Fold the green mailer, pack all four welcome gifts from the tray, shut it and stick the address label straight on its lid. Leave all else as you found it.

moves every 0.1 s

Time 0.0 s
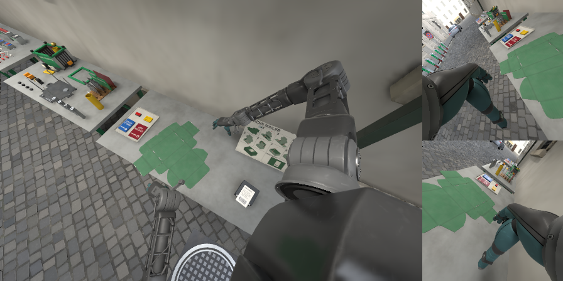C562 R518698373499600501412499547096t515488623i521606624m504606625r487607622e594580345 L439690278500600499588499452096t515512623i521394624m504394625r487393622e458640174 E438562

hold
R497500488500501500500 L498500498500503500500
R492500470 L494501495500507500500
R488501453500502500500 L490502491500510500500
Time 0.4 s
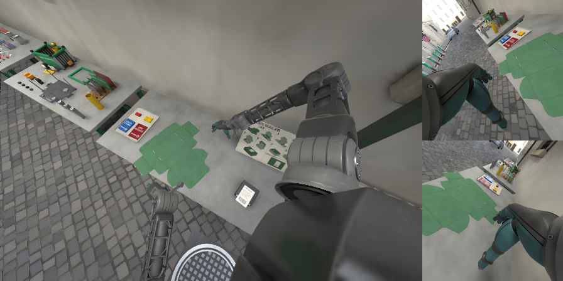C562 R516698365499600501413499548096t515488623i521606624m504606625r487607622e595581344 L438690276500600499584499446096t515512623i521394624m504394625r487393622e456640172 E438562

R486500445500503500500 L488503490500513500500
R485499441500503500500 L488503489500515500500
R484499439500503500500 L487503488500516500500
R484500439499503500500e509536481 L487503488500516500500
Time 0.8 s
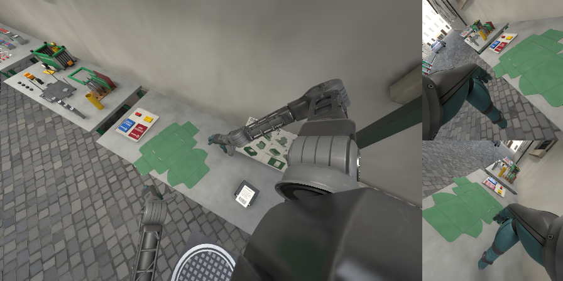C562 R509697340499600501415499553096t515488623i521606624m504606625r487607622e601591338 L433692272500600499571499429096t515512623i521394624m504394625r487393622e451637164 E438562

R484500440499503500500 L486503488501516500500
R484499441500503500500 L486503489501517500500
R485500439500503500500 L487504488500517500500
R485500439499503500500 L487504489500516500500
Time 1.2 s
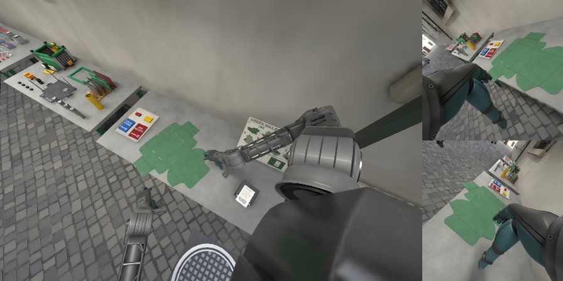C562 R502697315499600501418499557096t515488623i521606624m504606625r487607622e603609326 L427693267500600499551500414096t515512623i521394624m504394625r487393622e444631157 E438562

R484499440499503500500e495544463 L487504489500516499500
R484499441500503500500e491542461 L486503488500516499500
R484499441500503500500e488540457 L485503488500516500500
R485500440500503500500e486537454 L486503488500516500500
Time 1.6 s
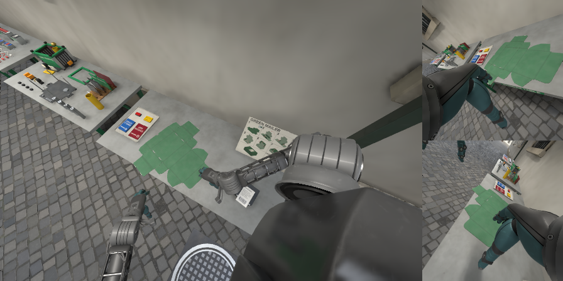C562 R496697290500600500421499561096t515488623i521606624m504606625r487607622e600628309 L421695262500600499529499404096t515512623i521394624m504394625r487393622e438625152 E438562

R485500440500503500500e484533453 L487503488500516500500
R484500440500503500500e482529452 L487503488500516500500
R485500441500503500500e480525452 L487504488500516500500
R485499441499503500500e479521452 L486504489500516500500
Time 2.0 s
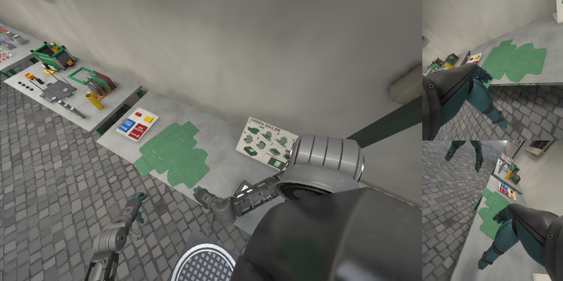C562 R489697264500600501424499565096t515488623i521606624m504606625r487607622e592640289 L415696257500600500506500400096t515512623i521394624m504394625r487393622e433618150 E438562

R485499441499503500500e478517452 L486504488500516500500
R484499440500503500500e476512453 L487503489500516500500
R484500440500503500500e474509454 L488503489500515500500
R486500446500503500500e476505459 L490502492500513500500
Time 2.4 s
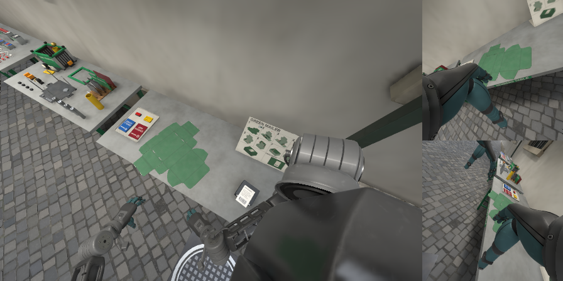C562 R482697239500600500427500568096t515488623i521606624m504606625r487607622e582646269 L409697252500600500484500401096t515512623i521394624m504394625r487393622e430614151 E438562

R489500454 L492502493500511500500
R492499470499501500500 L495501496500507500500
R496500487499501500500 L498501498500503500500
hold
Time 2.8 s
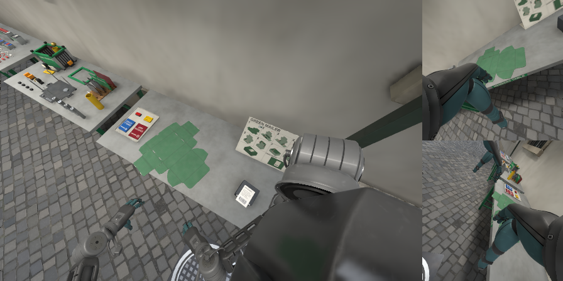C562 R479697228500600500428500570096t515488623i521606624m504606625r487607622e576647259 L408698251500600500476500403096t515512623i521394624m504394625r487393622e430615152 E438562

R501500501
hold
B501500498
B504500493
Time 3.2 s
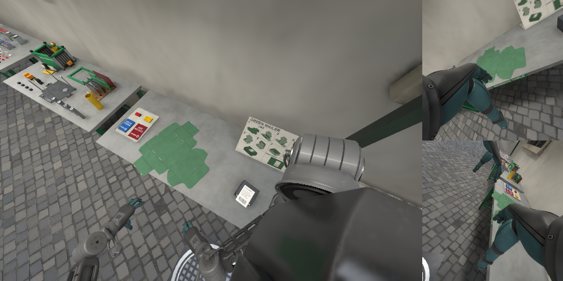C562 R479697228500600500428500570096t515488623i521606624m504606625r487607622e576646259 L408698251500600500476500403096t515512623i521394624m504394625r487393622e430615152 E438562

B508500487
B512500479
B516500472
B520501465
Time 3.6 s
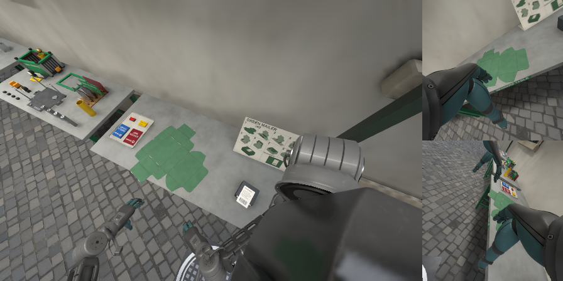C562 R479697229500600500428500570096t515488623i521606624m504606625r487607622e577646259 L408698251500600500476500403096t515512623i521394624m504394625r487393622e432615150 E438562

B524502459
B529502453
B533503448
L499499501 B537506442
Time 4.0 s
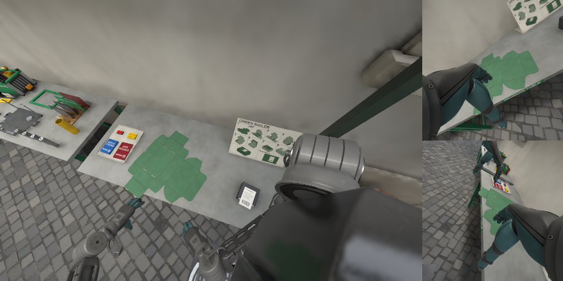C562 R479697229500600500428500570096t515488623i521606624m504606625r487607622e577647259 L408698251500600500476500403096t515512623i521394624m504394625r487393622e433615149 E438562

B541509437
B545511432
B549514428
B552518424
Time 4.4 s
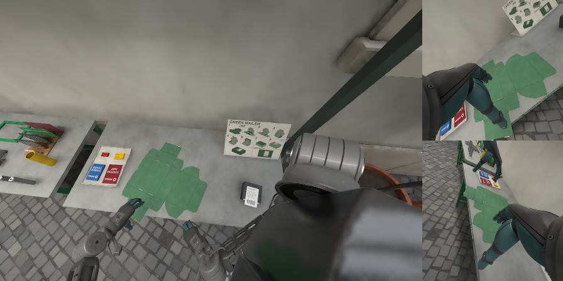C562 R479697229500600500428500570096t515488623i521606624m504606625r487607622e578646260 L408698251500600500476500403096t515512623i521394624m504394625r487393622e435615149 E438562

B554522421
B555526419
B555531417
B554535415
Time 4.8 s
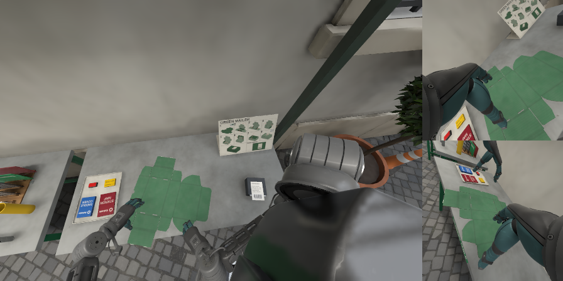C562 R479697229500600500428500570096t515488623i521606624m504606625r487607622e578647261 L408698251500600500476500403096t515512623i521394624m504394625r487393622e436615149 E438562

B553539414
B551542413
B549546414
B545548415
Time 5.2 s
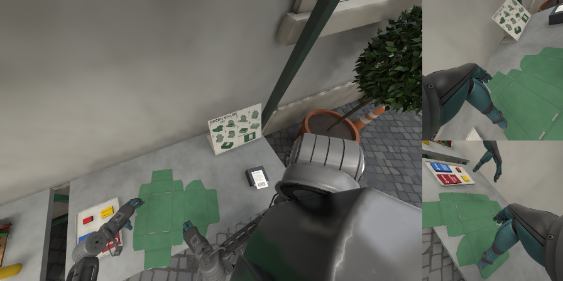C562 R479697229500600500428500570096t515488623i521606624m504606625r487607622e578646261 L408698251500600500476500403096t515512623i521394624m504394625r487393622e435615150 E438562

B540550416
B535550417
B531549420
B527548423
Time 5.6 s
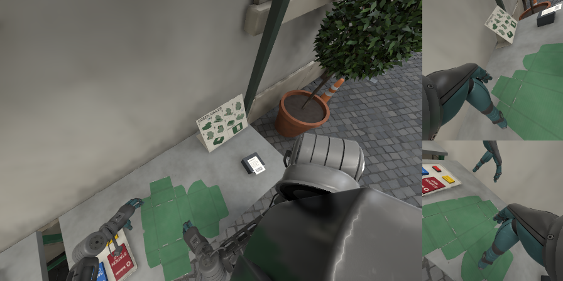C562 R479697229500600500428500570096t515488623i521606624m504606625r487607622e577647262 L407698251500600500476500403096t515512623i521394624m504394625r487393622e434615151 E438562

B522547427
B517545431
B514541435
B511537440
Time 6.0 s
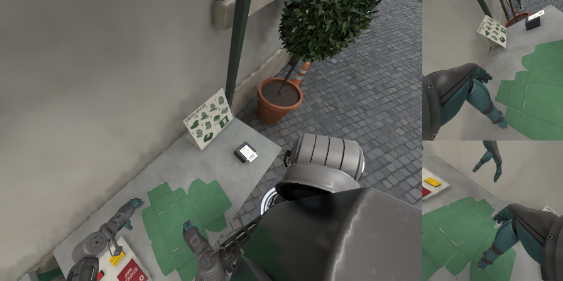C562 R479697228500600500428500570096t515488623i521606624m504606625r487607622e577646261 L407698251500600500476500403096t515512623i521394624m504394625r487393622e433615151 E438562

B508533446
B505529451
B503525457
B502521463
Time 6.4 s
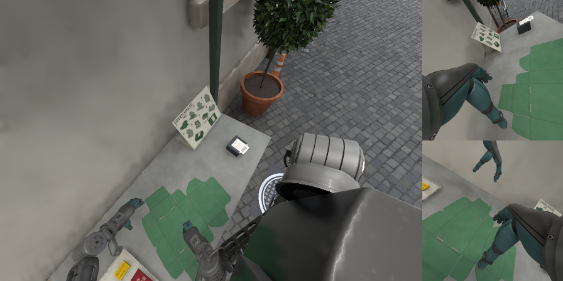C562 R479697228500600500428500570096t515488623i521606624m504606625r487607622e576646260 L408698251500600500476500403096t515512623i521394624m504394625r487393622e432615152 E438562

B502517470
B501513477
B500509484
B500505491
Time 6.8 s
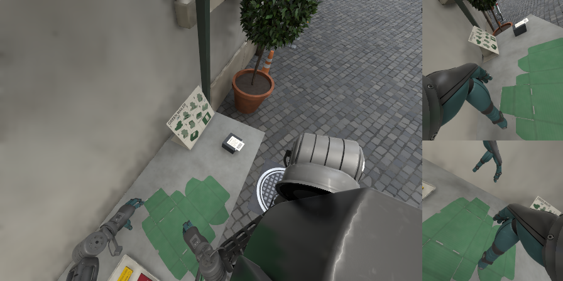C562 R479697228500600500428500570096t515488623i521606624m504606625r487607622e576646259 L408698251500600500476500403096t515512623i521394624m504394625r487393622e430615152 E438562

hold
hold
hold
hold
hold
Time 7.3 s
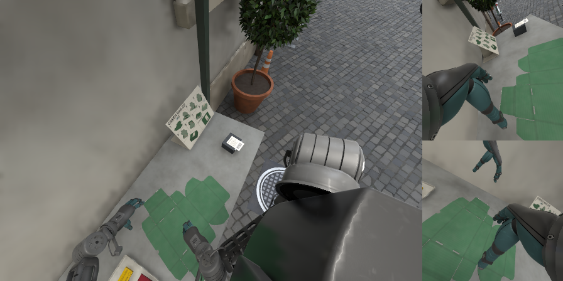C562 R479697229500600500428500570096t515488623i521606624m504606625r487607622e576647259 L408698251500600500476500403096t515512623i521394624m504394625r487393622e430615152 E438562

R500502500 L500502500
R500508500e500508500 L500508500e500508500
R500514500e500515500 L500514500e500515500
R500520500e500520500 L501520500e500520500
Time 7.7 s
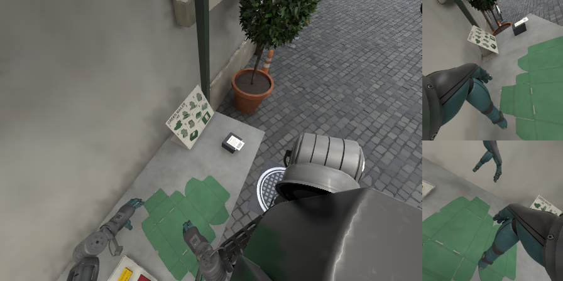C562 R479697229500600500428500570096t515488623i521606624m504606625r487607622e576647259 L408698251500600500476500403096t515512623i521394624m504394625r487393622e430615152 E438562

R500524500e500521500 L500524500e501522501
R500526500e500522500 L500527500e501524502
R500523500e500522500 L500524500e500523501
R500523500e500522500 L500522500e500522500
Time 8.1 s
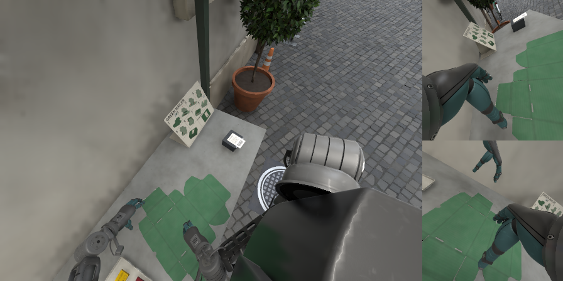C562 R479698228500600500428500570096t515488623i521606624m504606625r487607622e576647259 L408700251500600500476500403096t515512623i521394624m504394625r487393622e431615153 E438562

R500522500e500522500 L500521500e500522500
R500522500e500522500 L500522500e500522500
R500521500e500522500 L500521500e500521500
R500521500e500521500 L500521500e500521500
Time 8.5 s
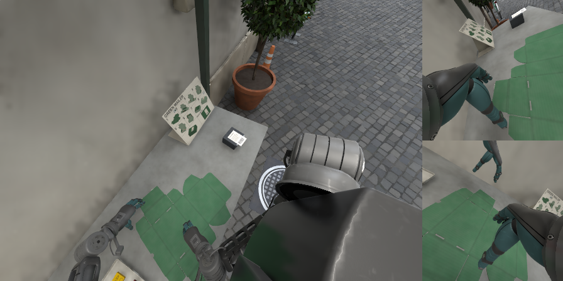C562 R479699228500600500428500570096t515488623i521606624m504606625r487607622e576647259 L408700251500600500476500403096t515512623i521394624m504394625r487393622e431615153 E438562

R500520500e500521500 L500520500e500521500
R500521500e500521500 L500521500e500521500
R500521500e500521500 L500521500e500521500
R500520500e500521500 L500520500e500520500
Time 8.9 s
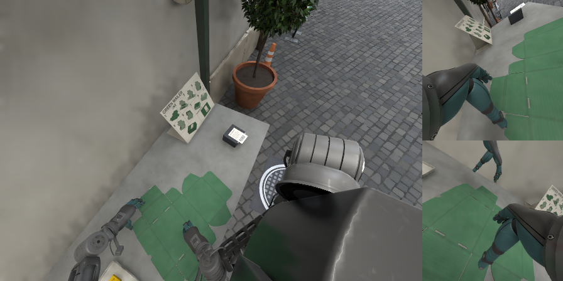C562 R479699228500600500428500570096t515488623i521606624m504606625r487607622e576647259 L408700251500600500476500403096t515512623i521394624m504394625r487393622e431615153 E438562

R500520500e500521500 L500520500e500521500
R500519500e500521500 L500519500e499520499
R500515500e501521500 L500515500e498518498
R500508500e501513500 L500508500e499511498
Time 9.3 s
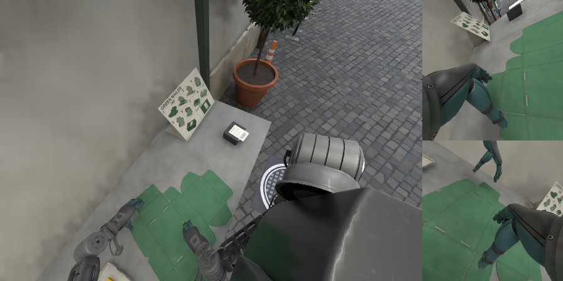C562 R479697229500600500428500570096t515488623i521606624m504606625r487607622e576647259 L408698251500600500476500403096t515512623i521394624m504394625r487393622e430615152 E438562

R500502500
hold
hold
hold
hold
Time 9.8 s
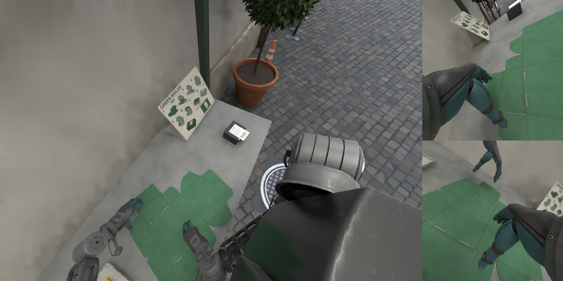C562 R479697229500600500428500570096t515488623i521606624m504606625r487607622e576646259 L408698251500600500476500403096t515512623i521394624m504394625r487393622e430615152 E438562

E507501
E528502
L500500500 E559504
E593507
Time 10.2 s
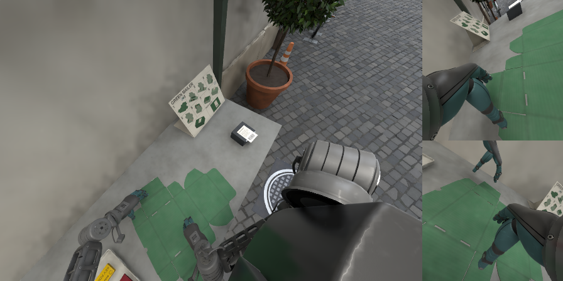C563 R479697232500600500439500579096t515488623i521606624m504606625r487607622e579646248 L411698264500600500462500407096t515512623i521394624m504394625r487393622e419615163 E446562

E622509
E641511
E649512
E644511
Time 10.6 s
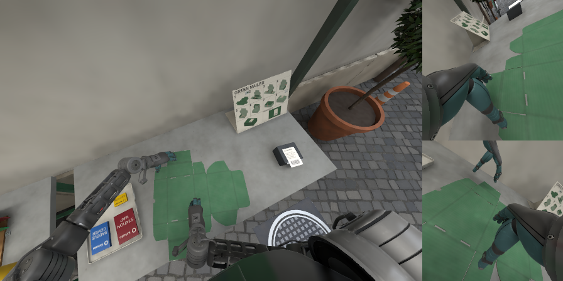C565 R481696244500600500493500600096t515488623i521606624m504606625r487607622e574646202 L442697309500600500417500444096t515512623i521394624m504394625r487393622e394614220 E480565

E627510
E598508
E562505
hold
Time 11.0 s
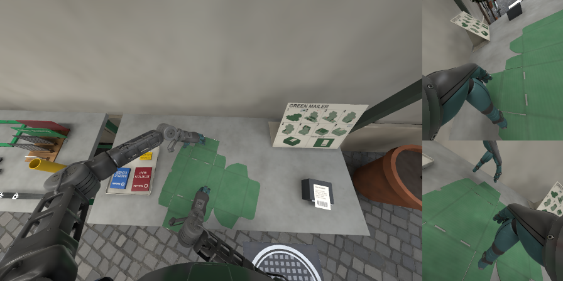C567 R486695251500600500533500594096t515488623i521606624m504606625r487607622e555645176 L476696326500600500402500481096t515512623i521394624m504394625r487393622e396613264 E503567

hold
hold
hold
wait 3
Lt500502499i500497498m500499499
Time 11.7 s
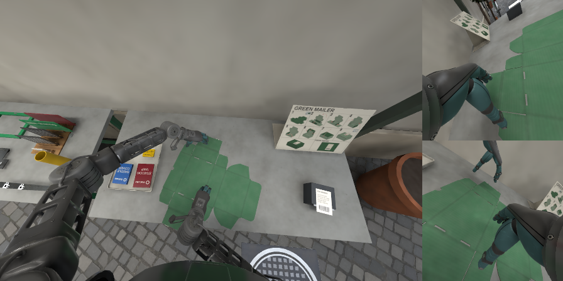C567 R487695252500600500535500594096t515488623i521606624m504606625r487607622e553645175 L478696326500600500401500483096t515512623i521394624m504394625r487393622e397613266 E505567

Lt500509496i500489495m500493497r500497498
Lt500517491i500482489m500487492r500489494
Lt498520487i500480486m500480486r500485490
Lt499516487i500484487m500486489r500484488
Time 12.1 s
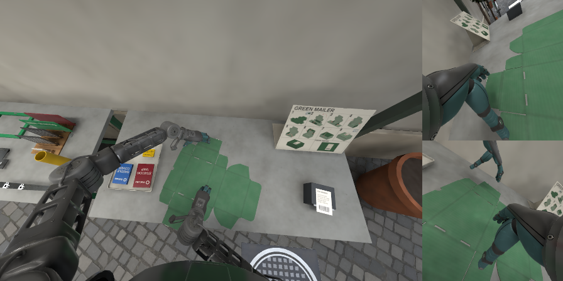C567 R487695252500600500535500594096t515488623i521606624m504606625r487607622e553645175 L478696326500600500401500483096t514530613i521377614m504378615r487381614e397613266 E505567

Lt500509491i500491491m500491492
Lt501504495m500494495r500492494
Lr500494495
hold
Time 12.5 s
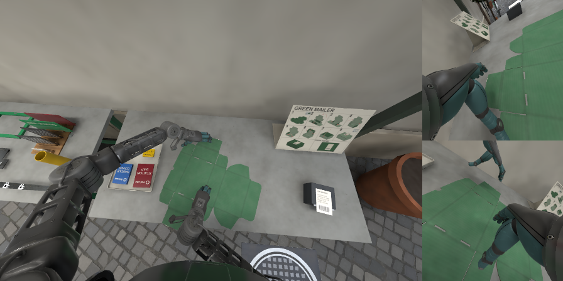C567 R487695252500600500535500594096t515488623i521606624m504606625r487607622e553645175 L478696326500600500401500483096t515536606i521371607m504370608r487371606e397613266 E505567

Rt500498499i500503498m500501499
Rt500491496i500511495m500507497r500504498
Rt500483491i500517490m500512493r500511494
Rt500479486i500522485m500519487r500515490
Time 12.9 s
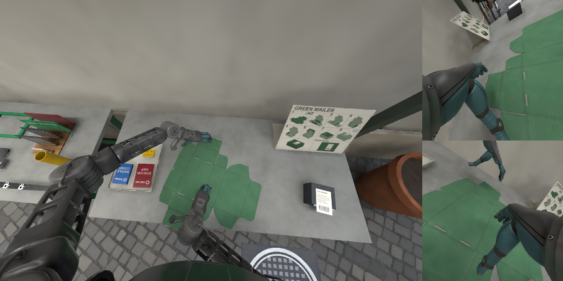C567 R487695252500600500535500594096t515476618i521616620m504615621r487613618e553645175 L478696326500600500401500483096t515536606i521371607m504370608r487370604e397613266 E505567

Rt498484488m500514489r500516488
Ri500510490m500510491
Rt500496495m500507494r500508493
Rr500506495
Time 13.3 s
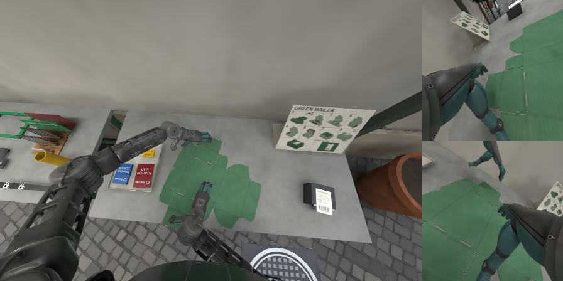C567 R487695252500600500535500594096t514464607i521630608m504629609r487628607e553645175 L478696326500600500401500483096t515536606i521371607m504370608r487370604e397613266 E505567

R500501500 L500501500
R501512500 L502512501500501500500
R502526500500501500500 L503526501
R503534500 L504533500500501500500
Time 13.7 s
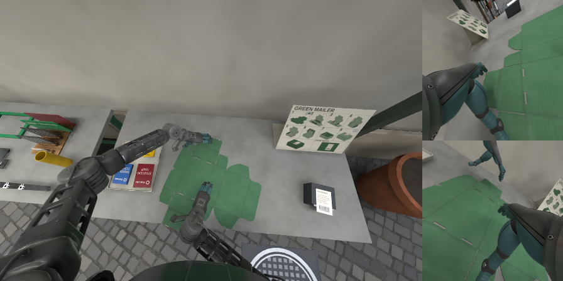C567 R487703252500600500536500593096t515463606i521630607m504631608r487631604e554645175 L479704327500600500401500484096t515536606i521371607m504370608r487370604e400616266 E505567

R502534500 L502532500
R500529501 L500528501
R500524500 L500523501500500500500
R500519500 L500519500
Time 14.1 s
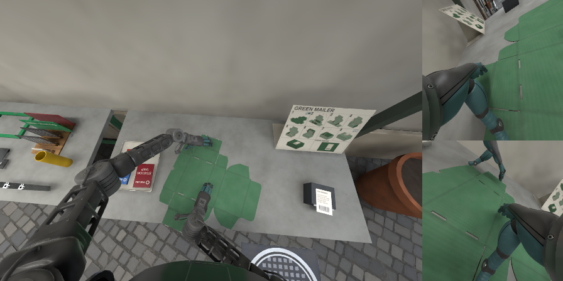C567 R488715252500600500536500593096t515463606i521630607m504631608r487631604e553646178 L480715327500600500401500485096t515536606i521371607m504370608r487370604e408622265 E505567

R500516500 L500516500
R500513501 L500513500
R500509500 L500510500
R500506500 L500506500
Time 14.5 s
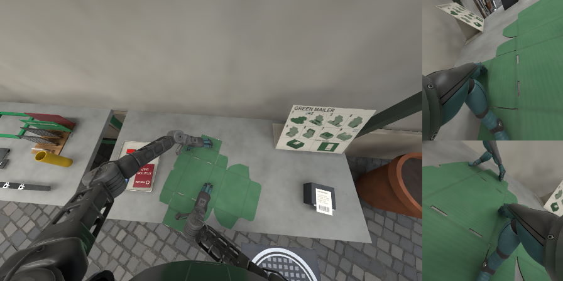C567 R487719252500600501536499593096t515463606i521630607m503632606r487631604e552646179 L480719327501600500401501485096t515536606i521370607m505369607r487370604e412624264 E505567

Rm501499502
R502504499499500500500i500499500
R502503499t501501501m501497503 Lm499501502
Rm501497503 L499503499m499502502
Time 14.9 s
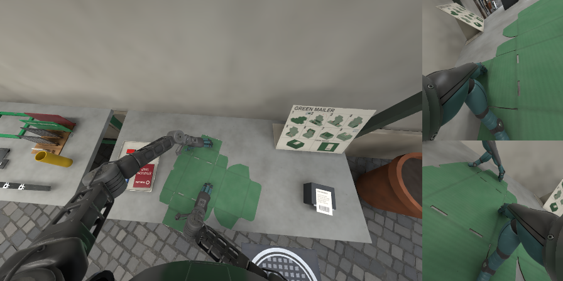C567 R487719252500600502536498593096t515463605i521630607m504632607r487631604e552646179 L480719327501600500401501485096t515537605i521370607m505368607r487370604e412624264 E505567

R509504503498494500500e514503505 L492504500499495501500
R518505507498487500500m501496503 L484504501499487501500t499499501m499502502
R526505511498482500500 L476504500499482501500m498503503e476495493
R528505512498480500500 L473505497499480500500t501499501m498504503e473493491
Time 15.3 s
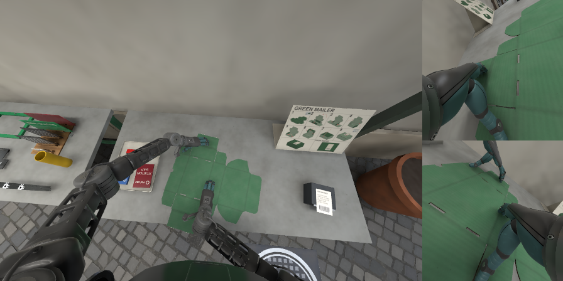C567 R494719256500600502518498598096t517463606i521630607m505631607r487631604e562647181 L473719328500600500406501467096t513536606i521370607m504366607r487370604e406623262 E505567

R529506515498479500500t498501501m500496503 L471505495500479501500m498505503
R529506517498478500500 L471505492499477501500t502499501m499506503
R529506519498477500500t497502502m499496504 L472505487499477500500t503499501m499507504
R529506521498477500500 L474505484499477500500m499508504
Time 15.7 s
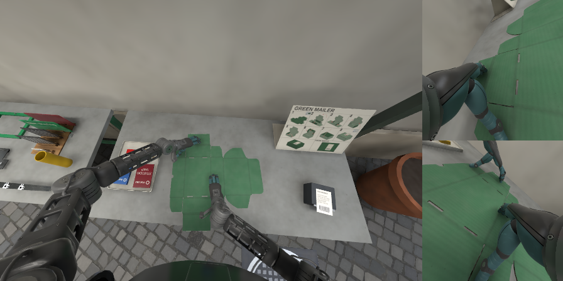C567 R505718264500600502486498599096t517463606i521630607m505631607r487631604e579646187 L462719325500600501421501439096t514537606i521370607m503367607r487370604e395620258 E505567

R528506522497476500500t496502502 L476505481499477500500
R527507524497476499500e540487540 L478505479499476500500t503499502m500508504
R526507525498477499500t496502501m498496504e537484544 L479505477499476500500
R524507526498477499500t496502501 L480505475499476500500m500507504
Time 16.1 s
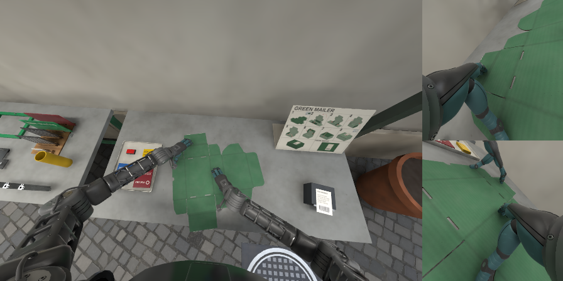C567 R513718274499600503454497589096t516463606i521630607m506631608r487631604e595641202 L454719318501600500445501417096t515536606i521370607m504369608r487370604e387625243 E505567

R522507526497477499500m497496504 L483506474499476501500t503499501m499507504
R521507526497478499500m496496504 L487506473499476501500
R518507525497479499500m497495504 L490506471499477500500
R516507524497480499500 L492506470499478500500
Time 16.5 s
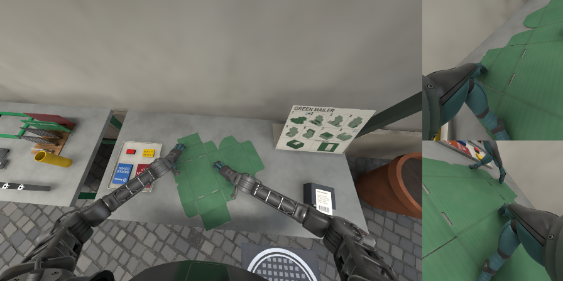C567 R520718286498600503428497570096t513464606i521630607m504632608r487631604e605632220 L450719308501600501474501403096t516536606i521370607m504369608r487370604e387632225 E505567

R514507523497481498500t500501502 L496506471499480501500m499507504
R513507522497482498500m498494504 L499506472499481501500
R513507520497483498500t499502502 L502506474499482500500t501499501
R512507519497484497500m498493504 L504506475499483500500m500508504
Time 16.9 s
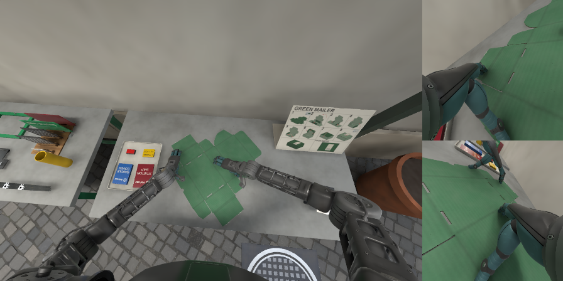C567 R523718296498600502413497549096t517463606i521630607m504632608r487631604e607621239 L450719299500600501500501400096t516537606i521370607m504369608r487370604e392637212 E505567

R512507518498485497500 L506506476499484500500
R511507517498486497500 L507505477499485500500t500499501
R509507515498487498500t496502501m498491505 L508505478498487500500
R508507513498488498500 L509506481499488500500t499499501e516507488
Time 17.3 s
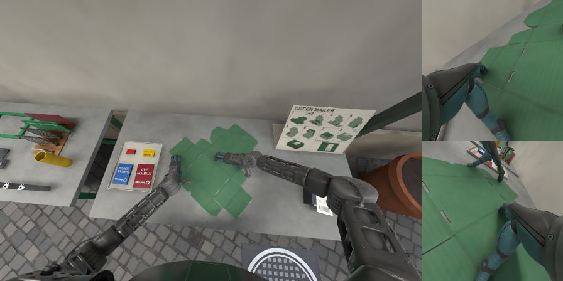C567 R526718304498600501405497532096t517463606i521630607m504632607r487631604e603614251 L453719292500600501520501402096t517537606i521370607m504369608r487370604e399640203 E505567

R507507511498489498500 L510506483499489500500
R508506510499490498500t495502501m499490505 L511506484498490500500t499499501
R508506509499490498500 L511506485498491500500t499499501
R508506507499491498500t495502502 L511505486499492500500
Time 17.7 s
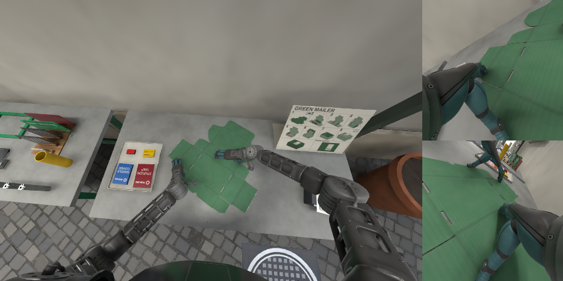C567 R528718309498600501402498519096t516463606i521630607m502632607r487631604e599617251 L457719287500600501533501406096t516537606i521370607m504369608r487370604e406643199 E505567

R507506507499492498500 L510505488499492499500t499499501
R507506506499492498500m500490506 L510505488499493499500
R507506505499493498500m501490506 L510506489499494500500t499499501
R506506504499493498500 L510506490499494500500
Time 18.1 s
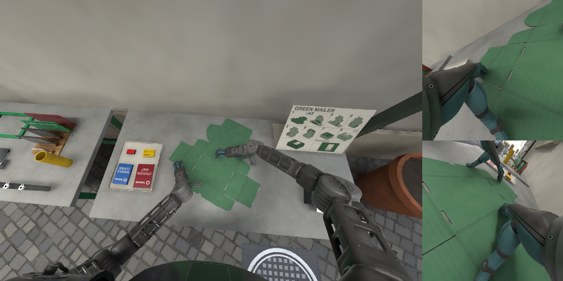C567 R529718313498600501401498510096t516464606i521630607m503631608r487631604e595618252 L461719284499600501542502409096t515536606i521370607m504370608r487370604e411644196 E505567

R505506502t495502501 L507505491
Rm501490505 L504505493499498499500
Rm501489505
Rt495502501
Rt495502501m502489505 L501505496
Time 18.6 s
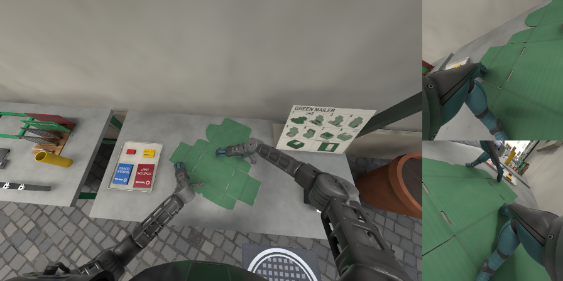C567 R530718314498600501400498508096t515464606i521630607m503631608r487631604e594619253 L462719283500600501544501410096t514536606i521370607m504370608r487370604e414645195 E505567

R504495496 L501494496t501499501
R504478496 L501477496
R503464498499498498500t499500500m501496502 L501463498t501500500m500502501e491496497
R500459501t503499500m500507497 L499458501m500495497
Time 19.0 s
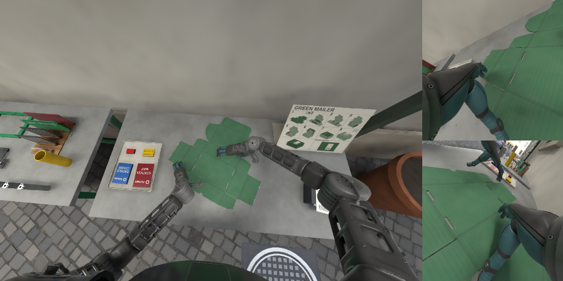C567 R531710313500600500400500507096t511465607i521630607m505620613r487631604e600614254 L462710282500600500544500410096t515536607i521370607m504377612r487370604e411644194 E505567

R499471500t504498499m499509496 L499470501t500501499m500493497
R500488497m499508496e506491503
R500499498
L500500501m500499499
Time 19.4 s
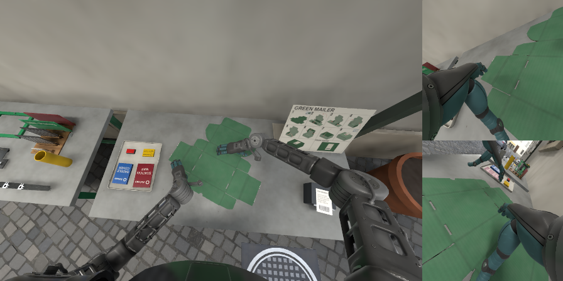C567 R531702313500600500400500506096t515463606i521630607m504630608r487631604e603609255 L462703282500600500544500410096t515536606i521370607m504370609r487370604e410643193 E505567

hold
hold
hold
Lt500497504i498504505m500511505r500503502
Lt502490509i497511510m500547506r500527510
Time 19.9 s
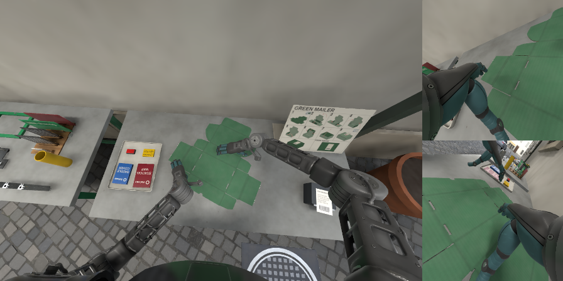C567 R531702313500600500400500506096t515463606i521630607m504630608r487631604e603609255 L462703282500600500544500410096t515536607i521371608m504371609r487370604e410643194 E505567

Lt502483514i495519514m501576486r500572499
Lt500480513i496518512m502571466r502583471
Lt501485508i497515508m504542461r503560453
Lt499491504m503514477
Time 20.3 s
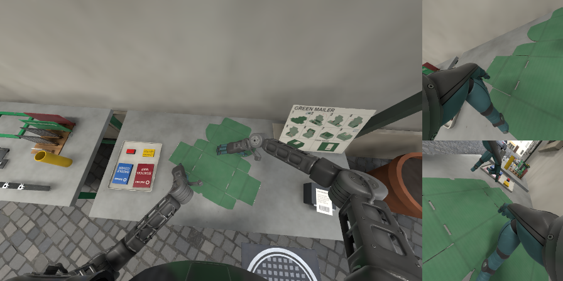C567 R531702313500600500400500506096t515463606i521630607m504630608r487631604e603609255 L462703282500600500544500410080t516516622i516390622m506453584r489456584e410643194 E505567

Lt499496501m500504492
Lm500501497r500501495
hold
Rt500503504i500496505m500498502r500500501 Lr500500499
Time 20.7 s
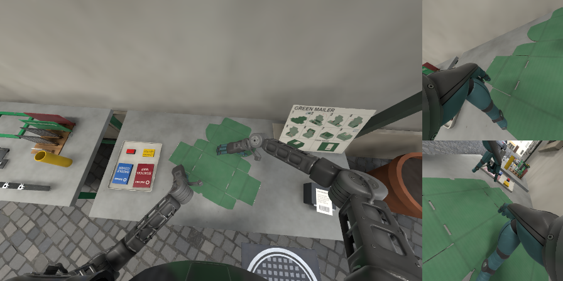C567 R531702313500600500400500506096t515463606i521630607m504630608r487631604e603609255 L462703282500600500544500410072t515512623i515395624m506456575r490460567e410643194 E505567

Rt501510510i500492509m500492508r500495505
Rt501518514i500483514m500484513r500489510
Rt502519512i500481512m500482513r500480514
Rt502515508m500488508r500485511
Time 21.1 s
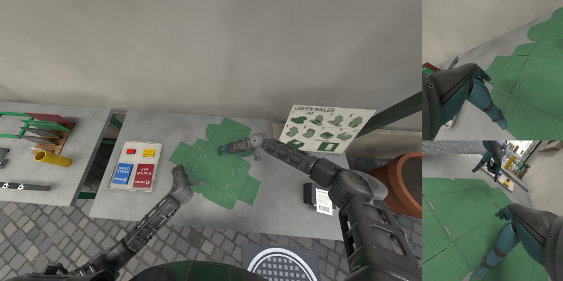C567 R531702313500600500400500506096t516479619i521616620m504617620r487621614e603609255 L462703282500600500544500410072t515512623i515395624m506456574r490460566e410643194 E505567

Rt500509504i500490504m500490505
Rt499504502r500493504
hold
R499500499500501500500t499508502i501493500m500490501r500488501 L501500499500501500500t500488502i500507502
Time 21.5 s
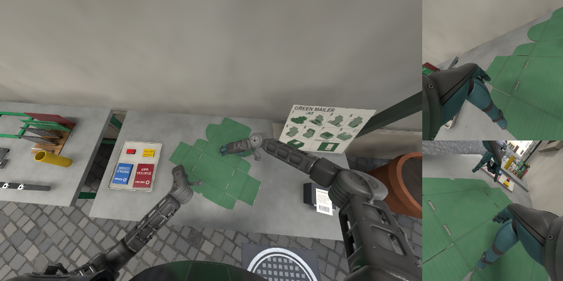C567 R531702313500600500400500506096t516488623i520602625m504607625r487608621e603609255 L462703282500600500544500410072t515512623i515395624m506456574r490460566e410643194 E505567

R497499497500503499500t499515502i501491500m500487501r500487500 L502500497500504500500t500485502i500511502
R495499495500505498500t499516501i500491500m500487500r500488500 L504500495501506500500i500511501
R493499494499507498500t500511500i500491499m500488500r500488500 L505500493502508500500i500512496
R492499492499508498500t500508500i500489500m500488500r500488500 L505500492502510500500t500497500i500510491
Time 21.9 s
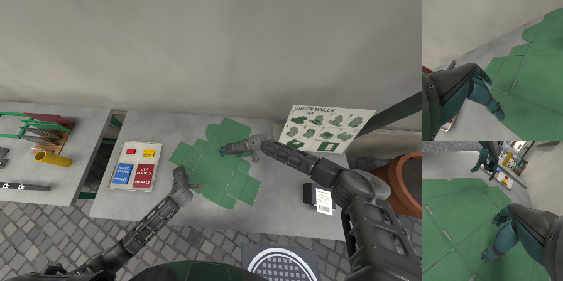C567 R529702311502600499401502513073t515504625i521591626m504592625r488593622e604608255 L463703281500600502537502407050t515497626i515408625m506456574r490460566e408642193 E505567

R491498490499509497500t500511500i500489500m500488500r500488500 L506499491502511500500i501513482
R490498490499510497500t500511500i500488500m500488500r500488500 L507499491502512500500t500513498i501511486
R490498491499511497500t500509500i500488500m500488500r500488500 L507499491502512500500i501510491
R490498491499511497500t500509500i500489500m500489500r500488500 L506500490502512500500t500506500i500503500
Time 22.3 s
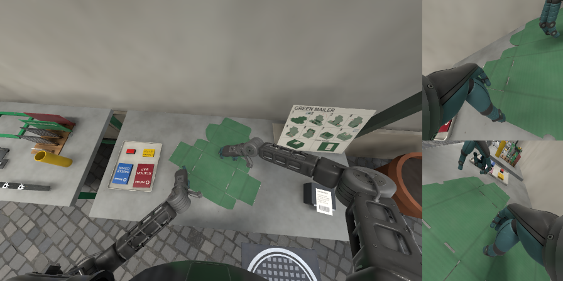C567 R525701307506600497404506527047t515515625i521576626m504577625r488578622e605604256 L466702277501600505521504402050t515505625i516424608m506456574r490460566e402640192 E505567

R490498490499510497500t500509500i500495500m500495500r500495500 L507500490502512500500t500483500i500502501m500500499r500500499
R490498489498510497500t500500499r500496500 L507500491503512500500t500493500i501505500m500501500r501500500
R490498490498511497500t501510498i500492499m500495499 L507499491503512500500t500493498m500500501e485492503
R489499490499511497500t500502500i500498500m500499500 L507499490502512500500t500496493m500500501
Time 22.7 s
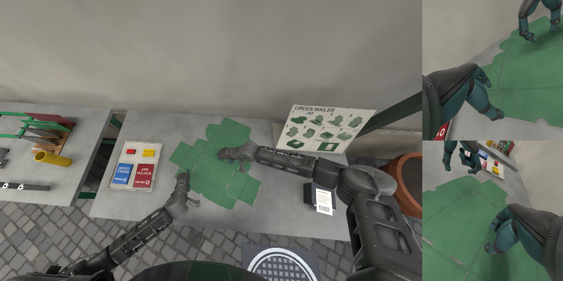C567 R521700303509599494410511541035t515521624i521570625m504571625r488571622e605604257 L469702273502600508503508400039t515497625i517429609m506457574r490460566e396637192 E505567

R489499490499510497500t501513498i500493499m500496499 L506499491502512500500t501488485i500502499
R490499490499510497500t499499500i500503500m500501500 L506500491502512499500t501487483r499500500
R490500491499511497500t499498500 L507500490502512499500t501490487
R490504492499510497500t499495501 L507500490502512500500t501492494
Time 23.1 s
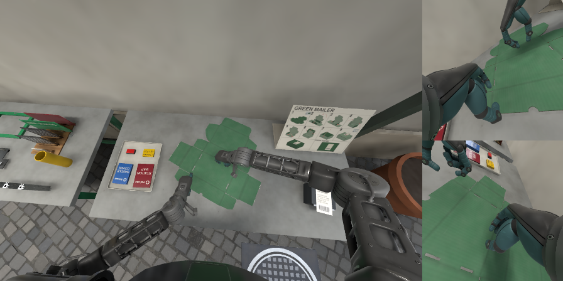C567 R516700299512599491418515555027t515527624i521568625m504569625r488570622e603608255 L472702269504599511485511402024t516483608i517431608m506456575r490460566e391634193 E505567

R492509493499507498500 L507499491502511500500t500494499i500502500
R496514495500504499500 L507499491502511500500t500493499i502509497m500500498r500500498
R499515498500502499500e494506500 L506499491503512500500t500498500i500499500m500500499r501500500
R499514499e494504501 L507501491503512500500i499498501
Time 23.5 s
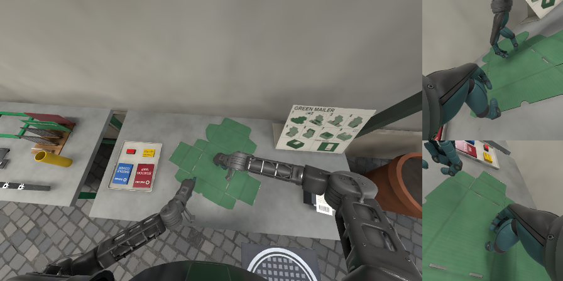C567 R514705296514598489422518560030t515524624i521569625m504570625r488570622e600612255 L475702265506599513469515406014t517475606i518436606m506457573r490460565e387631194 E505567

R499513501e495505500 L506504491502512500500t501500500m500500501r500500501
R501513500e496505499 L506509492502511500500t500499500
R501510500 L504517494501508500500t500499500
R500508500 L503523497500504499500
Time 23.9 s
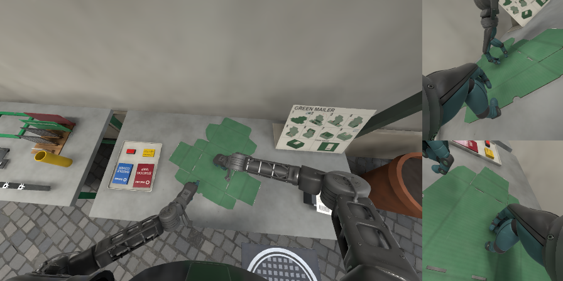C567 R514710297514598489422518560030t515524624i521569625m504570625r488570622e598614255 L477706262507599515455517412016t517475606i517431608m506457574r490460566e385630196 E505567

R500511500 L502525499
R500513499 L500523499i500500499
R500513498 L500519500e507505501
R501514495 L500516499
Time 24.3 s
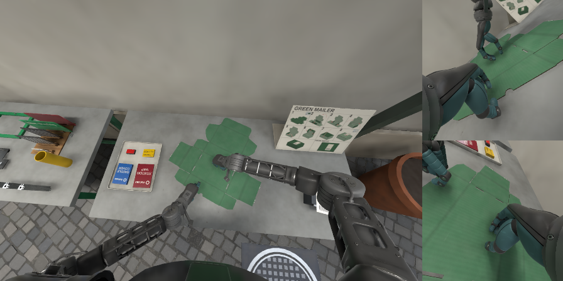C567 R513713297513599490422516560026t515524624i521564623m504566623r488570622e597615254 L478715262509599515454517413016t517475606i517431608m506457574r490460566e389633196 E505567

R502514492i500507502m500504502 L500513499
R502514490i500510503m500506503 L500511498
Ri500512504m500507504
Ri501513504m500509504 L499504498
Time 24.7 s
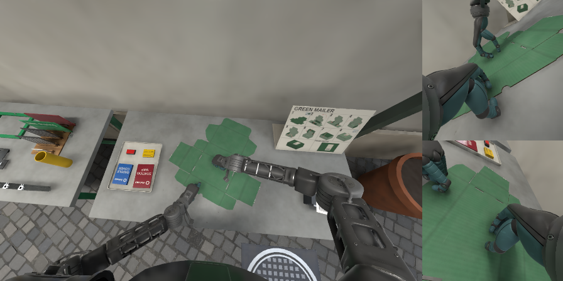C567 R512713297512599491422515561024t515524624i520562622m504564623r488569621e596616254 L478719262509599515454517413015t517474605i517431607m506457574r490460566e390634195 E505567

R503514490498500498500i501515505m500510505
Ri501517505m499511505
Ri501519505m499512505 Lt501501502
Ri501521504m499514504 L500503500501500500500t501502502
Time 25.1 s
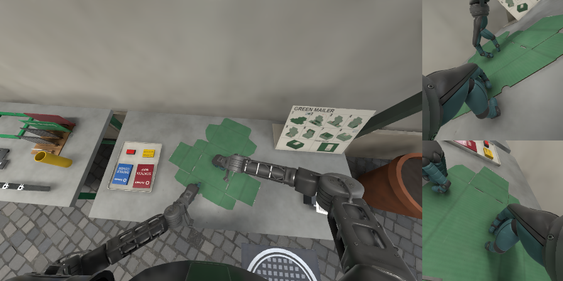C567 R512713297512599491422515561024t515524624i520561624m504565624r488570622e597616253 L478719262508599515454517413015t516474605i517431607m506457574r490460566e390634196 E505567

Ri502522504m500514504 L502504506
Ri502524503m500515504 L505505512t501502502
Ri502525503m500515504 L506505514
Ri502526503m499516504 L506505515t502501503
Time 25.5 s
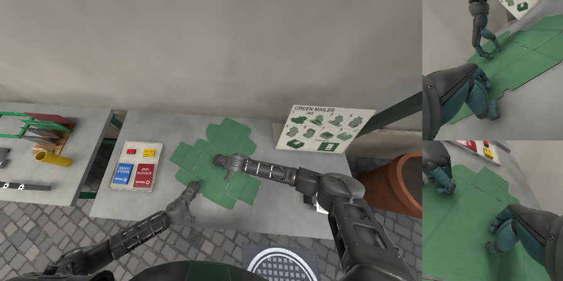C567 R513713298512599491422515561025t515524624i520563624m504566624r488570622e597616254 L480719264508599513454516413019t516478606i517431607m506457574r490460566e392635198 E505567

Ri502528503m499516505 L506504514503500499500t502499502
Ri503529503m500517505 L505503513504500498500t502497501
L504502511505500498500t502495501
Ri503530503m500518505 L503500510505500498500t503493500
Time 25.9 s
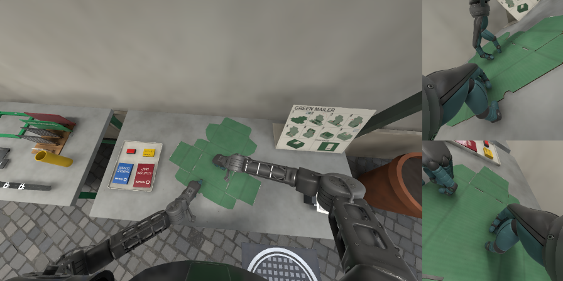C567 R513713297512599491422515561026t515524624i520563624m504567624r488570622e597616254 L480718265508598515453518413022t516481607i517431607m506457574r490460566e392635199 E505567

Ri504531502m500518505 L503497510505500497500t503491500
Ri504532502m499519505 L503494510505500497500t503490499
L504491510t502488498
Ri504532501 L505487511504499498500t502486496
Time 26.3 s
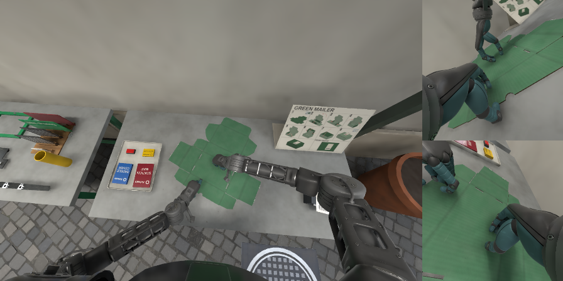C567 R513712297512599491422515561029t515524624i521566625m504569625r488570622e597616254 L480716266510598519453521414025t516484610i517431607m506457574r490460566e392635197 E505567

Ri504533501m499518505 L505482511504499498500t502484495
L506479509504500497500e497498503
Ri503520499m501509503 L506481507t502493497
Ri503517500m501506503 L501483507t499503500
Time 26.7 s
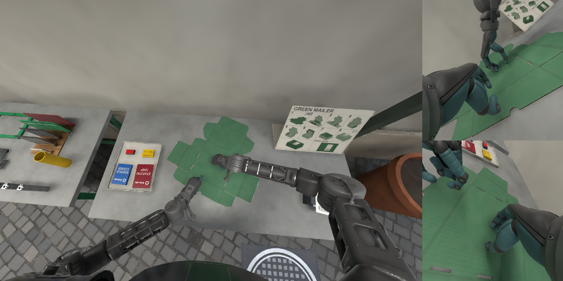C567 R513712298511599493422513561040t515524624i522579626m503578626r488570622e597616253 L483708271513596523454527415010t519469605i517431607m506457574r490460566e390635198 E505567

Ri502515500m501504503 L500485514498499501500t499506501
Ri502512500m501503503 L498489519495500503500
Ri501511501m501501503 L499492523492500505500
Ri501509501m501500503 L500495524490500505500t499501500
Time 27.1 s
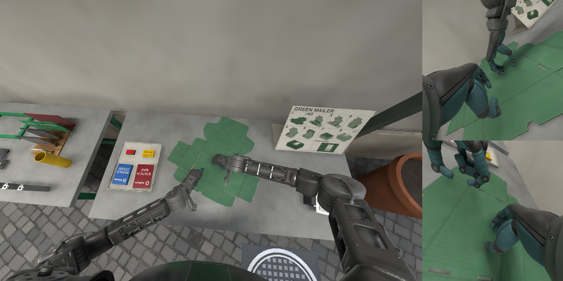C567 R512712298510599493422512561037t515524624i522577626m503576627r488570622e597616253 L483704280508598516454518413015t518475606i517431607m506457574r490460566e390635207 E505567

Ri501508501m501499502 L502501525489500505500
Ri500507501m501499502 L502508525489500505500
Ri500506500m501498501 L504513524491500505500
Ri500506500m501498501 L505515520494500503500
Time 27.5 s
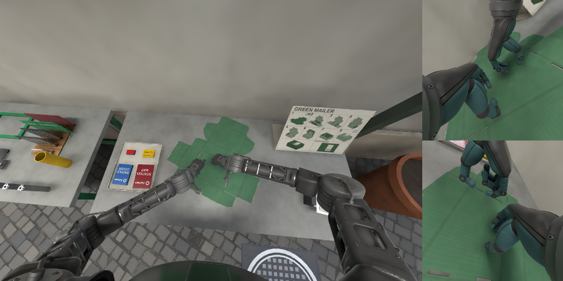C567 R512712299510599493422512561035t515524624i521575626m503573627r488570622e597616253 L484707292501600502453502412016t517475606i517431607m506457574r490460566e395638222 E505567

Ri501505501m502498501 L506515515498500501500
Ri501504501 L507516512502500499500e512504509
Ri501503501m501498501 L507520509505500497500
Ri501502501m500499500 L505519507506500497500
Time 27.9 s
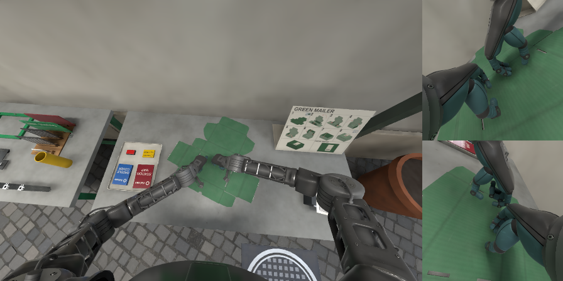C567 R512712299510599493422512561033t515524624i521574626m505570627r488570622e597616253 L487714299503600506453507412016t517475606i517431607m506457574r490460566e401640226 E505567

Ri501501501m500499500
Ri501500501 L500499496
Ri501499500m500499499 L497490491499500500500
Ri502498500 L495485486498500501500
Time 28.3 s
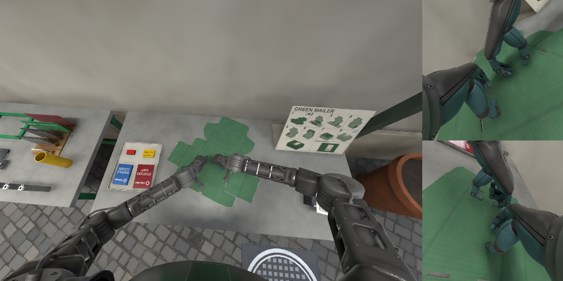C567 R511712298510599493422512561033t515524624i520574626m505569626r488570622e597616253 L487713298504600507453508412016t517475606i517431607m506457574r490460566e401640225 E505567

Ri502497500 L492483481497500501500
R507518485 L490483477
Ri502496501 L488485474501500499500
Ri502496501 L487488473503500498500
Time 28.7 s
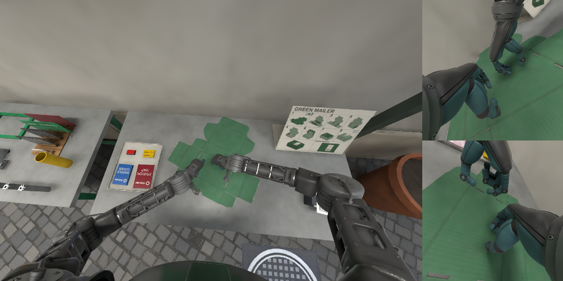C567 R511712298510599492422513561032t515524624i521572625m505569626r488570622e597616253 L482705290504600507453508412016t517475606i517431607m506457574r490460566e394637221 E505567

Ri501495501 L487489475503500498500
L488486481503502499500
Rm499501500 L492480493501506500500
Rm499502500 L496476502498509501500e481483522
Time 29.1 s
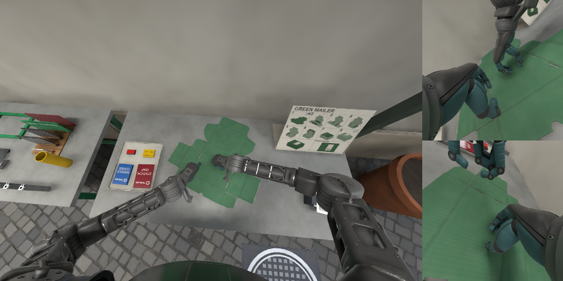C567 R511713298510599492422513561029t515524624i521568625m504568625r488570622e597616253 L478697285506599510449511415016t517475606i517431607m506457574r490460566e385632216 E505567

L498478506498509501500
L499485503498507501500
Ri501502501m500502500 L500493499
hold
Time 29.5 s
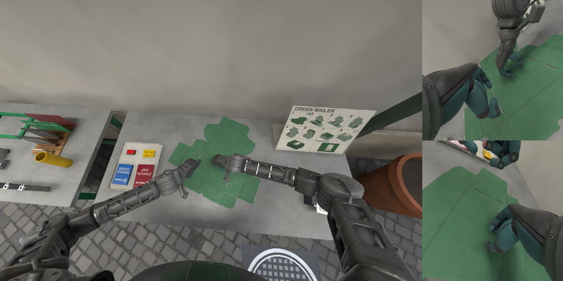C567 R511712298510599492422513561029t515524624i521567625m504569625r488570622e597616253 L477691288505600507442509419016t517475606i517431607m506457574r490460566e381627224 E505567

hold
Ri500502502m500501501
Ri500502502
Ri500503502
L501502495
Ri501504501 L502502494
hold
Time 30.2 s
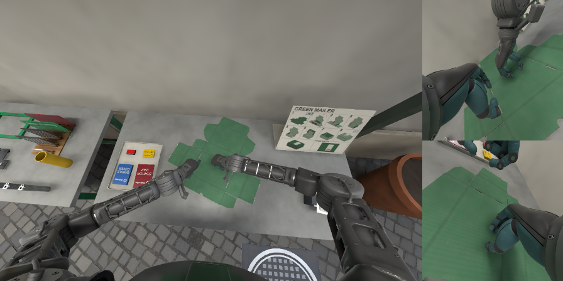C567 R511712298510599492422513561029t515524624i521568625m504570625r488570622e597616253 L477692287505600507442509419016t517475606i517431607m506457574r490460566e381627223 E505567

Ri501505501
hold
Rm501500501
Ri500505502 L501501493
L500502472502496499500
Ri500506502 L500505449504491497500
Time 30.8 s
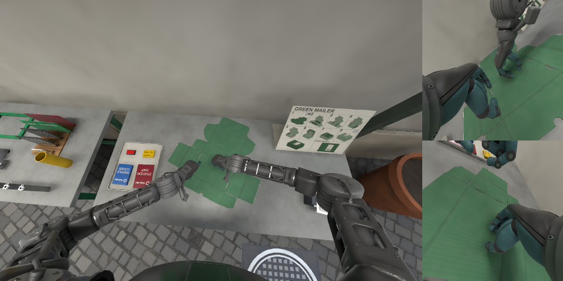C567 R511712298510599492422513561029t515524624i521568625m504569625r488570622e597616253 L477692283505599509443510418016t517475606i517431607m506457574r490460566e381627220 E505567

L500515438504489497500
L501526445504489497500e509504446
Rm500501500 L501543464503493498500e515508463
Ri501507501m499501500 L501555483e520513480
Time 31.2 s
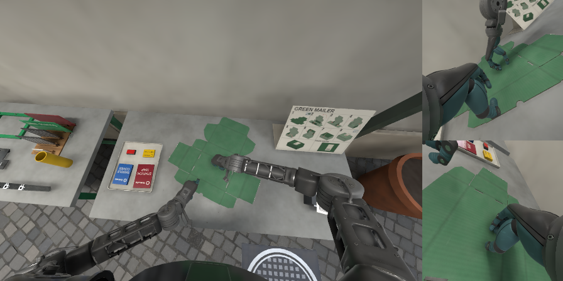C567 R511712298510599492422513561030t515524624i521568625m505569625r488570622e597616253 L477702263508599515456517412016t517475606i517431607m506457574r490460566e384630199 E505567

L500553495e521515492
L500541497e517512496
L500523498e510507499
Rm500501501 Le504502500
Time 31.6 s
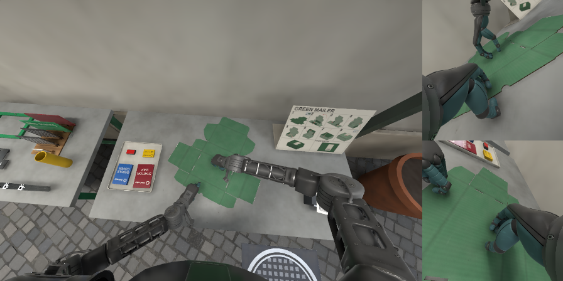C567 R511712298510599492422513561030t515524624i521569625m504570625r488570622e597616253 L478719262508598516456518412015t516474605i517431607m506457574r490460566e390634196 E505567

Ri501507502 Lt501501501
hold
Ri501507503 L500504498t501501502
L503505504
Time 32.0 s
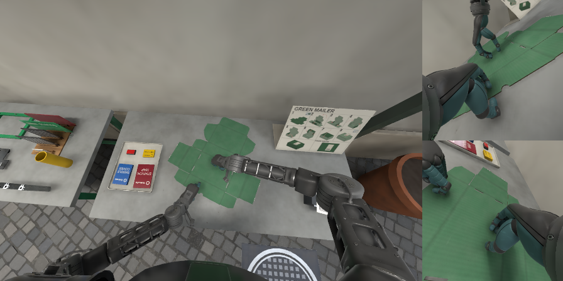C567 R511713298510599492422513561030t515524624i521568625m504569625r488570622e597616253 L478719262508599515456517412015t516474605i517431607m506457574r490460566e391634196 E505567

L506507510t502502502
Rm500501501 L508507515
Ri501509502 L508507515t502502503
L508506515503499499500
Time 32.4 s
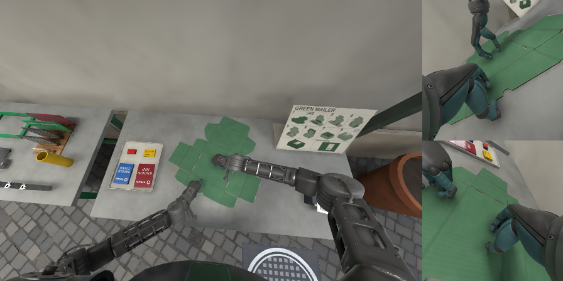C567 R511712298510599492422513561029t515524624i520567625m504569625r488570622e597616254 L480719265507599513456515412019t516478606i517431607m506457574r490460566e393636200 E505567

Ri502510502 L507505514505499498500
L505504511t502497502
Ri503511502m500502501 L504502508505500498500t503495501
Ri503512502 L504499508505500497500
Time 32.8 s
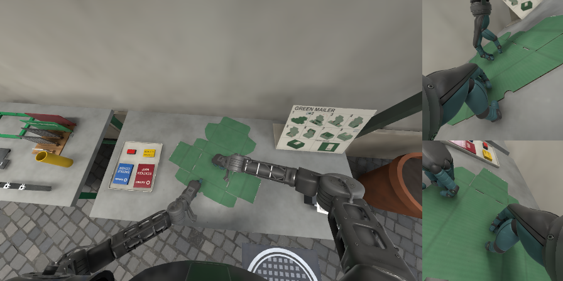C567 R512712298510599492422513561029t515524624i520567625m504569625r488570622e597616253 L480718266508598516456518412021t517480607i517431607m506457574r490460566e393636199 E505567

Ri503512502 L504496507505500497500t502493500
L505492508505500498500t502491499e500500500
Ri504512502 L505488508504500498500t502489498
Ri504512502 L506484509504500498500t502487496
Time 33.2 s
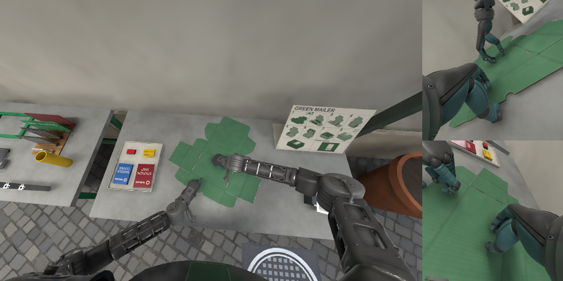C567 R512712298511599492422513561030t515524624i521568625m504570626r488570622e597616253 L480715267510597520456523413024t517483610i517431607m506457574r490460566e392635198 E505567

L506480510504499498500t502485495
Ri504512501 L507478512504499498500t501484494
L508478515503500498500
Ri504512502m499501500 L507480522500500499500
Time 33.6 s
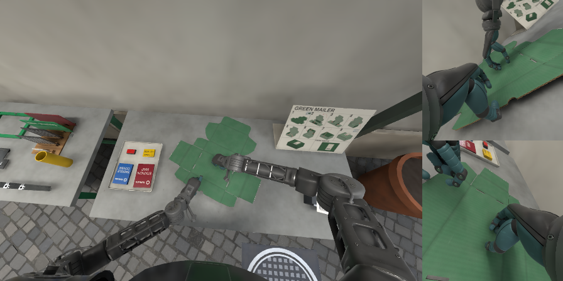C567 R512712298511599492422513561030t515524624i522569625m504569625r488570622e597616253 L482707272512596524457527414015t518474607i517431607m506457574r490460566e390634198 E505567

Ri503512502 L504485527496500502500t502489497
L499491522492500504500t499503500
Rm500502501 L499494523490500505500t499506501
Ri501511503 L501500526489500505500t499506501
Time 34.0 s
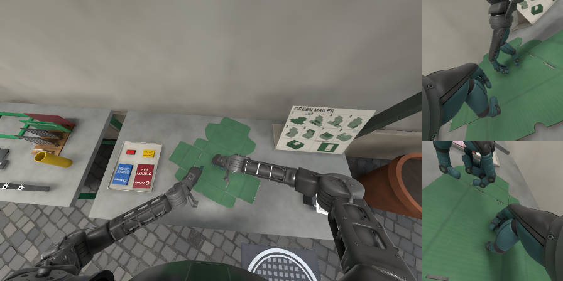C567 R512713298511599492422513561030t515524624i522570625m503569625r488570622e597616253 L482704283506599512456514411014t517473606i517431607m506457574r490460566e390636211 E505567

L503506526489500505500
L503511524491500504500e512504534
L504513521493501503500
Ri501512502 L505515518498501501500
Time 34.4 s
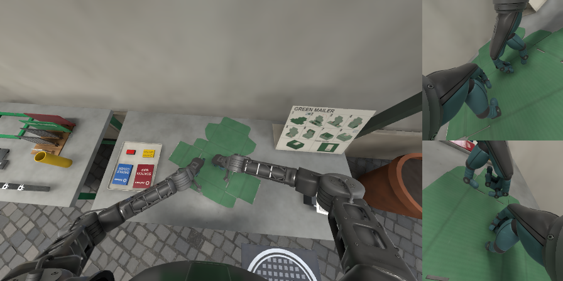C567 R512712298510599492422513561030t515524624i522569625m504570625r488570622e597616253 L484708294501600501455501410016t517475606i517431607m506457574r490460566e395637225 E505567

L507516514502500499500
L507520510504499498500
Ri501513502 L505520509506500497500
Rm501501501 L502512503
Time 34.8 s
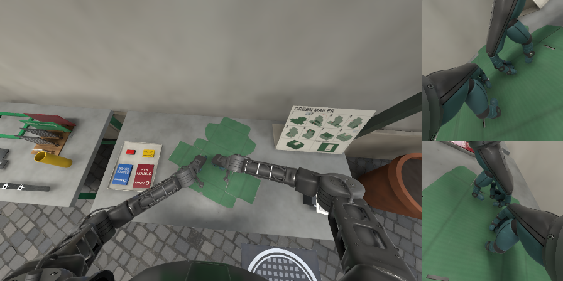C567 R512712298510599492422513561030t515524624i521569625m504570625r488570622e597616253 L486716299504600507456508411016t517475606i517431607m506457574r490460566e401640226 E505567

L500500497
Ri501513502 L498490493499500500500
L495486489498500501500
Rm500501500 L492483483498500501500
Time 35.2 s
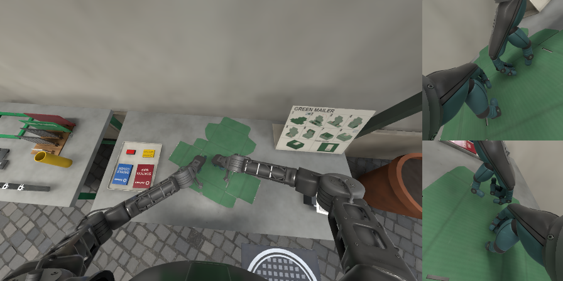C567 R512712298510599492422513561030t515524624i521569625m504570626r488570622e597616253 L485711297503600506455507411016t517475606i517431607m506457574r490460566e399639225 E505567

L490483478498500501500
Ri500513502 L488485475500500500500
L487487474503500499500
L487488475504500498500
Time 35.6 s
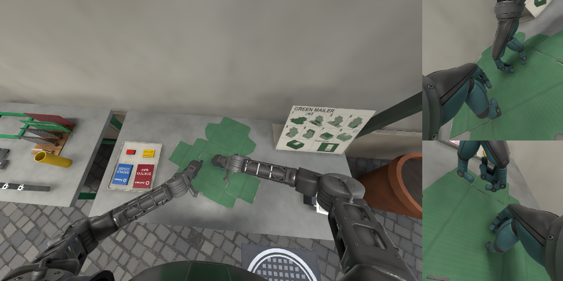C567 R512712297510599491422513561030t515524624i520569625m504570625r488570622e597616253 L480704288504600508455509411016t517475606i517431607m506457574r490460566e392636219 E505567

L488487479503500498500e481488486
Ri501513502 L491481491501504499500
Ri502513502 L494476502499509501500
L496477507498510501500
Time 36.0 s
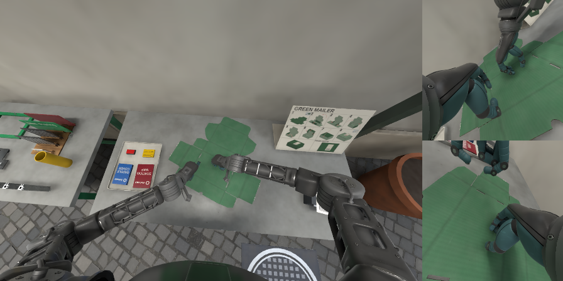C567 R512712297510599491422513561030t515524624i521569625m504570625r488570622e597616253 L477695286505599509449511415016t517475606i517431607m506457574r490460566e384630219 E505567

Rm499500500 L497482504498508501500
Ri502514502 L499491500498505501500
hold
hold
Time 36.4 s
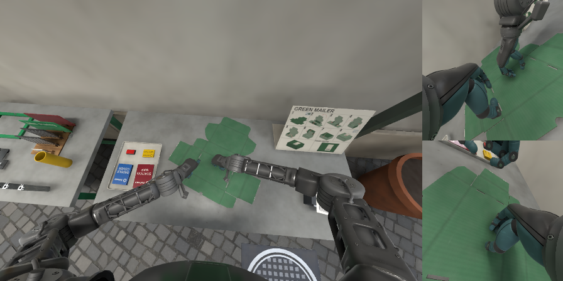C567 R512712298510599491422513561030t515524624i521569625m503570625r488570622e597616253 L477692288505600507444509418016t517475606i517431607m506457574r490460566e381627224 E505567

hold
Ri501514502
hold
Rm501499500 L499500498
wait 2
L499501497
hold
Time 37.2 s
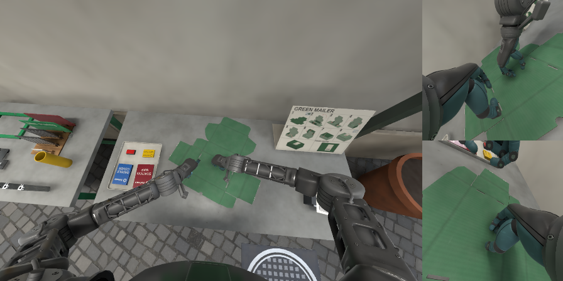C567 R512712297510599491422513561030t515524624i521569625m504569625r488570622e597616253 L476692288505600507444509418016t517475606i517431607m506457574r490460566e380626224 E505567

L500501493500499500500
L501502473502496498500
L502505450504493497500
L501515440505492497500e501503449
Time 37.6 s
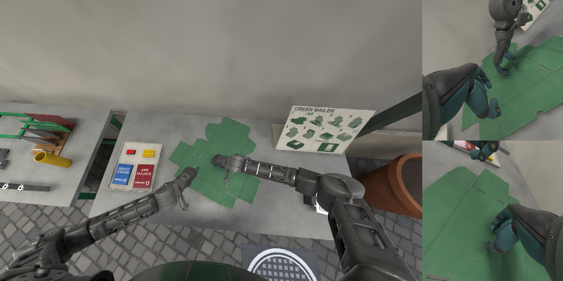C567 R512712297510599491422513561030t515524624i521569625m504569625r488570622e597616253 L477693275507599511450513415016t517475606i517431607m506457574r490460566e380627214 E505567

Ri501515502 L502527447505493498500
L501544466503496499500
L501555484
L500552496
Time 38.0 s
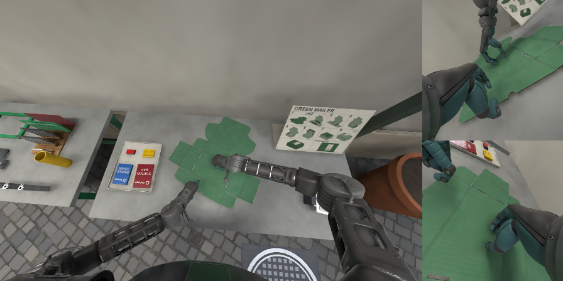C567 R512712297510599491422513561030t515524624i521569625m504569625r488570622e597616253 L477712263508598516454517413016t517475606i517431607m506457574r490460566e385631199 E505567

L500540497e516512497
L499522497e508506500
L499508498e502502501
hold
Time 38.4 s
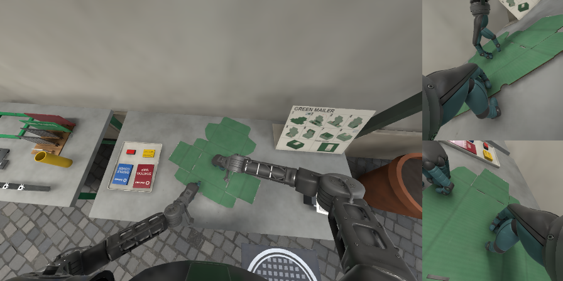C567 R512712297510599491422513561030t515524624i521569625m504569625r488570622e597616253 L478719263508598515454517413016t517475605i517431607m506457574r490460566e389634198 E505567

hold
L502506504t500501502i500499501
L506507511
L508508517
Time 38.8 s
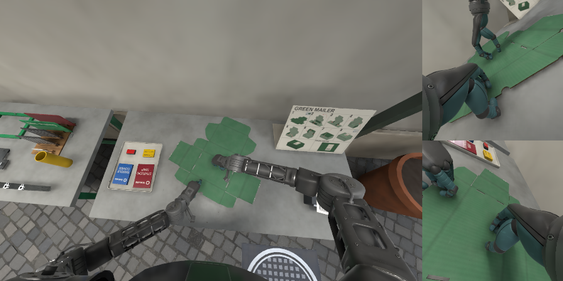C567 R512712297510599491422513561030t515524624i521569625m504569625r488570622e597616253 L479719266508599514454516413016t516475605i517431608m506457574r490460566e391635200 E505567

L508507517
Ri502515502 L506506516503499499500
Ri503516502 L506505515504499498500t501500502i500501500
L504503512504500497500t501496501i500504499m500500499r500500499
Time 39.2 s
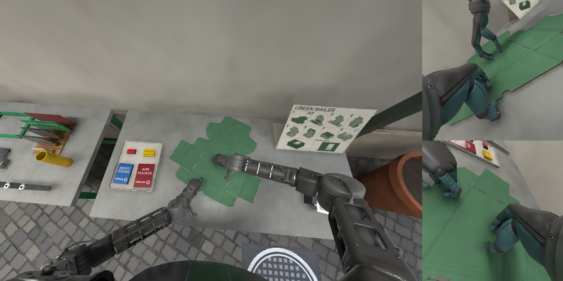C567 R512712298510599492422513561029t515524624i520568625m504569625r488570622e597616253 L480719268508599514454516413020t516479606i517431608m506457574r490460566e392636202 E505567

Ri504516502 L503500510505500497500t501495500i500504498m500500497r500500497
L503497509505499498500
Ri504516502 L504495509505499498500m500500497r500500497
Ri504516502 L504491510505500498500i500501500m500500497r500499498
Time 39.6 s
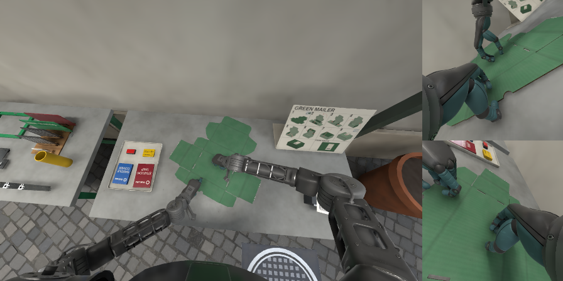C567 R512712298510599492422513562030t515524624i520570625m504569625r488570622e597616253 L480717268509598519455521413020t517480608i518434606m506456571r490460563e392636200 E505567

Ri505515502 L505486510504500498500t501494499i500497502m500500502r500500503
L505482511504500498500m500500504
L506480512t501492496
L507479513503499498500t501490495e497498507
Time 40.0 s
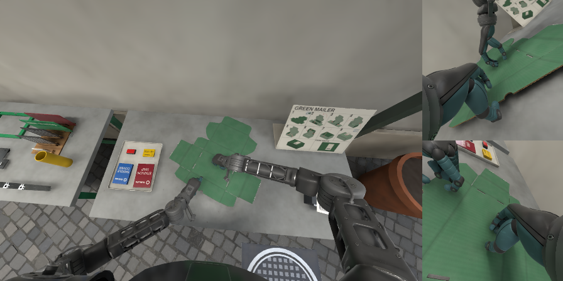C567 R512712298511599492422513562030t515524624i521570625m504569625r488570622e597616253 L481711269511597521455524414022t517481609i518432608m506457574r490460566e390635199 E505567

L507478515503499498500t501489495e497499509
L505481521500500499500t501489495e497500517
L503486527497500501500t501488496e498502527
Ri504514503 L502490533494499504500t500489497
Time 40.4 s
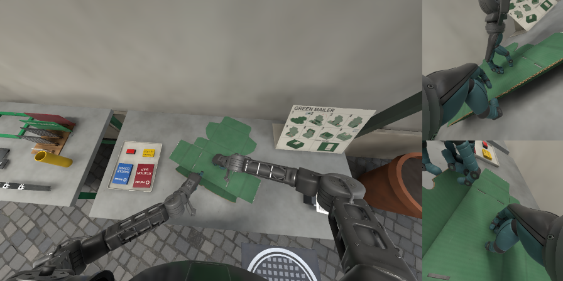C567 R512712298511599492422513562031t515524624i522571625m504569625r488570622e597616253 L482704277511598519455522414016t518475604i518432608m506456574r490460566e388634205 E505567

L500496535491499506500
L502499530489500505500
Ri502514502 L502505528489501505500t499496500
L503510527491501505500t498497500
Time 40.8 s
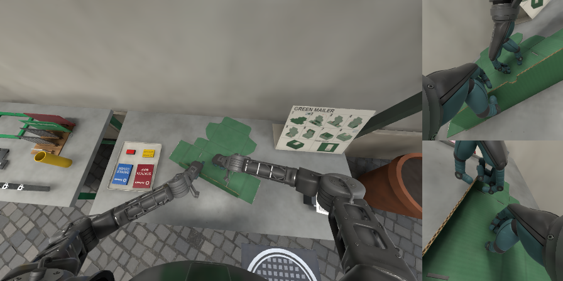C567 R512712298510599492422513561030t515524624i522570626m504569625r488570622e597616253 L483706289503600505454506411013t518472604i518432608m506456574r490460566e392636221 E505567

L505512524493500504500t498499501
L504515520497500502500
Ri502513501 L504517516502500499500t498499501
L505520512505500498500
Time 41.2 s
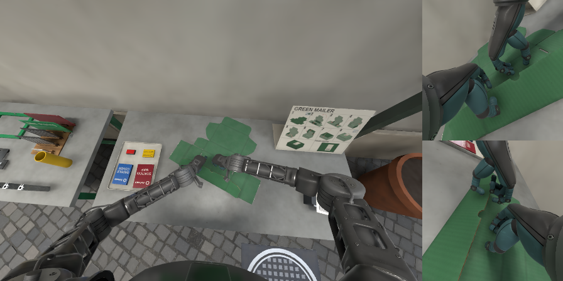C567 R512712298510599492422513561030t515524624i521570626m504569625r488570622e597616253 L486711297502600503454504411013t517473604i518432608m506456574r490460566e398638228 E505567

L505522511506500498500t499500501
Ri502513502 L503517509504500498500t499500503
L501510505t501501505
L499504500499500500500t501502506
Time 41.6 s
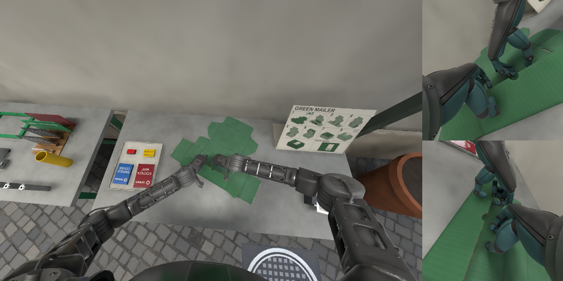C567 R512712298510599492422513561030t515524624i521570625m504569625r488570622e597616253 L487712299504600508454509412013t515472601i518432608m506456574r490460566e401640227 E505567

L497497495498500501500t501503507e493496503
L493490488498500501500t501503507
Ri502513503 L490486480498500501500t501504506
L488485474500500500500t501503504
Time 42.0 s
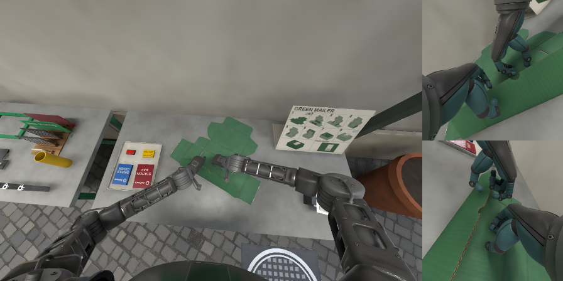C567 R512712298510599492422513561030t515524624i521570626m504569625r488570622e597616253 L484707295503600506454507411016t517475609i518432608m506456574r490460566e396637226 E505567

L486487472502500499500t501501499
Ri502513502 L485488473503501498500t500499497
L487486478503501498500m500500501
L490480490501505499500
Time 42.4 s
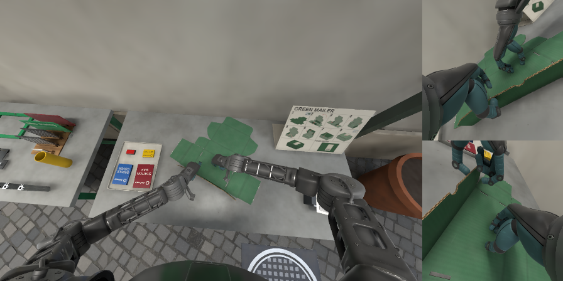C567 R512712298510599492422513561030t515524624i521570626m504569625r488570622e597616253 L478701286506599510453512412016t517475607i518432608m506457574r490460566e387633218 E505567

L494476500499509501500
Ri502512501 L496477506498510502500
L497482504498508501500
L498490500
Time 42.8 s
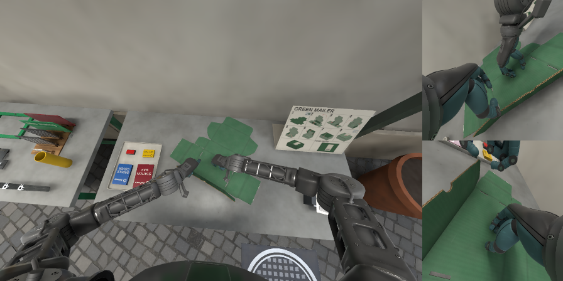C567 R512712298510599492422513561030t515524624i521570625m504569625r488570622e597616253 L477692289505600508443510419016t517475607i518431608m506457575r490460566e381627224 E505567

Ri501512501 L499497498499502500500
hold
hold
Ri501511502
Rm500501500
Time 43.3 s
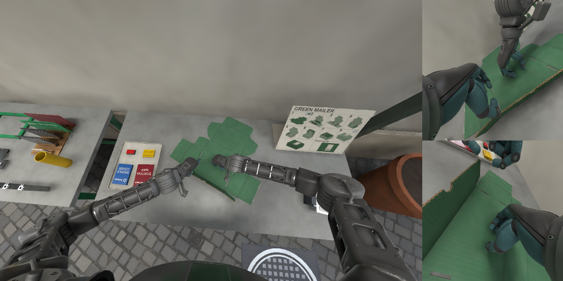C567 R512712298510599492422513561030t515524624i521571625m504569625r488570622e597616253 L477692289505600507442509419016t517475607i518432608m506457575r490460566e380626225 E505567

R505507489t500503500i500500501m500498500r500497500 L499502496499501500500t500499499i500502499
R505489489i500498501 L496503494499503501500t500495499i500505498m500500498r500500498
R503469489498501497500 L494503492499505502500t500498500i500502499m500500499r501500500
R499449494500504499500t501500500i500498499m499500500e519481501 L493502493498506502500t501495499i501505498m500500498r500500498
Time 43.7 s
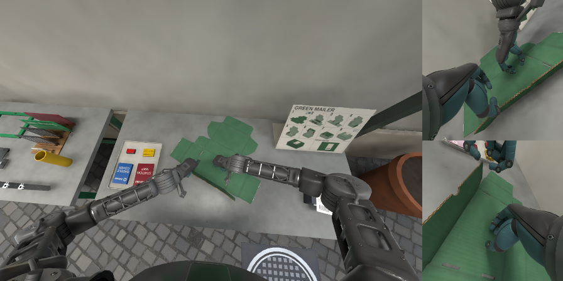C567 R513706294513599489423517561027t515527624i521570626m504567625r488567622e600614253 L475692287504600506438507421011t517472606i518435607m506457573r490460565e379624226 E505567

R499452490501511499500t501506499i500497499m500498500e518488495 L492502495498507502500t501501501i500499501m500500501r500500501
R498471478502520500500t500499500i500499500m500501500e513504485 L491504492497509502500
R497488470504526501500t500505499i500496500m500499500 L491506489497509502500t500502501
R496496469505528501500t500510498i500493499m500497499 L492508492498508502500
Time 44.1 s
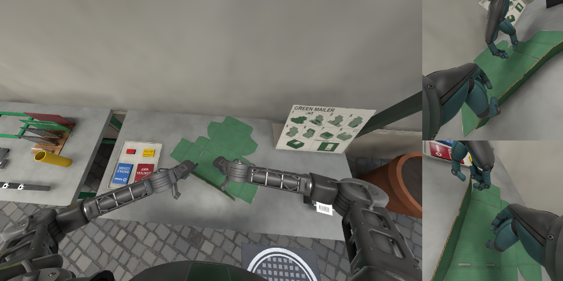C567 R512692287509599490441513580024t515529624i521568625m504567625r488567622e606614248 L472693284502600502430503429012t518473607i518434608m506457574r490460566e375619229 E505567

R497498471504528501500t500498500i500499500m500499500 L494510495498506502500
R497499471504528501500 L498512500499504501500
R497499471505528501500 L500514502
R496499470505527501500e486523480 L502514503
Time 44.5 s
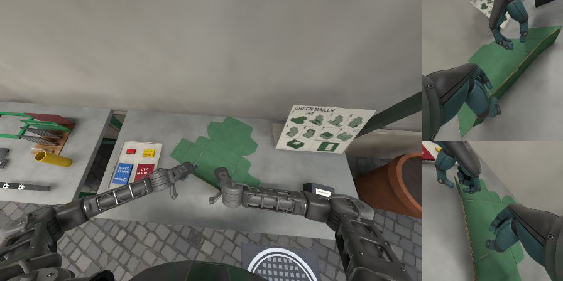C567 R511691275504600494478507597023t515528624i521566625m504566625r488567622e604625237 L470698283500600500425500434012t518473607i518434608m506457574r490460566e375619230 E505567

R496499470504527502500m500501500e483523481 L502513503
R497500471504528501500e481523480 L502512504
R498507478504523501500 L502511503
R501521490502514500500 L502510502
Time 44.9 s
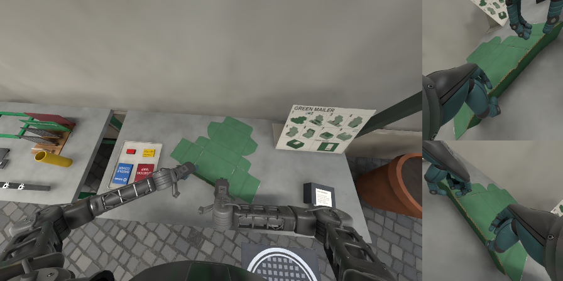C567 R509692263500600499516501599024t515527624i521566625m504566625r488567622e596634229 L471703284500600500425500434012t518473607i518434608m506457574r490460566e378622231 E505567

R504530501501506500500 L502508503
R505529506 L501507503
R503520505 L501505502
R502509502
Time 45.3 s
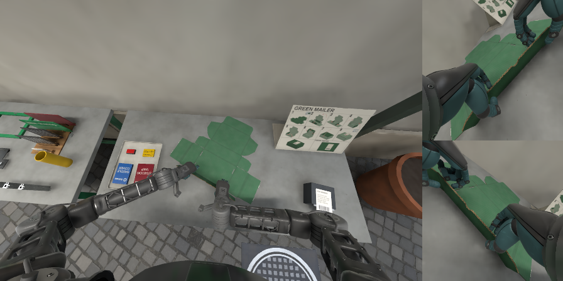C567 R511703264500600500521500598025t515527624i521566625m504567625r488567622e595636226 L472706285500600500425500434012t518473607i518434608m506457574r490460566e379623231 E505567

L500501500
hold
hold
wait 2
L500499502
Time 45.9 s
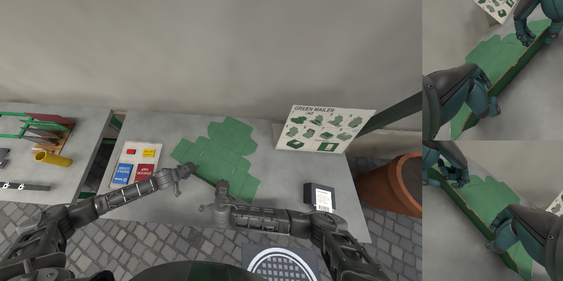C567 R511703264500600500521500598025t515527624i521566625m504567625r488567622e595636226 L472707285500600500425500434012t518473607i518434608m506457574r490460566e379623231 E505567

hold
L500500502
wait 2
Ri500499500m500499500r500499500 Lt500499500i500501500
Rt500503500i500496500m500496500r500495500 Lt500495500i500505500
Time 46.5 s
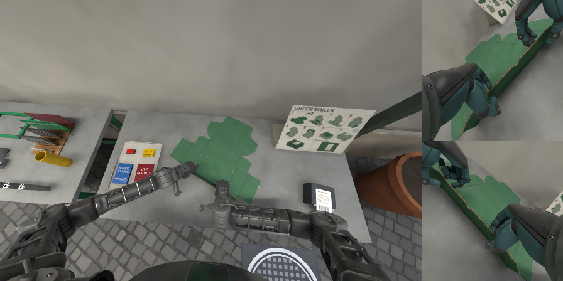C567 R511703264500600500521500598024t515527624i521566625m504566625r488567622e595636226 L472707286500600500425500434012t518473607i518434608m506457574r490460566e379623231 E505567

hold
Ri500495500m500495500r500495500 Li501505500
Rt500503500i500495500m500495500r500495500 Lt500498500i501505500
Ri500495500m500495500r500495500 Li501505500
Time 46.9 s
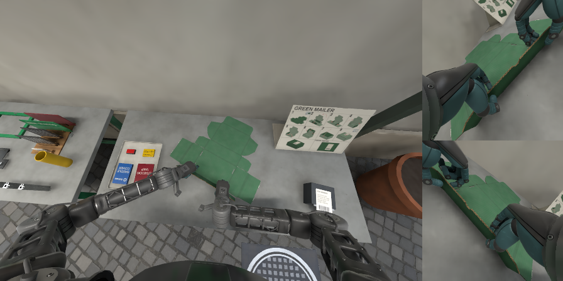C567 R511703264500600500521500598016t515530624i521561625m504561625r488561622e595636226 L472707286500600500425500434004t518468607i518440608m506457574r490460566e379623231 E505567

Rt500503500i500495500m500495500r500495500 Lt500503500i500505500
Rt499503500i500495500m500495500r500495500 Li500505500
Rt499503500i500495500m500495500r500495500 Li500505500
Rt500503501i500494500m500495500r500495500 Li501505500
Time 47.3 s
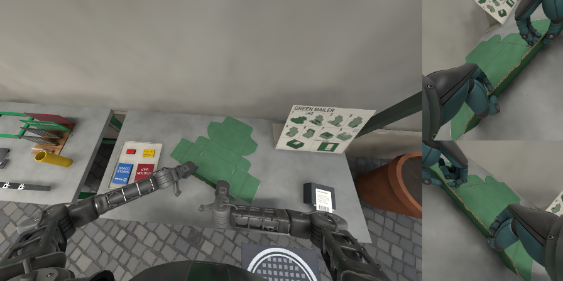C567 R511703264500600500521500598007t515533624i521556626m504555625r487555622e595636226 L472707286500600500425500434004t518470607i519446608m506457574r490460566e379623231 E505567

Rt500504501i500498500m500496500r500496500 Lt500496499i500502499
Rt501503499i500497498m500500499r500496500 Lt500495500i500502500
R500501500t501510496i499494497m500500499 Lt500495500i500500499
Rt501514494i499491496m500499498 Lt500499499i500502499
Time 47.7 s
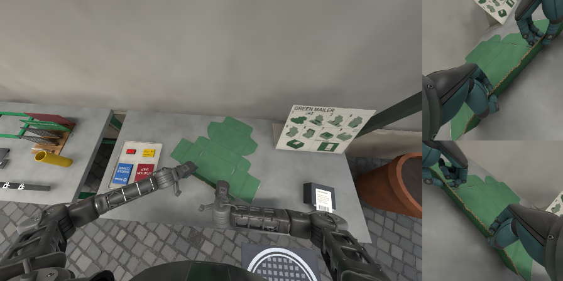C567 R511703264500600500521500598004t515535624i521555626m504552624r487550622e595636226 L472706286500600500425500434000t518467607i519447608m506457574r490460566e379623231 E505567

Rt501512496 Lt500497498i501505497m500500498r500500499
Ri499490496m500498499r500499500 Lt501494496i502508495m500500497r500500497
Li502508495m500500497
R499500498500498500500r500499500 L499500495499498500500t500493496i501509495m500500497r500500497
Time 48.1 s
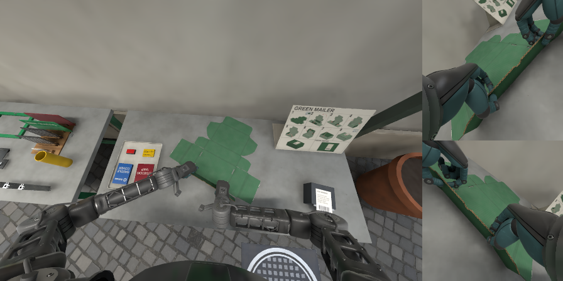C567 R511703264500600500521500598000t515537623i520554625m504551623r487549622e595636226 L471706286500600501425500434000t519466606i521447608m506457572r490460563e379623231 E505567

R500500496500496500500m500499500e504497504 L498500489499496500500m500500497r500500497
R501500494499493500500 L497501482500493500500m500500497
R503501495499491500500 L498502478500491500500m500500497r500500497e498504480
R506501496500489500500 L501502477499490500500
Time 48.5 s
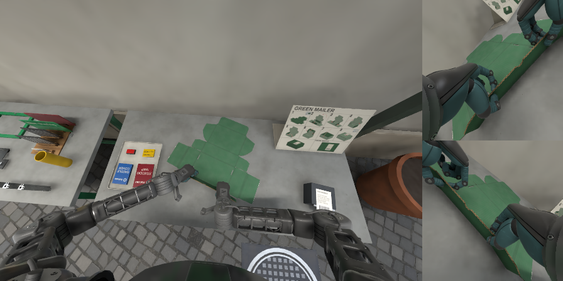C567 R512703262500600500512500599000t515537624i520553625m504550623r487548622e598634227 L470706281500600501432501426000t521467607i525448608m506456568r490460560e378624225 E505567

R510500500500488500500t501512496i500491497r500499500 L504502478499489500500m500500497r500499497
R515500503500487500500 L510502480499488500500
R519500507500487500500 L514502483499488501500t498491495m500500497r500499498
R522500511500488500500 L518502488499488501500
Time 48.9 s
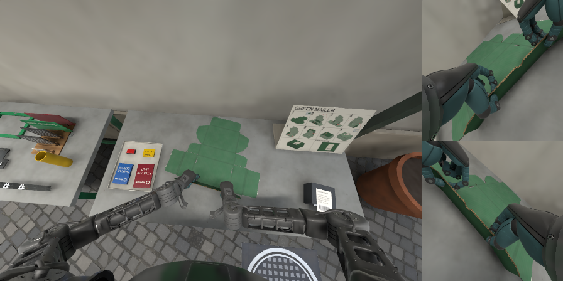C567 R517703263500600500494500600000t516536624i520553625m504550623r487547622e606628227 L473706274500600500446500416000t520467607i525448607m506456565r490459557e382629216 E505567

R523501514500488501500 L521503492500489500500m500499498r500499499
R523501515500490501500e521478504 L521503495500490500500
R521501514500492500500t499512496i500493498 L520503497499492500500
R514501510500495500500 L515503498499495501500
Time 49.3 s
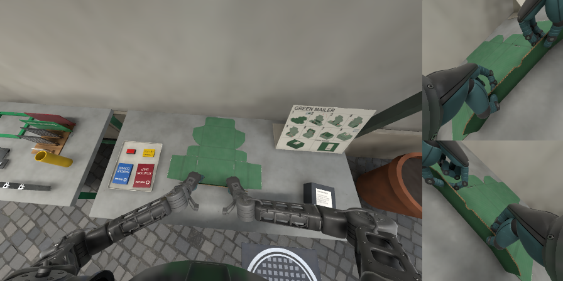C567 R526703268500600500480500598000t516536624i520552625m504550623r487547622e615620228 L481706273501600500460501408000t519467607i525449607m506455563r490458556e391636211 E505567

R507501505500497500500
Lt500491494i496508496r500499499
L501504497500501500500
hold
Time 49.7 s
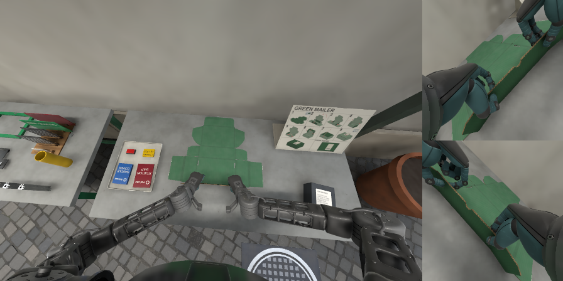C567 R528703270500600500477500597000t516536624i521552626m504550623r487547622e616618228 L482706272500600500462500408000t519466606i521449607m506455563r490457556e393637210 E505567

Lt502492496i500507497
Lt501493497i500506498
Rt499506498i500497499 L501502498t500497499i499503499
R500501499t500499500i500501500 Lt498500500i497501499
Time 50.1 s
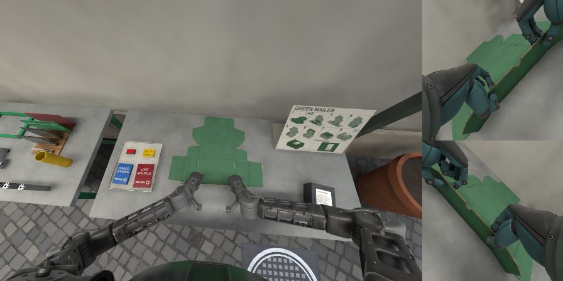C567 R528703270500600500477500597000t516536624i521552626m504550623r487547622e616618228 L482706272501600500461501408000t519465606i520449608m506455563r490457556e392637210 E505567

R500493498t500497500i500502500m500503500r500503500 L501496498t500503500i500498499
R500481497t500496500i500504500m500505500r500505500 L500488497t500505501i500495500
R499470498t500488500i500515499m500515501r499521502 L500481497t498512500i499484500m500501503r500501503
R499466501t500477500i500522499m500520501r499530501 L500478497i498484500m500500506r500503506
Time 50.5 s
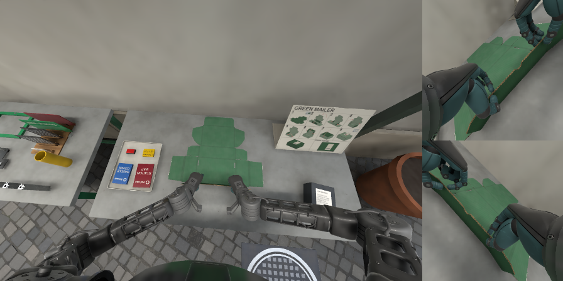C567 R527696269500600500477500597010t515531624i521558626m504555623r487554622e618616228 L482701271500600500461500408007t519471607i520443607m506456563r490457556e391636210 E505567

R498472515500499500500t500468500i500534499m500531502r500532500e503488511 L497478495t499505500i498488500m500500506r500502507
R496484534500497500500t500468500i500537500m500534502r501534499e497490520 L492479492500499500500m500500506r500502506
R494494548500497500500t500477500i500528500m500533501r501525500e491494525 L483485489501499500500t500498500i499499500m500500505r500500505
R493498552500497500500t500485498m500523499r501519499e488496525 L475495485502498500500m500501504
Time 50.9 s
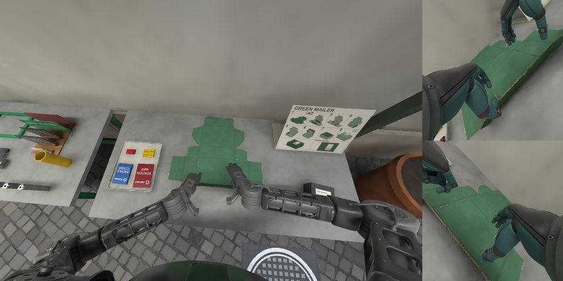C567 R526688281500600500474500597088t515495624i521600626m504594626r487596623e618612235 L479693268500600501462501408017t517476607i518431607m506456571r490460564e386633208 E505567

R494503550500497500500i500505499m500512499r500511498e486497524 L471502481502498499500m500500503r500500502
R495508548500497500500i500502499e485499522 L470505480502498499500e473473488
R496518536e485504515 L469506482502498499500
R498528520r500501500e486510507 L469506482502497499500
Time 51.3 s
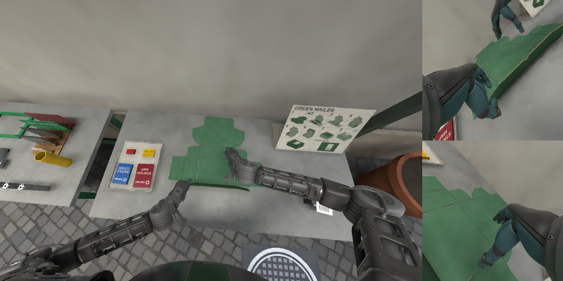C567 R524691300500600500471500596096t516488623i521605624m504606625r487606621e611612244 L466694260502600504465504407016t517475606i517431607m506456574r490460566e375622203 E505567

R500536506i500501500e487514500 L472511482502497499500
R500539500e487515497 L477519484
R500536499 L484527490501499500500
R500531500 L492532496
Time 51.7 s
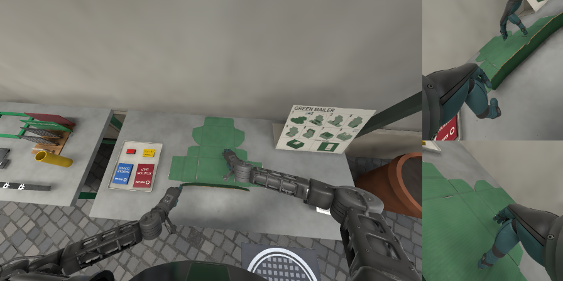C567 R524707302500600499471500596096t516488623i521606624m504606625r487607621e606618244 L456702254502600506467507406016t517475606i517431607m506456574r490460566e370615198 E505567

R501525500 L498532499
R501519500 L500529500
R498514500 L500523500
R496514498 L500517500
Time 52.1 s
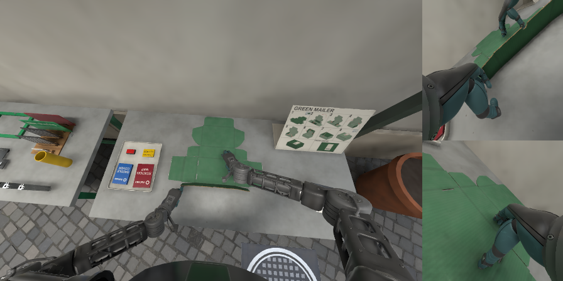C567 R523714303499600502471498596096t516488623i521606624m504603624r487607621e603622242 L456714254502600506468507406016t517475606i517431607m506456574r490460566e375620196 E505567

R496514497m501505501 L499510500
R497513496
Rt500501501m502508502
Rm502509502 L498499499
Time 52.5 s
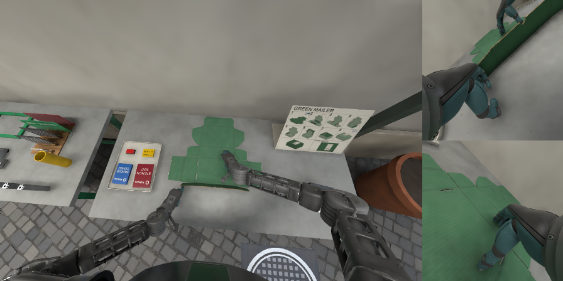C567 R523714304500600504471496596096t515486622i521606624m503600624r487607621e602623242 L456717254502600506468507406016t517475606i517431607m506456574r490460566e376622195 E505567

Rt501503501m503510502
Rm503512502
Rm503514501
Rt501503501m504516501
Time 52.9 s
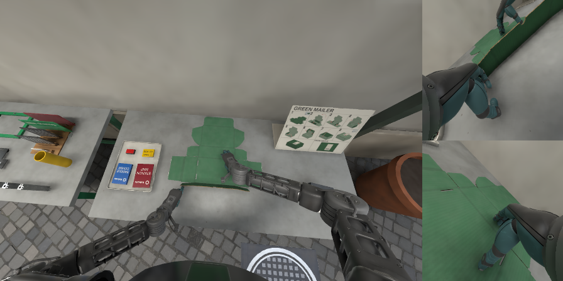C567 R523714303500600504472496596096t515487622i521606624m503600625r487607621e602623242 L456717254502600506468507406016t517475606i517431607m506456574r490460566e376622195 E505567

Rt501503501m504517501
Rt501504501m504516500
Rt502504501m503513499
L499500503
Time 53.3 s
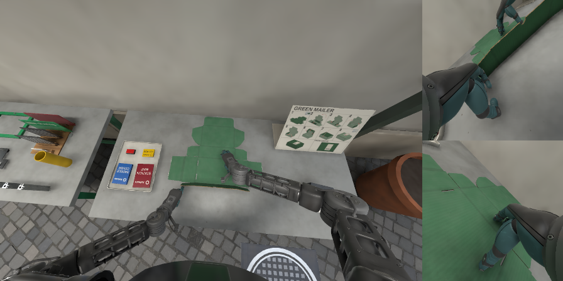C567 R522714303499600504471496596096t513486622i521606624m505615625r487607621e602623242 L456717254502600507468507406016t517475606i517431607m506456574r490460566e376622195 E505567

Rt504506501 L500501506
Rm501499501 L501502517
Rm500496502 L500501531e503508519
Rt504505501m500492502 L504498539e505510524
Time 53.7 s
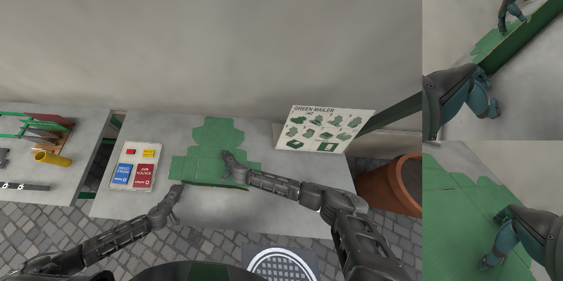C567 R522714303500600502471498596096t514487622i521607624m506619623r487607621e601623243 L457717261502600506468507406016t517475606i517431607m506456574r490460566e377624199 E505567

Rt504504501m500489503 L509494536i499500501e507511523
Rt504505501m500488503 L516489525e509511517
Ri500498501m500485504 L522483514e510510511
Rt504505502m499483504 L527479502e511510505
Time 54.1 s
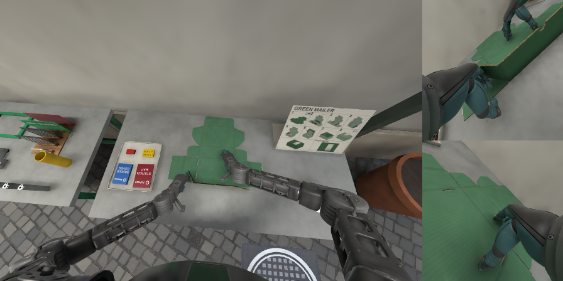C567 R522714304499600502471498596096t514486622i521606624m505618623r487607621e601623242 L463713273502600507468507406016t517475606i517431608m506456574r490460566e381628207 E505567

Rm499481504 L528479495i500499500e512510501
Rm499480504 L528484492e514512499
R501511492497500499500t504507502i501500500m499479504 L527491493e517513499
Rt504507502m500477504 L526497497i500500499e519514501
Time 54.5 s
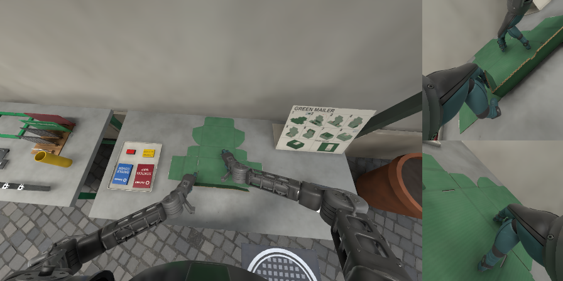C567 R522714304499600503470497595096t515485622i520604625m504615623r487607621e601623242 L475706271502600507468507406016t517475606i517431608m506456574r490460566e387633207 E505567

Rm500477504 L524499501e519513503
R502512492i501501500m500477504 L522501504500500500500e519512505
Rm500477504 L521501508
Rm500477503 L521502508
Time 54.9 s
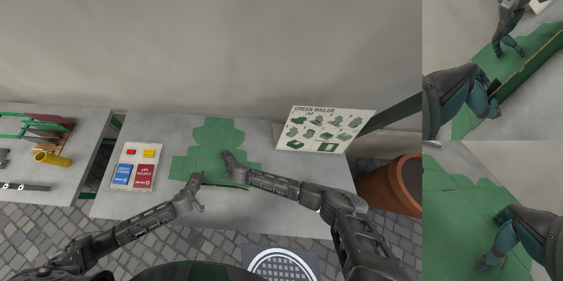C567 R522714304499600504470496595096t516486622i522606624m504610624r487607621e601623242 L485706274502600507468507406017t517476607i517431607m506456574r490460566e395639209 E505567

Rm501477503 L520502507
Ri499501500m501477503 L515502503
Rm501476503 L508501499m500501500
L493500495
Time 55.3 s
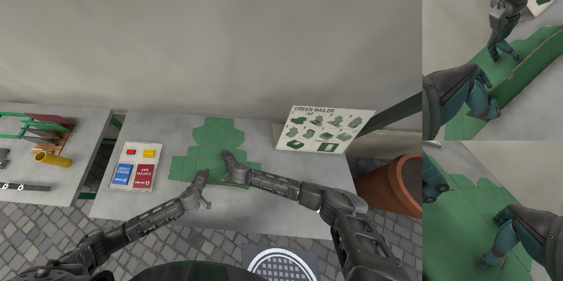C567 R522714304499600504470496595096t517487622i521605624m504609625r487607621e601623242 L491706276502600507468507406017t517476607i517431607m506456574r490460566e401642210 E505567

Rt501505501m500475503 L477499491
Rm500476502 L465500489t500499499
Rt500504501 L463500489e468481494
L464500495e469480499
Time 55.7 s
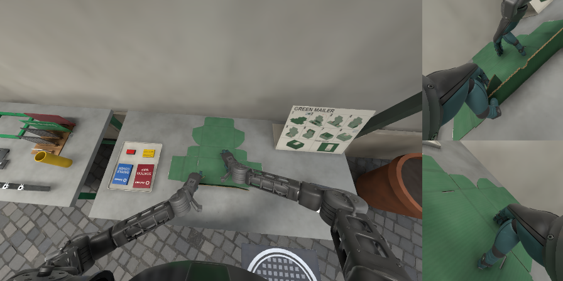C567 R522714304499600504470496595096t517488623i521606624m504604625r487607621e601623242 L479706273502600507468507406016t517475606i517431607m506457574r490460566e391636207 E505567

Rt500504500 L465500501t499499500
Rm500482502 L472500511497505502500
Rt499504501m500484503 L483500521494513505500t500500501
Rm501484503 L490500530492520507500m500499500
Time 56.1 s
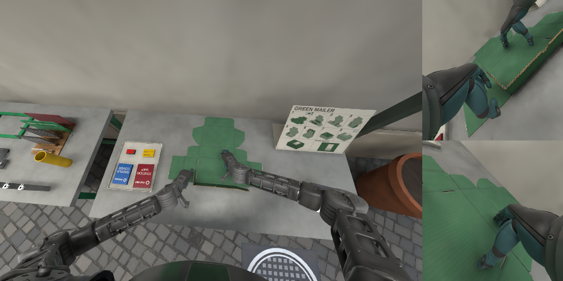C567 R521713304499600504470496595096t516489622i521606624m504602625r487607621e601623242 L468706278500600503460502408016t517475606i517431607m506457574r490460566e381629214 E505567

Rm501485503 L492500531490523508500
Rm501487503 L492500531489523508500
Rm501488502 L492501532489523508500
Rm501489502 L492502534491523506500
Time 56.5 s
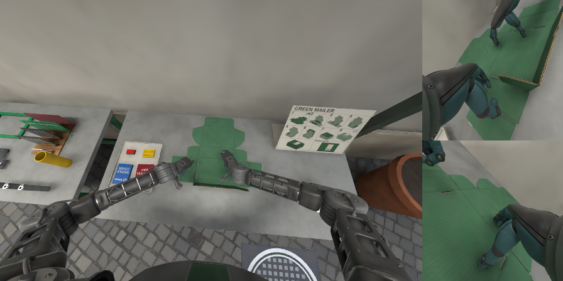C567 R521713304499600505470495595096t516489623i521606624m504602626r487607621e601623242 L464706292486599491433484428016t517475607i517431607m506456574r490460566e381623235 E505567

Rt499503500m501490502 L492504539493524503500
L494508542499521496500
Rm501491502 L497513543505516487500
Rt498504501m500492503 L498516536508511482500
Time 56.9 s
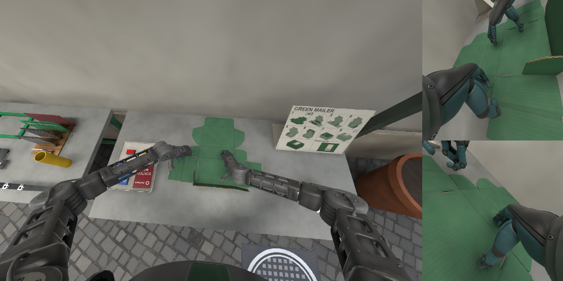C567 R522713304499600504470496595096t516489622i521606624m504602626r487607621e601623242 L462709310489599493414487451016t517475607i517431607m506456574r490460566e385620249 E505567

Rm500493503 L498514530509506482500
L499514524509504484500
Rm501494502 L499518517508502488500
Rm501495502 L500522510505501492500
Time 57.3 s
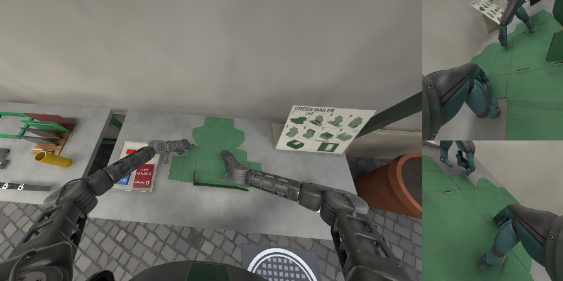C567 R521713304499600504470496595096t515490623i521606624m504603626r487607621e601623242 L462715323512599505411513457016t517475607i517431607m506456574r490460566e391624249 E505567

L500517503502501496500
Rm501496502 L500507500501501498500
Rm501496502 L499503498
Rm501497502
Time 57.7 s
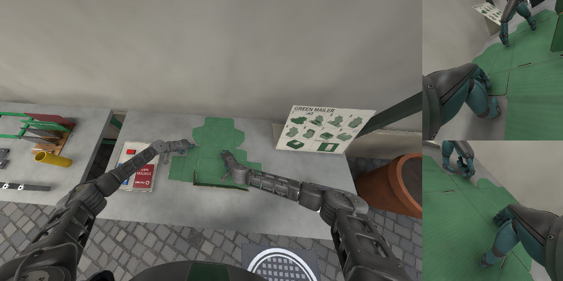C567 R521713304499600504471496595096t515491623i521606624m504603626r487607621e601623242 L462719325516598507411518458016t518475606i517431607m506456574r490460566e395628248 E505567

Rm501497502 Lt499501501
Rm501498501 Lt498501501
hold
Rm501499501
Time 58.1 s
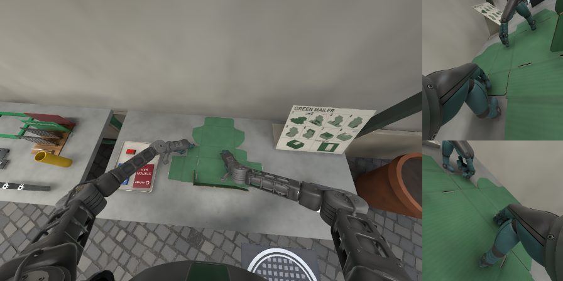C567 R522713304499600503471497596096t515491623i521606624m504604625r487607621e601623242 L462719325516598507411517458016t518475606i517431607m506456574r490460566e395628248 E505567

Rm501499502
Rm501500502
hold
Rm501500502
Rm502501502 Lt498502502
hold
Rm502502502
hold
hold
Rm501503501
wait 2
Rm501503501
Rt499501500m501504501
hold
Lt498501502
hold
Rm501505500
L500504498t498502502
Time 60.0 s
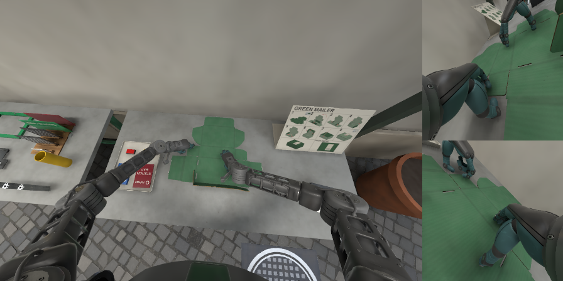C567 R522713304499600503471496596096t515492623i521606624m504605626r487607621e602623242 L462719325516598507411517458016t517475606i517431607m506456574r490460566e395628248 E505567

L506505499
L513506499500501500500
L519507497
Rt500501501m502506501 L520506495
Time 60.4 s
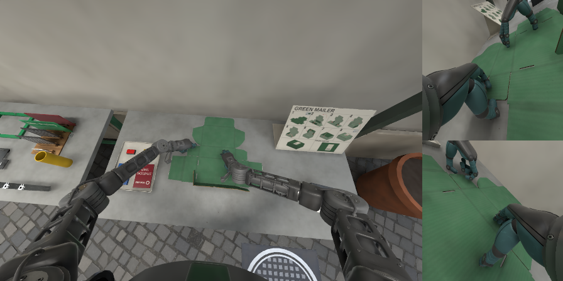C567 R522713304499600503471497596096t515492623i521606624m503605625r487607621e602623242 L465719326515599507411517457018t514476606i517431607m506456574r490460566e397628249 E505567

L518506494500501498500t501500502
Rt502502501 L515505494501501496500t503499502
Rt503502500 L513503494501501496500
Rt503501500m503506500 L511501494501501496500t505496501
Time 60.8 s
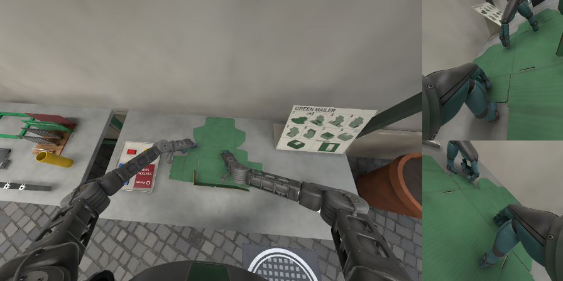C567 R522713304499600503471497596096t514491623i521606624m503606625r487607621e602623242 L467718326516598508411518458021t512480608i517431607m506456574r490460566e397629249 E505567

Rt503501500m503506500 L511498494501501496500t506495500
Rt503501500 L511496494501501496500t507493499e498500497
L511492494501500496500t508491498
L512488494501500496500t509489496
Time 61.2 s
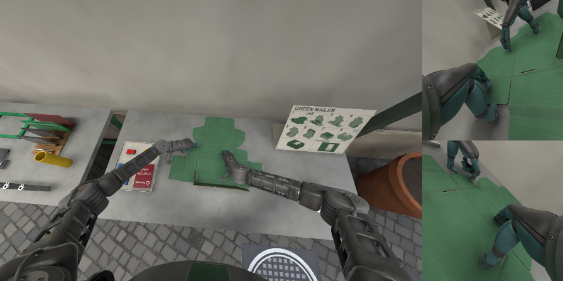C567 R522713304499600503471497596096t515491623i521606624m504607625r487607621e602623242 L467716326519598510412522459023t512482610i517431607m506456574r490460566e396628248 E505567

Rt503500500 L513486493500500496500t510488495
L515484493500501496500t511487495
L518484493
L521485492500500497500t511489497
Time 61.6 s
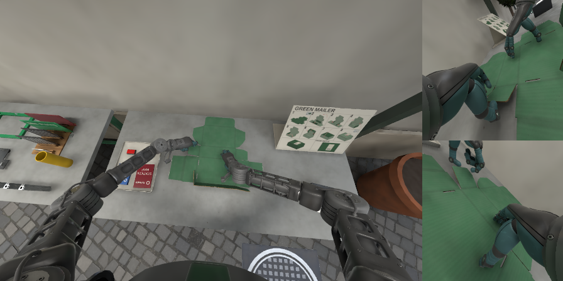C567 R522713304500600503471497596096t515491622i521606624m504607625r487607621e602623242 L469709326523597512412525460021t515479606i517431607m506456574r490460566e393626247 E505567

Rt504501501 L526488491499500500500t510490500
L529493490497500503500
L532498490495500507500t507495502
Rm502506501 L531503490495500510500t503500503e513491524
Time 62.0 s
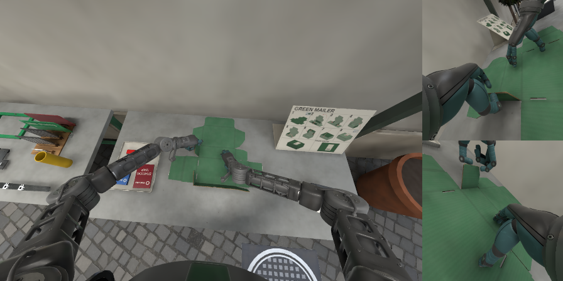C567 R522713304499600503471497596096t516491623i521606624m505606625r487607621e602623242 L478702325519598508411520459008t522466601i517431607m506456574r490460566e392622253 E505567

Rm501506501 L529507491495500511500t501506505
Rm500505501 L528507495495500510500t500506502
L526509496496500509500t499505501
L523512496497500507500t499504501
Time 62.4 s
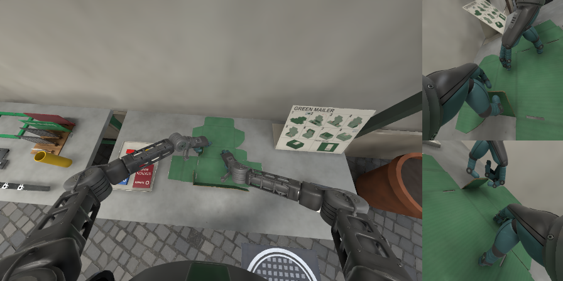C567 R522713304499600503470497595096t516492623i521606624m505607625r487607621e602623242 L489706323504600501409504458015t523474606i517431607m506456574r490460566e402623261 E505567

Rm499504500 L520514496499500503500t498503501
L517515498502500498500t497502501
L514518497503500495500t496501501
Rt502499500 L509516497503500495500t495500500
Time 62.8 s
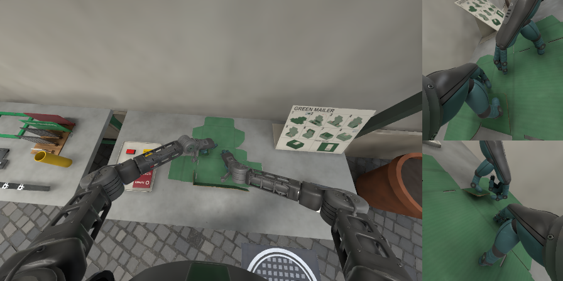C567 R522713304499600503470497595096t516493623i521606624m505607625r487607621e602623242 L497712322505600502409505458018t520476607i517431607m506456574r490460566e410626261 E505567

Rm499503501 L497497497502500496500t496500500
L482476498
L467464497501500498500t498500500
Rm499502501 L461462493501500497500t500499500e453477491
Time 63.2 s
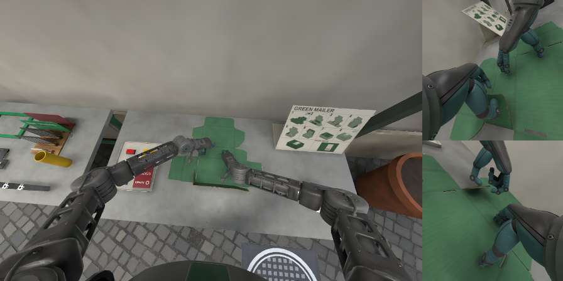C567 R522713304499600503470497595096t516492623i521606624m504607625r487607621e601623242 L492705321509599505410510458018t516476607i517431607m506456574r490460566e401624259 E505567

Rt502500500 L455467488501501497500
L451475486501501497500
L448490481501502496500
L447500478501504496500
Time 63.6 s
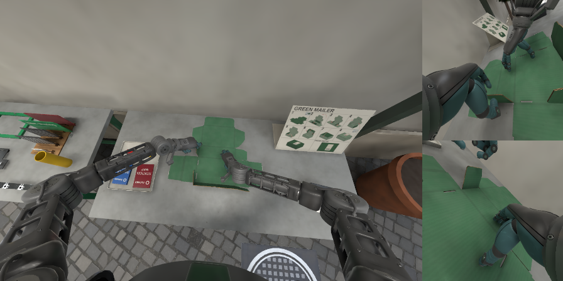C567 R522714304499600503470497595096t515492623i521606624m504607625r487607621e601623242 L472694316514599507410516460017t516475607i517431607m506456574r490460566e381613251 E505567

L446506475500504497500
L447509476500504498500
Rm500502501 L450517478500503498500
L455527480500503499500
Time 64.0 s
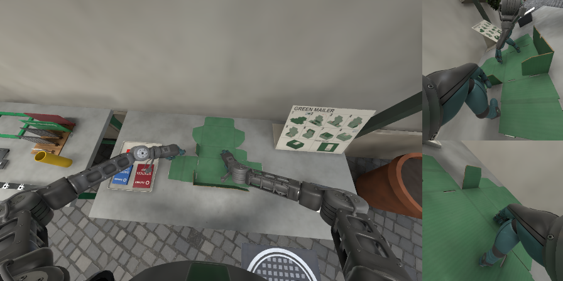C567 R522714304499600503470497595096t515492623i521606624m504607625r487607621e602623242 L450698307518598507408519465017t516475607i517431607m506456574r490460566e371608239 E505567

L465539484500502501500
Rm500501501 L475546489500501502500
Rt503501500 L486543493
L493533496
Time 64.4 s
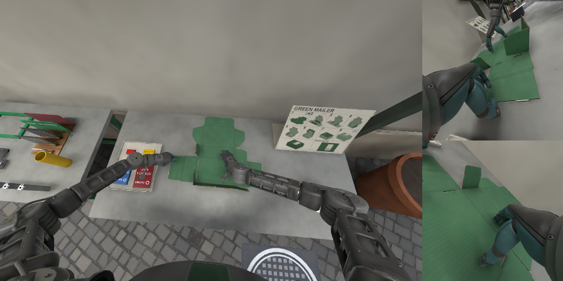C567 R522713304499600503470497595096t516492623i521606624m504607625r487607621e601623242 L439715302517598506408518467017t516475607i517431607m506456574r490460566e374616233 E505567

L497518498499500501500
hold
L499504498t501501501
hold
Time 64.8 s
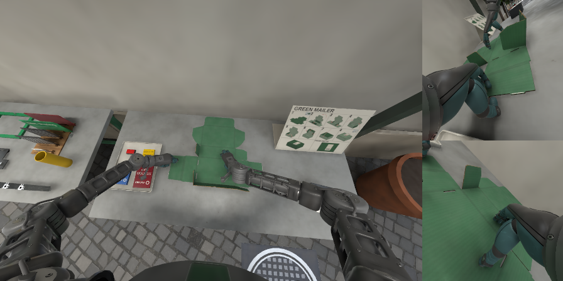C567 R522714304499600503470497595096t516492623i521606624m504607625r487607621e601623242 L438719302516599505407517466015t517474606i517431607m506456574r490460566e376619233 E505567

Rm500500501
hold
Lt500502502
hold
Rm499500502 Lt499503502
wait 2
L507505498t499503503e503502503
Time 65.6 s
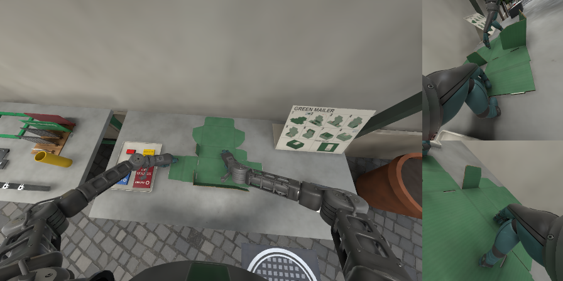C567 R522714304499600503470497595096t515491623i521606624m504607625r487607621e601623242 L438719302516599505407517466016t517474605i517431607m506456574r490460566e376619233 E505567

L514506497e505504505
Rm500500502 L520506496e507506504
L521506495t501502503e507507503
Rt504502501 L518506494500501497500
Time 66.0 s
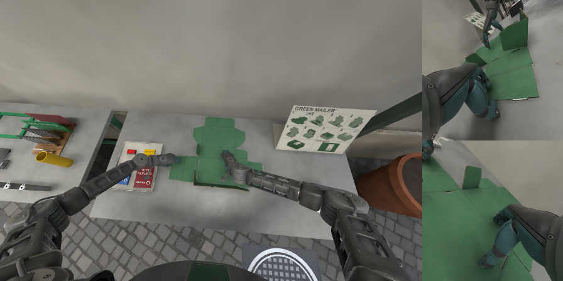C567 R522714304499600504470496595096t514490622i521606624m502606625r487607621e602623242 L442719303514599506407515466019t514478607i517431607m506456574r490460566e377618235 E505567

Rm502501502 L516505495501501496500t503500502
Rm502502501 L514503494501501495500t504498501
L512501494501500495500t505497501
Rm502503501 L512499494500500495500t505495500
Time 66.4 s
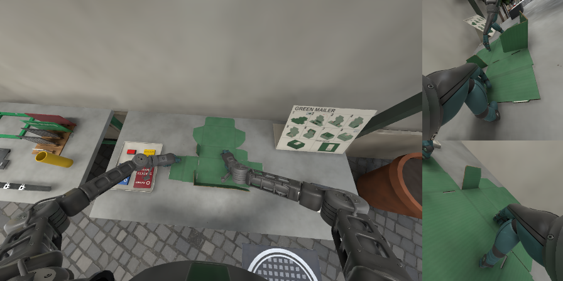C567 R522713304499600504470496595096t514490623i521606624m503605625r487607621e602623242 L442718303517598507408519467022t514481608i517431607m506456574r490460566e377619234 E505567

L512496495500500495500t506493499
L512492494500500496500t507491498
Rm502502501 L512488496501500496500t506489496
L512484497501500496500t506487495
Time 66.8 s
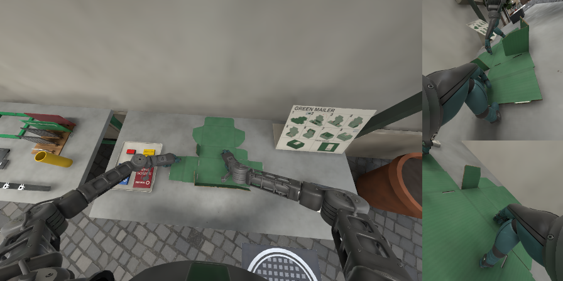C567 R522713304500600504470497595096t514490623i521606624m504606625r487607621e602623242 L444715302521597508408523468024t516483610i517431607m506456574r490460566e375618232 E505567

L514482497500500496500
L517481496500499496500
L520482496t505488497
L525486495499500500500
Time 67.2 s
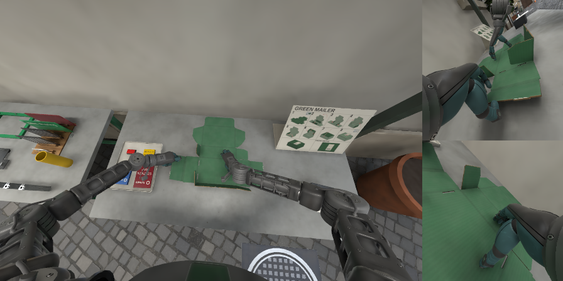C567 R522713304500600504471497596096t513490623i521606624m503606625r487607621e602623242 L446707302524597509409526467022t517480606i517431607m506456574r490460566e372615232 E505567

L526490495498500502500e498490516
Rm503502502 L513496496500500500500
L495504497501500497500
L480512498502500493500t500496501
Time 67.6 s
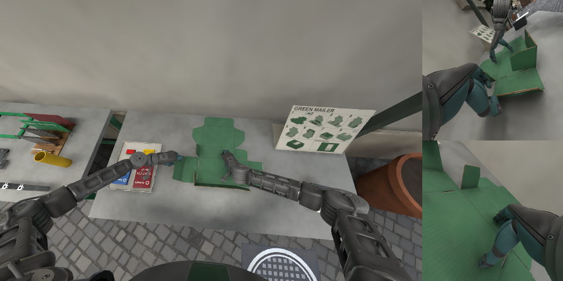C567 R522713304500600504470497595096t515491623i521606624m505607625r487607621e602623242 L449703302523597508409525468013t520472604i517431607m506456574r490460566e371612234 E505567

L474516499503500490500t499499501
L473520495504499489500t498500501
Rm501501501 L475521493504499491500t497504502
L484514493503500495500t497504502
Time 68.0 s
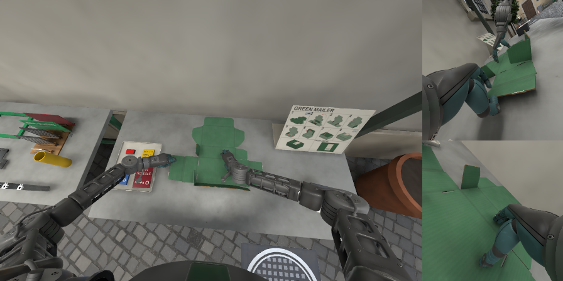C567 R522713304500600504471496595096t515491623i521606624m505607626r487607621e602623242 L439711301537592513413539469013t519471605i517431607m506456574r490460566e375620225 E505567

Rm501500501 L494505497501500498500t498504501
hold
Rm500500501
hold
hold
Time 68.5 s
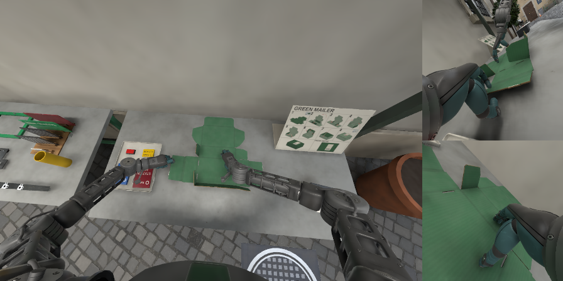C567 R522713304500600503470497595096t515491623i521606624m504607625r487607621e602623242 L438712300539591514414541469016t517475606i517431607m506456574r490460566e376622224 E505567

Rm500499501 L498501498
L497501498
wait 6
Rm500498502
hold
hold
hold
hold
Rm501498502
hold
hold
hold
hold
hold
Rm500497502
hold
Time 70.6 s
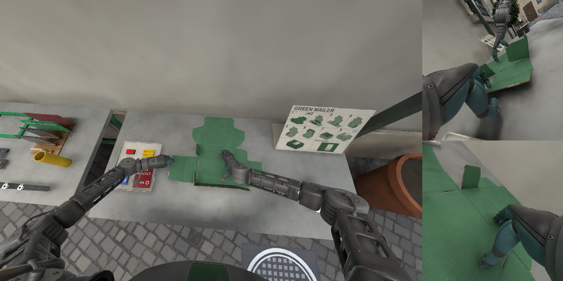C567 R522713304500600503470497595096t515491623i521606624m504607625r487607621e602623242 L438712300539591514414541469016t517475606i517431607m506456574r490460566e375621224 E505567

L501501497t500495500i500504500
L504503494500499500500
L510505492500498500500i500504500
Rm501497503 L516507493i500505500
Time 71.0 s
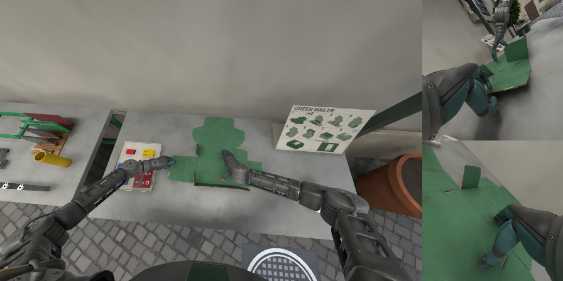C567 R522713304500600503470497595096t514491623i521606624m504607625r487607621e602623242 L441713298538591515415541468010t517470606i517435607m506456574r490460566e376622223 E505567

L516507496
L510504498i500505500
L502500499t500504500i500505500
L499497498e497496503
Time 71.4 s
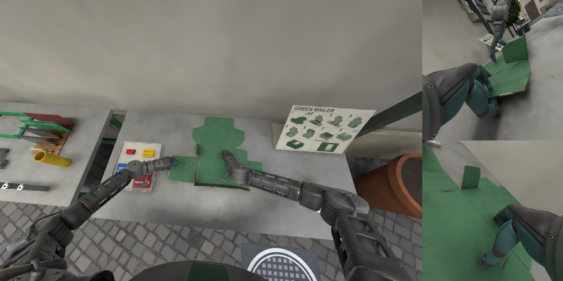C567 R522713304499600504470496595096t515491623i521606624m504607626r487607621e602623242 L445714298538591515415541468008t517472606i518440608m506456574r490460566e378624223 E505567

L499495498i500505500
L500492498i500505500
L503489498i500505500
Rm500497501 L506485498i501505500
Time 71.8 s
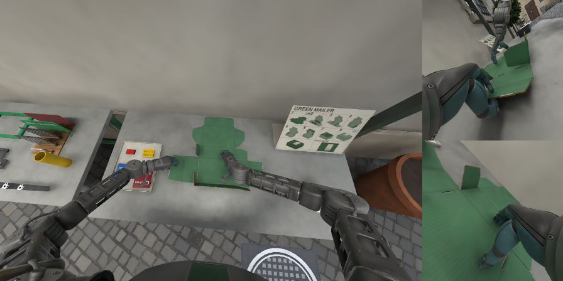C567 R522713304499600504470496595096t515490623i521606624m504606626r487607621e602623242 L446711298538591515415541468008t517474606i519446608m506456574r490460566e376622223 E505567

L508482498499500501500t500499500i500501500
L512479497498500503500t500496499i500502498m500500498r500500499
L515479497497501507500t501494498i501503497m500500497r500500497
L516481497496502511500t501494498i501504497m500500497
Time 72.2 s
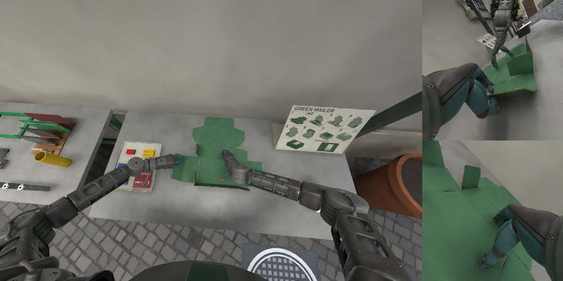C567 R522713304500600503470497595096t515490623i521606624m504607625r487607621e602623242 L452702297532594511412534467002t517470605i520449606m507456572r490460564e371615227 E505567

L516482498495504514500t501494498i501504498m500500497r500500497
Rm501497502 L516483498495508514500t500495499i500504499m500500497r500500497e497477534
L518483498496512515500t500495499m500500497r500500497e505487530
L523483497496515516500t500495498i500505499m500500497r500500497
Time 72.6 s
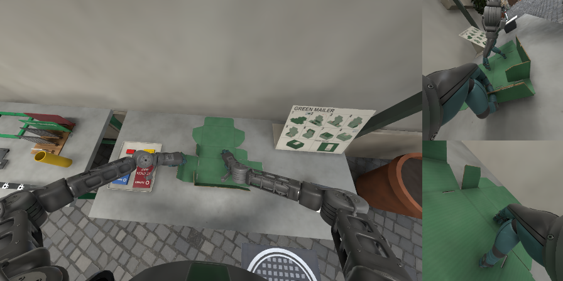C567 R522714304500600503470497595096t515490623i521606624m504607625r487607621e602623242 L459695296512599503403512479000t518466606i520450606m507456568r490460561e370606240 E505567

L528483497496517518500t500495497i501506497m500500497r500499497
L533485497497515520500t500495497m500500497
L537487497497511521500m500500497r500499498
L541491496498506521500
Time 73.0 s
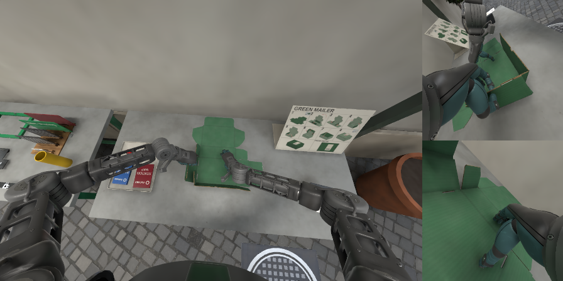C567 R522714304500600503470497595096t515490623i521606624m504607625r487607621e601623242 L472689295484599499401484498000t519465606i521451606m507456565r490459558e380608254 E505567

L541495497499502520500m500499498r500499498
L537499497500500514500
L529501497500500508500
L515502498499500504500
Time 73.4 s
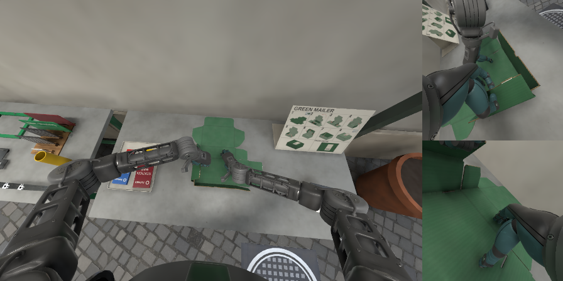C567 R522714304500600503470497595096t515490623i521606624m504607625r487607621e601623242 L485688294466594501406466499000t519465606i521450607m507455563r490458556e396614265 E505567

L505502499
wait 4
Lt499496498i499507495m500500499r500499500
Rm501496503 Lt499498499i499504497
L498501499499500499500t500501500i499500500m500500501r500501500
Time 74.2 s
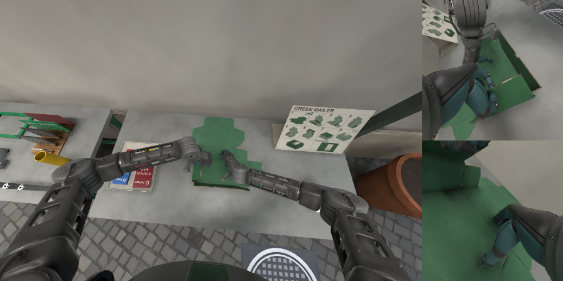C567 R522714304500600503470497595096t515490623i521606624m504607625r487607621e601623242 L486688294465594500406465498000t519465606i522450607m507455563r490457556e398614266 E505567

L493497500499500498500t500503500i500498500m500500501r500501500
L488491500499500495500t500505501i501496500
L484476499499499489500t499511500i501483501m500501503r500501503
R500511492 L483464499500498483500t497523505i499475501m500501506r500501505e461480482
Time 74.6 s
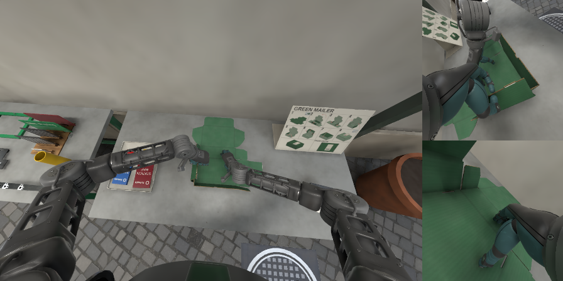C567 R522714304499600504470496595096t515490623i521606624m504607626r487607621e601623242 L482683295473596500404473498006t519471607i521444608m507455564r490458557e391611263 E505567

R500494492e505492505 L480464503501491480500t497524504i497479500m500502507r500500507
R501473492e513484507 L480473506502482481500t497510500m500501507r500501506
R505451493t499498500m500498500e522477504 L487485506502476485500t499496496i497496499r500501505
R513445488499501500500t497496500m499502498e529475496 L498495508502474489500i497499500m500500503
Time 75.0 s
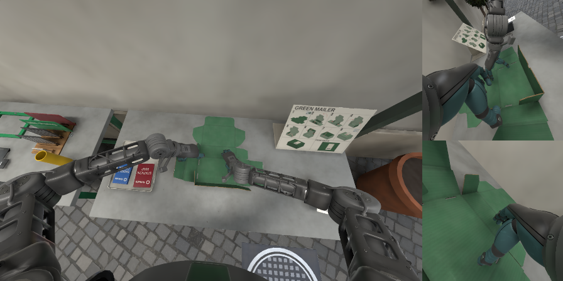C567 R523702301500600501470499596096t518492623i521606624m505603628r487607621e607617243 L476670297499600501403499475033t516488609i518424608m507457572r490460564e375604252 E505567

R524459473500503500500t497496500m499503498e534478481 L510506507501473494500
R534478459501504500500e537482467 L518515506499472499500
R541491451502505501500t499499500e537483458 L524519506499471501500
R543497451502505501500 L525520506499470501500
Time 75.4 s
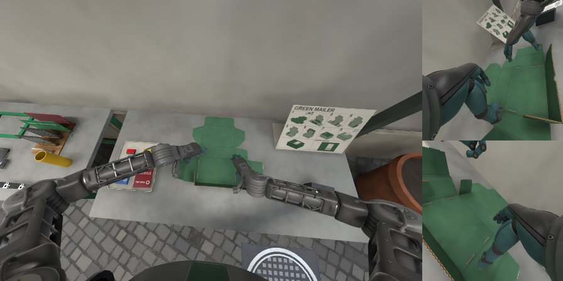C567 R536690287499600503476497597096t515488623i521606624m504606626r487607621e622609231 L482675300503600501421503439028t516483607i516423608m507457574r490460566e380613249 E505567

R541499451502505501500 L524519506499471502500
R538499453502504500500 L522518506499472502500
R532500462502504500500 L518515505499478501500
R522500474 L512511503500484501500
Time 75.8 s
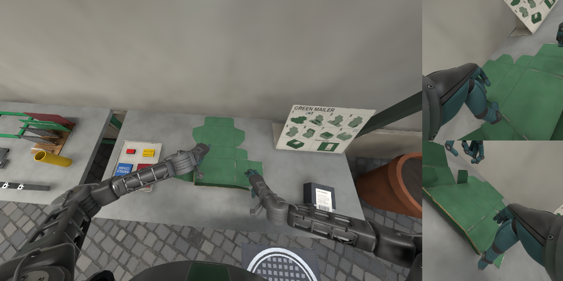C567 R552690268499600507482493598096t515488623i521606624m504606626r487607621e633600213 L491682302501600500449501414028t516483607i516423608m507457574r490460566e393628247 E505567

R510500487 L505506502
L502502501500497501500
hold
hold
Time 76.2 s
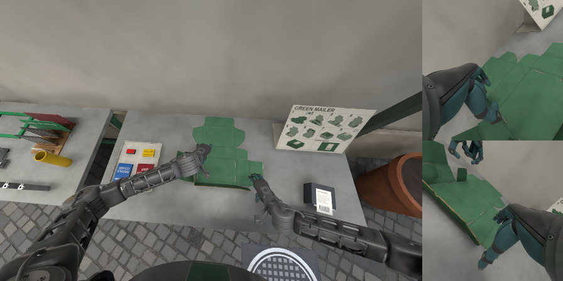C567 R554690264499600507482493598096t515488623i521606624m504606626r487607621e634597210 L493683303500600500456500410028t516483607i516423608m507457574r490460566e397630246 E505567

hold
hold
L500501501
L501501501
L501500501
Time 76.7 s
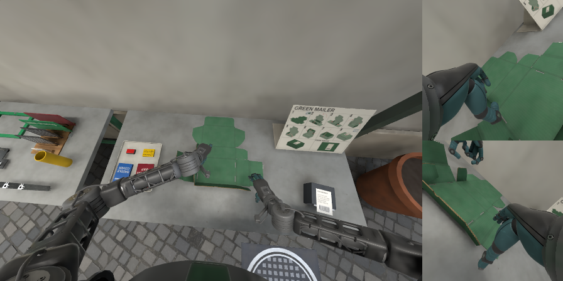C567 R554690264499600507482493598096t515488623i521606624m504606626r487607621e634597210 L493684303500600500456500410028t516483607i516423608m507457574r490460566e397630246 E505567

hold
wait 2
Rm500499500
Ri499500500m500483499r500492501
Ri496500500m500455485r500463497
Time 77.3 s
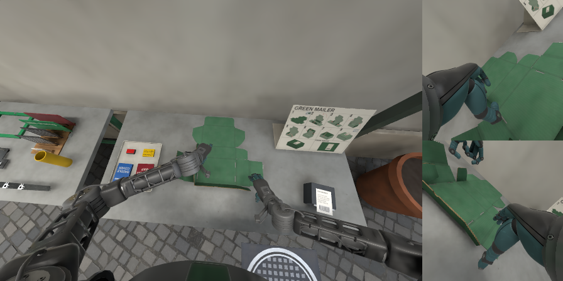C567 R554690264499600507482493598096t515488623i520606624m504596626r488602622e634597210 L493683303500600500456500410028t516483607i516423608m507457574r490460566e397630246 E505567

Ri495500500m502442461r502437471
Rm502457453r502444452
Rm502481463r503471450
Ri499500500
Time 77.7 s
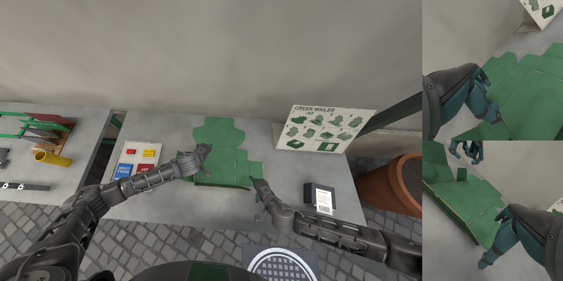C567 R554690264499600507482493598072t515488623i516606624m506544577r490540573e634597211 L493683303500600500456500410028t516483607i516423608m507457574r490460566e397630246 E505567

hold
Rr500500496
hold
Lt501500502i500498503m499500502
Lt502506510i500491512m499499515r500501508
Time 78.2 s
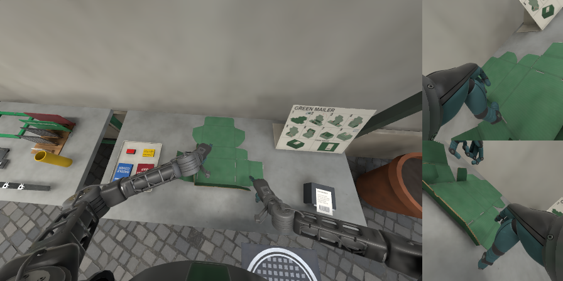C567 R554690264499600507482493598072t515488623i515606624m506543575r490540566e634597211 L493684303500600500456500410029t516484608i516422610m506457575r490460566e397630246 E505567

Lt502515516i502480516m498482538r499499529
Lt498524514i503475512m498450547r498470552
Lt497522507i505485505m499441535r497443548
Lt500514501i504495501m500460515r499442527
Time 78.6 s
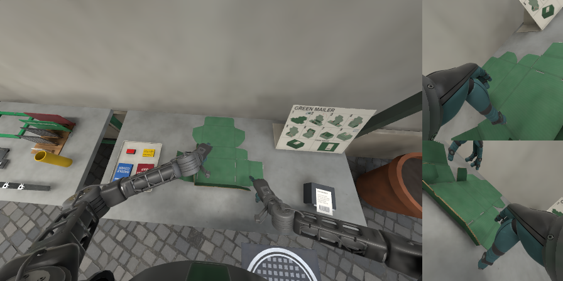C567 R554690264499600507482493598072t515488623i515606624m506543575r490540566e634597211 L493684303500600500456500410091t515508624i520397625m504407625r488423622e397630246 E505567

Lt500505500i502497500m500480501r500463506
Lt500503499m500491499r500483498
Lr500490498
Lt499501500m500496500
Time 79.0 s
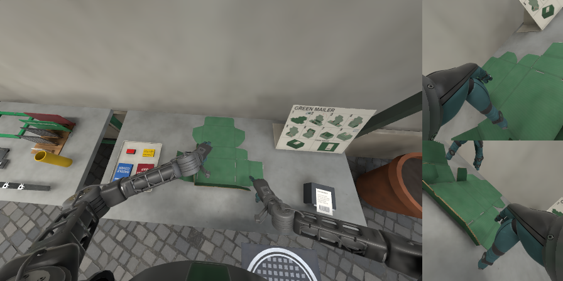C567 R554690264499600507482493598072t515488623i515606624m506543575r490540566e634597211 L493683303500600500456500410096t516512623i521396625m504394625r488396622e397630246 E505567

Rt500506501i500497501 L500501500
R500501495t500516501i500489502 L500506500
R499502488t500516500i500489502 L500514500
R499503481500501500500t500513495i500487497 L500521500
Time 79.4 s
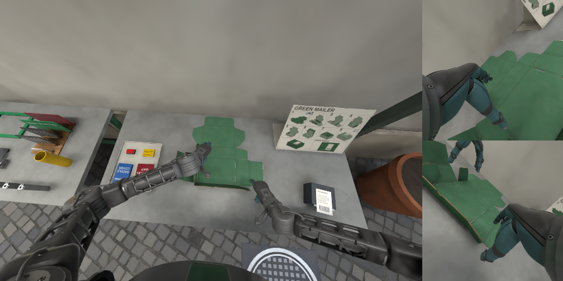C567 R554690261499600507483493598051t515503624i515595626m506543575r490540566e634597210 L493687303500600500456500410096t515512623i521396625m504393625r488394621e398631246 E505567

R499503479t500510489i500489493 L500525499
R498504477t501511484i500488487 L500527500
R498505475t501510487i501489485 L500529500
R498508475t501513492i501490489e499502496 L500529501
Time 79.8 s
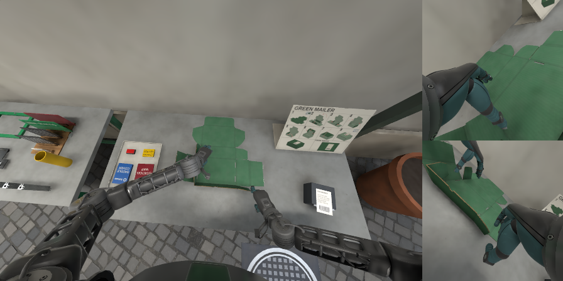C567 R553692251499600507483493598030t516516608i516578611m506543575r490540566e634598206 L493699303500600500456500410096t515512623i521396625m504393625r488394621e400633244 E505567

R498511477t501510497i501490494 L500528500
R498517484t500503499i499501501 L500525501
R499523490t501507498i501496498m500500498r500500498 L500523501
R499526496t500499500i501496500m500500499r500501500 L500519500e504503501
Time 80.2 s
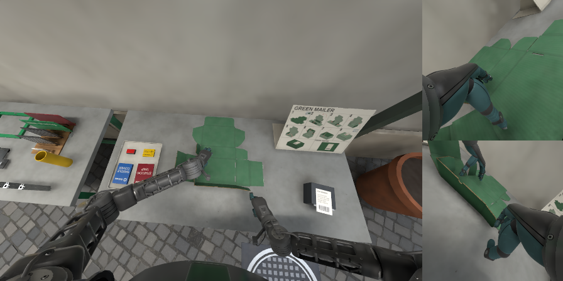C567 R553700245499600507483493598019t517525606i517573608m506543574r490540565e633602206 L493710303500600500456500410096t515512623i521396625m504393625r488394621e404636242 E505567

R500526500t501500500m501500500r500500501 L500515500e503501502
R500525500t500498500i500498500m500500501r500500501 L499513501e504502500
R500522500t500508497i501492496m500500498r500500498 L500514501500501500500
R500519500t499500500i500498499m499500500r500500499 L503513500
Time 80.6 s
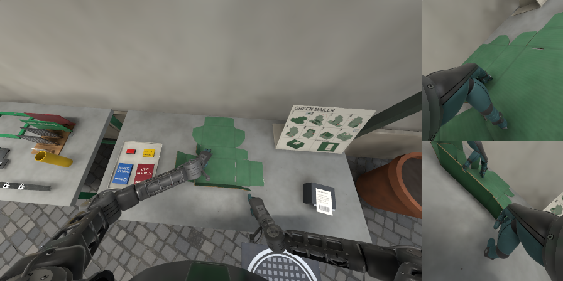C567 R552711245499600507483493598013t517527605i518566606m506543573r490541565e630608207 L493715304500600501455501411096t515512623i521396625m503396625r488394621e405637242 E505567

R500515501t500505499i501494498m500500498r500500498 L505512498
R502512500t500497501i499504502m500500502r500500501 L504512497
R502509499t500498501 Lm502495502
R502506499 Lt502496502m503494502
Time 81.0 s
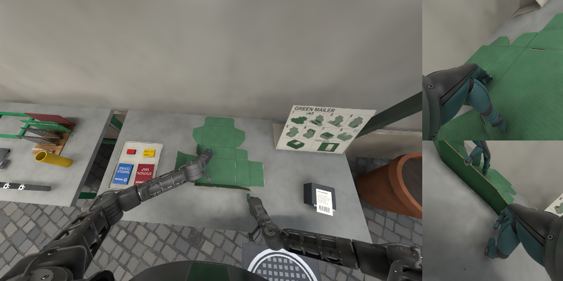C567 R552716245499600507483493598015t517526606i517568607m506543574r490540565e628611207 L494715305501600503456503410096t513516622i521396625m502397624r488394621e407637241 E505567

Rr500500501 L501511495t503495502m503494502
Lt503494502m503493501
Lt504494502m503492501
Lm504492501
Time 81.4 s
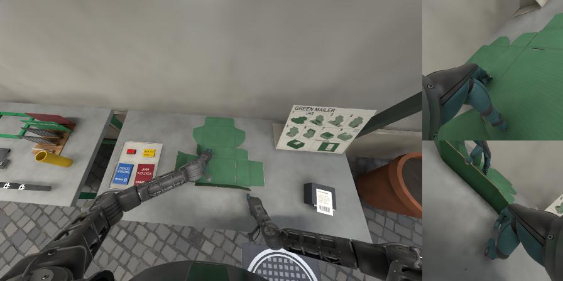C567 R552716245499600507483493598016t517525606i517569607m506543574r490540566e628611207 L494715305501600503456503410096t513514622i521396625m503396625r488394621e407638241 E505567

Lt504494502m504492501
R502499499 Lt504493502m504492501
R504499499 Lm504491501
Lt504493503
R503499499 Lt505492503
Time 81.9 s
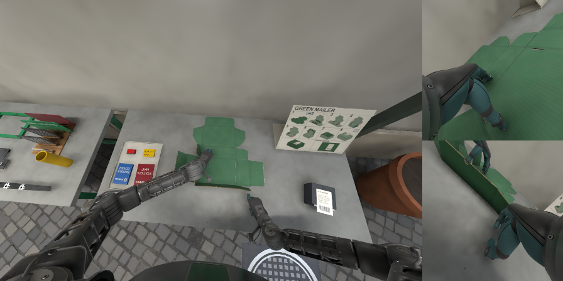C567 R553716245499600507483493598016t517525606i517569607m506543574r490540566e628611207 L494715304501600503456503410096t513514622i521396625m505390625r488394621e407637241 E505567

Lm502498501
Lt506491503m501500501
Lm501503501
R501500499e500501492 Lt507491503m500505501
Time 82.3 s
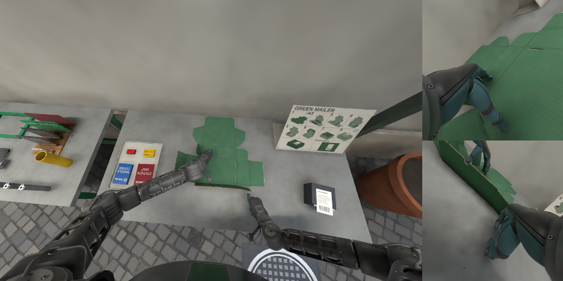C567 R553716245499600507483493598016t517525606i517569607m506543574r490540566e628611207 L494715305501600503455503411096t513514622i521396625m506386625r488394621e407637242 E505567

Re500503483 Lt507490503m500506501
R501500498500500500500e499503478 Lt507490503m499508501
Re498503478 Lt508489503m499509502
Re498503478 Lm499511502
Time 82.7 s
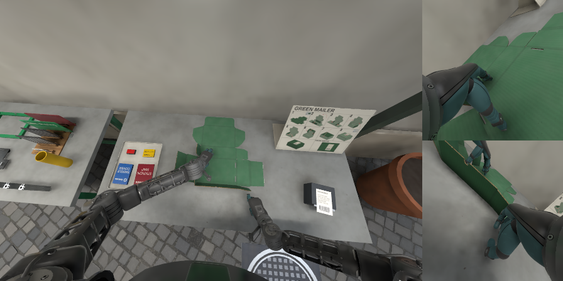C567 R553716245499600507483493598016t517525606i517569607m506543574r490540566e627612199 L494716305500600502455502411096t514515622i521396625m505387624r488394621e407637242 E505567

Re497504478 Lt508488504i501498499m499512503
Re496504478 Lt508487504i501497499m499513503
R500500499e495504478 Lm499514503
Re494504477 Lm499515503
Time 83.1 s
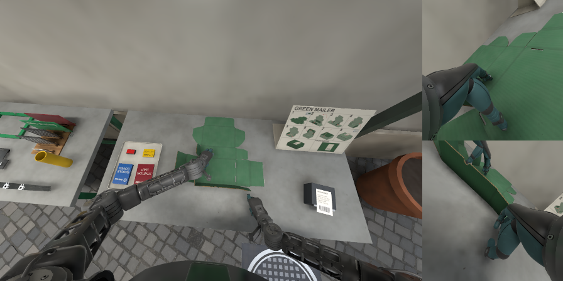C567 R553716245499600507483493598016t517525606i517569607m506543574r490540566e626614190 L495715305501600502454502411096t515514622i521395624m505387624r488394621e407637242 E505567

Re492504476 Lt508487503i501497499m499516503
R500500498e491504475 Li500501500m499518503
Re490504475 Lm499518503
Re489504474 Lm499519503
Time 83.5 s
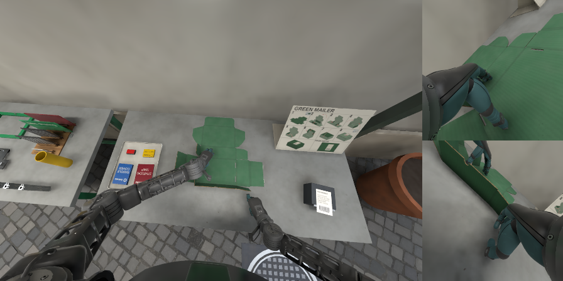C567 R553716245499600507483493598016t517525606i517569607m506543574r490540566e622616180 L495715305501600502454502411096t517513622i522394624m504390624r488394621e407637242 E505567

Re487504474 Lt505488503m499519503
Re485505473 Lm499518503
R500500499e484505474 Lt504490503m499517503
Re488503481 Lm500516503
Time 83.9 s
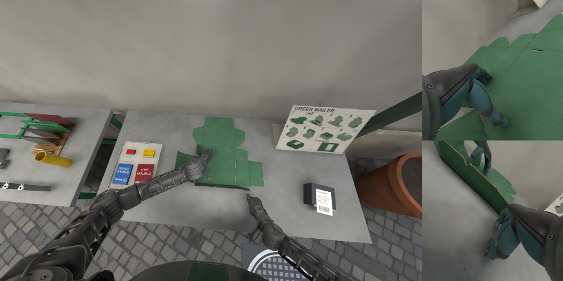C567 R553716245499600507483493598016t517525606i517569607m506543574r490540566e616618169 L495715305501600502454502411096t517512623i521394624m503394625r488394621e407637242 E505567

Lt503492502
hold
Lt502494501
R500500498500500501500
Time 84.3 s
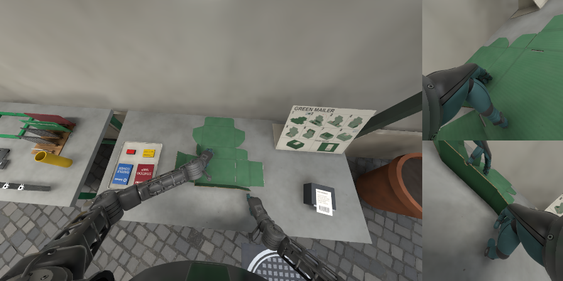C567 R553716245499600507483493598016t517525606i517569607m506543574r490540566e614618167 L495715305501600503455503411096t517512623i521394624m504396625r488394621e407637242 E505567

Lt502495501m500513502
R500500498500500500500 Lt501496501m500512503
hold
R500501504 L497513493m500511502
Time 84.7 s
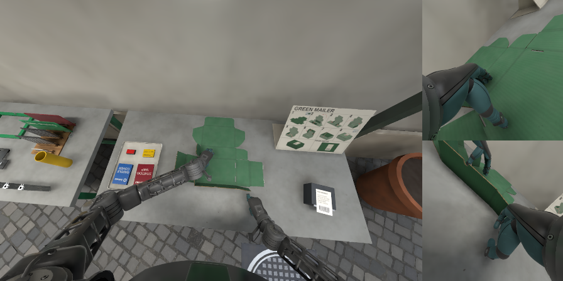C567 R553716245499600507483493598016t517525606i517569607m506543574r490540566e614618167 L495715305501600503455503411096t517512623i521394624m504396626r488394621e407637242 E505567

R502503515 L496516493t500496500m500511502
R503503527 L496517493m500510502
R504501536 L496517493m501509502
R502499538 Lt501495501
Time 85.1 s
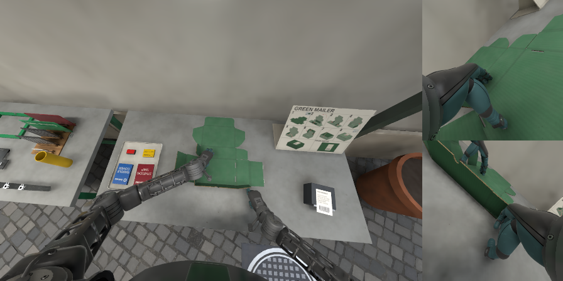C567 R554717256499600507483493598016t517525606i517569607m506543574r490540566e614622173 L495715305501600503455503411096t516513622i521394624m503396626r488394621e407638242 E505567

R496496536 Lt500495501m501508502
R488490527
R480483517 Lm501507502
R474479507e495508510 Lm501506502
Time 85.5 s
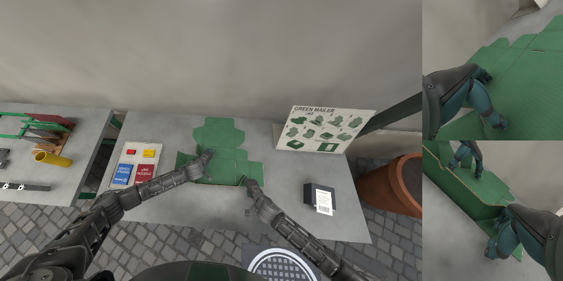C567 R550712268499600507484493598016t517525606i517569607m506543574r490540566e613627182 L495715305501600503455503411096t516514622i521394624m504397625r488394621e407638242 E505567

R471479499
R471484496 Lt499494501m501505503
R472490496
R474496500 Lm501504503
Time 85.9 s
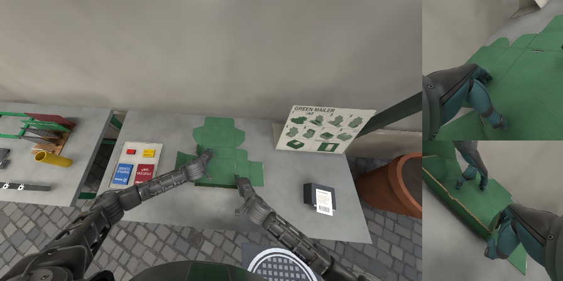C567 R538705268499600507484493598016t517525606i517569608m506543574r490540566e608631183 L495715305501600503455503411096t516513622i521394624m504396625r488394621e407638242 E505567

R477499504500499500500
R479501508 Lt499495501m501504502
R480501511i500500501 Lt498495501m501504502
R480501512 Lm501503502
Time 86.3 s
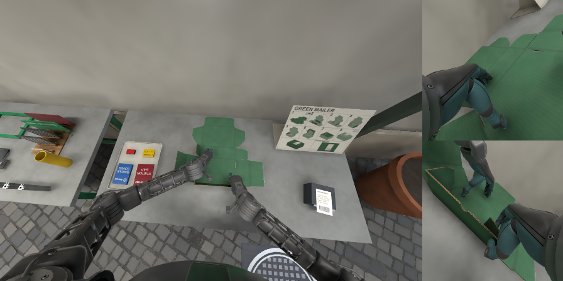C567 R528705272499600507483493598017t517524607i517569608m506543575r490540566e600637186 L495715305501600503455503411096t516513622i521394624m504396626r488394621e407638242 E505567

R481501511i500499500
R486502507i500500499 Lm501502502
R492501502t501502499
R505500496
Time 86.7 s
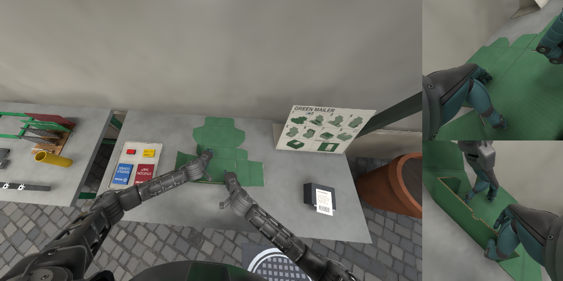C567 R522706275499600507483493598018t517524607i517569608m506543575r490540566e595640189 L495715305501600503456503410096t516513622i521394624m504395626r488394621e407638242 E505567

R520499489e519488494 Lt498495501m501501502
R532499485t500502499m500500499e529482490 Lm501501502
R536499485e530479489
R536500489e528479492
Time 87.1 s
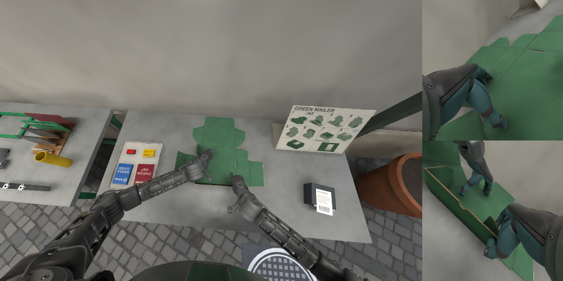C567 R533705271498600507483493598016t518525606i517569607m506544574r490540566e605634185 L495715305501600503456503410096t516512622i521394624m504395626r488394621e407638242 E505567

R537499496t499501500 Lm501500502
R531500507497496499500t499500500 Lm502500501
R521500519494487496500m500500501 Lt497495501
R515500528491481494500t500499500 Lm502500501
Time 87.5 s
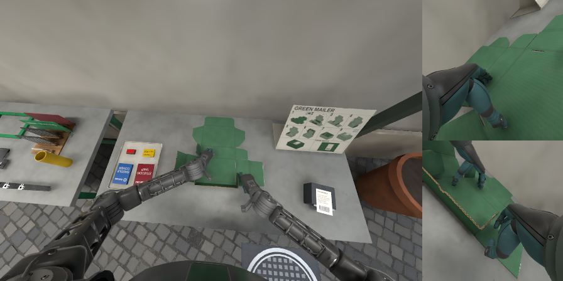C567 R545705273501600503475497597016t517526606i517569607m506543574r490540566e615626190 L495715305501600502456503410096t515512622i521394624m504395625r488394621e407638242 E505567

R514500531489478494500
R515500531488477494500 Lm502499501
R515500532489477494500
R514502534490476495500
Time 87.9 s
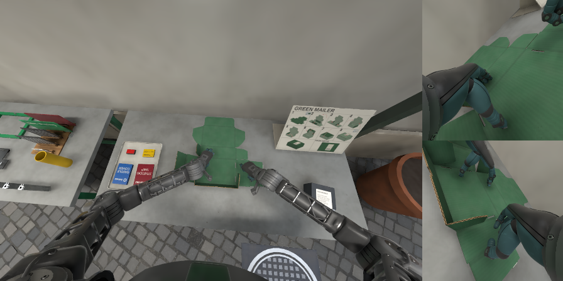C567 R552705287512599489446515583016t517525606i517569607m506543575r490540566e620621212 L495715305501600502456503410096t515512622i521394624m504395625r488394621e407638242 E505567

R514504538493476498500 Lm502498502
R512507542499478504500
R510512543506483512500
R508515539511489517500
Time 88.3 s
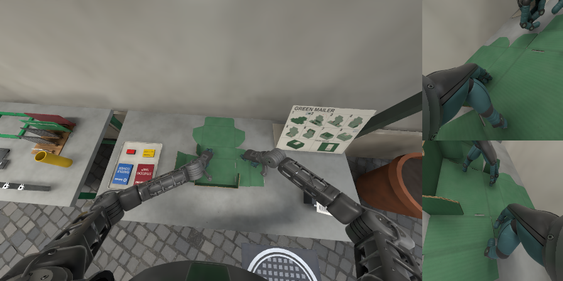C567 R557708305510599491422513562016t517525606i517569607m506543575r490540566e616619227 L495715305501600503456503410096t515512622i521394624m504395625r488394621e407638241 E505567

R507515534513494518500 Lm501497501
R505516528513496516500
R503520519510498511500
R502521509506499507500
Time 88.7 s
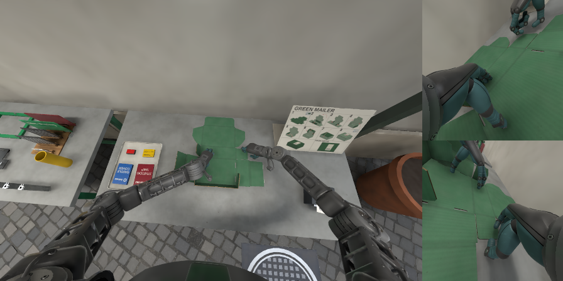C567 R558715318488599508419486556016t517525606i517569607m506543575r490540566e608626229 L495715305501600502456503410096t515512622i521394624m504395625r488394621e407638242 E505567

R501514503
Lm501497501
Rt499499501
Rt498499502 Lm502496501
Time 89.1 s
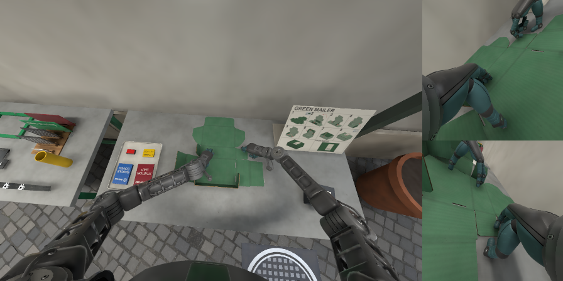C567 R559718319486598510419483556016t518525605i517569607m506543575r490540566e605629229 L495715305501600502456503410096t515512622i521394624m504394625r488394621e407638242 E505567

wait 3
Rt497499502
hold
hold
R499504498t497498502 Lm502495500
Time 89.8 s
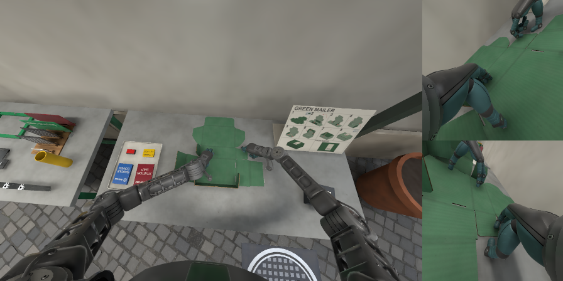C567 R558718319486599510419483556016t517526606i517569607m506543575r490540566e605629229 L495715305501600502456503410096t515512622i521394624m504394625r488394621e407638242 E505567

R495505498t497498503
R489505498
R483506499 Lm502495501
R480506498
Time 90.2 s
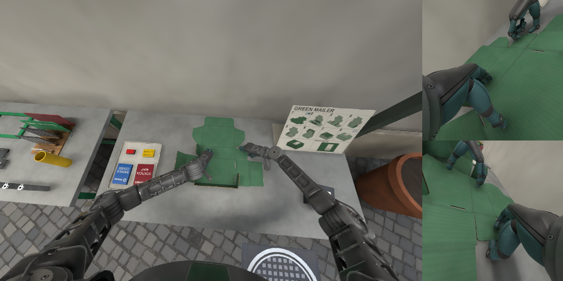C567 R556718320487599510419484556018t514523607i517569607m506543575r490540566e604629230 L495715305501600502456502410096t514512622i521394624m503395625r488394621e407638242 E505567

R483505496500499502500t502499502 L496517494
R486505496501499503500t503501502 Lm503494501
R488503496502499504500t505502501 Lt500495501
R489501496502499504500t506504501 Lt501495501m503498501
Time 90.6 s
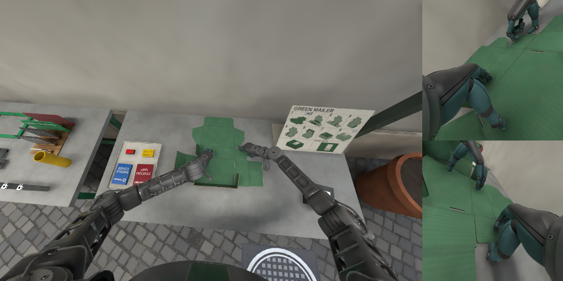C567 R555717320485598512419481555021t512520608i517569607m506543575r490540566e603629229 L496715305501600502456502410096t513512622i521394624m504389625r488394621e407638242 E505567

R490498496501499504500t507505500 Lt502495501m503500501
R490495496501500504500t507507499 Lm502502501
R489492495501500504500t508508498 Lm501504502
R488489495501500503500t509510496e506496497 Lt502495501m500505502
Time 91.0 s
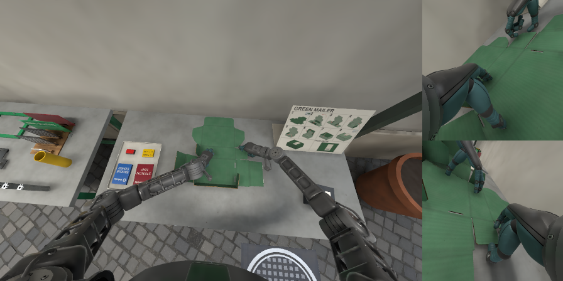C567 R554714320482597514420477555023t512519609i517569607m506543575r490540566e604630227 L496715305501600501455502410096t514512622i521394624m506388624r488394621e407637242 E505567

R486487495501500503500t510511496e507495498 Lm500506502
R485485496501500503500t510512495 Lm500507502
R482485495500500504500t510512496 Lt503495501m500508502
R479485495t510511497 Lm500509502
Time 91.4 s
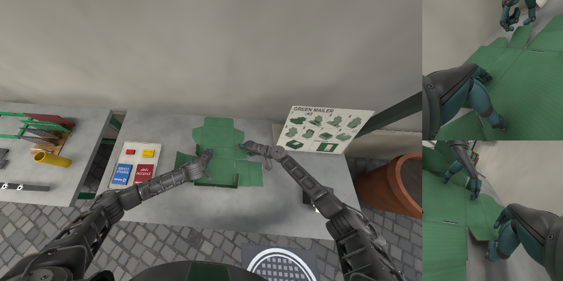C567 R552707321479596515421474555019t516523605i517569607m506543575r490540566e607627226 L496715305501600502455502411096t514513622i521394624m505389624r488394621e407637242 E505567

R475489495499499500500t509509499 Lm499510503
R471494495497499496500t508507501 Lm499511503
R468499494494500493500t505503502 Lt503495501m499512503
R468504494493500491500t503499504
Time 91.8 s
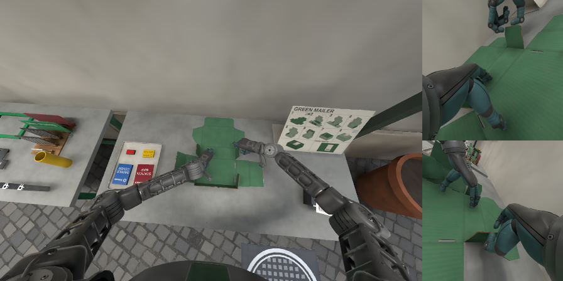C567 R542702321485598510419482556007t523534601i517569607m506543575r490540566e609624231 L496715305501600502455502411096t515513622i521394624m505389624r488394621e407638242 E505567

R470509495493500490500t501494506 Lt503495501m499513503
R471510498494500490500t499493504 Lm498514503
R474511500495500491500t499494502 Lm498516503
R476514499496500494500t498495502 Lm498517503
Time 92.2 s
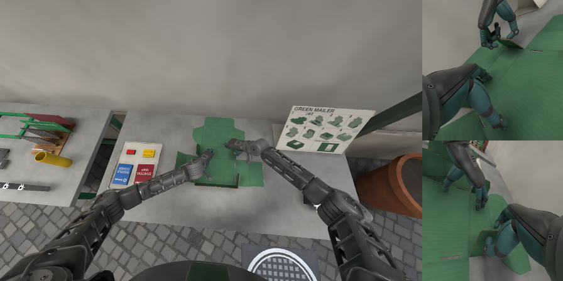C567 R531707321498600502417497556016t522526607i517569607m506543574r490540566e602624240 L496715305501600502454502411096t515513622i521394624m505389624r488394621e407637242 E505567

R479515499t497497501 Lm498518504
R481516499501500502500t497498500
R484518499503500505500t496499499 Lm498519504
R489516498504500505500t496500499e492507499 Lm497520503
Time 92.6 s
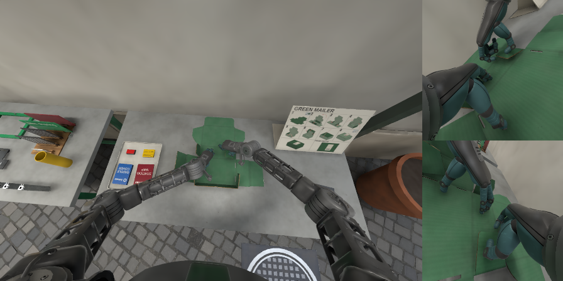C567 R524713322495600503417494556019t518523607i517569607m506543575r490540566e594628242 L496715305501600502454502411096t515514622i521394624m505389625r488394621e407637242 E505567

R502497496503500503500e509498496 Lm497521503
R516476494501500502500t498501500 Lm497522503
R530464491501501502500t499501500 Lm498522503
R536463487501500503500t500501500
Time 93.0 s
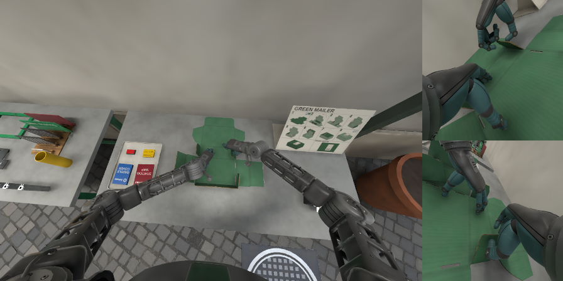C567 R531703319492599506418490556018t516524607i517569607m506543575r490540566e603625238 L496715305502600503454503411096t515514622i521394624m503394625r488394621e407637242 E505567

R542468482502499503500t501501500
R545476478502499504500
R548489472501498504500
R548500469501496503500 Lm499515502
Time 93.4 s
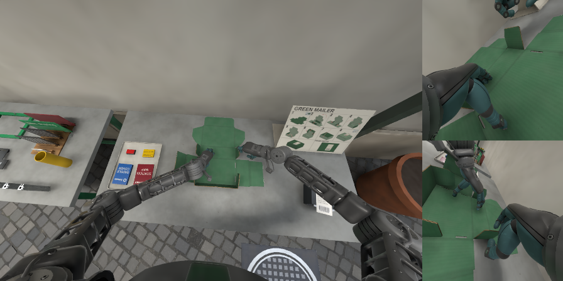C567 R551694310487599509417484554017t517524607i517569607m506543575r490540566e619616226 L496715305502600503454503411096t515513622i521394624m503397625r488394621e407637242 E505567

R548506468501496503500 Lm499514502
R548509468501496503500
R546516470501497502500 Lm499513503
R541526473501497501500 Lm499512503
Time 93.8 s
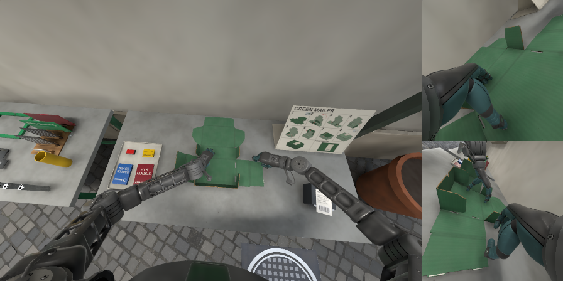C567 R571699298483598510415481549017t517524607i517569607m506543575r490540566e627611212 L496715305502600503454503411096t515513622i521394624m503397625r488394621e407637242 E505567

R531539479500498500500e495510489
R522546485499499499500 Lm500511503
R512542491499500498500
R505533494 Lm500510502
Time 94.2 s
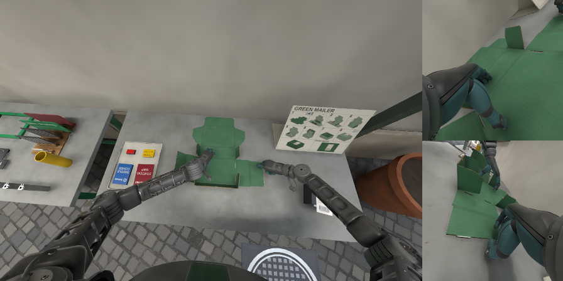C567 R579716292484598509414482548017t517524607i517569607m506543575r490540566e623618210 L496715305502600503454504411096t515513622i521394624m504396626r488394621e407637242 E505567

R502519497 Lm499509502
hold
Lm499508502
hold
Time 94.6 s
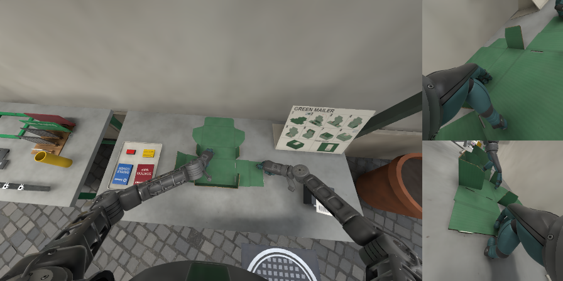C567 R579718292485599509414483549015t518526605i517569607m506543575r490540566e621620210 L496715305502600503454503411096t515513622i521394624m504396626r488394621e407638242 E505567

Lm499507502
Rt499498502
Lm499506502
Rt498497502 Lt502495501
Rt498497503 Lm499505502
Rt498496503
Lm499504502
R495506498
R488506498t498495503 Lm499504503
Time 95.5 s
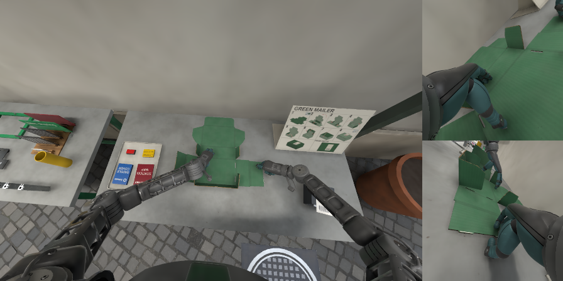C567 R579718293486599509414483549016t517525605i517569607m506543575r490540566e621620210 L496715305502600503455503411096t515513622i521394624m504396625r488394621e407637242 E505567

R482506498 Lm499503503
R477506498t500497503
R480506497t501498503 Lm500502502
R485505496500499503500t503500503
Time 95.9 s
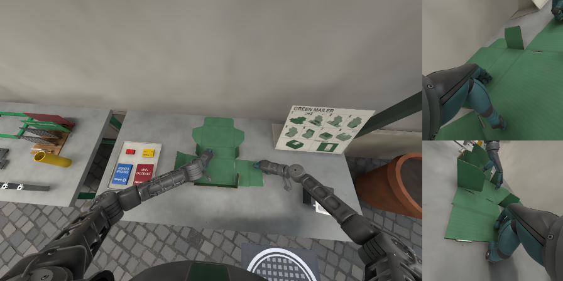C567 R575718293487599509414484549020t513521607i517569607m506543575r490540566e620620211 L496715305502600503455504411096t514513622i521394624m503396626r488394621e406637242 E505567

R487504496501499505500t504502502 Lm501501502
R489502496501500505500t505503502 Lt504495501
R490499496501500505500t506505501 Lm501500501
R490497496t507506500
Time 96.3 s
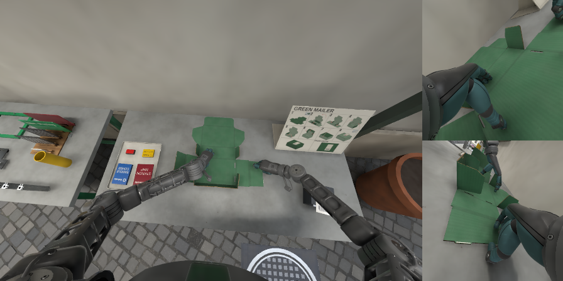C567 R574717293483598510414480548023t513518609i517569607m506543575r490540566e620620210 L496715305501600503455503411096t515513622i521394624m504396626r488394621e407638242 E505567

R490494496501500504500t508509498 Lt504496501m500499501
R490490496501500504500t508511496 Lt504496501
R488486496501500504500t508512495
R486484497501500504500t508512496e507492497 Lm500499502
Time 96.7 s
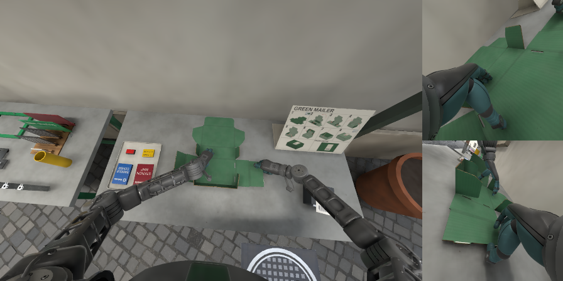C567 R574713293480597512415477547024t514518609i517569607m506543575r490540566e622619208 L495715305501600503455503411096t514513622i521394624m504395625r488394621e407637242 E505567

R483483497501500504500 Lt505496501
R481483497t508511497 Lm500498502
R476485497t508511498 Lt506496501
R472489497498500499500t508510498 Lm500497501
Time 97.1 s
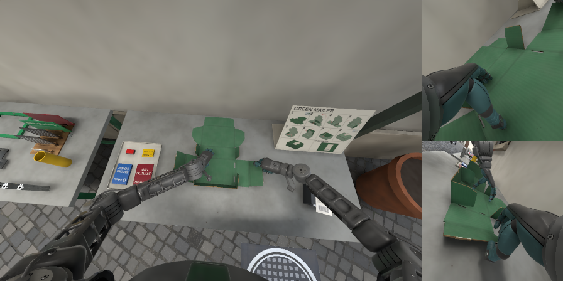C567 R570704294478597514415474547021t516521605i517569607m506543575r490540566e625615208 L495715305501600503455503411096t514513622i521394624m504396625r488394621e407637242 E505567

R480495496
R497502495499500502500 Lm500496501
R515510493502501506500 Lt506496501
R524515493504501509500t502500502 Lm499496501
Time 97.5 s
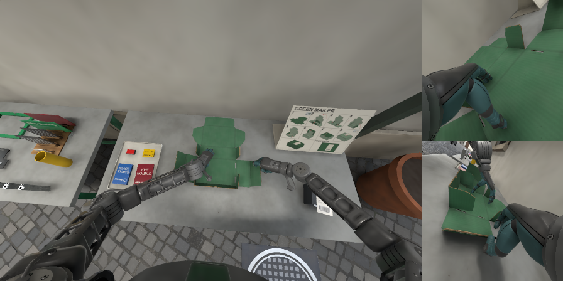C567 R570703293476596513416473547012t522529604i517569607m506543575r490540566e626614207 L495715305501600502455503411096t515512622i521394624m505395625r488394621e407637242 E505567

R525520492506501510500t498498502
R524522491506500509500t495496501
R517518491504500506500t495496501 Lm498496501
R508508495
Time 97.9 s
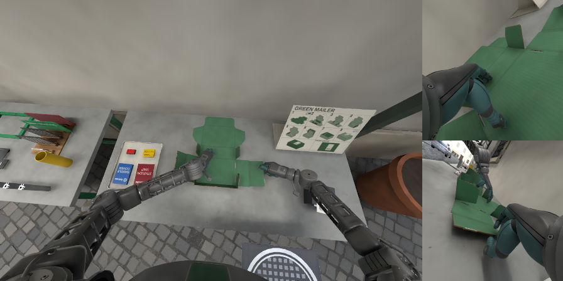C567 R578711290464591520420459545015t519526606i517569607m506543575r490540566e619623203 L495715305501600502454502411096t515511622i521394624m505394625r488394621e407637242 E505567

R503502498
Lt504497501
Lm498496501
hold
Lm498496501
R500501499 Lm497496501
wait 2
R500501498
Lm498495500
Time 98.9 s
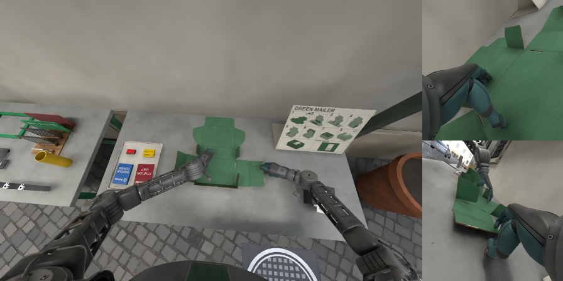C567 R579712290465591520420459545017t518525606i517569607m506543575r490540566e619623203 L495715305501600502454503411096t515511622i521394624m504394626r488394621e407637242 E505567

hold
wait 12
Rt500501500i500499500
R497503497t500505500i501495500
R493506496500501500500e499501500
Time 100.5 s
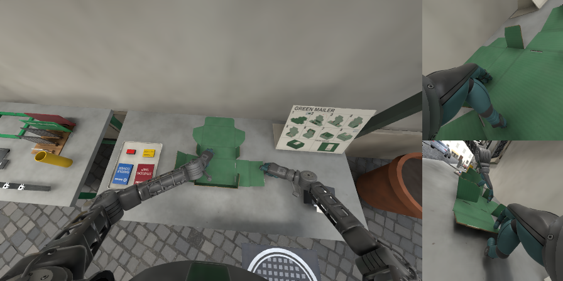C567 R578713290465591520420459545013t518527606i517567608m506543575r490540566e619623203 L495715305501600502454502411096t515511622i521394624m504394625r488394621e407637242 E505567

R485508497i501495500
R482507500i500495500
R486505500t500501500i500495500
R496501499t499496500i500495500
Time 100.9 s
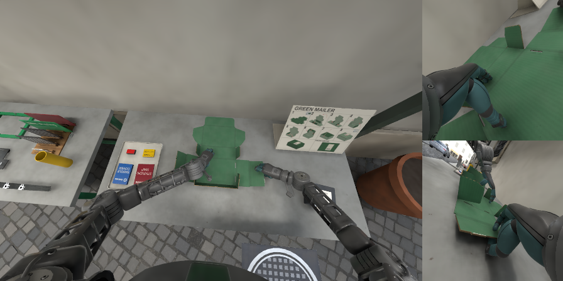C567 R572715290465591520421459545007t518530606i518561608m506543575r490540566e617625203 L495715305501600502454502411096t515511622i521394624m504394625r488394621e407637242 E505567

R501498498t500496500i501495500
R500497498i501495500
R499494499i500495500
R497490499i500495500
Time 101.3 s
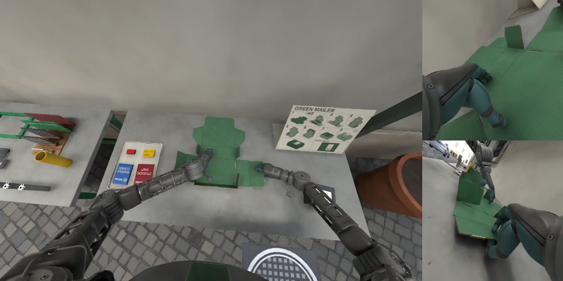C567 R571713290465591520421459545008t517526606i519556608m506543575r490540566e618624203 L495715305501600502454502411096t515511622i521394624m504394625r488394621e407637242 E505567

R495485499i501495500
R492482499t500501500i500499500 Lm498495500
R489479500498500498500t500504499i500499498m500500498r500500499 Lm498495501
R486479500496500495500t500506498i500497497m500500497r500500497
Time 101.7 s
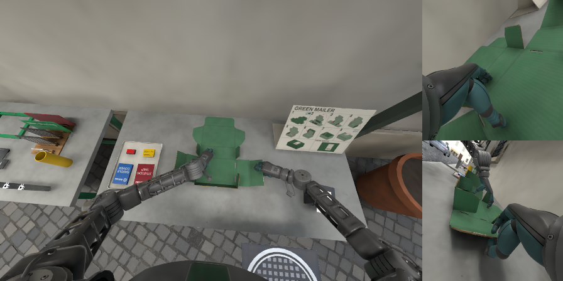C567 R567705290467592519420462546005t517528606i519553607m506543574r490540566e622620202 L495715305501600502454502411096t515511622i521394624m504394625r488394621e407637242 E505567

R484480500494498490500t501506498i501496497m500500497 Lt504498500
R483481500493496487500t501506498i501496498m500500497r500500497e518470527
R482482501493492486500t501505498i501496499m500500497r500500497
R481483501493488486500t501505498i500497500m500500497
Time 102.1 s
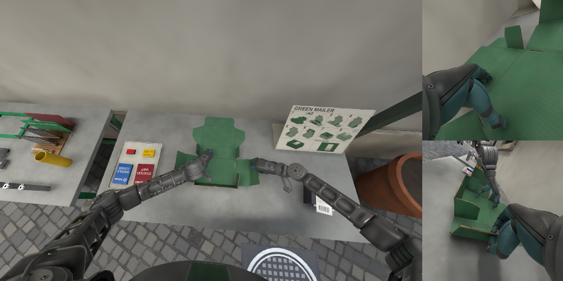C567 R561698290484598508411482541000t517532607i520548605m506545571r490541561e628609211 L495715305501600502454503411096t514511622i521394624m504394625r488394621e407637242 E505567

R476483501493485485500m500500497r500500497
R471483502494483484500m500500497r500501497
R465484503494485482500m500500497
R461486503494488480500m500500497r500501497
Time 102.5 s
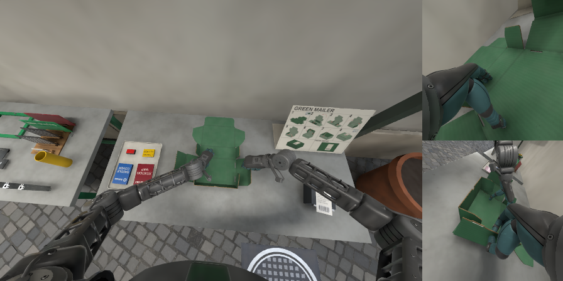C567 R549690291508600499403508521000t518532608i520547605m506546568r490542558e626608224 L495715305501600502454503411096t514511622i521394624m504394625r488394621e407637242 E505567

R458491503495493479500m500500497
R458496504496497480500m500500497r500501498
R463499503497500486500
R470502503498500492500i501497498m500499498r500501499 Lm499495500
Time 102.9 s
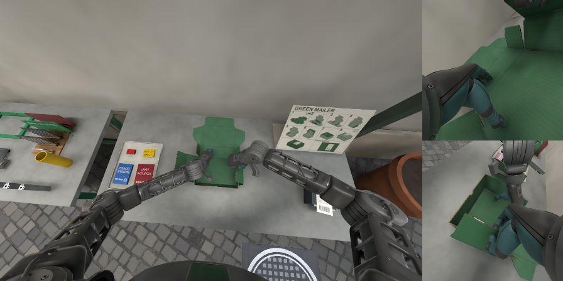C567 R534688292531595495407532517000t519533607i519550607m506546565r490543556e613614240 L495715305501600502454503411096t514511622i521394624m504393625r488394621e407637242 E505567

R484503501499500496500m500499498
R494502501t499502498i501495497
R500501500
hold
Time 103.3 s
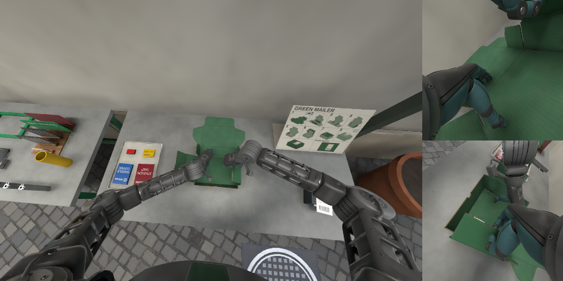C567 R531688292534594494407534516000t519533606i520550607m506545563r490543555e609615243 L495715305501600502454502411096t515511622i521394624m504393625r488394621e407637242 E505567

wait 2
Rt499501500i501496497
R502500500i500498499
R507497500500500502500t500499500i500501500
R512492499500500504500t500496501i499503500 Lm498496501
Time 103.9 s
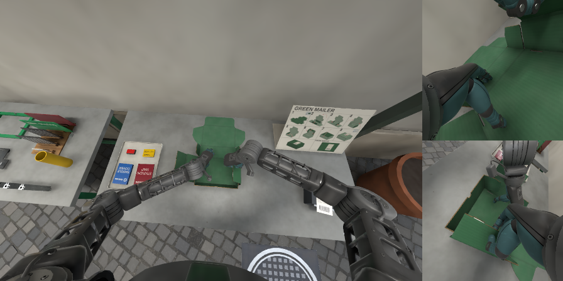C567 R532688292533594495407533517000t519533607i519550607m506545563r490543555e610615242 L495715305501600502454502411096t515510622i521394624m504393625r488394621e407637242 E505567

R512482499500500507500t500494501i499505500
R508473498501500510500t498485500i498518501m500500503r500498504
R506469499501500511500t496479503i497522501m500498507r500497506
R505472498501500510500t496481502i498520500m500500506r500497507
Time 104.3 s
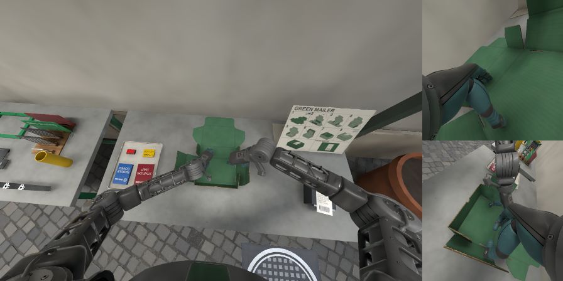C567 R535678292521598497404521517022t517519608i517566608m506545566r490541559e618610237 L495715305501600502454502411096t514511622i521394624m504393625r488394621e407637242 E505567

R503483499t498495499m500500506r500499506
R502495499500500502500t500505497m500500505r500500505
Rm500499504
hold
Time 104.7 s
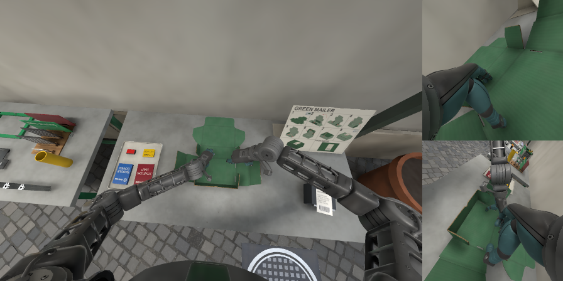C567 R536673292515599497403516517030t516515607i517577607m506544573r490540565e620608235 L495715305501600502454502411096t515511622i521394624m504393625r488394621e407637242 E505567

Lm498496500
Rm500500501
hold
hold
hold
hold
Lm498497501
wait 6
Lm499497502
hold
hold
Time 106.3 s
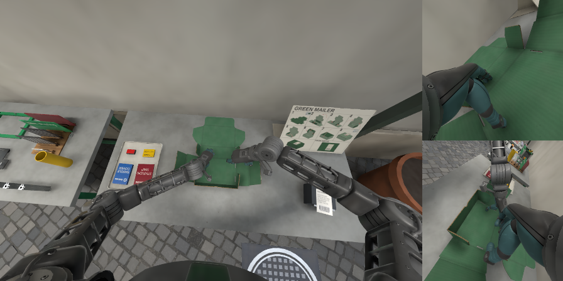C567 R536673292515599497403516517029t516517607i517577607m506544574r490540566e620608235 L495715305501600502454503411096t515511622i521394624m504393626r488394621e407637242 E505567

hold
Lm498497501
hold
Rt501500501i499501503
Rt502496508i499507511m499501512r500499505
Rt502487515i501518517m498509532r499502526
Rt498477515i502521514m498537547r498529551 Lm498497500
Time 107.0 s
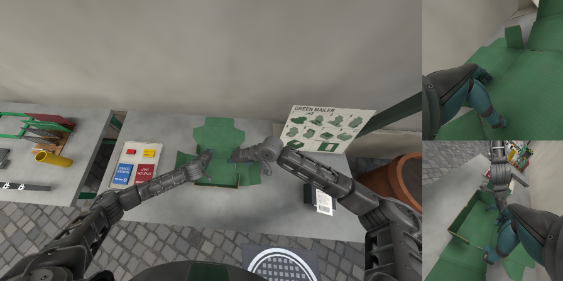C567 R536673292515599497403516517045t518509618i516590622m505546596r490538581e620608235 L495715305501600502454503411096t515511622i521394624m504394626r488394621e407637242 E505567

Rt498477509i504517507m498559538r498557550
Rt499485502i504508501m499553519r499559530
Rt500494499i503506499m500531503r500536508
Rt499497499i502504499m500511499r500516498
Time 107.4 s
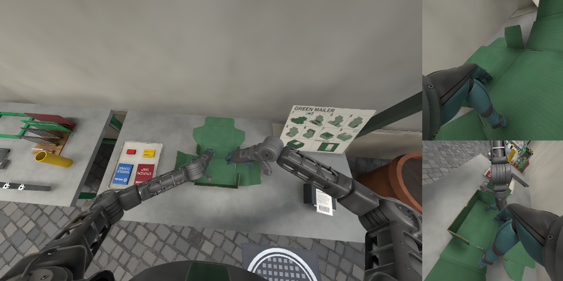C567 R536673292515599497403516517096t516490623i520605625m504604625r488598623e620608235 L495715305501600502454502411096t515511622i521394624m504393625r488394621e407637242 E505567

Rr499510498
hold
Rt500499500
R501500500t500514501i500492501m500491500r500491500 L496512495
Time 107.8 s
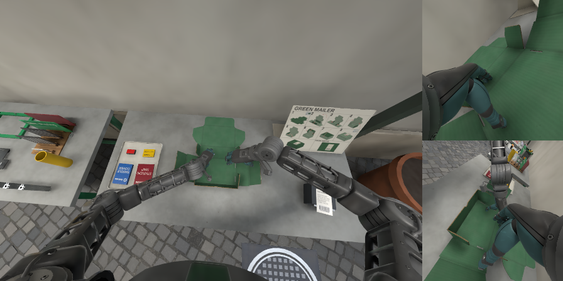C567 R536673292515599497403516517096t515488623i521606624m504606625r487607622e620608235 L495715305501600502454502411096t515511622i521394624m504393625r488394621e407637242 E505567

R502501505500499501500t500517501i500488501m500487500r500488500 L496497494
R504502511500499503500t500515501i500486501m500488500r500488500 L498485493498503501500
R504503516499498504500t500512500i500488500m500488500r500488500 L503483492499513500500t500501501m500502501
R506504521499498504500t500514500i500488500m500488500r500488500 L506490489500522500500t497503501m501503500
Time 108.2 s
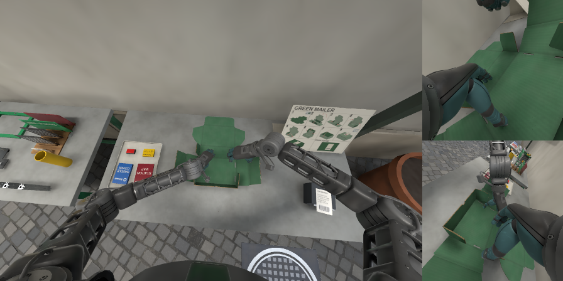C567 R537674298511599497402512515068t515507624i521589625m504590625r487590622e619609236 L495710301500600500444500417096t518510623i521394624m503391626r488394621e403635243 E505567

R507505522499498504500t500513500i500488500m500488500r500488500 L507498485500526500500
R507506522499498504500t500512500i500488500m500488500r500488500 L508501483500527500500m501502499
R507505523499498504500t500509500i500488500m500488500r500488500 L509501485499527500500
R507506523500498504500t500508500i500489500m500488500r500488500 L508501486499526500500e498480528
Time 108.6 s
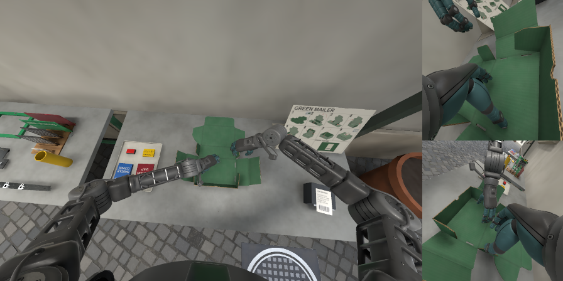C567 R540676307506600495401506512038t515521624i521574625m504575625r487575622e616610240 L499710295500600500416500445096t515512623i521394624m504394625r488394621e400629251 E505567

R507508523500498504500t501503500i500497500m500499500r500494500 L508501485500526500500e501478530
R506511521499498504500t500499500i500498500m500499500r500499500 L506504486500524500500e504481526
R505514519499498503500t501505499i500496499m500498500r500498500 L504509491500517500500e508489518
R504518515500498502500t501518495i500488497m501492498 L503514495499509500500
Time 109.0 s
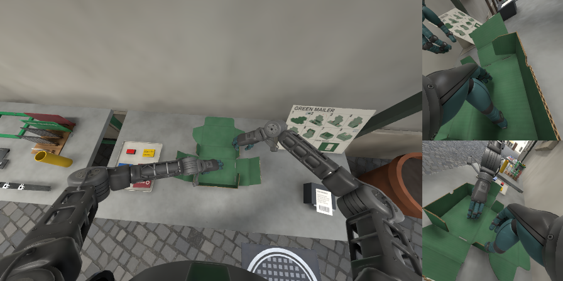C567 R542681316501600494400501509030t515525624i521569625m504571625r487570622e611613244 L501712290500600501404500472096t515512623i521394624m504394625r488394621e401622261 E505567

R503521511t500501500i500499500m500499500 L502516497
R501523508500500501500t501509498i500495499m500497499e489506506 L501515499
R500524507t499491502i500505501m500501501 L499514499
R501524505i500503501 L498515498m500497501
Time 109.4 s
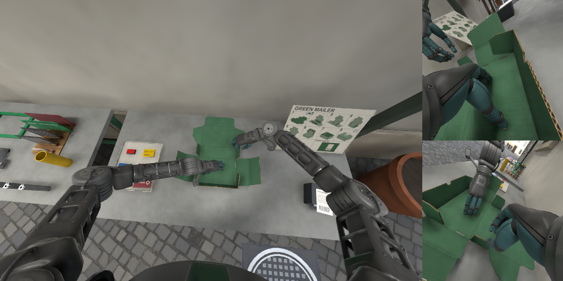C567 R543691319499600494400500508021t515531623i521565624m504568625r487569622e606615247 L503715290503600501404503474096t516514622i521394624m505398624r488394621e403622262 E505567

R501524502 L497515497499500503500m499495502
R499523501 L496515497t499497501m499493502
R499521500 Lt499496501
R499518500 Lm498491502
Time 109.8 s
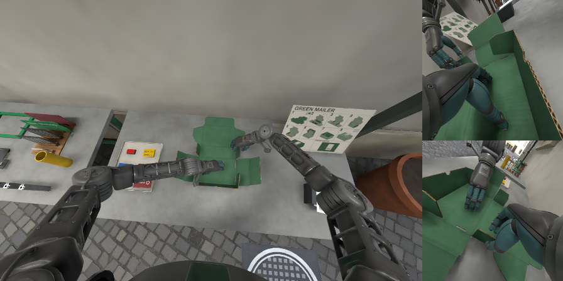C567 R542700320499600494400500508028t515525624i521569626m504569625r487569622e600619248 L503715290503600502404503474096t516515622i521394624m505398624r488394621e403622262 E505567

R499514500 Lt498495502m498490502
R500511499 Lt498494502m498489502
R500509499 Lt498494502m498488501
R501507499 Lm497488500
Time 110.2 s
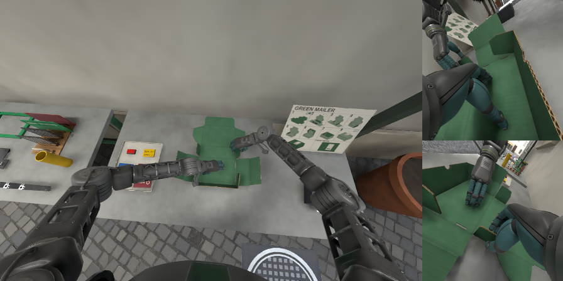C567 R541705320499600494400500508028t515525624i521569626m504569625r487569622e597621248 L502715290504600502404504474096t516513623i521394624m505397626r488394621e403622262 E505567

R501504500 Lt497494502m497487500
Lm497487499
Lm497486499
Lm497486499
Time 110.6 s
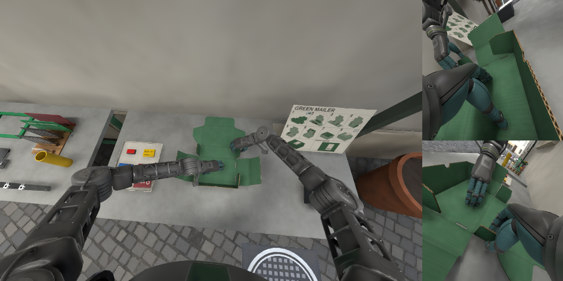C567 R541705320499600494400500508028t515525624i521569626m504569625r487569622e596621249 L502715290503600501404503474096t515514622i521394624m503389625r488394621e403622262 E505567

Lm498490499
Rt500501500i500497500m500498500r500497500 Lm498496500
Rt500504500i500494500m500495500r500495500 Lt498492502m499499500
R500500499r500495500 Lm500502501
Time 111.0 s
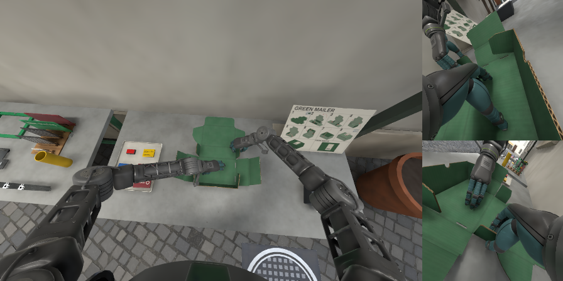C567 R542705320499600494400500508023t515527624i521565626m504566625r487565622e596621249 L503715290502600501404502474096t515515622i521394624m502383624r488394621e404622262 E505567

R499501499i500494500m500495500r500495500 Lt498491503m500505502
R498501499t500503501i500494500m500495500r500495500 Lm500507502
Rt500503501i500494500m500495500r500495500 Lt497489503m501509502
R499500499t500504500i500494500m500495500r500495500 Lm501511503
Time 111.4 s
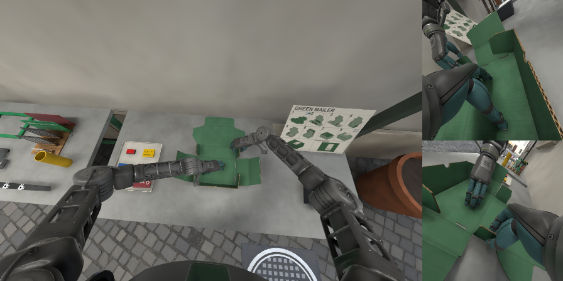C567 R541705320499600494400500508013t515531625i521558626m504560625r487559622e596621249 L503715290502600501404502473096t515515622i521394624m503383623r488394621e404622262 E505567

R498500499t500506500i500494500m500495500r500495500 Lt497488503i499500500m501513503
Rt500506500i500494500m500495500r500495500 Lm501515504
R499500499t500505500i500495500m500495500r500494500 Lt497487504i499500500m502517504
R499500499t500506500m500495500r500495500 Lt497486504i500502500m502519504
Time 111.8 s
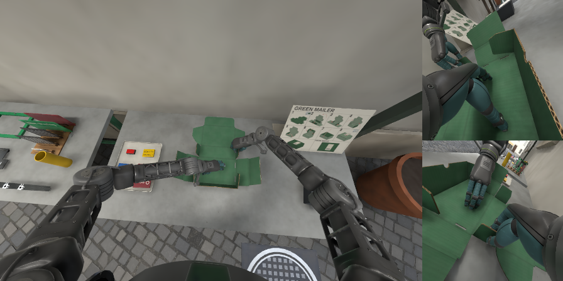C567 R540705320499600494400500508002t515536625i521553626m504554625r487553622e596622249 L503715290502600501404502473096t515516622i521395624m503384623r488394621e404622262 E505567

R499497495502500500500t500503499i500497499m500500499r500493500 Lt497485504i500503501m502521504
R498493490504500500500t501507498i500495498m500500499 Lt497484504i500503501m502522504
R499491484505500499500t502511496i499493497m500499499r501497499 Lt497483504i499504501m502524503
R499490480506500499500t502514495r501496498 Li499505501m502524503
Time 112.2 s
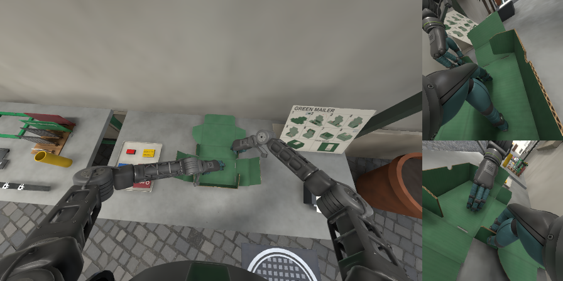C567 R540702316501600501400501508000t514537625i521551625m504553624r487551623e601621245 L503715290502600501404503473096t516516622i521397625m504389624r488394621e404622262 E505567

R499492475507500500500t503514495i499493497m500498499e526494480 Lt497482504i499506501m501524503
R498494472507500500500 Lt497481504i500507502
R497497471507500500500i500492497m500498499 Lt497482504i500507502m499519503
R496501471507500500500m500499500 Lt498482504i500506502
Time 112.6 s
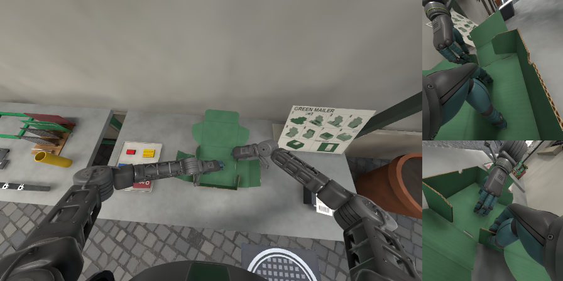C567 R539700307501599513400500508000t513537624i521551626m504552624r487550622e611619236 L503715290503600501403503474096t514512623i520404626m506398625r488394621e404622262 E505567

R497506470506500500500 Lm499514503
R498510470506500500500 Lt499483504i500502501
R498513472506500499500 Li500501500m498510503
R498515474505500499500 Li500500499m498509503
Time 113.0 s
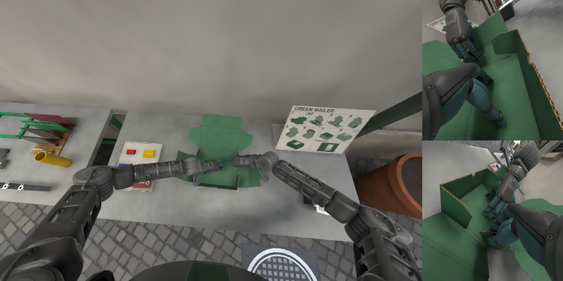C567 R538703298502597523400500508000t513538624i521551626m504552624r487550622e616619228 L503715290503600501403503474093t514510624i520405627m505399626r488394621e404622262 E505567

R498516483502500497500t506513496 Lt500485503i500498499m498508503
R499517493498500494500 Lt500486503i500497499m498508503
R500518500496500491500 Li501493499m498507503
R501519503496500490500 Lt501488502i501492498m498506502
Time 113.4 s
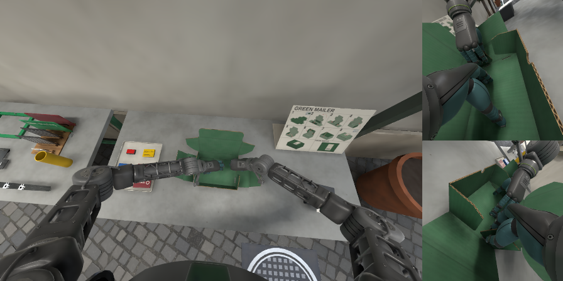C567 R538709296510597521401509508000t518538624i522551626m504552624r487549622e614621228 L503715290503600501403503474095t513509624i521399626m505398626r488394621e404622262 E505567

R502518503497500493500t501512496 Li500493498m497505502
R502518502 Lt502489502i500497499
R503517501t498512496 Lt502490503m497504502
R503515500 Lm497503502
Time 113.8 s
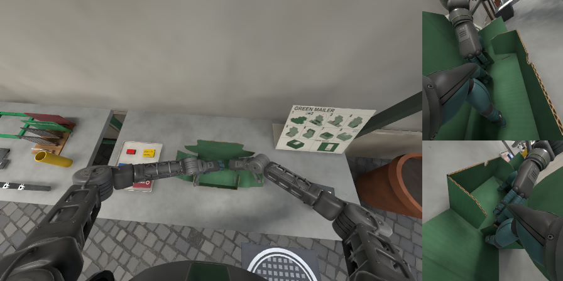C567 R537713297514597520401512508000t518537624i522550625m504551624r488547621e610623230 L503715290503600501403503475096t513509624i521395625m504398626r488394621e404622262 E505567

R504515500 Lt503490503m498502502
R505515500500500498500 Lm498501502
Lt504492502m498500501
Lm497499501
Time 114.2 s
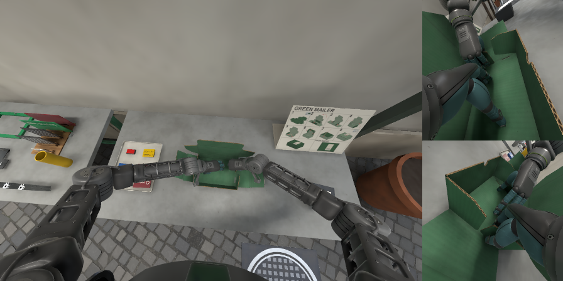C567 R537713297514597519401513508000t518536625i521549625m504551624r488547621e610624230 L503715290503600501403503475096t514509624i521395624m504398626r488394621e404622262 E505567

Lt503490503i500502501m498503501r500504500
L493505496t502485501i500512501m499511500r500513500
L493489496t502487501r500513500
L495467495499499501500i500512500m501511500r499513500
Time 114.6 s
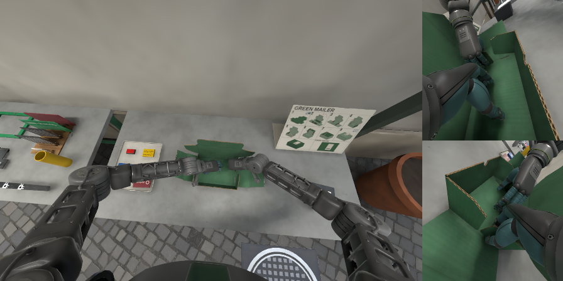C567 R537713297514597519401513508000t518536625i521549625m504551624r488547621e610623231 L501711289500600500403500474074t515496625i521406626m503407626r488406621e402621262 E505567

L497446494501498498500t500495499i500509500m501505500r499506500
L489448479502496493500t500499499i500505500m500505500r500506500
L480461459504495487500t500498500i500504500
L476479449505494483500t500501500i500499500m500501500
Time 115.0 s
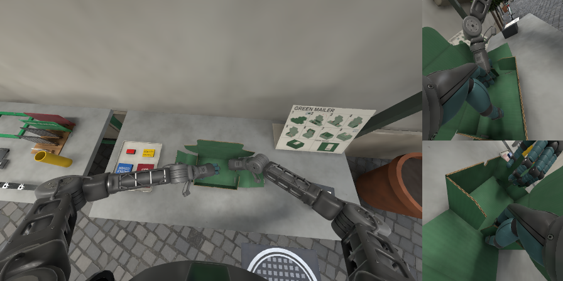C567 R537713297514597519401513508000t518536625i521549625m504551624r488547621e610624231 L496692278513599505406514469066t515494625i521413626m504412626r488413621e387617253 E505567

L476494450506493482500t500484499i500509500m500503499e460502435
L483510464504495487500t500499500i500501500m500501500e479505449
L492523483t500487499i500508499m500506499e497510473
L499521498t500507500i500497500m500501500
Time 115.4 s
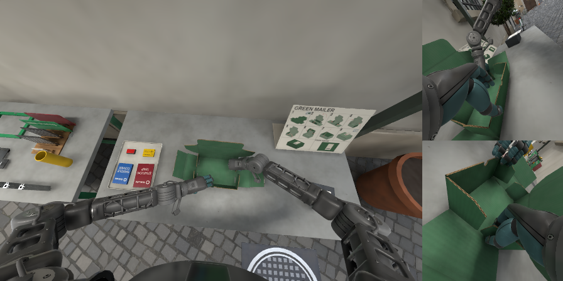C567 R537713297514597519401513508000t518536625i521549625m504551624r488547621e610623231 L491697266527596511411529465053t515485625i521418625m504415625r488413621e377619233 E505567

L501510501t500505500
hold
Li500498500
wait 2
R506513500e500505501 L499499500e498503501
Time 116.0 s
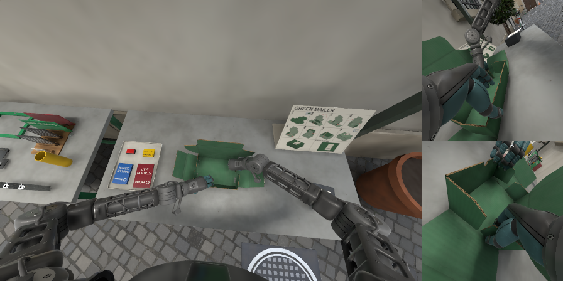C567 R537713297514597519401513508000t518536625i521549625m504551624r488547621e610624231 L491698267527596511411529465062t515492625i521414626m504415625r488413621e378620233 E505567

Re503509500 Le496506502
Re504513499 L500500500e495509502
R506514500e504513499 Le495510502
Re504513499 Le495509503
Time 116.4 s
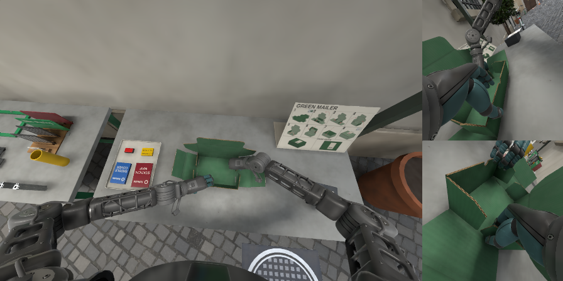C567 R536707297514597520401513508000t518536625i521549625m504551624r488547621e612621231 L491692267527596511411529465062t515492625i521414626m504415625r488413621e376618234 E505567

Re503512499 L500500500e496508502
R506515500 Le497505501
hold
hold
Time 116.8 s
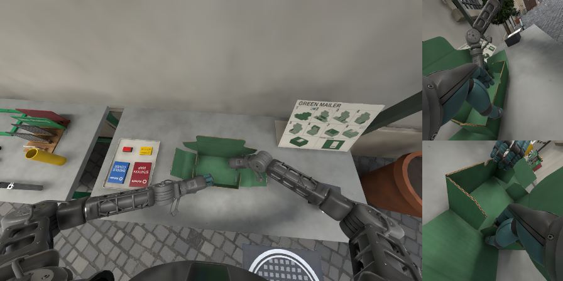C567 R536703297514597520401513508000t518536625i521549625m504551624r488547621e614620231 L491688267527596511411529465062t515492625i521414626m504415625r488413621e374616234 E505567

hold
L500501500
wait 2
Le500505492
Le501510483
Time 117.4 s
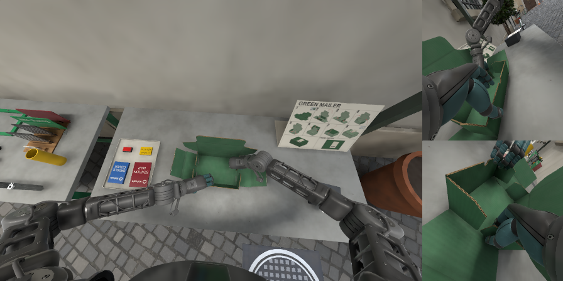C567 R536703297514597520401513508000t518536625i521548625m504551624r488547621e614620231 L491688267527596511411529465062t515492625i521414626m504415625r488413621e375617233 E505567

Le502512478
Le504512477
Le505512476
Le506513475
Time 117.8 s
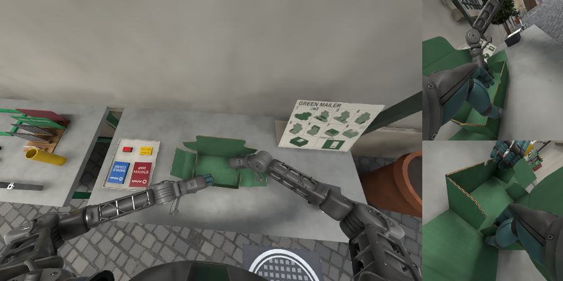C567 R536703297514597520401513508000t518536625i521549625m504551624r488547621e614620231 L491688267527596510411529465062t515492625i521414626m504415625r488413621e376622224 E505567

Le508513473
L500500500e510513472
Le512514470
Le515515468
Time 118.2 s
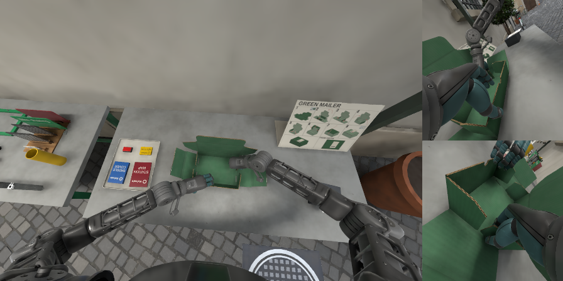C567 R536703297514597520401513508000t518536625i521548625m504551624r488547621e614620231 L491688267528596510411529465062t515492625i521414626m504415625r488413621e380627212 E505567

L499500500e518515466
Le516511474
hold
hold
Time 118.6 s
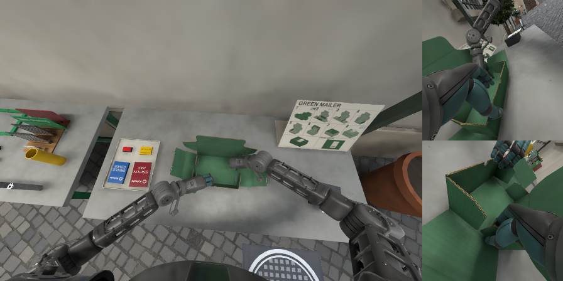C567 R536703297514597520401513508000t518536625i521549625m504551624r488547621e614620231 L491688266528596510411529465062t515492625i521414626m504415625r488413621e385632202 E505567

hold
R507515499503500500500 L501501507
R507515498506500501500 L501501514
R507516498509499501500 L502500516
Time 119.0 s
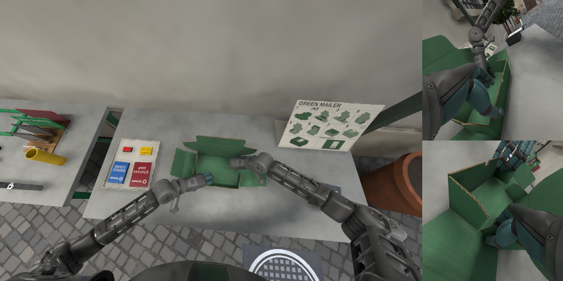C567 R537703297513596524401511508000t518536625i521549625m504551624r488547621e615620229 L491688269527596511411529465062t515492625i521414626m504415625r488413621e386632205 E505567

R507517497512499502500 L501500514
R507518497514499503500 L501500510
R507519497516499503500 L500501506
R507519497516499503500 Lt498499500
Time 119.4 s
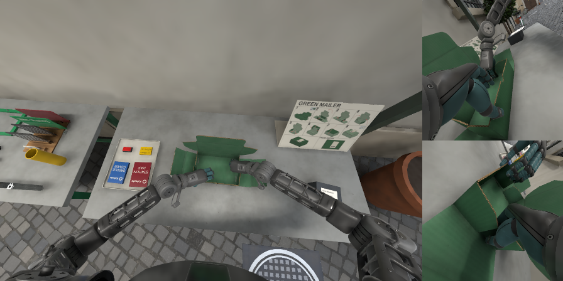C567 R537702297507590543400504509000t517535625i521548624m504551624r488547621e618620221 L492688274527596510411529465063t516493625i521414626m504415625r488413621e387633208 E505567

R507520496515500503500 L500500501
R507521496514500503500 Lt498499499
R507521497513500502500
R506521497510501501500
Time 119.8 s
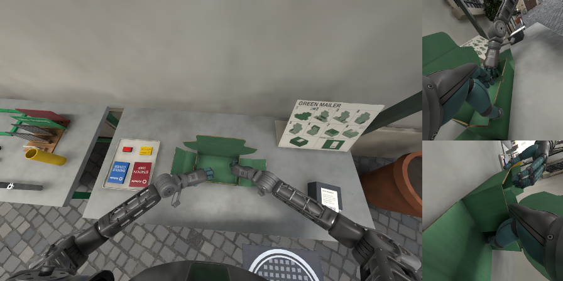C567 R537702296501579562400495508000t516535625i521547624m504551624r487548622e618623211 L492688274527596510411529465063t515493624i521414626m504415625r488413621e387634208 E505567

R506521497507501500500 L497498499
R506521498503501499500 L486486493
L473474488
R505520498500500498500 L460467491t500500501
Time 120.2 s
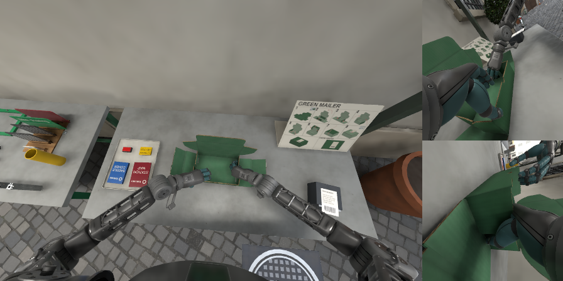C567 R537703296500574567401493508000t515535625i521547624m504551624r487549622e617625207 L487683272527596511411529465062t514492624i521414626m504415625r488413621e381628206 E505567

L452466500t501500501e454450506
L449470509500503500500e454439518
L449476514500506501500e462438523
L453486523500509502500e480462515
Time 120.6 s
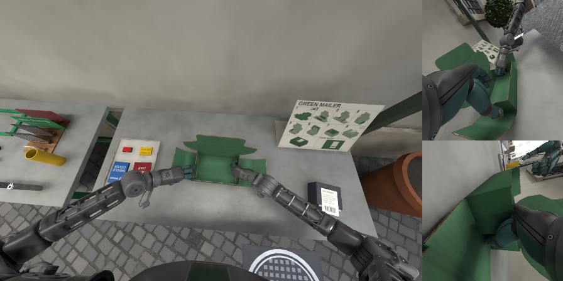C567 R537703296500574567401493508000t515535625i521547624m504551624r487549622e617625207 L466670275527596510409529469062t515492625i521414626m504415625r488413621e363604212 E505567

L458495527499512502500e497493505
L461499531499515501500e505510506
L457499536499517501500
L454501539500518501500
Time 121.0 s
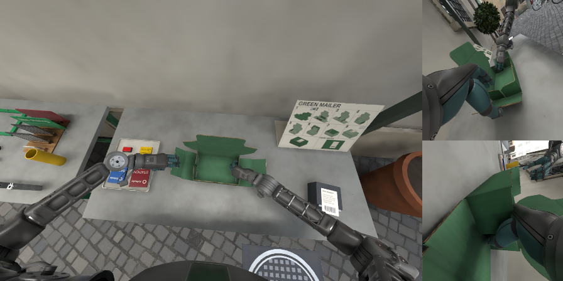C567 R537703296500574567401493508000t515535625i521547624m504551624r487549622e617625208 L448668288527596504404527488062t515492625i521414626m504415625r488413621e363605216 E505567

L455506539500519502500
L463516532499516502500
L479530520499510502500
L496540507500505501500
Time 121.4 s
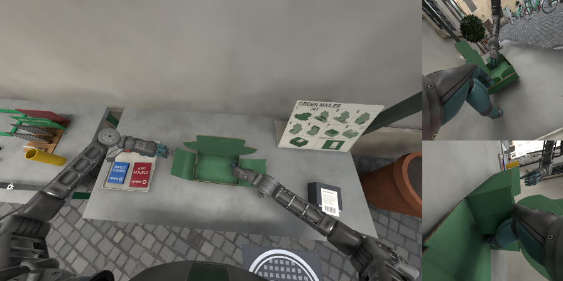C567 R537703296500574567401493508000t515535625i521547624m504551624r487549622e617625207 L433675302526597497404526509062t515492625i521414626m504415625r488413621e370614227 E505567

L512538499500502498500
L522527496499501496500
L530510496499500493500
L535497495499500491500
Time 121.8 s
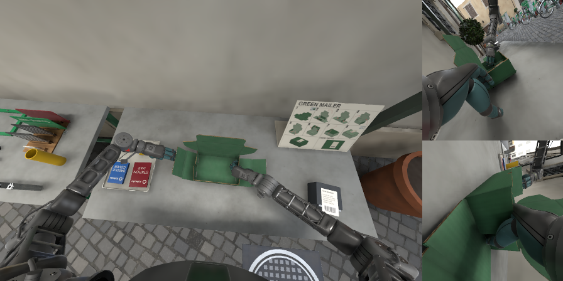C567 R537703296500574567401493508000t515535625i521547624m504551624r487549622e617625207 L442686301532595496406532511062t515492625i521414626m504415625r488413621e378623229 E505567

L537491495499500491500
L537491495499500493500
L537494495500499495500m500499500e509508502
L538498494500499497500
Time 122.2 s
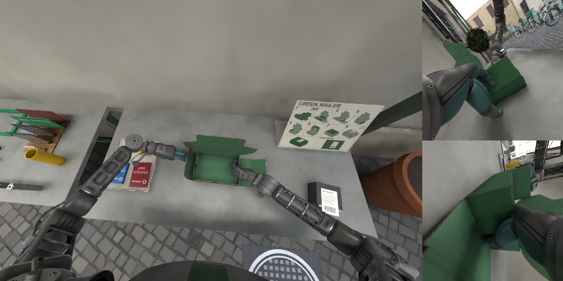C567 R537703296500574567401493508000t515535625i521547624m504551624r487549622e617625207 L459682300542591495410542510062t515492625i521414626m504415625r488413621e383627229 E505567

L538502494500500498500
L539506495500500497500
L538510495499500496500
L535513495499500496500
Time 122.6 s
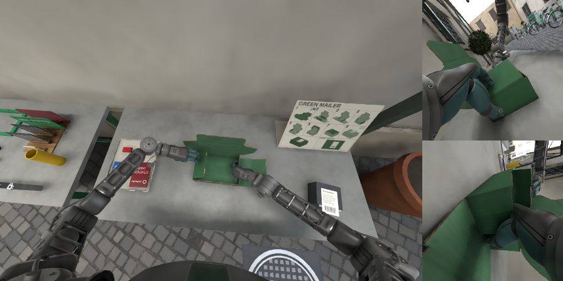C567 R537703296500574567401493508000t515535625i521547624m504551624r487549622e617625207 L475684298546589495412546510062t515492625i521416626m504414625r488413621e390632231 E505567

L530513495
L522512496500500499500
L510507498
hold
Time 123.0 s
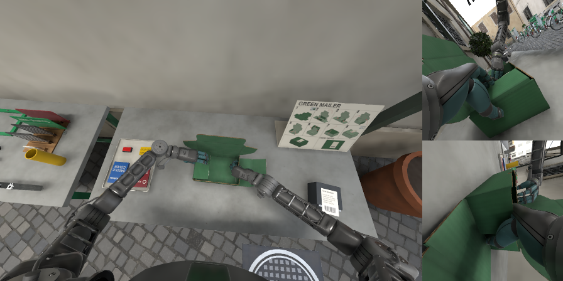C567 R537703296500574567401493508000t515535625i521547624m504551624r487549622e617625207 L485688297549587494413549510065t515494625i521414626m504414625r488413621e396636232 E505567

hold
L501504500501500510500m500501501
L501507501503500518500t500497500
L499507501505499516500
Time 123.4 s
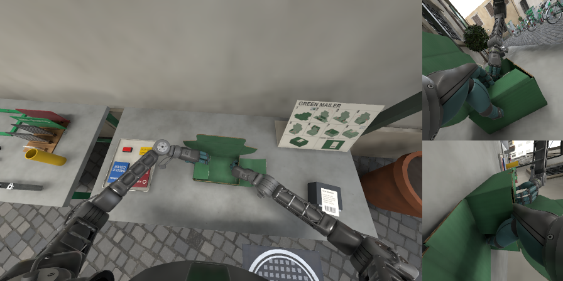C567 R537703296500574567401493508000t515535625i521547624m504551624r487549622e617625207 L485690297537593496408537511064t515493625i521414626m504413626r488413621e395635234 E505567

L497508499506499509500
L495508499509499505500t499500500
L495508499511499505500t500501500
L495509498513499506500m500502500
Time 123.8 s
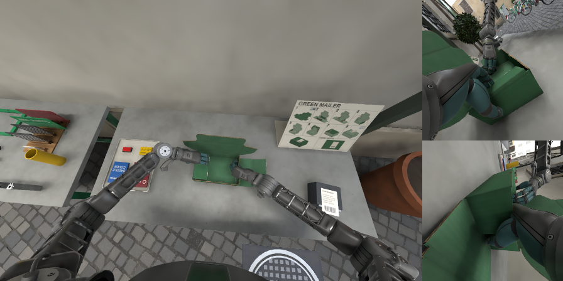C567 R537703296500574567401493508000t515535625i521547624m504551624r487549622e617625207 L483693298527596508404526514063t515492625i521413625m504414626r488413621e393634233 E505567

L496510499515499505500
L496510499516499504500i500502500m500500499
L496510498516499503500
L496510498515499501500
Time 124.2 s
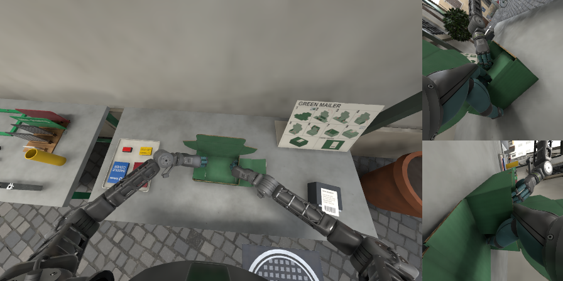C567 R537703296500574567401493508000t515535625i521547624m504551624r487549622e617625207 L482696298521593530403516517063t515492625i521414625m504415625r488413621e390633227 E505567

L495510499515500500500i500502500
L495509499514500501500
L496507499512500502500
L498505499507500503500i500502500
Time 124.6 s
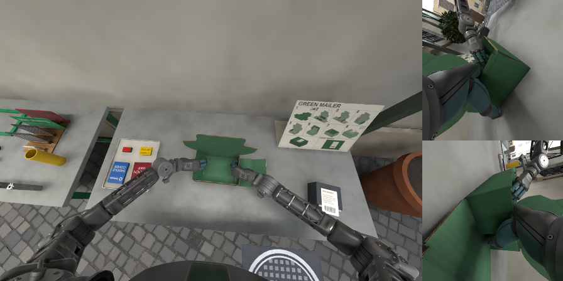C567 R537703296500574567401493508000t515535625i521547624m504551624r487549622e617625208 L480700299520585548403512520063t515492625i521414625m504414625r488413621e388633222 E505567

L498503499503500503500
L498502500501500503500
L497503499i500502500
hold
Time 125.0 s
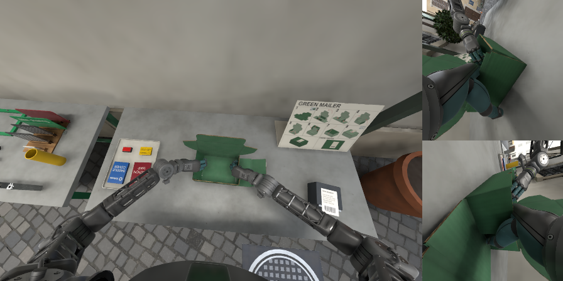C567 R537703296500574567401493508000t515535625i521547624m504551624r487549622e617625207 L480701299517584551402508520063t515492625i521414625m504414625r488413621e388634221 E505567

L498503499
L498502499500500501500
L499502499
L499505499501500500500
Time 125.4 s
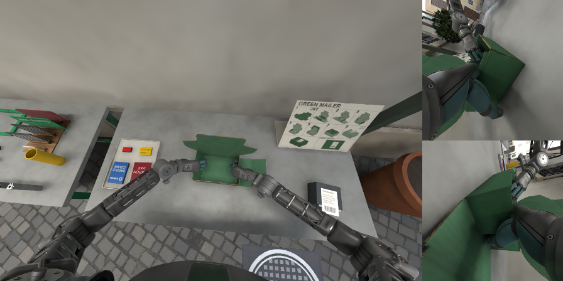C567 R537703296500574567401493508000t515535625i521547624m504551624r487549622e617625207 L479701299517584551402507520063t515492625i521414625m504414625r488413621e389634221 E505567

L499508499502500500500
L498509498503500500500
L498512497503500500500
L497515497
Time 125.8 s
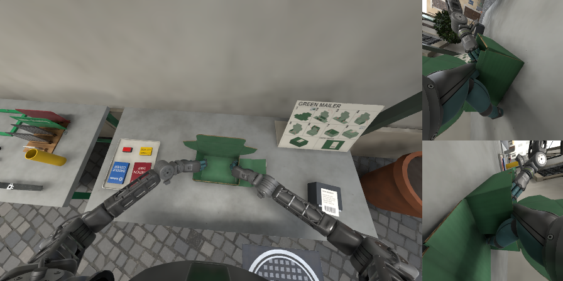C567 R537703296500574567401493508000t515535625i521547624m504551624r487549622e617625207 L480702299518583553402508520062t515492625i521415625m504414625r488413621e389634221 E505567

L497517497502500501500
L497517497503500501500
hold
hold
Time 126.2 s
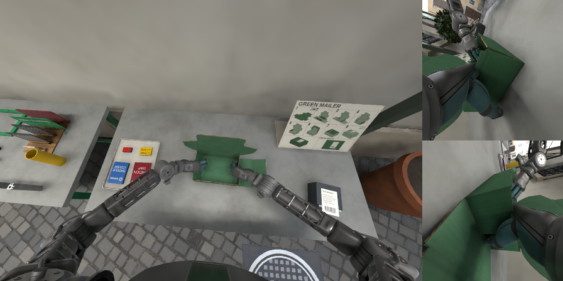C567 R537703296500574567401493508000t515535625i521547624m504551624r487549622e617625207 L480703299518584552402509520062t515492625i521415625m504414625r488413621e389634221 E505567

Li501500500
hold
Lt500497500i500501500m500503500r500504500
L497511497503501501500t500489500m500512500r500512500
L497504498502501501500t500489500r500512500
L497499499501501501500t500489500i500501500m500512500r500512500
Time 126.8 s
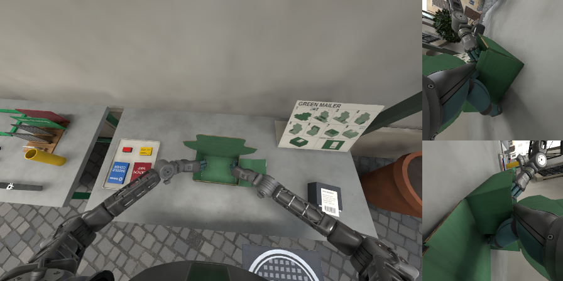C567 R537703296500574567401493508000t515535625i521547624m504551624r487549622e617625207 L480702299517585550402508520051t515484625i521415625m504421626r488423621e389634222 E505567

L497496499501500501500t500490500m500497500r500512500
Lt500490500r500511500
L497498499t500490500r500499500
Lt500489499
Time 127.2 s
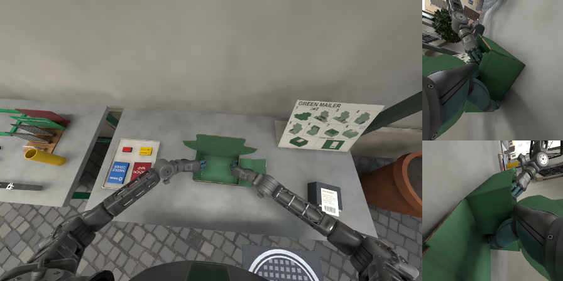C567 R537702296500574567401493508000t515535625i521548624m504551624r487549622e617625208 L480701299516585550402507520040t515473625i521416625m504419626r487429623e388634222 E505567

Lt500498499i500502500m500502499r500495499
Lt501491497i500509500m500506499
Lt502482492i499517498m500510498r500499500
Lt503471487i499523497m500512498r500504499
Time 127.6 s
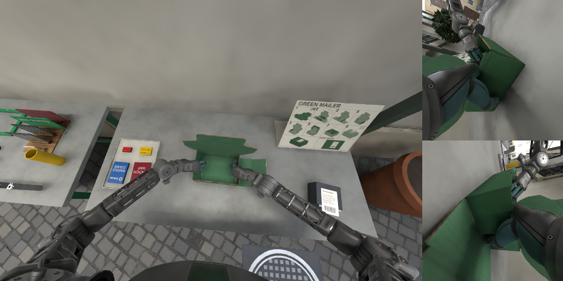C567 R537703296500574567401493508000t515535625i521547624m504551624r487549622e617625207 L479701299516585551402507520029t516464623i521419625m504422625r487424622e388633222 E505567

Lt503476489i499519497m500509498r500505499
Lt502483494i500513498
Lt502485494r500502500
Lr500502500
L500500499t502483493i500512498m501506499
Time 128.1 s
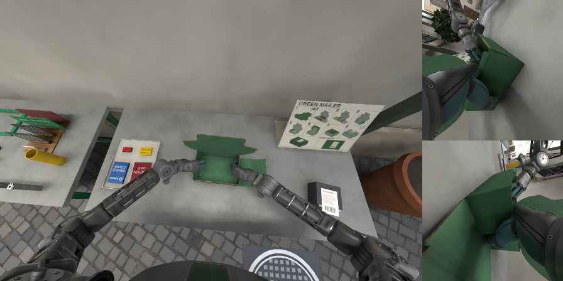C567 R537703296500574567401493508000t515535625i521547624m504551624r487549622e617625207 L479701299516585551402507520022t516462622i521423625m504426624r487429621e388633221 E505567

hold
hold
Li499512498r500502500
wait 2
Lr500499500
L500500499
hold
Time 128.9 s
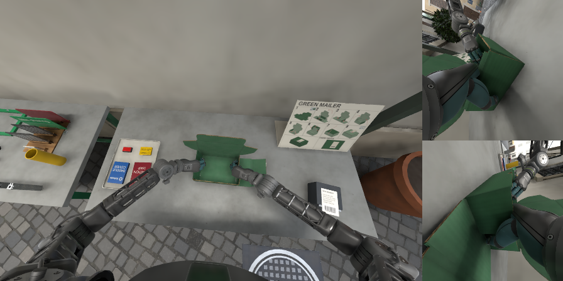C567 R537703296500574567401493508000t515535625i521547624m504551624r487549622e617625207 L479701299516585551402507520021t516462622i521424625m504427625r487430621e388633222 E505567

Lt502479491i500513497m500506498r500502500
Lt503476489i499515497m500507498r500503500
Lt503473487i499517496m500508498
Lr500499500
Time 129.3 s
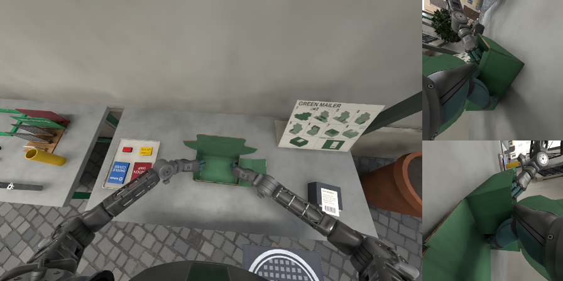C567 R537703296500574567401493508000t515535625i521547624m504551624r487549622e617625207 L479701299516585551402506520019t516461622i521426625m504428624r487431621e388633222 E505567

Lt503473487i500517496m500508498r500501500
hold
Lr500503499
Lr500501500
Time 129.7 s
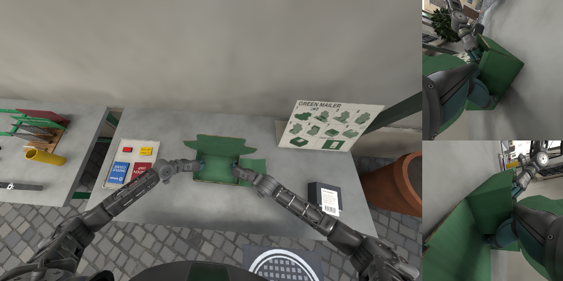C567 R537703296500574567401493508000t515535625i521547624m504551624r487549622e617625207 L479701299516585551402506520017t516460622i522427625m504429625r487432621e388633222 E505567

Lr500499500
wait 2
L501502498t504474487r500502500
L501505498501501499500
L501508498502501499500
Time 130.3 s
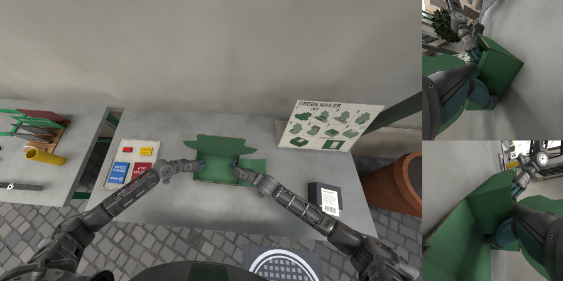C567 R537703296500574567401493508000t515535625i521547624m504551624r487549622e617625207 L479702299516584552402507520016t516460622i522428625m504430624r487432621e388633221 E505567

L501511498503500499500i499514497r500498500
L501515497503500499500t503474487i499515496m500507498
L501517497503501499500m500506498
L501519497r500502500
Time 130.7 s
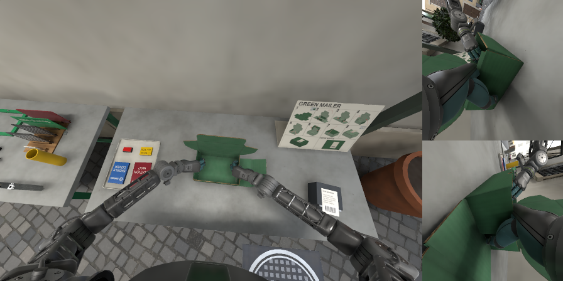C567 R537703296500574567401493508000t515535625i521547624m504551624r487548622e617625207 L479702299515583553402506518012t515460622i521432624m504433624r487430621e389634220 E505567

Lr501504499
hold
Lr500498500
hold
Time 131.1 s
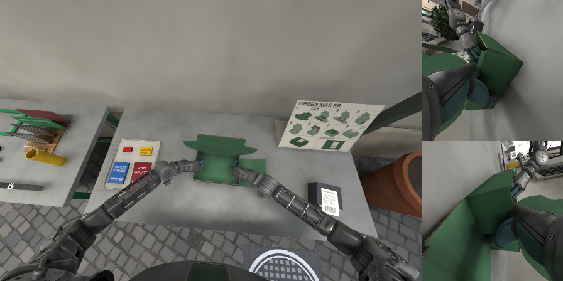C567 R537703296500574567401493508000t515535625i521547624m504551624r487548622e617625207 L479702300514583554402505518009t515460621i521436623m504435623r488432621e389634220 E505567

hold
Li499507498r500502500
L501515496r500504499
L501508497499503497500
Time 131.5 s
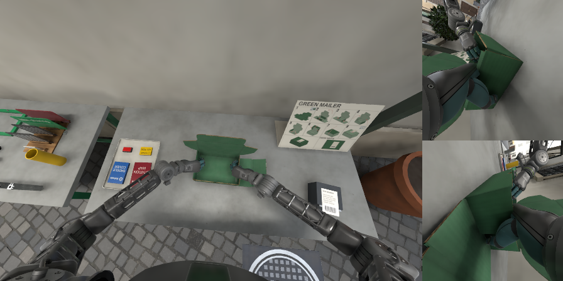C567 R537703296500574567401493508000t515535625i521547624m504551624r487548622e617625207 L479702299513583554402504518008t515459621i521437623m504436622r488433621e389634220 E505567

L501503497497503497500r500498500
L502499498499504497500r500496501
L503497498
Lt504473487i500512497m500505499r500503500
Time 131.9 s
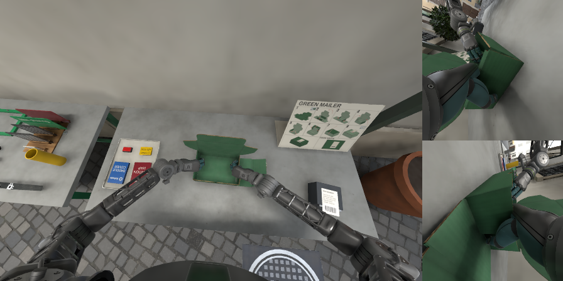C567 R537702296500574567401493508000t515535625i521547624m504551624r487548622e617624207 L478701299514585551402505519007t516458621i520435623m504435623r488430621e388633222 E505567

L503499497500502498500
Li500512496m500506499
Lt503473486r500504499
hold
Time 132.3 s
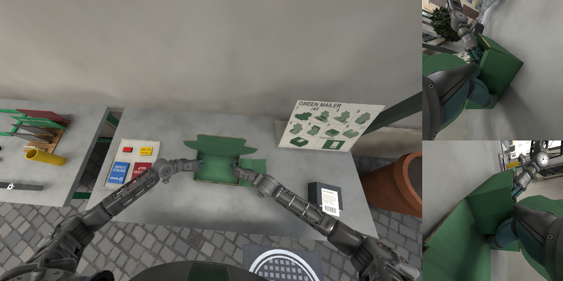C567 R537703296500574567401493508000t515535625i521547624m504551624r487548622e617624207 L478701299515585550402506520005t516457622i521437624m504437623r488435620e388633222 E505567

Lt503473485r500503500
hold
Lr500502500
Lr500499500
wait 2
Lr500502500
Lt502473485
hold
L504502497501501499500r500498500
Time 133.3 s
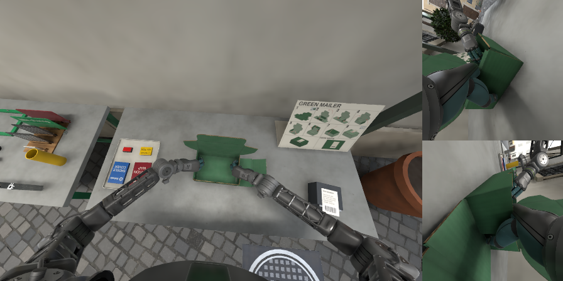C567 R537703296500574567401493508000t515535625i521547624m504551624r487548622e617624207 L478701299515585550402506520005t516457622i521437624m504437623r487437621e388633222 E505567

L504505497502501498500r500497501
L504508497503500498500r500498500
L504512496503500499500r500502500
L504515496504500499500t504473486
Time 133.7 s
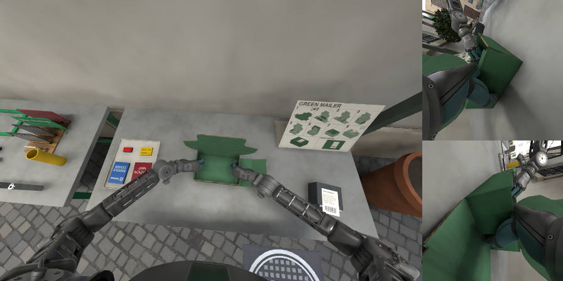C567 R537703296500574567401493508000t515534625i521547624m504551624r487548622e617625207 L478702300516584552402507519004t516457622i521438623m504438623r487436621e388633221 E505567

L504517496r500503499
L504519496i499509497r500498500
hold
Lr500499500
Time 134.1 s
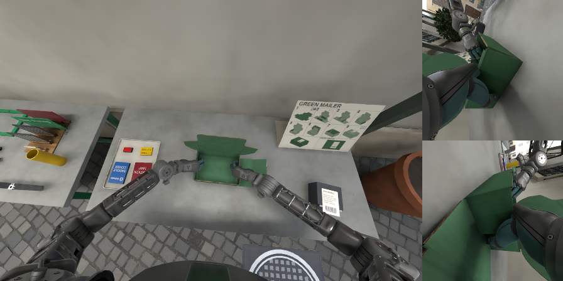C567 R537703296500574567401493508000t515534625i521547624m504551624r487548622e617625207 L478702300517584552402508518004t515456622i520438623m504438623r487435621e388633221 E505567

Lr500503499
hold
L505519496t503479490i500506498m500501499r500502500
Lt502486494i500501500m500499500r500499501
L505520496t501490497i500499501m500498501r500498501
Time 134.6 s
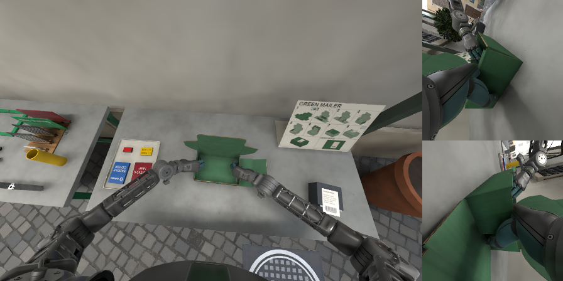C567 R537703296500574567401493508000t515534625i520546624m504551624r487548622e617625207 L478702300517584552402508518005t515457622i521437623m504437623r487436621e388633221 E505567

Lt501493498i500497501m500497501
Lt501495499i500496501r500498500
Lt501495498i500496500
Lt501495498i500497500m500498500
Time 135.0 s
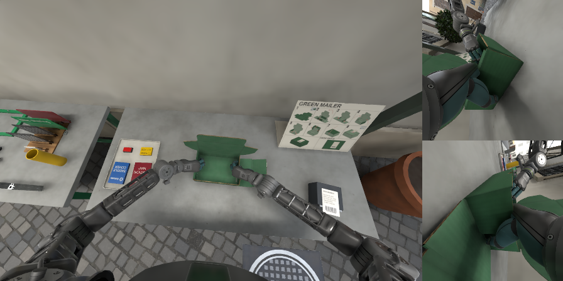C567 R537703296500574567401493508000t515534625i521547624m504551624r487548622e617625207 L479702299518584552402509519012t515461623i521433624m504434624r487434621e388633222 E505567

L502520496t500495498i500498500r500501500
Lt500495499i500498501m500499501r500501500
Lm500499501
Lt501492498
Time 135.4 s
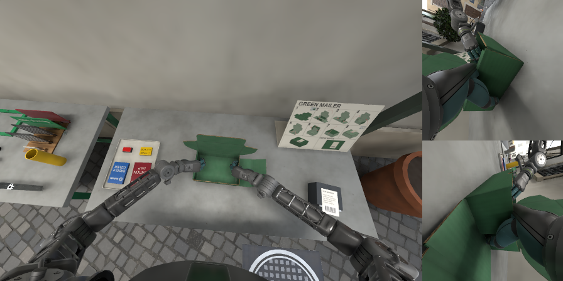C567 R537703296500574567401493508000t515534625i521547624m504551624r487548622e617625207 L480703300517584552402508518018t514465624i521431625m504432625r487435621e389634221 E505567

Lr500499500
hold
Lt501493498i500499500
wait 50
Rt500508498i500498500r500499500 L498515495505502502500t502485495i500505499m500502499r500501500
R506517497t501500500i500499500r500499500 L499514495505502504500t503473489i500512497m500506498r500503499
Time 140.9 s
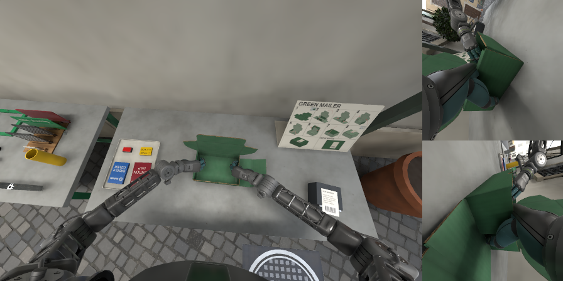C567 R537703296500574567401493508000t515534625i521547624m504551624r487548622e617625207 L480703300516584552402507519018t515464624i521431625m504432625r487434621e389634221 E505567

R506506496499502499500t500498500i500503500m500502500r500502500 L499512495505502505500t505465483i500517495m500509497r501505499
R505494495497503500500t500496500i500507501m500505500r500505500 L500511495504502504500r500502499
R505482495493502501500t501490499i500514500m500512500r500515499 L502510495504502503500t504467483i500509497m500505498r500503499
R504473498488500502500t500489499i501522499m500513501r500517500 L501509495504502502500m500504499r500502500
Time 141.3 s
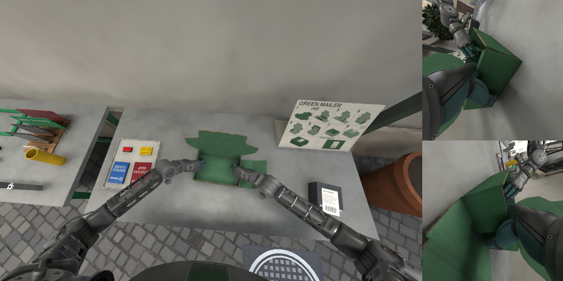C567 R538699294501578562401493511009t515530625i520551626m504556624r487554622e619622207 L480703300510584553402500519004t515458623i521439623m504438623r488438620e391635221 E505567

R505468498482499503500t500493499i500512499m500510501r500512500 L500508496t505469483i499511496
R507464497479499504500t500501500i501509500m500505501r500507500 Li499512496m500506498
R512461496477498504500i500502501e518463522 Lm500507497r500504499
R516459496477497505500m500501500
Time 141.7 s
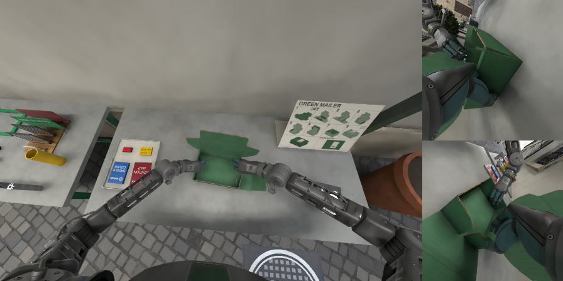C567 R541684293496592538401491512026t515525624i521566625m504566625r487567622e628607217 L480703300510584554402499520004t515457623i521438623m504438623r488438621e391635221 E505567

R526461495479497507500
R541465495483497509500
R552470494486498509500
R556474495489498509500
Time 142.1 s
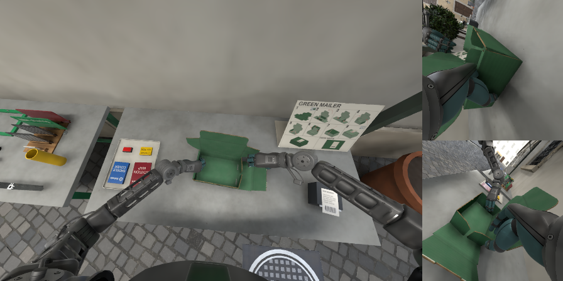C567 R556669290485598513402483511025t515527624i521566625m504567625r487568621e635595215 L480703300510584554402499520004t515457623i521438623m504438623r487438621e391635221 E505567

R549479495491498508500
R537485496493499506500
R522492497
R509498499498500501500
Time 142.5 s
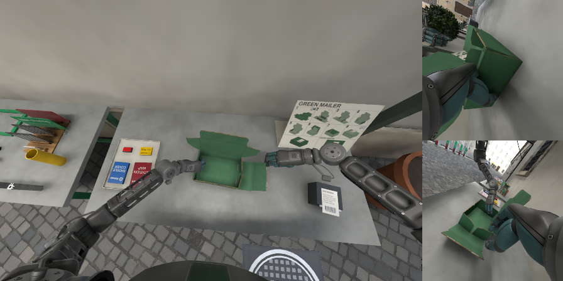C567 R572662288476597504404476511025t515527624i521566625m504567625r487568621e637588210 L480703300510584554402499520004t515457623i521438623m504438623r487438621e391635221 E505567

hold
R499501499
Rt500499500i500502500m500501500r500501500
R505508493500501502500m500502500
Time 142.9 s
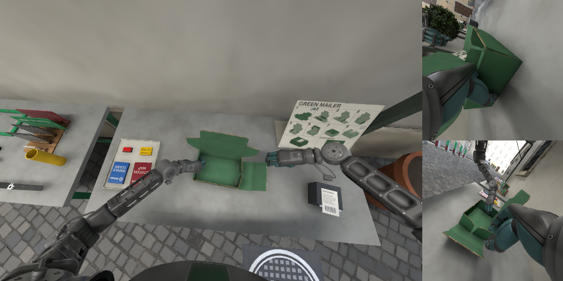C567 R572662288476597503404476512025t515527624i521567625m504567625r487568621e637588210 L480703300510584554402499520004t515457623i521438623m504438623r487438621e391635221 E505567

R512519485501503507500
R517530478502504510500t500499500
R516537476502505512500
R506537482501504509500
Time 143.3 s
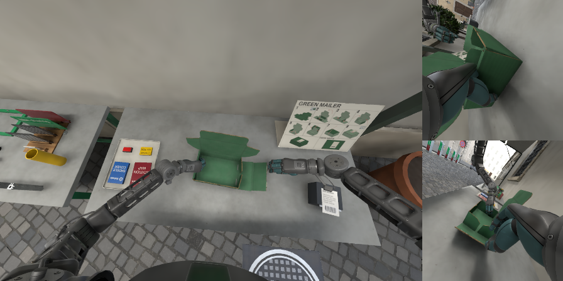C567 R577672281464593506408463516028t515525624i521568625m504569625r487568622e638589205 L480703300510584554402499520004t515457623i521438623m504438623r487438621e391635221 E505567

R492531492
R487520499500501501500
hold
R499502499500500500500
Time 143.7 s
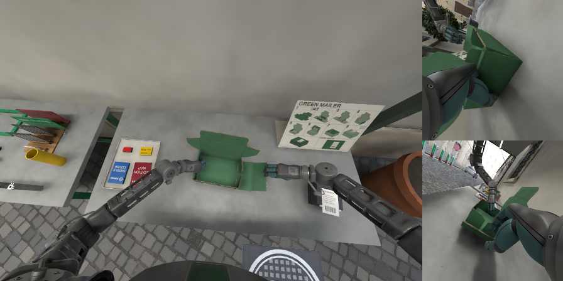C567 R574681279460591508410459518028t515525624i521568625m504569625r487568622e636595206 L480703300510584554402499520004t515457623i521438623m504438623r487438621e391635221 E505567

R501500499
Rt500502500i500499500m500499500r500499500
R497505499t500505500i500496500m500496500r500495500
R491511501t500505500
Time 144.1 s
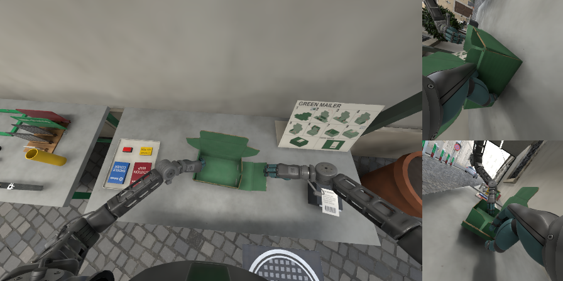C567 R574682279460591508410459517025t515527624i521567625m504567625r487567622e635596206 L480703300510584554402499520004t515457623i521438623m504438623r487438621e391635221 E505567

R488514501t500505500i500496500m500495500r500495500e496509507 Lt504469483i500513495m501507498r501504499
R489512501t500504500i500495500m500495500r500495500e496508507
R492509501t500504500r500495500
R494507499t500504500i500495500m500495500r501495500
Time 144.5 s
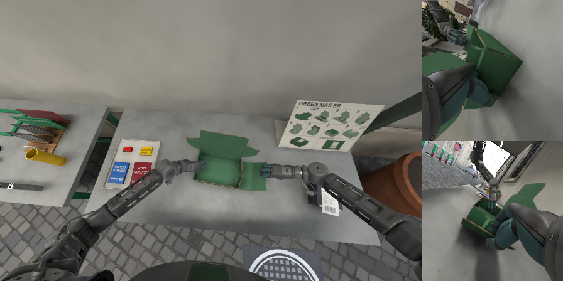C567 R569687280460591508410459517014t515532624i521561625m504561625r487561622e634600208 L480703300510583554402499520003t515457623i521439623m504438624r488438621e391635221 E505567

R496503499t500504500i500495500m500495500r501495500
R497499499t500504500i500495500m500495500r500495500
R496496500t500505500i500495500m500495500r500495500
R496495500t500505500i500495500m500495500r500495500
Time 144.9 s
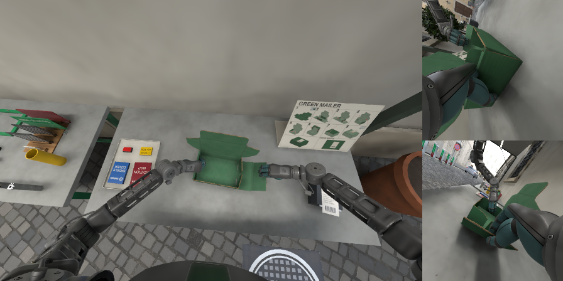C567 R568687280460591508410459517004t515537625i521556625m504556625r487555622e633600208 L480703300510583554402499520003t515457623i521439623m505438624r488438621e391635221 E505567

R491492501499500494500t500505500i500495500m500495500
R483487502497499486500t500503498i500499499m500500499r500496500
R475483503496499480500t501509497i500498498m500500499r500499499
R470482503496500478500t501513495i500496498m500499499r500498499
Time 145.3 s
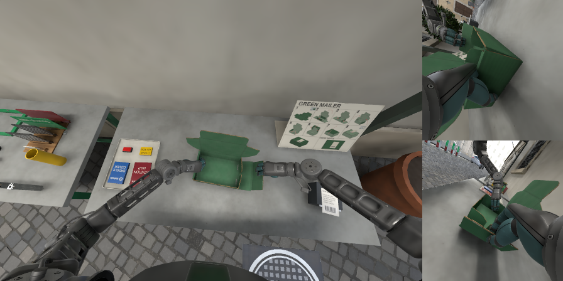C567 R562682282476597504405476518001t515537625i521553625m504554625r487552622e635596212 L480703300510583554402499520003t515457623i521439623m505438624r488438621e391635221 E505567

R467482504495500477500m500498499r500498499
R463483505495500476500
R459486506495500475500i499495498
R457491507495500475500
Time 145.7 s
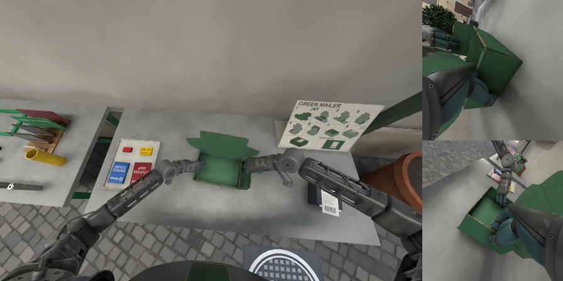C567 R547674284510599498402510518000t515539624i521553625m504553625r487552622e630598226 L480703300511583554402499520003t515457623i521439623m505438624r488438621e391635221 E505567

R459495508496501478500r501496498
R466498507498501485500
R476500504499501492500
R489501501500500496500
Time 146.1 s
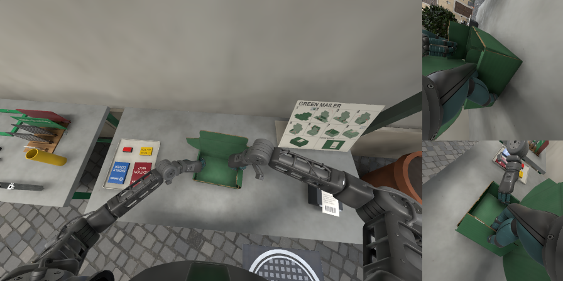C567 R534673287533594493407533518000t515539624i521553625m504553625r487553622e617606243 L480703300511583554402499520003t515457623i521439623m505438624r488438621e391635221 E505567

hold
R501500499
hold
hold
Rt501506498i500497499r501498499
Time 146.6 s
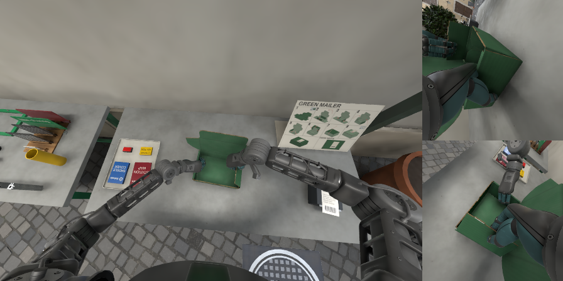C567 R533673287534594494408535517000t515539624i521553625m504553625r487553622e616606244 L480703300511583554402499520003t515457623i521439623m505438624r488438621e391635221 E505567

R500499499t500501500i500499500m500499500r500499500
R502497499t500498500i500502500m500502500r500502500
R505492498500501502500t500496500i500504500m500504500r500504500
R508475498501501508500t500493500i500509500m500509500r499512500
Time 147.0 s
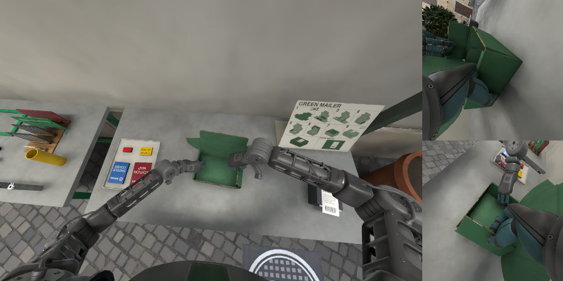C567 R534670287532595494407532518005t515535625i521556625m504556625r487556622e617605243 L480703300511583554402499520003t515457623i521439623m505438624r488438621e391635221 E505567

R513462497502500514500t500479499i500517500m500515500r500521500
R533470494503500520500t500472498i500522500m500519500r500523499
R553488490503500523500t500482499m500517500r501516499
R564500489504500523500t500493500 Lr500505498
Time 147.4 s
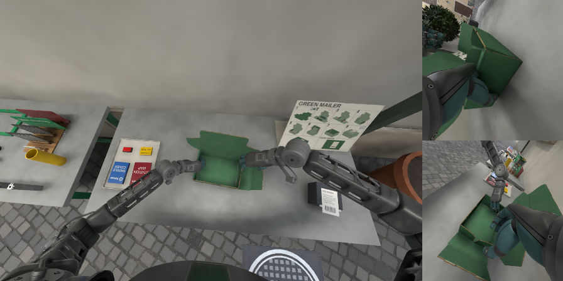C567 R549660284503600499402503518051t515511624i521578625m504576625r487579622e632594225 L480703300510583554402499520003t515457623i521439623m505438624r488438621e391635221 E505567

R563505491504501521500t500502501
R559507492503501519500
R552507493503501516500
R532504496503500511500
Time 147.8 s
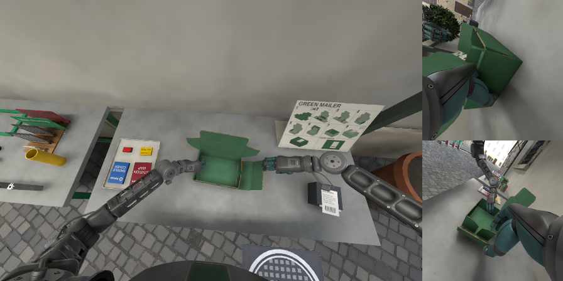C567 R572662281478598504404478519050t515514624i521579625m504579625r488580622e639582206 L480703300510583554402499520003t515457623i521439623m505438624r488439621e391635221 E505567

R512502498
hold
hold
hold
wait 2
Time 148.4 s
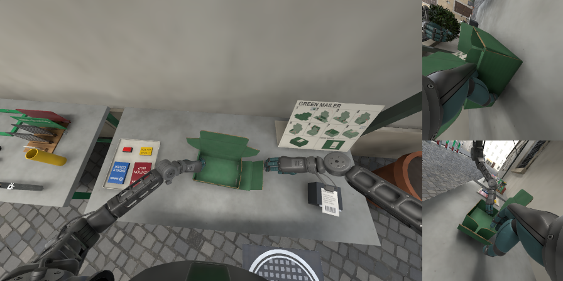C567 R572662281476597505405476518050t515514624i521579625m504579625r488580622e639581205 L480703300510583554402499520003t515457623i521439623m505438624r488439621e391635221 E505567

R499500498
hold
Lt505469483i499512496
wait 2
R517510496500501504500t500494500i500507500m500507500r500506500
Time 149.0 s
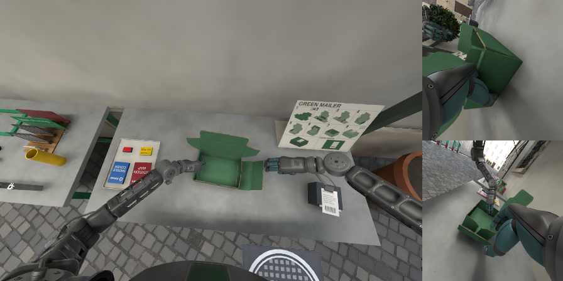C567 R572662281476597505405476518050t515514624i521579625m504579625r488580622e639581205 L480703300510583554402499520004t515457623i521439623m505438624r488439621e391635221 E505567

R532522494501501507500
R529534494501501506500
R512541497501500504500
R496540500500500503500
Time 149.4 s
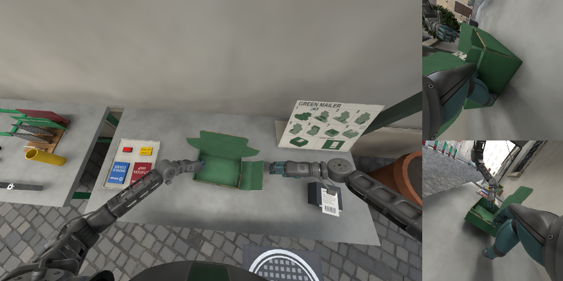C567 R582675280468595506407468518062t515509624i521586625m504586625r488586622e638586205 L480703300510583554402499520003t515457623i521439624m505438624r488439621e391635221 E505567

R485533502500500503500
R474517504501500504500
R467503505501500505500
R464495506501500504500
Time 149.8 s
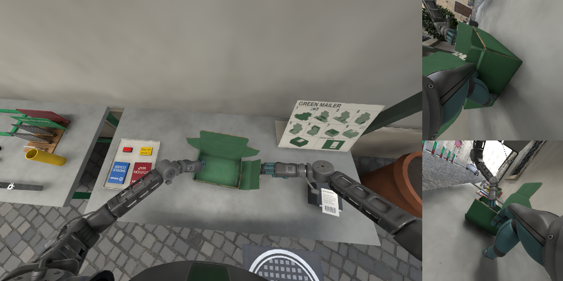C567 R572683282462592507409462518062t515508624i521586625m504586625r488586622e635596209 L480703300510583554402499520004t515457623i521439624m505438624r488439621e391635221 E505567

R462495506501500504500
R462496506501500503500m500500501
R462497506501500502500e493511512
R463501506500500502500e492512514
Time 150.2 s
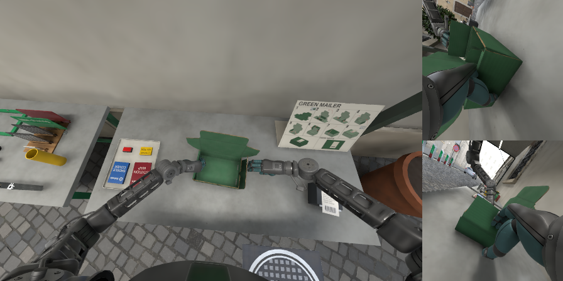C567 R555681285458590508411457517063t515508624i521586625m504586626r488586622e632601213 L480703300510583554402499520003t515457623i521439624m505438624r488439621e391635221 E505567

R463505506500500503500
R463509505501500504500
R465512505501500504500
R469513504m500503500
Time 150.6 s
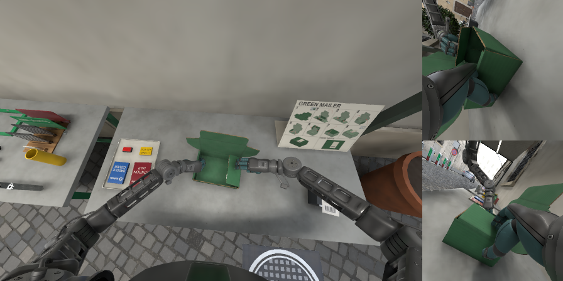C567 R540684288453588509414452517061t515508624i521586625m504583625r488586622e627610218 L480703300510583554402499520004t515457623i521439624m505438624r488439621e391635221 E505567

R475513503500500501500
R486508501m500503500
R495504499
hold
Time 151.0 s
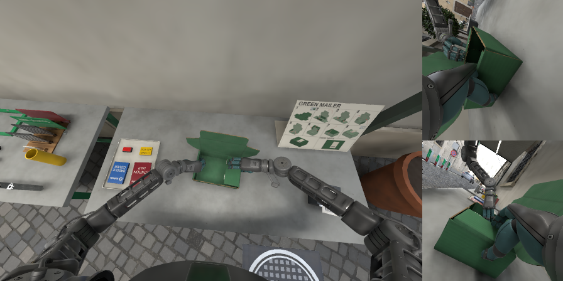C567 R533687289453588509414452517066t515505624i521586625m504587625r488586622e623614220 L480703300510583554402499520004t515457623i521439624m505438624r488439621e391635221 E505567

Ri500499500r500497500
R499502499500500499500t500509500i500495500m500498500r500495500
R499505499498500491500m500497500r500495500
R500508498497500483500e505480523
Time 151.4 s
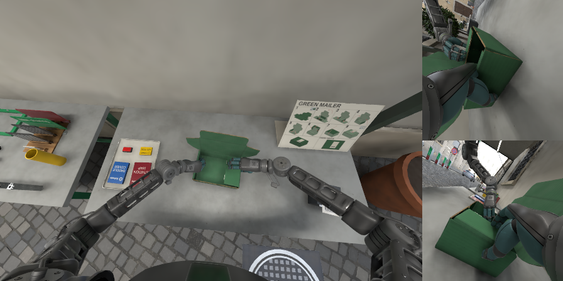C567 R533688289457590508412456517064t515507624i521584625m504587625r488582622e623613222 L480703300510583554402499520004t515457623i521439624m505438624r488439621e391635221 E505567

R501509498500500484500
R503508498504501490500t501507500i500495500m500496500r500497500
R504509497507501492500t500506500i500494500m500496500
R504509497509501491500i500493500m500496500r500496500
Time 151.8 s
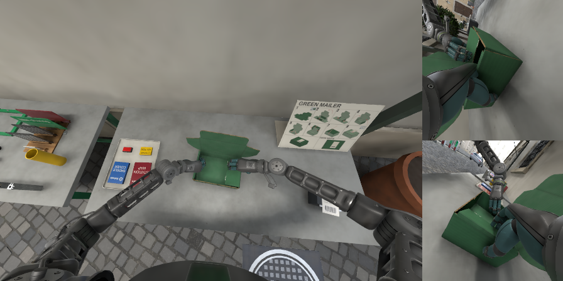C567 R535691289474596513405472517054t515513624i521581625m504583625r488579622e625607227 L480703300510583554402499520004t515457623i521439624m505438624r488439621e391635221 E505567

R504510498511501491500t500504500i500493500m500497500r500496500
R504510498513501491500t500504500i500494500m500497500r500496500
R504510498513501492500t500506500m500496500r500496500e502496501
R503509498513501493500t500506500i500496500m500496500r500497500e500507490
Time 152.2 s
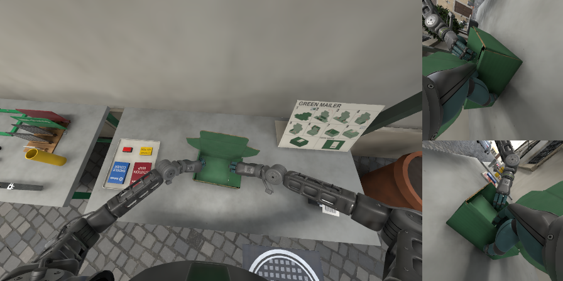C567 R536695289486594530403481514045t515518624i521576625m504579625r488575622e626604228 L480703300510583554402499520003t515457623i521439624m505438624r488439621e391635221 E505567

R503509497513500494500t500505499i500495499m500496499r500497500e499516478
R503508497512500496500t500505499i500494499m500496499r500496500
Rm500496500r500496500
Rt500504500i500495500
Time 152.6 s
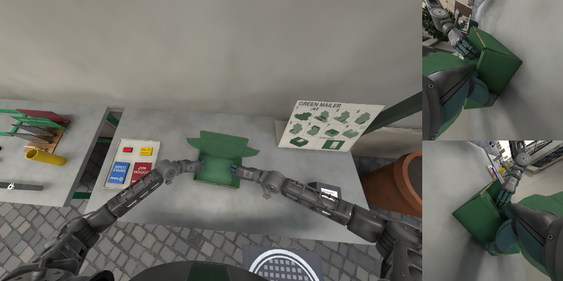C567 R537698289492590544402485512034t515524623i521572625m504574624r488570622e626610221 L480703300510583554402499520004t515457623i521439624m505438624r488439621e391635221 E505567

Rt500504500i500495500m500497501r500498500
Rt500506499i500493499m500497499r500498500
R500500499t500507498i500492499m500496499r500497500 L500500499500500500500
Rt501508498i499492499m500496499r500497500
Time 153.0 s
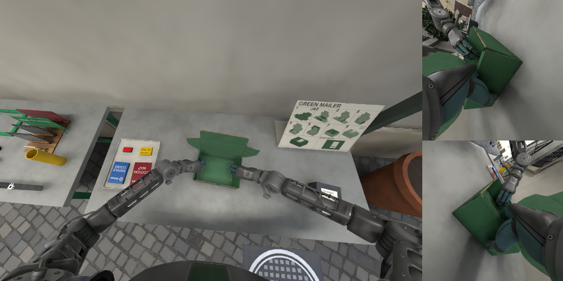C567 R538698289492590544402485512027t515528623i521569625m504570624r488567622e626610220 L480703299510584553402499520004t515457623i521438624m505438624r488439621e391635221 E505567

R500500499t501509498i499492499m500497500
Rt501510498i499492498m500497500r500498500
Rt502512497i500491498m500497500r500498500
Rt502513497i500489498m500497500r500498500
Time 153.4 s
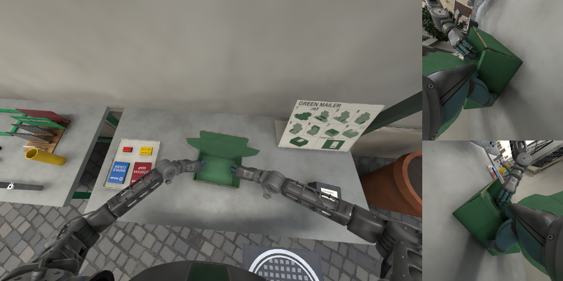C567 R538698289492590544402485512023t515529623i521568625m504567624r488564622e626610220 L480703299510584554402499520004t515457623i521438624m505438624r488439621e391635221 E505567

Rt502515496i500489497m500497499r500498500
Rt502516496i499488497m500496499r500498500
R499501500501500500500t503517495i499487497m500496499r500498500 L500503499
R500502499503500500500t503518494i499487496m500496499 L499506499503500499500
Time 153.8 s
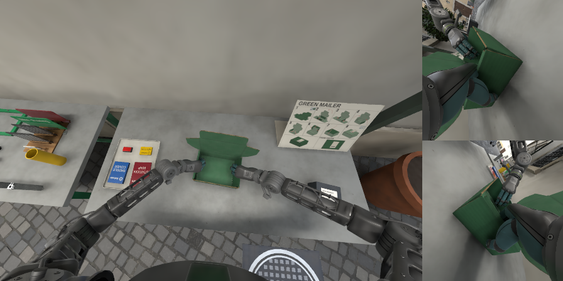C567 R538698289492589544402485512020t514530623i521566625m504565624r488563622e626610220 L480703300510584554402499520004t515457623i521438624m505438624r488439621e391635221 E505567

R501503499505500498500t503520494i500486496m500495499r500498500 L498508498
R501504499508499496500t504521493i500485496r500498500 L498508498503500500500
R501505499508499495500t504521493i500485495m500495498r500496498
R501505499505500496500t504521493i499484495m500494498r500495498 L498508498m500506498r500503499
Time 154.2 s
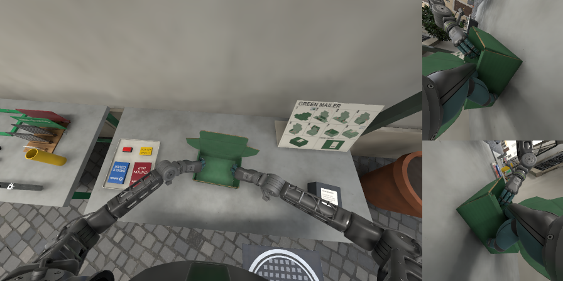C567 R538699289496585552401489510015t515534623i522564625m504563624r488561622e624614214 L480703299510583555402499519003t515457623i521439624m505438624r488439621e391636220 E505567

R501505499t504520493
R501505499500500498500t504521492i499485495
R501506500500500497500t505521492i499485495
R501506500t505521491m501495498r501497499
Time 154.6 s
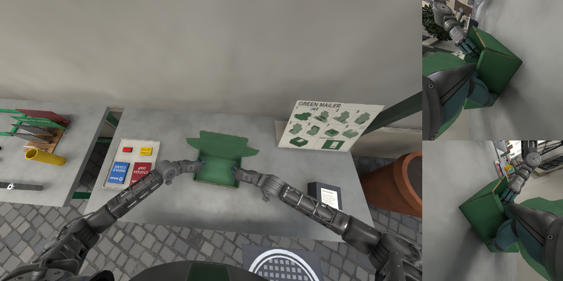C567 R539699289499584554401492510010t514536622i522561625m504561624r487559621e624616212 L480703299510583555402499519003t515457623i521439624m504438624r487438621e391635220 E505567

hold
Rt506522491i499485494r501496499
hold
Rt506522490i499485494m500495498r500496499
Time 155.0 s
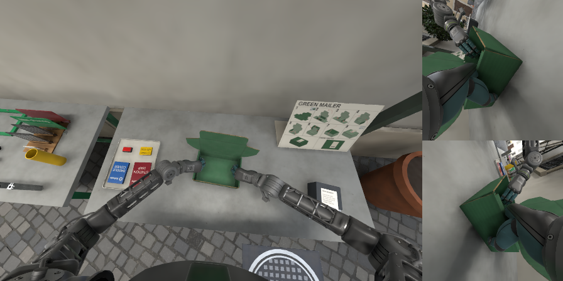C567 R539700289500584554401493511008t514537621i521560624m504560623r488559621e623616211 L480703299510583555402499519003t515457623i521439624m504438624r487438621e391635220 E505567

Rt507524490i499484494
hold
R499505499
R499507499
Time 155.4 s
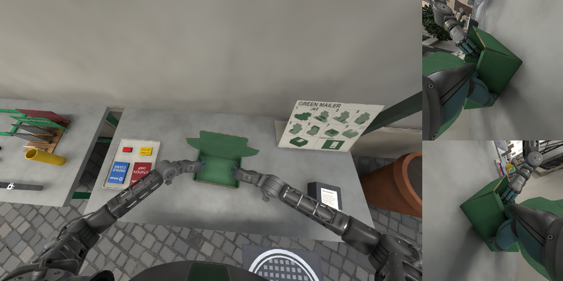C567 R539700289500584554401493511006t514538621i522559624m504559623r488558621e623616211 L480703299510583555402499519003t515457623i521439624m504438624r487438621e391635220 E505567

R499510499501500500500r500495498
R499513499502500500500
R499515498502500500500t505524488r500497499
R498517498502500499500
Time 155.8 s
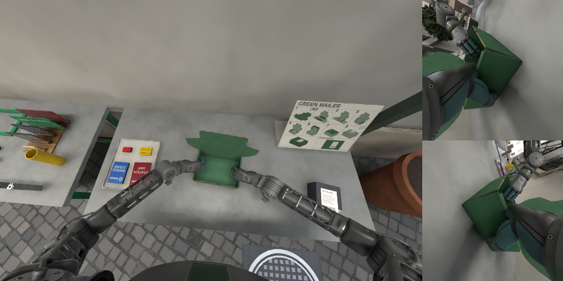C567 R539701289499582557401492510004t514538621i522556623m504558622r487557620e623618210 L480703299510583555402499519003t515457623i521439624m504438624r487438621e391635220 E505567

R499519498m500498499
R499520498501500499500t505524489
Rr501499500
hold
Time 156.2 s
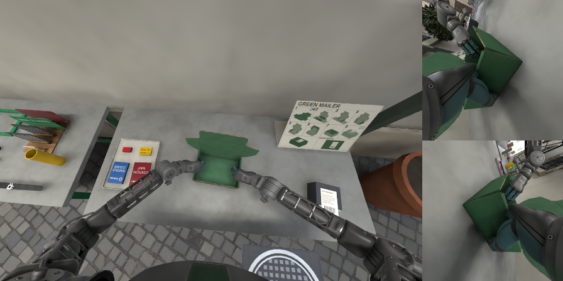C567 R539702289500582557401492512004t512538621i521556623m504557622r487557620e621619208 L480703299510583555402499519003t515457623i521439624m504438624r487438621e391635220 E505567

hold
hold
R499518498t506522491i499491496m500499500r500499500
Rt505514495i499495498m500502501r499500500
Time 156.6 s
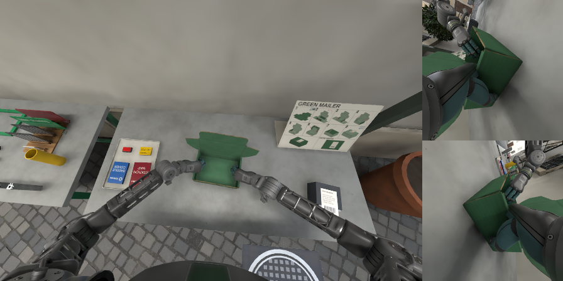C567 R539702289501582557401493512004t512537621i521556623m504557622r488557621e621619208 L480703299510583555402499519003t515457623i521439624m504438624r487438621e391635220 E505567

Rt504509497i499498499m500503501r500501500
R500518498t504506499i499500500m500504502
Rt504504500i500502501m500504502
R501517498t504503500i500503501
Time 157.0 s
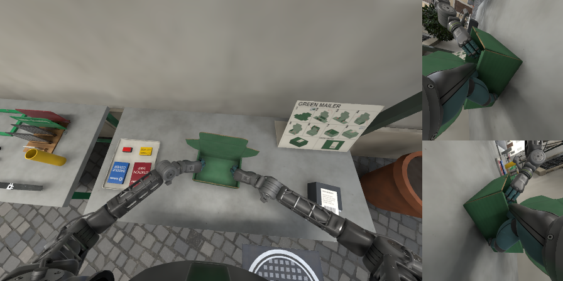C567 R539703289500583556401492512010t513534622i520556623m504561624r488558621e621619209 L480703299510583555402499519003t515457623i521439624m504438624r487438621e391635220 E505567

Rt503503500m500502500r500501500
Rt502503500i500502501
Rt502503500i500502501m500501500
Rt502503500r500501501
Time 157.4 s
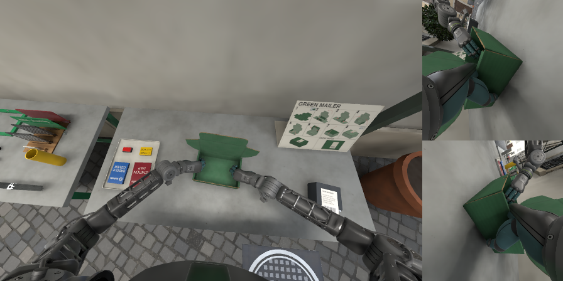C567 R538703289499583555401492511015t514531624i521559624m504563624r488559621e621619210 L480703299510583555402499519003t515457623i521439624m504438624r487438621e391636220 E505567

Rt502503499
Rt502504499i500499500m500499500r500501500 Lt503477489i499509497m500504498r500502499
Rt501500500i500504501m500503501r499505500 Lt501493497i500503499m500501499r500501500
R503514497t501491501i500512501m500509501r499513500 Lt500501500i500499500m500499500r500499500
Rt501486501i501517501m500513501r500512500 Lt500503500i500496500m500497500r500496500
R504510498t501487500i501516500m500511500r500511500 L497504498t500506500i500494501m500494501r500494500
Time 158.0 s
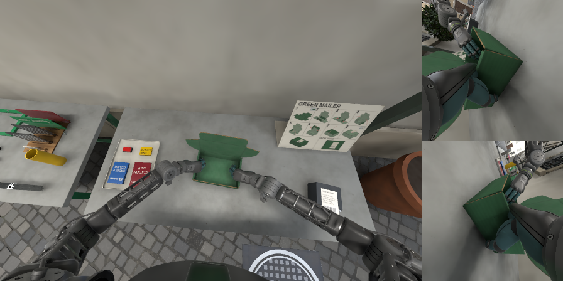C567 R538703289499583555401492511030t515525624i521568625m504571625r487570621e621619210 L480703299510583555402499520008t515460624i521437624m504437624r487437621e391636220 E505567

R504496498t500492500i501512500r500508500 L497491497t500525500i500480501m500483501r500488500
R504478498503500499500i500504500r500505500 L498474497501501500500i500485501m500487501r500488501
R501456499499502501500i499500500 L501454498497500498500t500517501i500492501m500493501
R501443500493504502500i500498500 L502443501491499496500i500502500
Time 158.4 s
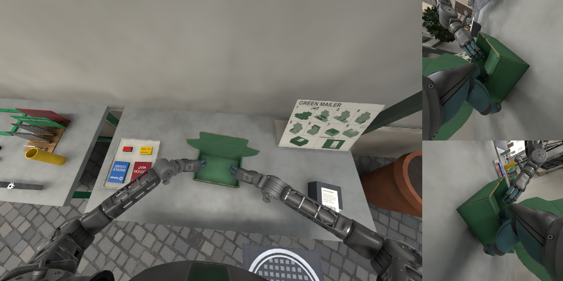C567 R539693288501584555401493512046t515517624i521578625m504577625r487577621e625615209 L480692298510584554402500520045t515482624i521421625m504423625r487424622e388633221 E505567

R502441498487508502500 L498444499486495496500i500503500m500501500e491491508
R506447494484513503500i500499500 L492451496482490496500
R512462490484518505500 L486465494482483497500
R517475489485522506500 L481477496484478499500m500499500
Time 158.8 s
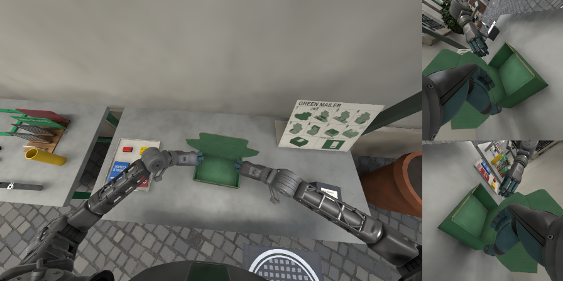C567 R542672285504593536406492532046t515516624i521577625m504577625r488577621e631605208 L476672297509593534400508504044t515483625i521424625m504424625r487423622e384630222 E505567

R519482487485524506500 L478484496484477500500
R520484487485524506500 L478484496484477499500
R520484489485524506500 L478484497484477500500
R519485489486523505500 L479486496485478500500
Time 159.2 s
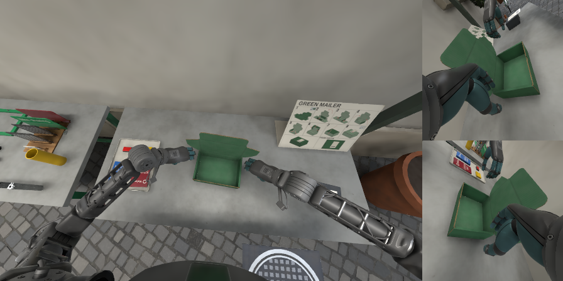C567 R550664279503599513423494564046t515516624i521577625m504577625r488577621e636595203 L467665294501599513405505469045t515483625i521424625m504423625r487423622e381628219 E505567

R515488491489518504500 L483489497489482500500
R510492494492512503500 L488493498492488500500e500500495
R505496498496506501500 L494496499
R502499499 L499499500499498500500
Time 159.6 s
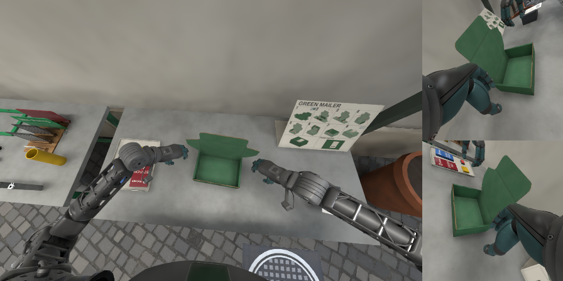C567 R555660276500600500437500578046t515516624i521577625m504577625r488577621e638589201 L462661293500600501412500452045t515483625i521424625m504423625r487423622e380628217 E505567

hold
hold
hold
hold
R500501501
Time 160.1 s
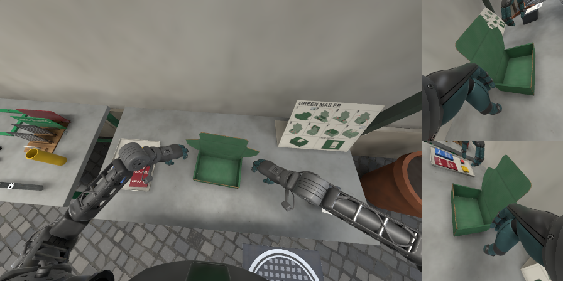C567 R555660276500600500437500578046t515516624i521577625m504577625r488577621e638588201 L462661293500600501413500451045t515483625i521424625m504423625r487423622e380628217 E505567

hold
R500501501
hold
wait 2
Lt500502500i500496500m500499500
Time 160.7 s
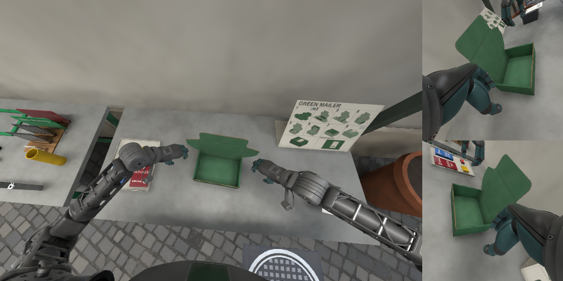C567 R555661276500600500437500578046t515516624i521577625m504577625r488577621e638589201 L462661293500600501413500451045t515483625i521423625m504423625r487423622e380628217 E505567

Lt500516500i500481498m499489500r500495500
Lt498533496i500463492m499472496r500482499
Lt499543488i500455484m500456488r500461491
Lt499537484i500468486m500459485r501459487
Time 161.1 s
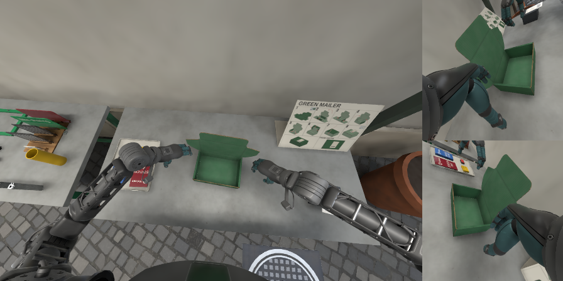C567 R555661276500600500437500578046t515516624i521577625m504577625r488577621e638589201 L462661293500600501413500451096t514519619i521383615m504389619r487396618e380628217 E505567

Lt500524485i500481489r500464484
Lt501510491i500492495m500488492r500481489
Lt501504495i500496497r500491494
Lt501500499i500501501m500500501r500499500
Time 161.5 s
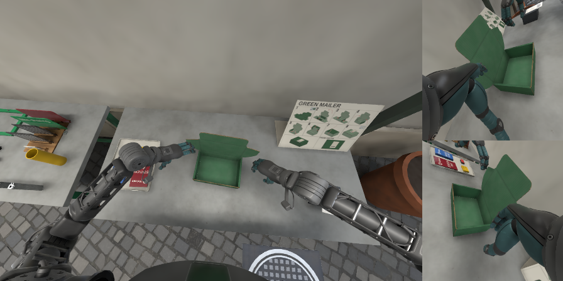C567 R555661276500600500437500578046t515516624i521577625m504577625r488577621e638589201 L462661293500600501413500451096t515536607i521371607m504370608r487370605e380628217 E505567

L487505505500504500500t500492507i500513510m500511509r500512510
L467512513500509500500t500488510i500512510m500512510r500512510
L451517520500512500500i500513509m500513509r500513509e482481502
L446520522500513500500t500492505i500513508m500512508r500513508e486484505
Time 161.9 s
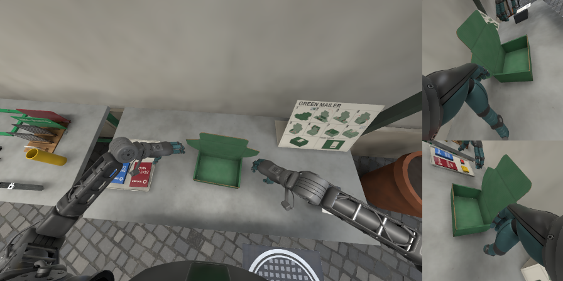C567 R555661276500600501437500578046t515516624i521577625m504577625r488577621e638589201 L447667299500600501407500463096t515525616i521384618m504383619r487383615e375622217 E505567

L446521522500514500500t500495502i500512507m500512507r500512507e490488508
L445521523500514501500t500496502i500511506m500512505r500511505e495492512
L445521523500514501500t500496502i500512503m500512502r500512502
L445521523500514500500t500495503i500511502m500511501r500511501
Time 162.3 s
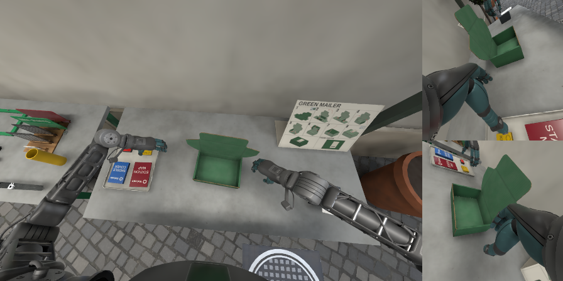C567 R555661276500600501437500578046t515516624i521577625m504577625r488577621e638589201 L423676308500600501401500483096t515519619i521400625m504398625r487398622e373618222 E505567

R500500500 L445522522500515500500t500492504i500507500m500506500r500505500
L446522522500515501500t500491504i500503500m500504500r500503500
L457526518500511501500t500489504
L474533511500506501500t500490502
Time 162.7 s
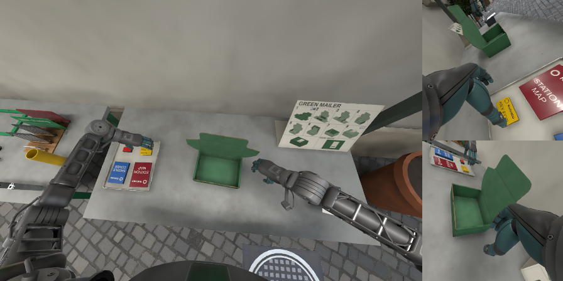C567 R555661276500600501437500578046t515516624i521577625m504577625r488577621e638589201 L403686317501600500400501501089t515508624i521405625m504404625r488403622e376619233 E505567

L490529503500503501500t500492501r500501500
L498514500t500495501i500502500m500502500
L499503500t500490502i500506501m500504501
Lt500499500i500499500m500500501
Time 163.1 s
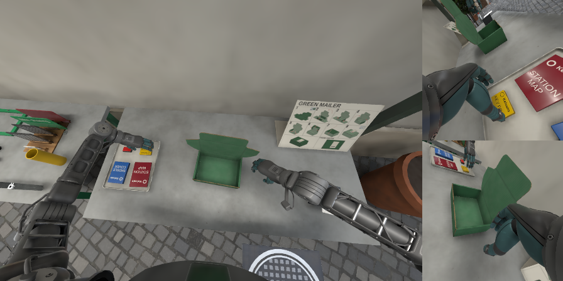C567 R555661276500600501437500578046t515516624i521577625m504577625r488577621e638589201 L402691317500600501400500503077t515499626i521408626m504406625r488404622e379621236 E505567

Lt500501499m500499500
L499504500
L498509501
L497513501
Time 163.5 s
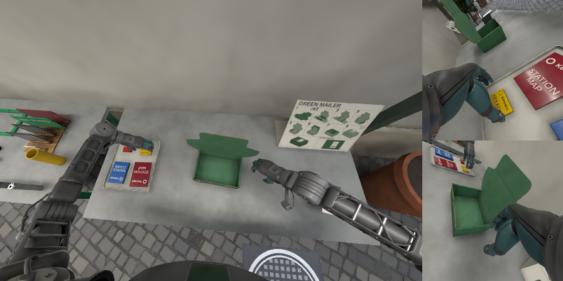C567 R555661276500600500437500578046t515516624i521577625m504577625r488577621e638589201 L401694317500600501400500502082t515502624i521404625m504405625r488404622e380621237 E505567

L497514501
L497515500
L499516500
L500516500
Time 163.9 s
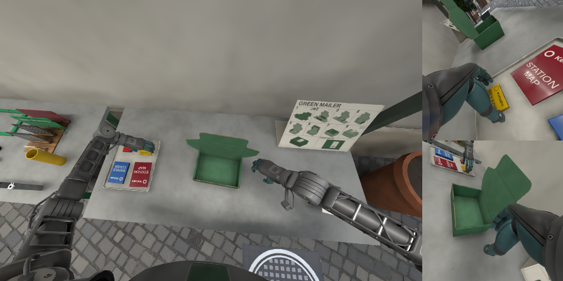C567 R555661276500600500437500578046t515516624i521577625m504577625r488577621e638589201 L400700317500600500400500502083t515502624i521404625m504405625r488404622e382623238 E505567

L501515501
L500510500
L500504500
hold
hold
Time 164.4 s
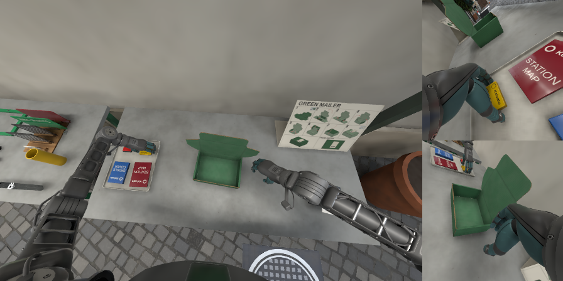C567 R555661276500600500437500578046t515516624i521577625m504577625r488577621e638589201 L401704318500600501400500502083t515502624i521404625m504404625r488404622e384624240 E505567

Lt500498500i500501500m500501500r500501500
Lt500494500i500505500m500505500r500505500
hold
Lt500495500i500505500m500505500r500505500
Lt500495500i500505500m500505500r500505500
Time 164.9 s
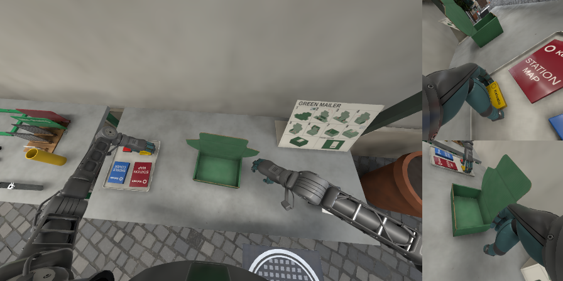C567 R555661276500600500437500578046t515516624i521577625m504577625r488577621e638589201 L400704318500600501400500502071t515496624i521410625m504410625r488409622e384624240 E505567

Lt500495500i500505500m500505500r500505500
Lt500495500i500505500m500505500r500505500
Lt500498500i500501500m500501500r500505500
Lt500493500i500502500r500501500
Lt500488500i500504500m500501500
Lt500486500i500505500m500502500r500501500
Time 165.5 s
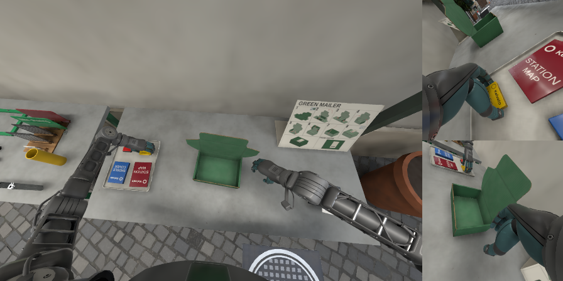C567 R555661276500600500437500578046t515516624i521577625m504577625r488577621e638589201 L400704318500600501400500502066t515494624i521413625m504412625r487413622e384624240 E505567

L500495500i500507500m500504500
L500486500m500505500
L500471500
L500456500
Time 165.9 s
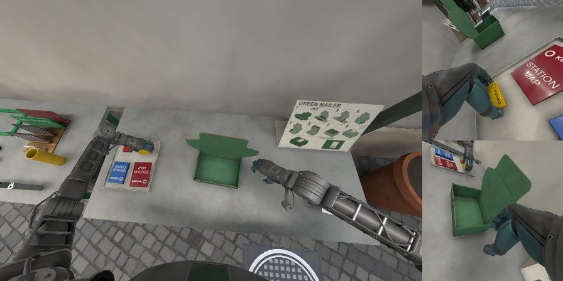C567 R555661276500600500437500578046t515516624i521577625m504577625r488577621e638589201 L401698317500600501400500502065t515493624i521413625m504413625r487413622e382623238 E505567

L504448497500496500500
L512447493500491500500
L525460487500484500500
L536479482500477499500
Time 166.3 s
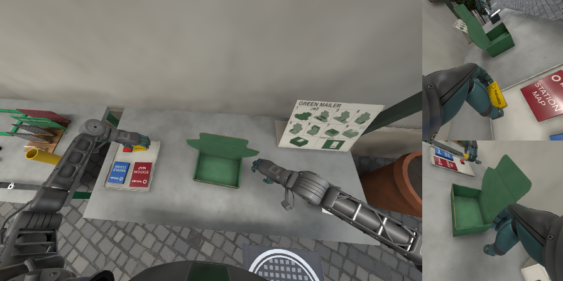C567 R555661276500600500437500578046t515516624i521577625m504577625r488577621e638589201 L406677315499600501401499489065t516493624i521413625m504413625r487413622e373617228 E505567

L543494478500473499500
L544498477500471499500
L544499478500471499500
L544499478500471499500t499488499
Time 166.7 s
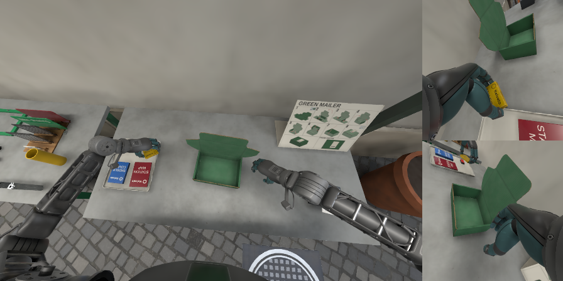C567 R555661276500600500437500578046t515516624i521577625m504577625r488577621e638589201 L424675305498600501413499451065t516493624i521413625m504413625r487413622e370616213 E505567

L548499478500472499500
L552499479500472499500
L555499481500474499500e542540477
L556500484500478499500e552543481
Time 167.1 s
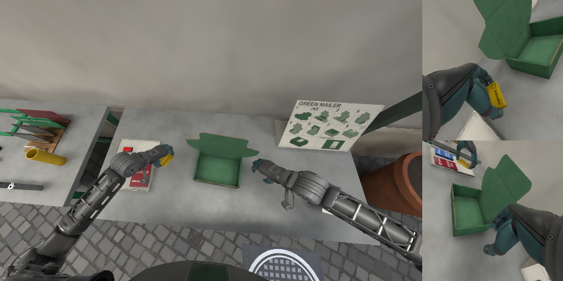C567 R555661276500600500437500578046t515516624i521577625m504577625r488577621e638589201 L445675296499600500439500421065t515493624i521413625m504413625r487413622e381628203 E505567

L558499487501482500500
L559499490501485501500
L559499492500489500500
L559500494500491500500
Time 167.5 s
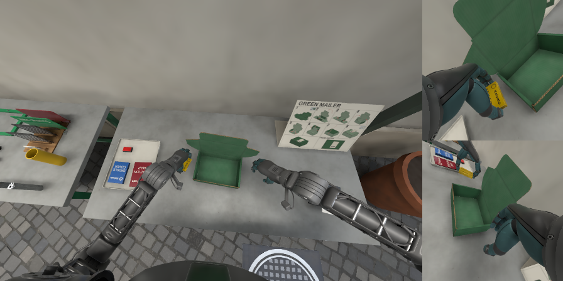C567 R555661276500600500437500578046t515516624i521577625m504577625r488577621e638589201 L470675291500600500458500409065t515493624i521413625m504413625r487413622e405642199 E505567

L559500494500492500500
L561500494500493500500e547513512
L561500494500493500500e530508528
L560499495500493500500e520505543
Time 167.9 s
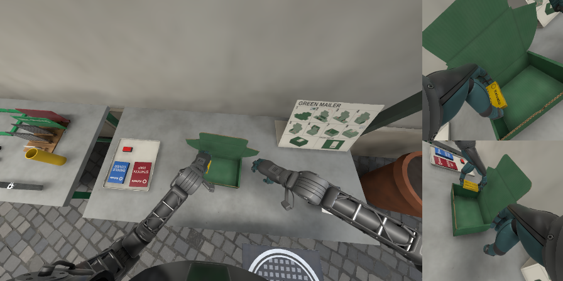C567 R555661276501600500437500578046t515516624i521577625m504577625r488577621e638589201 L496675288499600500469500405065t515493624i521413625m504413625r487413622e424648206 E505567

R499500501500500501500 L559499494500493500500e520502549
R500500500 L559500493500492500500e531500542
L552505494500493499500e536499524
L541511495500495499500
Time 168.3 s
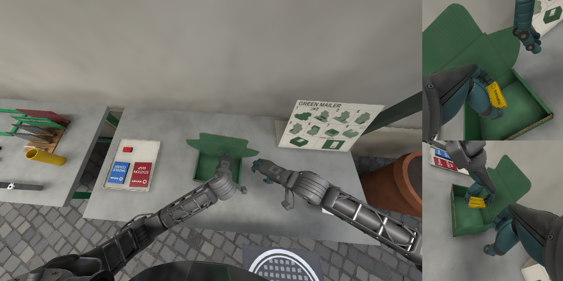C567 R555660276500600500437500578046t515516624i521577625m504577625r488577621e638589201 L520675286499600501480500402065t515493624i521413625m504413625r487413622e436648222 E505567

L524511496
L509505499
hold
hold
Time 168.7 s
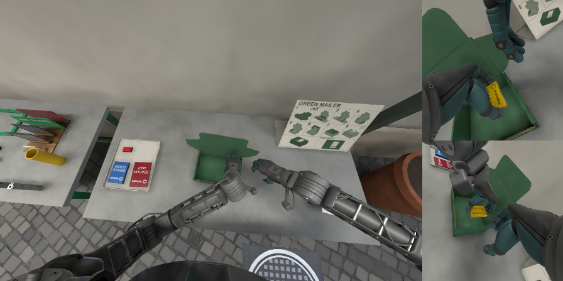C567 R555660276500600500437499578046t515516624i521577625m504577625r488577621e638589201 L527678285499600501482500402065t515493624i521413625m504413625r487413622e442648222 E505567

L500504500
L500519500
L499535500
L499545500
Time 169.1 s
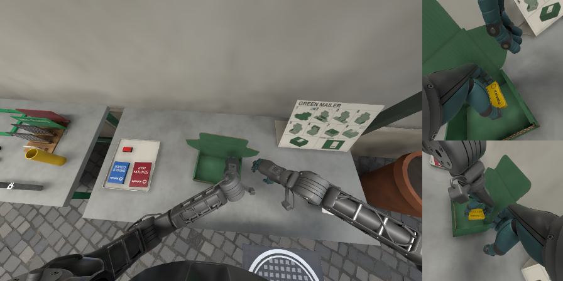C567 R555660276500600500437499578046t515516624i521577625m504577625r488577621e638588201 L527686285499600500482500402065t515493624i521413625m504413625r487413622e441648221 E505567

L500546500
L500539500e499500501
L500529500e499499502
L500516501
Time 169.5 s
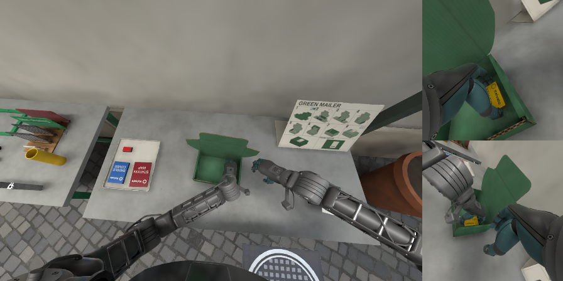C567 R555660276500600500437499578046t515516624i521577625m504577625r488577621e638589201 L526702285499600500482500402065t515493624i521413625m504413625r487413622e440648220 E505567

L500505500
hold
hold
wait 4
L500499500
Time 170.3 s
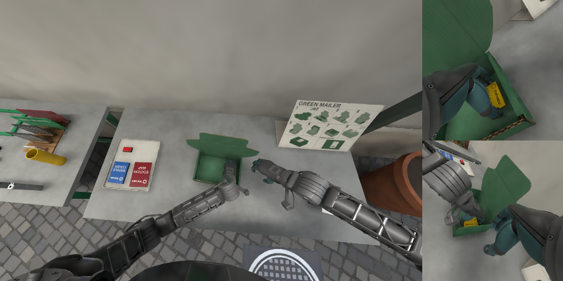C567 R555661276500600500437499578046t515516624i521577625m504577625r488577621e638589201 L526704285499600500482500402065t515493624i521413625m504413625r487413622e440648220 E505567

hold
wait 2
Lt499494500i500503500m500502500r500501500
L500497500t500501500i500501500m500501500r500501500
L500484500t500502500i500498500m500498500r500498500
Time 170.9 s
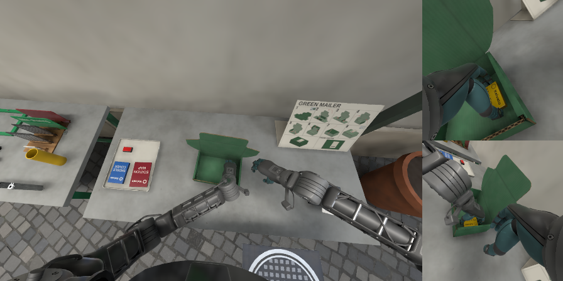C567 R555661276500600500437499578046t515516624i521577625m504577625r488577621e638589201 L526703285499600500482500402066t515494624i521413625m504413626r487413622e440648220 E505567

L500468499t500504500i500495500m500495500r500495500
L499453498t500510500i500489500m500489500r500489500
L496445497t500514500i500489501m500487500r500489500e499500503
L482449497500504501500t500510500i500491500m500491500r500491500
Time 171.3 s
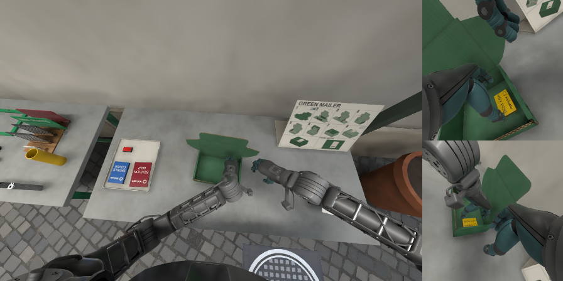C567 R555661276500600500437499578046t515516624i521577625m504577625r488577621e638589201 L526685284500600501482501402086t515504624i521402626m504403626r487403622e439649220 E505567

L465461498500509501500r500495500
L449481499499513501500
L441497499499516500500
L438504500500517500500e424483498
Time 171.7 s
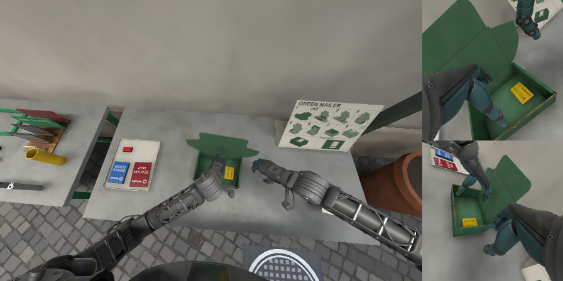C567 R555660276500600500437499578046t515516624i521577625m504577625r488577621e638588201 L507675284499600500465500406094t515508624i521399626m504399626r487398622e419647220 E505567

L437504501500517500500
L438504501500517500500
L438504500500517500500
L438505500500516500500
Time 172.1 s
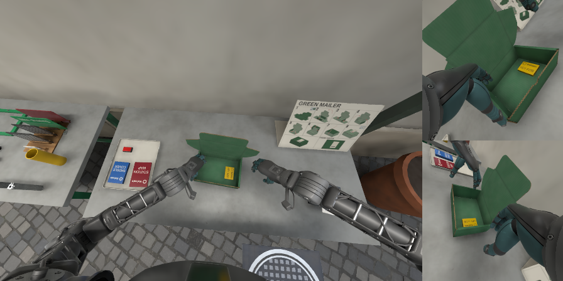C567 R555660276500600500437499578046t515516624i521577625m504577625r488577621e638588201 L480677284500600501442500418094t515508624i521399626m504399626r487398622e387633219 E505567

L437504501500516500500
L438505500500517501500
L438505500499517501500
L439505500499516500500
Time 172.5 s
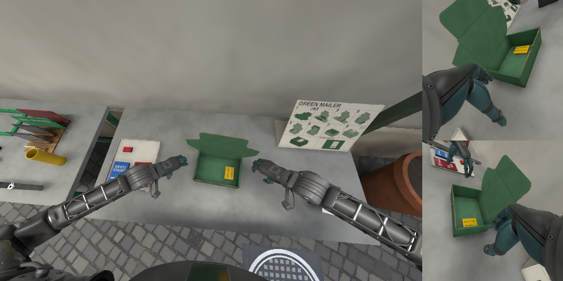C567 R555660276499600500437499578046t515516624i521577625m504577625r488577621e638588201 L454679284499600501424500435094t515508624i521399626m504399626r487398622e364605220 E505567

L440504501499516500500
L446504500500514500500
L454503501500512500500
L459503500499511500500
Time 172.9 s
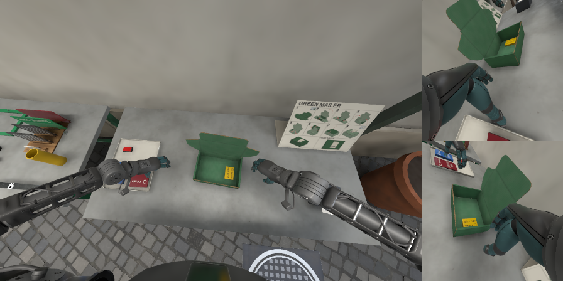C567 R555661276500600500437499578046t515516624i521577625m504577625r488577621e638588201 L431680285499600501412500452094t515508624i521399626m504399626r487398622e356581223 E505567

L459503500499511500500
L457503500500511500500
L456503500500512500500
L450503500500514500500
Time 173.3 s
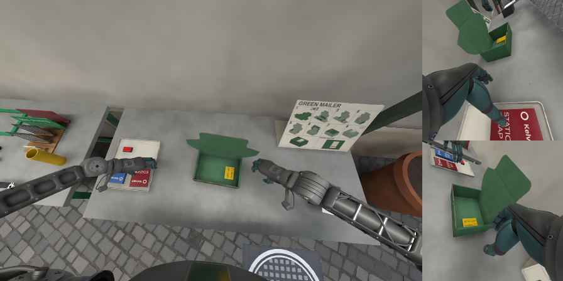C567 R555660276500600500437499578046t515516624i521577625m504577625r488577621e638588201 L413681285499600501406499467094t515508624i521399626m504399626r487398622e355573223 E505567

L443504500500516500500
L439504500500517500500
L438504501500517500500
L438504501500517500500
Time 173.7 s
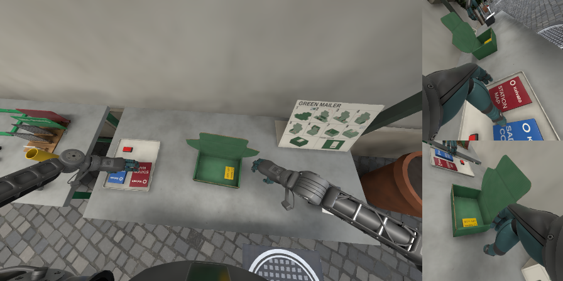C567 R555660276500600500437499578046t515516624i521577625m504577625r488577621e638588201 L387682285500600501400500490094t515508624i521399626m504399626r487398622e355572223 E505567

L442506500500516500500
L459518499500512500500
L478528500500507501500
L493522500
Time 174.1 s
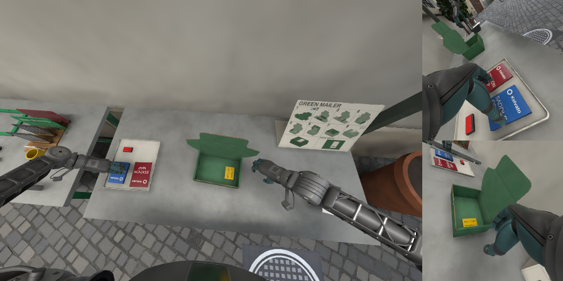C567 R555661276500600500437499578046t515516624i521577625m504577625r488577621e638589201 L369689285501600501400501508094t515508624i521399626m504399626r487398622e357584224 E505567

L499508500
hold
hold
L501506500
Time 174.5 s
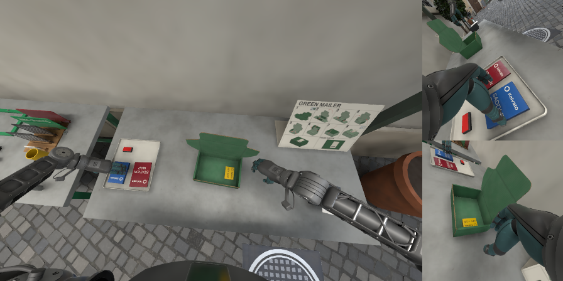C567 R555660276500600500437499578046t515516624i521577625m504577625r488577621e638589201 L369691285500600501400500508094t515508624i521399626m504399626r487398622e357586224 E505567

L501511501500501500500
L501514501
L501514501500501500500
L500515500
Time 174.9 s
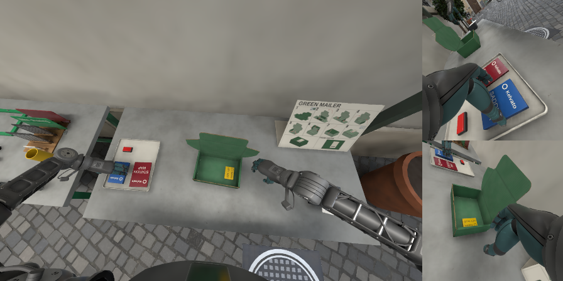C567 R555660276500600500437499578046t515516624i521577625m504577625r488577621e638589201 L369696285500600501400500510094t515508624i521399626m504399626r487398622e359592225 E505567

L500516500
L501516500
L502513500
L501508500
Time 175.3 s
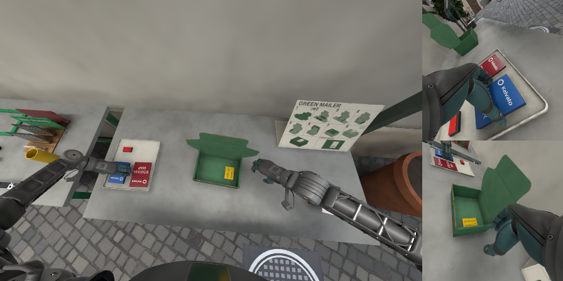C567 R555660276500600500437499578046t515516624i521577625m504577625r488577621e638589201 L369703285500600501400500510094t515508624i521399626m504399626r487398622e361597226 E505567

hold
hold
Lt500495500i500505500m500504500r500504500
hold
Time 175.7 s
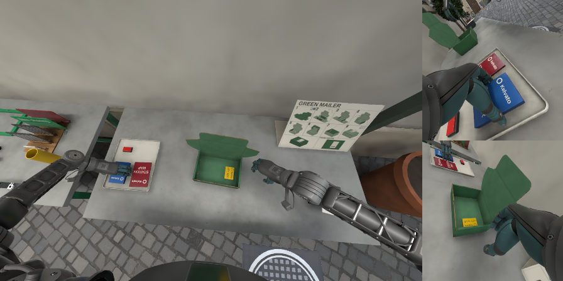C567 R555660276500600500437499578046t515516624i521577625m504577625r488577621e638589201 L369703285500600501400500510090t515506625i521402626m504400626r487400622e361598226 E505567

Lt500495500m500504500r500504500
Lt500496500i500503500m500505500r500504500
Lt500495500i500504500r500504500
Lt500499500i500499500m500505500r500504500
Li500499500m500505500r500504500
Lt500496501i500501500m501500500r500505500
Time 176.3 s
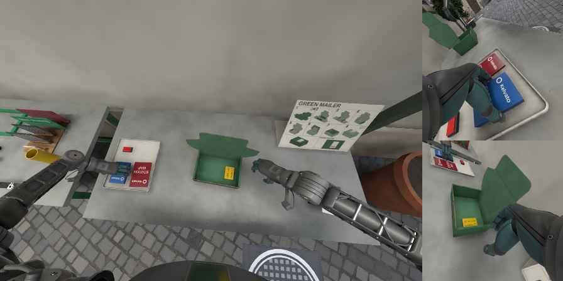C567 R555660276500600500437499578046t515516624i521577625m504577625r488577621e638589201 L369703285500600501400500510083t515503624i521404626m504406625r487406622e361598226 E505567

Lt500490501i500505500m501500500r501500500
Lt500485501i500507501m500501500r500501500
L500498500t500485501i500506501m500503500r500501500
L500490500i500507501m499504500
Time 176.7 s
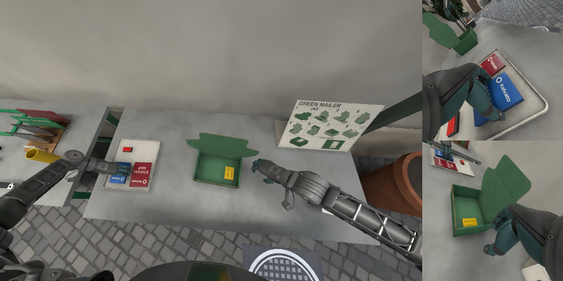C567 R555660276500600500437499578046t515516624i521577625m504577625r488577621e638589201 L369703285500600501400500510080t516500625i521405626m504405625r487405622e361598226 E505567

L499479500t499488501
L499463500
L502450500m500504500
L513446501500496500500
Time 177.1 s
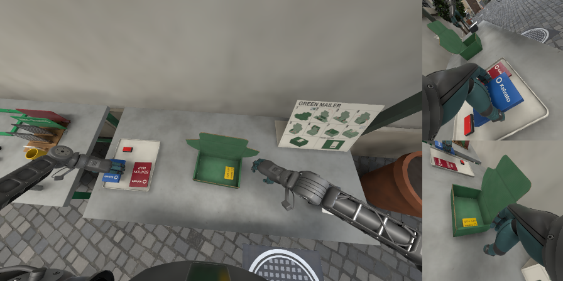C567 R555660276500600500437499578046t515516624i521577625m504577625r488577621e638589201 L370686286499600501400499509079t515500625i521406626m504405625r487405622e357585224 E505567

L527452501500491499500
L544470500499486499500
L557487501499482499500
L564497502500480499500
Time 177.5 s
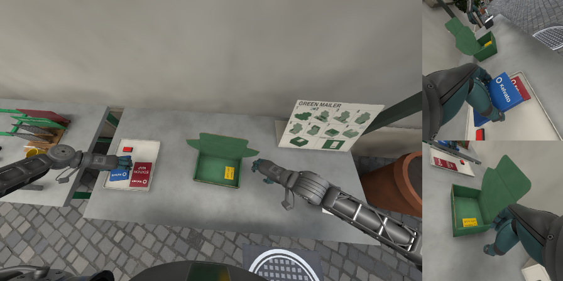C567 R555661276500600500437500578046t515516624i521577625m504577625r488577621e638589201 L390675286499600501401499487079t515500625i521406626m504405625r487405622e355566223 E505567

L562499502500480499500
L556500502500482500500
L550500502500484500500
L546500502500486499500
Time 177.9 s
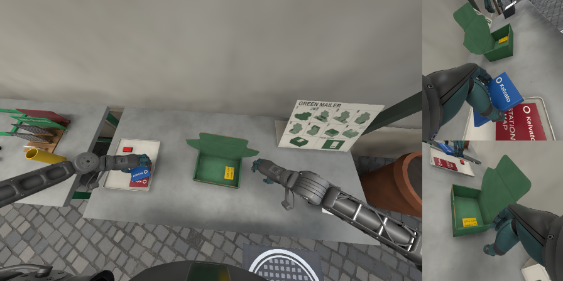C567 R555660276500600500437500578046t515516624i521577625m504577625r488577621e638589201 L413675287499600500407499462079t515500625i521406626m504405625r487405622e355566224 E505567

L541499501500487499500
L537499502501488499500
L535499502501488499500
L537500501500488500500
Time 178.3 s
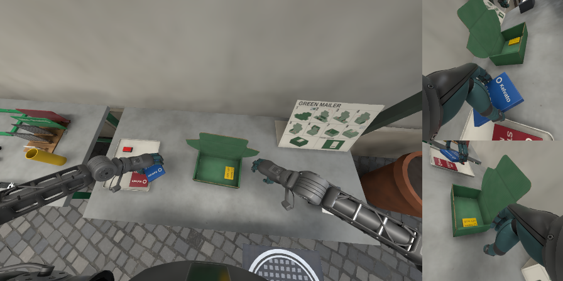C567 R555660276500600500437499578046t515516624i521577625m504577625r488577621e638589201 L429675287500600501415500447079t515500625i521406626m504405625r487405622e355575223 E505567

L540500501500487500500
L542500502500486500500
L547500503500484500500
L555499504501482500500
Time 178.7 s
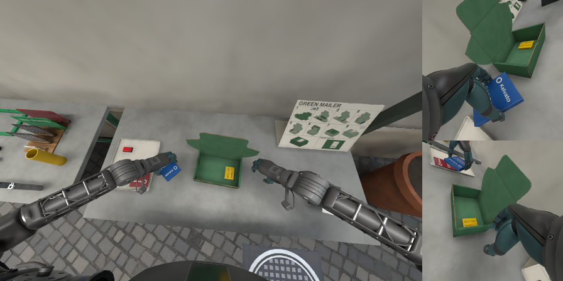C567 R555661276500600500437500578046t515516624i521577625m504577625r488577621e638589201 L448675288499600500429500430079t515500625i521406626m504405625r487405622e360597219 E505567

L561499503501480500500
L563499503500479500500
L563499503500479500500
L563499503501480500500
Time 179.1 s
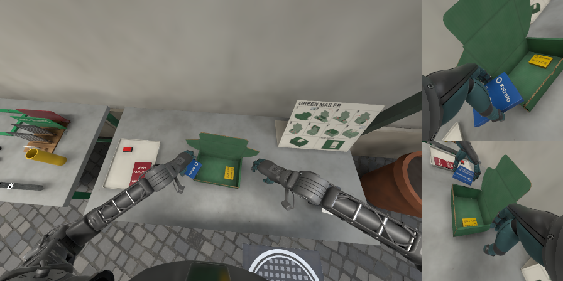C567 R555660276500600500437500578046t515516624i521577625m504577625r488577621e638589201 L475675288500600500453500412079t515500625i521406626m504405625r487405622e384631216 E505567

L563499502501480500500
L563499502500480500500
L555503502500483500500
L542510502501488500500
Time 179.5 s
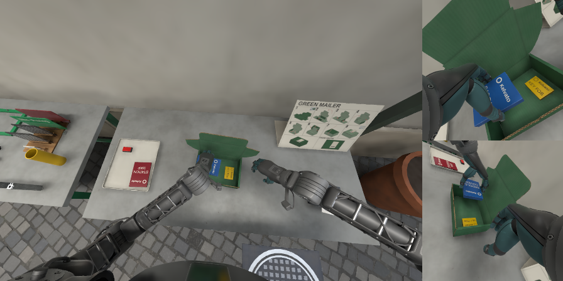C567 R555660276500600500437500578046t515516624i521577625m504577625r488577621e638589201 L499676289499600500478500402079t515500625i521406626m504405625r487405622e416647217 E505567

L524510501501493500500
L509505500500497500500
hold
hold
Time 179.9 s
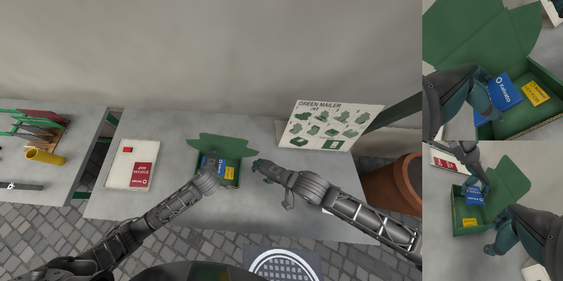C567 R555660276500600500437499578046t515516624i521577625m504577625r488577621e638589201 L503678289499600500482500402079t515500625i521406626m504405625r487405622e424648217 E505567

hold
hold
L500518500
L500536500e495499497
L500546499e495500497
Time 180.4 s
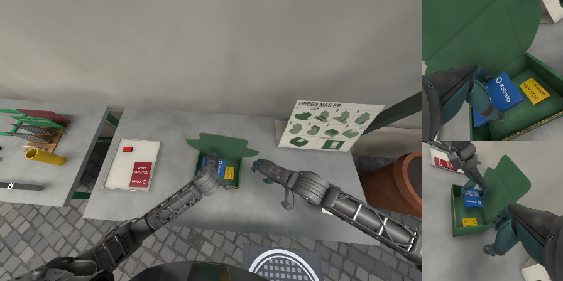C567 R555661276500600500437499578046t515516624i521577625m504577625r488577621e638589201 L503686289499600500482500402079t515500625i521406626m504405625r487405622e423648216 E505567

L500545501e498500497
L500539500e501500497
L501529500e501500498
L500516500
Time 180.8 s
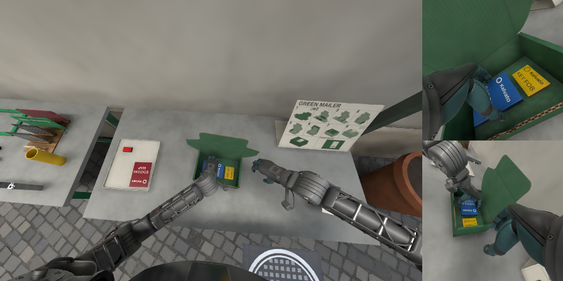C567 R555661276500600500437499578046t515516624i521577625m504577625r488577621e638589201 L504702289499600500482500402079t515500625i521406626m504405625r487405622e423648215 E505567

hold
L500500500
hold
Lt500491500i500505500m500503500r501502500
Lt500497500i500502500m500501500r500501500
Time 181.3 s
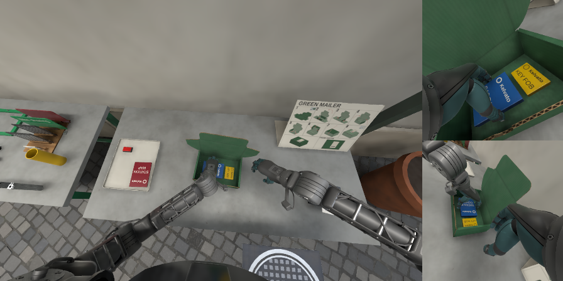C567 R555660276500600500437499578046t515516624i521577625m504577625r488577621e638589201 L503703289499600500482500402080t515500624i521406625m504405625r488406621e423648215 E505567

L500497500t500501500i500499500m500499500r500499500
L500484499t500503500i500496500m500496500r500496500
L499468499t500504501i500498501m500494500r500495500
L499452498t500514497i500487497m500486498r500488499
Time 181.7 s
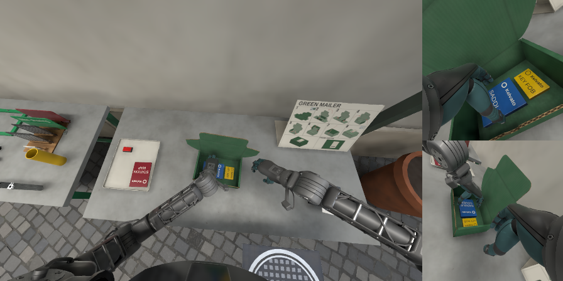C567 R555660276500600500437499578046t515516624i521577625m504577625r488577621e638589201 L503694289499600500482500402089t515505625i521402626m504401625r487401622e422648215 E505567

L496445497500501500500t500512497i500489497r500489498
L481451496500507500500t500508497m500492499r500491498e478495506
L463464496500514501500r500496499e454488506
L448483496500520501500e434478502
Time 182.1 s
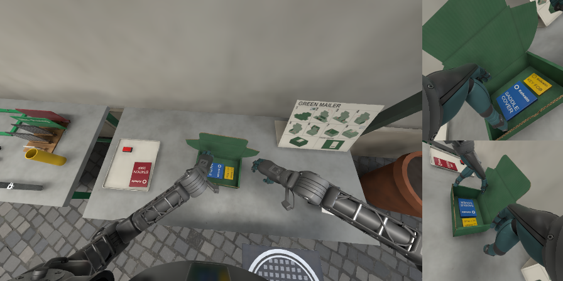C567 R555661276500600500437499578046t515516624i521577625m504577625r488577621e638589201 L493676287499600501469500405096t515515622i521391623m504390624r487390620e413646217 E505567

L441499496500523500500e422466498
L438507496500524500500e418453499
L438507497500524500500
L438507497500525500500
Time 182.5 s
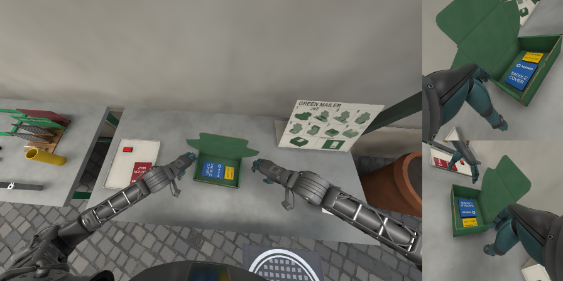C567 R555661276499600500437499578046t515516624i521577625m504577625r488577621e638588201 L467678286499600501437501422096t515515621i521391623m504390624r487390620e380627217 E505567

L439507497500524499500
L442506497499522499500
L448505497499520500500
L452505498500519500500
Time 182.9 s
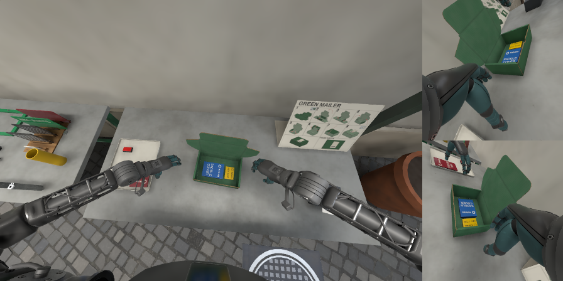C567 R555661276500600500437499578046t515516624i521577625m504577625r488577621e638588201 L444680285500600501416501446096t515515621i521391623m504390624r487390620e360596221 E505567

L456505498500517500500
L458505498500515500500
L459505498499516500500
L458505497499517500500
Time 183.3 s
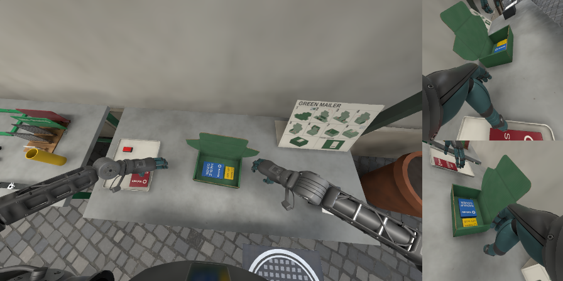C567 R555661276500600500437499578046t515516624i521577625m504577625r488577621e638589201 L425682284500600501406501467096t515515621i521391623m504390624r487390620e356581223 E505567

L457504498500518499500
L452505497500520499500
L446506497500522500500
L453514497500519500500
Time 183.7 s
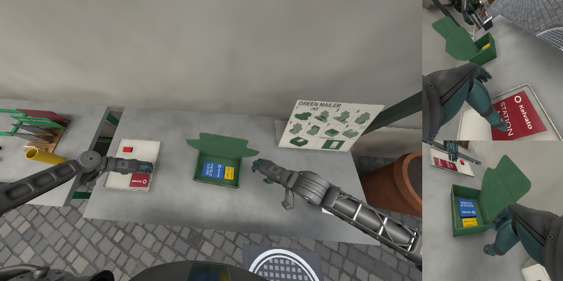C567 R555661276500600500437499578046t515516624i521577625m504577625r488577621e638589201 L404684283501600501400501496096t515515621i521391623m504390624r487390620e355578223 E505567

L471526499500512500500
L489526499500506500500
hold
L499502500
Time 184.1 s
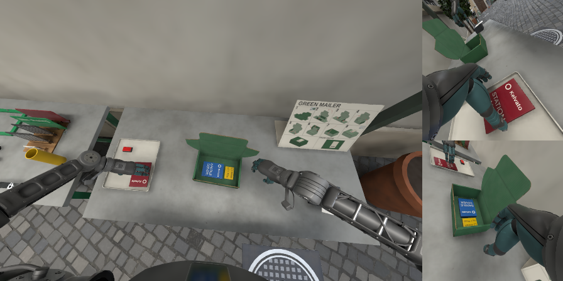C567 R555660276500600500437499578046t515516624i521577625m504577625r488577621e638589201 L399692283502600501400502504096t515515621i521391623m504390624r487390620e357586223 E505567

hold
hold
L500504500
L498509500
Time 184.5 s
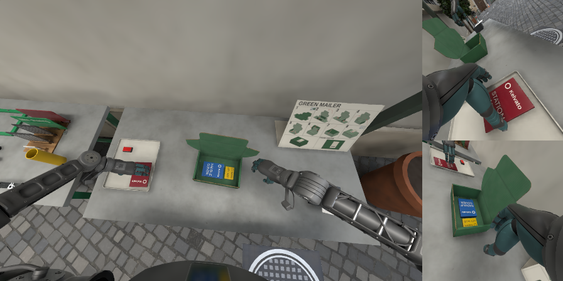C567 R555661276500600500437499578046t515516624i521577625m504577625r488577621e638589201 L399693283502600501400502504096t515515621i521391623m504390624r487390620e357586223 E505567

L496512500
L496513500
L497514500
L499516501
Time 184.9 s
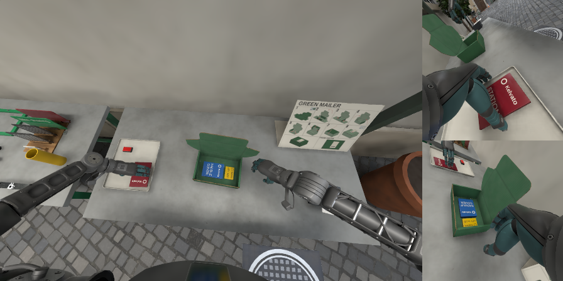C567 R555661276500600500437499578046t515516624i521577625m504577625r488577621e638589201 L397699283502600501400502504096t515515621i521391623m504390624r487390620e358591223 E505567

L500517501
L500517500
L498513500
L496507500
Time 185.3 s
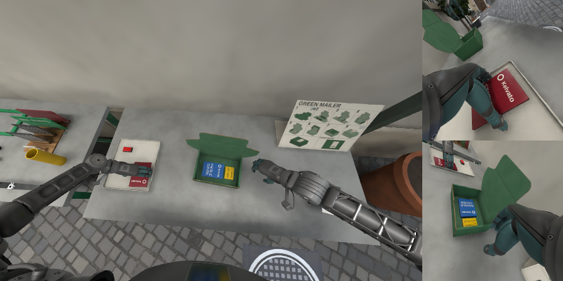C567 R555661276500600500437499578046t515516624i521577625m504577625r488577621e638589201 L397705283502600501400502504096t515515621i521391622m504389624r487390620e361598223 E505567

L495503500m500501500
hold
hold
Lm500503501
Lt501497501i500502501
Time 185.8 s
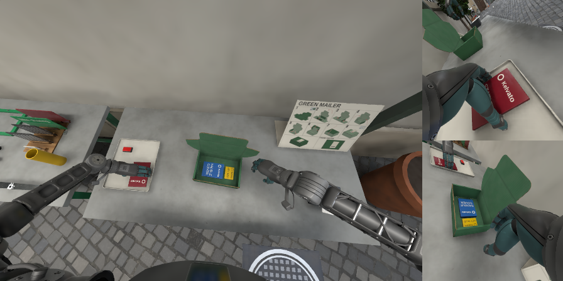C567 R555661276500600500437499578046t515516624i521577625m504577625r488577621e638589201 L396705283502600501400502504096t515515622i521391622m504388623r487390620e361598223 E505567

Lt502491502i500506502m500506501
Lt502489503
Lt503488503i501506502
Lt503487503i501506502
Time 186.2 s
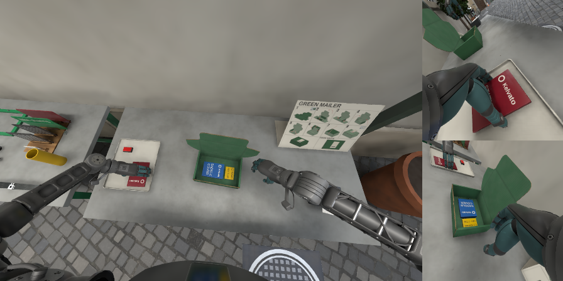C567 R555661276500600500437499578046t515516624i521577625m504577625r488577621e638589201 L395704284501600501400501504096t516511623i521397624m504391623r487390620e361597223 E505567

Lt503487503i501506502m500504501
Lt503486503i500506502
Lm500504501
L502504497500499499500
hold
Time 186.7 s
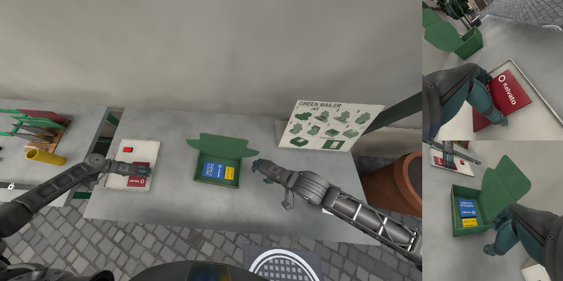C567 R555661276500600500437499578046t515516624i521577625m504577625r488577621e638589201 L395704284501600501400501503096t517509624i522397625m504393624r487390620e360597223 E505567

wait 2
L502503497
L502502497
hold
L502502498
L502501498m500502500
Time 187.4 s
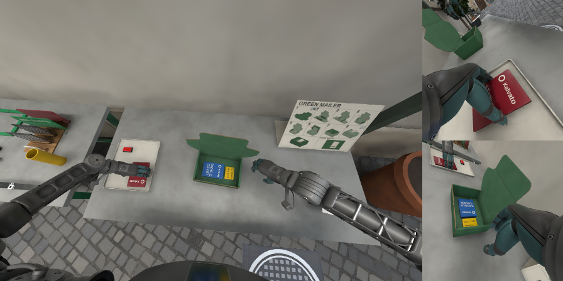C567 R555661276500600500437499578046t515516624i521577625m504577625r488577621e638589201 L395704284501600501400501503096t517508624i522397625m504395624r487390620e360597223 E505567

L502499498m500503501
L501494498m500504501
L500489499t501490502
L500482501t499491501i500507502m500504500
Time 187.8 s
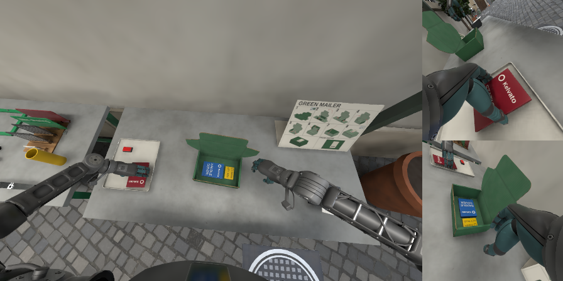C567 R555660276500600500437499578046t515516624i521577625m504577625r488577621e638589201 L396701283502600501400502503096t519507624i522396625m504396625r487390620e359594222 E505567

L500480501t499492501m500504500
L500486500
hold
hold
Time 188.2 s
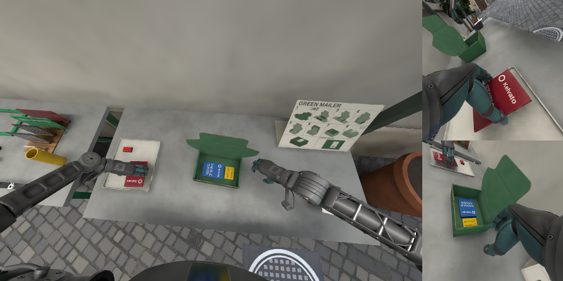C567 R555660276500600500437499578046t515516624i521577625m504577625r488577621e638588201 L396696283502600501400502503096t518508624i522397625m504397625r487390620e358589222 E505567

hold
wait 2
L500484500
L501468500
L506455501500498500500
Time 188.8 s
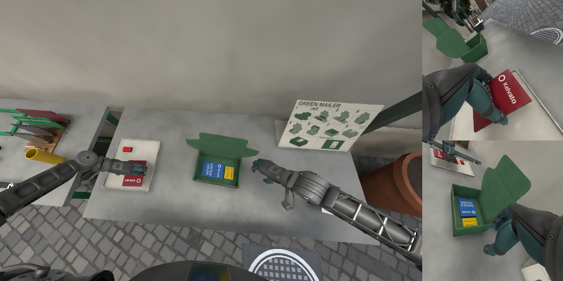C567 R555660276500600500437499578046t515516624i521577625m504577625r488577621e638589201 L396690283502600501400502503096t518508624i522397625m504397625r487390620e356583222 E505567

L517452500499494500500
L535465501499487500500
L549483502499482500500
L553495502500481499500
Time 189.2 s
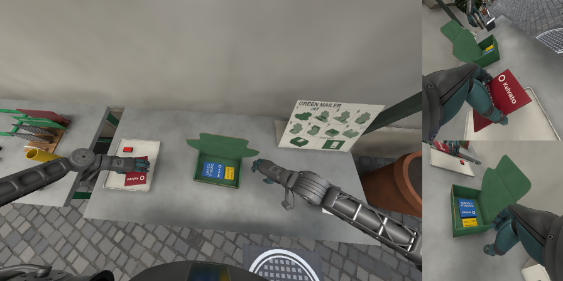C567 R555661276500600500437499578046t515516624i521577625m504577625r488577621e638589201 L409676284501600500401501486096t518508624i522397625m504397625r487390620e355569224 E505567

L550498503500482499500
L545499503500483500500
L543499502500484500500
L542499502500485499500
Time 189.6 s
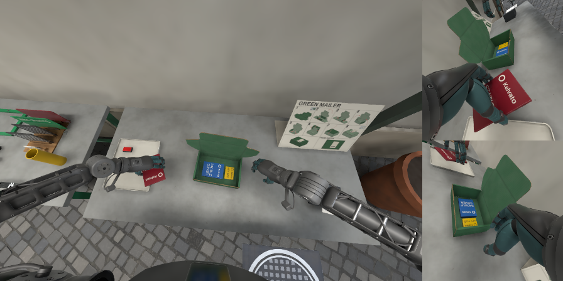C567 R555661276500600500437500578046t515516624i521577625m504577625r488577621e638589201 L429675285500600501407501462096t518508624i522397625m504397625r487390620e355577223 E505567

L542499502500485499500
L543499503500484500500e509541499
L545500503500483500500e515551497
L550500504500481500500
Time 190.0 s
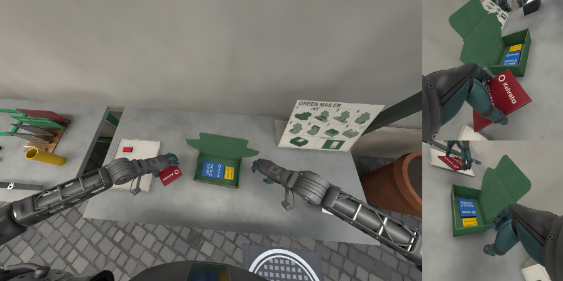C567 R555660276500600500437500578046t515516624i521577625m504577625r488577621e638589201 L447675285501600500418501442096t518508624i522397625m504397625r487390620e359595222 E505567

L555500504500478501500
L559499504501477501500
L560498504501477500500
L560499504500478500500
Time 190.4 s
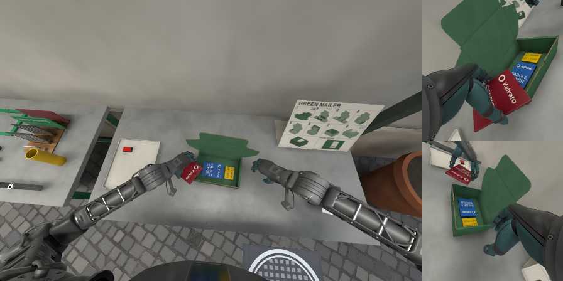C567 R555660276500600500437500578046t515516624i521577625m504577625r488577621e638589201 L472675287500600500441500419096t518508624i522397625m504397625r487390620e380627218 E505567

L560499504500478500500
L560499504500478500500
L560500503500479500500
L550505503501482501500
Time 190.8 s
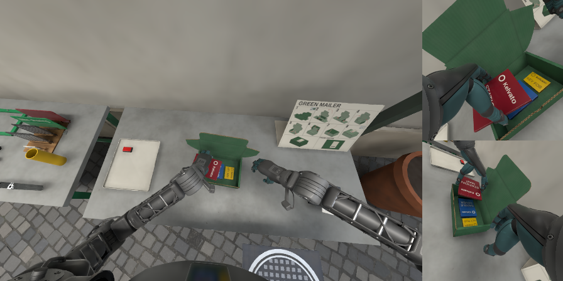C567 R555660276500600500437500578046t515516624i521577625m504577625r488577621e638589201 L497675288500600499470499405096t518508624i522397625m504397625r487390620e413646219 E505567

L537510502501487501500e545509503
L520509501500493500500
L507504501
hold
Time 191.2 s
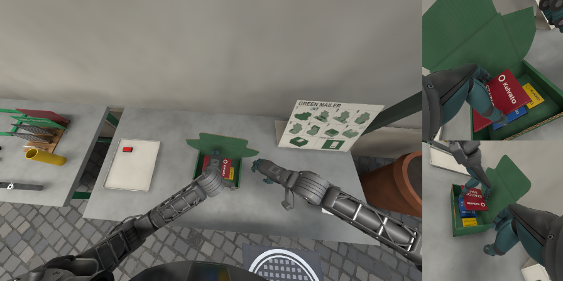C567 R555661276500600500437499578046t515516624i521577625m504577625r488577621e638589201 L508678288499600500482500402096t518508624i522397625m504397625r487390620e426648219 E505567

hold
L499516500
L499532500
L499541499
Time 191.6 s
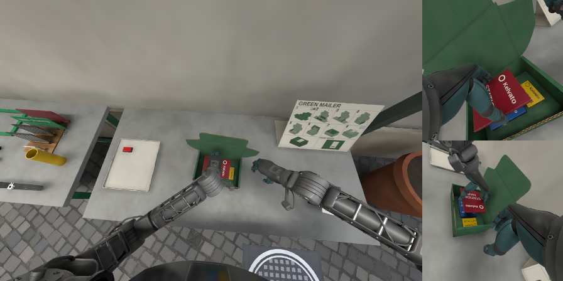C567 R555661276500600500437499578046t515516624i521577625m504577625r488577621e638589201 L507685288499600500482500402096t518508624i522397625m504397625r487390620e425648218 E505567

L500540500
L501534500
L501525500
L500513500e499500501
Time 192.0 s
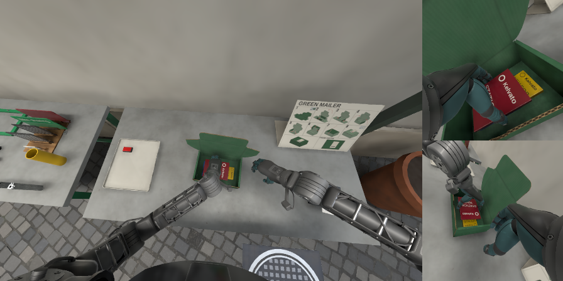C567 R555661276500600500437499578046t515516624i521577625m504577625r488577621e638589201 L507699288499600500482500402096t518508624i522397625m504397625r487390620e425648217 E505567

Le498500502
L499500500
hold
Lt500494501i500505501m500503500
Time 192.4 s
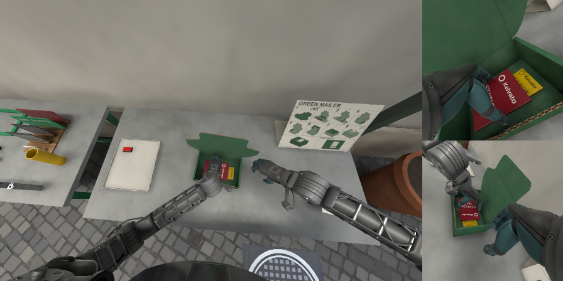C567 R555660276500600500437499578046t515516624i521577625m504577625r488577621e638588201 L507700288499600500482500402096t518508624i522397625m504397625r487390620e425648217 E505567

Lt500498500i500502500m500501500
L500497500t500501500i500499500m500499500r500499499
L500484500t500503500i500497499m500497500r500496498
L500470499t500505499i500496498m500495499r500494496
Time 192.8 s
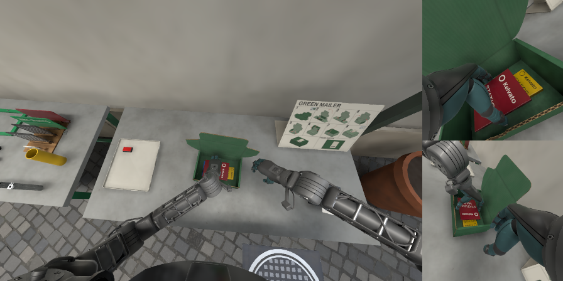C567 R555660276500600500437499578046t515516624i521577625m504577625r488577621e638588201 L507697288499600500482500402096t518510624i522395624m504395625r487389619e424648217 E505567

L499455498t499509497i499494497m500493498r500492495
L495448497500499500500t498507497i499492496r500497498e498499504
L479454499500495500500t497504498r500502502
L461468502500492501500r500506504
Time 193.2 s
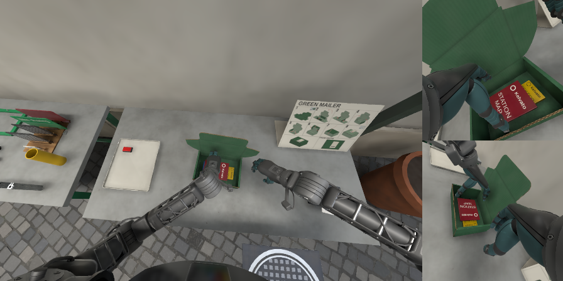C567 R555660276500600501437499578046t515516624i521577625m504577625r488577621e638589201 L504678288500600500485500401096t517517621i521392623m504389623r487384616e423648217 E505567

L448484504500490501500
L442495506500489500500i500496498
L440500507500488500500e462490485
L440501507500488500500e463487486
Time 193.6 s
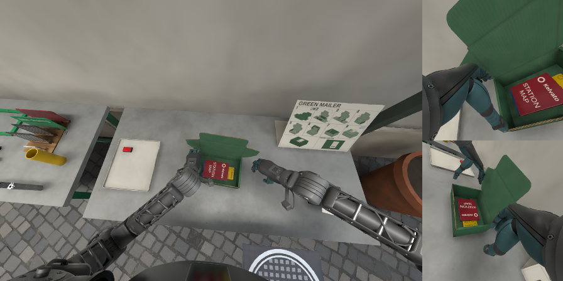C567 R555661276500600500437499578046t515516624i521577625m504577625r488577621e638588201 L480674290499600500501500400096t515517621i521392623m504389623r487389619e409645212 E505567

L441501507500488500500e467486486
L441501508500487501500e471486485
L441501510500485501500e476487487
L442502512500483500500e481488488
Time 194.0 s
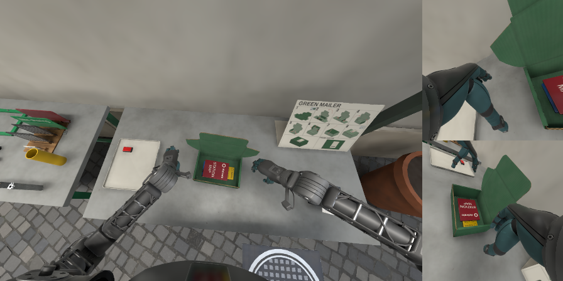C567 R555660276500600500437499578046t515516624i521577625m504577625r488577621e638588201 L455674294499600500520500402096t515517621i521392623m504388623r487389619e396639206 E505567

L442504513500480500500e487492491
L443505515500478501500e493495494
L443506518500476501500e500499499
L444506520500475500500e504503503
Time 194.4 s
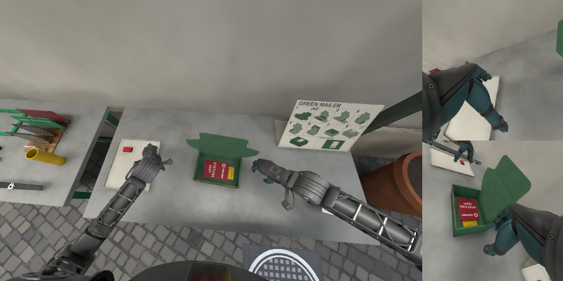C567 R555661276500600500437499578046t515516624i521577625m504577625r488577621e638589201 L430676300499600500550500413096t515517621i521392623m504388623r487389619e392636203 E505567

L444507520500474500500e507506508
L445507520500473501500e508507514
L445507521500473501500e509506518
L445508521500473500500e509505522
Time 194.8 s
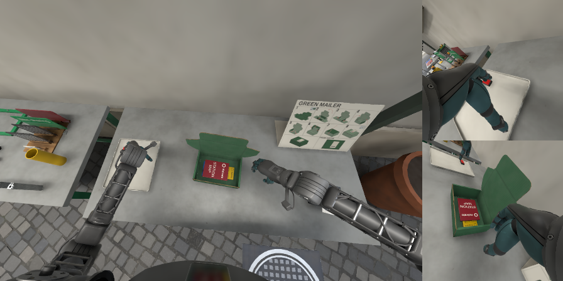C567 R555660276500600500437499578046t515516624i521577625m504577625r488577621e638588201 L407679309500600499579500439096t515517621i521392623m504388623r487389619e396639208 E505567

L444508521500473500500e508504526
L445507521500473501500e507503531
L445507521500473501500e506500535
L448509520500475501500
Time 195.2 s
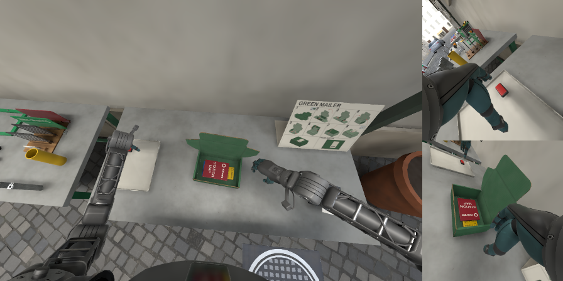C567 R555660276500600500437499578046t515516624i521577625m504577625r488577621e638588201 L383682318500600499597499475096t515517621i521392623m504388623r487389619e399640221 E505567

L464519513500482501500
L482527506500491501500
L495522501m500501500
hold
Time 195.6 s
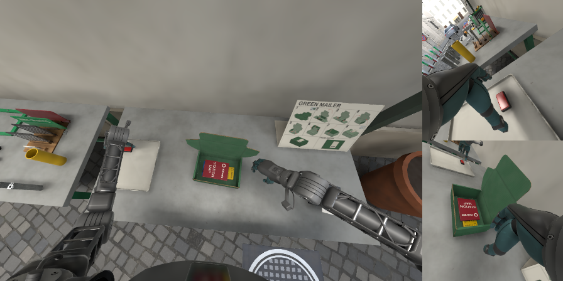C567 R555660276500600500437500578046t515516624i521577625m504577625r488577621e638588201 L373691322500600498600500492096t515517621i521392623m504389623r487389619e401639229 E505567

L500500501501500500500
hold
Lt500495502i500507502m500505503r500505503
L500502500t500488504i500514502m500511503r500511503
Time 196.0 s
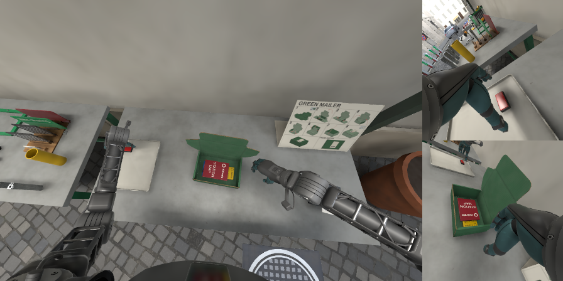C567 R555660276500600500437499578046t515516624i521577625m504577625r488577621e638589201 L373691322500600499600500492096t515517621i521394624m504390623r487389619e401640228 E505567

L499504501i500513501m500511502r500512502
L500506501t499491502i500508499m500511500r500512500
L500506500t499495500i500508499m500512500r500512500
L500505500i500505500m500512500r500511500
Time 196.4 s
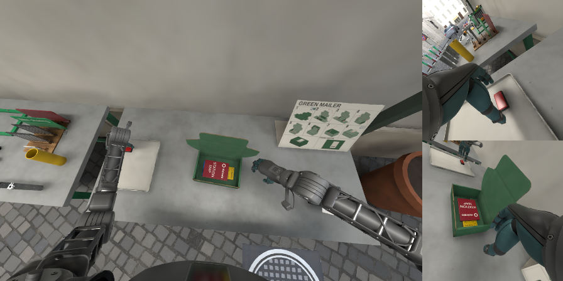C567 R555660276500600500437499578046t515516624i521577625m504577625r488577621e638589201 L373693322500600499600500492082t515504624i521409625m504405625r487405621e402640229 E505567

L499505500t500491500i500505500m500505500r500506500
L499505501t500494500m500504500r500504500
L500505501t500494500
L500505501t500498500m500501500
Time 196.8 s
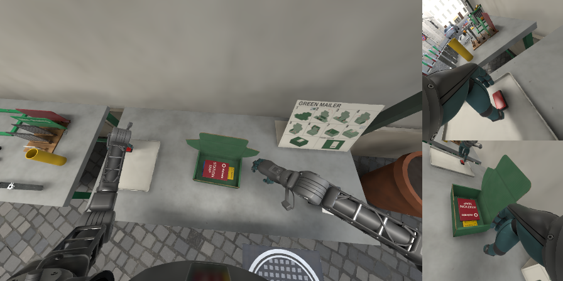C567 R555660276500600500437499578046t515516624i521577625m504577625r488577621e638589201 L372695322500600499600500492069t515497624i521413625m504412625r487412622e402640229 E505567

L499506501t500493500i500503500m500502500
L499510501t500499500i501500500m499500500
L500514500t500493500i500503500m500502500
L501516500t500501500i500498500m500501500
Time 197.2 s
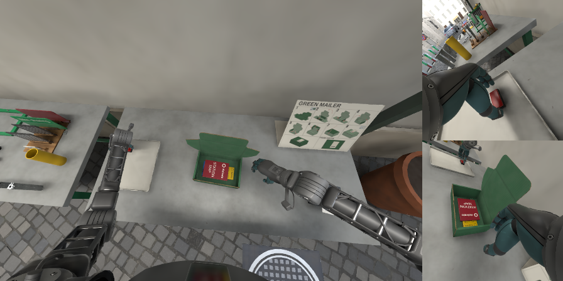C567 R555660276500600500437499578046t515516624i521577625m504577625r488577621e638589201 L372700322500600499600500492064t515493624i521415625m504413625r487413622e403640230 E505567

L500513500m501500500
L500507500t500502500m500499500
hold
L500501500
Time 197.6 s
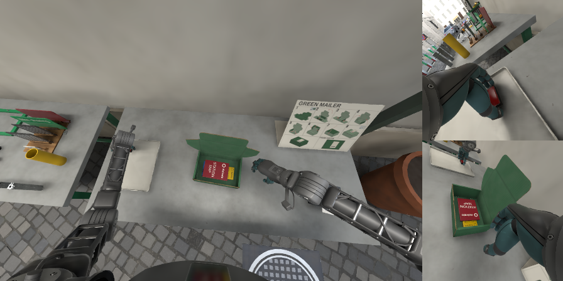C567 R555660276500600500437499578046t515516624i521577625m504577625r488577621e638589201 L372703322500600499600500492065t515493624i521413625m504413625r487413622e404640230 E505567

hold
L500500500t500495500i500506500m500505500r500505500
hold
Lt500495500m500505500r500505500
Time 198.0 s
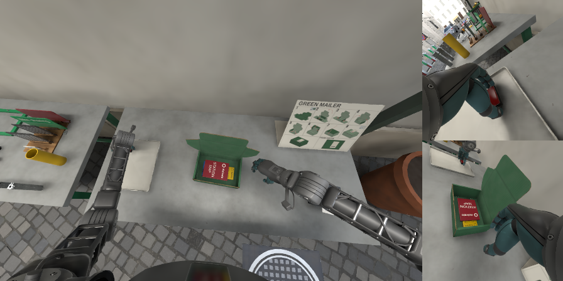C567 R555660276500600500437499578046t515516624i521577625m504577625r488577621e638589201 L372703322500600499600500492058t515490624i521417625m504416625r487416622e404640230 E505567

Lt500496500i500505500m500505500r500505500
Lt500496500i500505500m500505500r500505500
Lt500496500i500505500m500505500r500505500
Lt500499500i501500500m499500500r500505500
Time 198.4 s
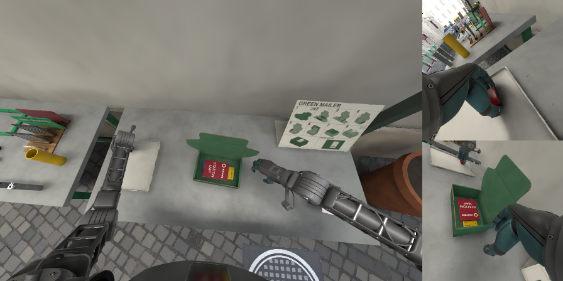C567 R555660276500600500437499578046t515516624i521577625m504577625r488577621e638589201 L372703322500600499600500492052t515488624i521421625m504421625r487422622e404640230 E505567

Lt500494500i500502500m500500499
Lt501490499i500504499m500501499
Lt501487499i499506500m500503500
L500499500t501489499m500504500
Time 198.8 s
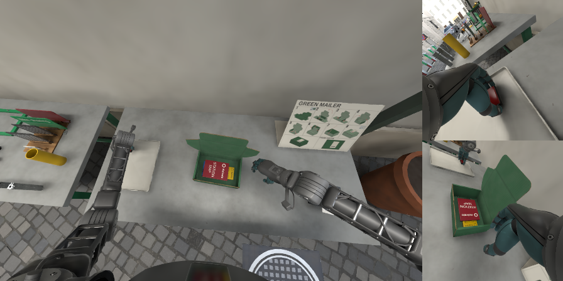C567 R555660276500600500437499578046t515516624i521577625m504577625r488577621e638589201 L372703322500600499600500492051t515486624i521421625m504420625r487425622e404640230 E505567

L500491500t501489499i500508500m500505500r500502500
L500480500i500509499m500506499
L499465500t500489499e491496497
L501454500e488495497
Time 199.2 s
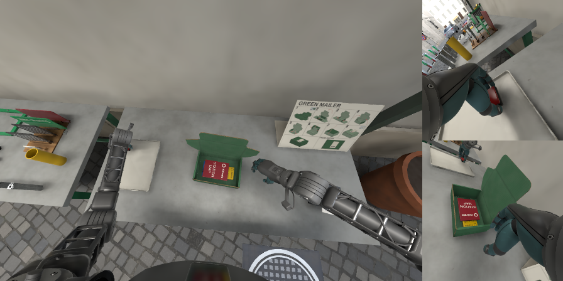C567 R555660276500600500437499578046t515516624i521577625m504577625r488577621e638589201 L372695322500600499600500492050t515487624i521421626m504421625r487427622e402640229 E505567

L508448497500504500500
L519451492499510500500
L536468485499517500500
L549485482500523500500
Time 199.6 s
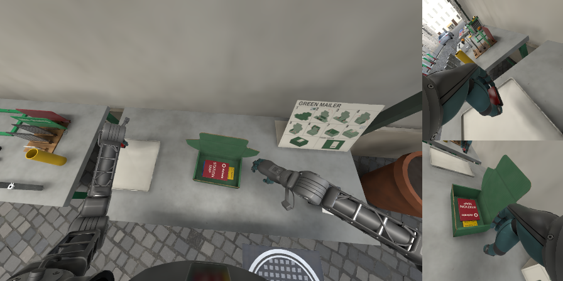C567 R555661276500600500437499578046t515516624i521577625m504577625r488577621e638589201 L380676319500600499598500478050t515487625i521421626m504421625r487427622e398639223 E505567

L556496479500526500500e494501466
L556499479500527500500e492498469
L555500479500527500500e493497472
L556500479500527499500e494496476
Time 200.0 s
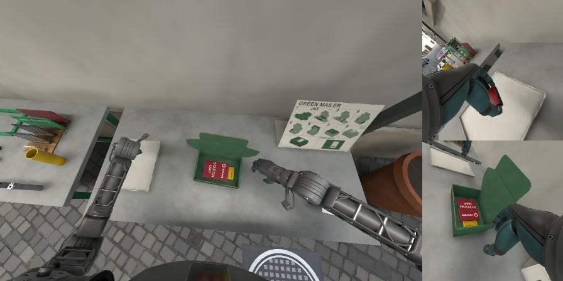C567 R555660276500600500437499578046t515516624i521577625m504577625r488577621e638589201 L404675310499600500582501443050t515487625i521421626m504421625r487427622e396639210 E505567

L556500479499527499500e493495480
L555500480499527500500e493494485
L556500480500526500500e494495490
L556500481500525499500
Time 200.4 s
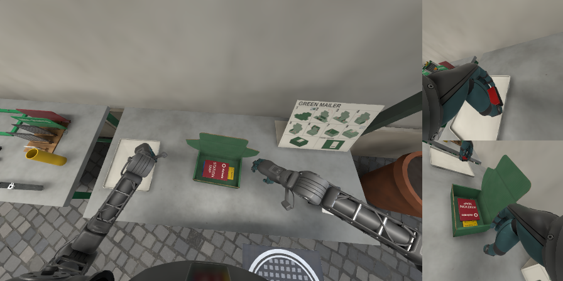C567 R555661276500600500437499578046t515516624i521577625m504577625r488577621e638589201 L428675301498600500553500415050t515487625i521421626m504421625r487427622e393637203 E505567

L557500483500524499500
L557500485500522500500
L558499487500519500500
L559499490500517499500e516510513
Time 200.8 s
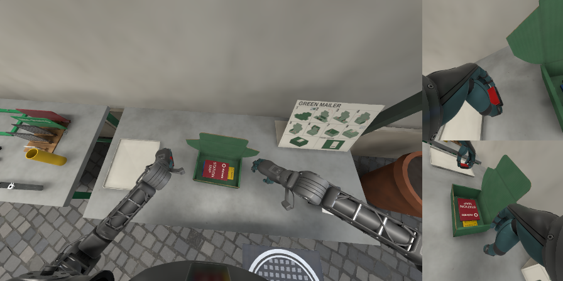C567 R555661276500600500437500578046t515516624i521577625m504577625r488577621e638589201 L452675294498600500523500403050t515487625i521421626m504421625r487427622e396639205 E505567

L559500492500516499500
L558500494500514500500
L560500494500513499500
L560500495499512499500
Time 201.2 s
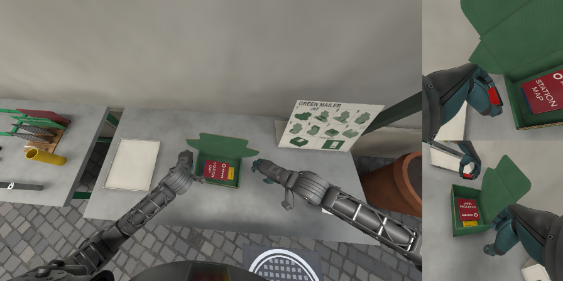C567 R555661276500600500437500578046t515516624i521577625m504577625r488577621e638589201 L477675291499600500502500400050t515487625i521421626m504421625r487427622e407644211 E505567

L559500496500512500500
L557501496500512500500e533508519
L547506496500510499500e525505515
L533511497500507499500
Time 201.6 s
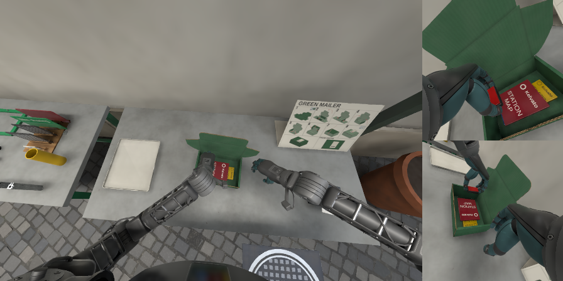C567 R555660276500600500437500578046t515516624i521577625m504577625r488577621e638589201 L501676289499600500486500401050t515487625i521421626m504421625r487427622e421648218 E505567

L516510498
L505504499500501500500
hold
hold
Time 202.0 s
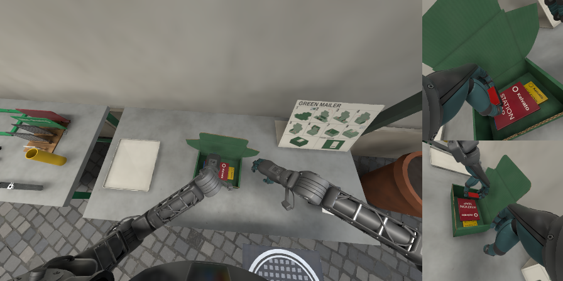C567 R555660276500600500437499578046t515516624i521577625m504577625r488577621e638588201 L505678289499600500482500402050t515487625i521421626m504421625r487427622e424648219 E505567

L500514501
L500529501
L500537501
L500536501
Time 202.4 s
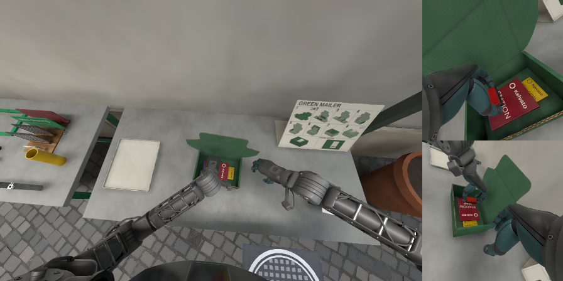C567 R555660276500600500437499578046t515516624i521577625m504577625r488577621e638588201 L505688289499600500483500402050t515487625i521421626m504421625r487427622e423648218 E505567

L500530500
L500522499t499488498m501504499
L500511500
hold
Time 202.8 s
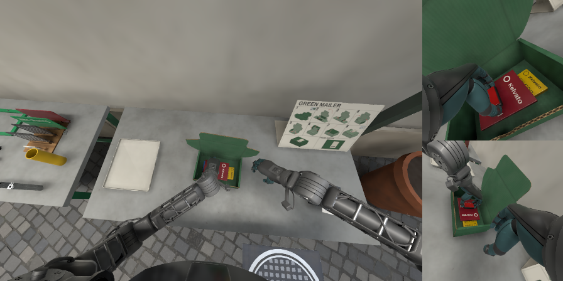C567 R555660276500600500437499578046t515516624i521577625m504577625r488577621e638588201 L505698289499600500483500402050t514487624i521422625m504421625r487427622e423648216 E505567

L500500501
hold
Lt501491499i500505499m500503499
L500499500t500497500i500502500m500501500
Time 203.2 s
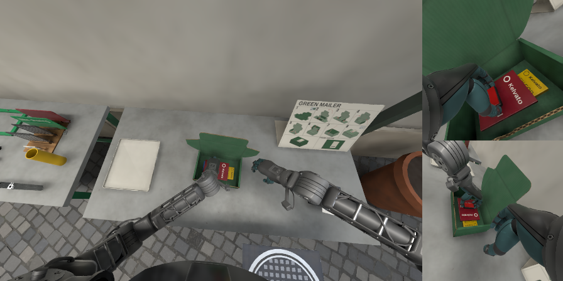C567 R555660276500600500437499578046t515516624i521577625m504577625r488577621e638588201 L505698289499600500483500402051t513487624i521422625m504421625r487427622e423648216 E505567

L500497500t500501500i500499500m500499500r500499500
L500486499t500503500i500497500m500497500r500496500e497499503
L499473498t500504500i500496500m500496500r500495500
L499459498
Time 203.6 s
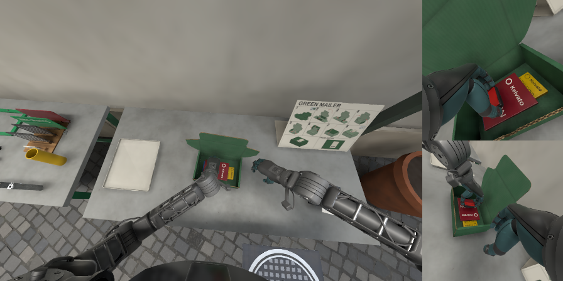C567 R555660276500600500437499578046t515516624i521577625m504577625r488577621e638589201 L505692289499600501483500402056t513490624i521419625m504418625r487424622e423648217 E505567

L499450497501500500500t501502500i500497500r500492500
L500445497504500499500t501500500r500493500
L500444498508500499500i500499500e500499506
L500444500512500498500t501499500e498499508
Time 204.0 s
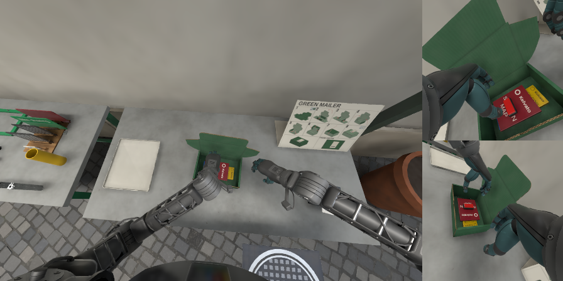C567 R555661276500600500437499578046t515516624i521577625m504577625r488577621e638589201 L505669288500600507483507402060t514491624i521416625m504416625r487416622e423648218 E505567

L500444502515500497500
L501445501516500497500
L501446501517500498500
L501450501516500498500
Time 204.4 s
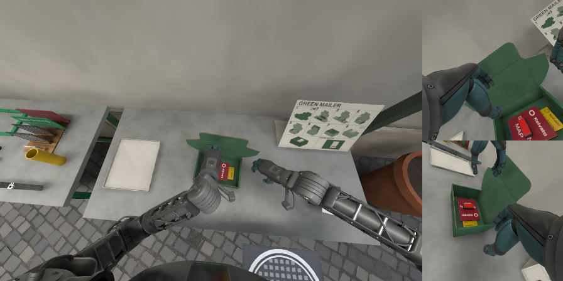C567 R555660276500600500437499578046t515516624i521577625m504577625r488577621e638589201 L505645290504595530483530406059t515490624i521416625m504416625r487416622e423648221 E505567

L501457501514500498500e502499511
L501474501508500498500
hold
L500499500
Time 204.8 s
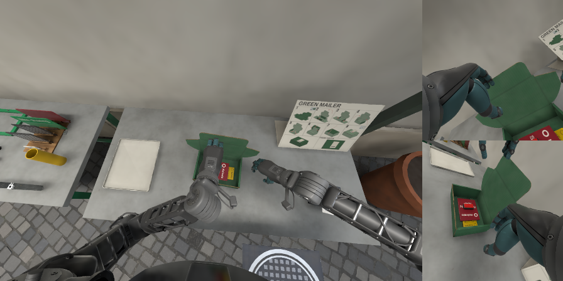C567 R555660276500600500437499578046t515516624i521577625m504577625r488577621e638589201 L506633291507591542484542411059t515490624i521416625m504416625r487416622e424647224 E505567

hold
L501499503t500494500i500505500m500505500r500505500
L504492516
L507485530501500500500i500505500m500505500r500505500e516496525
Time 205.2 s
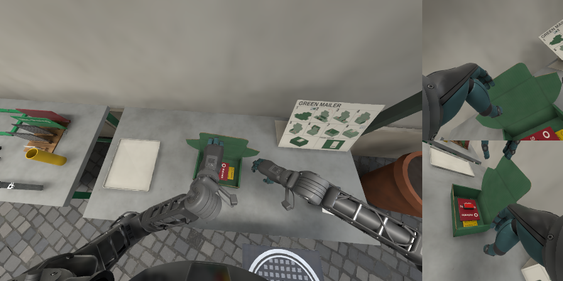C567 R555660276500600500437499578046t515516624i521577625m504577625r488577621e638588201 L506632293507591541484542411052t515487624i521419625m504420625r487419622e426647226 E505567

L509491537t500496500i500505500m500505500r500505500e508492536
L508503535t500496500i500505500m500505500r500505500e500491532
L504514523i500505500m500505500r500505500e495495514
L502519509t500496500i500505500m500505500r500505500e493499499
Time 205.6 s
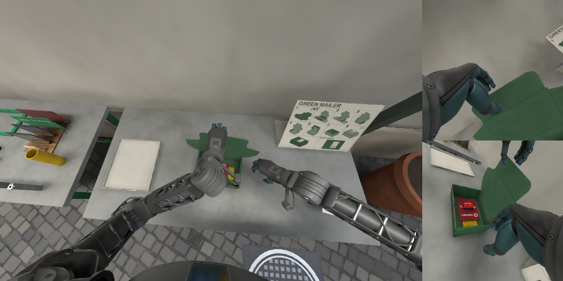C567 R555660276500600501437499578046t515516624i521577625m504577625r488577621e638589201 L509632307507590542484543411042t515482624i521425626m504425625r487425622e428644237 E505567

L501514501t500496500i500505500m500505500r500505500
L500506500t500496500i500505500m500505500r500505500
Lt500496500i500505500m500505500r500505500
Lt500496500i500505500m500505500r500505500
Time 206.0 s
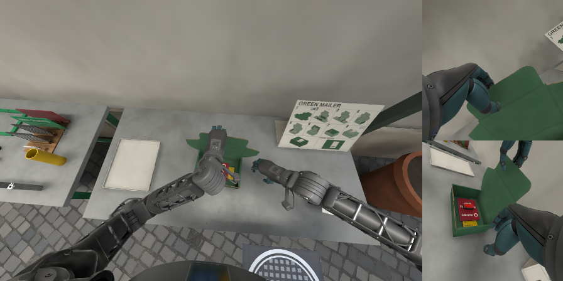C567 R555660276500600500437499578046t515516624i521577625m504577625r488577621e638589201 L510636307507590542484543411032t515478624i521431626m504431625r487431622e426645236 E505567

Lt500496500i500505500m500505500r500505500
Lt500496500i500506500m500505500r500505500
Lt500496500i500506500m500505500r500505500
Lt500496500i500506500m500505500r500506500
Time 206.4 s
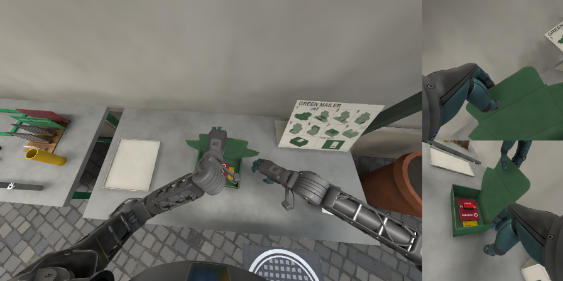C567 R555660276500600500437499578046t515516624i521577625m504577625r488577621e638589201 L510636307507590542484543411021t515473624i521438626m504437625r487437622e426645236 E505567

Lt500496500i500506500m500505500r500506500
Lt500496500i500506500m500505500r500506500
Lt500496500i500506500m500505500r500506500
Lt500495500i500506500m500505500r500506500
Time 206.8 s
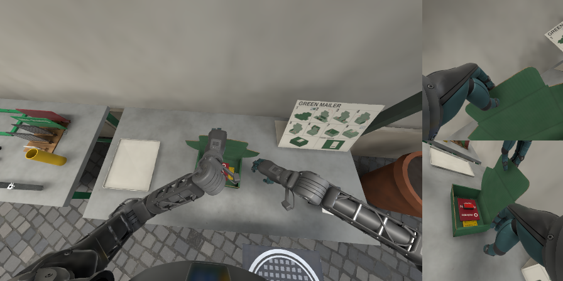C567 R555660276500600500437499578046t515516624i521577625m504577625r488577621e638589201 L510636307507590542484543411010t515469624i521445626m504444626r487443622e426645236 E505567

Lt500495500i500505500m500505500r500506499
Lt500495500m500505499
Lt500499500i500503499m500501500r500505500
Lt501491497i499508497m500501499r500501500
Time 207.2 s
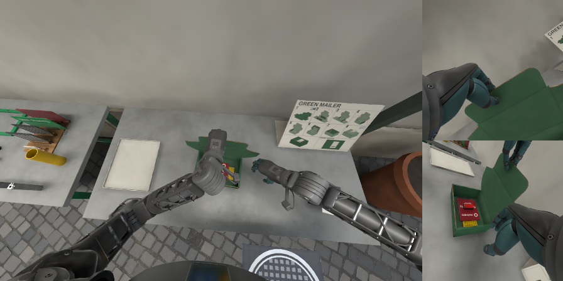C567 R555660276500600500437499578046t515516624i521577625m504577625r488577621e638589201 L510636307507590542484543411003t515466625i521448626m504449625r487449622e426645236 E505567

Lt502483494i499511496m500503498r501502499
Lt502476491i499512495m500505497r501504498
Li499510496r501503499
L500500500502500500500t502476491i498510496m500504499r500502499
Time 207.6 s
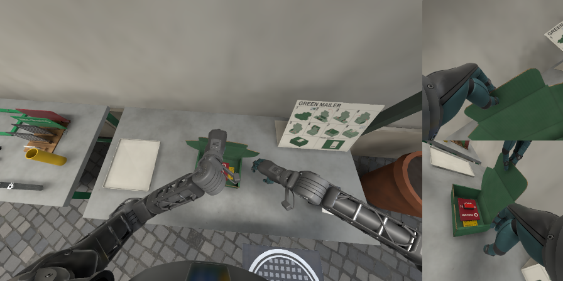C567 R555660276500600500437499578046t515516624i521577625m504577625r488577621e638589201 L510636307507591542484542411000t515466624i522452625m504451624r488451621e426645236 E505567

L499501495506500499500m500503499e495503487
L498503489512500498500r500502499e486504478
L496508482520499496500e474502473
L496513479526499496500e466500473
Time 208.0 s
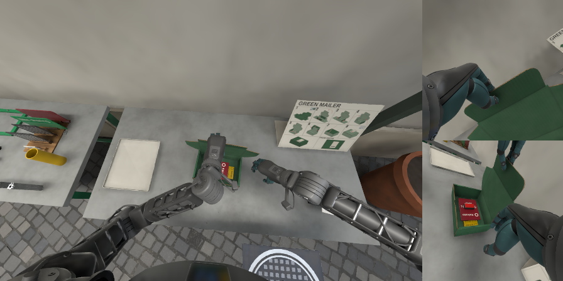C567 R555661276500600500437499578046t515516624i521577625m504577625r488577621e638589201 L509637303509582556486557419000t515465624i520452625m504451624r487450622e421646229 E505567

L496520478528500496500e466497475
L496526481528500496500e472495482
L497531485529500495500t503479492i500511495m501506497r501505498e481496492
L498534489529500495500e491498502
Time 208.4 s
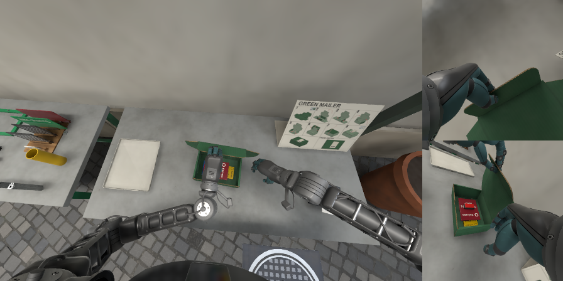C567 R555661276500600500437499578046t515516624i521577625m504577625r488577621e638589201 L508643296513552584492585449000t515463624i520450625m504449625r487449622e410644221 E505567

L499536493528501495500
L501535499528501495500
L502535505527500496500
L503534509523500496500
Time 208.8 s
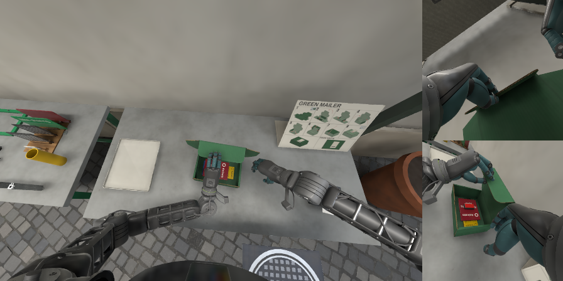C567 R555660276500600500437499578046t515516624i521577625m504577625r488577621e638589201 L507654296516511598498599489001t516464624i522448626m505447625r487449622e415645227 E505567

L503525507512501498500
L502515502502501500500i497517493m499509496r501505498
hold
L501508498
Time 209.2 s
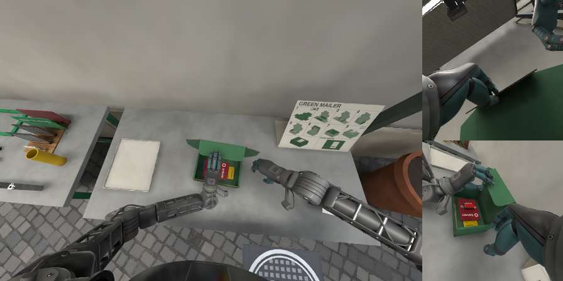C567 R555661276500600500437499578046t515516624i521577625m504577625r488577621e638589201 L508658297516496599500600503004t516463624i522445627m504444627r487446623e421646230 E505567

R501500499499501500500t500505500i500495500m500495500r500496500 Lt501485495i498514495m501509497r501505498
R502499501498505503500t501509499m500498500 L501507499496501500500t500495499i499505499m501503499r500502499
R502498503497509506500t500504500i500496500m500496500 L501506498t500501500i500499500m501499500r500499500
R503497504495512508500t501512498i500494499m500497499 L500505494t500503500i501495501m500497500r500497500
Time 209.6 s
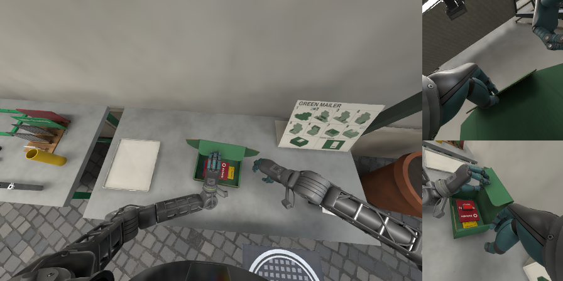C567 R555660277495600498443499582035t515523624i521572625m504574625r488574621e638588201 L508658297516498599500600502007t516465624i522443627m504442628r486445624e421646230 E505567

R503497505494514509500t500499500i501500500m499500500 L499504488t500505499i501494500m500496499r500495500
R503497506493516510500i500501500m500499500 L496503477t500517499i500484497m501488498r501480498
R503497506493516510500t499494501m500500501 L490501471496501500500t500513500i499482497m501484497r500481497
R503497505494516510500 L477498480488504498500i499484495m501486497r501484496
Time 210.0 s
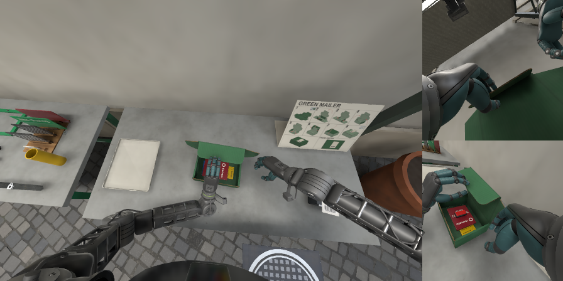C567 R556659279480598491462500592035t515523624i521572625m504572625r488573621e638586201 L506659289517501598500600499033t515477624i522429626m504429626r487429622e416646225 E505567

R502497505494516510500 L464495494480507497500i499495498m500491497r501496499
R502497506494516510500 L457493504476509496500i499503500m500497498r501502500
R502497506494516511500 L457492508475510496500i499506502m499502500r500504501
R503498505494516511500 L459493509475510496500m499505500
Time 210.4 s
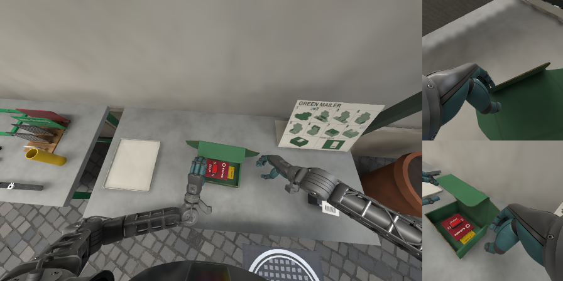C567 R556657281462592490484505599036t515521624i521572625m504572626r488573621e639584200 L490658288530532590503594466042t515479624i521425625m505420624r488426621e392636222 E505567

R503497506494516510500 L459493509475509496500m499506501
R503497506495516510500 L459493509475509496500i500503500m500505501
R503497505497516510500 L461493510475509495500
R503498504500517510500 L465494512475508494500
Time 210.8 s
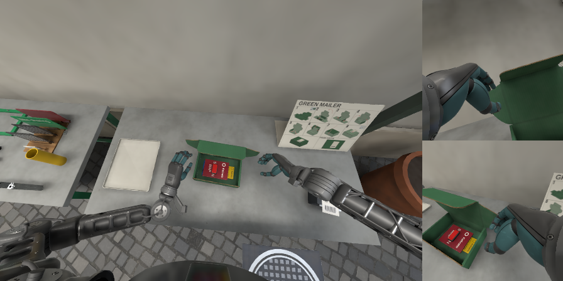C567 R557655284447584494506511599036t515521624i521572625m504572626r488573621e639581199 L474656292544559567501575433037t515479624i521428625m504426625r487427621e370615223 E505567

R503498504503517510500 L469495515475507494500
R502498503506516510500 L477496520475505492500i500499500
R501497503508516510500 L485497524475503490500
R502497505509516509500e497512488 L494498528476501488500
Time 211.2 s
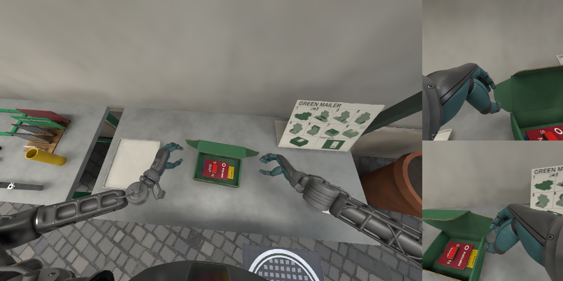C567 R557654286436575514528506596036t515521624i521572625m504572626r488573621e640579197 L464655298556573538502545411037t515479624i521428625m504427625r487427622e361596226 E505567

R503498509509515509500e494525482 L498499530476500488500
R504499518507511506500e493530487 L501500530476499488500
R505499526504506503500e493528498 L501499528478499488500
R504498526e495520505 L501499523483499490500
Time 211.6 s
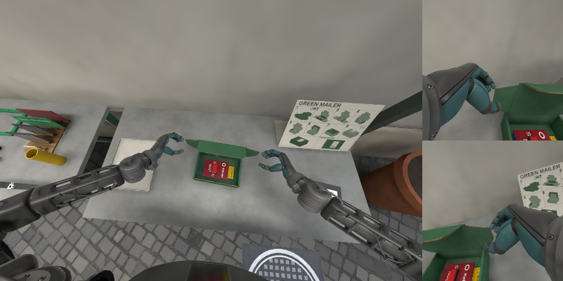C567 R559653293433567532543500590036t515521624i521572625m504572626r488573621e637590192 L465654310569571514508512401037t515479624i521427625m504427625r487427622e361593233 E505567

R503500518 L501500516488499494500
R501501509 L501501507493500497500
hold
R500500500
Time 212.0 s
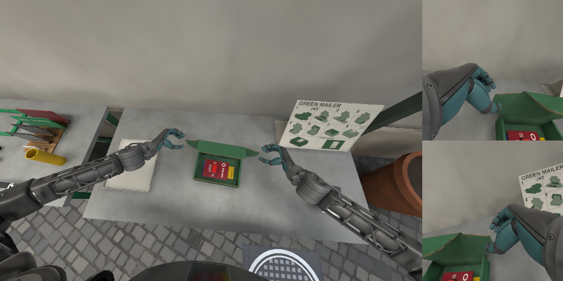C567 R560653298433567532543500590036t515521624i521572625m504572626r488573621e636593194 L465654314574568506508500400037t515479624i521427625m504427625r487427622e362592237 E505567

hold
hold
hold
R494506503t500505500i500496500m500494500r500495500 L506506502t500496500i500505500m500504500r500505500
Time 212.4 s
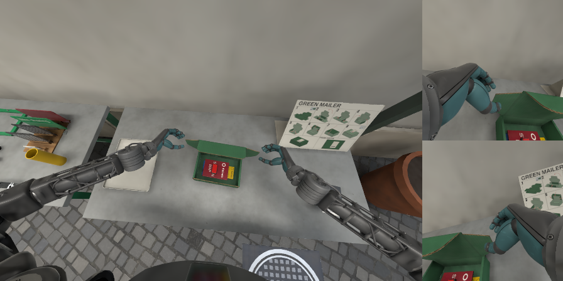C567 R560653298433567532543500590036t515521624i521572625m504572626r488573621e636593194 L465654314573568506508500400037t515479624i521427625m504427625r487427622e362592237 E505567

R488512506 L513512503
R484515508t500505500i500496500m500494500 L516515504i500505500m500504500r500505500
R484515507t500504500i500496500m500494500r500495500 L515514504t499497500i500506500m500504500r500505500e510514510
R487513506t500504500i500496500m500494500 L512512503t499497500i500506500m500504500r500505500
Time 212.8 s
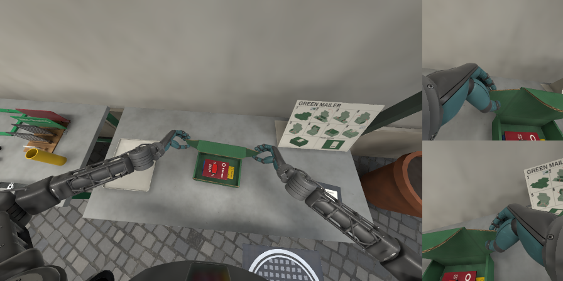C567 R553660301433567532543500590023t515527624i521567625m504564626r488567621e632605195 L472660315573568506508500400026t515475624i521434626m504432625r487434622e366599240 E505567

R491509505t500504500i500496500m500494499r500496500 L509508502t500497500i500506500m500504500r500505500
R496505502t500504500i500496500m500494499r500495500 L505505501t500496500i500506500m500504500r500505500
Rt500504500i500496500m500495500 Lt500496500i500506500m500504500r500505500
Rt500504500i500496500m500496500r500495500 Lt500496500i500506499m500504500r500505500
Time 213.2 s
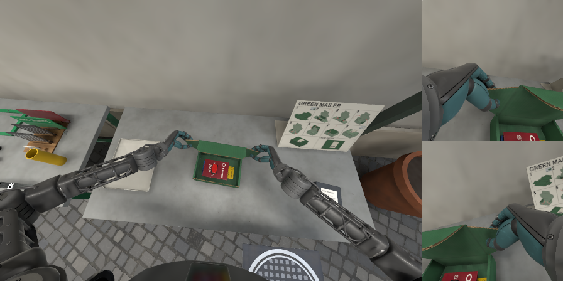C567 R552661302433567532543500590013t515532624i521562625m504557625r488561621e629609196 L473662316573568506508500400016t515470624i521442626m504437625r487440622e368601242 E505567

Rt500504500i500496500m500495500r500495500 Lt500496500i500506499m500504500r500505500
Rt500505500i500496500m500495500r500495500 Lt500496500i500505500m500504500r500505500
Rt500505500i500496500m500495500r500495500 Lt500496500m500504500r500506500
Rt500503500i500496500m500499500r500495500 Lt500496500i500504500m500504500r500506500
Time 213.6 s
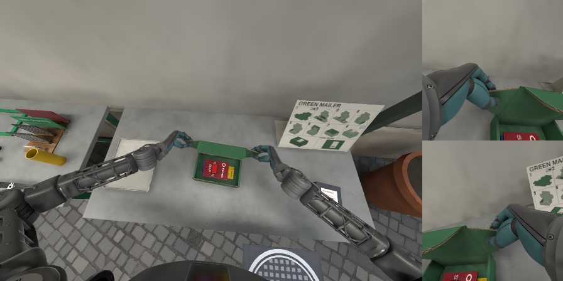C567 R552661302433567532543500590005t515535625i521557625m504553626r487557622e629609196 L473662316573568506508500400007t515466624i521447626m504442625r487445622e368601242 E505567

R499500500t500500499i500495500m500500499r500500499 L500500499t500496500m500504500r501500500
R498501499500503500500i500495500r500501500 L500501498500497500500t500501500m500504500
R498501497500507500500i500495500 L500501497499493500500t500501500m500505500
R498500495500511500500t500507499i500499499m500498499r500499500 L500501495499489500500t500499500m500502500r500502499
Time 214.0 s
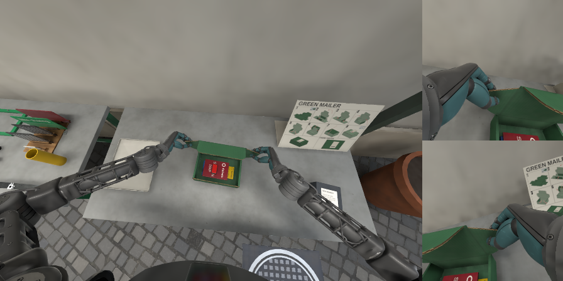C567 R551661302435567537549500587003t515535624i521552626m504554625r487558622e628611195 L473662315573568511515500401003t515467625i521450625m504447625r488443622e368603241 E505567

R498500494500515500500t501512497i500497498m500496499r500497499 L500500494500485500500t500492498i500503499m500500499
R496500493500517500500t502516495i500496497m500495498r501496498e479525485 L501500492500483500500t501486496i499505498m500500499
R495501492500518500500m501494498r501495498e476527486 L501501491500482500500t502484495i499507497m500502498r500504498
R495501491500518500500e472528485 L502501490500482500500m500503498
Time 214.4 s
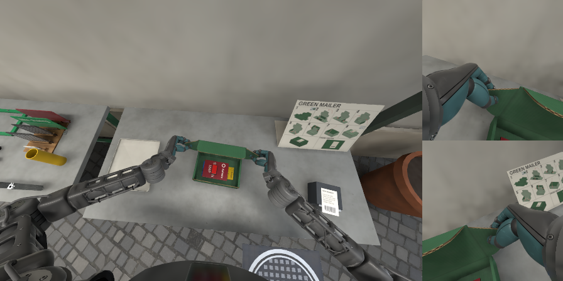C567 R550661299446567552569499573000t515538624i521551624m504554626r488558622e619621188 L473662313568568528538500408000t515463624i520451625m504446625r487443622e371610237 E505567

R493501490499518500500t502513496m501494497e467529484 L502501488500482499500i500507497m500504498
R491501488499518500500e463528485 L504502486500482499500r501505498
R488502488500518500500e460528487 L506502485500482500500
R485502488500518500500 L510502483500482500500
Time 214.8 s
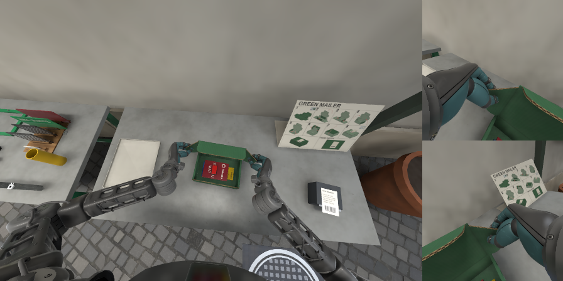C567 R548662295462567564585499552000t515539624i521552624m504554625r488556622e605633182 L474662308558568545561500421000t515463624i521450625m504447624r487444622e377619234 E505567

R481502488500517501500 L513503482499483500500
R478503490500514501500t501511496i499494497 L517503483499486500500
R477503494500511500500 L520503486500489500500t501488496i498510496r500501500e531525499
R477502498499508500500i499491496r500501500 L523503490500492500500t500489496i498509496m501502499e530521502
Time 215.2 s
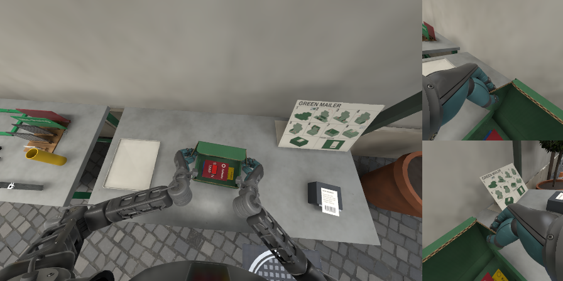C567 R540662292475567570594500534000t517540624i521555625m504552624r488553620e587641179 L480663302548567556576500435000t516462624i521448626m504449623r488447621e388631231 E505567

R478503499500505500500i499493498m500497499 L522503492500494499500i499510496m501500500e527518501
R483507494505500500500 L513508489504500498500e510508495
R488513486509494501500t498509496 L505514484508506497500e491498489
R491519481510491501500 L501519480510509497500e483493487
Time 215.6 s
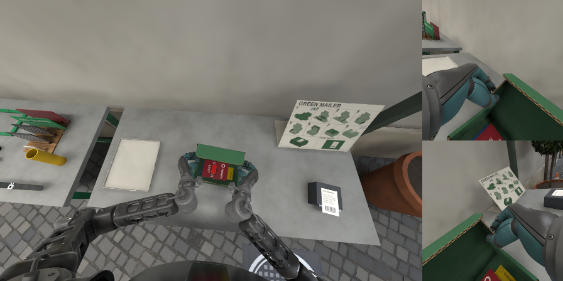C567 R536664288477560576595496532002t518540623i520559626m504555626r488554620e583642177 L482665297549561562577504436001t518461624i522443627m505448624r488447621e392634229 E505567

R493522482510490500500 L501521481510510497500t496491497r500501500
R495524484511490500500t497508498i500487496m500493497 L500523483510510497500
R496525484510491500500e520489496 L499524485509509497500
R497524487506493500500 L500524487505508498500
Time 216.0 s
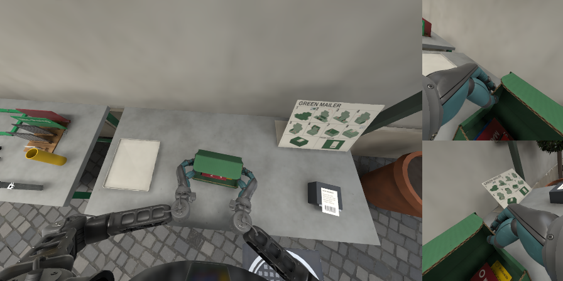C567 R536672281471548583591488539004t515539624i521560627m503556627r488554620e592637173 L480672291557549567571512431003t515462624i522441628m505446624r488448621e387632224 E505567

R497521491502494501500 L501521490502507499500
R498515495500495501500 L502515494500505499500
hold
Lt500490497i497518494m500503499r500501500
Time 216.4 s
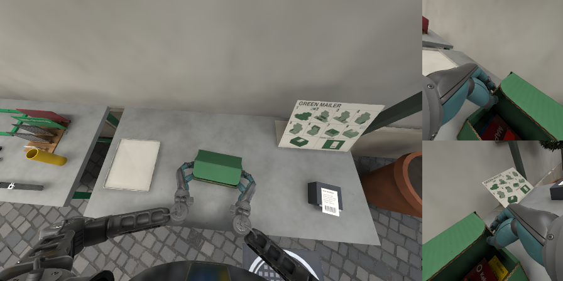C567 R536675279469546583590487541007t515536625i521560627m503556627r488554620e593636172 L479676289559546566570512429004t515462624i523441628m505446625r488448621e386631222 E505567

hold
Lt500492498i498514496m500502499
Lt500497500i500505499m500501500r500499500
L503504499t500501500i501499500m500499500r500498500
Lt500503500i501494500m500497500r500496500
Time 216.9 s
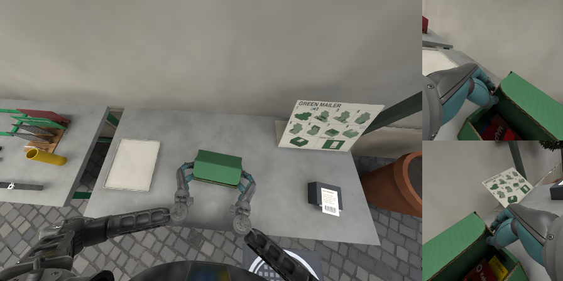C567 R536675279469546583590487541007t515536625i521560627m503556626r488554620e593636172 L479676289559547566569512429006t515464625i522440628m505445625r488448621e385631222 E505567

Ri499485494 L502503500t499505499m500495499r500494500
L501502501t499518499i500484497m500486500r500484500
R498504500 L499501499t500528500i500475495m500473500r500473501
Rt499510497i499483494 L498500488t501534501i500461493m500465501r500467501
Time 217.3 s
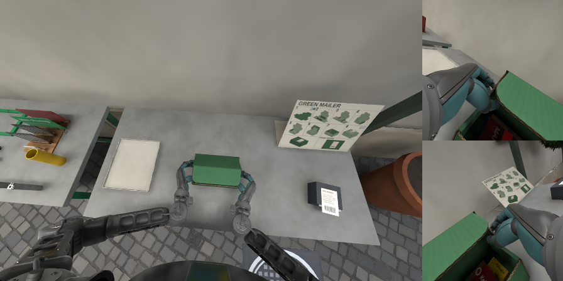C567 R535676280468546583590488542001t516539624i521557625m504553625r488554620e593636172 L480677289560547564568511428036t515479624i522425626m505431625r488432622e385631222 E505567

L497500477499501501500t501533499i499468497m500463500r500470502
L489499478495507504500t500520499i499483500r500478500e480483498
L479496488491513508500t500511498i499498502r500486499e466466507
Ri499488495m500498499 L470494502487518512500i499502502r500490498
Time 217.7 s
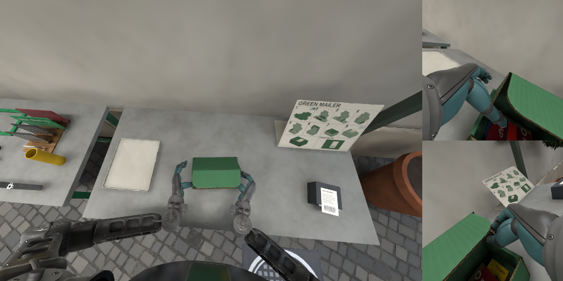C567 R535676280467546582590488542000t516538624i521554625m504551624r488554620e594636172 L475676281563555555560510421096t515510624i521394624m505395625r488400623e377623222 E505567

L469494509485521513500i500500501
L469493513485522513500i500499500
L470492513485521513500
L479487511484518512500
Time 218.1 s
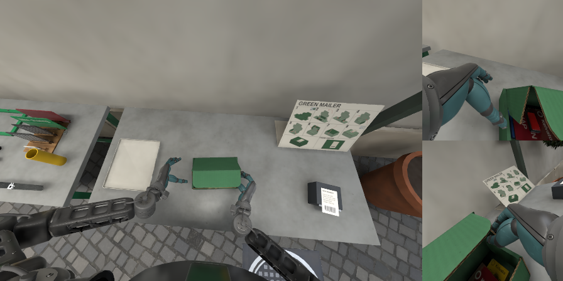C567 R535676280467546582590488543000t515538624i520554625m504551625r488554620e594636172 L462675284562576521532500405096t515512623i521395624m505394625r487394621e362600227 E505567

L490482508483514512500
L499478505483511511500m499500500
L505476503482510511500
L509474502481509512500
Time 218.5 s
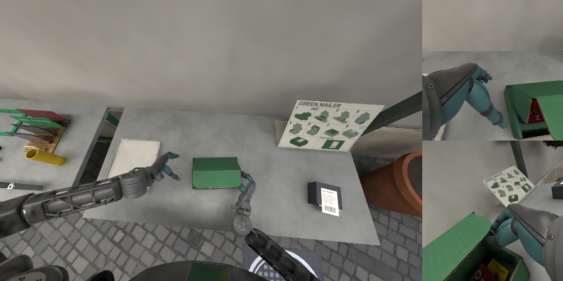C567 R535676280467546582590488543000t515538624i520554625m504551625r488554620e594636172 L460666286550586491517480404096t515512623i521395624m504394625r487394621e360590233 E505567

L515472501480509514500
Rt498510497m501499500 L521471501479511515500e524513547
L537478501483513515500e541523560
L553487503489514515500e560529567
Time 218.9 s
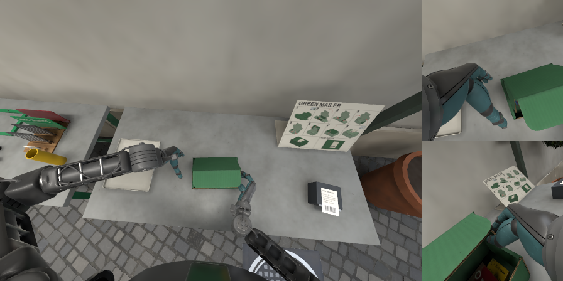C567 R535676280467546582590488543000t515538624i520554625m504551625r488554620e594636172 L469654286528588461509457410096t515512623i521395624m504394625r487394621e371595252 E505567

L564496502495513514500e572529564
L565501502499512512500e576521554
L557509498500511510500e568515538
L547516495500509508500
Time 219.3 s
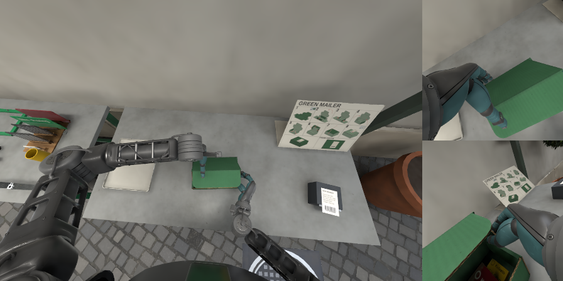C567 R535676280467547582590488543000t515538624i520554625m504551625r488554620e594636172 L494655286504589454501454411096t515512623i521395624m504394625r487394621e401605274 E505567

L528521491500505504500
L510523489
L500516492
hold
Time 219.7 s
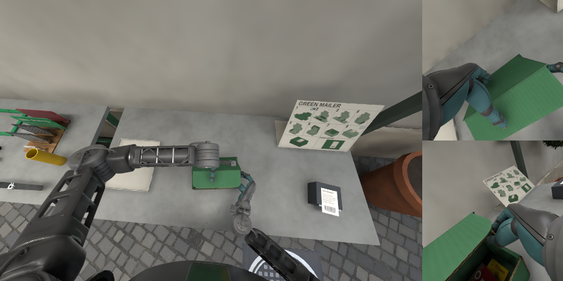C567 R535676280467547582590488543000t515538624i520554625m504551625r488554620e594636172 L501663282498589454499454411096t515512623i521395624m504394625r487394621e410610276 E505567

hold
L499500500
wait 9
Rt499510496m499500500
hold
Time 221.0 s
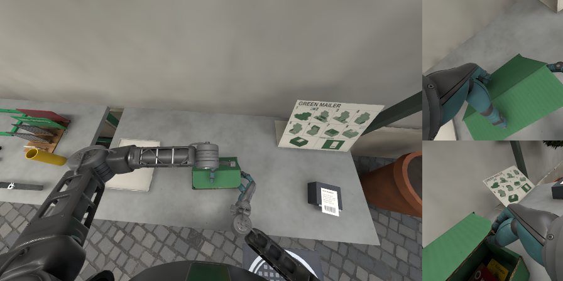C567 R535676280467547582590488543000t515538624i520554625m504551625r488554620e594636172 L500663282499589454499454411096t515512623i521395624m504394625r487394621e409610275 E505567

hold
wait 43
R500502500t499506498i500493497 L498501497500498500500
R501502500t500501500i500499500 L496502495499496500500
R502502500t500498500i500502500m500502500r500502500 L496502496
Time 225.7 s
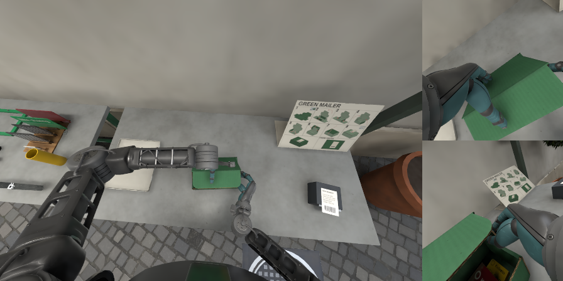C567 R535676280467547582590488543001t515537624i520554625m503551625r488554620e594636172 L500664281500589454501454411096t515512623i521395624m504394625r487394621e409610275 E505567

Rt500496500i500504500m500504500r500504500
Rt499492500i500508500m500512500r500509500
R502501498t499479499i500519500m500518500r500515501
R502500489t500470500i500525501m500529501r500528501
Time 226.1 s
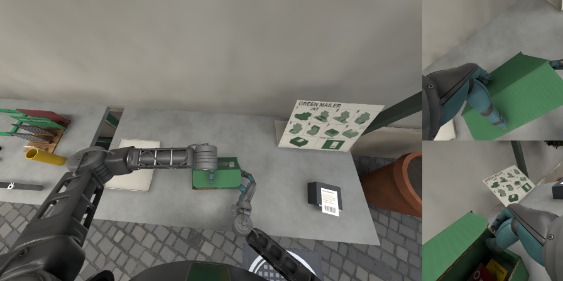C567 R536676279466547582589488543019t515528624i520563625m503562625r488563621e595635172 L499664281500588453502453412096t515512623i521395624m504394625r487394621e408610274 E505567

R503499479499499500500t500464500i501535500m500532501r500537501
R507499477497494497500t501473500i501533499m500535500r500528501
R513498483494487494500t500481498r500519499
R519496496490481491500i501510498m501514499r500510499
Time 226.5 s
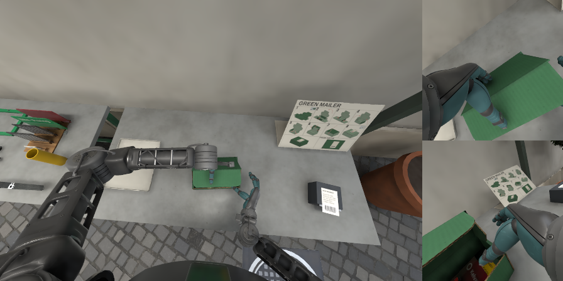C567 R539676271461552576584487552096t515492624i520603625m503602626r488599622e604629169 L499664281500588453502453412096t515512623i521395624m504394625r487394621e408610275 E505567

R521495506488478490500i501503499r500508499
R521495510488477489500e550462530
R520495510488477489500i500503499e546458535
R520495510488477489500e540455536
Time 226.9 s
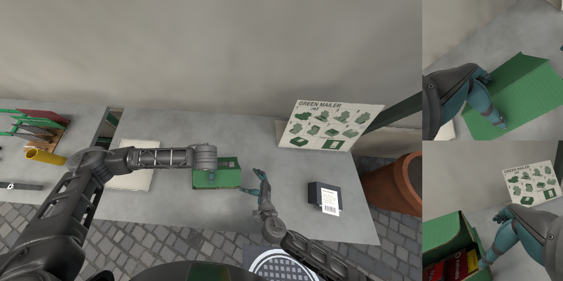C567 R547675273450571550561487579096t515488623i521604625m504606626r488607621e624612180 L499663281500588453502453412096t515512623i521395624m504394625r487394621e408610275 E505567

R519496511488477489500e534454536
R519497511488477489500 Lt500499500
R517497512489477489500
R513499515491476490500
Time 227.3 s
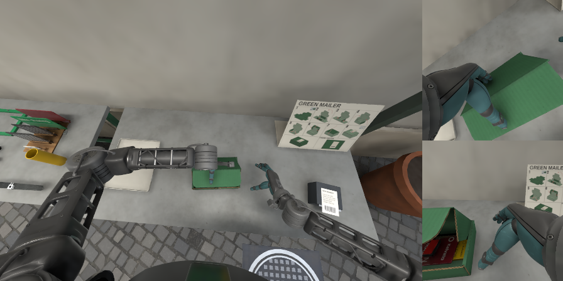C567 R555674277451585520529494596096t515488623i521605624m504606626r488607621e636595194 L499664281500588453502453412096t515512623i521395624m504394625r487394621e408610275 E505567

R507501520494475490500 Lt500498500
R501504526498474491500
R496506529501473492500 Lt501496500
R494506530503473493500 Lt501496501
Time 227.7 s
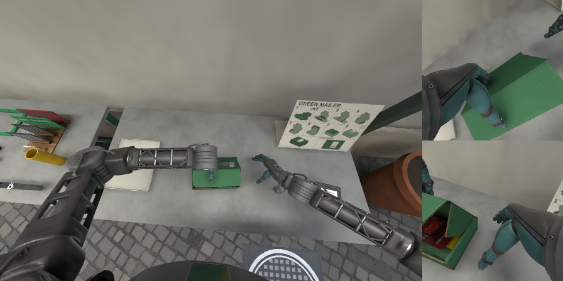C567 R556676286460592499491497600096t515488623i521605624m504606626r488607621e636594204 L499664281500589453502453411096t515510623i521394624m504394625r487394621e408610275 E505567

R494506529503473493500 Lt500501501i500501501m501502501r500503500
R494506529503473493500 Lt500497502i500504502m500503501r500506500
R493506529503473493500 Lt500497501
R493506529503473493500 Lm500503500r500504500
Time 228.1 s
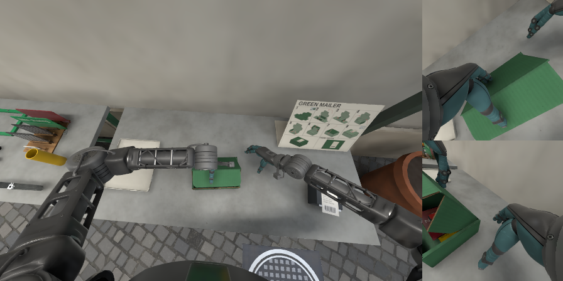C567 R554679298472596490454496589096t515488623i521605624m504606626r488607621e633597219 L499663281500589454502454411096t515509624i521397625m504395626r488399621e408610275 E505567

R493506529504473493500 Lt500493502i500507501m500507500r500506500
R489506527504473494500
R485508523503472494500e477513536 Lm500506500r500505500
R477510517503472496500e474513535 Lt500497501m500502500
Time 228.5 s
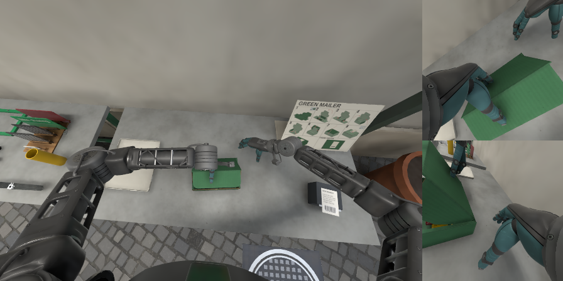C567 R550682310487598486423499564096t515488623i521605624m504606626r488607621e624602234 L499663281500589454502454411088t515506625i521404627m504402626r488405621e408610275 E505567

R469511511503472498500 Lt500499500i500499499
R462512504502471499500 Lt500501500i500498499m500499500
R459513501502471499500
R457514500502474499500
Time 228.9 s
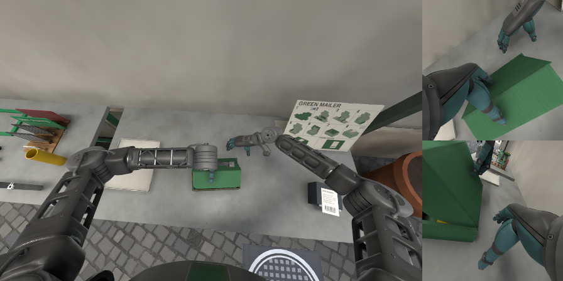C567 R536687313495599485404499526096t515488623i521605624m504606626r488607621e610609248 L499663281500589454502454411089t515507625i521405627m504402625r488406621e408610275 E505567

R456515497502476499500 Li500497499
R461513493502484500500 Lt500501500
R470511490501493500500e482505508
R485508491 Li500496498
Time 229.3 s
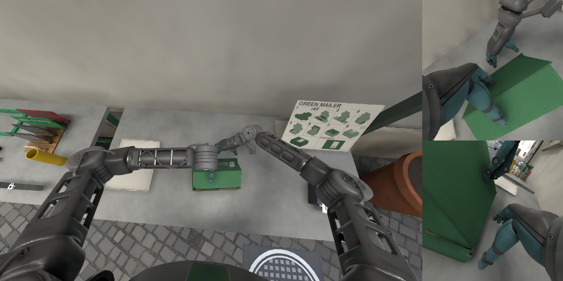C567 R519692310499599486400500503096t515488623i521605624m504606626r488607621e597614255 L499663281500589454502454411090t515508624i521405627m504402625r488406621e408610275 E505567

R495503497
hold
hold
R499501493 L500500497502499500500
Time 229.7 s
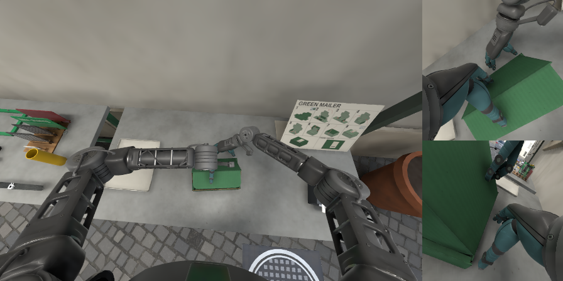C567 R518693310499599486400500503096t515488623i521605624m504606626r488607621e597614256 L499664281500589454502454411090t515509624i521405627m504402625r488406621e408610274 E505567

R499501487 L501500495505499500500t500493502i500500499m500502500
R499501488 L501503495506499500500
R500501494 L501506496508500501500
R500500498 L500508497511500501500
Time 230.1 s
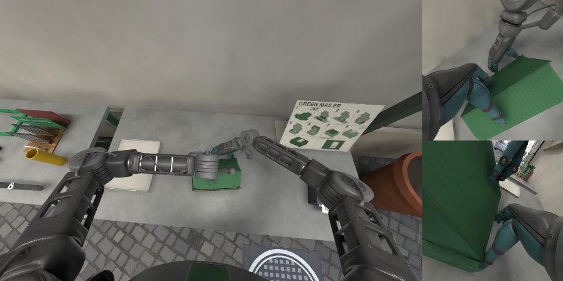C567 R518694306499599487400500503096t514487623i521605624m504606626r488607621e599614254 L500665280500593464503464407085t515505625i520407628m504404625r488406621e408611274 E505567

L500510496513500501500
Rt501500500 L500511495515500500500t500496501e503503499
Rt502500500 L500511495516500500500
L500510495517500501500
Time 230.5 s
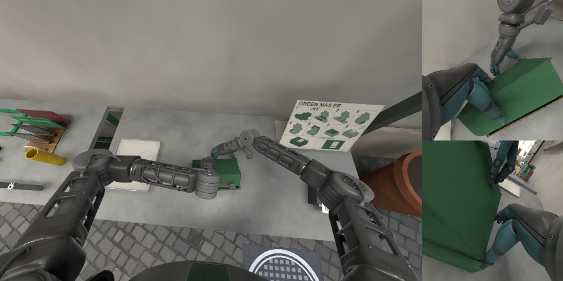C567 R518694306499599486400500503096t514488623i521605624m504606626r488607621e599614254 L500669278500599485503485401083t515505625i520408628m504404625r488406621e410612274 E505567

L500511495516499501500
Rt502500500 L500510496515500500500
L500509496513500500500t501497501i500497499
Rt503500500 L500506497508500500500
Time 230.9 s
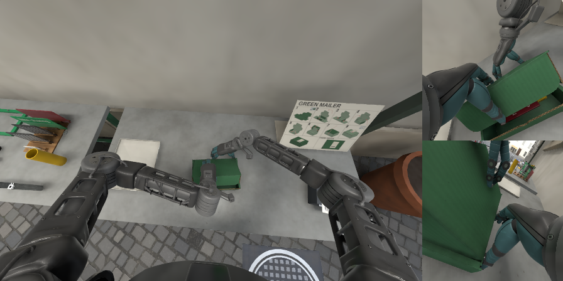C567 R518694306499599486400500503096t514488623i521605624m504606626r488607621e599614254 L500672277499600505503505400083t514504625i520408628m504404625r488406621e412616272 E505567

L500504499
L499502500501500501500
hold
L500502500
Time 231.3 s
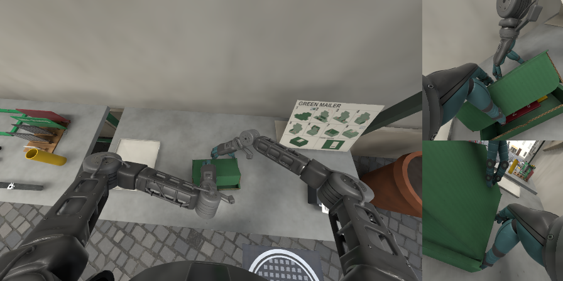C567 R518694306499599486400500502096t515488623i521605624m504606626r488607621e599614254 L500673277499600506503506400083t515504625i520408628m504404625r488406621e413616272 E505567

hold
Rt503501500
hold
Rt503502500
hold
Rt503503501
Rt503503501
hold
hold
Li501498499
Li501498499
Li501498499
Li500498499
Li500498499
Li500497499
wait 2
L499503499502500500500
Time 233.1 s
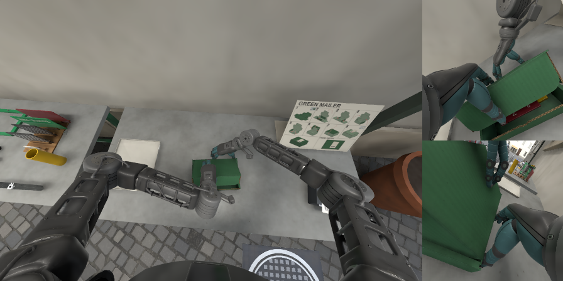C567 R518694306499599486400500502096t515490623i521605624m504606626r488607621e599614254 L500673277499600506503506400083t515504625i520408628m504404625r488406621e413616272 E505567

L499505498504500500500e503501501
L500507496505500500500e506502501
L500508496506500501500i500498499
L499508496507499501500i500498499
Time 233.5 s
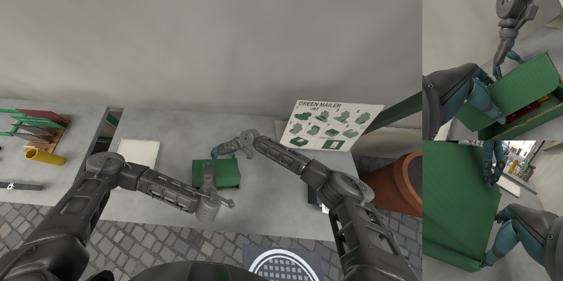C567 R518693306499599486400500502096t516490623i521605624m504606626r488607621e599614254 L500674276499599513503513401083t515504625i520408628m504404625r488406621e415617272 E505567

L499508496507499500500
L500506497504500500500i500498499
Li500498499
L499502500
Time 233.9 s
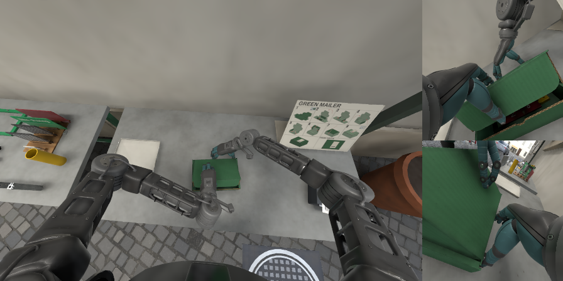C567 R518693306499599486400500502096t516491623i521605624m504606626r488607621e599614254 L500676275499598520503520402083t515504625i520408628m504404625r488406621e416619271 E505567

Li501498499
Rt502501500 Li501498499
Lt500498500i500498499
Li500498499
Rt502502501 Li500498499
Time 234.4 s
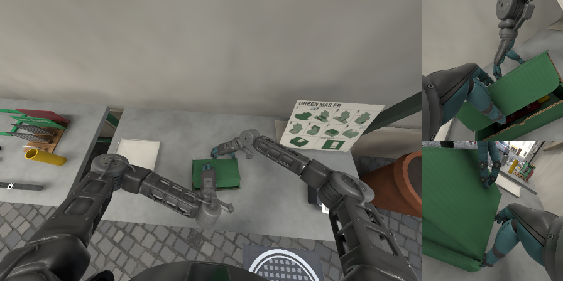C567 R518693306499599486400500502096t515491623i521605624m504606626r488607621e599614254 L500676275499598520503520402084t515504625i521408628m504404625r488406621e416619271 E505567

Lt500497501i500499499r500501500
Li500499499
Rt503501500 Li500499499
Li500499499
Li500499499
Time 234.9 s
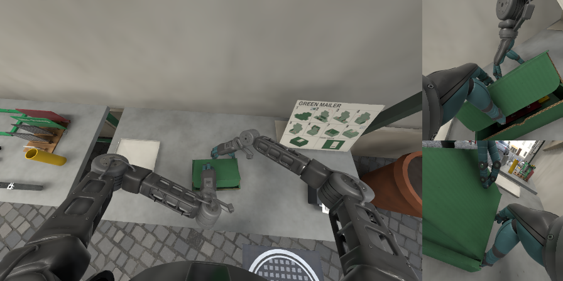C567 R518693306499599486400500502096t516491623i521605624m504606626r488607621e599614254 L500676275499598520503520402084t514505625i520408628m504404625r488407621e416619271 E505567

Li500499499
Li500499499
Li500499499
Li500499499
Li500499499
Li500499499
Li500499499
Li500499499
Li500499499
Li500499499
Li500499499
Li500499499
Li500499499
Lt501497501i500499499
Li500499499
Li500499499
Li500499499
Li500499499
Li500499499
L499502501i500499499
L499504503497500500500i500499499
L499507504495500500500i501499499
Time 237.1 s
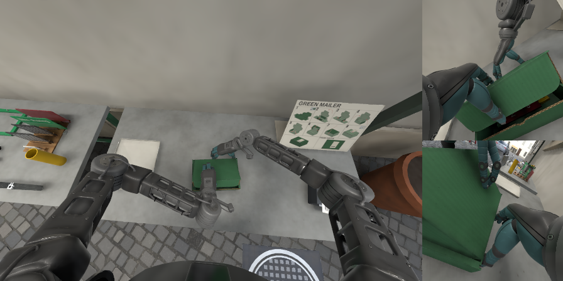C567 R518693306499599486400500502096t516491623i521605624m504606626r488607621e599614254 L500676276499598519503519402084t515505625i520408628m504404625r488407621e416618271 E505567

L499509502t500496501i501499499
L499511499500500501500i501499499
L499513497504500501500i500500499
L499513497505500501500i500500499
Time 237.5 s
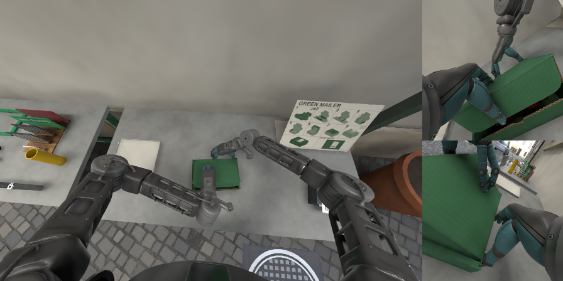C567 R518693306499599486400500502096t516491623i521605624m504606626r488607621e599614254 L500679276499598520503520402085t515505625i521407628m504404625r488407621e416620270 E505567

L499510498503500501500i500500499
Li500500499
L499504501i500500499
Li500500499
Li501500499
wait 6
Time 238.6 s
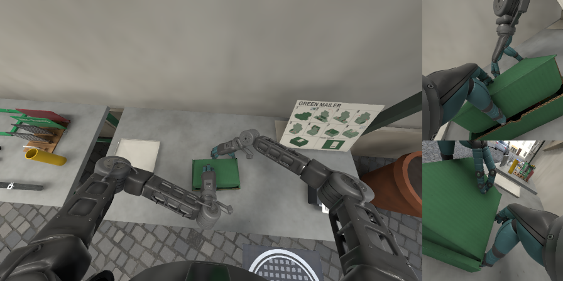C567 R518693306499599486400500502096t516491623i521605624m504606626r488607621e599614254 L500681275499597524503524403085t515505625i521407628m504404625r488407621e417621270 E505567

L499505501496500500500
L499506500492500500500
L499505500488500500500e493495502
L499503500485500500500e492493503
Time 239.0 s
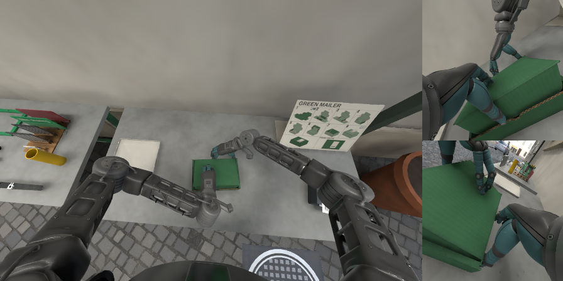C567 R518693306499599486400500502096t515491623i521605624m504606626r488607621e599614254 L500681274499599516503516401086t515506625i521406627m504404625r488407621e416620270 E505567

L499503500483500500500
L499504499482500500500t500493501i500501499m500502500
L499504496481500500500t500492501i500502499
L499504494482500500500
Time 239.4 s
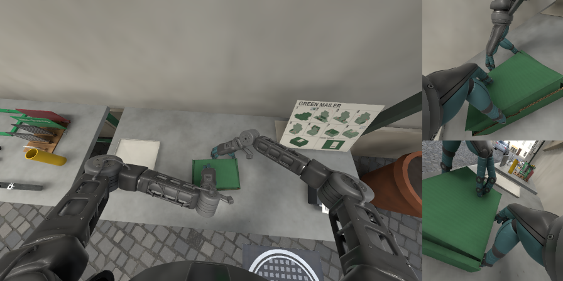C567 R518693306499599486400500502096t516491623i521605624m504606626r488607621e599614254 L500681273500600495503495400085t515503625i520405627m504402625r488407621e412618270 E505567

L499505491486500500500t500494501i500502499
Rt499498501 L500506490489500500500t500495501i500501499
Rt498497500 L500506493492500500500t500495501i500501498m500503500r500501500
Rt497497500 L499506498495500500500t500495501i500501499
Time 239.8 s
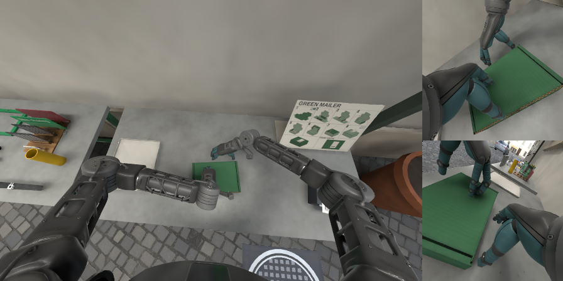C567 R518693306499599486400500503096t517490623i521605624m504606626r488607621e599614254 L500682270500598480503480402074t515496626i520409628m504405625r488407621e411618269 E505567

L499505500496500500500t500495501m500503501
Rt499499500 L499505499t500494500i500504499m500503500r500502500
Lt500494500i500505500m500503500
Lt500494500i501506500m500503500
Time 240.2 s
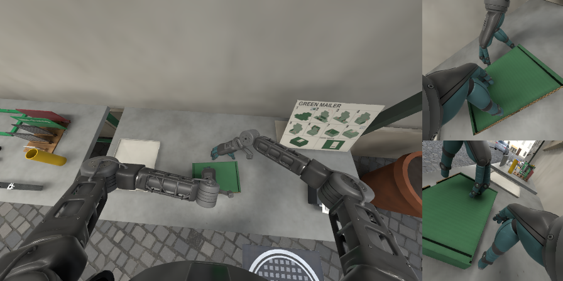C567 R518693306499599486400500503096t515488623i521605624m504606626r488607621e599614254 L500683270500598478503478402065t515489627i520409626m504409625r488409621e411618269 E505567

Lt501493499i501508500m500504500r500503500
Lt501493499i500509500
L500500499500500500500t501493499i500509500m500504500
Lt500492498i500510500m500506500
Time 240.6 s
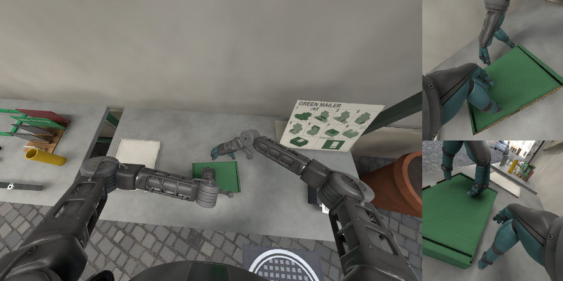C567 R518693306499599486400500503096t515488623i521605624m504606626r488607621e599614254 L500683270500598478503478402051t516481626i520417626m504413625r488411621e410618269 E505567

Lt500487496i500510499m500507499
Lt500487496i500508499m500506499
Li500506498
Lt499519501i500491500m500498501r500504500
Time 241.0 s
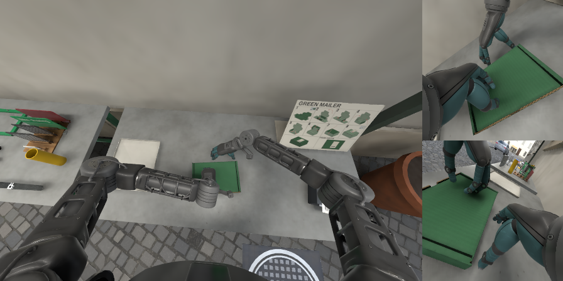C567 R518693306499599486400500503096t515488623i521605624m504606626r488607621e599614254 L500683270500598478503478402029t516468622i521427625m504420624r488412621e410618269 E505567

Lt499526502i500486500m500493501r500501500
hold
L500501499499500500500
L500503498497500500500
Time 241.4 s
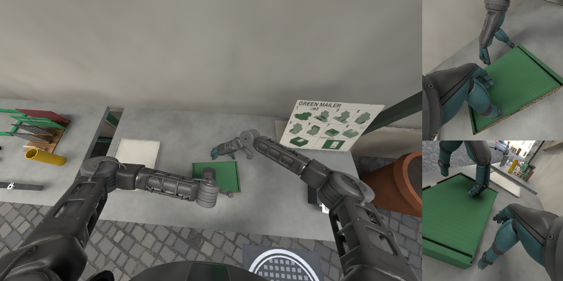C567 R518693306499599486400500503096t515488623i521605624m504606626r488607621e599614254 L500683270500597478503478403064t515493624i521414625m504413625r488413621e410618269 E505567

R500500500500499500500 L500503498
Lm500499500
L500503498i501499500
hold
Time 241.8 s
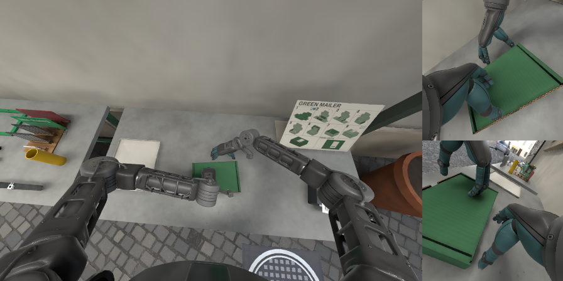C567 R518693306500599486400500502096t515488623i521605624m504606626r488607621e599614254 L500683270501597477503477403065t515494624i521414625m504413625r488413621e410619269 E505567

Li501498501
R500498500 L500500499
R500491500e500491500 L500493499e499491500
R501482500e500482500 L500484499e499482500
R501476500e500477500 L501477500e499476500
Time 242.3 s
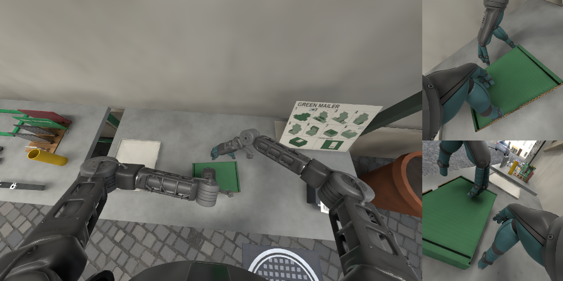C567 R518693306500599486400500502096t515488623i521605624m504606626r488607621e599614254 L500683269500597476503476403067t515494624i521412626m504413625r488413621e410618269 E505567

R500477500e500477500 L500477500i500501499e499477500
R500481499e499479500 L500480500e499478500
R500488500e498485500 L500487500e499484500
hold
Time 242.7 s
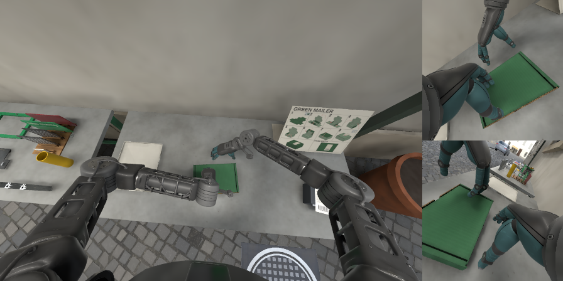C567 R518694306500599486400500502096t515488623i521605624m504606626r488607621e599614254 L500684270500597476503476403066t515494624i521413625m504412625r488413621e410619269 E505567

hold
hold
hold
hold
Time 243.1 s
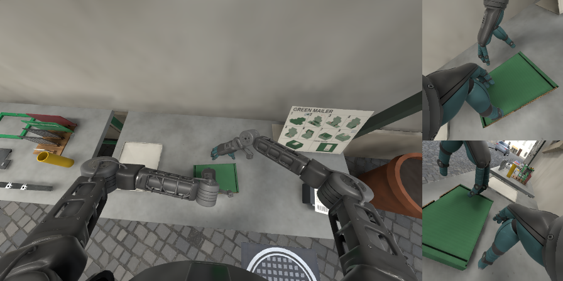C567 R518694306500599486400500502096t515488623i521605624m504606626r488607621e599614254 L500684269500597476503476403066t515494624i521413625m504412625r488413621e410619269 E505567

R513485495500501500500t500510501i500489501m500489500r500489500 L497501503501508499500t500489500i500512500m500511500r500511500
R526472489500503500500t500511501i500488501m500488500r500487500 L494502506502517498500t500487500i500513500m500512500r500512500
R534474485502513501500t500515501i500487501m500489500r500488500 L492503508503523497500t500488500i500513500m500512500r500512500
R533484480505523502500t500512500i500489500m500489500r500488500 L491503509504525497500t500490500i500510500m500511500r500510500
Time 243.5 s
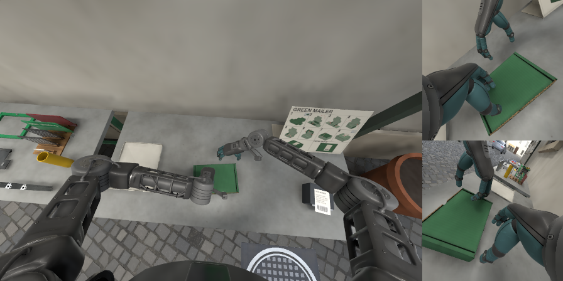C567 R527685302498599488401499510080t515499624i521593626m504595626r488595621e610609247 L498684272498598478483478404043t515483624i521425625m504424625r488424621e405615270 E505567

R530490477506528503500t500513500i500489500m500488500r500488500 L490503508504526497500t500492500i500504500m500505500r500505500e476479502
R528492478506529504500t500513500i500490500m500488500r500488500 L491503509504526496500t500498500i500504500m500505500r500505500e478478502
R526493481506528504500t500505500i500491500m500489500r500490500 L491502510504525496500t500497500r500502500
R524494481506527504500t500509499i500496499m500498499r500496500 L490503508504524497500t500495499i499504500m500503500
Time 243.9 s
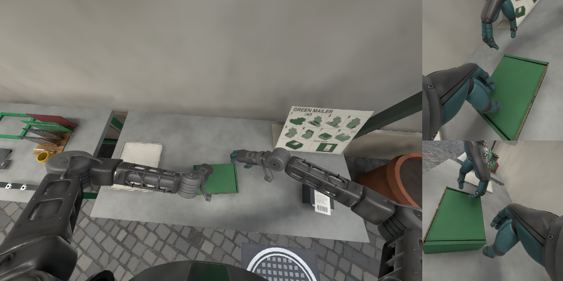C567 R539681294491600500413492549053t515513624i521581626m504581626r488581621e627602228 L494686276496599485447486416031t515477624i521431625m504430625r488431621e395606270 E505567

R522494482506526503500t500503500i500496500m500495500r500496500 L491503507503523498500t500498500i499500500m500501500
R521495483506524503500t500503500 L491503508503522498500t501489498i499505499m500503499
R521495485506524503500t500508499i500493499m500495499 L492502508503521497500t500501500i500499500m500499500
R521496485505523503500t499500500i500499500m500499500 L492503507503521497500m500499500e492481504
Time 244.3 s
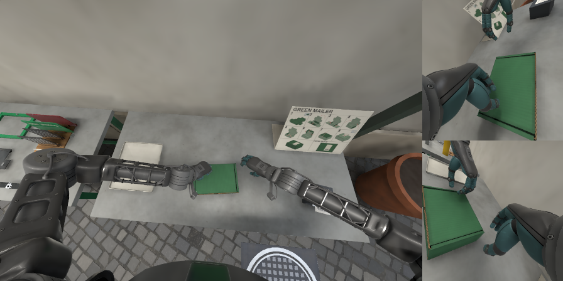C567 R548679287488598513436482575044t515518624i521576625m504577625r488577622e633600209 L490687279496600491422492438021t516469623i520434625m504433625r488431621e389599270 E505567

R520496485505523502500t500499500 L492503507503521497500e496479507
R518496487505520502500 L491503509503522498500
R514497489504516502500 L491503508503523498500
R509498494502510501500e501496491 L492502507503520498500
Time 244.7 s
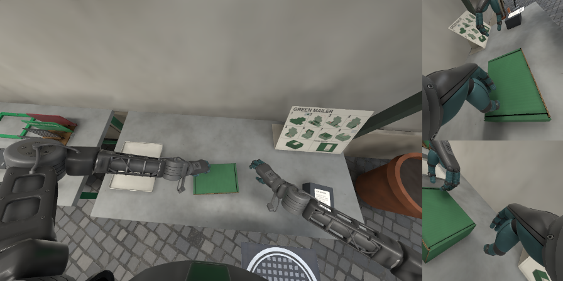C567 R555677281489597522461475588044t515517624i521576626m504577625r488577622e634598196 L486688283498600497406497466028t515474624i521432625m504431625r488431621e389590274 E505567

R503499499501504500500 L494501506502514498500
L497501503501508499500
hold
hold
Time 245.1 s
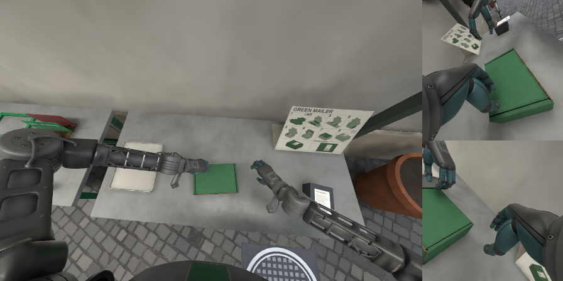C567 R556677281490597524464474590044t515517624i521576626m504577625r488577622e635598196 L485689284500600500402500479028t515474624i521432625m504431625r488431621e391584277 E505567

hold
hold
R499501498
R498503495499498501500
R496507491497497502500
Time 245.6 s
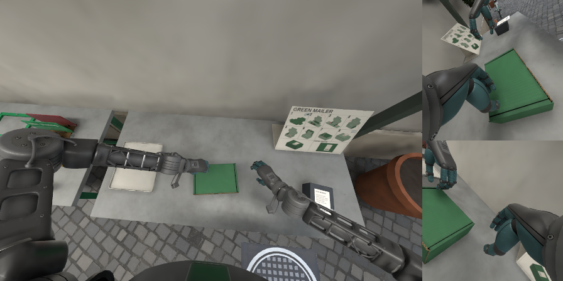C567 R555677280489597523463475589044t515517624i521576626m504577625r488577622e635598196 L485689284500600499402499479028t515474624i521432625m504431625r488431621e391584277 E505567

R494511486495495504500
R492513480493493505500
R490515475492492507500
R489516471491492509500
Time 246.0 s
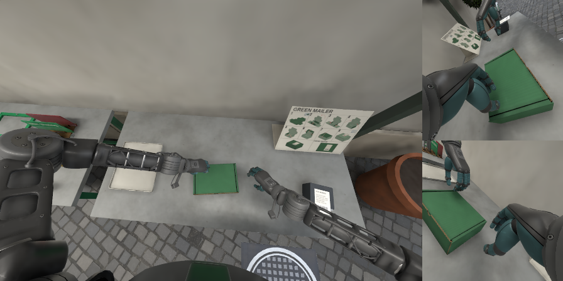C567 R552683272481597513456480588044t515517624i521576626m504577625r488577622e635597196 L485689284500600499402499479028t515474624i521432625m504431625r488431621e391584277 E505567

R487515466491491511500e501497497
R487513464491491513500e501497495
R489510462491492515500e501496495
R490506463492495517500
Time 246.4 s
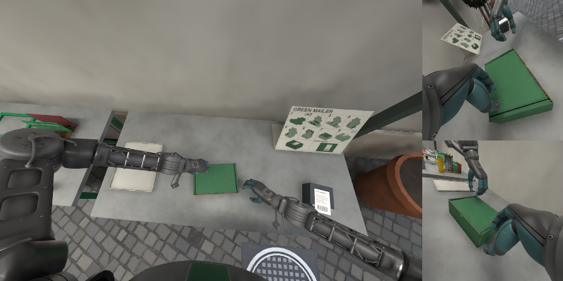C567 R546688256462593497449482584044t515517624i521576626m504577625r488577622e635596194 L485689284500600499402499479028t515474624i521432625m504431625r488431621e391584277 E505567

R493503465494497519500
R497499469496500520500e502494498
R503496474498504519500e502493497
R509494480500508518500e502493497
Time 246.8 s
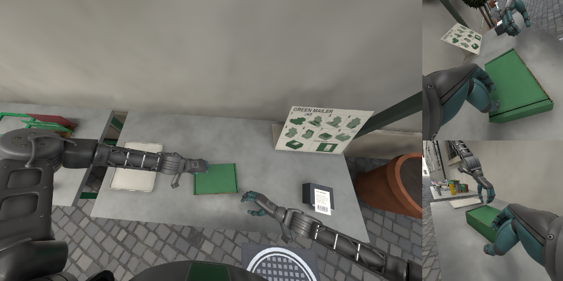C567 R543688242438578492455473585045t515517624i521576626m504577625r488577622e636593193 L485689284500600499402499479028t515474624i521432625m504431625r488431621e391584277 E505567

R517494486502512516500e502493497
R525495491505516513500e502493497
R534496495507519510500e502493497
R542497498508522506500e502493497
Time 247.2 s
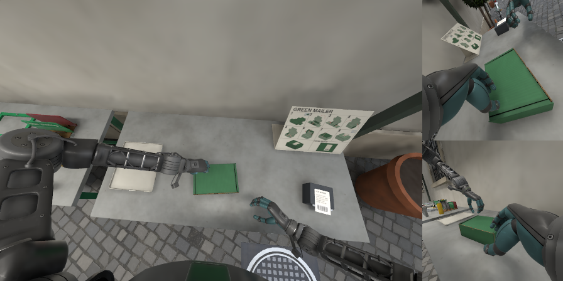C567 R553685239424564512480461590045t515517624i521576626m504577625r488577622e637590192 L485689284500600499402499479028t515474624i521432625m504431625r488431621e391584277 E505567

R550499498509524501500e502492496
R557500497510525496500e501494497
R563500494510526492500e501494498
R566499492510526489500e501494498
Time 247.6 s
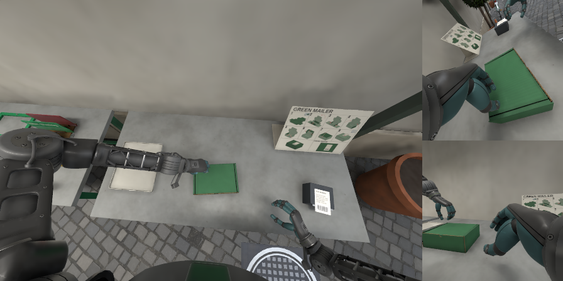C567 R577684238437563546511448585045t515517624i521576626m504577625r488577622e638586191 L485689284500600499402499479028t515474624i521432625m504431625r488431621e391584277 E505567

R567497488510524486500e501494498
R566495485509523483500e501495498
R563492483508521481500
R559490481507519481500
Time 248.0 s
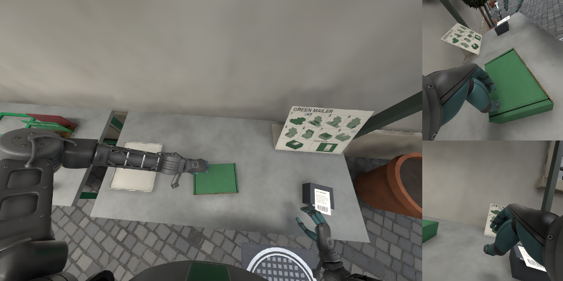C567 R607682233473566570523434571045t515517624i521576626m504577625r488577622e638584190 L485689284500600499402500479028t515474624i521432625m504431625r488431621e391584277 E505567

R553487480507517481500
R546487481505515482500
R538487482504512484500
R531488485504510487500
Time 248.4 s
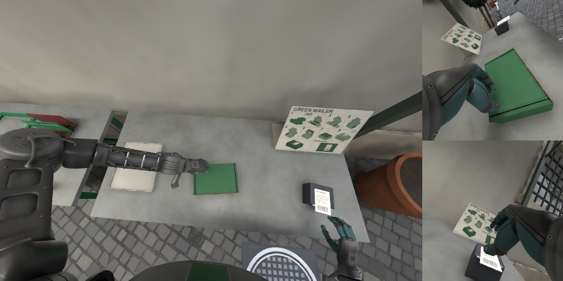C567 R629677225506563578519423561045t515517624i521576626m504577625r488577622e639581189 L485689284500600499402499479028t515474624i521432625m504431625r488431621e391584277 E505567

R524490488503507490500
R516493492501505492500
R509496495501503495500
R503498498
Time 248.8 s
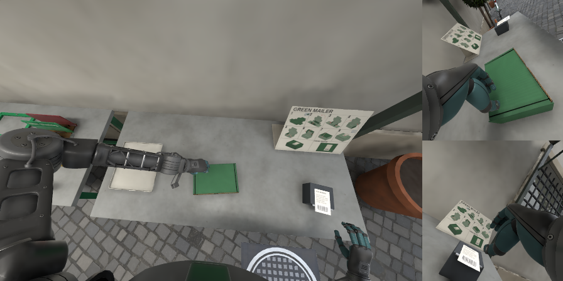C567 R637673221520559578514419557045t515517624i521576626m504577625r488577622e639581189 L485689284500600499402499479028t515474624i521432625m504431625r488431621e391584277 E505567

hold
hold
hold
R500517503502500500500t500505500i500495500m500495500r500495500
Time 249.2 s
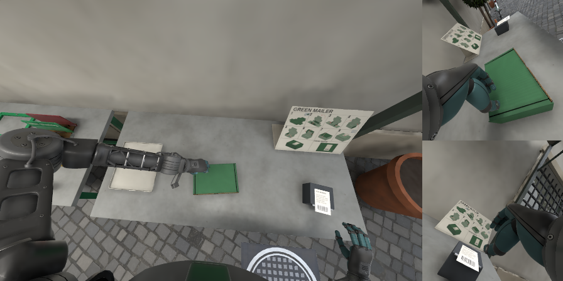C567 R637673221520558579514419557044t515517624i521576626m504577625r488577622e639581189 L485689284500600499402499479028t515474624i521432625m504431625r488431621e391584277 E505567

R500534505505500499500e490539494
R499547506507500499500i500495500m500495500
R500550509508500498500t500504500i500496500m500496500r500496500
R502545513507500498500m500499500
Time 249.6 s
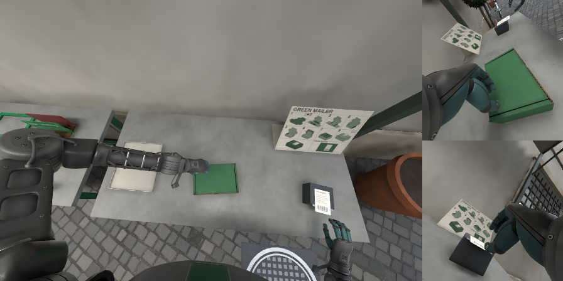C567 R637693224521549585512413547033t515523624i521570626m504571625r488571622e632602185 L485689284500600499402499479028t515474624i521432625m504431625r488431621e391584277 E505567

R503535517507500498500t501513497i500492498m500496498
R506521521505501498500t500503499i500497499m500498499
R506511522503501499500t500499500i500501500m500499500
R507504520t499494502
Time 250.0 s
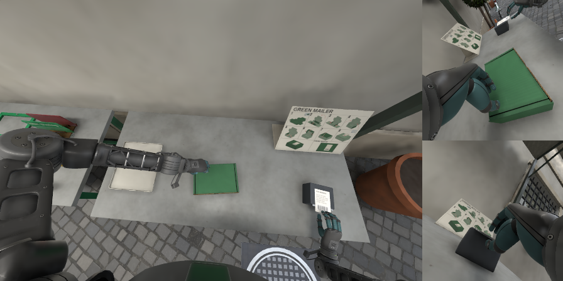C567 R639701233522542588511409541026t515527623i521567625m504569625r488570621e624615186 L485689284500600499402499479028t515474624i521432625m504431625r488431621e391584277 E505567

R505503516
R503501509500500499500
hold
hold
hold
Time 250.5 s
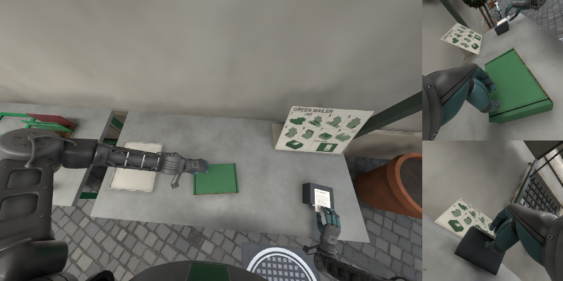C567 R640701236522542588510409541030t515524625i521569625m504569625r488570621e623616187 L485689284500600499402499479028t515474624i521432625m504431625r488431621e391584277 E505567

hold
Rt500506500i500496500m500496500r499495500
hold
Rt500506500i500496500m500495500r500495500
Rt500505500i500495500m500495500r500495500
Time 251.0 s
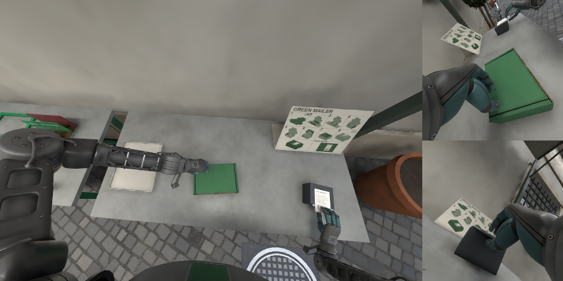C567 R640701236522542588510409541020t515530625i521565625m504565625r487564622e623616187 L485689284500600499402499479028t515474624i521432625m504431625r488431621e391584277 E505567

Rt500505500r500495500
Rt500505500i500495500m500495500r500495500
Rt500505500i500495500m500495500r500495500
Rt500505500i500495500r500495500
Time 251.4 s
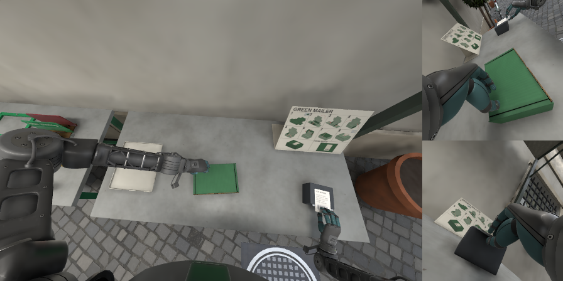C567 R640701236522542588510409541008t515536625i521559625m504559625r487558622e623616187 L485689284500600499402499479028t515474624i521432625m504431625r488431621e391584277 E505567

Rt500505500i500495500m500495500r500495500
Rt500505500i500495500m499495500r500495500
Rt500505500m500495500r500495500
Rt500503499i500498499m500500499
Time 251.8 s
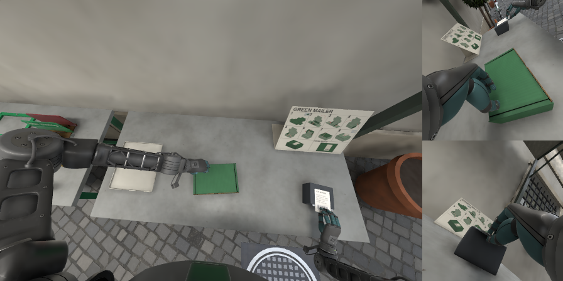C567 R640701236522542588510409541002t515539625i521556626m504555626r487553622e623616187 L485689284500600499402499479028t515474624i521432625m504431625r488431621e391584277 E505567

Rt501508497i500496498m500499498r500498499
Rt501512495i500494497m500498498r501497499
hold
Ri499493498m500496499r501497499
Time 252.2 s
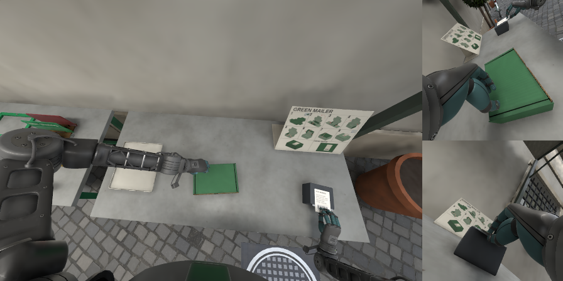C567 R641701236522542588509409541000t515542624i521555625m504556625r487553622e623616187 L485689284500600499402499479028t515474624i521432625m504431625r488431621e391584277 E505567

R499501500500500501500
hold
hold
R499496499
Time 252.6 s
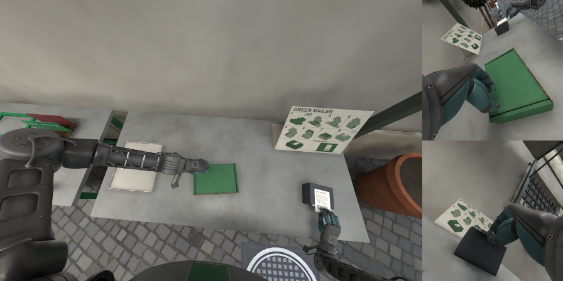C567 R640701236522542588510409541000t515541624i520555625m504555625r488553622e623616187 L485689284500600499402499479028t515474624i521432625m504431625r488431621e391584277 E505567

R500491500
R500487501
R500485502
R501481504
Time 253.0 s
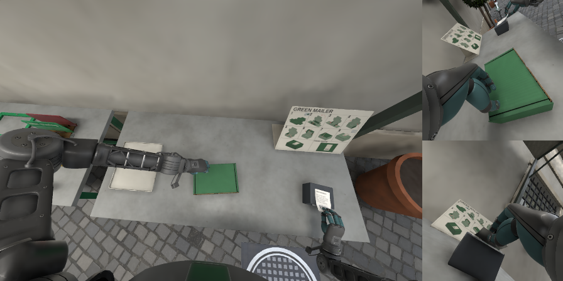C567 R641695237522542588510409541000t515543623i520554625m504554625r488551621e627611187 L485689284500600499402499479028t515474624i521432625m504431625r488431621e391584277 E505567

R502478506
R502476507500500500500
R502476507
R502474506
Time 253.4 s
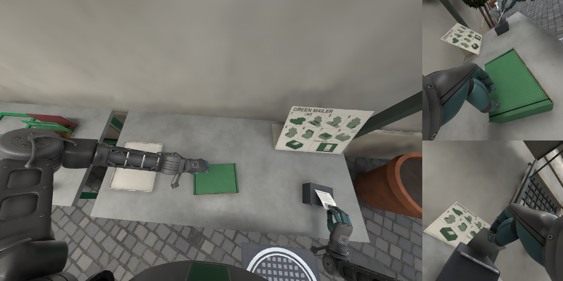C567 R641685240522543588510409541000t515543623i520554625m504554625r488551621e633601188 L485689284500600499402499479028t515474624i521432625m504431625r488431621e391584277 E505567

R498473506
R480478508500499500500
R460486512500497500500
R446491514501496500500e501499505
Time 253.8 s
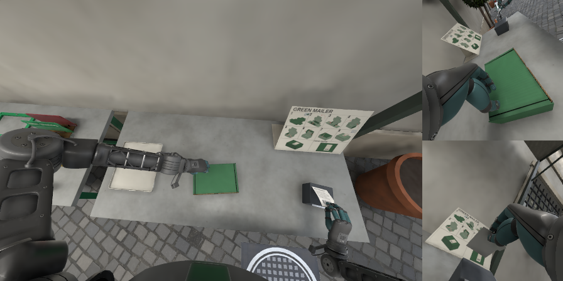C567 R630676244520543588509410542000t515543623i520554625m504554625r488551621e636592190 L485689284500600499402499479028t515474624i521432625m504431625r488431621e391584277 E505567

R442491515501496500500
R441491516500496500500
R440492516500496500500
R439494516500495500500
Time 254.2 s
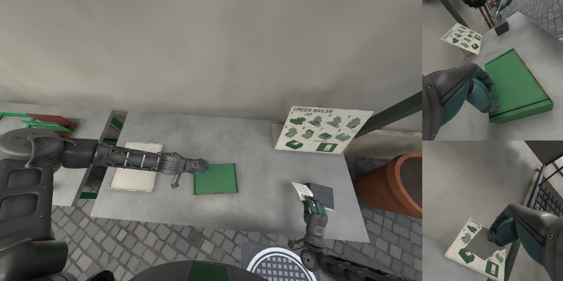C567 R605673251516542589507409542000t515543623i520554625m504554625r488551621e635595191 L485689284500600499402499479028t515474624i521432625m504431625r488431621e391584277 E505567

R439496515500495500500
R440499515500495500500
R440500515500495501500t500508497i500493497e487528505
R440501516500496501500e485530507
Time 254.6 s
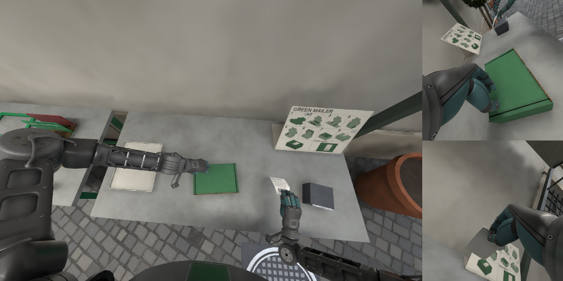C567 R579672258510542590505409542000t515543623i520554625m504554625r488551621e631604192 L485689284499600499402499479028t515474624i521432625m504431625r488431621e391584277 E505567

R439501516500496500500
R439502515500495500500
R440502515500495500500
R440501516500495500500
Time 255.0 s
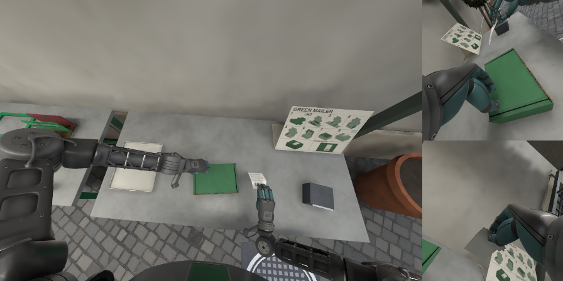C567 R553673265505542590502409542000t515543623i521554625m504554625r488551621e622619194 L485689284499600499402499479028t515474624i521432625m504431625r488431621e391584277 E505567

R440501515500496500500e471533511
R440502515500496501500e468532513
R440502516500496501500e465530513
R440502515500495500500e463527512
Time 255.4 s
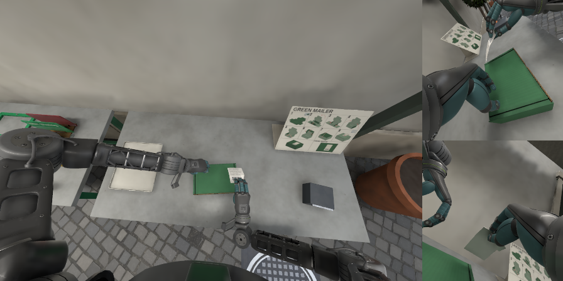C567 R527673271501542591501409542000t515543623i521554625m504554625r488551621e608633199 L485689284499600499402499479028t515474624i521432625m504431625r488431621e391584277 E505567

R443501514500495500500e463524512
R455500511e470518510
R469500508499498500500
R484500504
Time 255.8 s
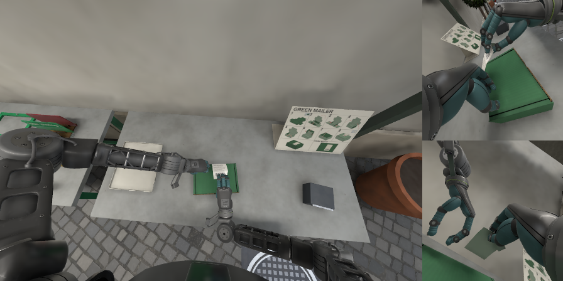C567 R510673276497542591499409542000t515543623i521554625m504554625r488551621e595641203 L485688284499600499402499479028t515474624i521432625m504431625r488431621e391584277 E505567

R495500501500499500500
R500500500
hold
hold
hold
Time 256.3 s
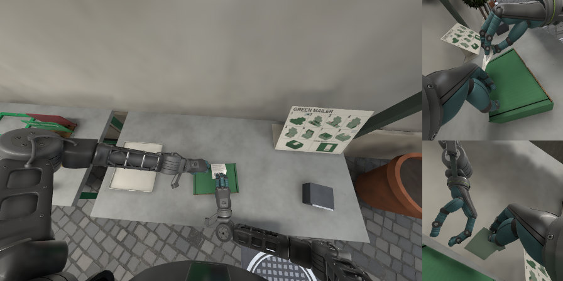C567 R509674276496542591499409542000t515543623i521554625m504554625r488551621e594641203 L485688284500600499402499479028t515474624i521432625m504431625r488431621e391584277 E505567

R502512495
R504523491500499500500
R503524492
R502519496t500507498 L502500500
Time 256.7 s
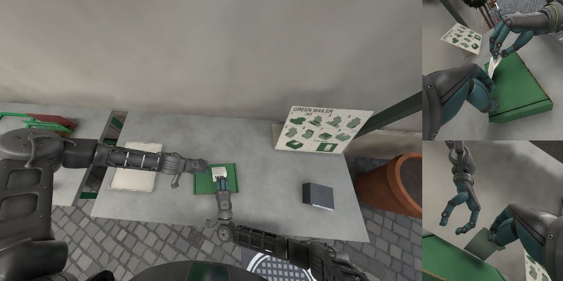C567 R510681273496542591498409542000t515543623i521554625m504554625r488551621e593642202 L485689284500600499402499479028t515474624i521432625m504431625r488431621e391584277 E505567

R501515496 L514500500500501499500
R501512493 L528501499500503498500
R501511491 L540501498501504497500
R501512492 L545501499501505497500
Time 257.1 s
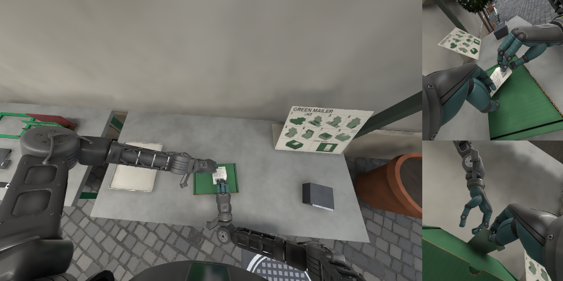C567 R511687270496542591498409542000t515542624i521554625m504554625r488551621e590643201 L498689284503600500401502483028t515474624i521432625m504431625r488431621e398587280 E505567

R500513493e495502501 L542504498500505498500
R500513494 L536508499500504498500
R500513495 L521513499
R500513495 L507516499
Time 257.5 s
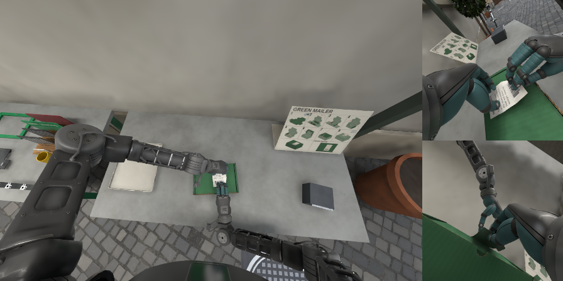C567 R511693268495542591498409542000t515542624i521554625m504554625r488551621e588644201 L510693283504600500401504488028t515474624i521432625m504431625r488431621e410592284 E505567

R500508497 L500515499
L500513500501500499500
L500510500
L499508500
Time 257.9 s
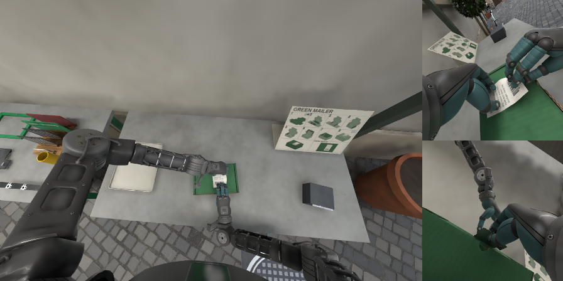C567 R511694267496542591498409542000t515542624i521553625m504554625r488551621e587644201 L511697284505600500401505488028t515474624i521432625m504431625r488431621e411597283 E505567

Lt500501501
hold
hold
R500498500t500504499i500497499m500499499
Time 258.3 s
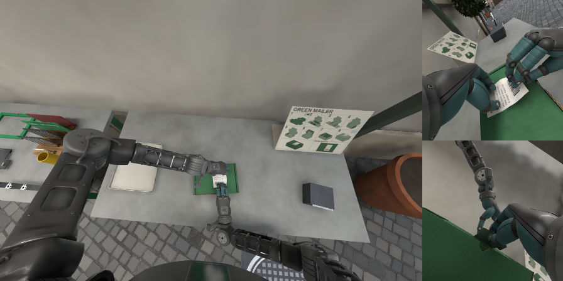C567 R511694267496542591498409542000t515542624i521553625m504554625r488551621e587644200 L511697284505600500401505488028t515474624i521432625m504431625r488431621e412597283 E505567

R500495500t501500500i500500501m500499500r500499500
R500494499t500498500i500502500m500502500r500502500 Lt499502501
R500495497t500496500i500504500m500505500r500505500
R500496494t500489500i500511500m500511500r500514501
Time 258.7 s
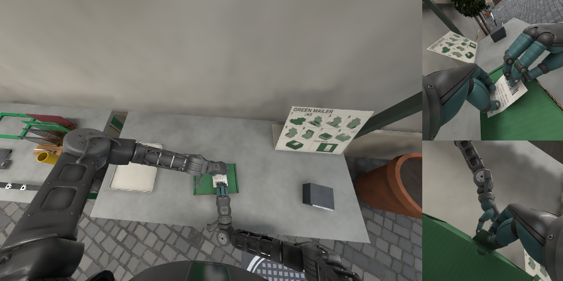C567 R511692268496542591498409542005t515537625i521556625m504557625r488554621e588644200 L511697284505600500401505488028t515474624i521432625m504431625r488431621e412597283 E505567

R500497492t500486499i500511500m500510500r500512500
R501499489t500488498r500509500
R501500488t499492498m500503500r500505500 Lt498503501
R501499487
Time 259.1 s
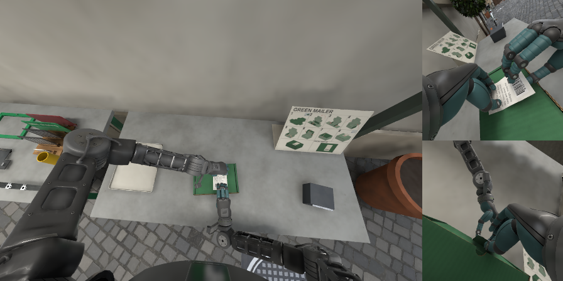C567 R511691265496542591498409542029t516522624i521565625m504566625r488566622e588644199 L511697283505600500401505488026t519473624i521432625m504431625r488431621e412597283 E505567

R501499486t498499499i500501500 Lt495505501
R501499484t498502499 Lt494506501
R500499484t498503500 Lt492506501
R500499488t498504500 Lt491507501
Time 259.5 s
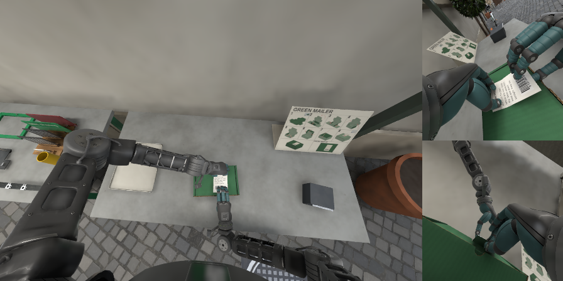C567 R511691261496542591498409542029t516522624i521566625m504566625r488567622e589644197 L511697283505600500401505488026t519472624i521432625m504431625r488431621e412597283 E505567

Rt498504500 Lt490508501
Rt498505499 Lt489508501
Rt499503500 Lt490509500
Lt490509500
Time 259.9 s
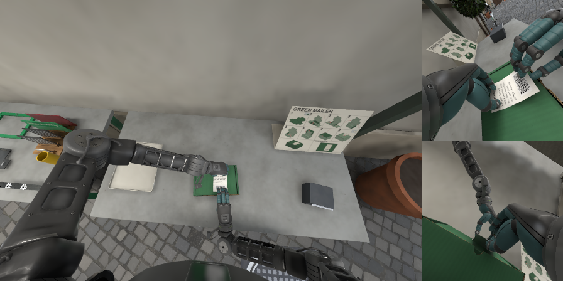C567 R511691260496542591498409542024t514527624i521566625m504566625r488567622e589643196 L511697283505600500401505488026t517473624i521432625m504431625r488431621e411597283 E505567

Rt501500501
R499500501 L496507503t490510501
Lt490510501
R499499501
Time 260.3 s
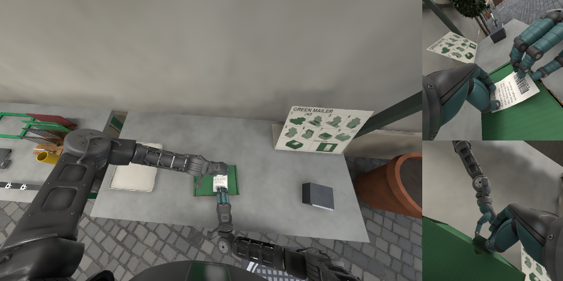C567 R511691260496542591498409542024t515527624i521566625m504566625r488567622e589643197 L511697283505600500401505488028t516474624i521432625m504431625r488431621e412597283 E505567

Lt490510501
hold
hold
R500500501 L495508503
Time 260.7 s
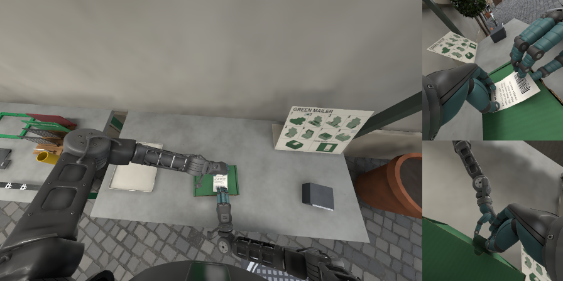C567 R511691260496542591498409542024t515527624i521566625m504566625r488567622e589643197 L511697283505600500401505488030t512477624i521432625m504431625r488431621e412597283 E505567

R501500502 L495508504
R502500503 L496508505t494506500
R501500503 L496508505t495506500
R501500503 L495508506e502499501
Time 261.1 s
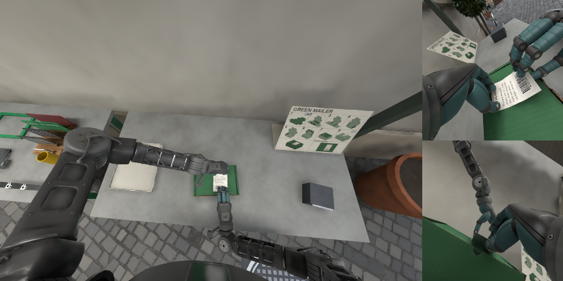C567 R512691261496542591498409542024t515527624i521566625m504566625r488567622e590643197 L511697284505600499401505488031t514477624i521432625m504431625r488431621e412596283 E505567

R501500503 L495508506t494505500e502499501
R502500503 L496508507t493505501e501503499
R502500503 Lt493504501
L496508504t493503501
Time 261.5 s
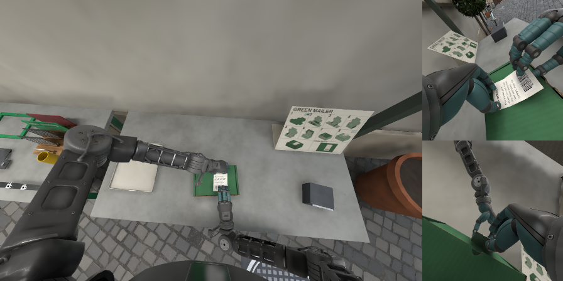C567 R512691262496542591498409542024t515527624i521566625m504566625r488567622e590643197 L511697285505600499401505488031t515478625i521432625m504431625r488431621e414594284 E505567

Lt493502500
Lt492502500
Lt492501500
hold
Lt492501500
hold
R500500499 Lt492500499
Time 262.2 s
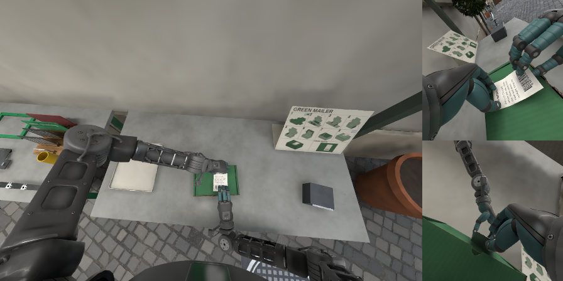C567 R512691262496542591498409542024t515527624i521566625m504566625r488567622e590643197 L511697285504600499401504488030t516477625i521432625m504431625r488431621e414594285 E505567

hold
Lt491500499
hold
Lt491499500
R499501501t500505500i500496500m500496500r500494500 L497505503
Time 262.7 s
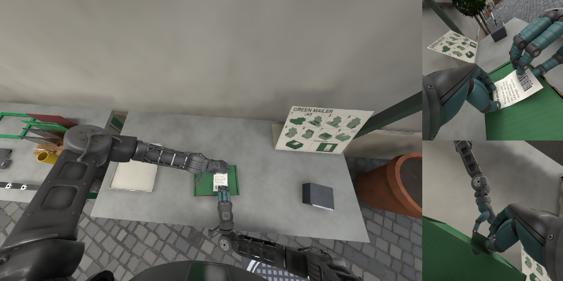C567 R512691262496542591498409542024t515527624i521566625m504566625r488567622e590643197 L511697285504600499401504488030t515476624i521432625m504431625r488431621e414594285 E505567

R496503503e495502505 L497499503
R495504504t500505500m500496500r500494500 L496494501
Rt500505500i500496500m500496500r500494500 L495490495500501499500t498500499
Rt500504500i500496500m500496500r500494500 L487491489500502499500t506500500
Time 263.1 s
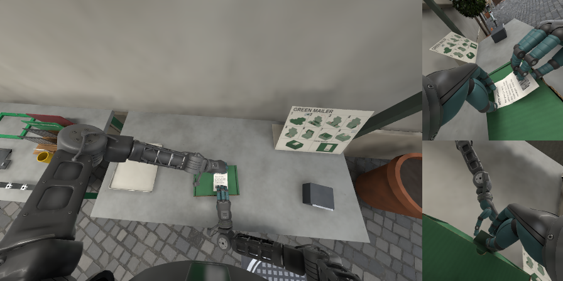C567 R511692263496542591498409542013t515533624i521561625m504561625r488559622e589644199 L509694284505600500401505489028t507475624i521432625m504431625r488431621e411593284 E505567

Rt500504500i500496500m500496500r500494500 L474495486t507500500
Rt500505500i500496500m500496500r500494500 L465500485t506500500
Rt500505500i500496500m500496500r500495500 L465504486t503500500
Rt500505500i500496500m500495500 L474507489
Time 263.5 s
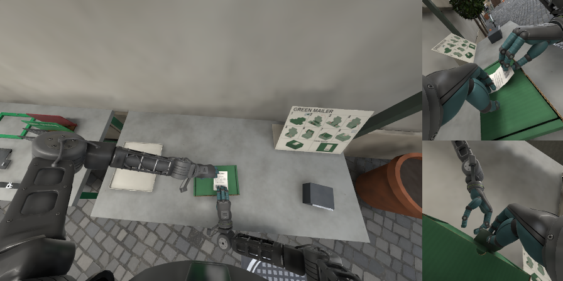C567 R511692263495542591498409542003t515539625i521556625m504556625r488552622e589644199 L495694278505600500401505489028t514475624i521432625m504431625r488431621e398592279 E505567

Rt500505500i500495500m500495500 L484510493
Ri500495500m500495500 L492511496
Rt500502499i500499500m501500500r500498499 L496509499
Rt500507498i500498499m501499499 L498506500
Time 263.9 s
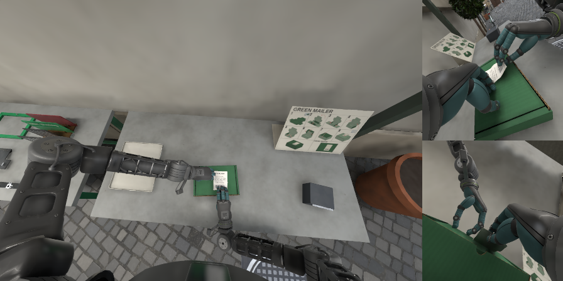C567 R511692263496542591498409542000t515540625i521554626m504553626r488550622e589644199 L492697277506600500401506490028t515475624i521432625m504431625r488431621e395594276 E505567

Rt501512495i500496497m501498498
Rt501513495i500494497m500497498
Rt501511496
Rm500496498
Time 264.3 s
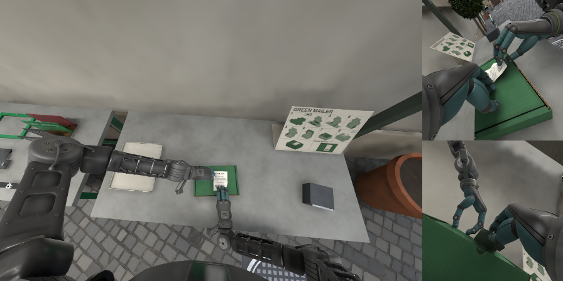C567 R511692263496542591498409542000t515542624i521554625m504554625r488549621e589644199 L492698277505600500401505490027t515474624i521432625m504431625r488431621e395594276 E505567

R500498500 L498505499t499502501
R500494502 L496505499
R500491504 L494505499
R500489506i499494498 L493505500
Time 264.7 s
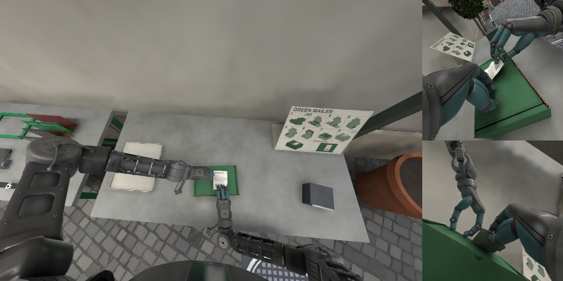C567 R511689264496542591498409542000t515543624i521554625m504553625r488549621e589643199 L491698277505600500401505490024t515470623i521432625m504431625r488431621e394594276 E505567

R500489507 L493505500t499506502
R500489509 L494505500t499509502
R500488509 L494505499t498511502
R500487509 Lt498514502
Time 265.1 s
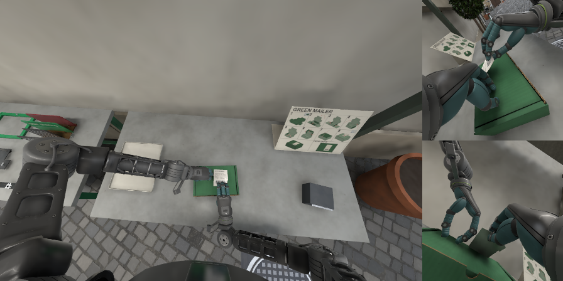C567 R511684268496542591498409542000t515543624i521554625m504553625r488549621e592642200 L489698277506600500401506490021t516467623i521432625m504431625r488431621e393594275 E505567

R499486508 Lt498515502
R500486507 Lt498516502
R500486506e507497505 Lt498516502
R499485507 Lt498517502
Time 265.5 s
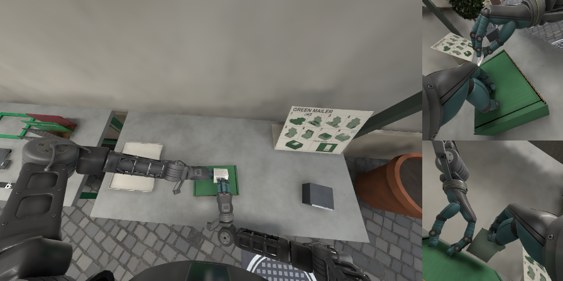C567 R511678271496542590498409542000t515543624i521554625m504553625r488549621e594641201 L489697277506600500401506490025t515472623i521432625m504431625r488431621e393593275 E505567

R499487506
Lt499516502
Lt499515502
hold
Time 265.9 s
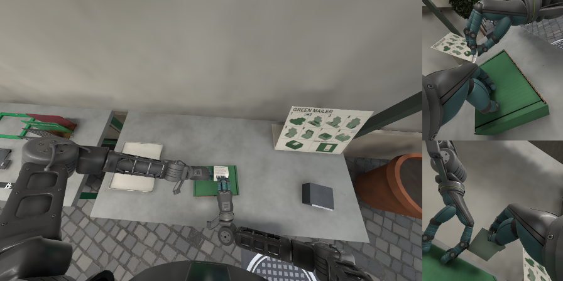C567 R511676273496542591498409542000t515543624i521554625m504553625r488549621e596641202 L489697277505600500401505490029t514476624i521432625m504431625r488431621e393593275 E505567

Lt499513502
L497506499
Lt500511501
R499500499 Lt500509501
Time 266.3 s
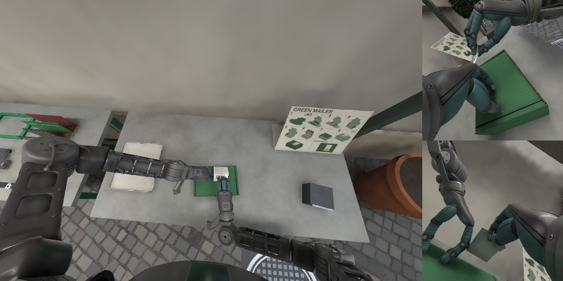C567 R511676273496542591498409542000t515543624i521554625m504553625r488549621e596641202 L489697277505600500401505490033t514480625i521432625m504431625r488431621e393593276 E505567

Lt501507501
L497507499t501505501
Lt502503500
Lt502501500
R500501499 L499508499500500500500t502500500
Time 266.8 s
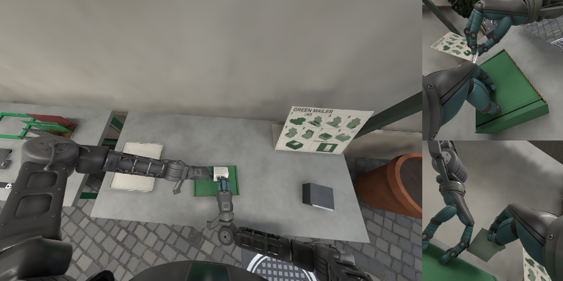C567 R511676273496542591498409542000t515543624i521554625m504553625r488549621e596641202 L489697277504600500401504490035t514482625i521432625m504431625r488431621e393593276 E505567

L501511500500501501500t502499500
R500502498500499500500 L503514502500503502500t502498500
R500502498 L504518503500504502500t501495500
R501503498500499500500 L505521504500504502500t500492500
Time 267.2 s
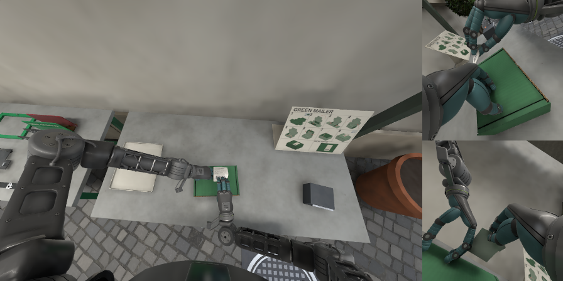C567 R511676272495542591498409542000t515543624i521554625m504553625r488549621e596641202 L491698278500600500400500493040t517486625i521432625m504431625r488431621e399590280 E505567

R501502498500498500500t502510497i500493498 L504524505500504502500t498488499e518510506
R501502498 L504527505501504501500t497489499m500499501
R502502498 L503530507501504501500t496483498i500500501m500498501
R501499499 L500500499500499499500t496475497i500499501m500497502
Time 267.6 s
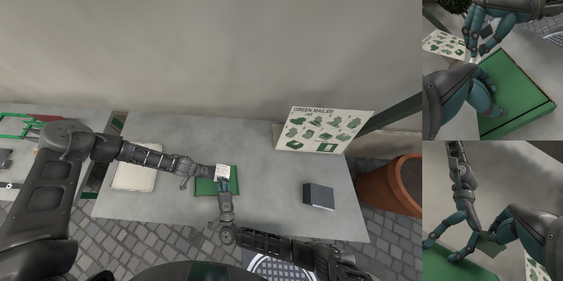C567 R511677272494542591497409542000t514543624i522555626m504553625r488549621e596640202 L494698279495600499400495498042t521496625i521440622m504439622r488434620e407587285 E505567

L497499499500498498500
Lt499485498i500500501m500498501
Lt500494499
Rt504509497i499492497 L500501500
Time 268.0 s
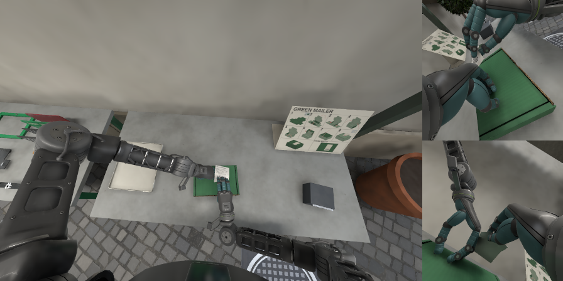C567 R511676272493542590497409542000t515543624i522554626m504553625r488549621e596640202 L493697278496600499400496497017t516469622i521438624m504436623r488431621e404587283 E505567

Rt504506498i499494498m500498500 Lt499506502i500492502m500495502
Li500491502m500494502e493508494
Lt499507502i500490502m500493503e488515489
R500501500m500498499 Li500491501e486518487
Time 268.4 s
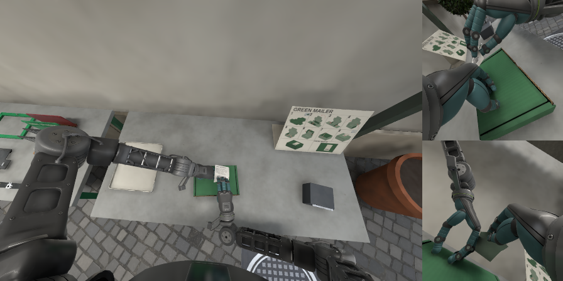C567 R511677272493542591497409542000t515542624i521554626m504553625r488549621e596640202 L493698278497600499400497497025t515474624i521434625m504433624r488431621e401591281 E505567

L501502500i500491501m499495502e487520486
L501502500m499494502e488522484
Le488522483
Le489522482
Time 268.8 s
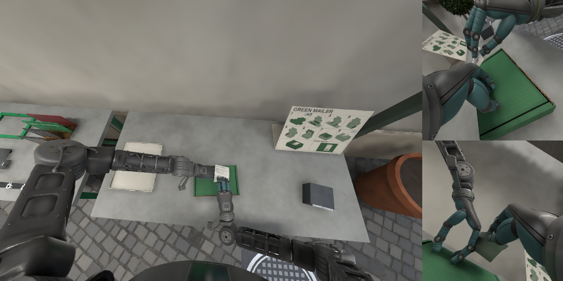C567 R511677272493542590497409542000t516542624i521554626m504552625r488549621e596640202 L493697278497600499400497497029t515475625i521430625m504432625r488431621e395599274 E505567

Li500496501m500494502e491523481
Li500497501e492523480
Le493523479
L501502500i500498501e495523478
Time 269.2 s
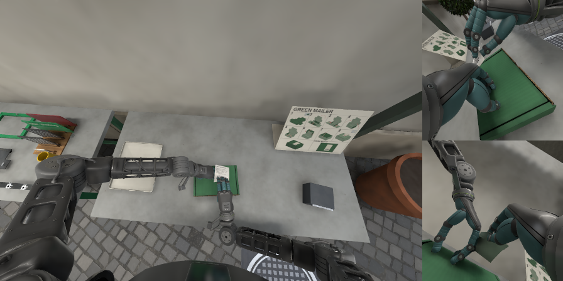C567 R511677272493542590497409542000t516542624i521554626m504552625r488549621e596640202 L493697278497600499400497497030t515475625i521429626m504431625r488431621e391608266 E505567

Le497523478
Li500499501m500495502e498523478
Le499523477
L499502501i500499500e500521478
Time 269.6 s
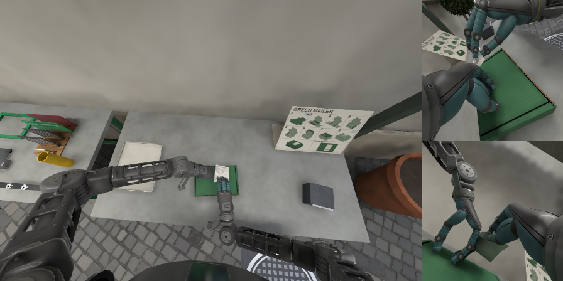C567 R511677272493542590497409542000t516542624i521554626m504552625r488549621e596640202 L493697278497600499400497497030t515475625i521430626m504431625r488431621e390617256 E505567

L496500500e498511485
L493499501501501501500
L494503504501508503500i500501499m500498501
L499512509501517505500i500502500m500501501
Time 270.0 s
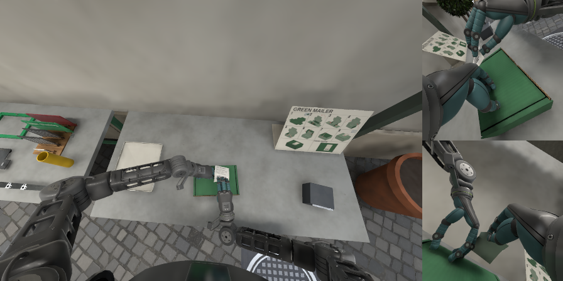C567 R511677272493542590497409542000t516542624i521554626m504552625r488549621e596640202 L491697279496600500400496501032t515475625i521429626m504426626r488431621e389619253 E505567

L512530517502530508500i500502500m500503501
L521550524504540512500
L501500500500500500500
Li499495502
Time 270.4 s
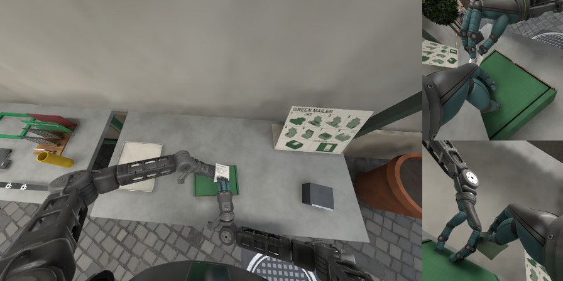C567 R511677272493542591497409542000t516542624i521554626m504552625r488549621e596640202 L493697280495600501401495516027t515475625i521434625m504433625r488431621e393619258 E505567

Li499495501m499495502
Li500498500m499494502
L501502500i500497500
L501501500
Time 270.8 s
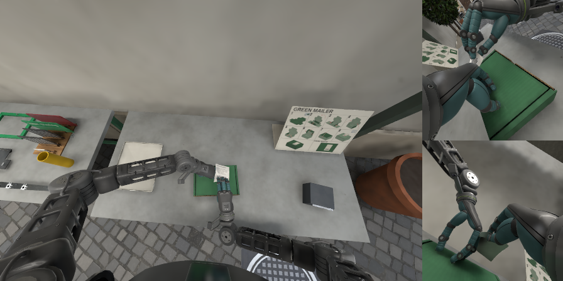C567 R511677272493542590497409542000t516542624i521554626m504552625r488549621e596640202 L493697280495600501401495516027t515475625i521432625m504433625r488431621e393619258 E505567

L498499500i500497500m499493502
L494495500500500500500
L488490499500496498500i500499500
L485486499500492497500i500501500m500500499
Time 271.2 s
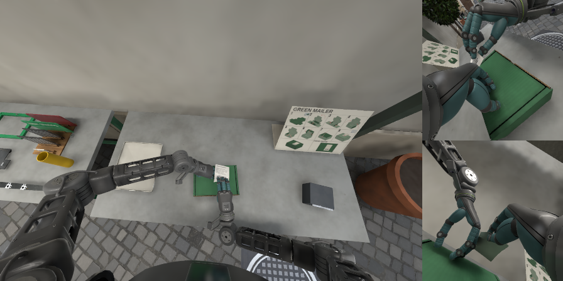C567 R511677272493542590497409542000t516542624i521554626m504552625r488549621e596640202 L491695280496600501401496513032t515475625i521430625m503427627r488431621e390617256 E505567

L485487498500489496500i500502500m501504498
L489489498500487495500
Rt502507498i499494497m500499500 L493492498499487494500m501503499
L496495499499488495500
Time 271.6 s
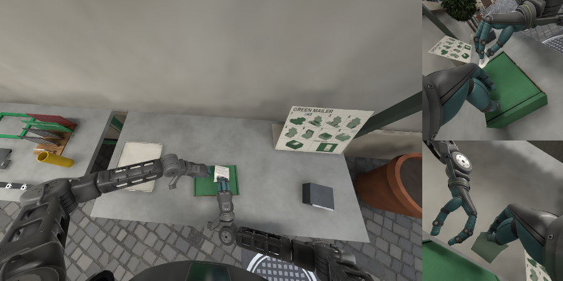C567 R511677272493542590497409542000t516542624i521554626m504552625r488549621e596640202 L486691279503600500400503496029t515475625i521431625m504430625r488431621e381614250 E505567

L498498500500493497500m500501500
hold
L500500500
hold
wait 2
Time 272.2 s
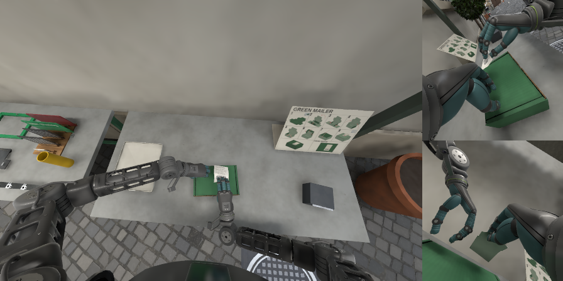C567 R511677272493542590497409542000t516542624i521554625m504553625r488549621e596640202 L485690279505600501401505490029t515475625i521431625m504431625r488431621e380614248 E505567

hold
L500501500
hold
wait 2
R498508495500496500500 L500499500
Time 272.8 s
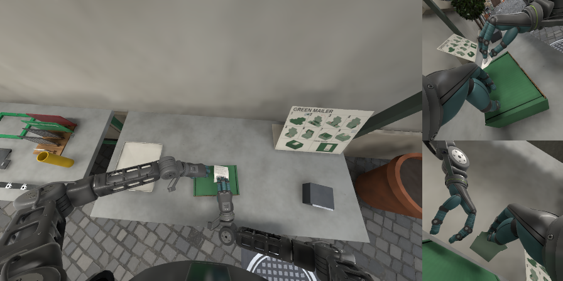C567 R511677272493542590497409542000t516542624i521554625m504553625r488549621e596640202 L485690279505600501401505490029t515475625i521431625m504431625r488431621e380614248 E505567

R497516491500492500500
R498517492500494500500 L500499500
R499514497
R499514497 L500500501
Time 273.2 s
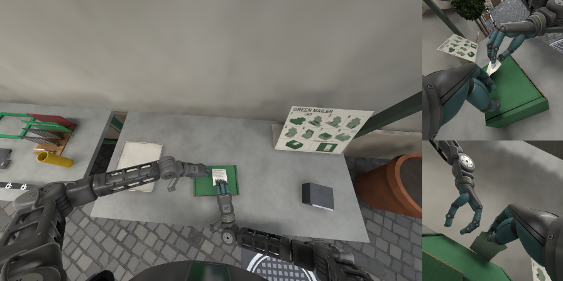C567 R510684269486542590494409541000t516542624i521554625m504553625r488549621e596640202 L485690279505600501401505490029t515475625i521431625m504431625r488431621e380614248 E505567

R500514495t501506498m500498499 L501500502
R501513493 L503500502
R501512493 L505501503
R500511494 L506501504
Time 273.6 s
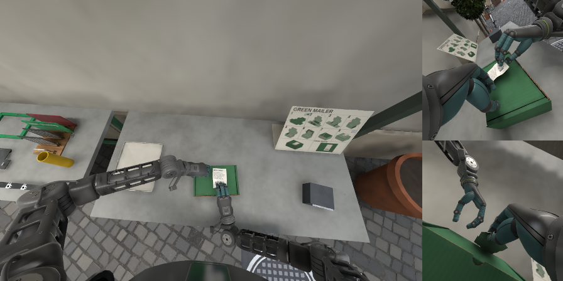C567 R510689267487542590494409541000t516542624i521554625m504553625r488549621e593642201 L487690280505600501401505489029t515475625i521431625m504431625r488431621e381615248 E505567

R500511495 L508501504
R500512496 L508501503
R500511497e494502503 L507502503
R500506498
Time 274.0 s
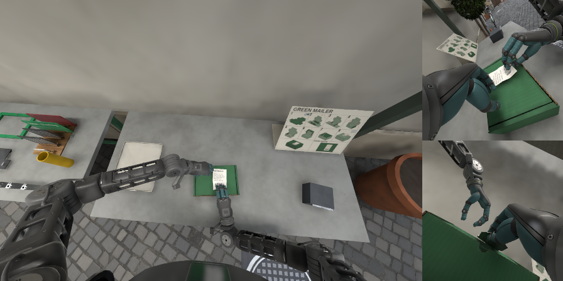C567 R510694265486542590494409541000t516542624i521554625m504553625r488549621e591643201 L490691282505600500401505489029t515475625i521431625m504431625r488431621e383617250 E505567

R500502500
hold
hold
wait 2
R501500501
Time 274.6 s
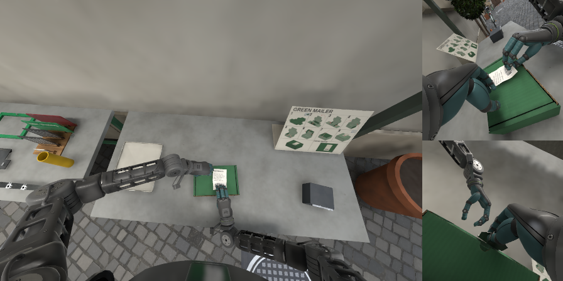C567 R510694265487542590494409542000t516542624i521554625m504553625r488549621e590643201 L490691282505600501401505490029t515475625i521431625m504431625r488431621e384617250 E505567

hold
hold
hold
R500497500500499500500
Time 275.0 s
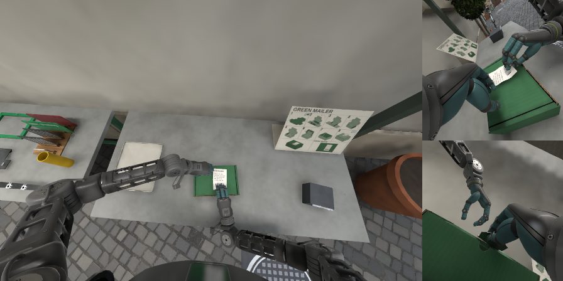C567 R510694265486542590494409542000t516542624i521554625m504553625r488549621e591643201 L490691282505600501401505490029t515475625i521431625m504431625r488431621e384617250 E505567

R501494500500498500500
R503495501500495500500
R503499501500493500500
R503503501500494500500
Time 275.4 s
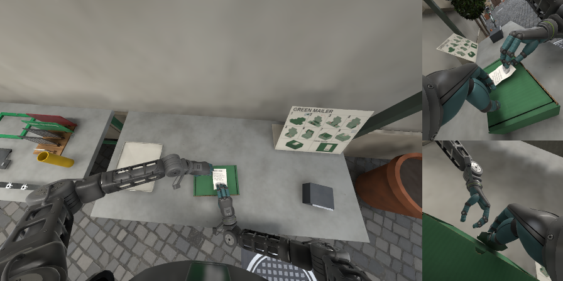C567 R511693265481542589491409541000t516542624i521554625m504553625r488549621e594641203 L490691282505600501401505490029t515475625i521431625m504431625r488431621e384617250 E505567

R501506500500496500500
hold
hold
hold
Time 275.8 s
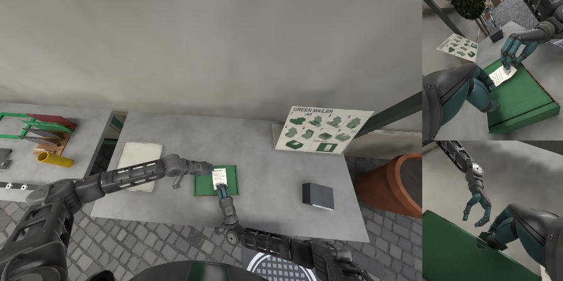C567 R511694265478542588490409541000t516542624i521554625m504553625r488549621e595641203 L490691282505600501401505490029t515475625i521431625m504431625r488431621e384617250 E505567

L514500500
L529500500
Rt501506498i500495499 L539502500
L539504500
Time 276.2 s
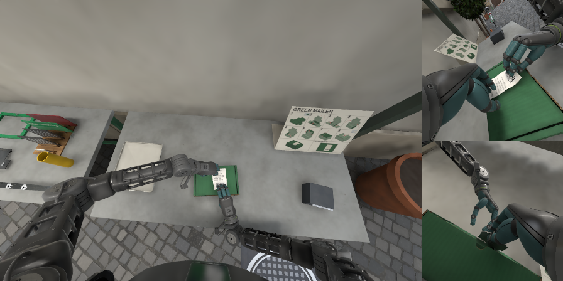C567 R511694265478542588490409541000t516542624i521554625m504553625r488549621e595641203 L500691282505600500401505490029t515475625i521432625m504431625r488431621e391622253 E505567

L532507500
L523510500
L513511500
L505511500
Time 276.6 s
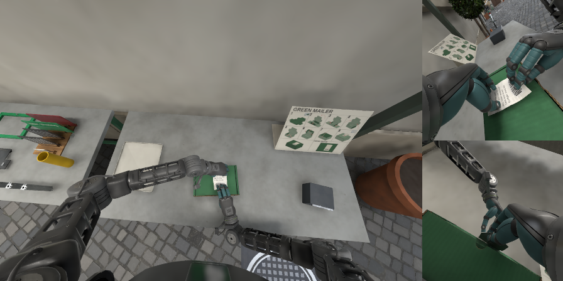C567 R511694265478542588490409541000t516542624i521553626m504552625r488549621e595641203 L510695282505600500401505490029t515475625i521432625m504431625r488431621e401627254 E505567

L500509500
L500508500
L500507500
L499509499
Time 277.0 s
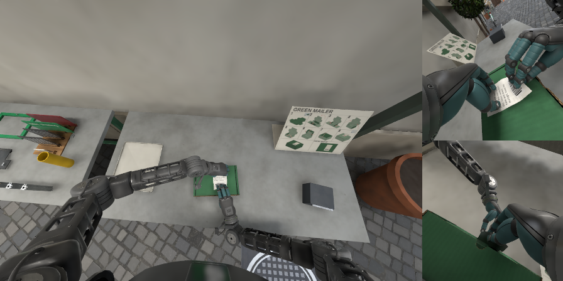C567 R511694265478542588490409541000t516542625i521553626m504552625r488549621e595641203 L511697282505600501401505490029t515475624i521432625m504431625r488431621e402628254 E505567

hold
hold
Lt499500500
hold
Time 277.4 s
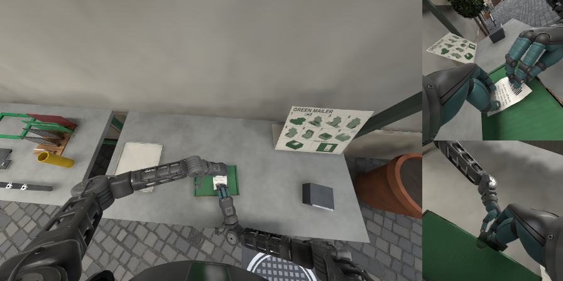C567 R511694265478542588490409541000t516542625i521553626m504552625r488549621e595641203 L511697282505600501401505490028t515475624i521432625m504431625r488431621e402628254 E505567

Rt501505498i500497498r500499500
R500499501t500502500i500499500m500499500 Lt499500501
R500498501t500499500i500501500m500501500r500501500
R500498502t500497500i500503500m500504500r500504500
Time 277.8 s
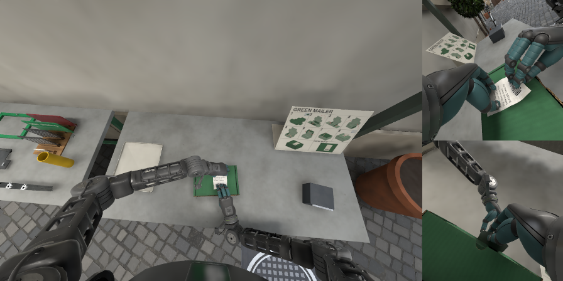C567 R511694266478542588490409541000t515541625i521554626m504553626r488549621e595641203 L511697282505600501401505490028t515475624i521432625m504431625r488431621e402628254 E505567

R500498501t500495500i500505500m500506500r500506500
R501498501t500486500i500512500m500512500r500516501
R501498500t500485499i500510500r500513500
Rt500486499r500509500
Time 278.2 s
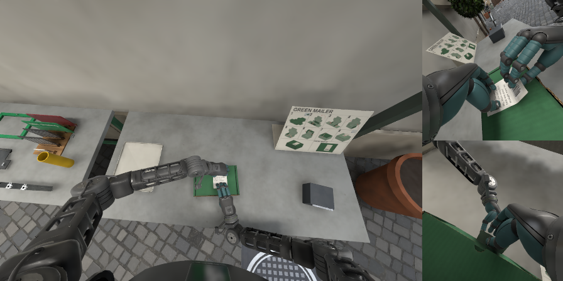C567 R511693266478542588490409541018t516530625i521564625m504563625r488562622e596640203 L511697282505600501401505490028t515475624i521432625m504431625r488431621e402628254 E505567

Rt499491499r500503500
Rt499495499 L499509498
Rt498498499r500501500
Rt498500500
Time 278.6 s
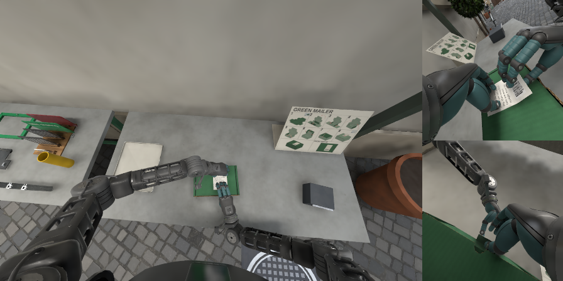C567 R511693267478542588490409541027t516523623i521566625m504565625r488565622e596641204 L511697282505600501401505489028t516475624i521432625m504431625r488431621e402628254 E505567

hold
Rt498501501
Rt498502501 Lt498501500
Rt498502501
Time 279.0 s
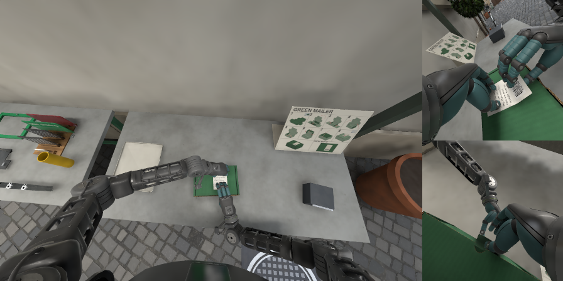C567 R511693266478542588490409541026t515525624i521566625m504565625r488566622e596640203 L511697282505600501401505489028t515475624i521432625m504431625r488431621e402628254 E505567

R501500499t498503500
Rt498502500 Lt498501501
R501499498t498502500
hold
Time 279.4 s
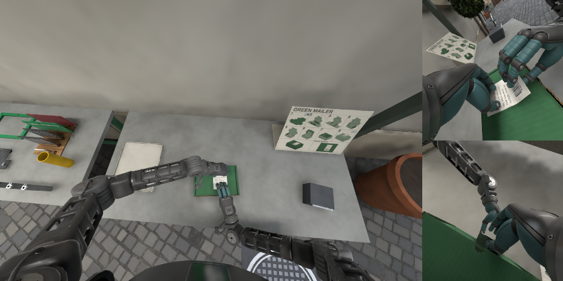C567 R511693266478542588490409541024t515527624i521566625m504565625r488566622e596640203 L511697282505600501401505489028t515475624i521432625m504431625r488431621e402628254 E505567

R501499497
R500499497t501501500
R500499497
R500500497
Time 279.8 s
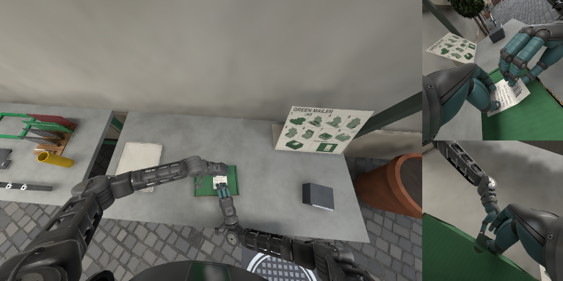C567 R511692265478542588490409541022t514528624i521566625m504565625r488566622e596640203 L511697282505600501401505489029t515475625i521432625m504431625r488431621e402628254 E505567

R500500496t501500500 Lt498500500
R500500495
R500500495
hold
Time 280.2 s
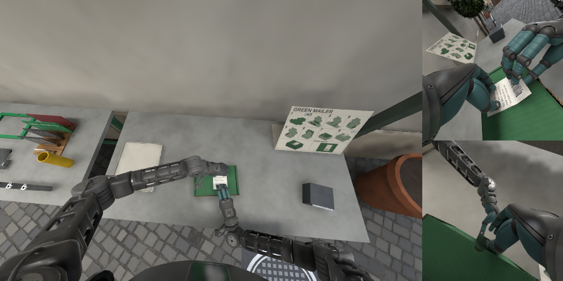C567 R511692264478542588490409541022t515529624i521566625m504565625r488566622e596640202 L511697282505600501401505489029t515475624i521432625m504431625r488431621e402628254 E505567

hold
R501500499
hold
hold
hold
R500500499
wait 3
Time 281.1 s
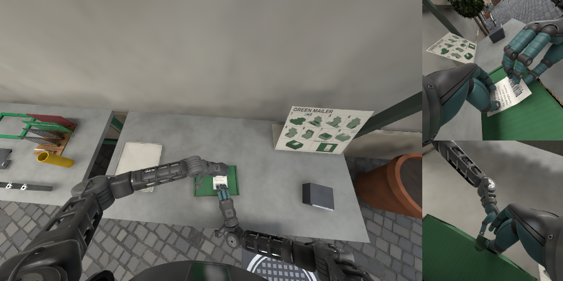C567 R511692263478542588490409541022t515529624i521566625m504565625r488566622e596640202 L511697282505600501401505489029t515475624i521432625m504431625r488431621e402628254 E505567

R500499495
R502497489 L498507499
R509491480 L498501498
R519483475e522487491 L499493498
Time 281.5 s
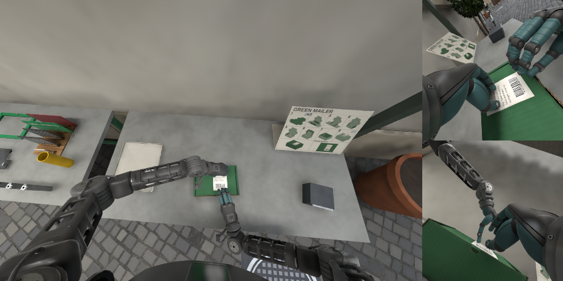C567 R513690257478542588490409541022t515529624i521566625m504565625r488566622e598639200 L510697282504600500401504490028t514474624i521432625m504431625r488431621e402628254 E505567

R533474481e535477494 L502489495
R545469491e543468496 L504491493t501500500
R550467497e545462497 L504497486
R548468497e540461497 L502502481
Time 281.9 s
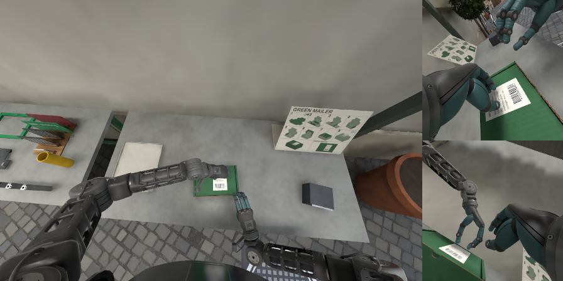C567 R531677253478543588490410541022t515528624i521566625m504565625r488566622e615627197 L512694277505600501401505490028t514475625i521432625m504431625r488431621e401628253 E505567

R538474498 L500509485t501500500
R527482499 L500514494
R513491501 L500512499
R504497501
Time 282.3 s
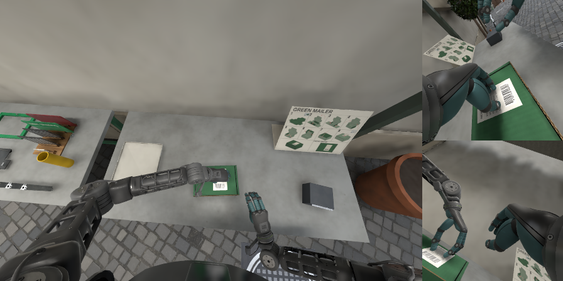C567 R541670253477542588490409541022t515528624i521566625m504565625r488566622e625615196 L512698275505600501401506490029t515475624i521432625m504431625r488431621e401630251 E505567

L498501499
L499494498
R500501499 L500490495
L500489492
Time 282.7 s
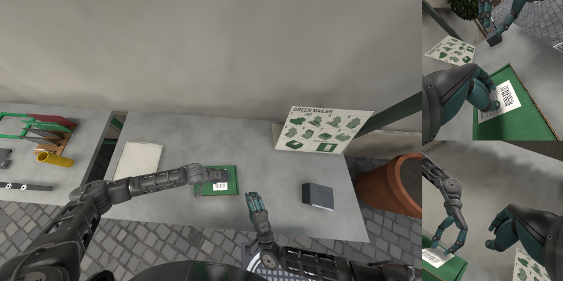C567 R541670253478542588490409541022t515528624i521566625m504565625r488566622e625615196 L512695273505600501401505490028t515475624i521432625m504431625r488431621e400629251 E505567

L501495482
L501502476
L501510481
L500514492e502503497
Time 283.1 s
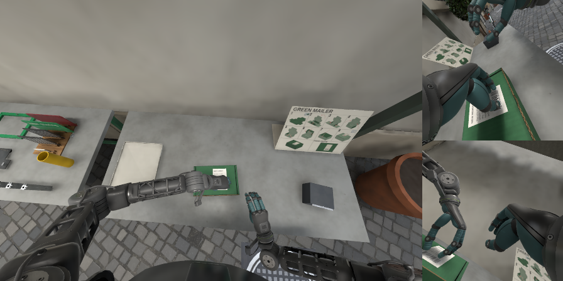C567 R541670252478542588490409541022t515528624i521566625m504565625r488566622e625615196 L512697265505600501401505490028t515475624i521432625m504431625r488431621e399631247 E505567

L500511499
L500506500
L500499500
L498491500500499500500
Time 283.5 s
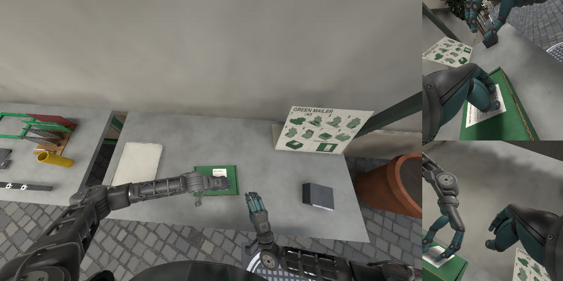C567 R541670252478542588490409541022t515528624i521566625m504565625r488566622e625615196 L512697265505600501401505490028t515475624i521432625m504431625r488431621e399631247 E505567

L492477500500498500500
L483467500500497501500
L465470503500495501500
L448478506499492501500
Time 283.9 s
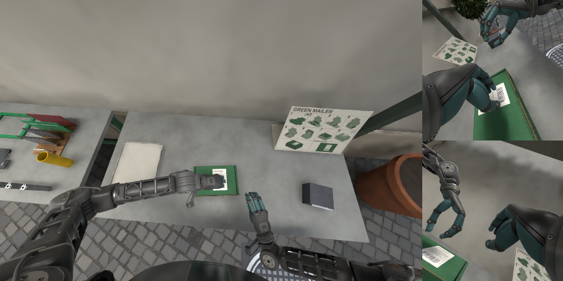C567 R541670253478542588490409541022t515528624i521566625m504565625r488566622e625615196 L501685266504600501401504483028t515475625i521432625m504431625r488431621e391626246 E505567

L439483508499491502500
L439485509499491502500
L442485509499491502500
L444485508499491502500
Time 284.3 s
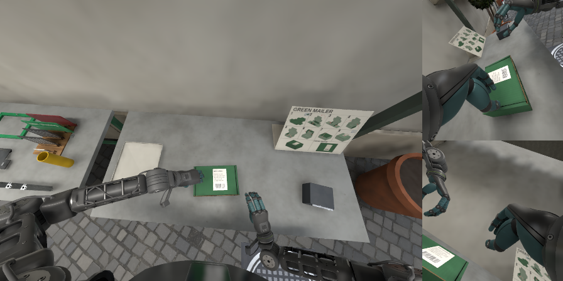C567 R541670252477542588490409541022t515528624i521566625m504565625r488566622e625615196 L476678270501600500405501470028t515475625i521432625m504431625r488431621e371610238 E505567

L455488506500493502500
L468492504500495501500
L484496503500497501500
L495499501
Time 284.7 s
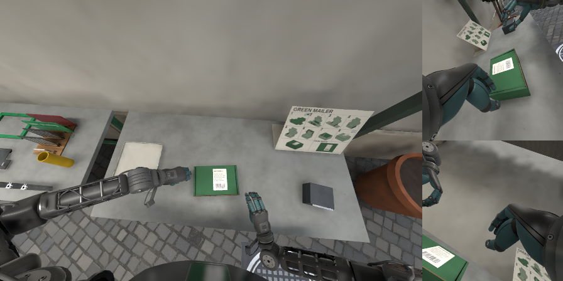C567 R541670252477542588490409541022t515528624i521566625m504565625r488566622e625615196 L464675272500600500407500464028t515475625i521432625m504431625r488431621e363597232 E505567

hold
hold
hold
hold
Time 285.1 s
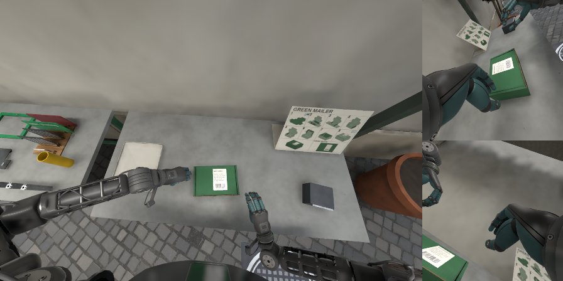C567 R541670252478542588490409541022t515528624i521566625m504565625r488566622e625615196 L464675272500600500407500464028t515475625i521432625m504431625r488431621e363597232 E505567

hold
hold
hold
hold
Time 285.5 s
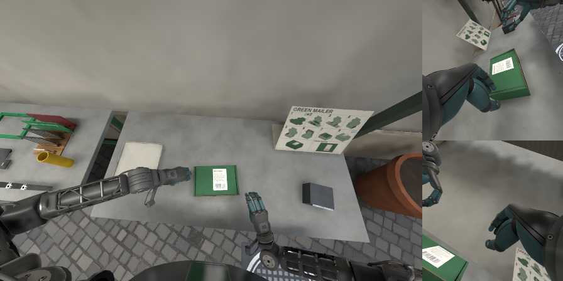C567 R541670252478542588490409541022t515528624i521566625m504565625r488566622e625615196 L464675272500600500407500464028t515475625i521432625m504431625r488431621e363597232 E505567

done
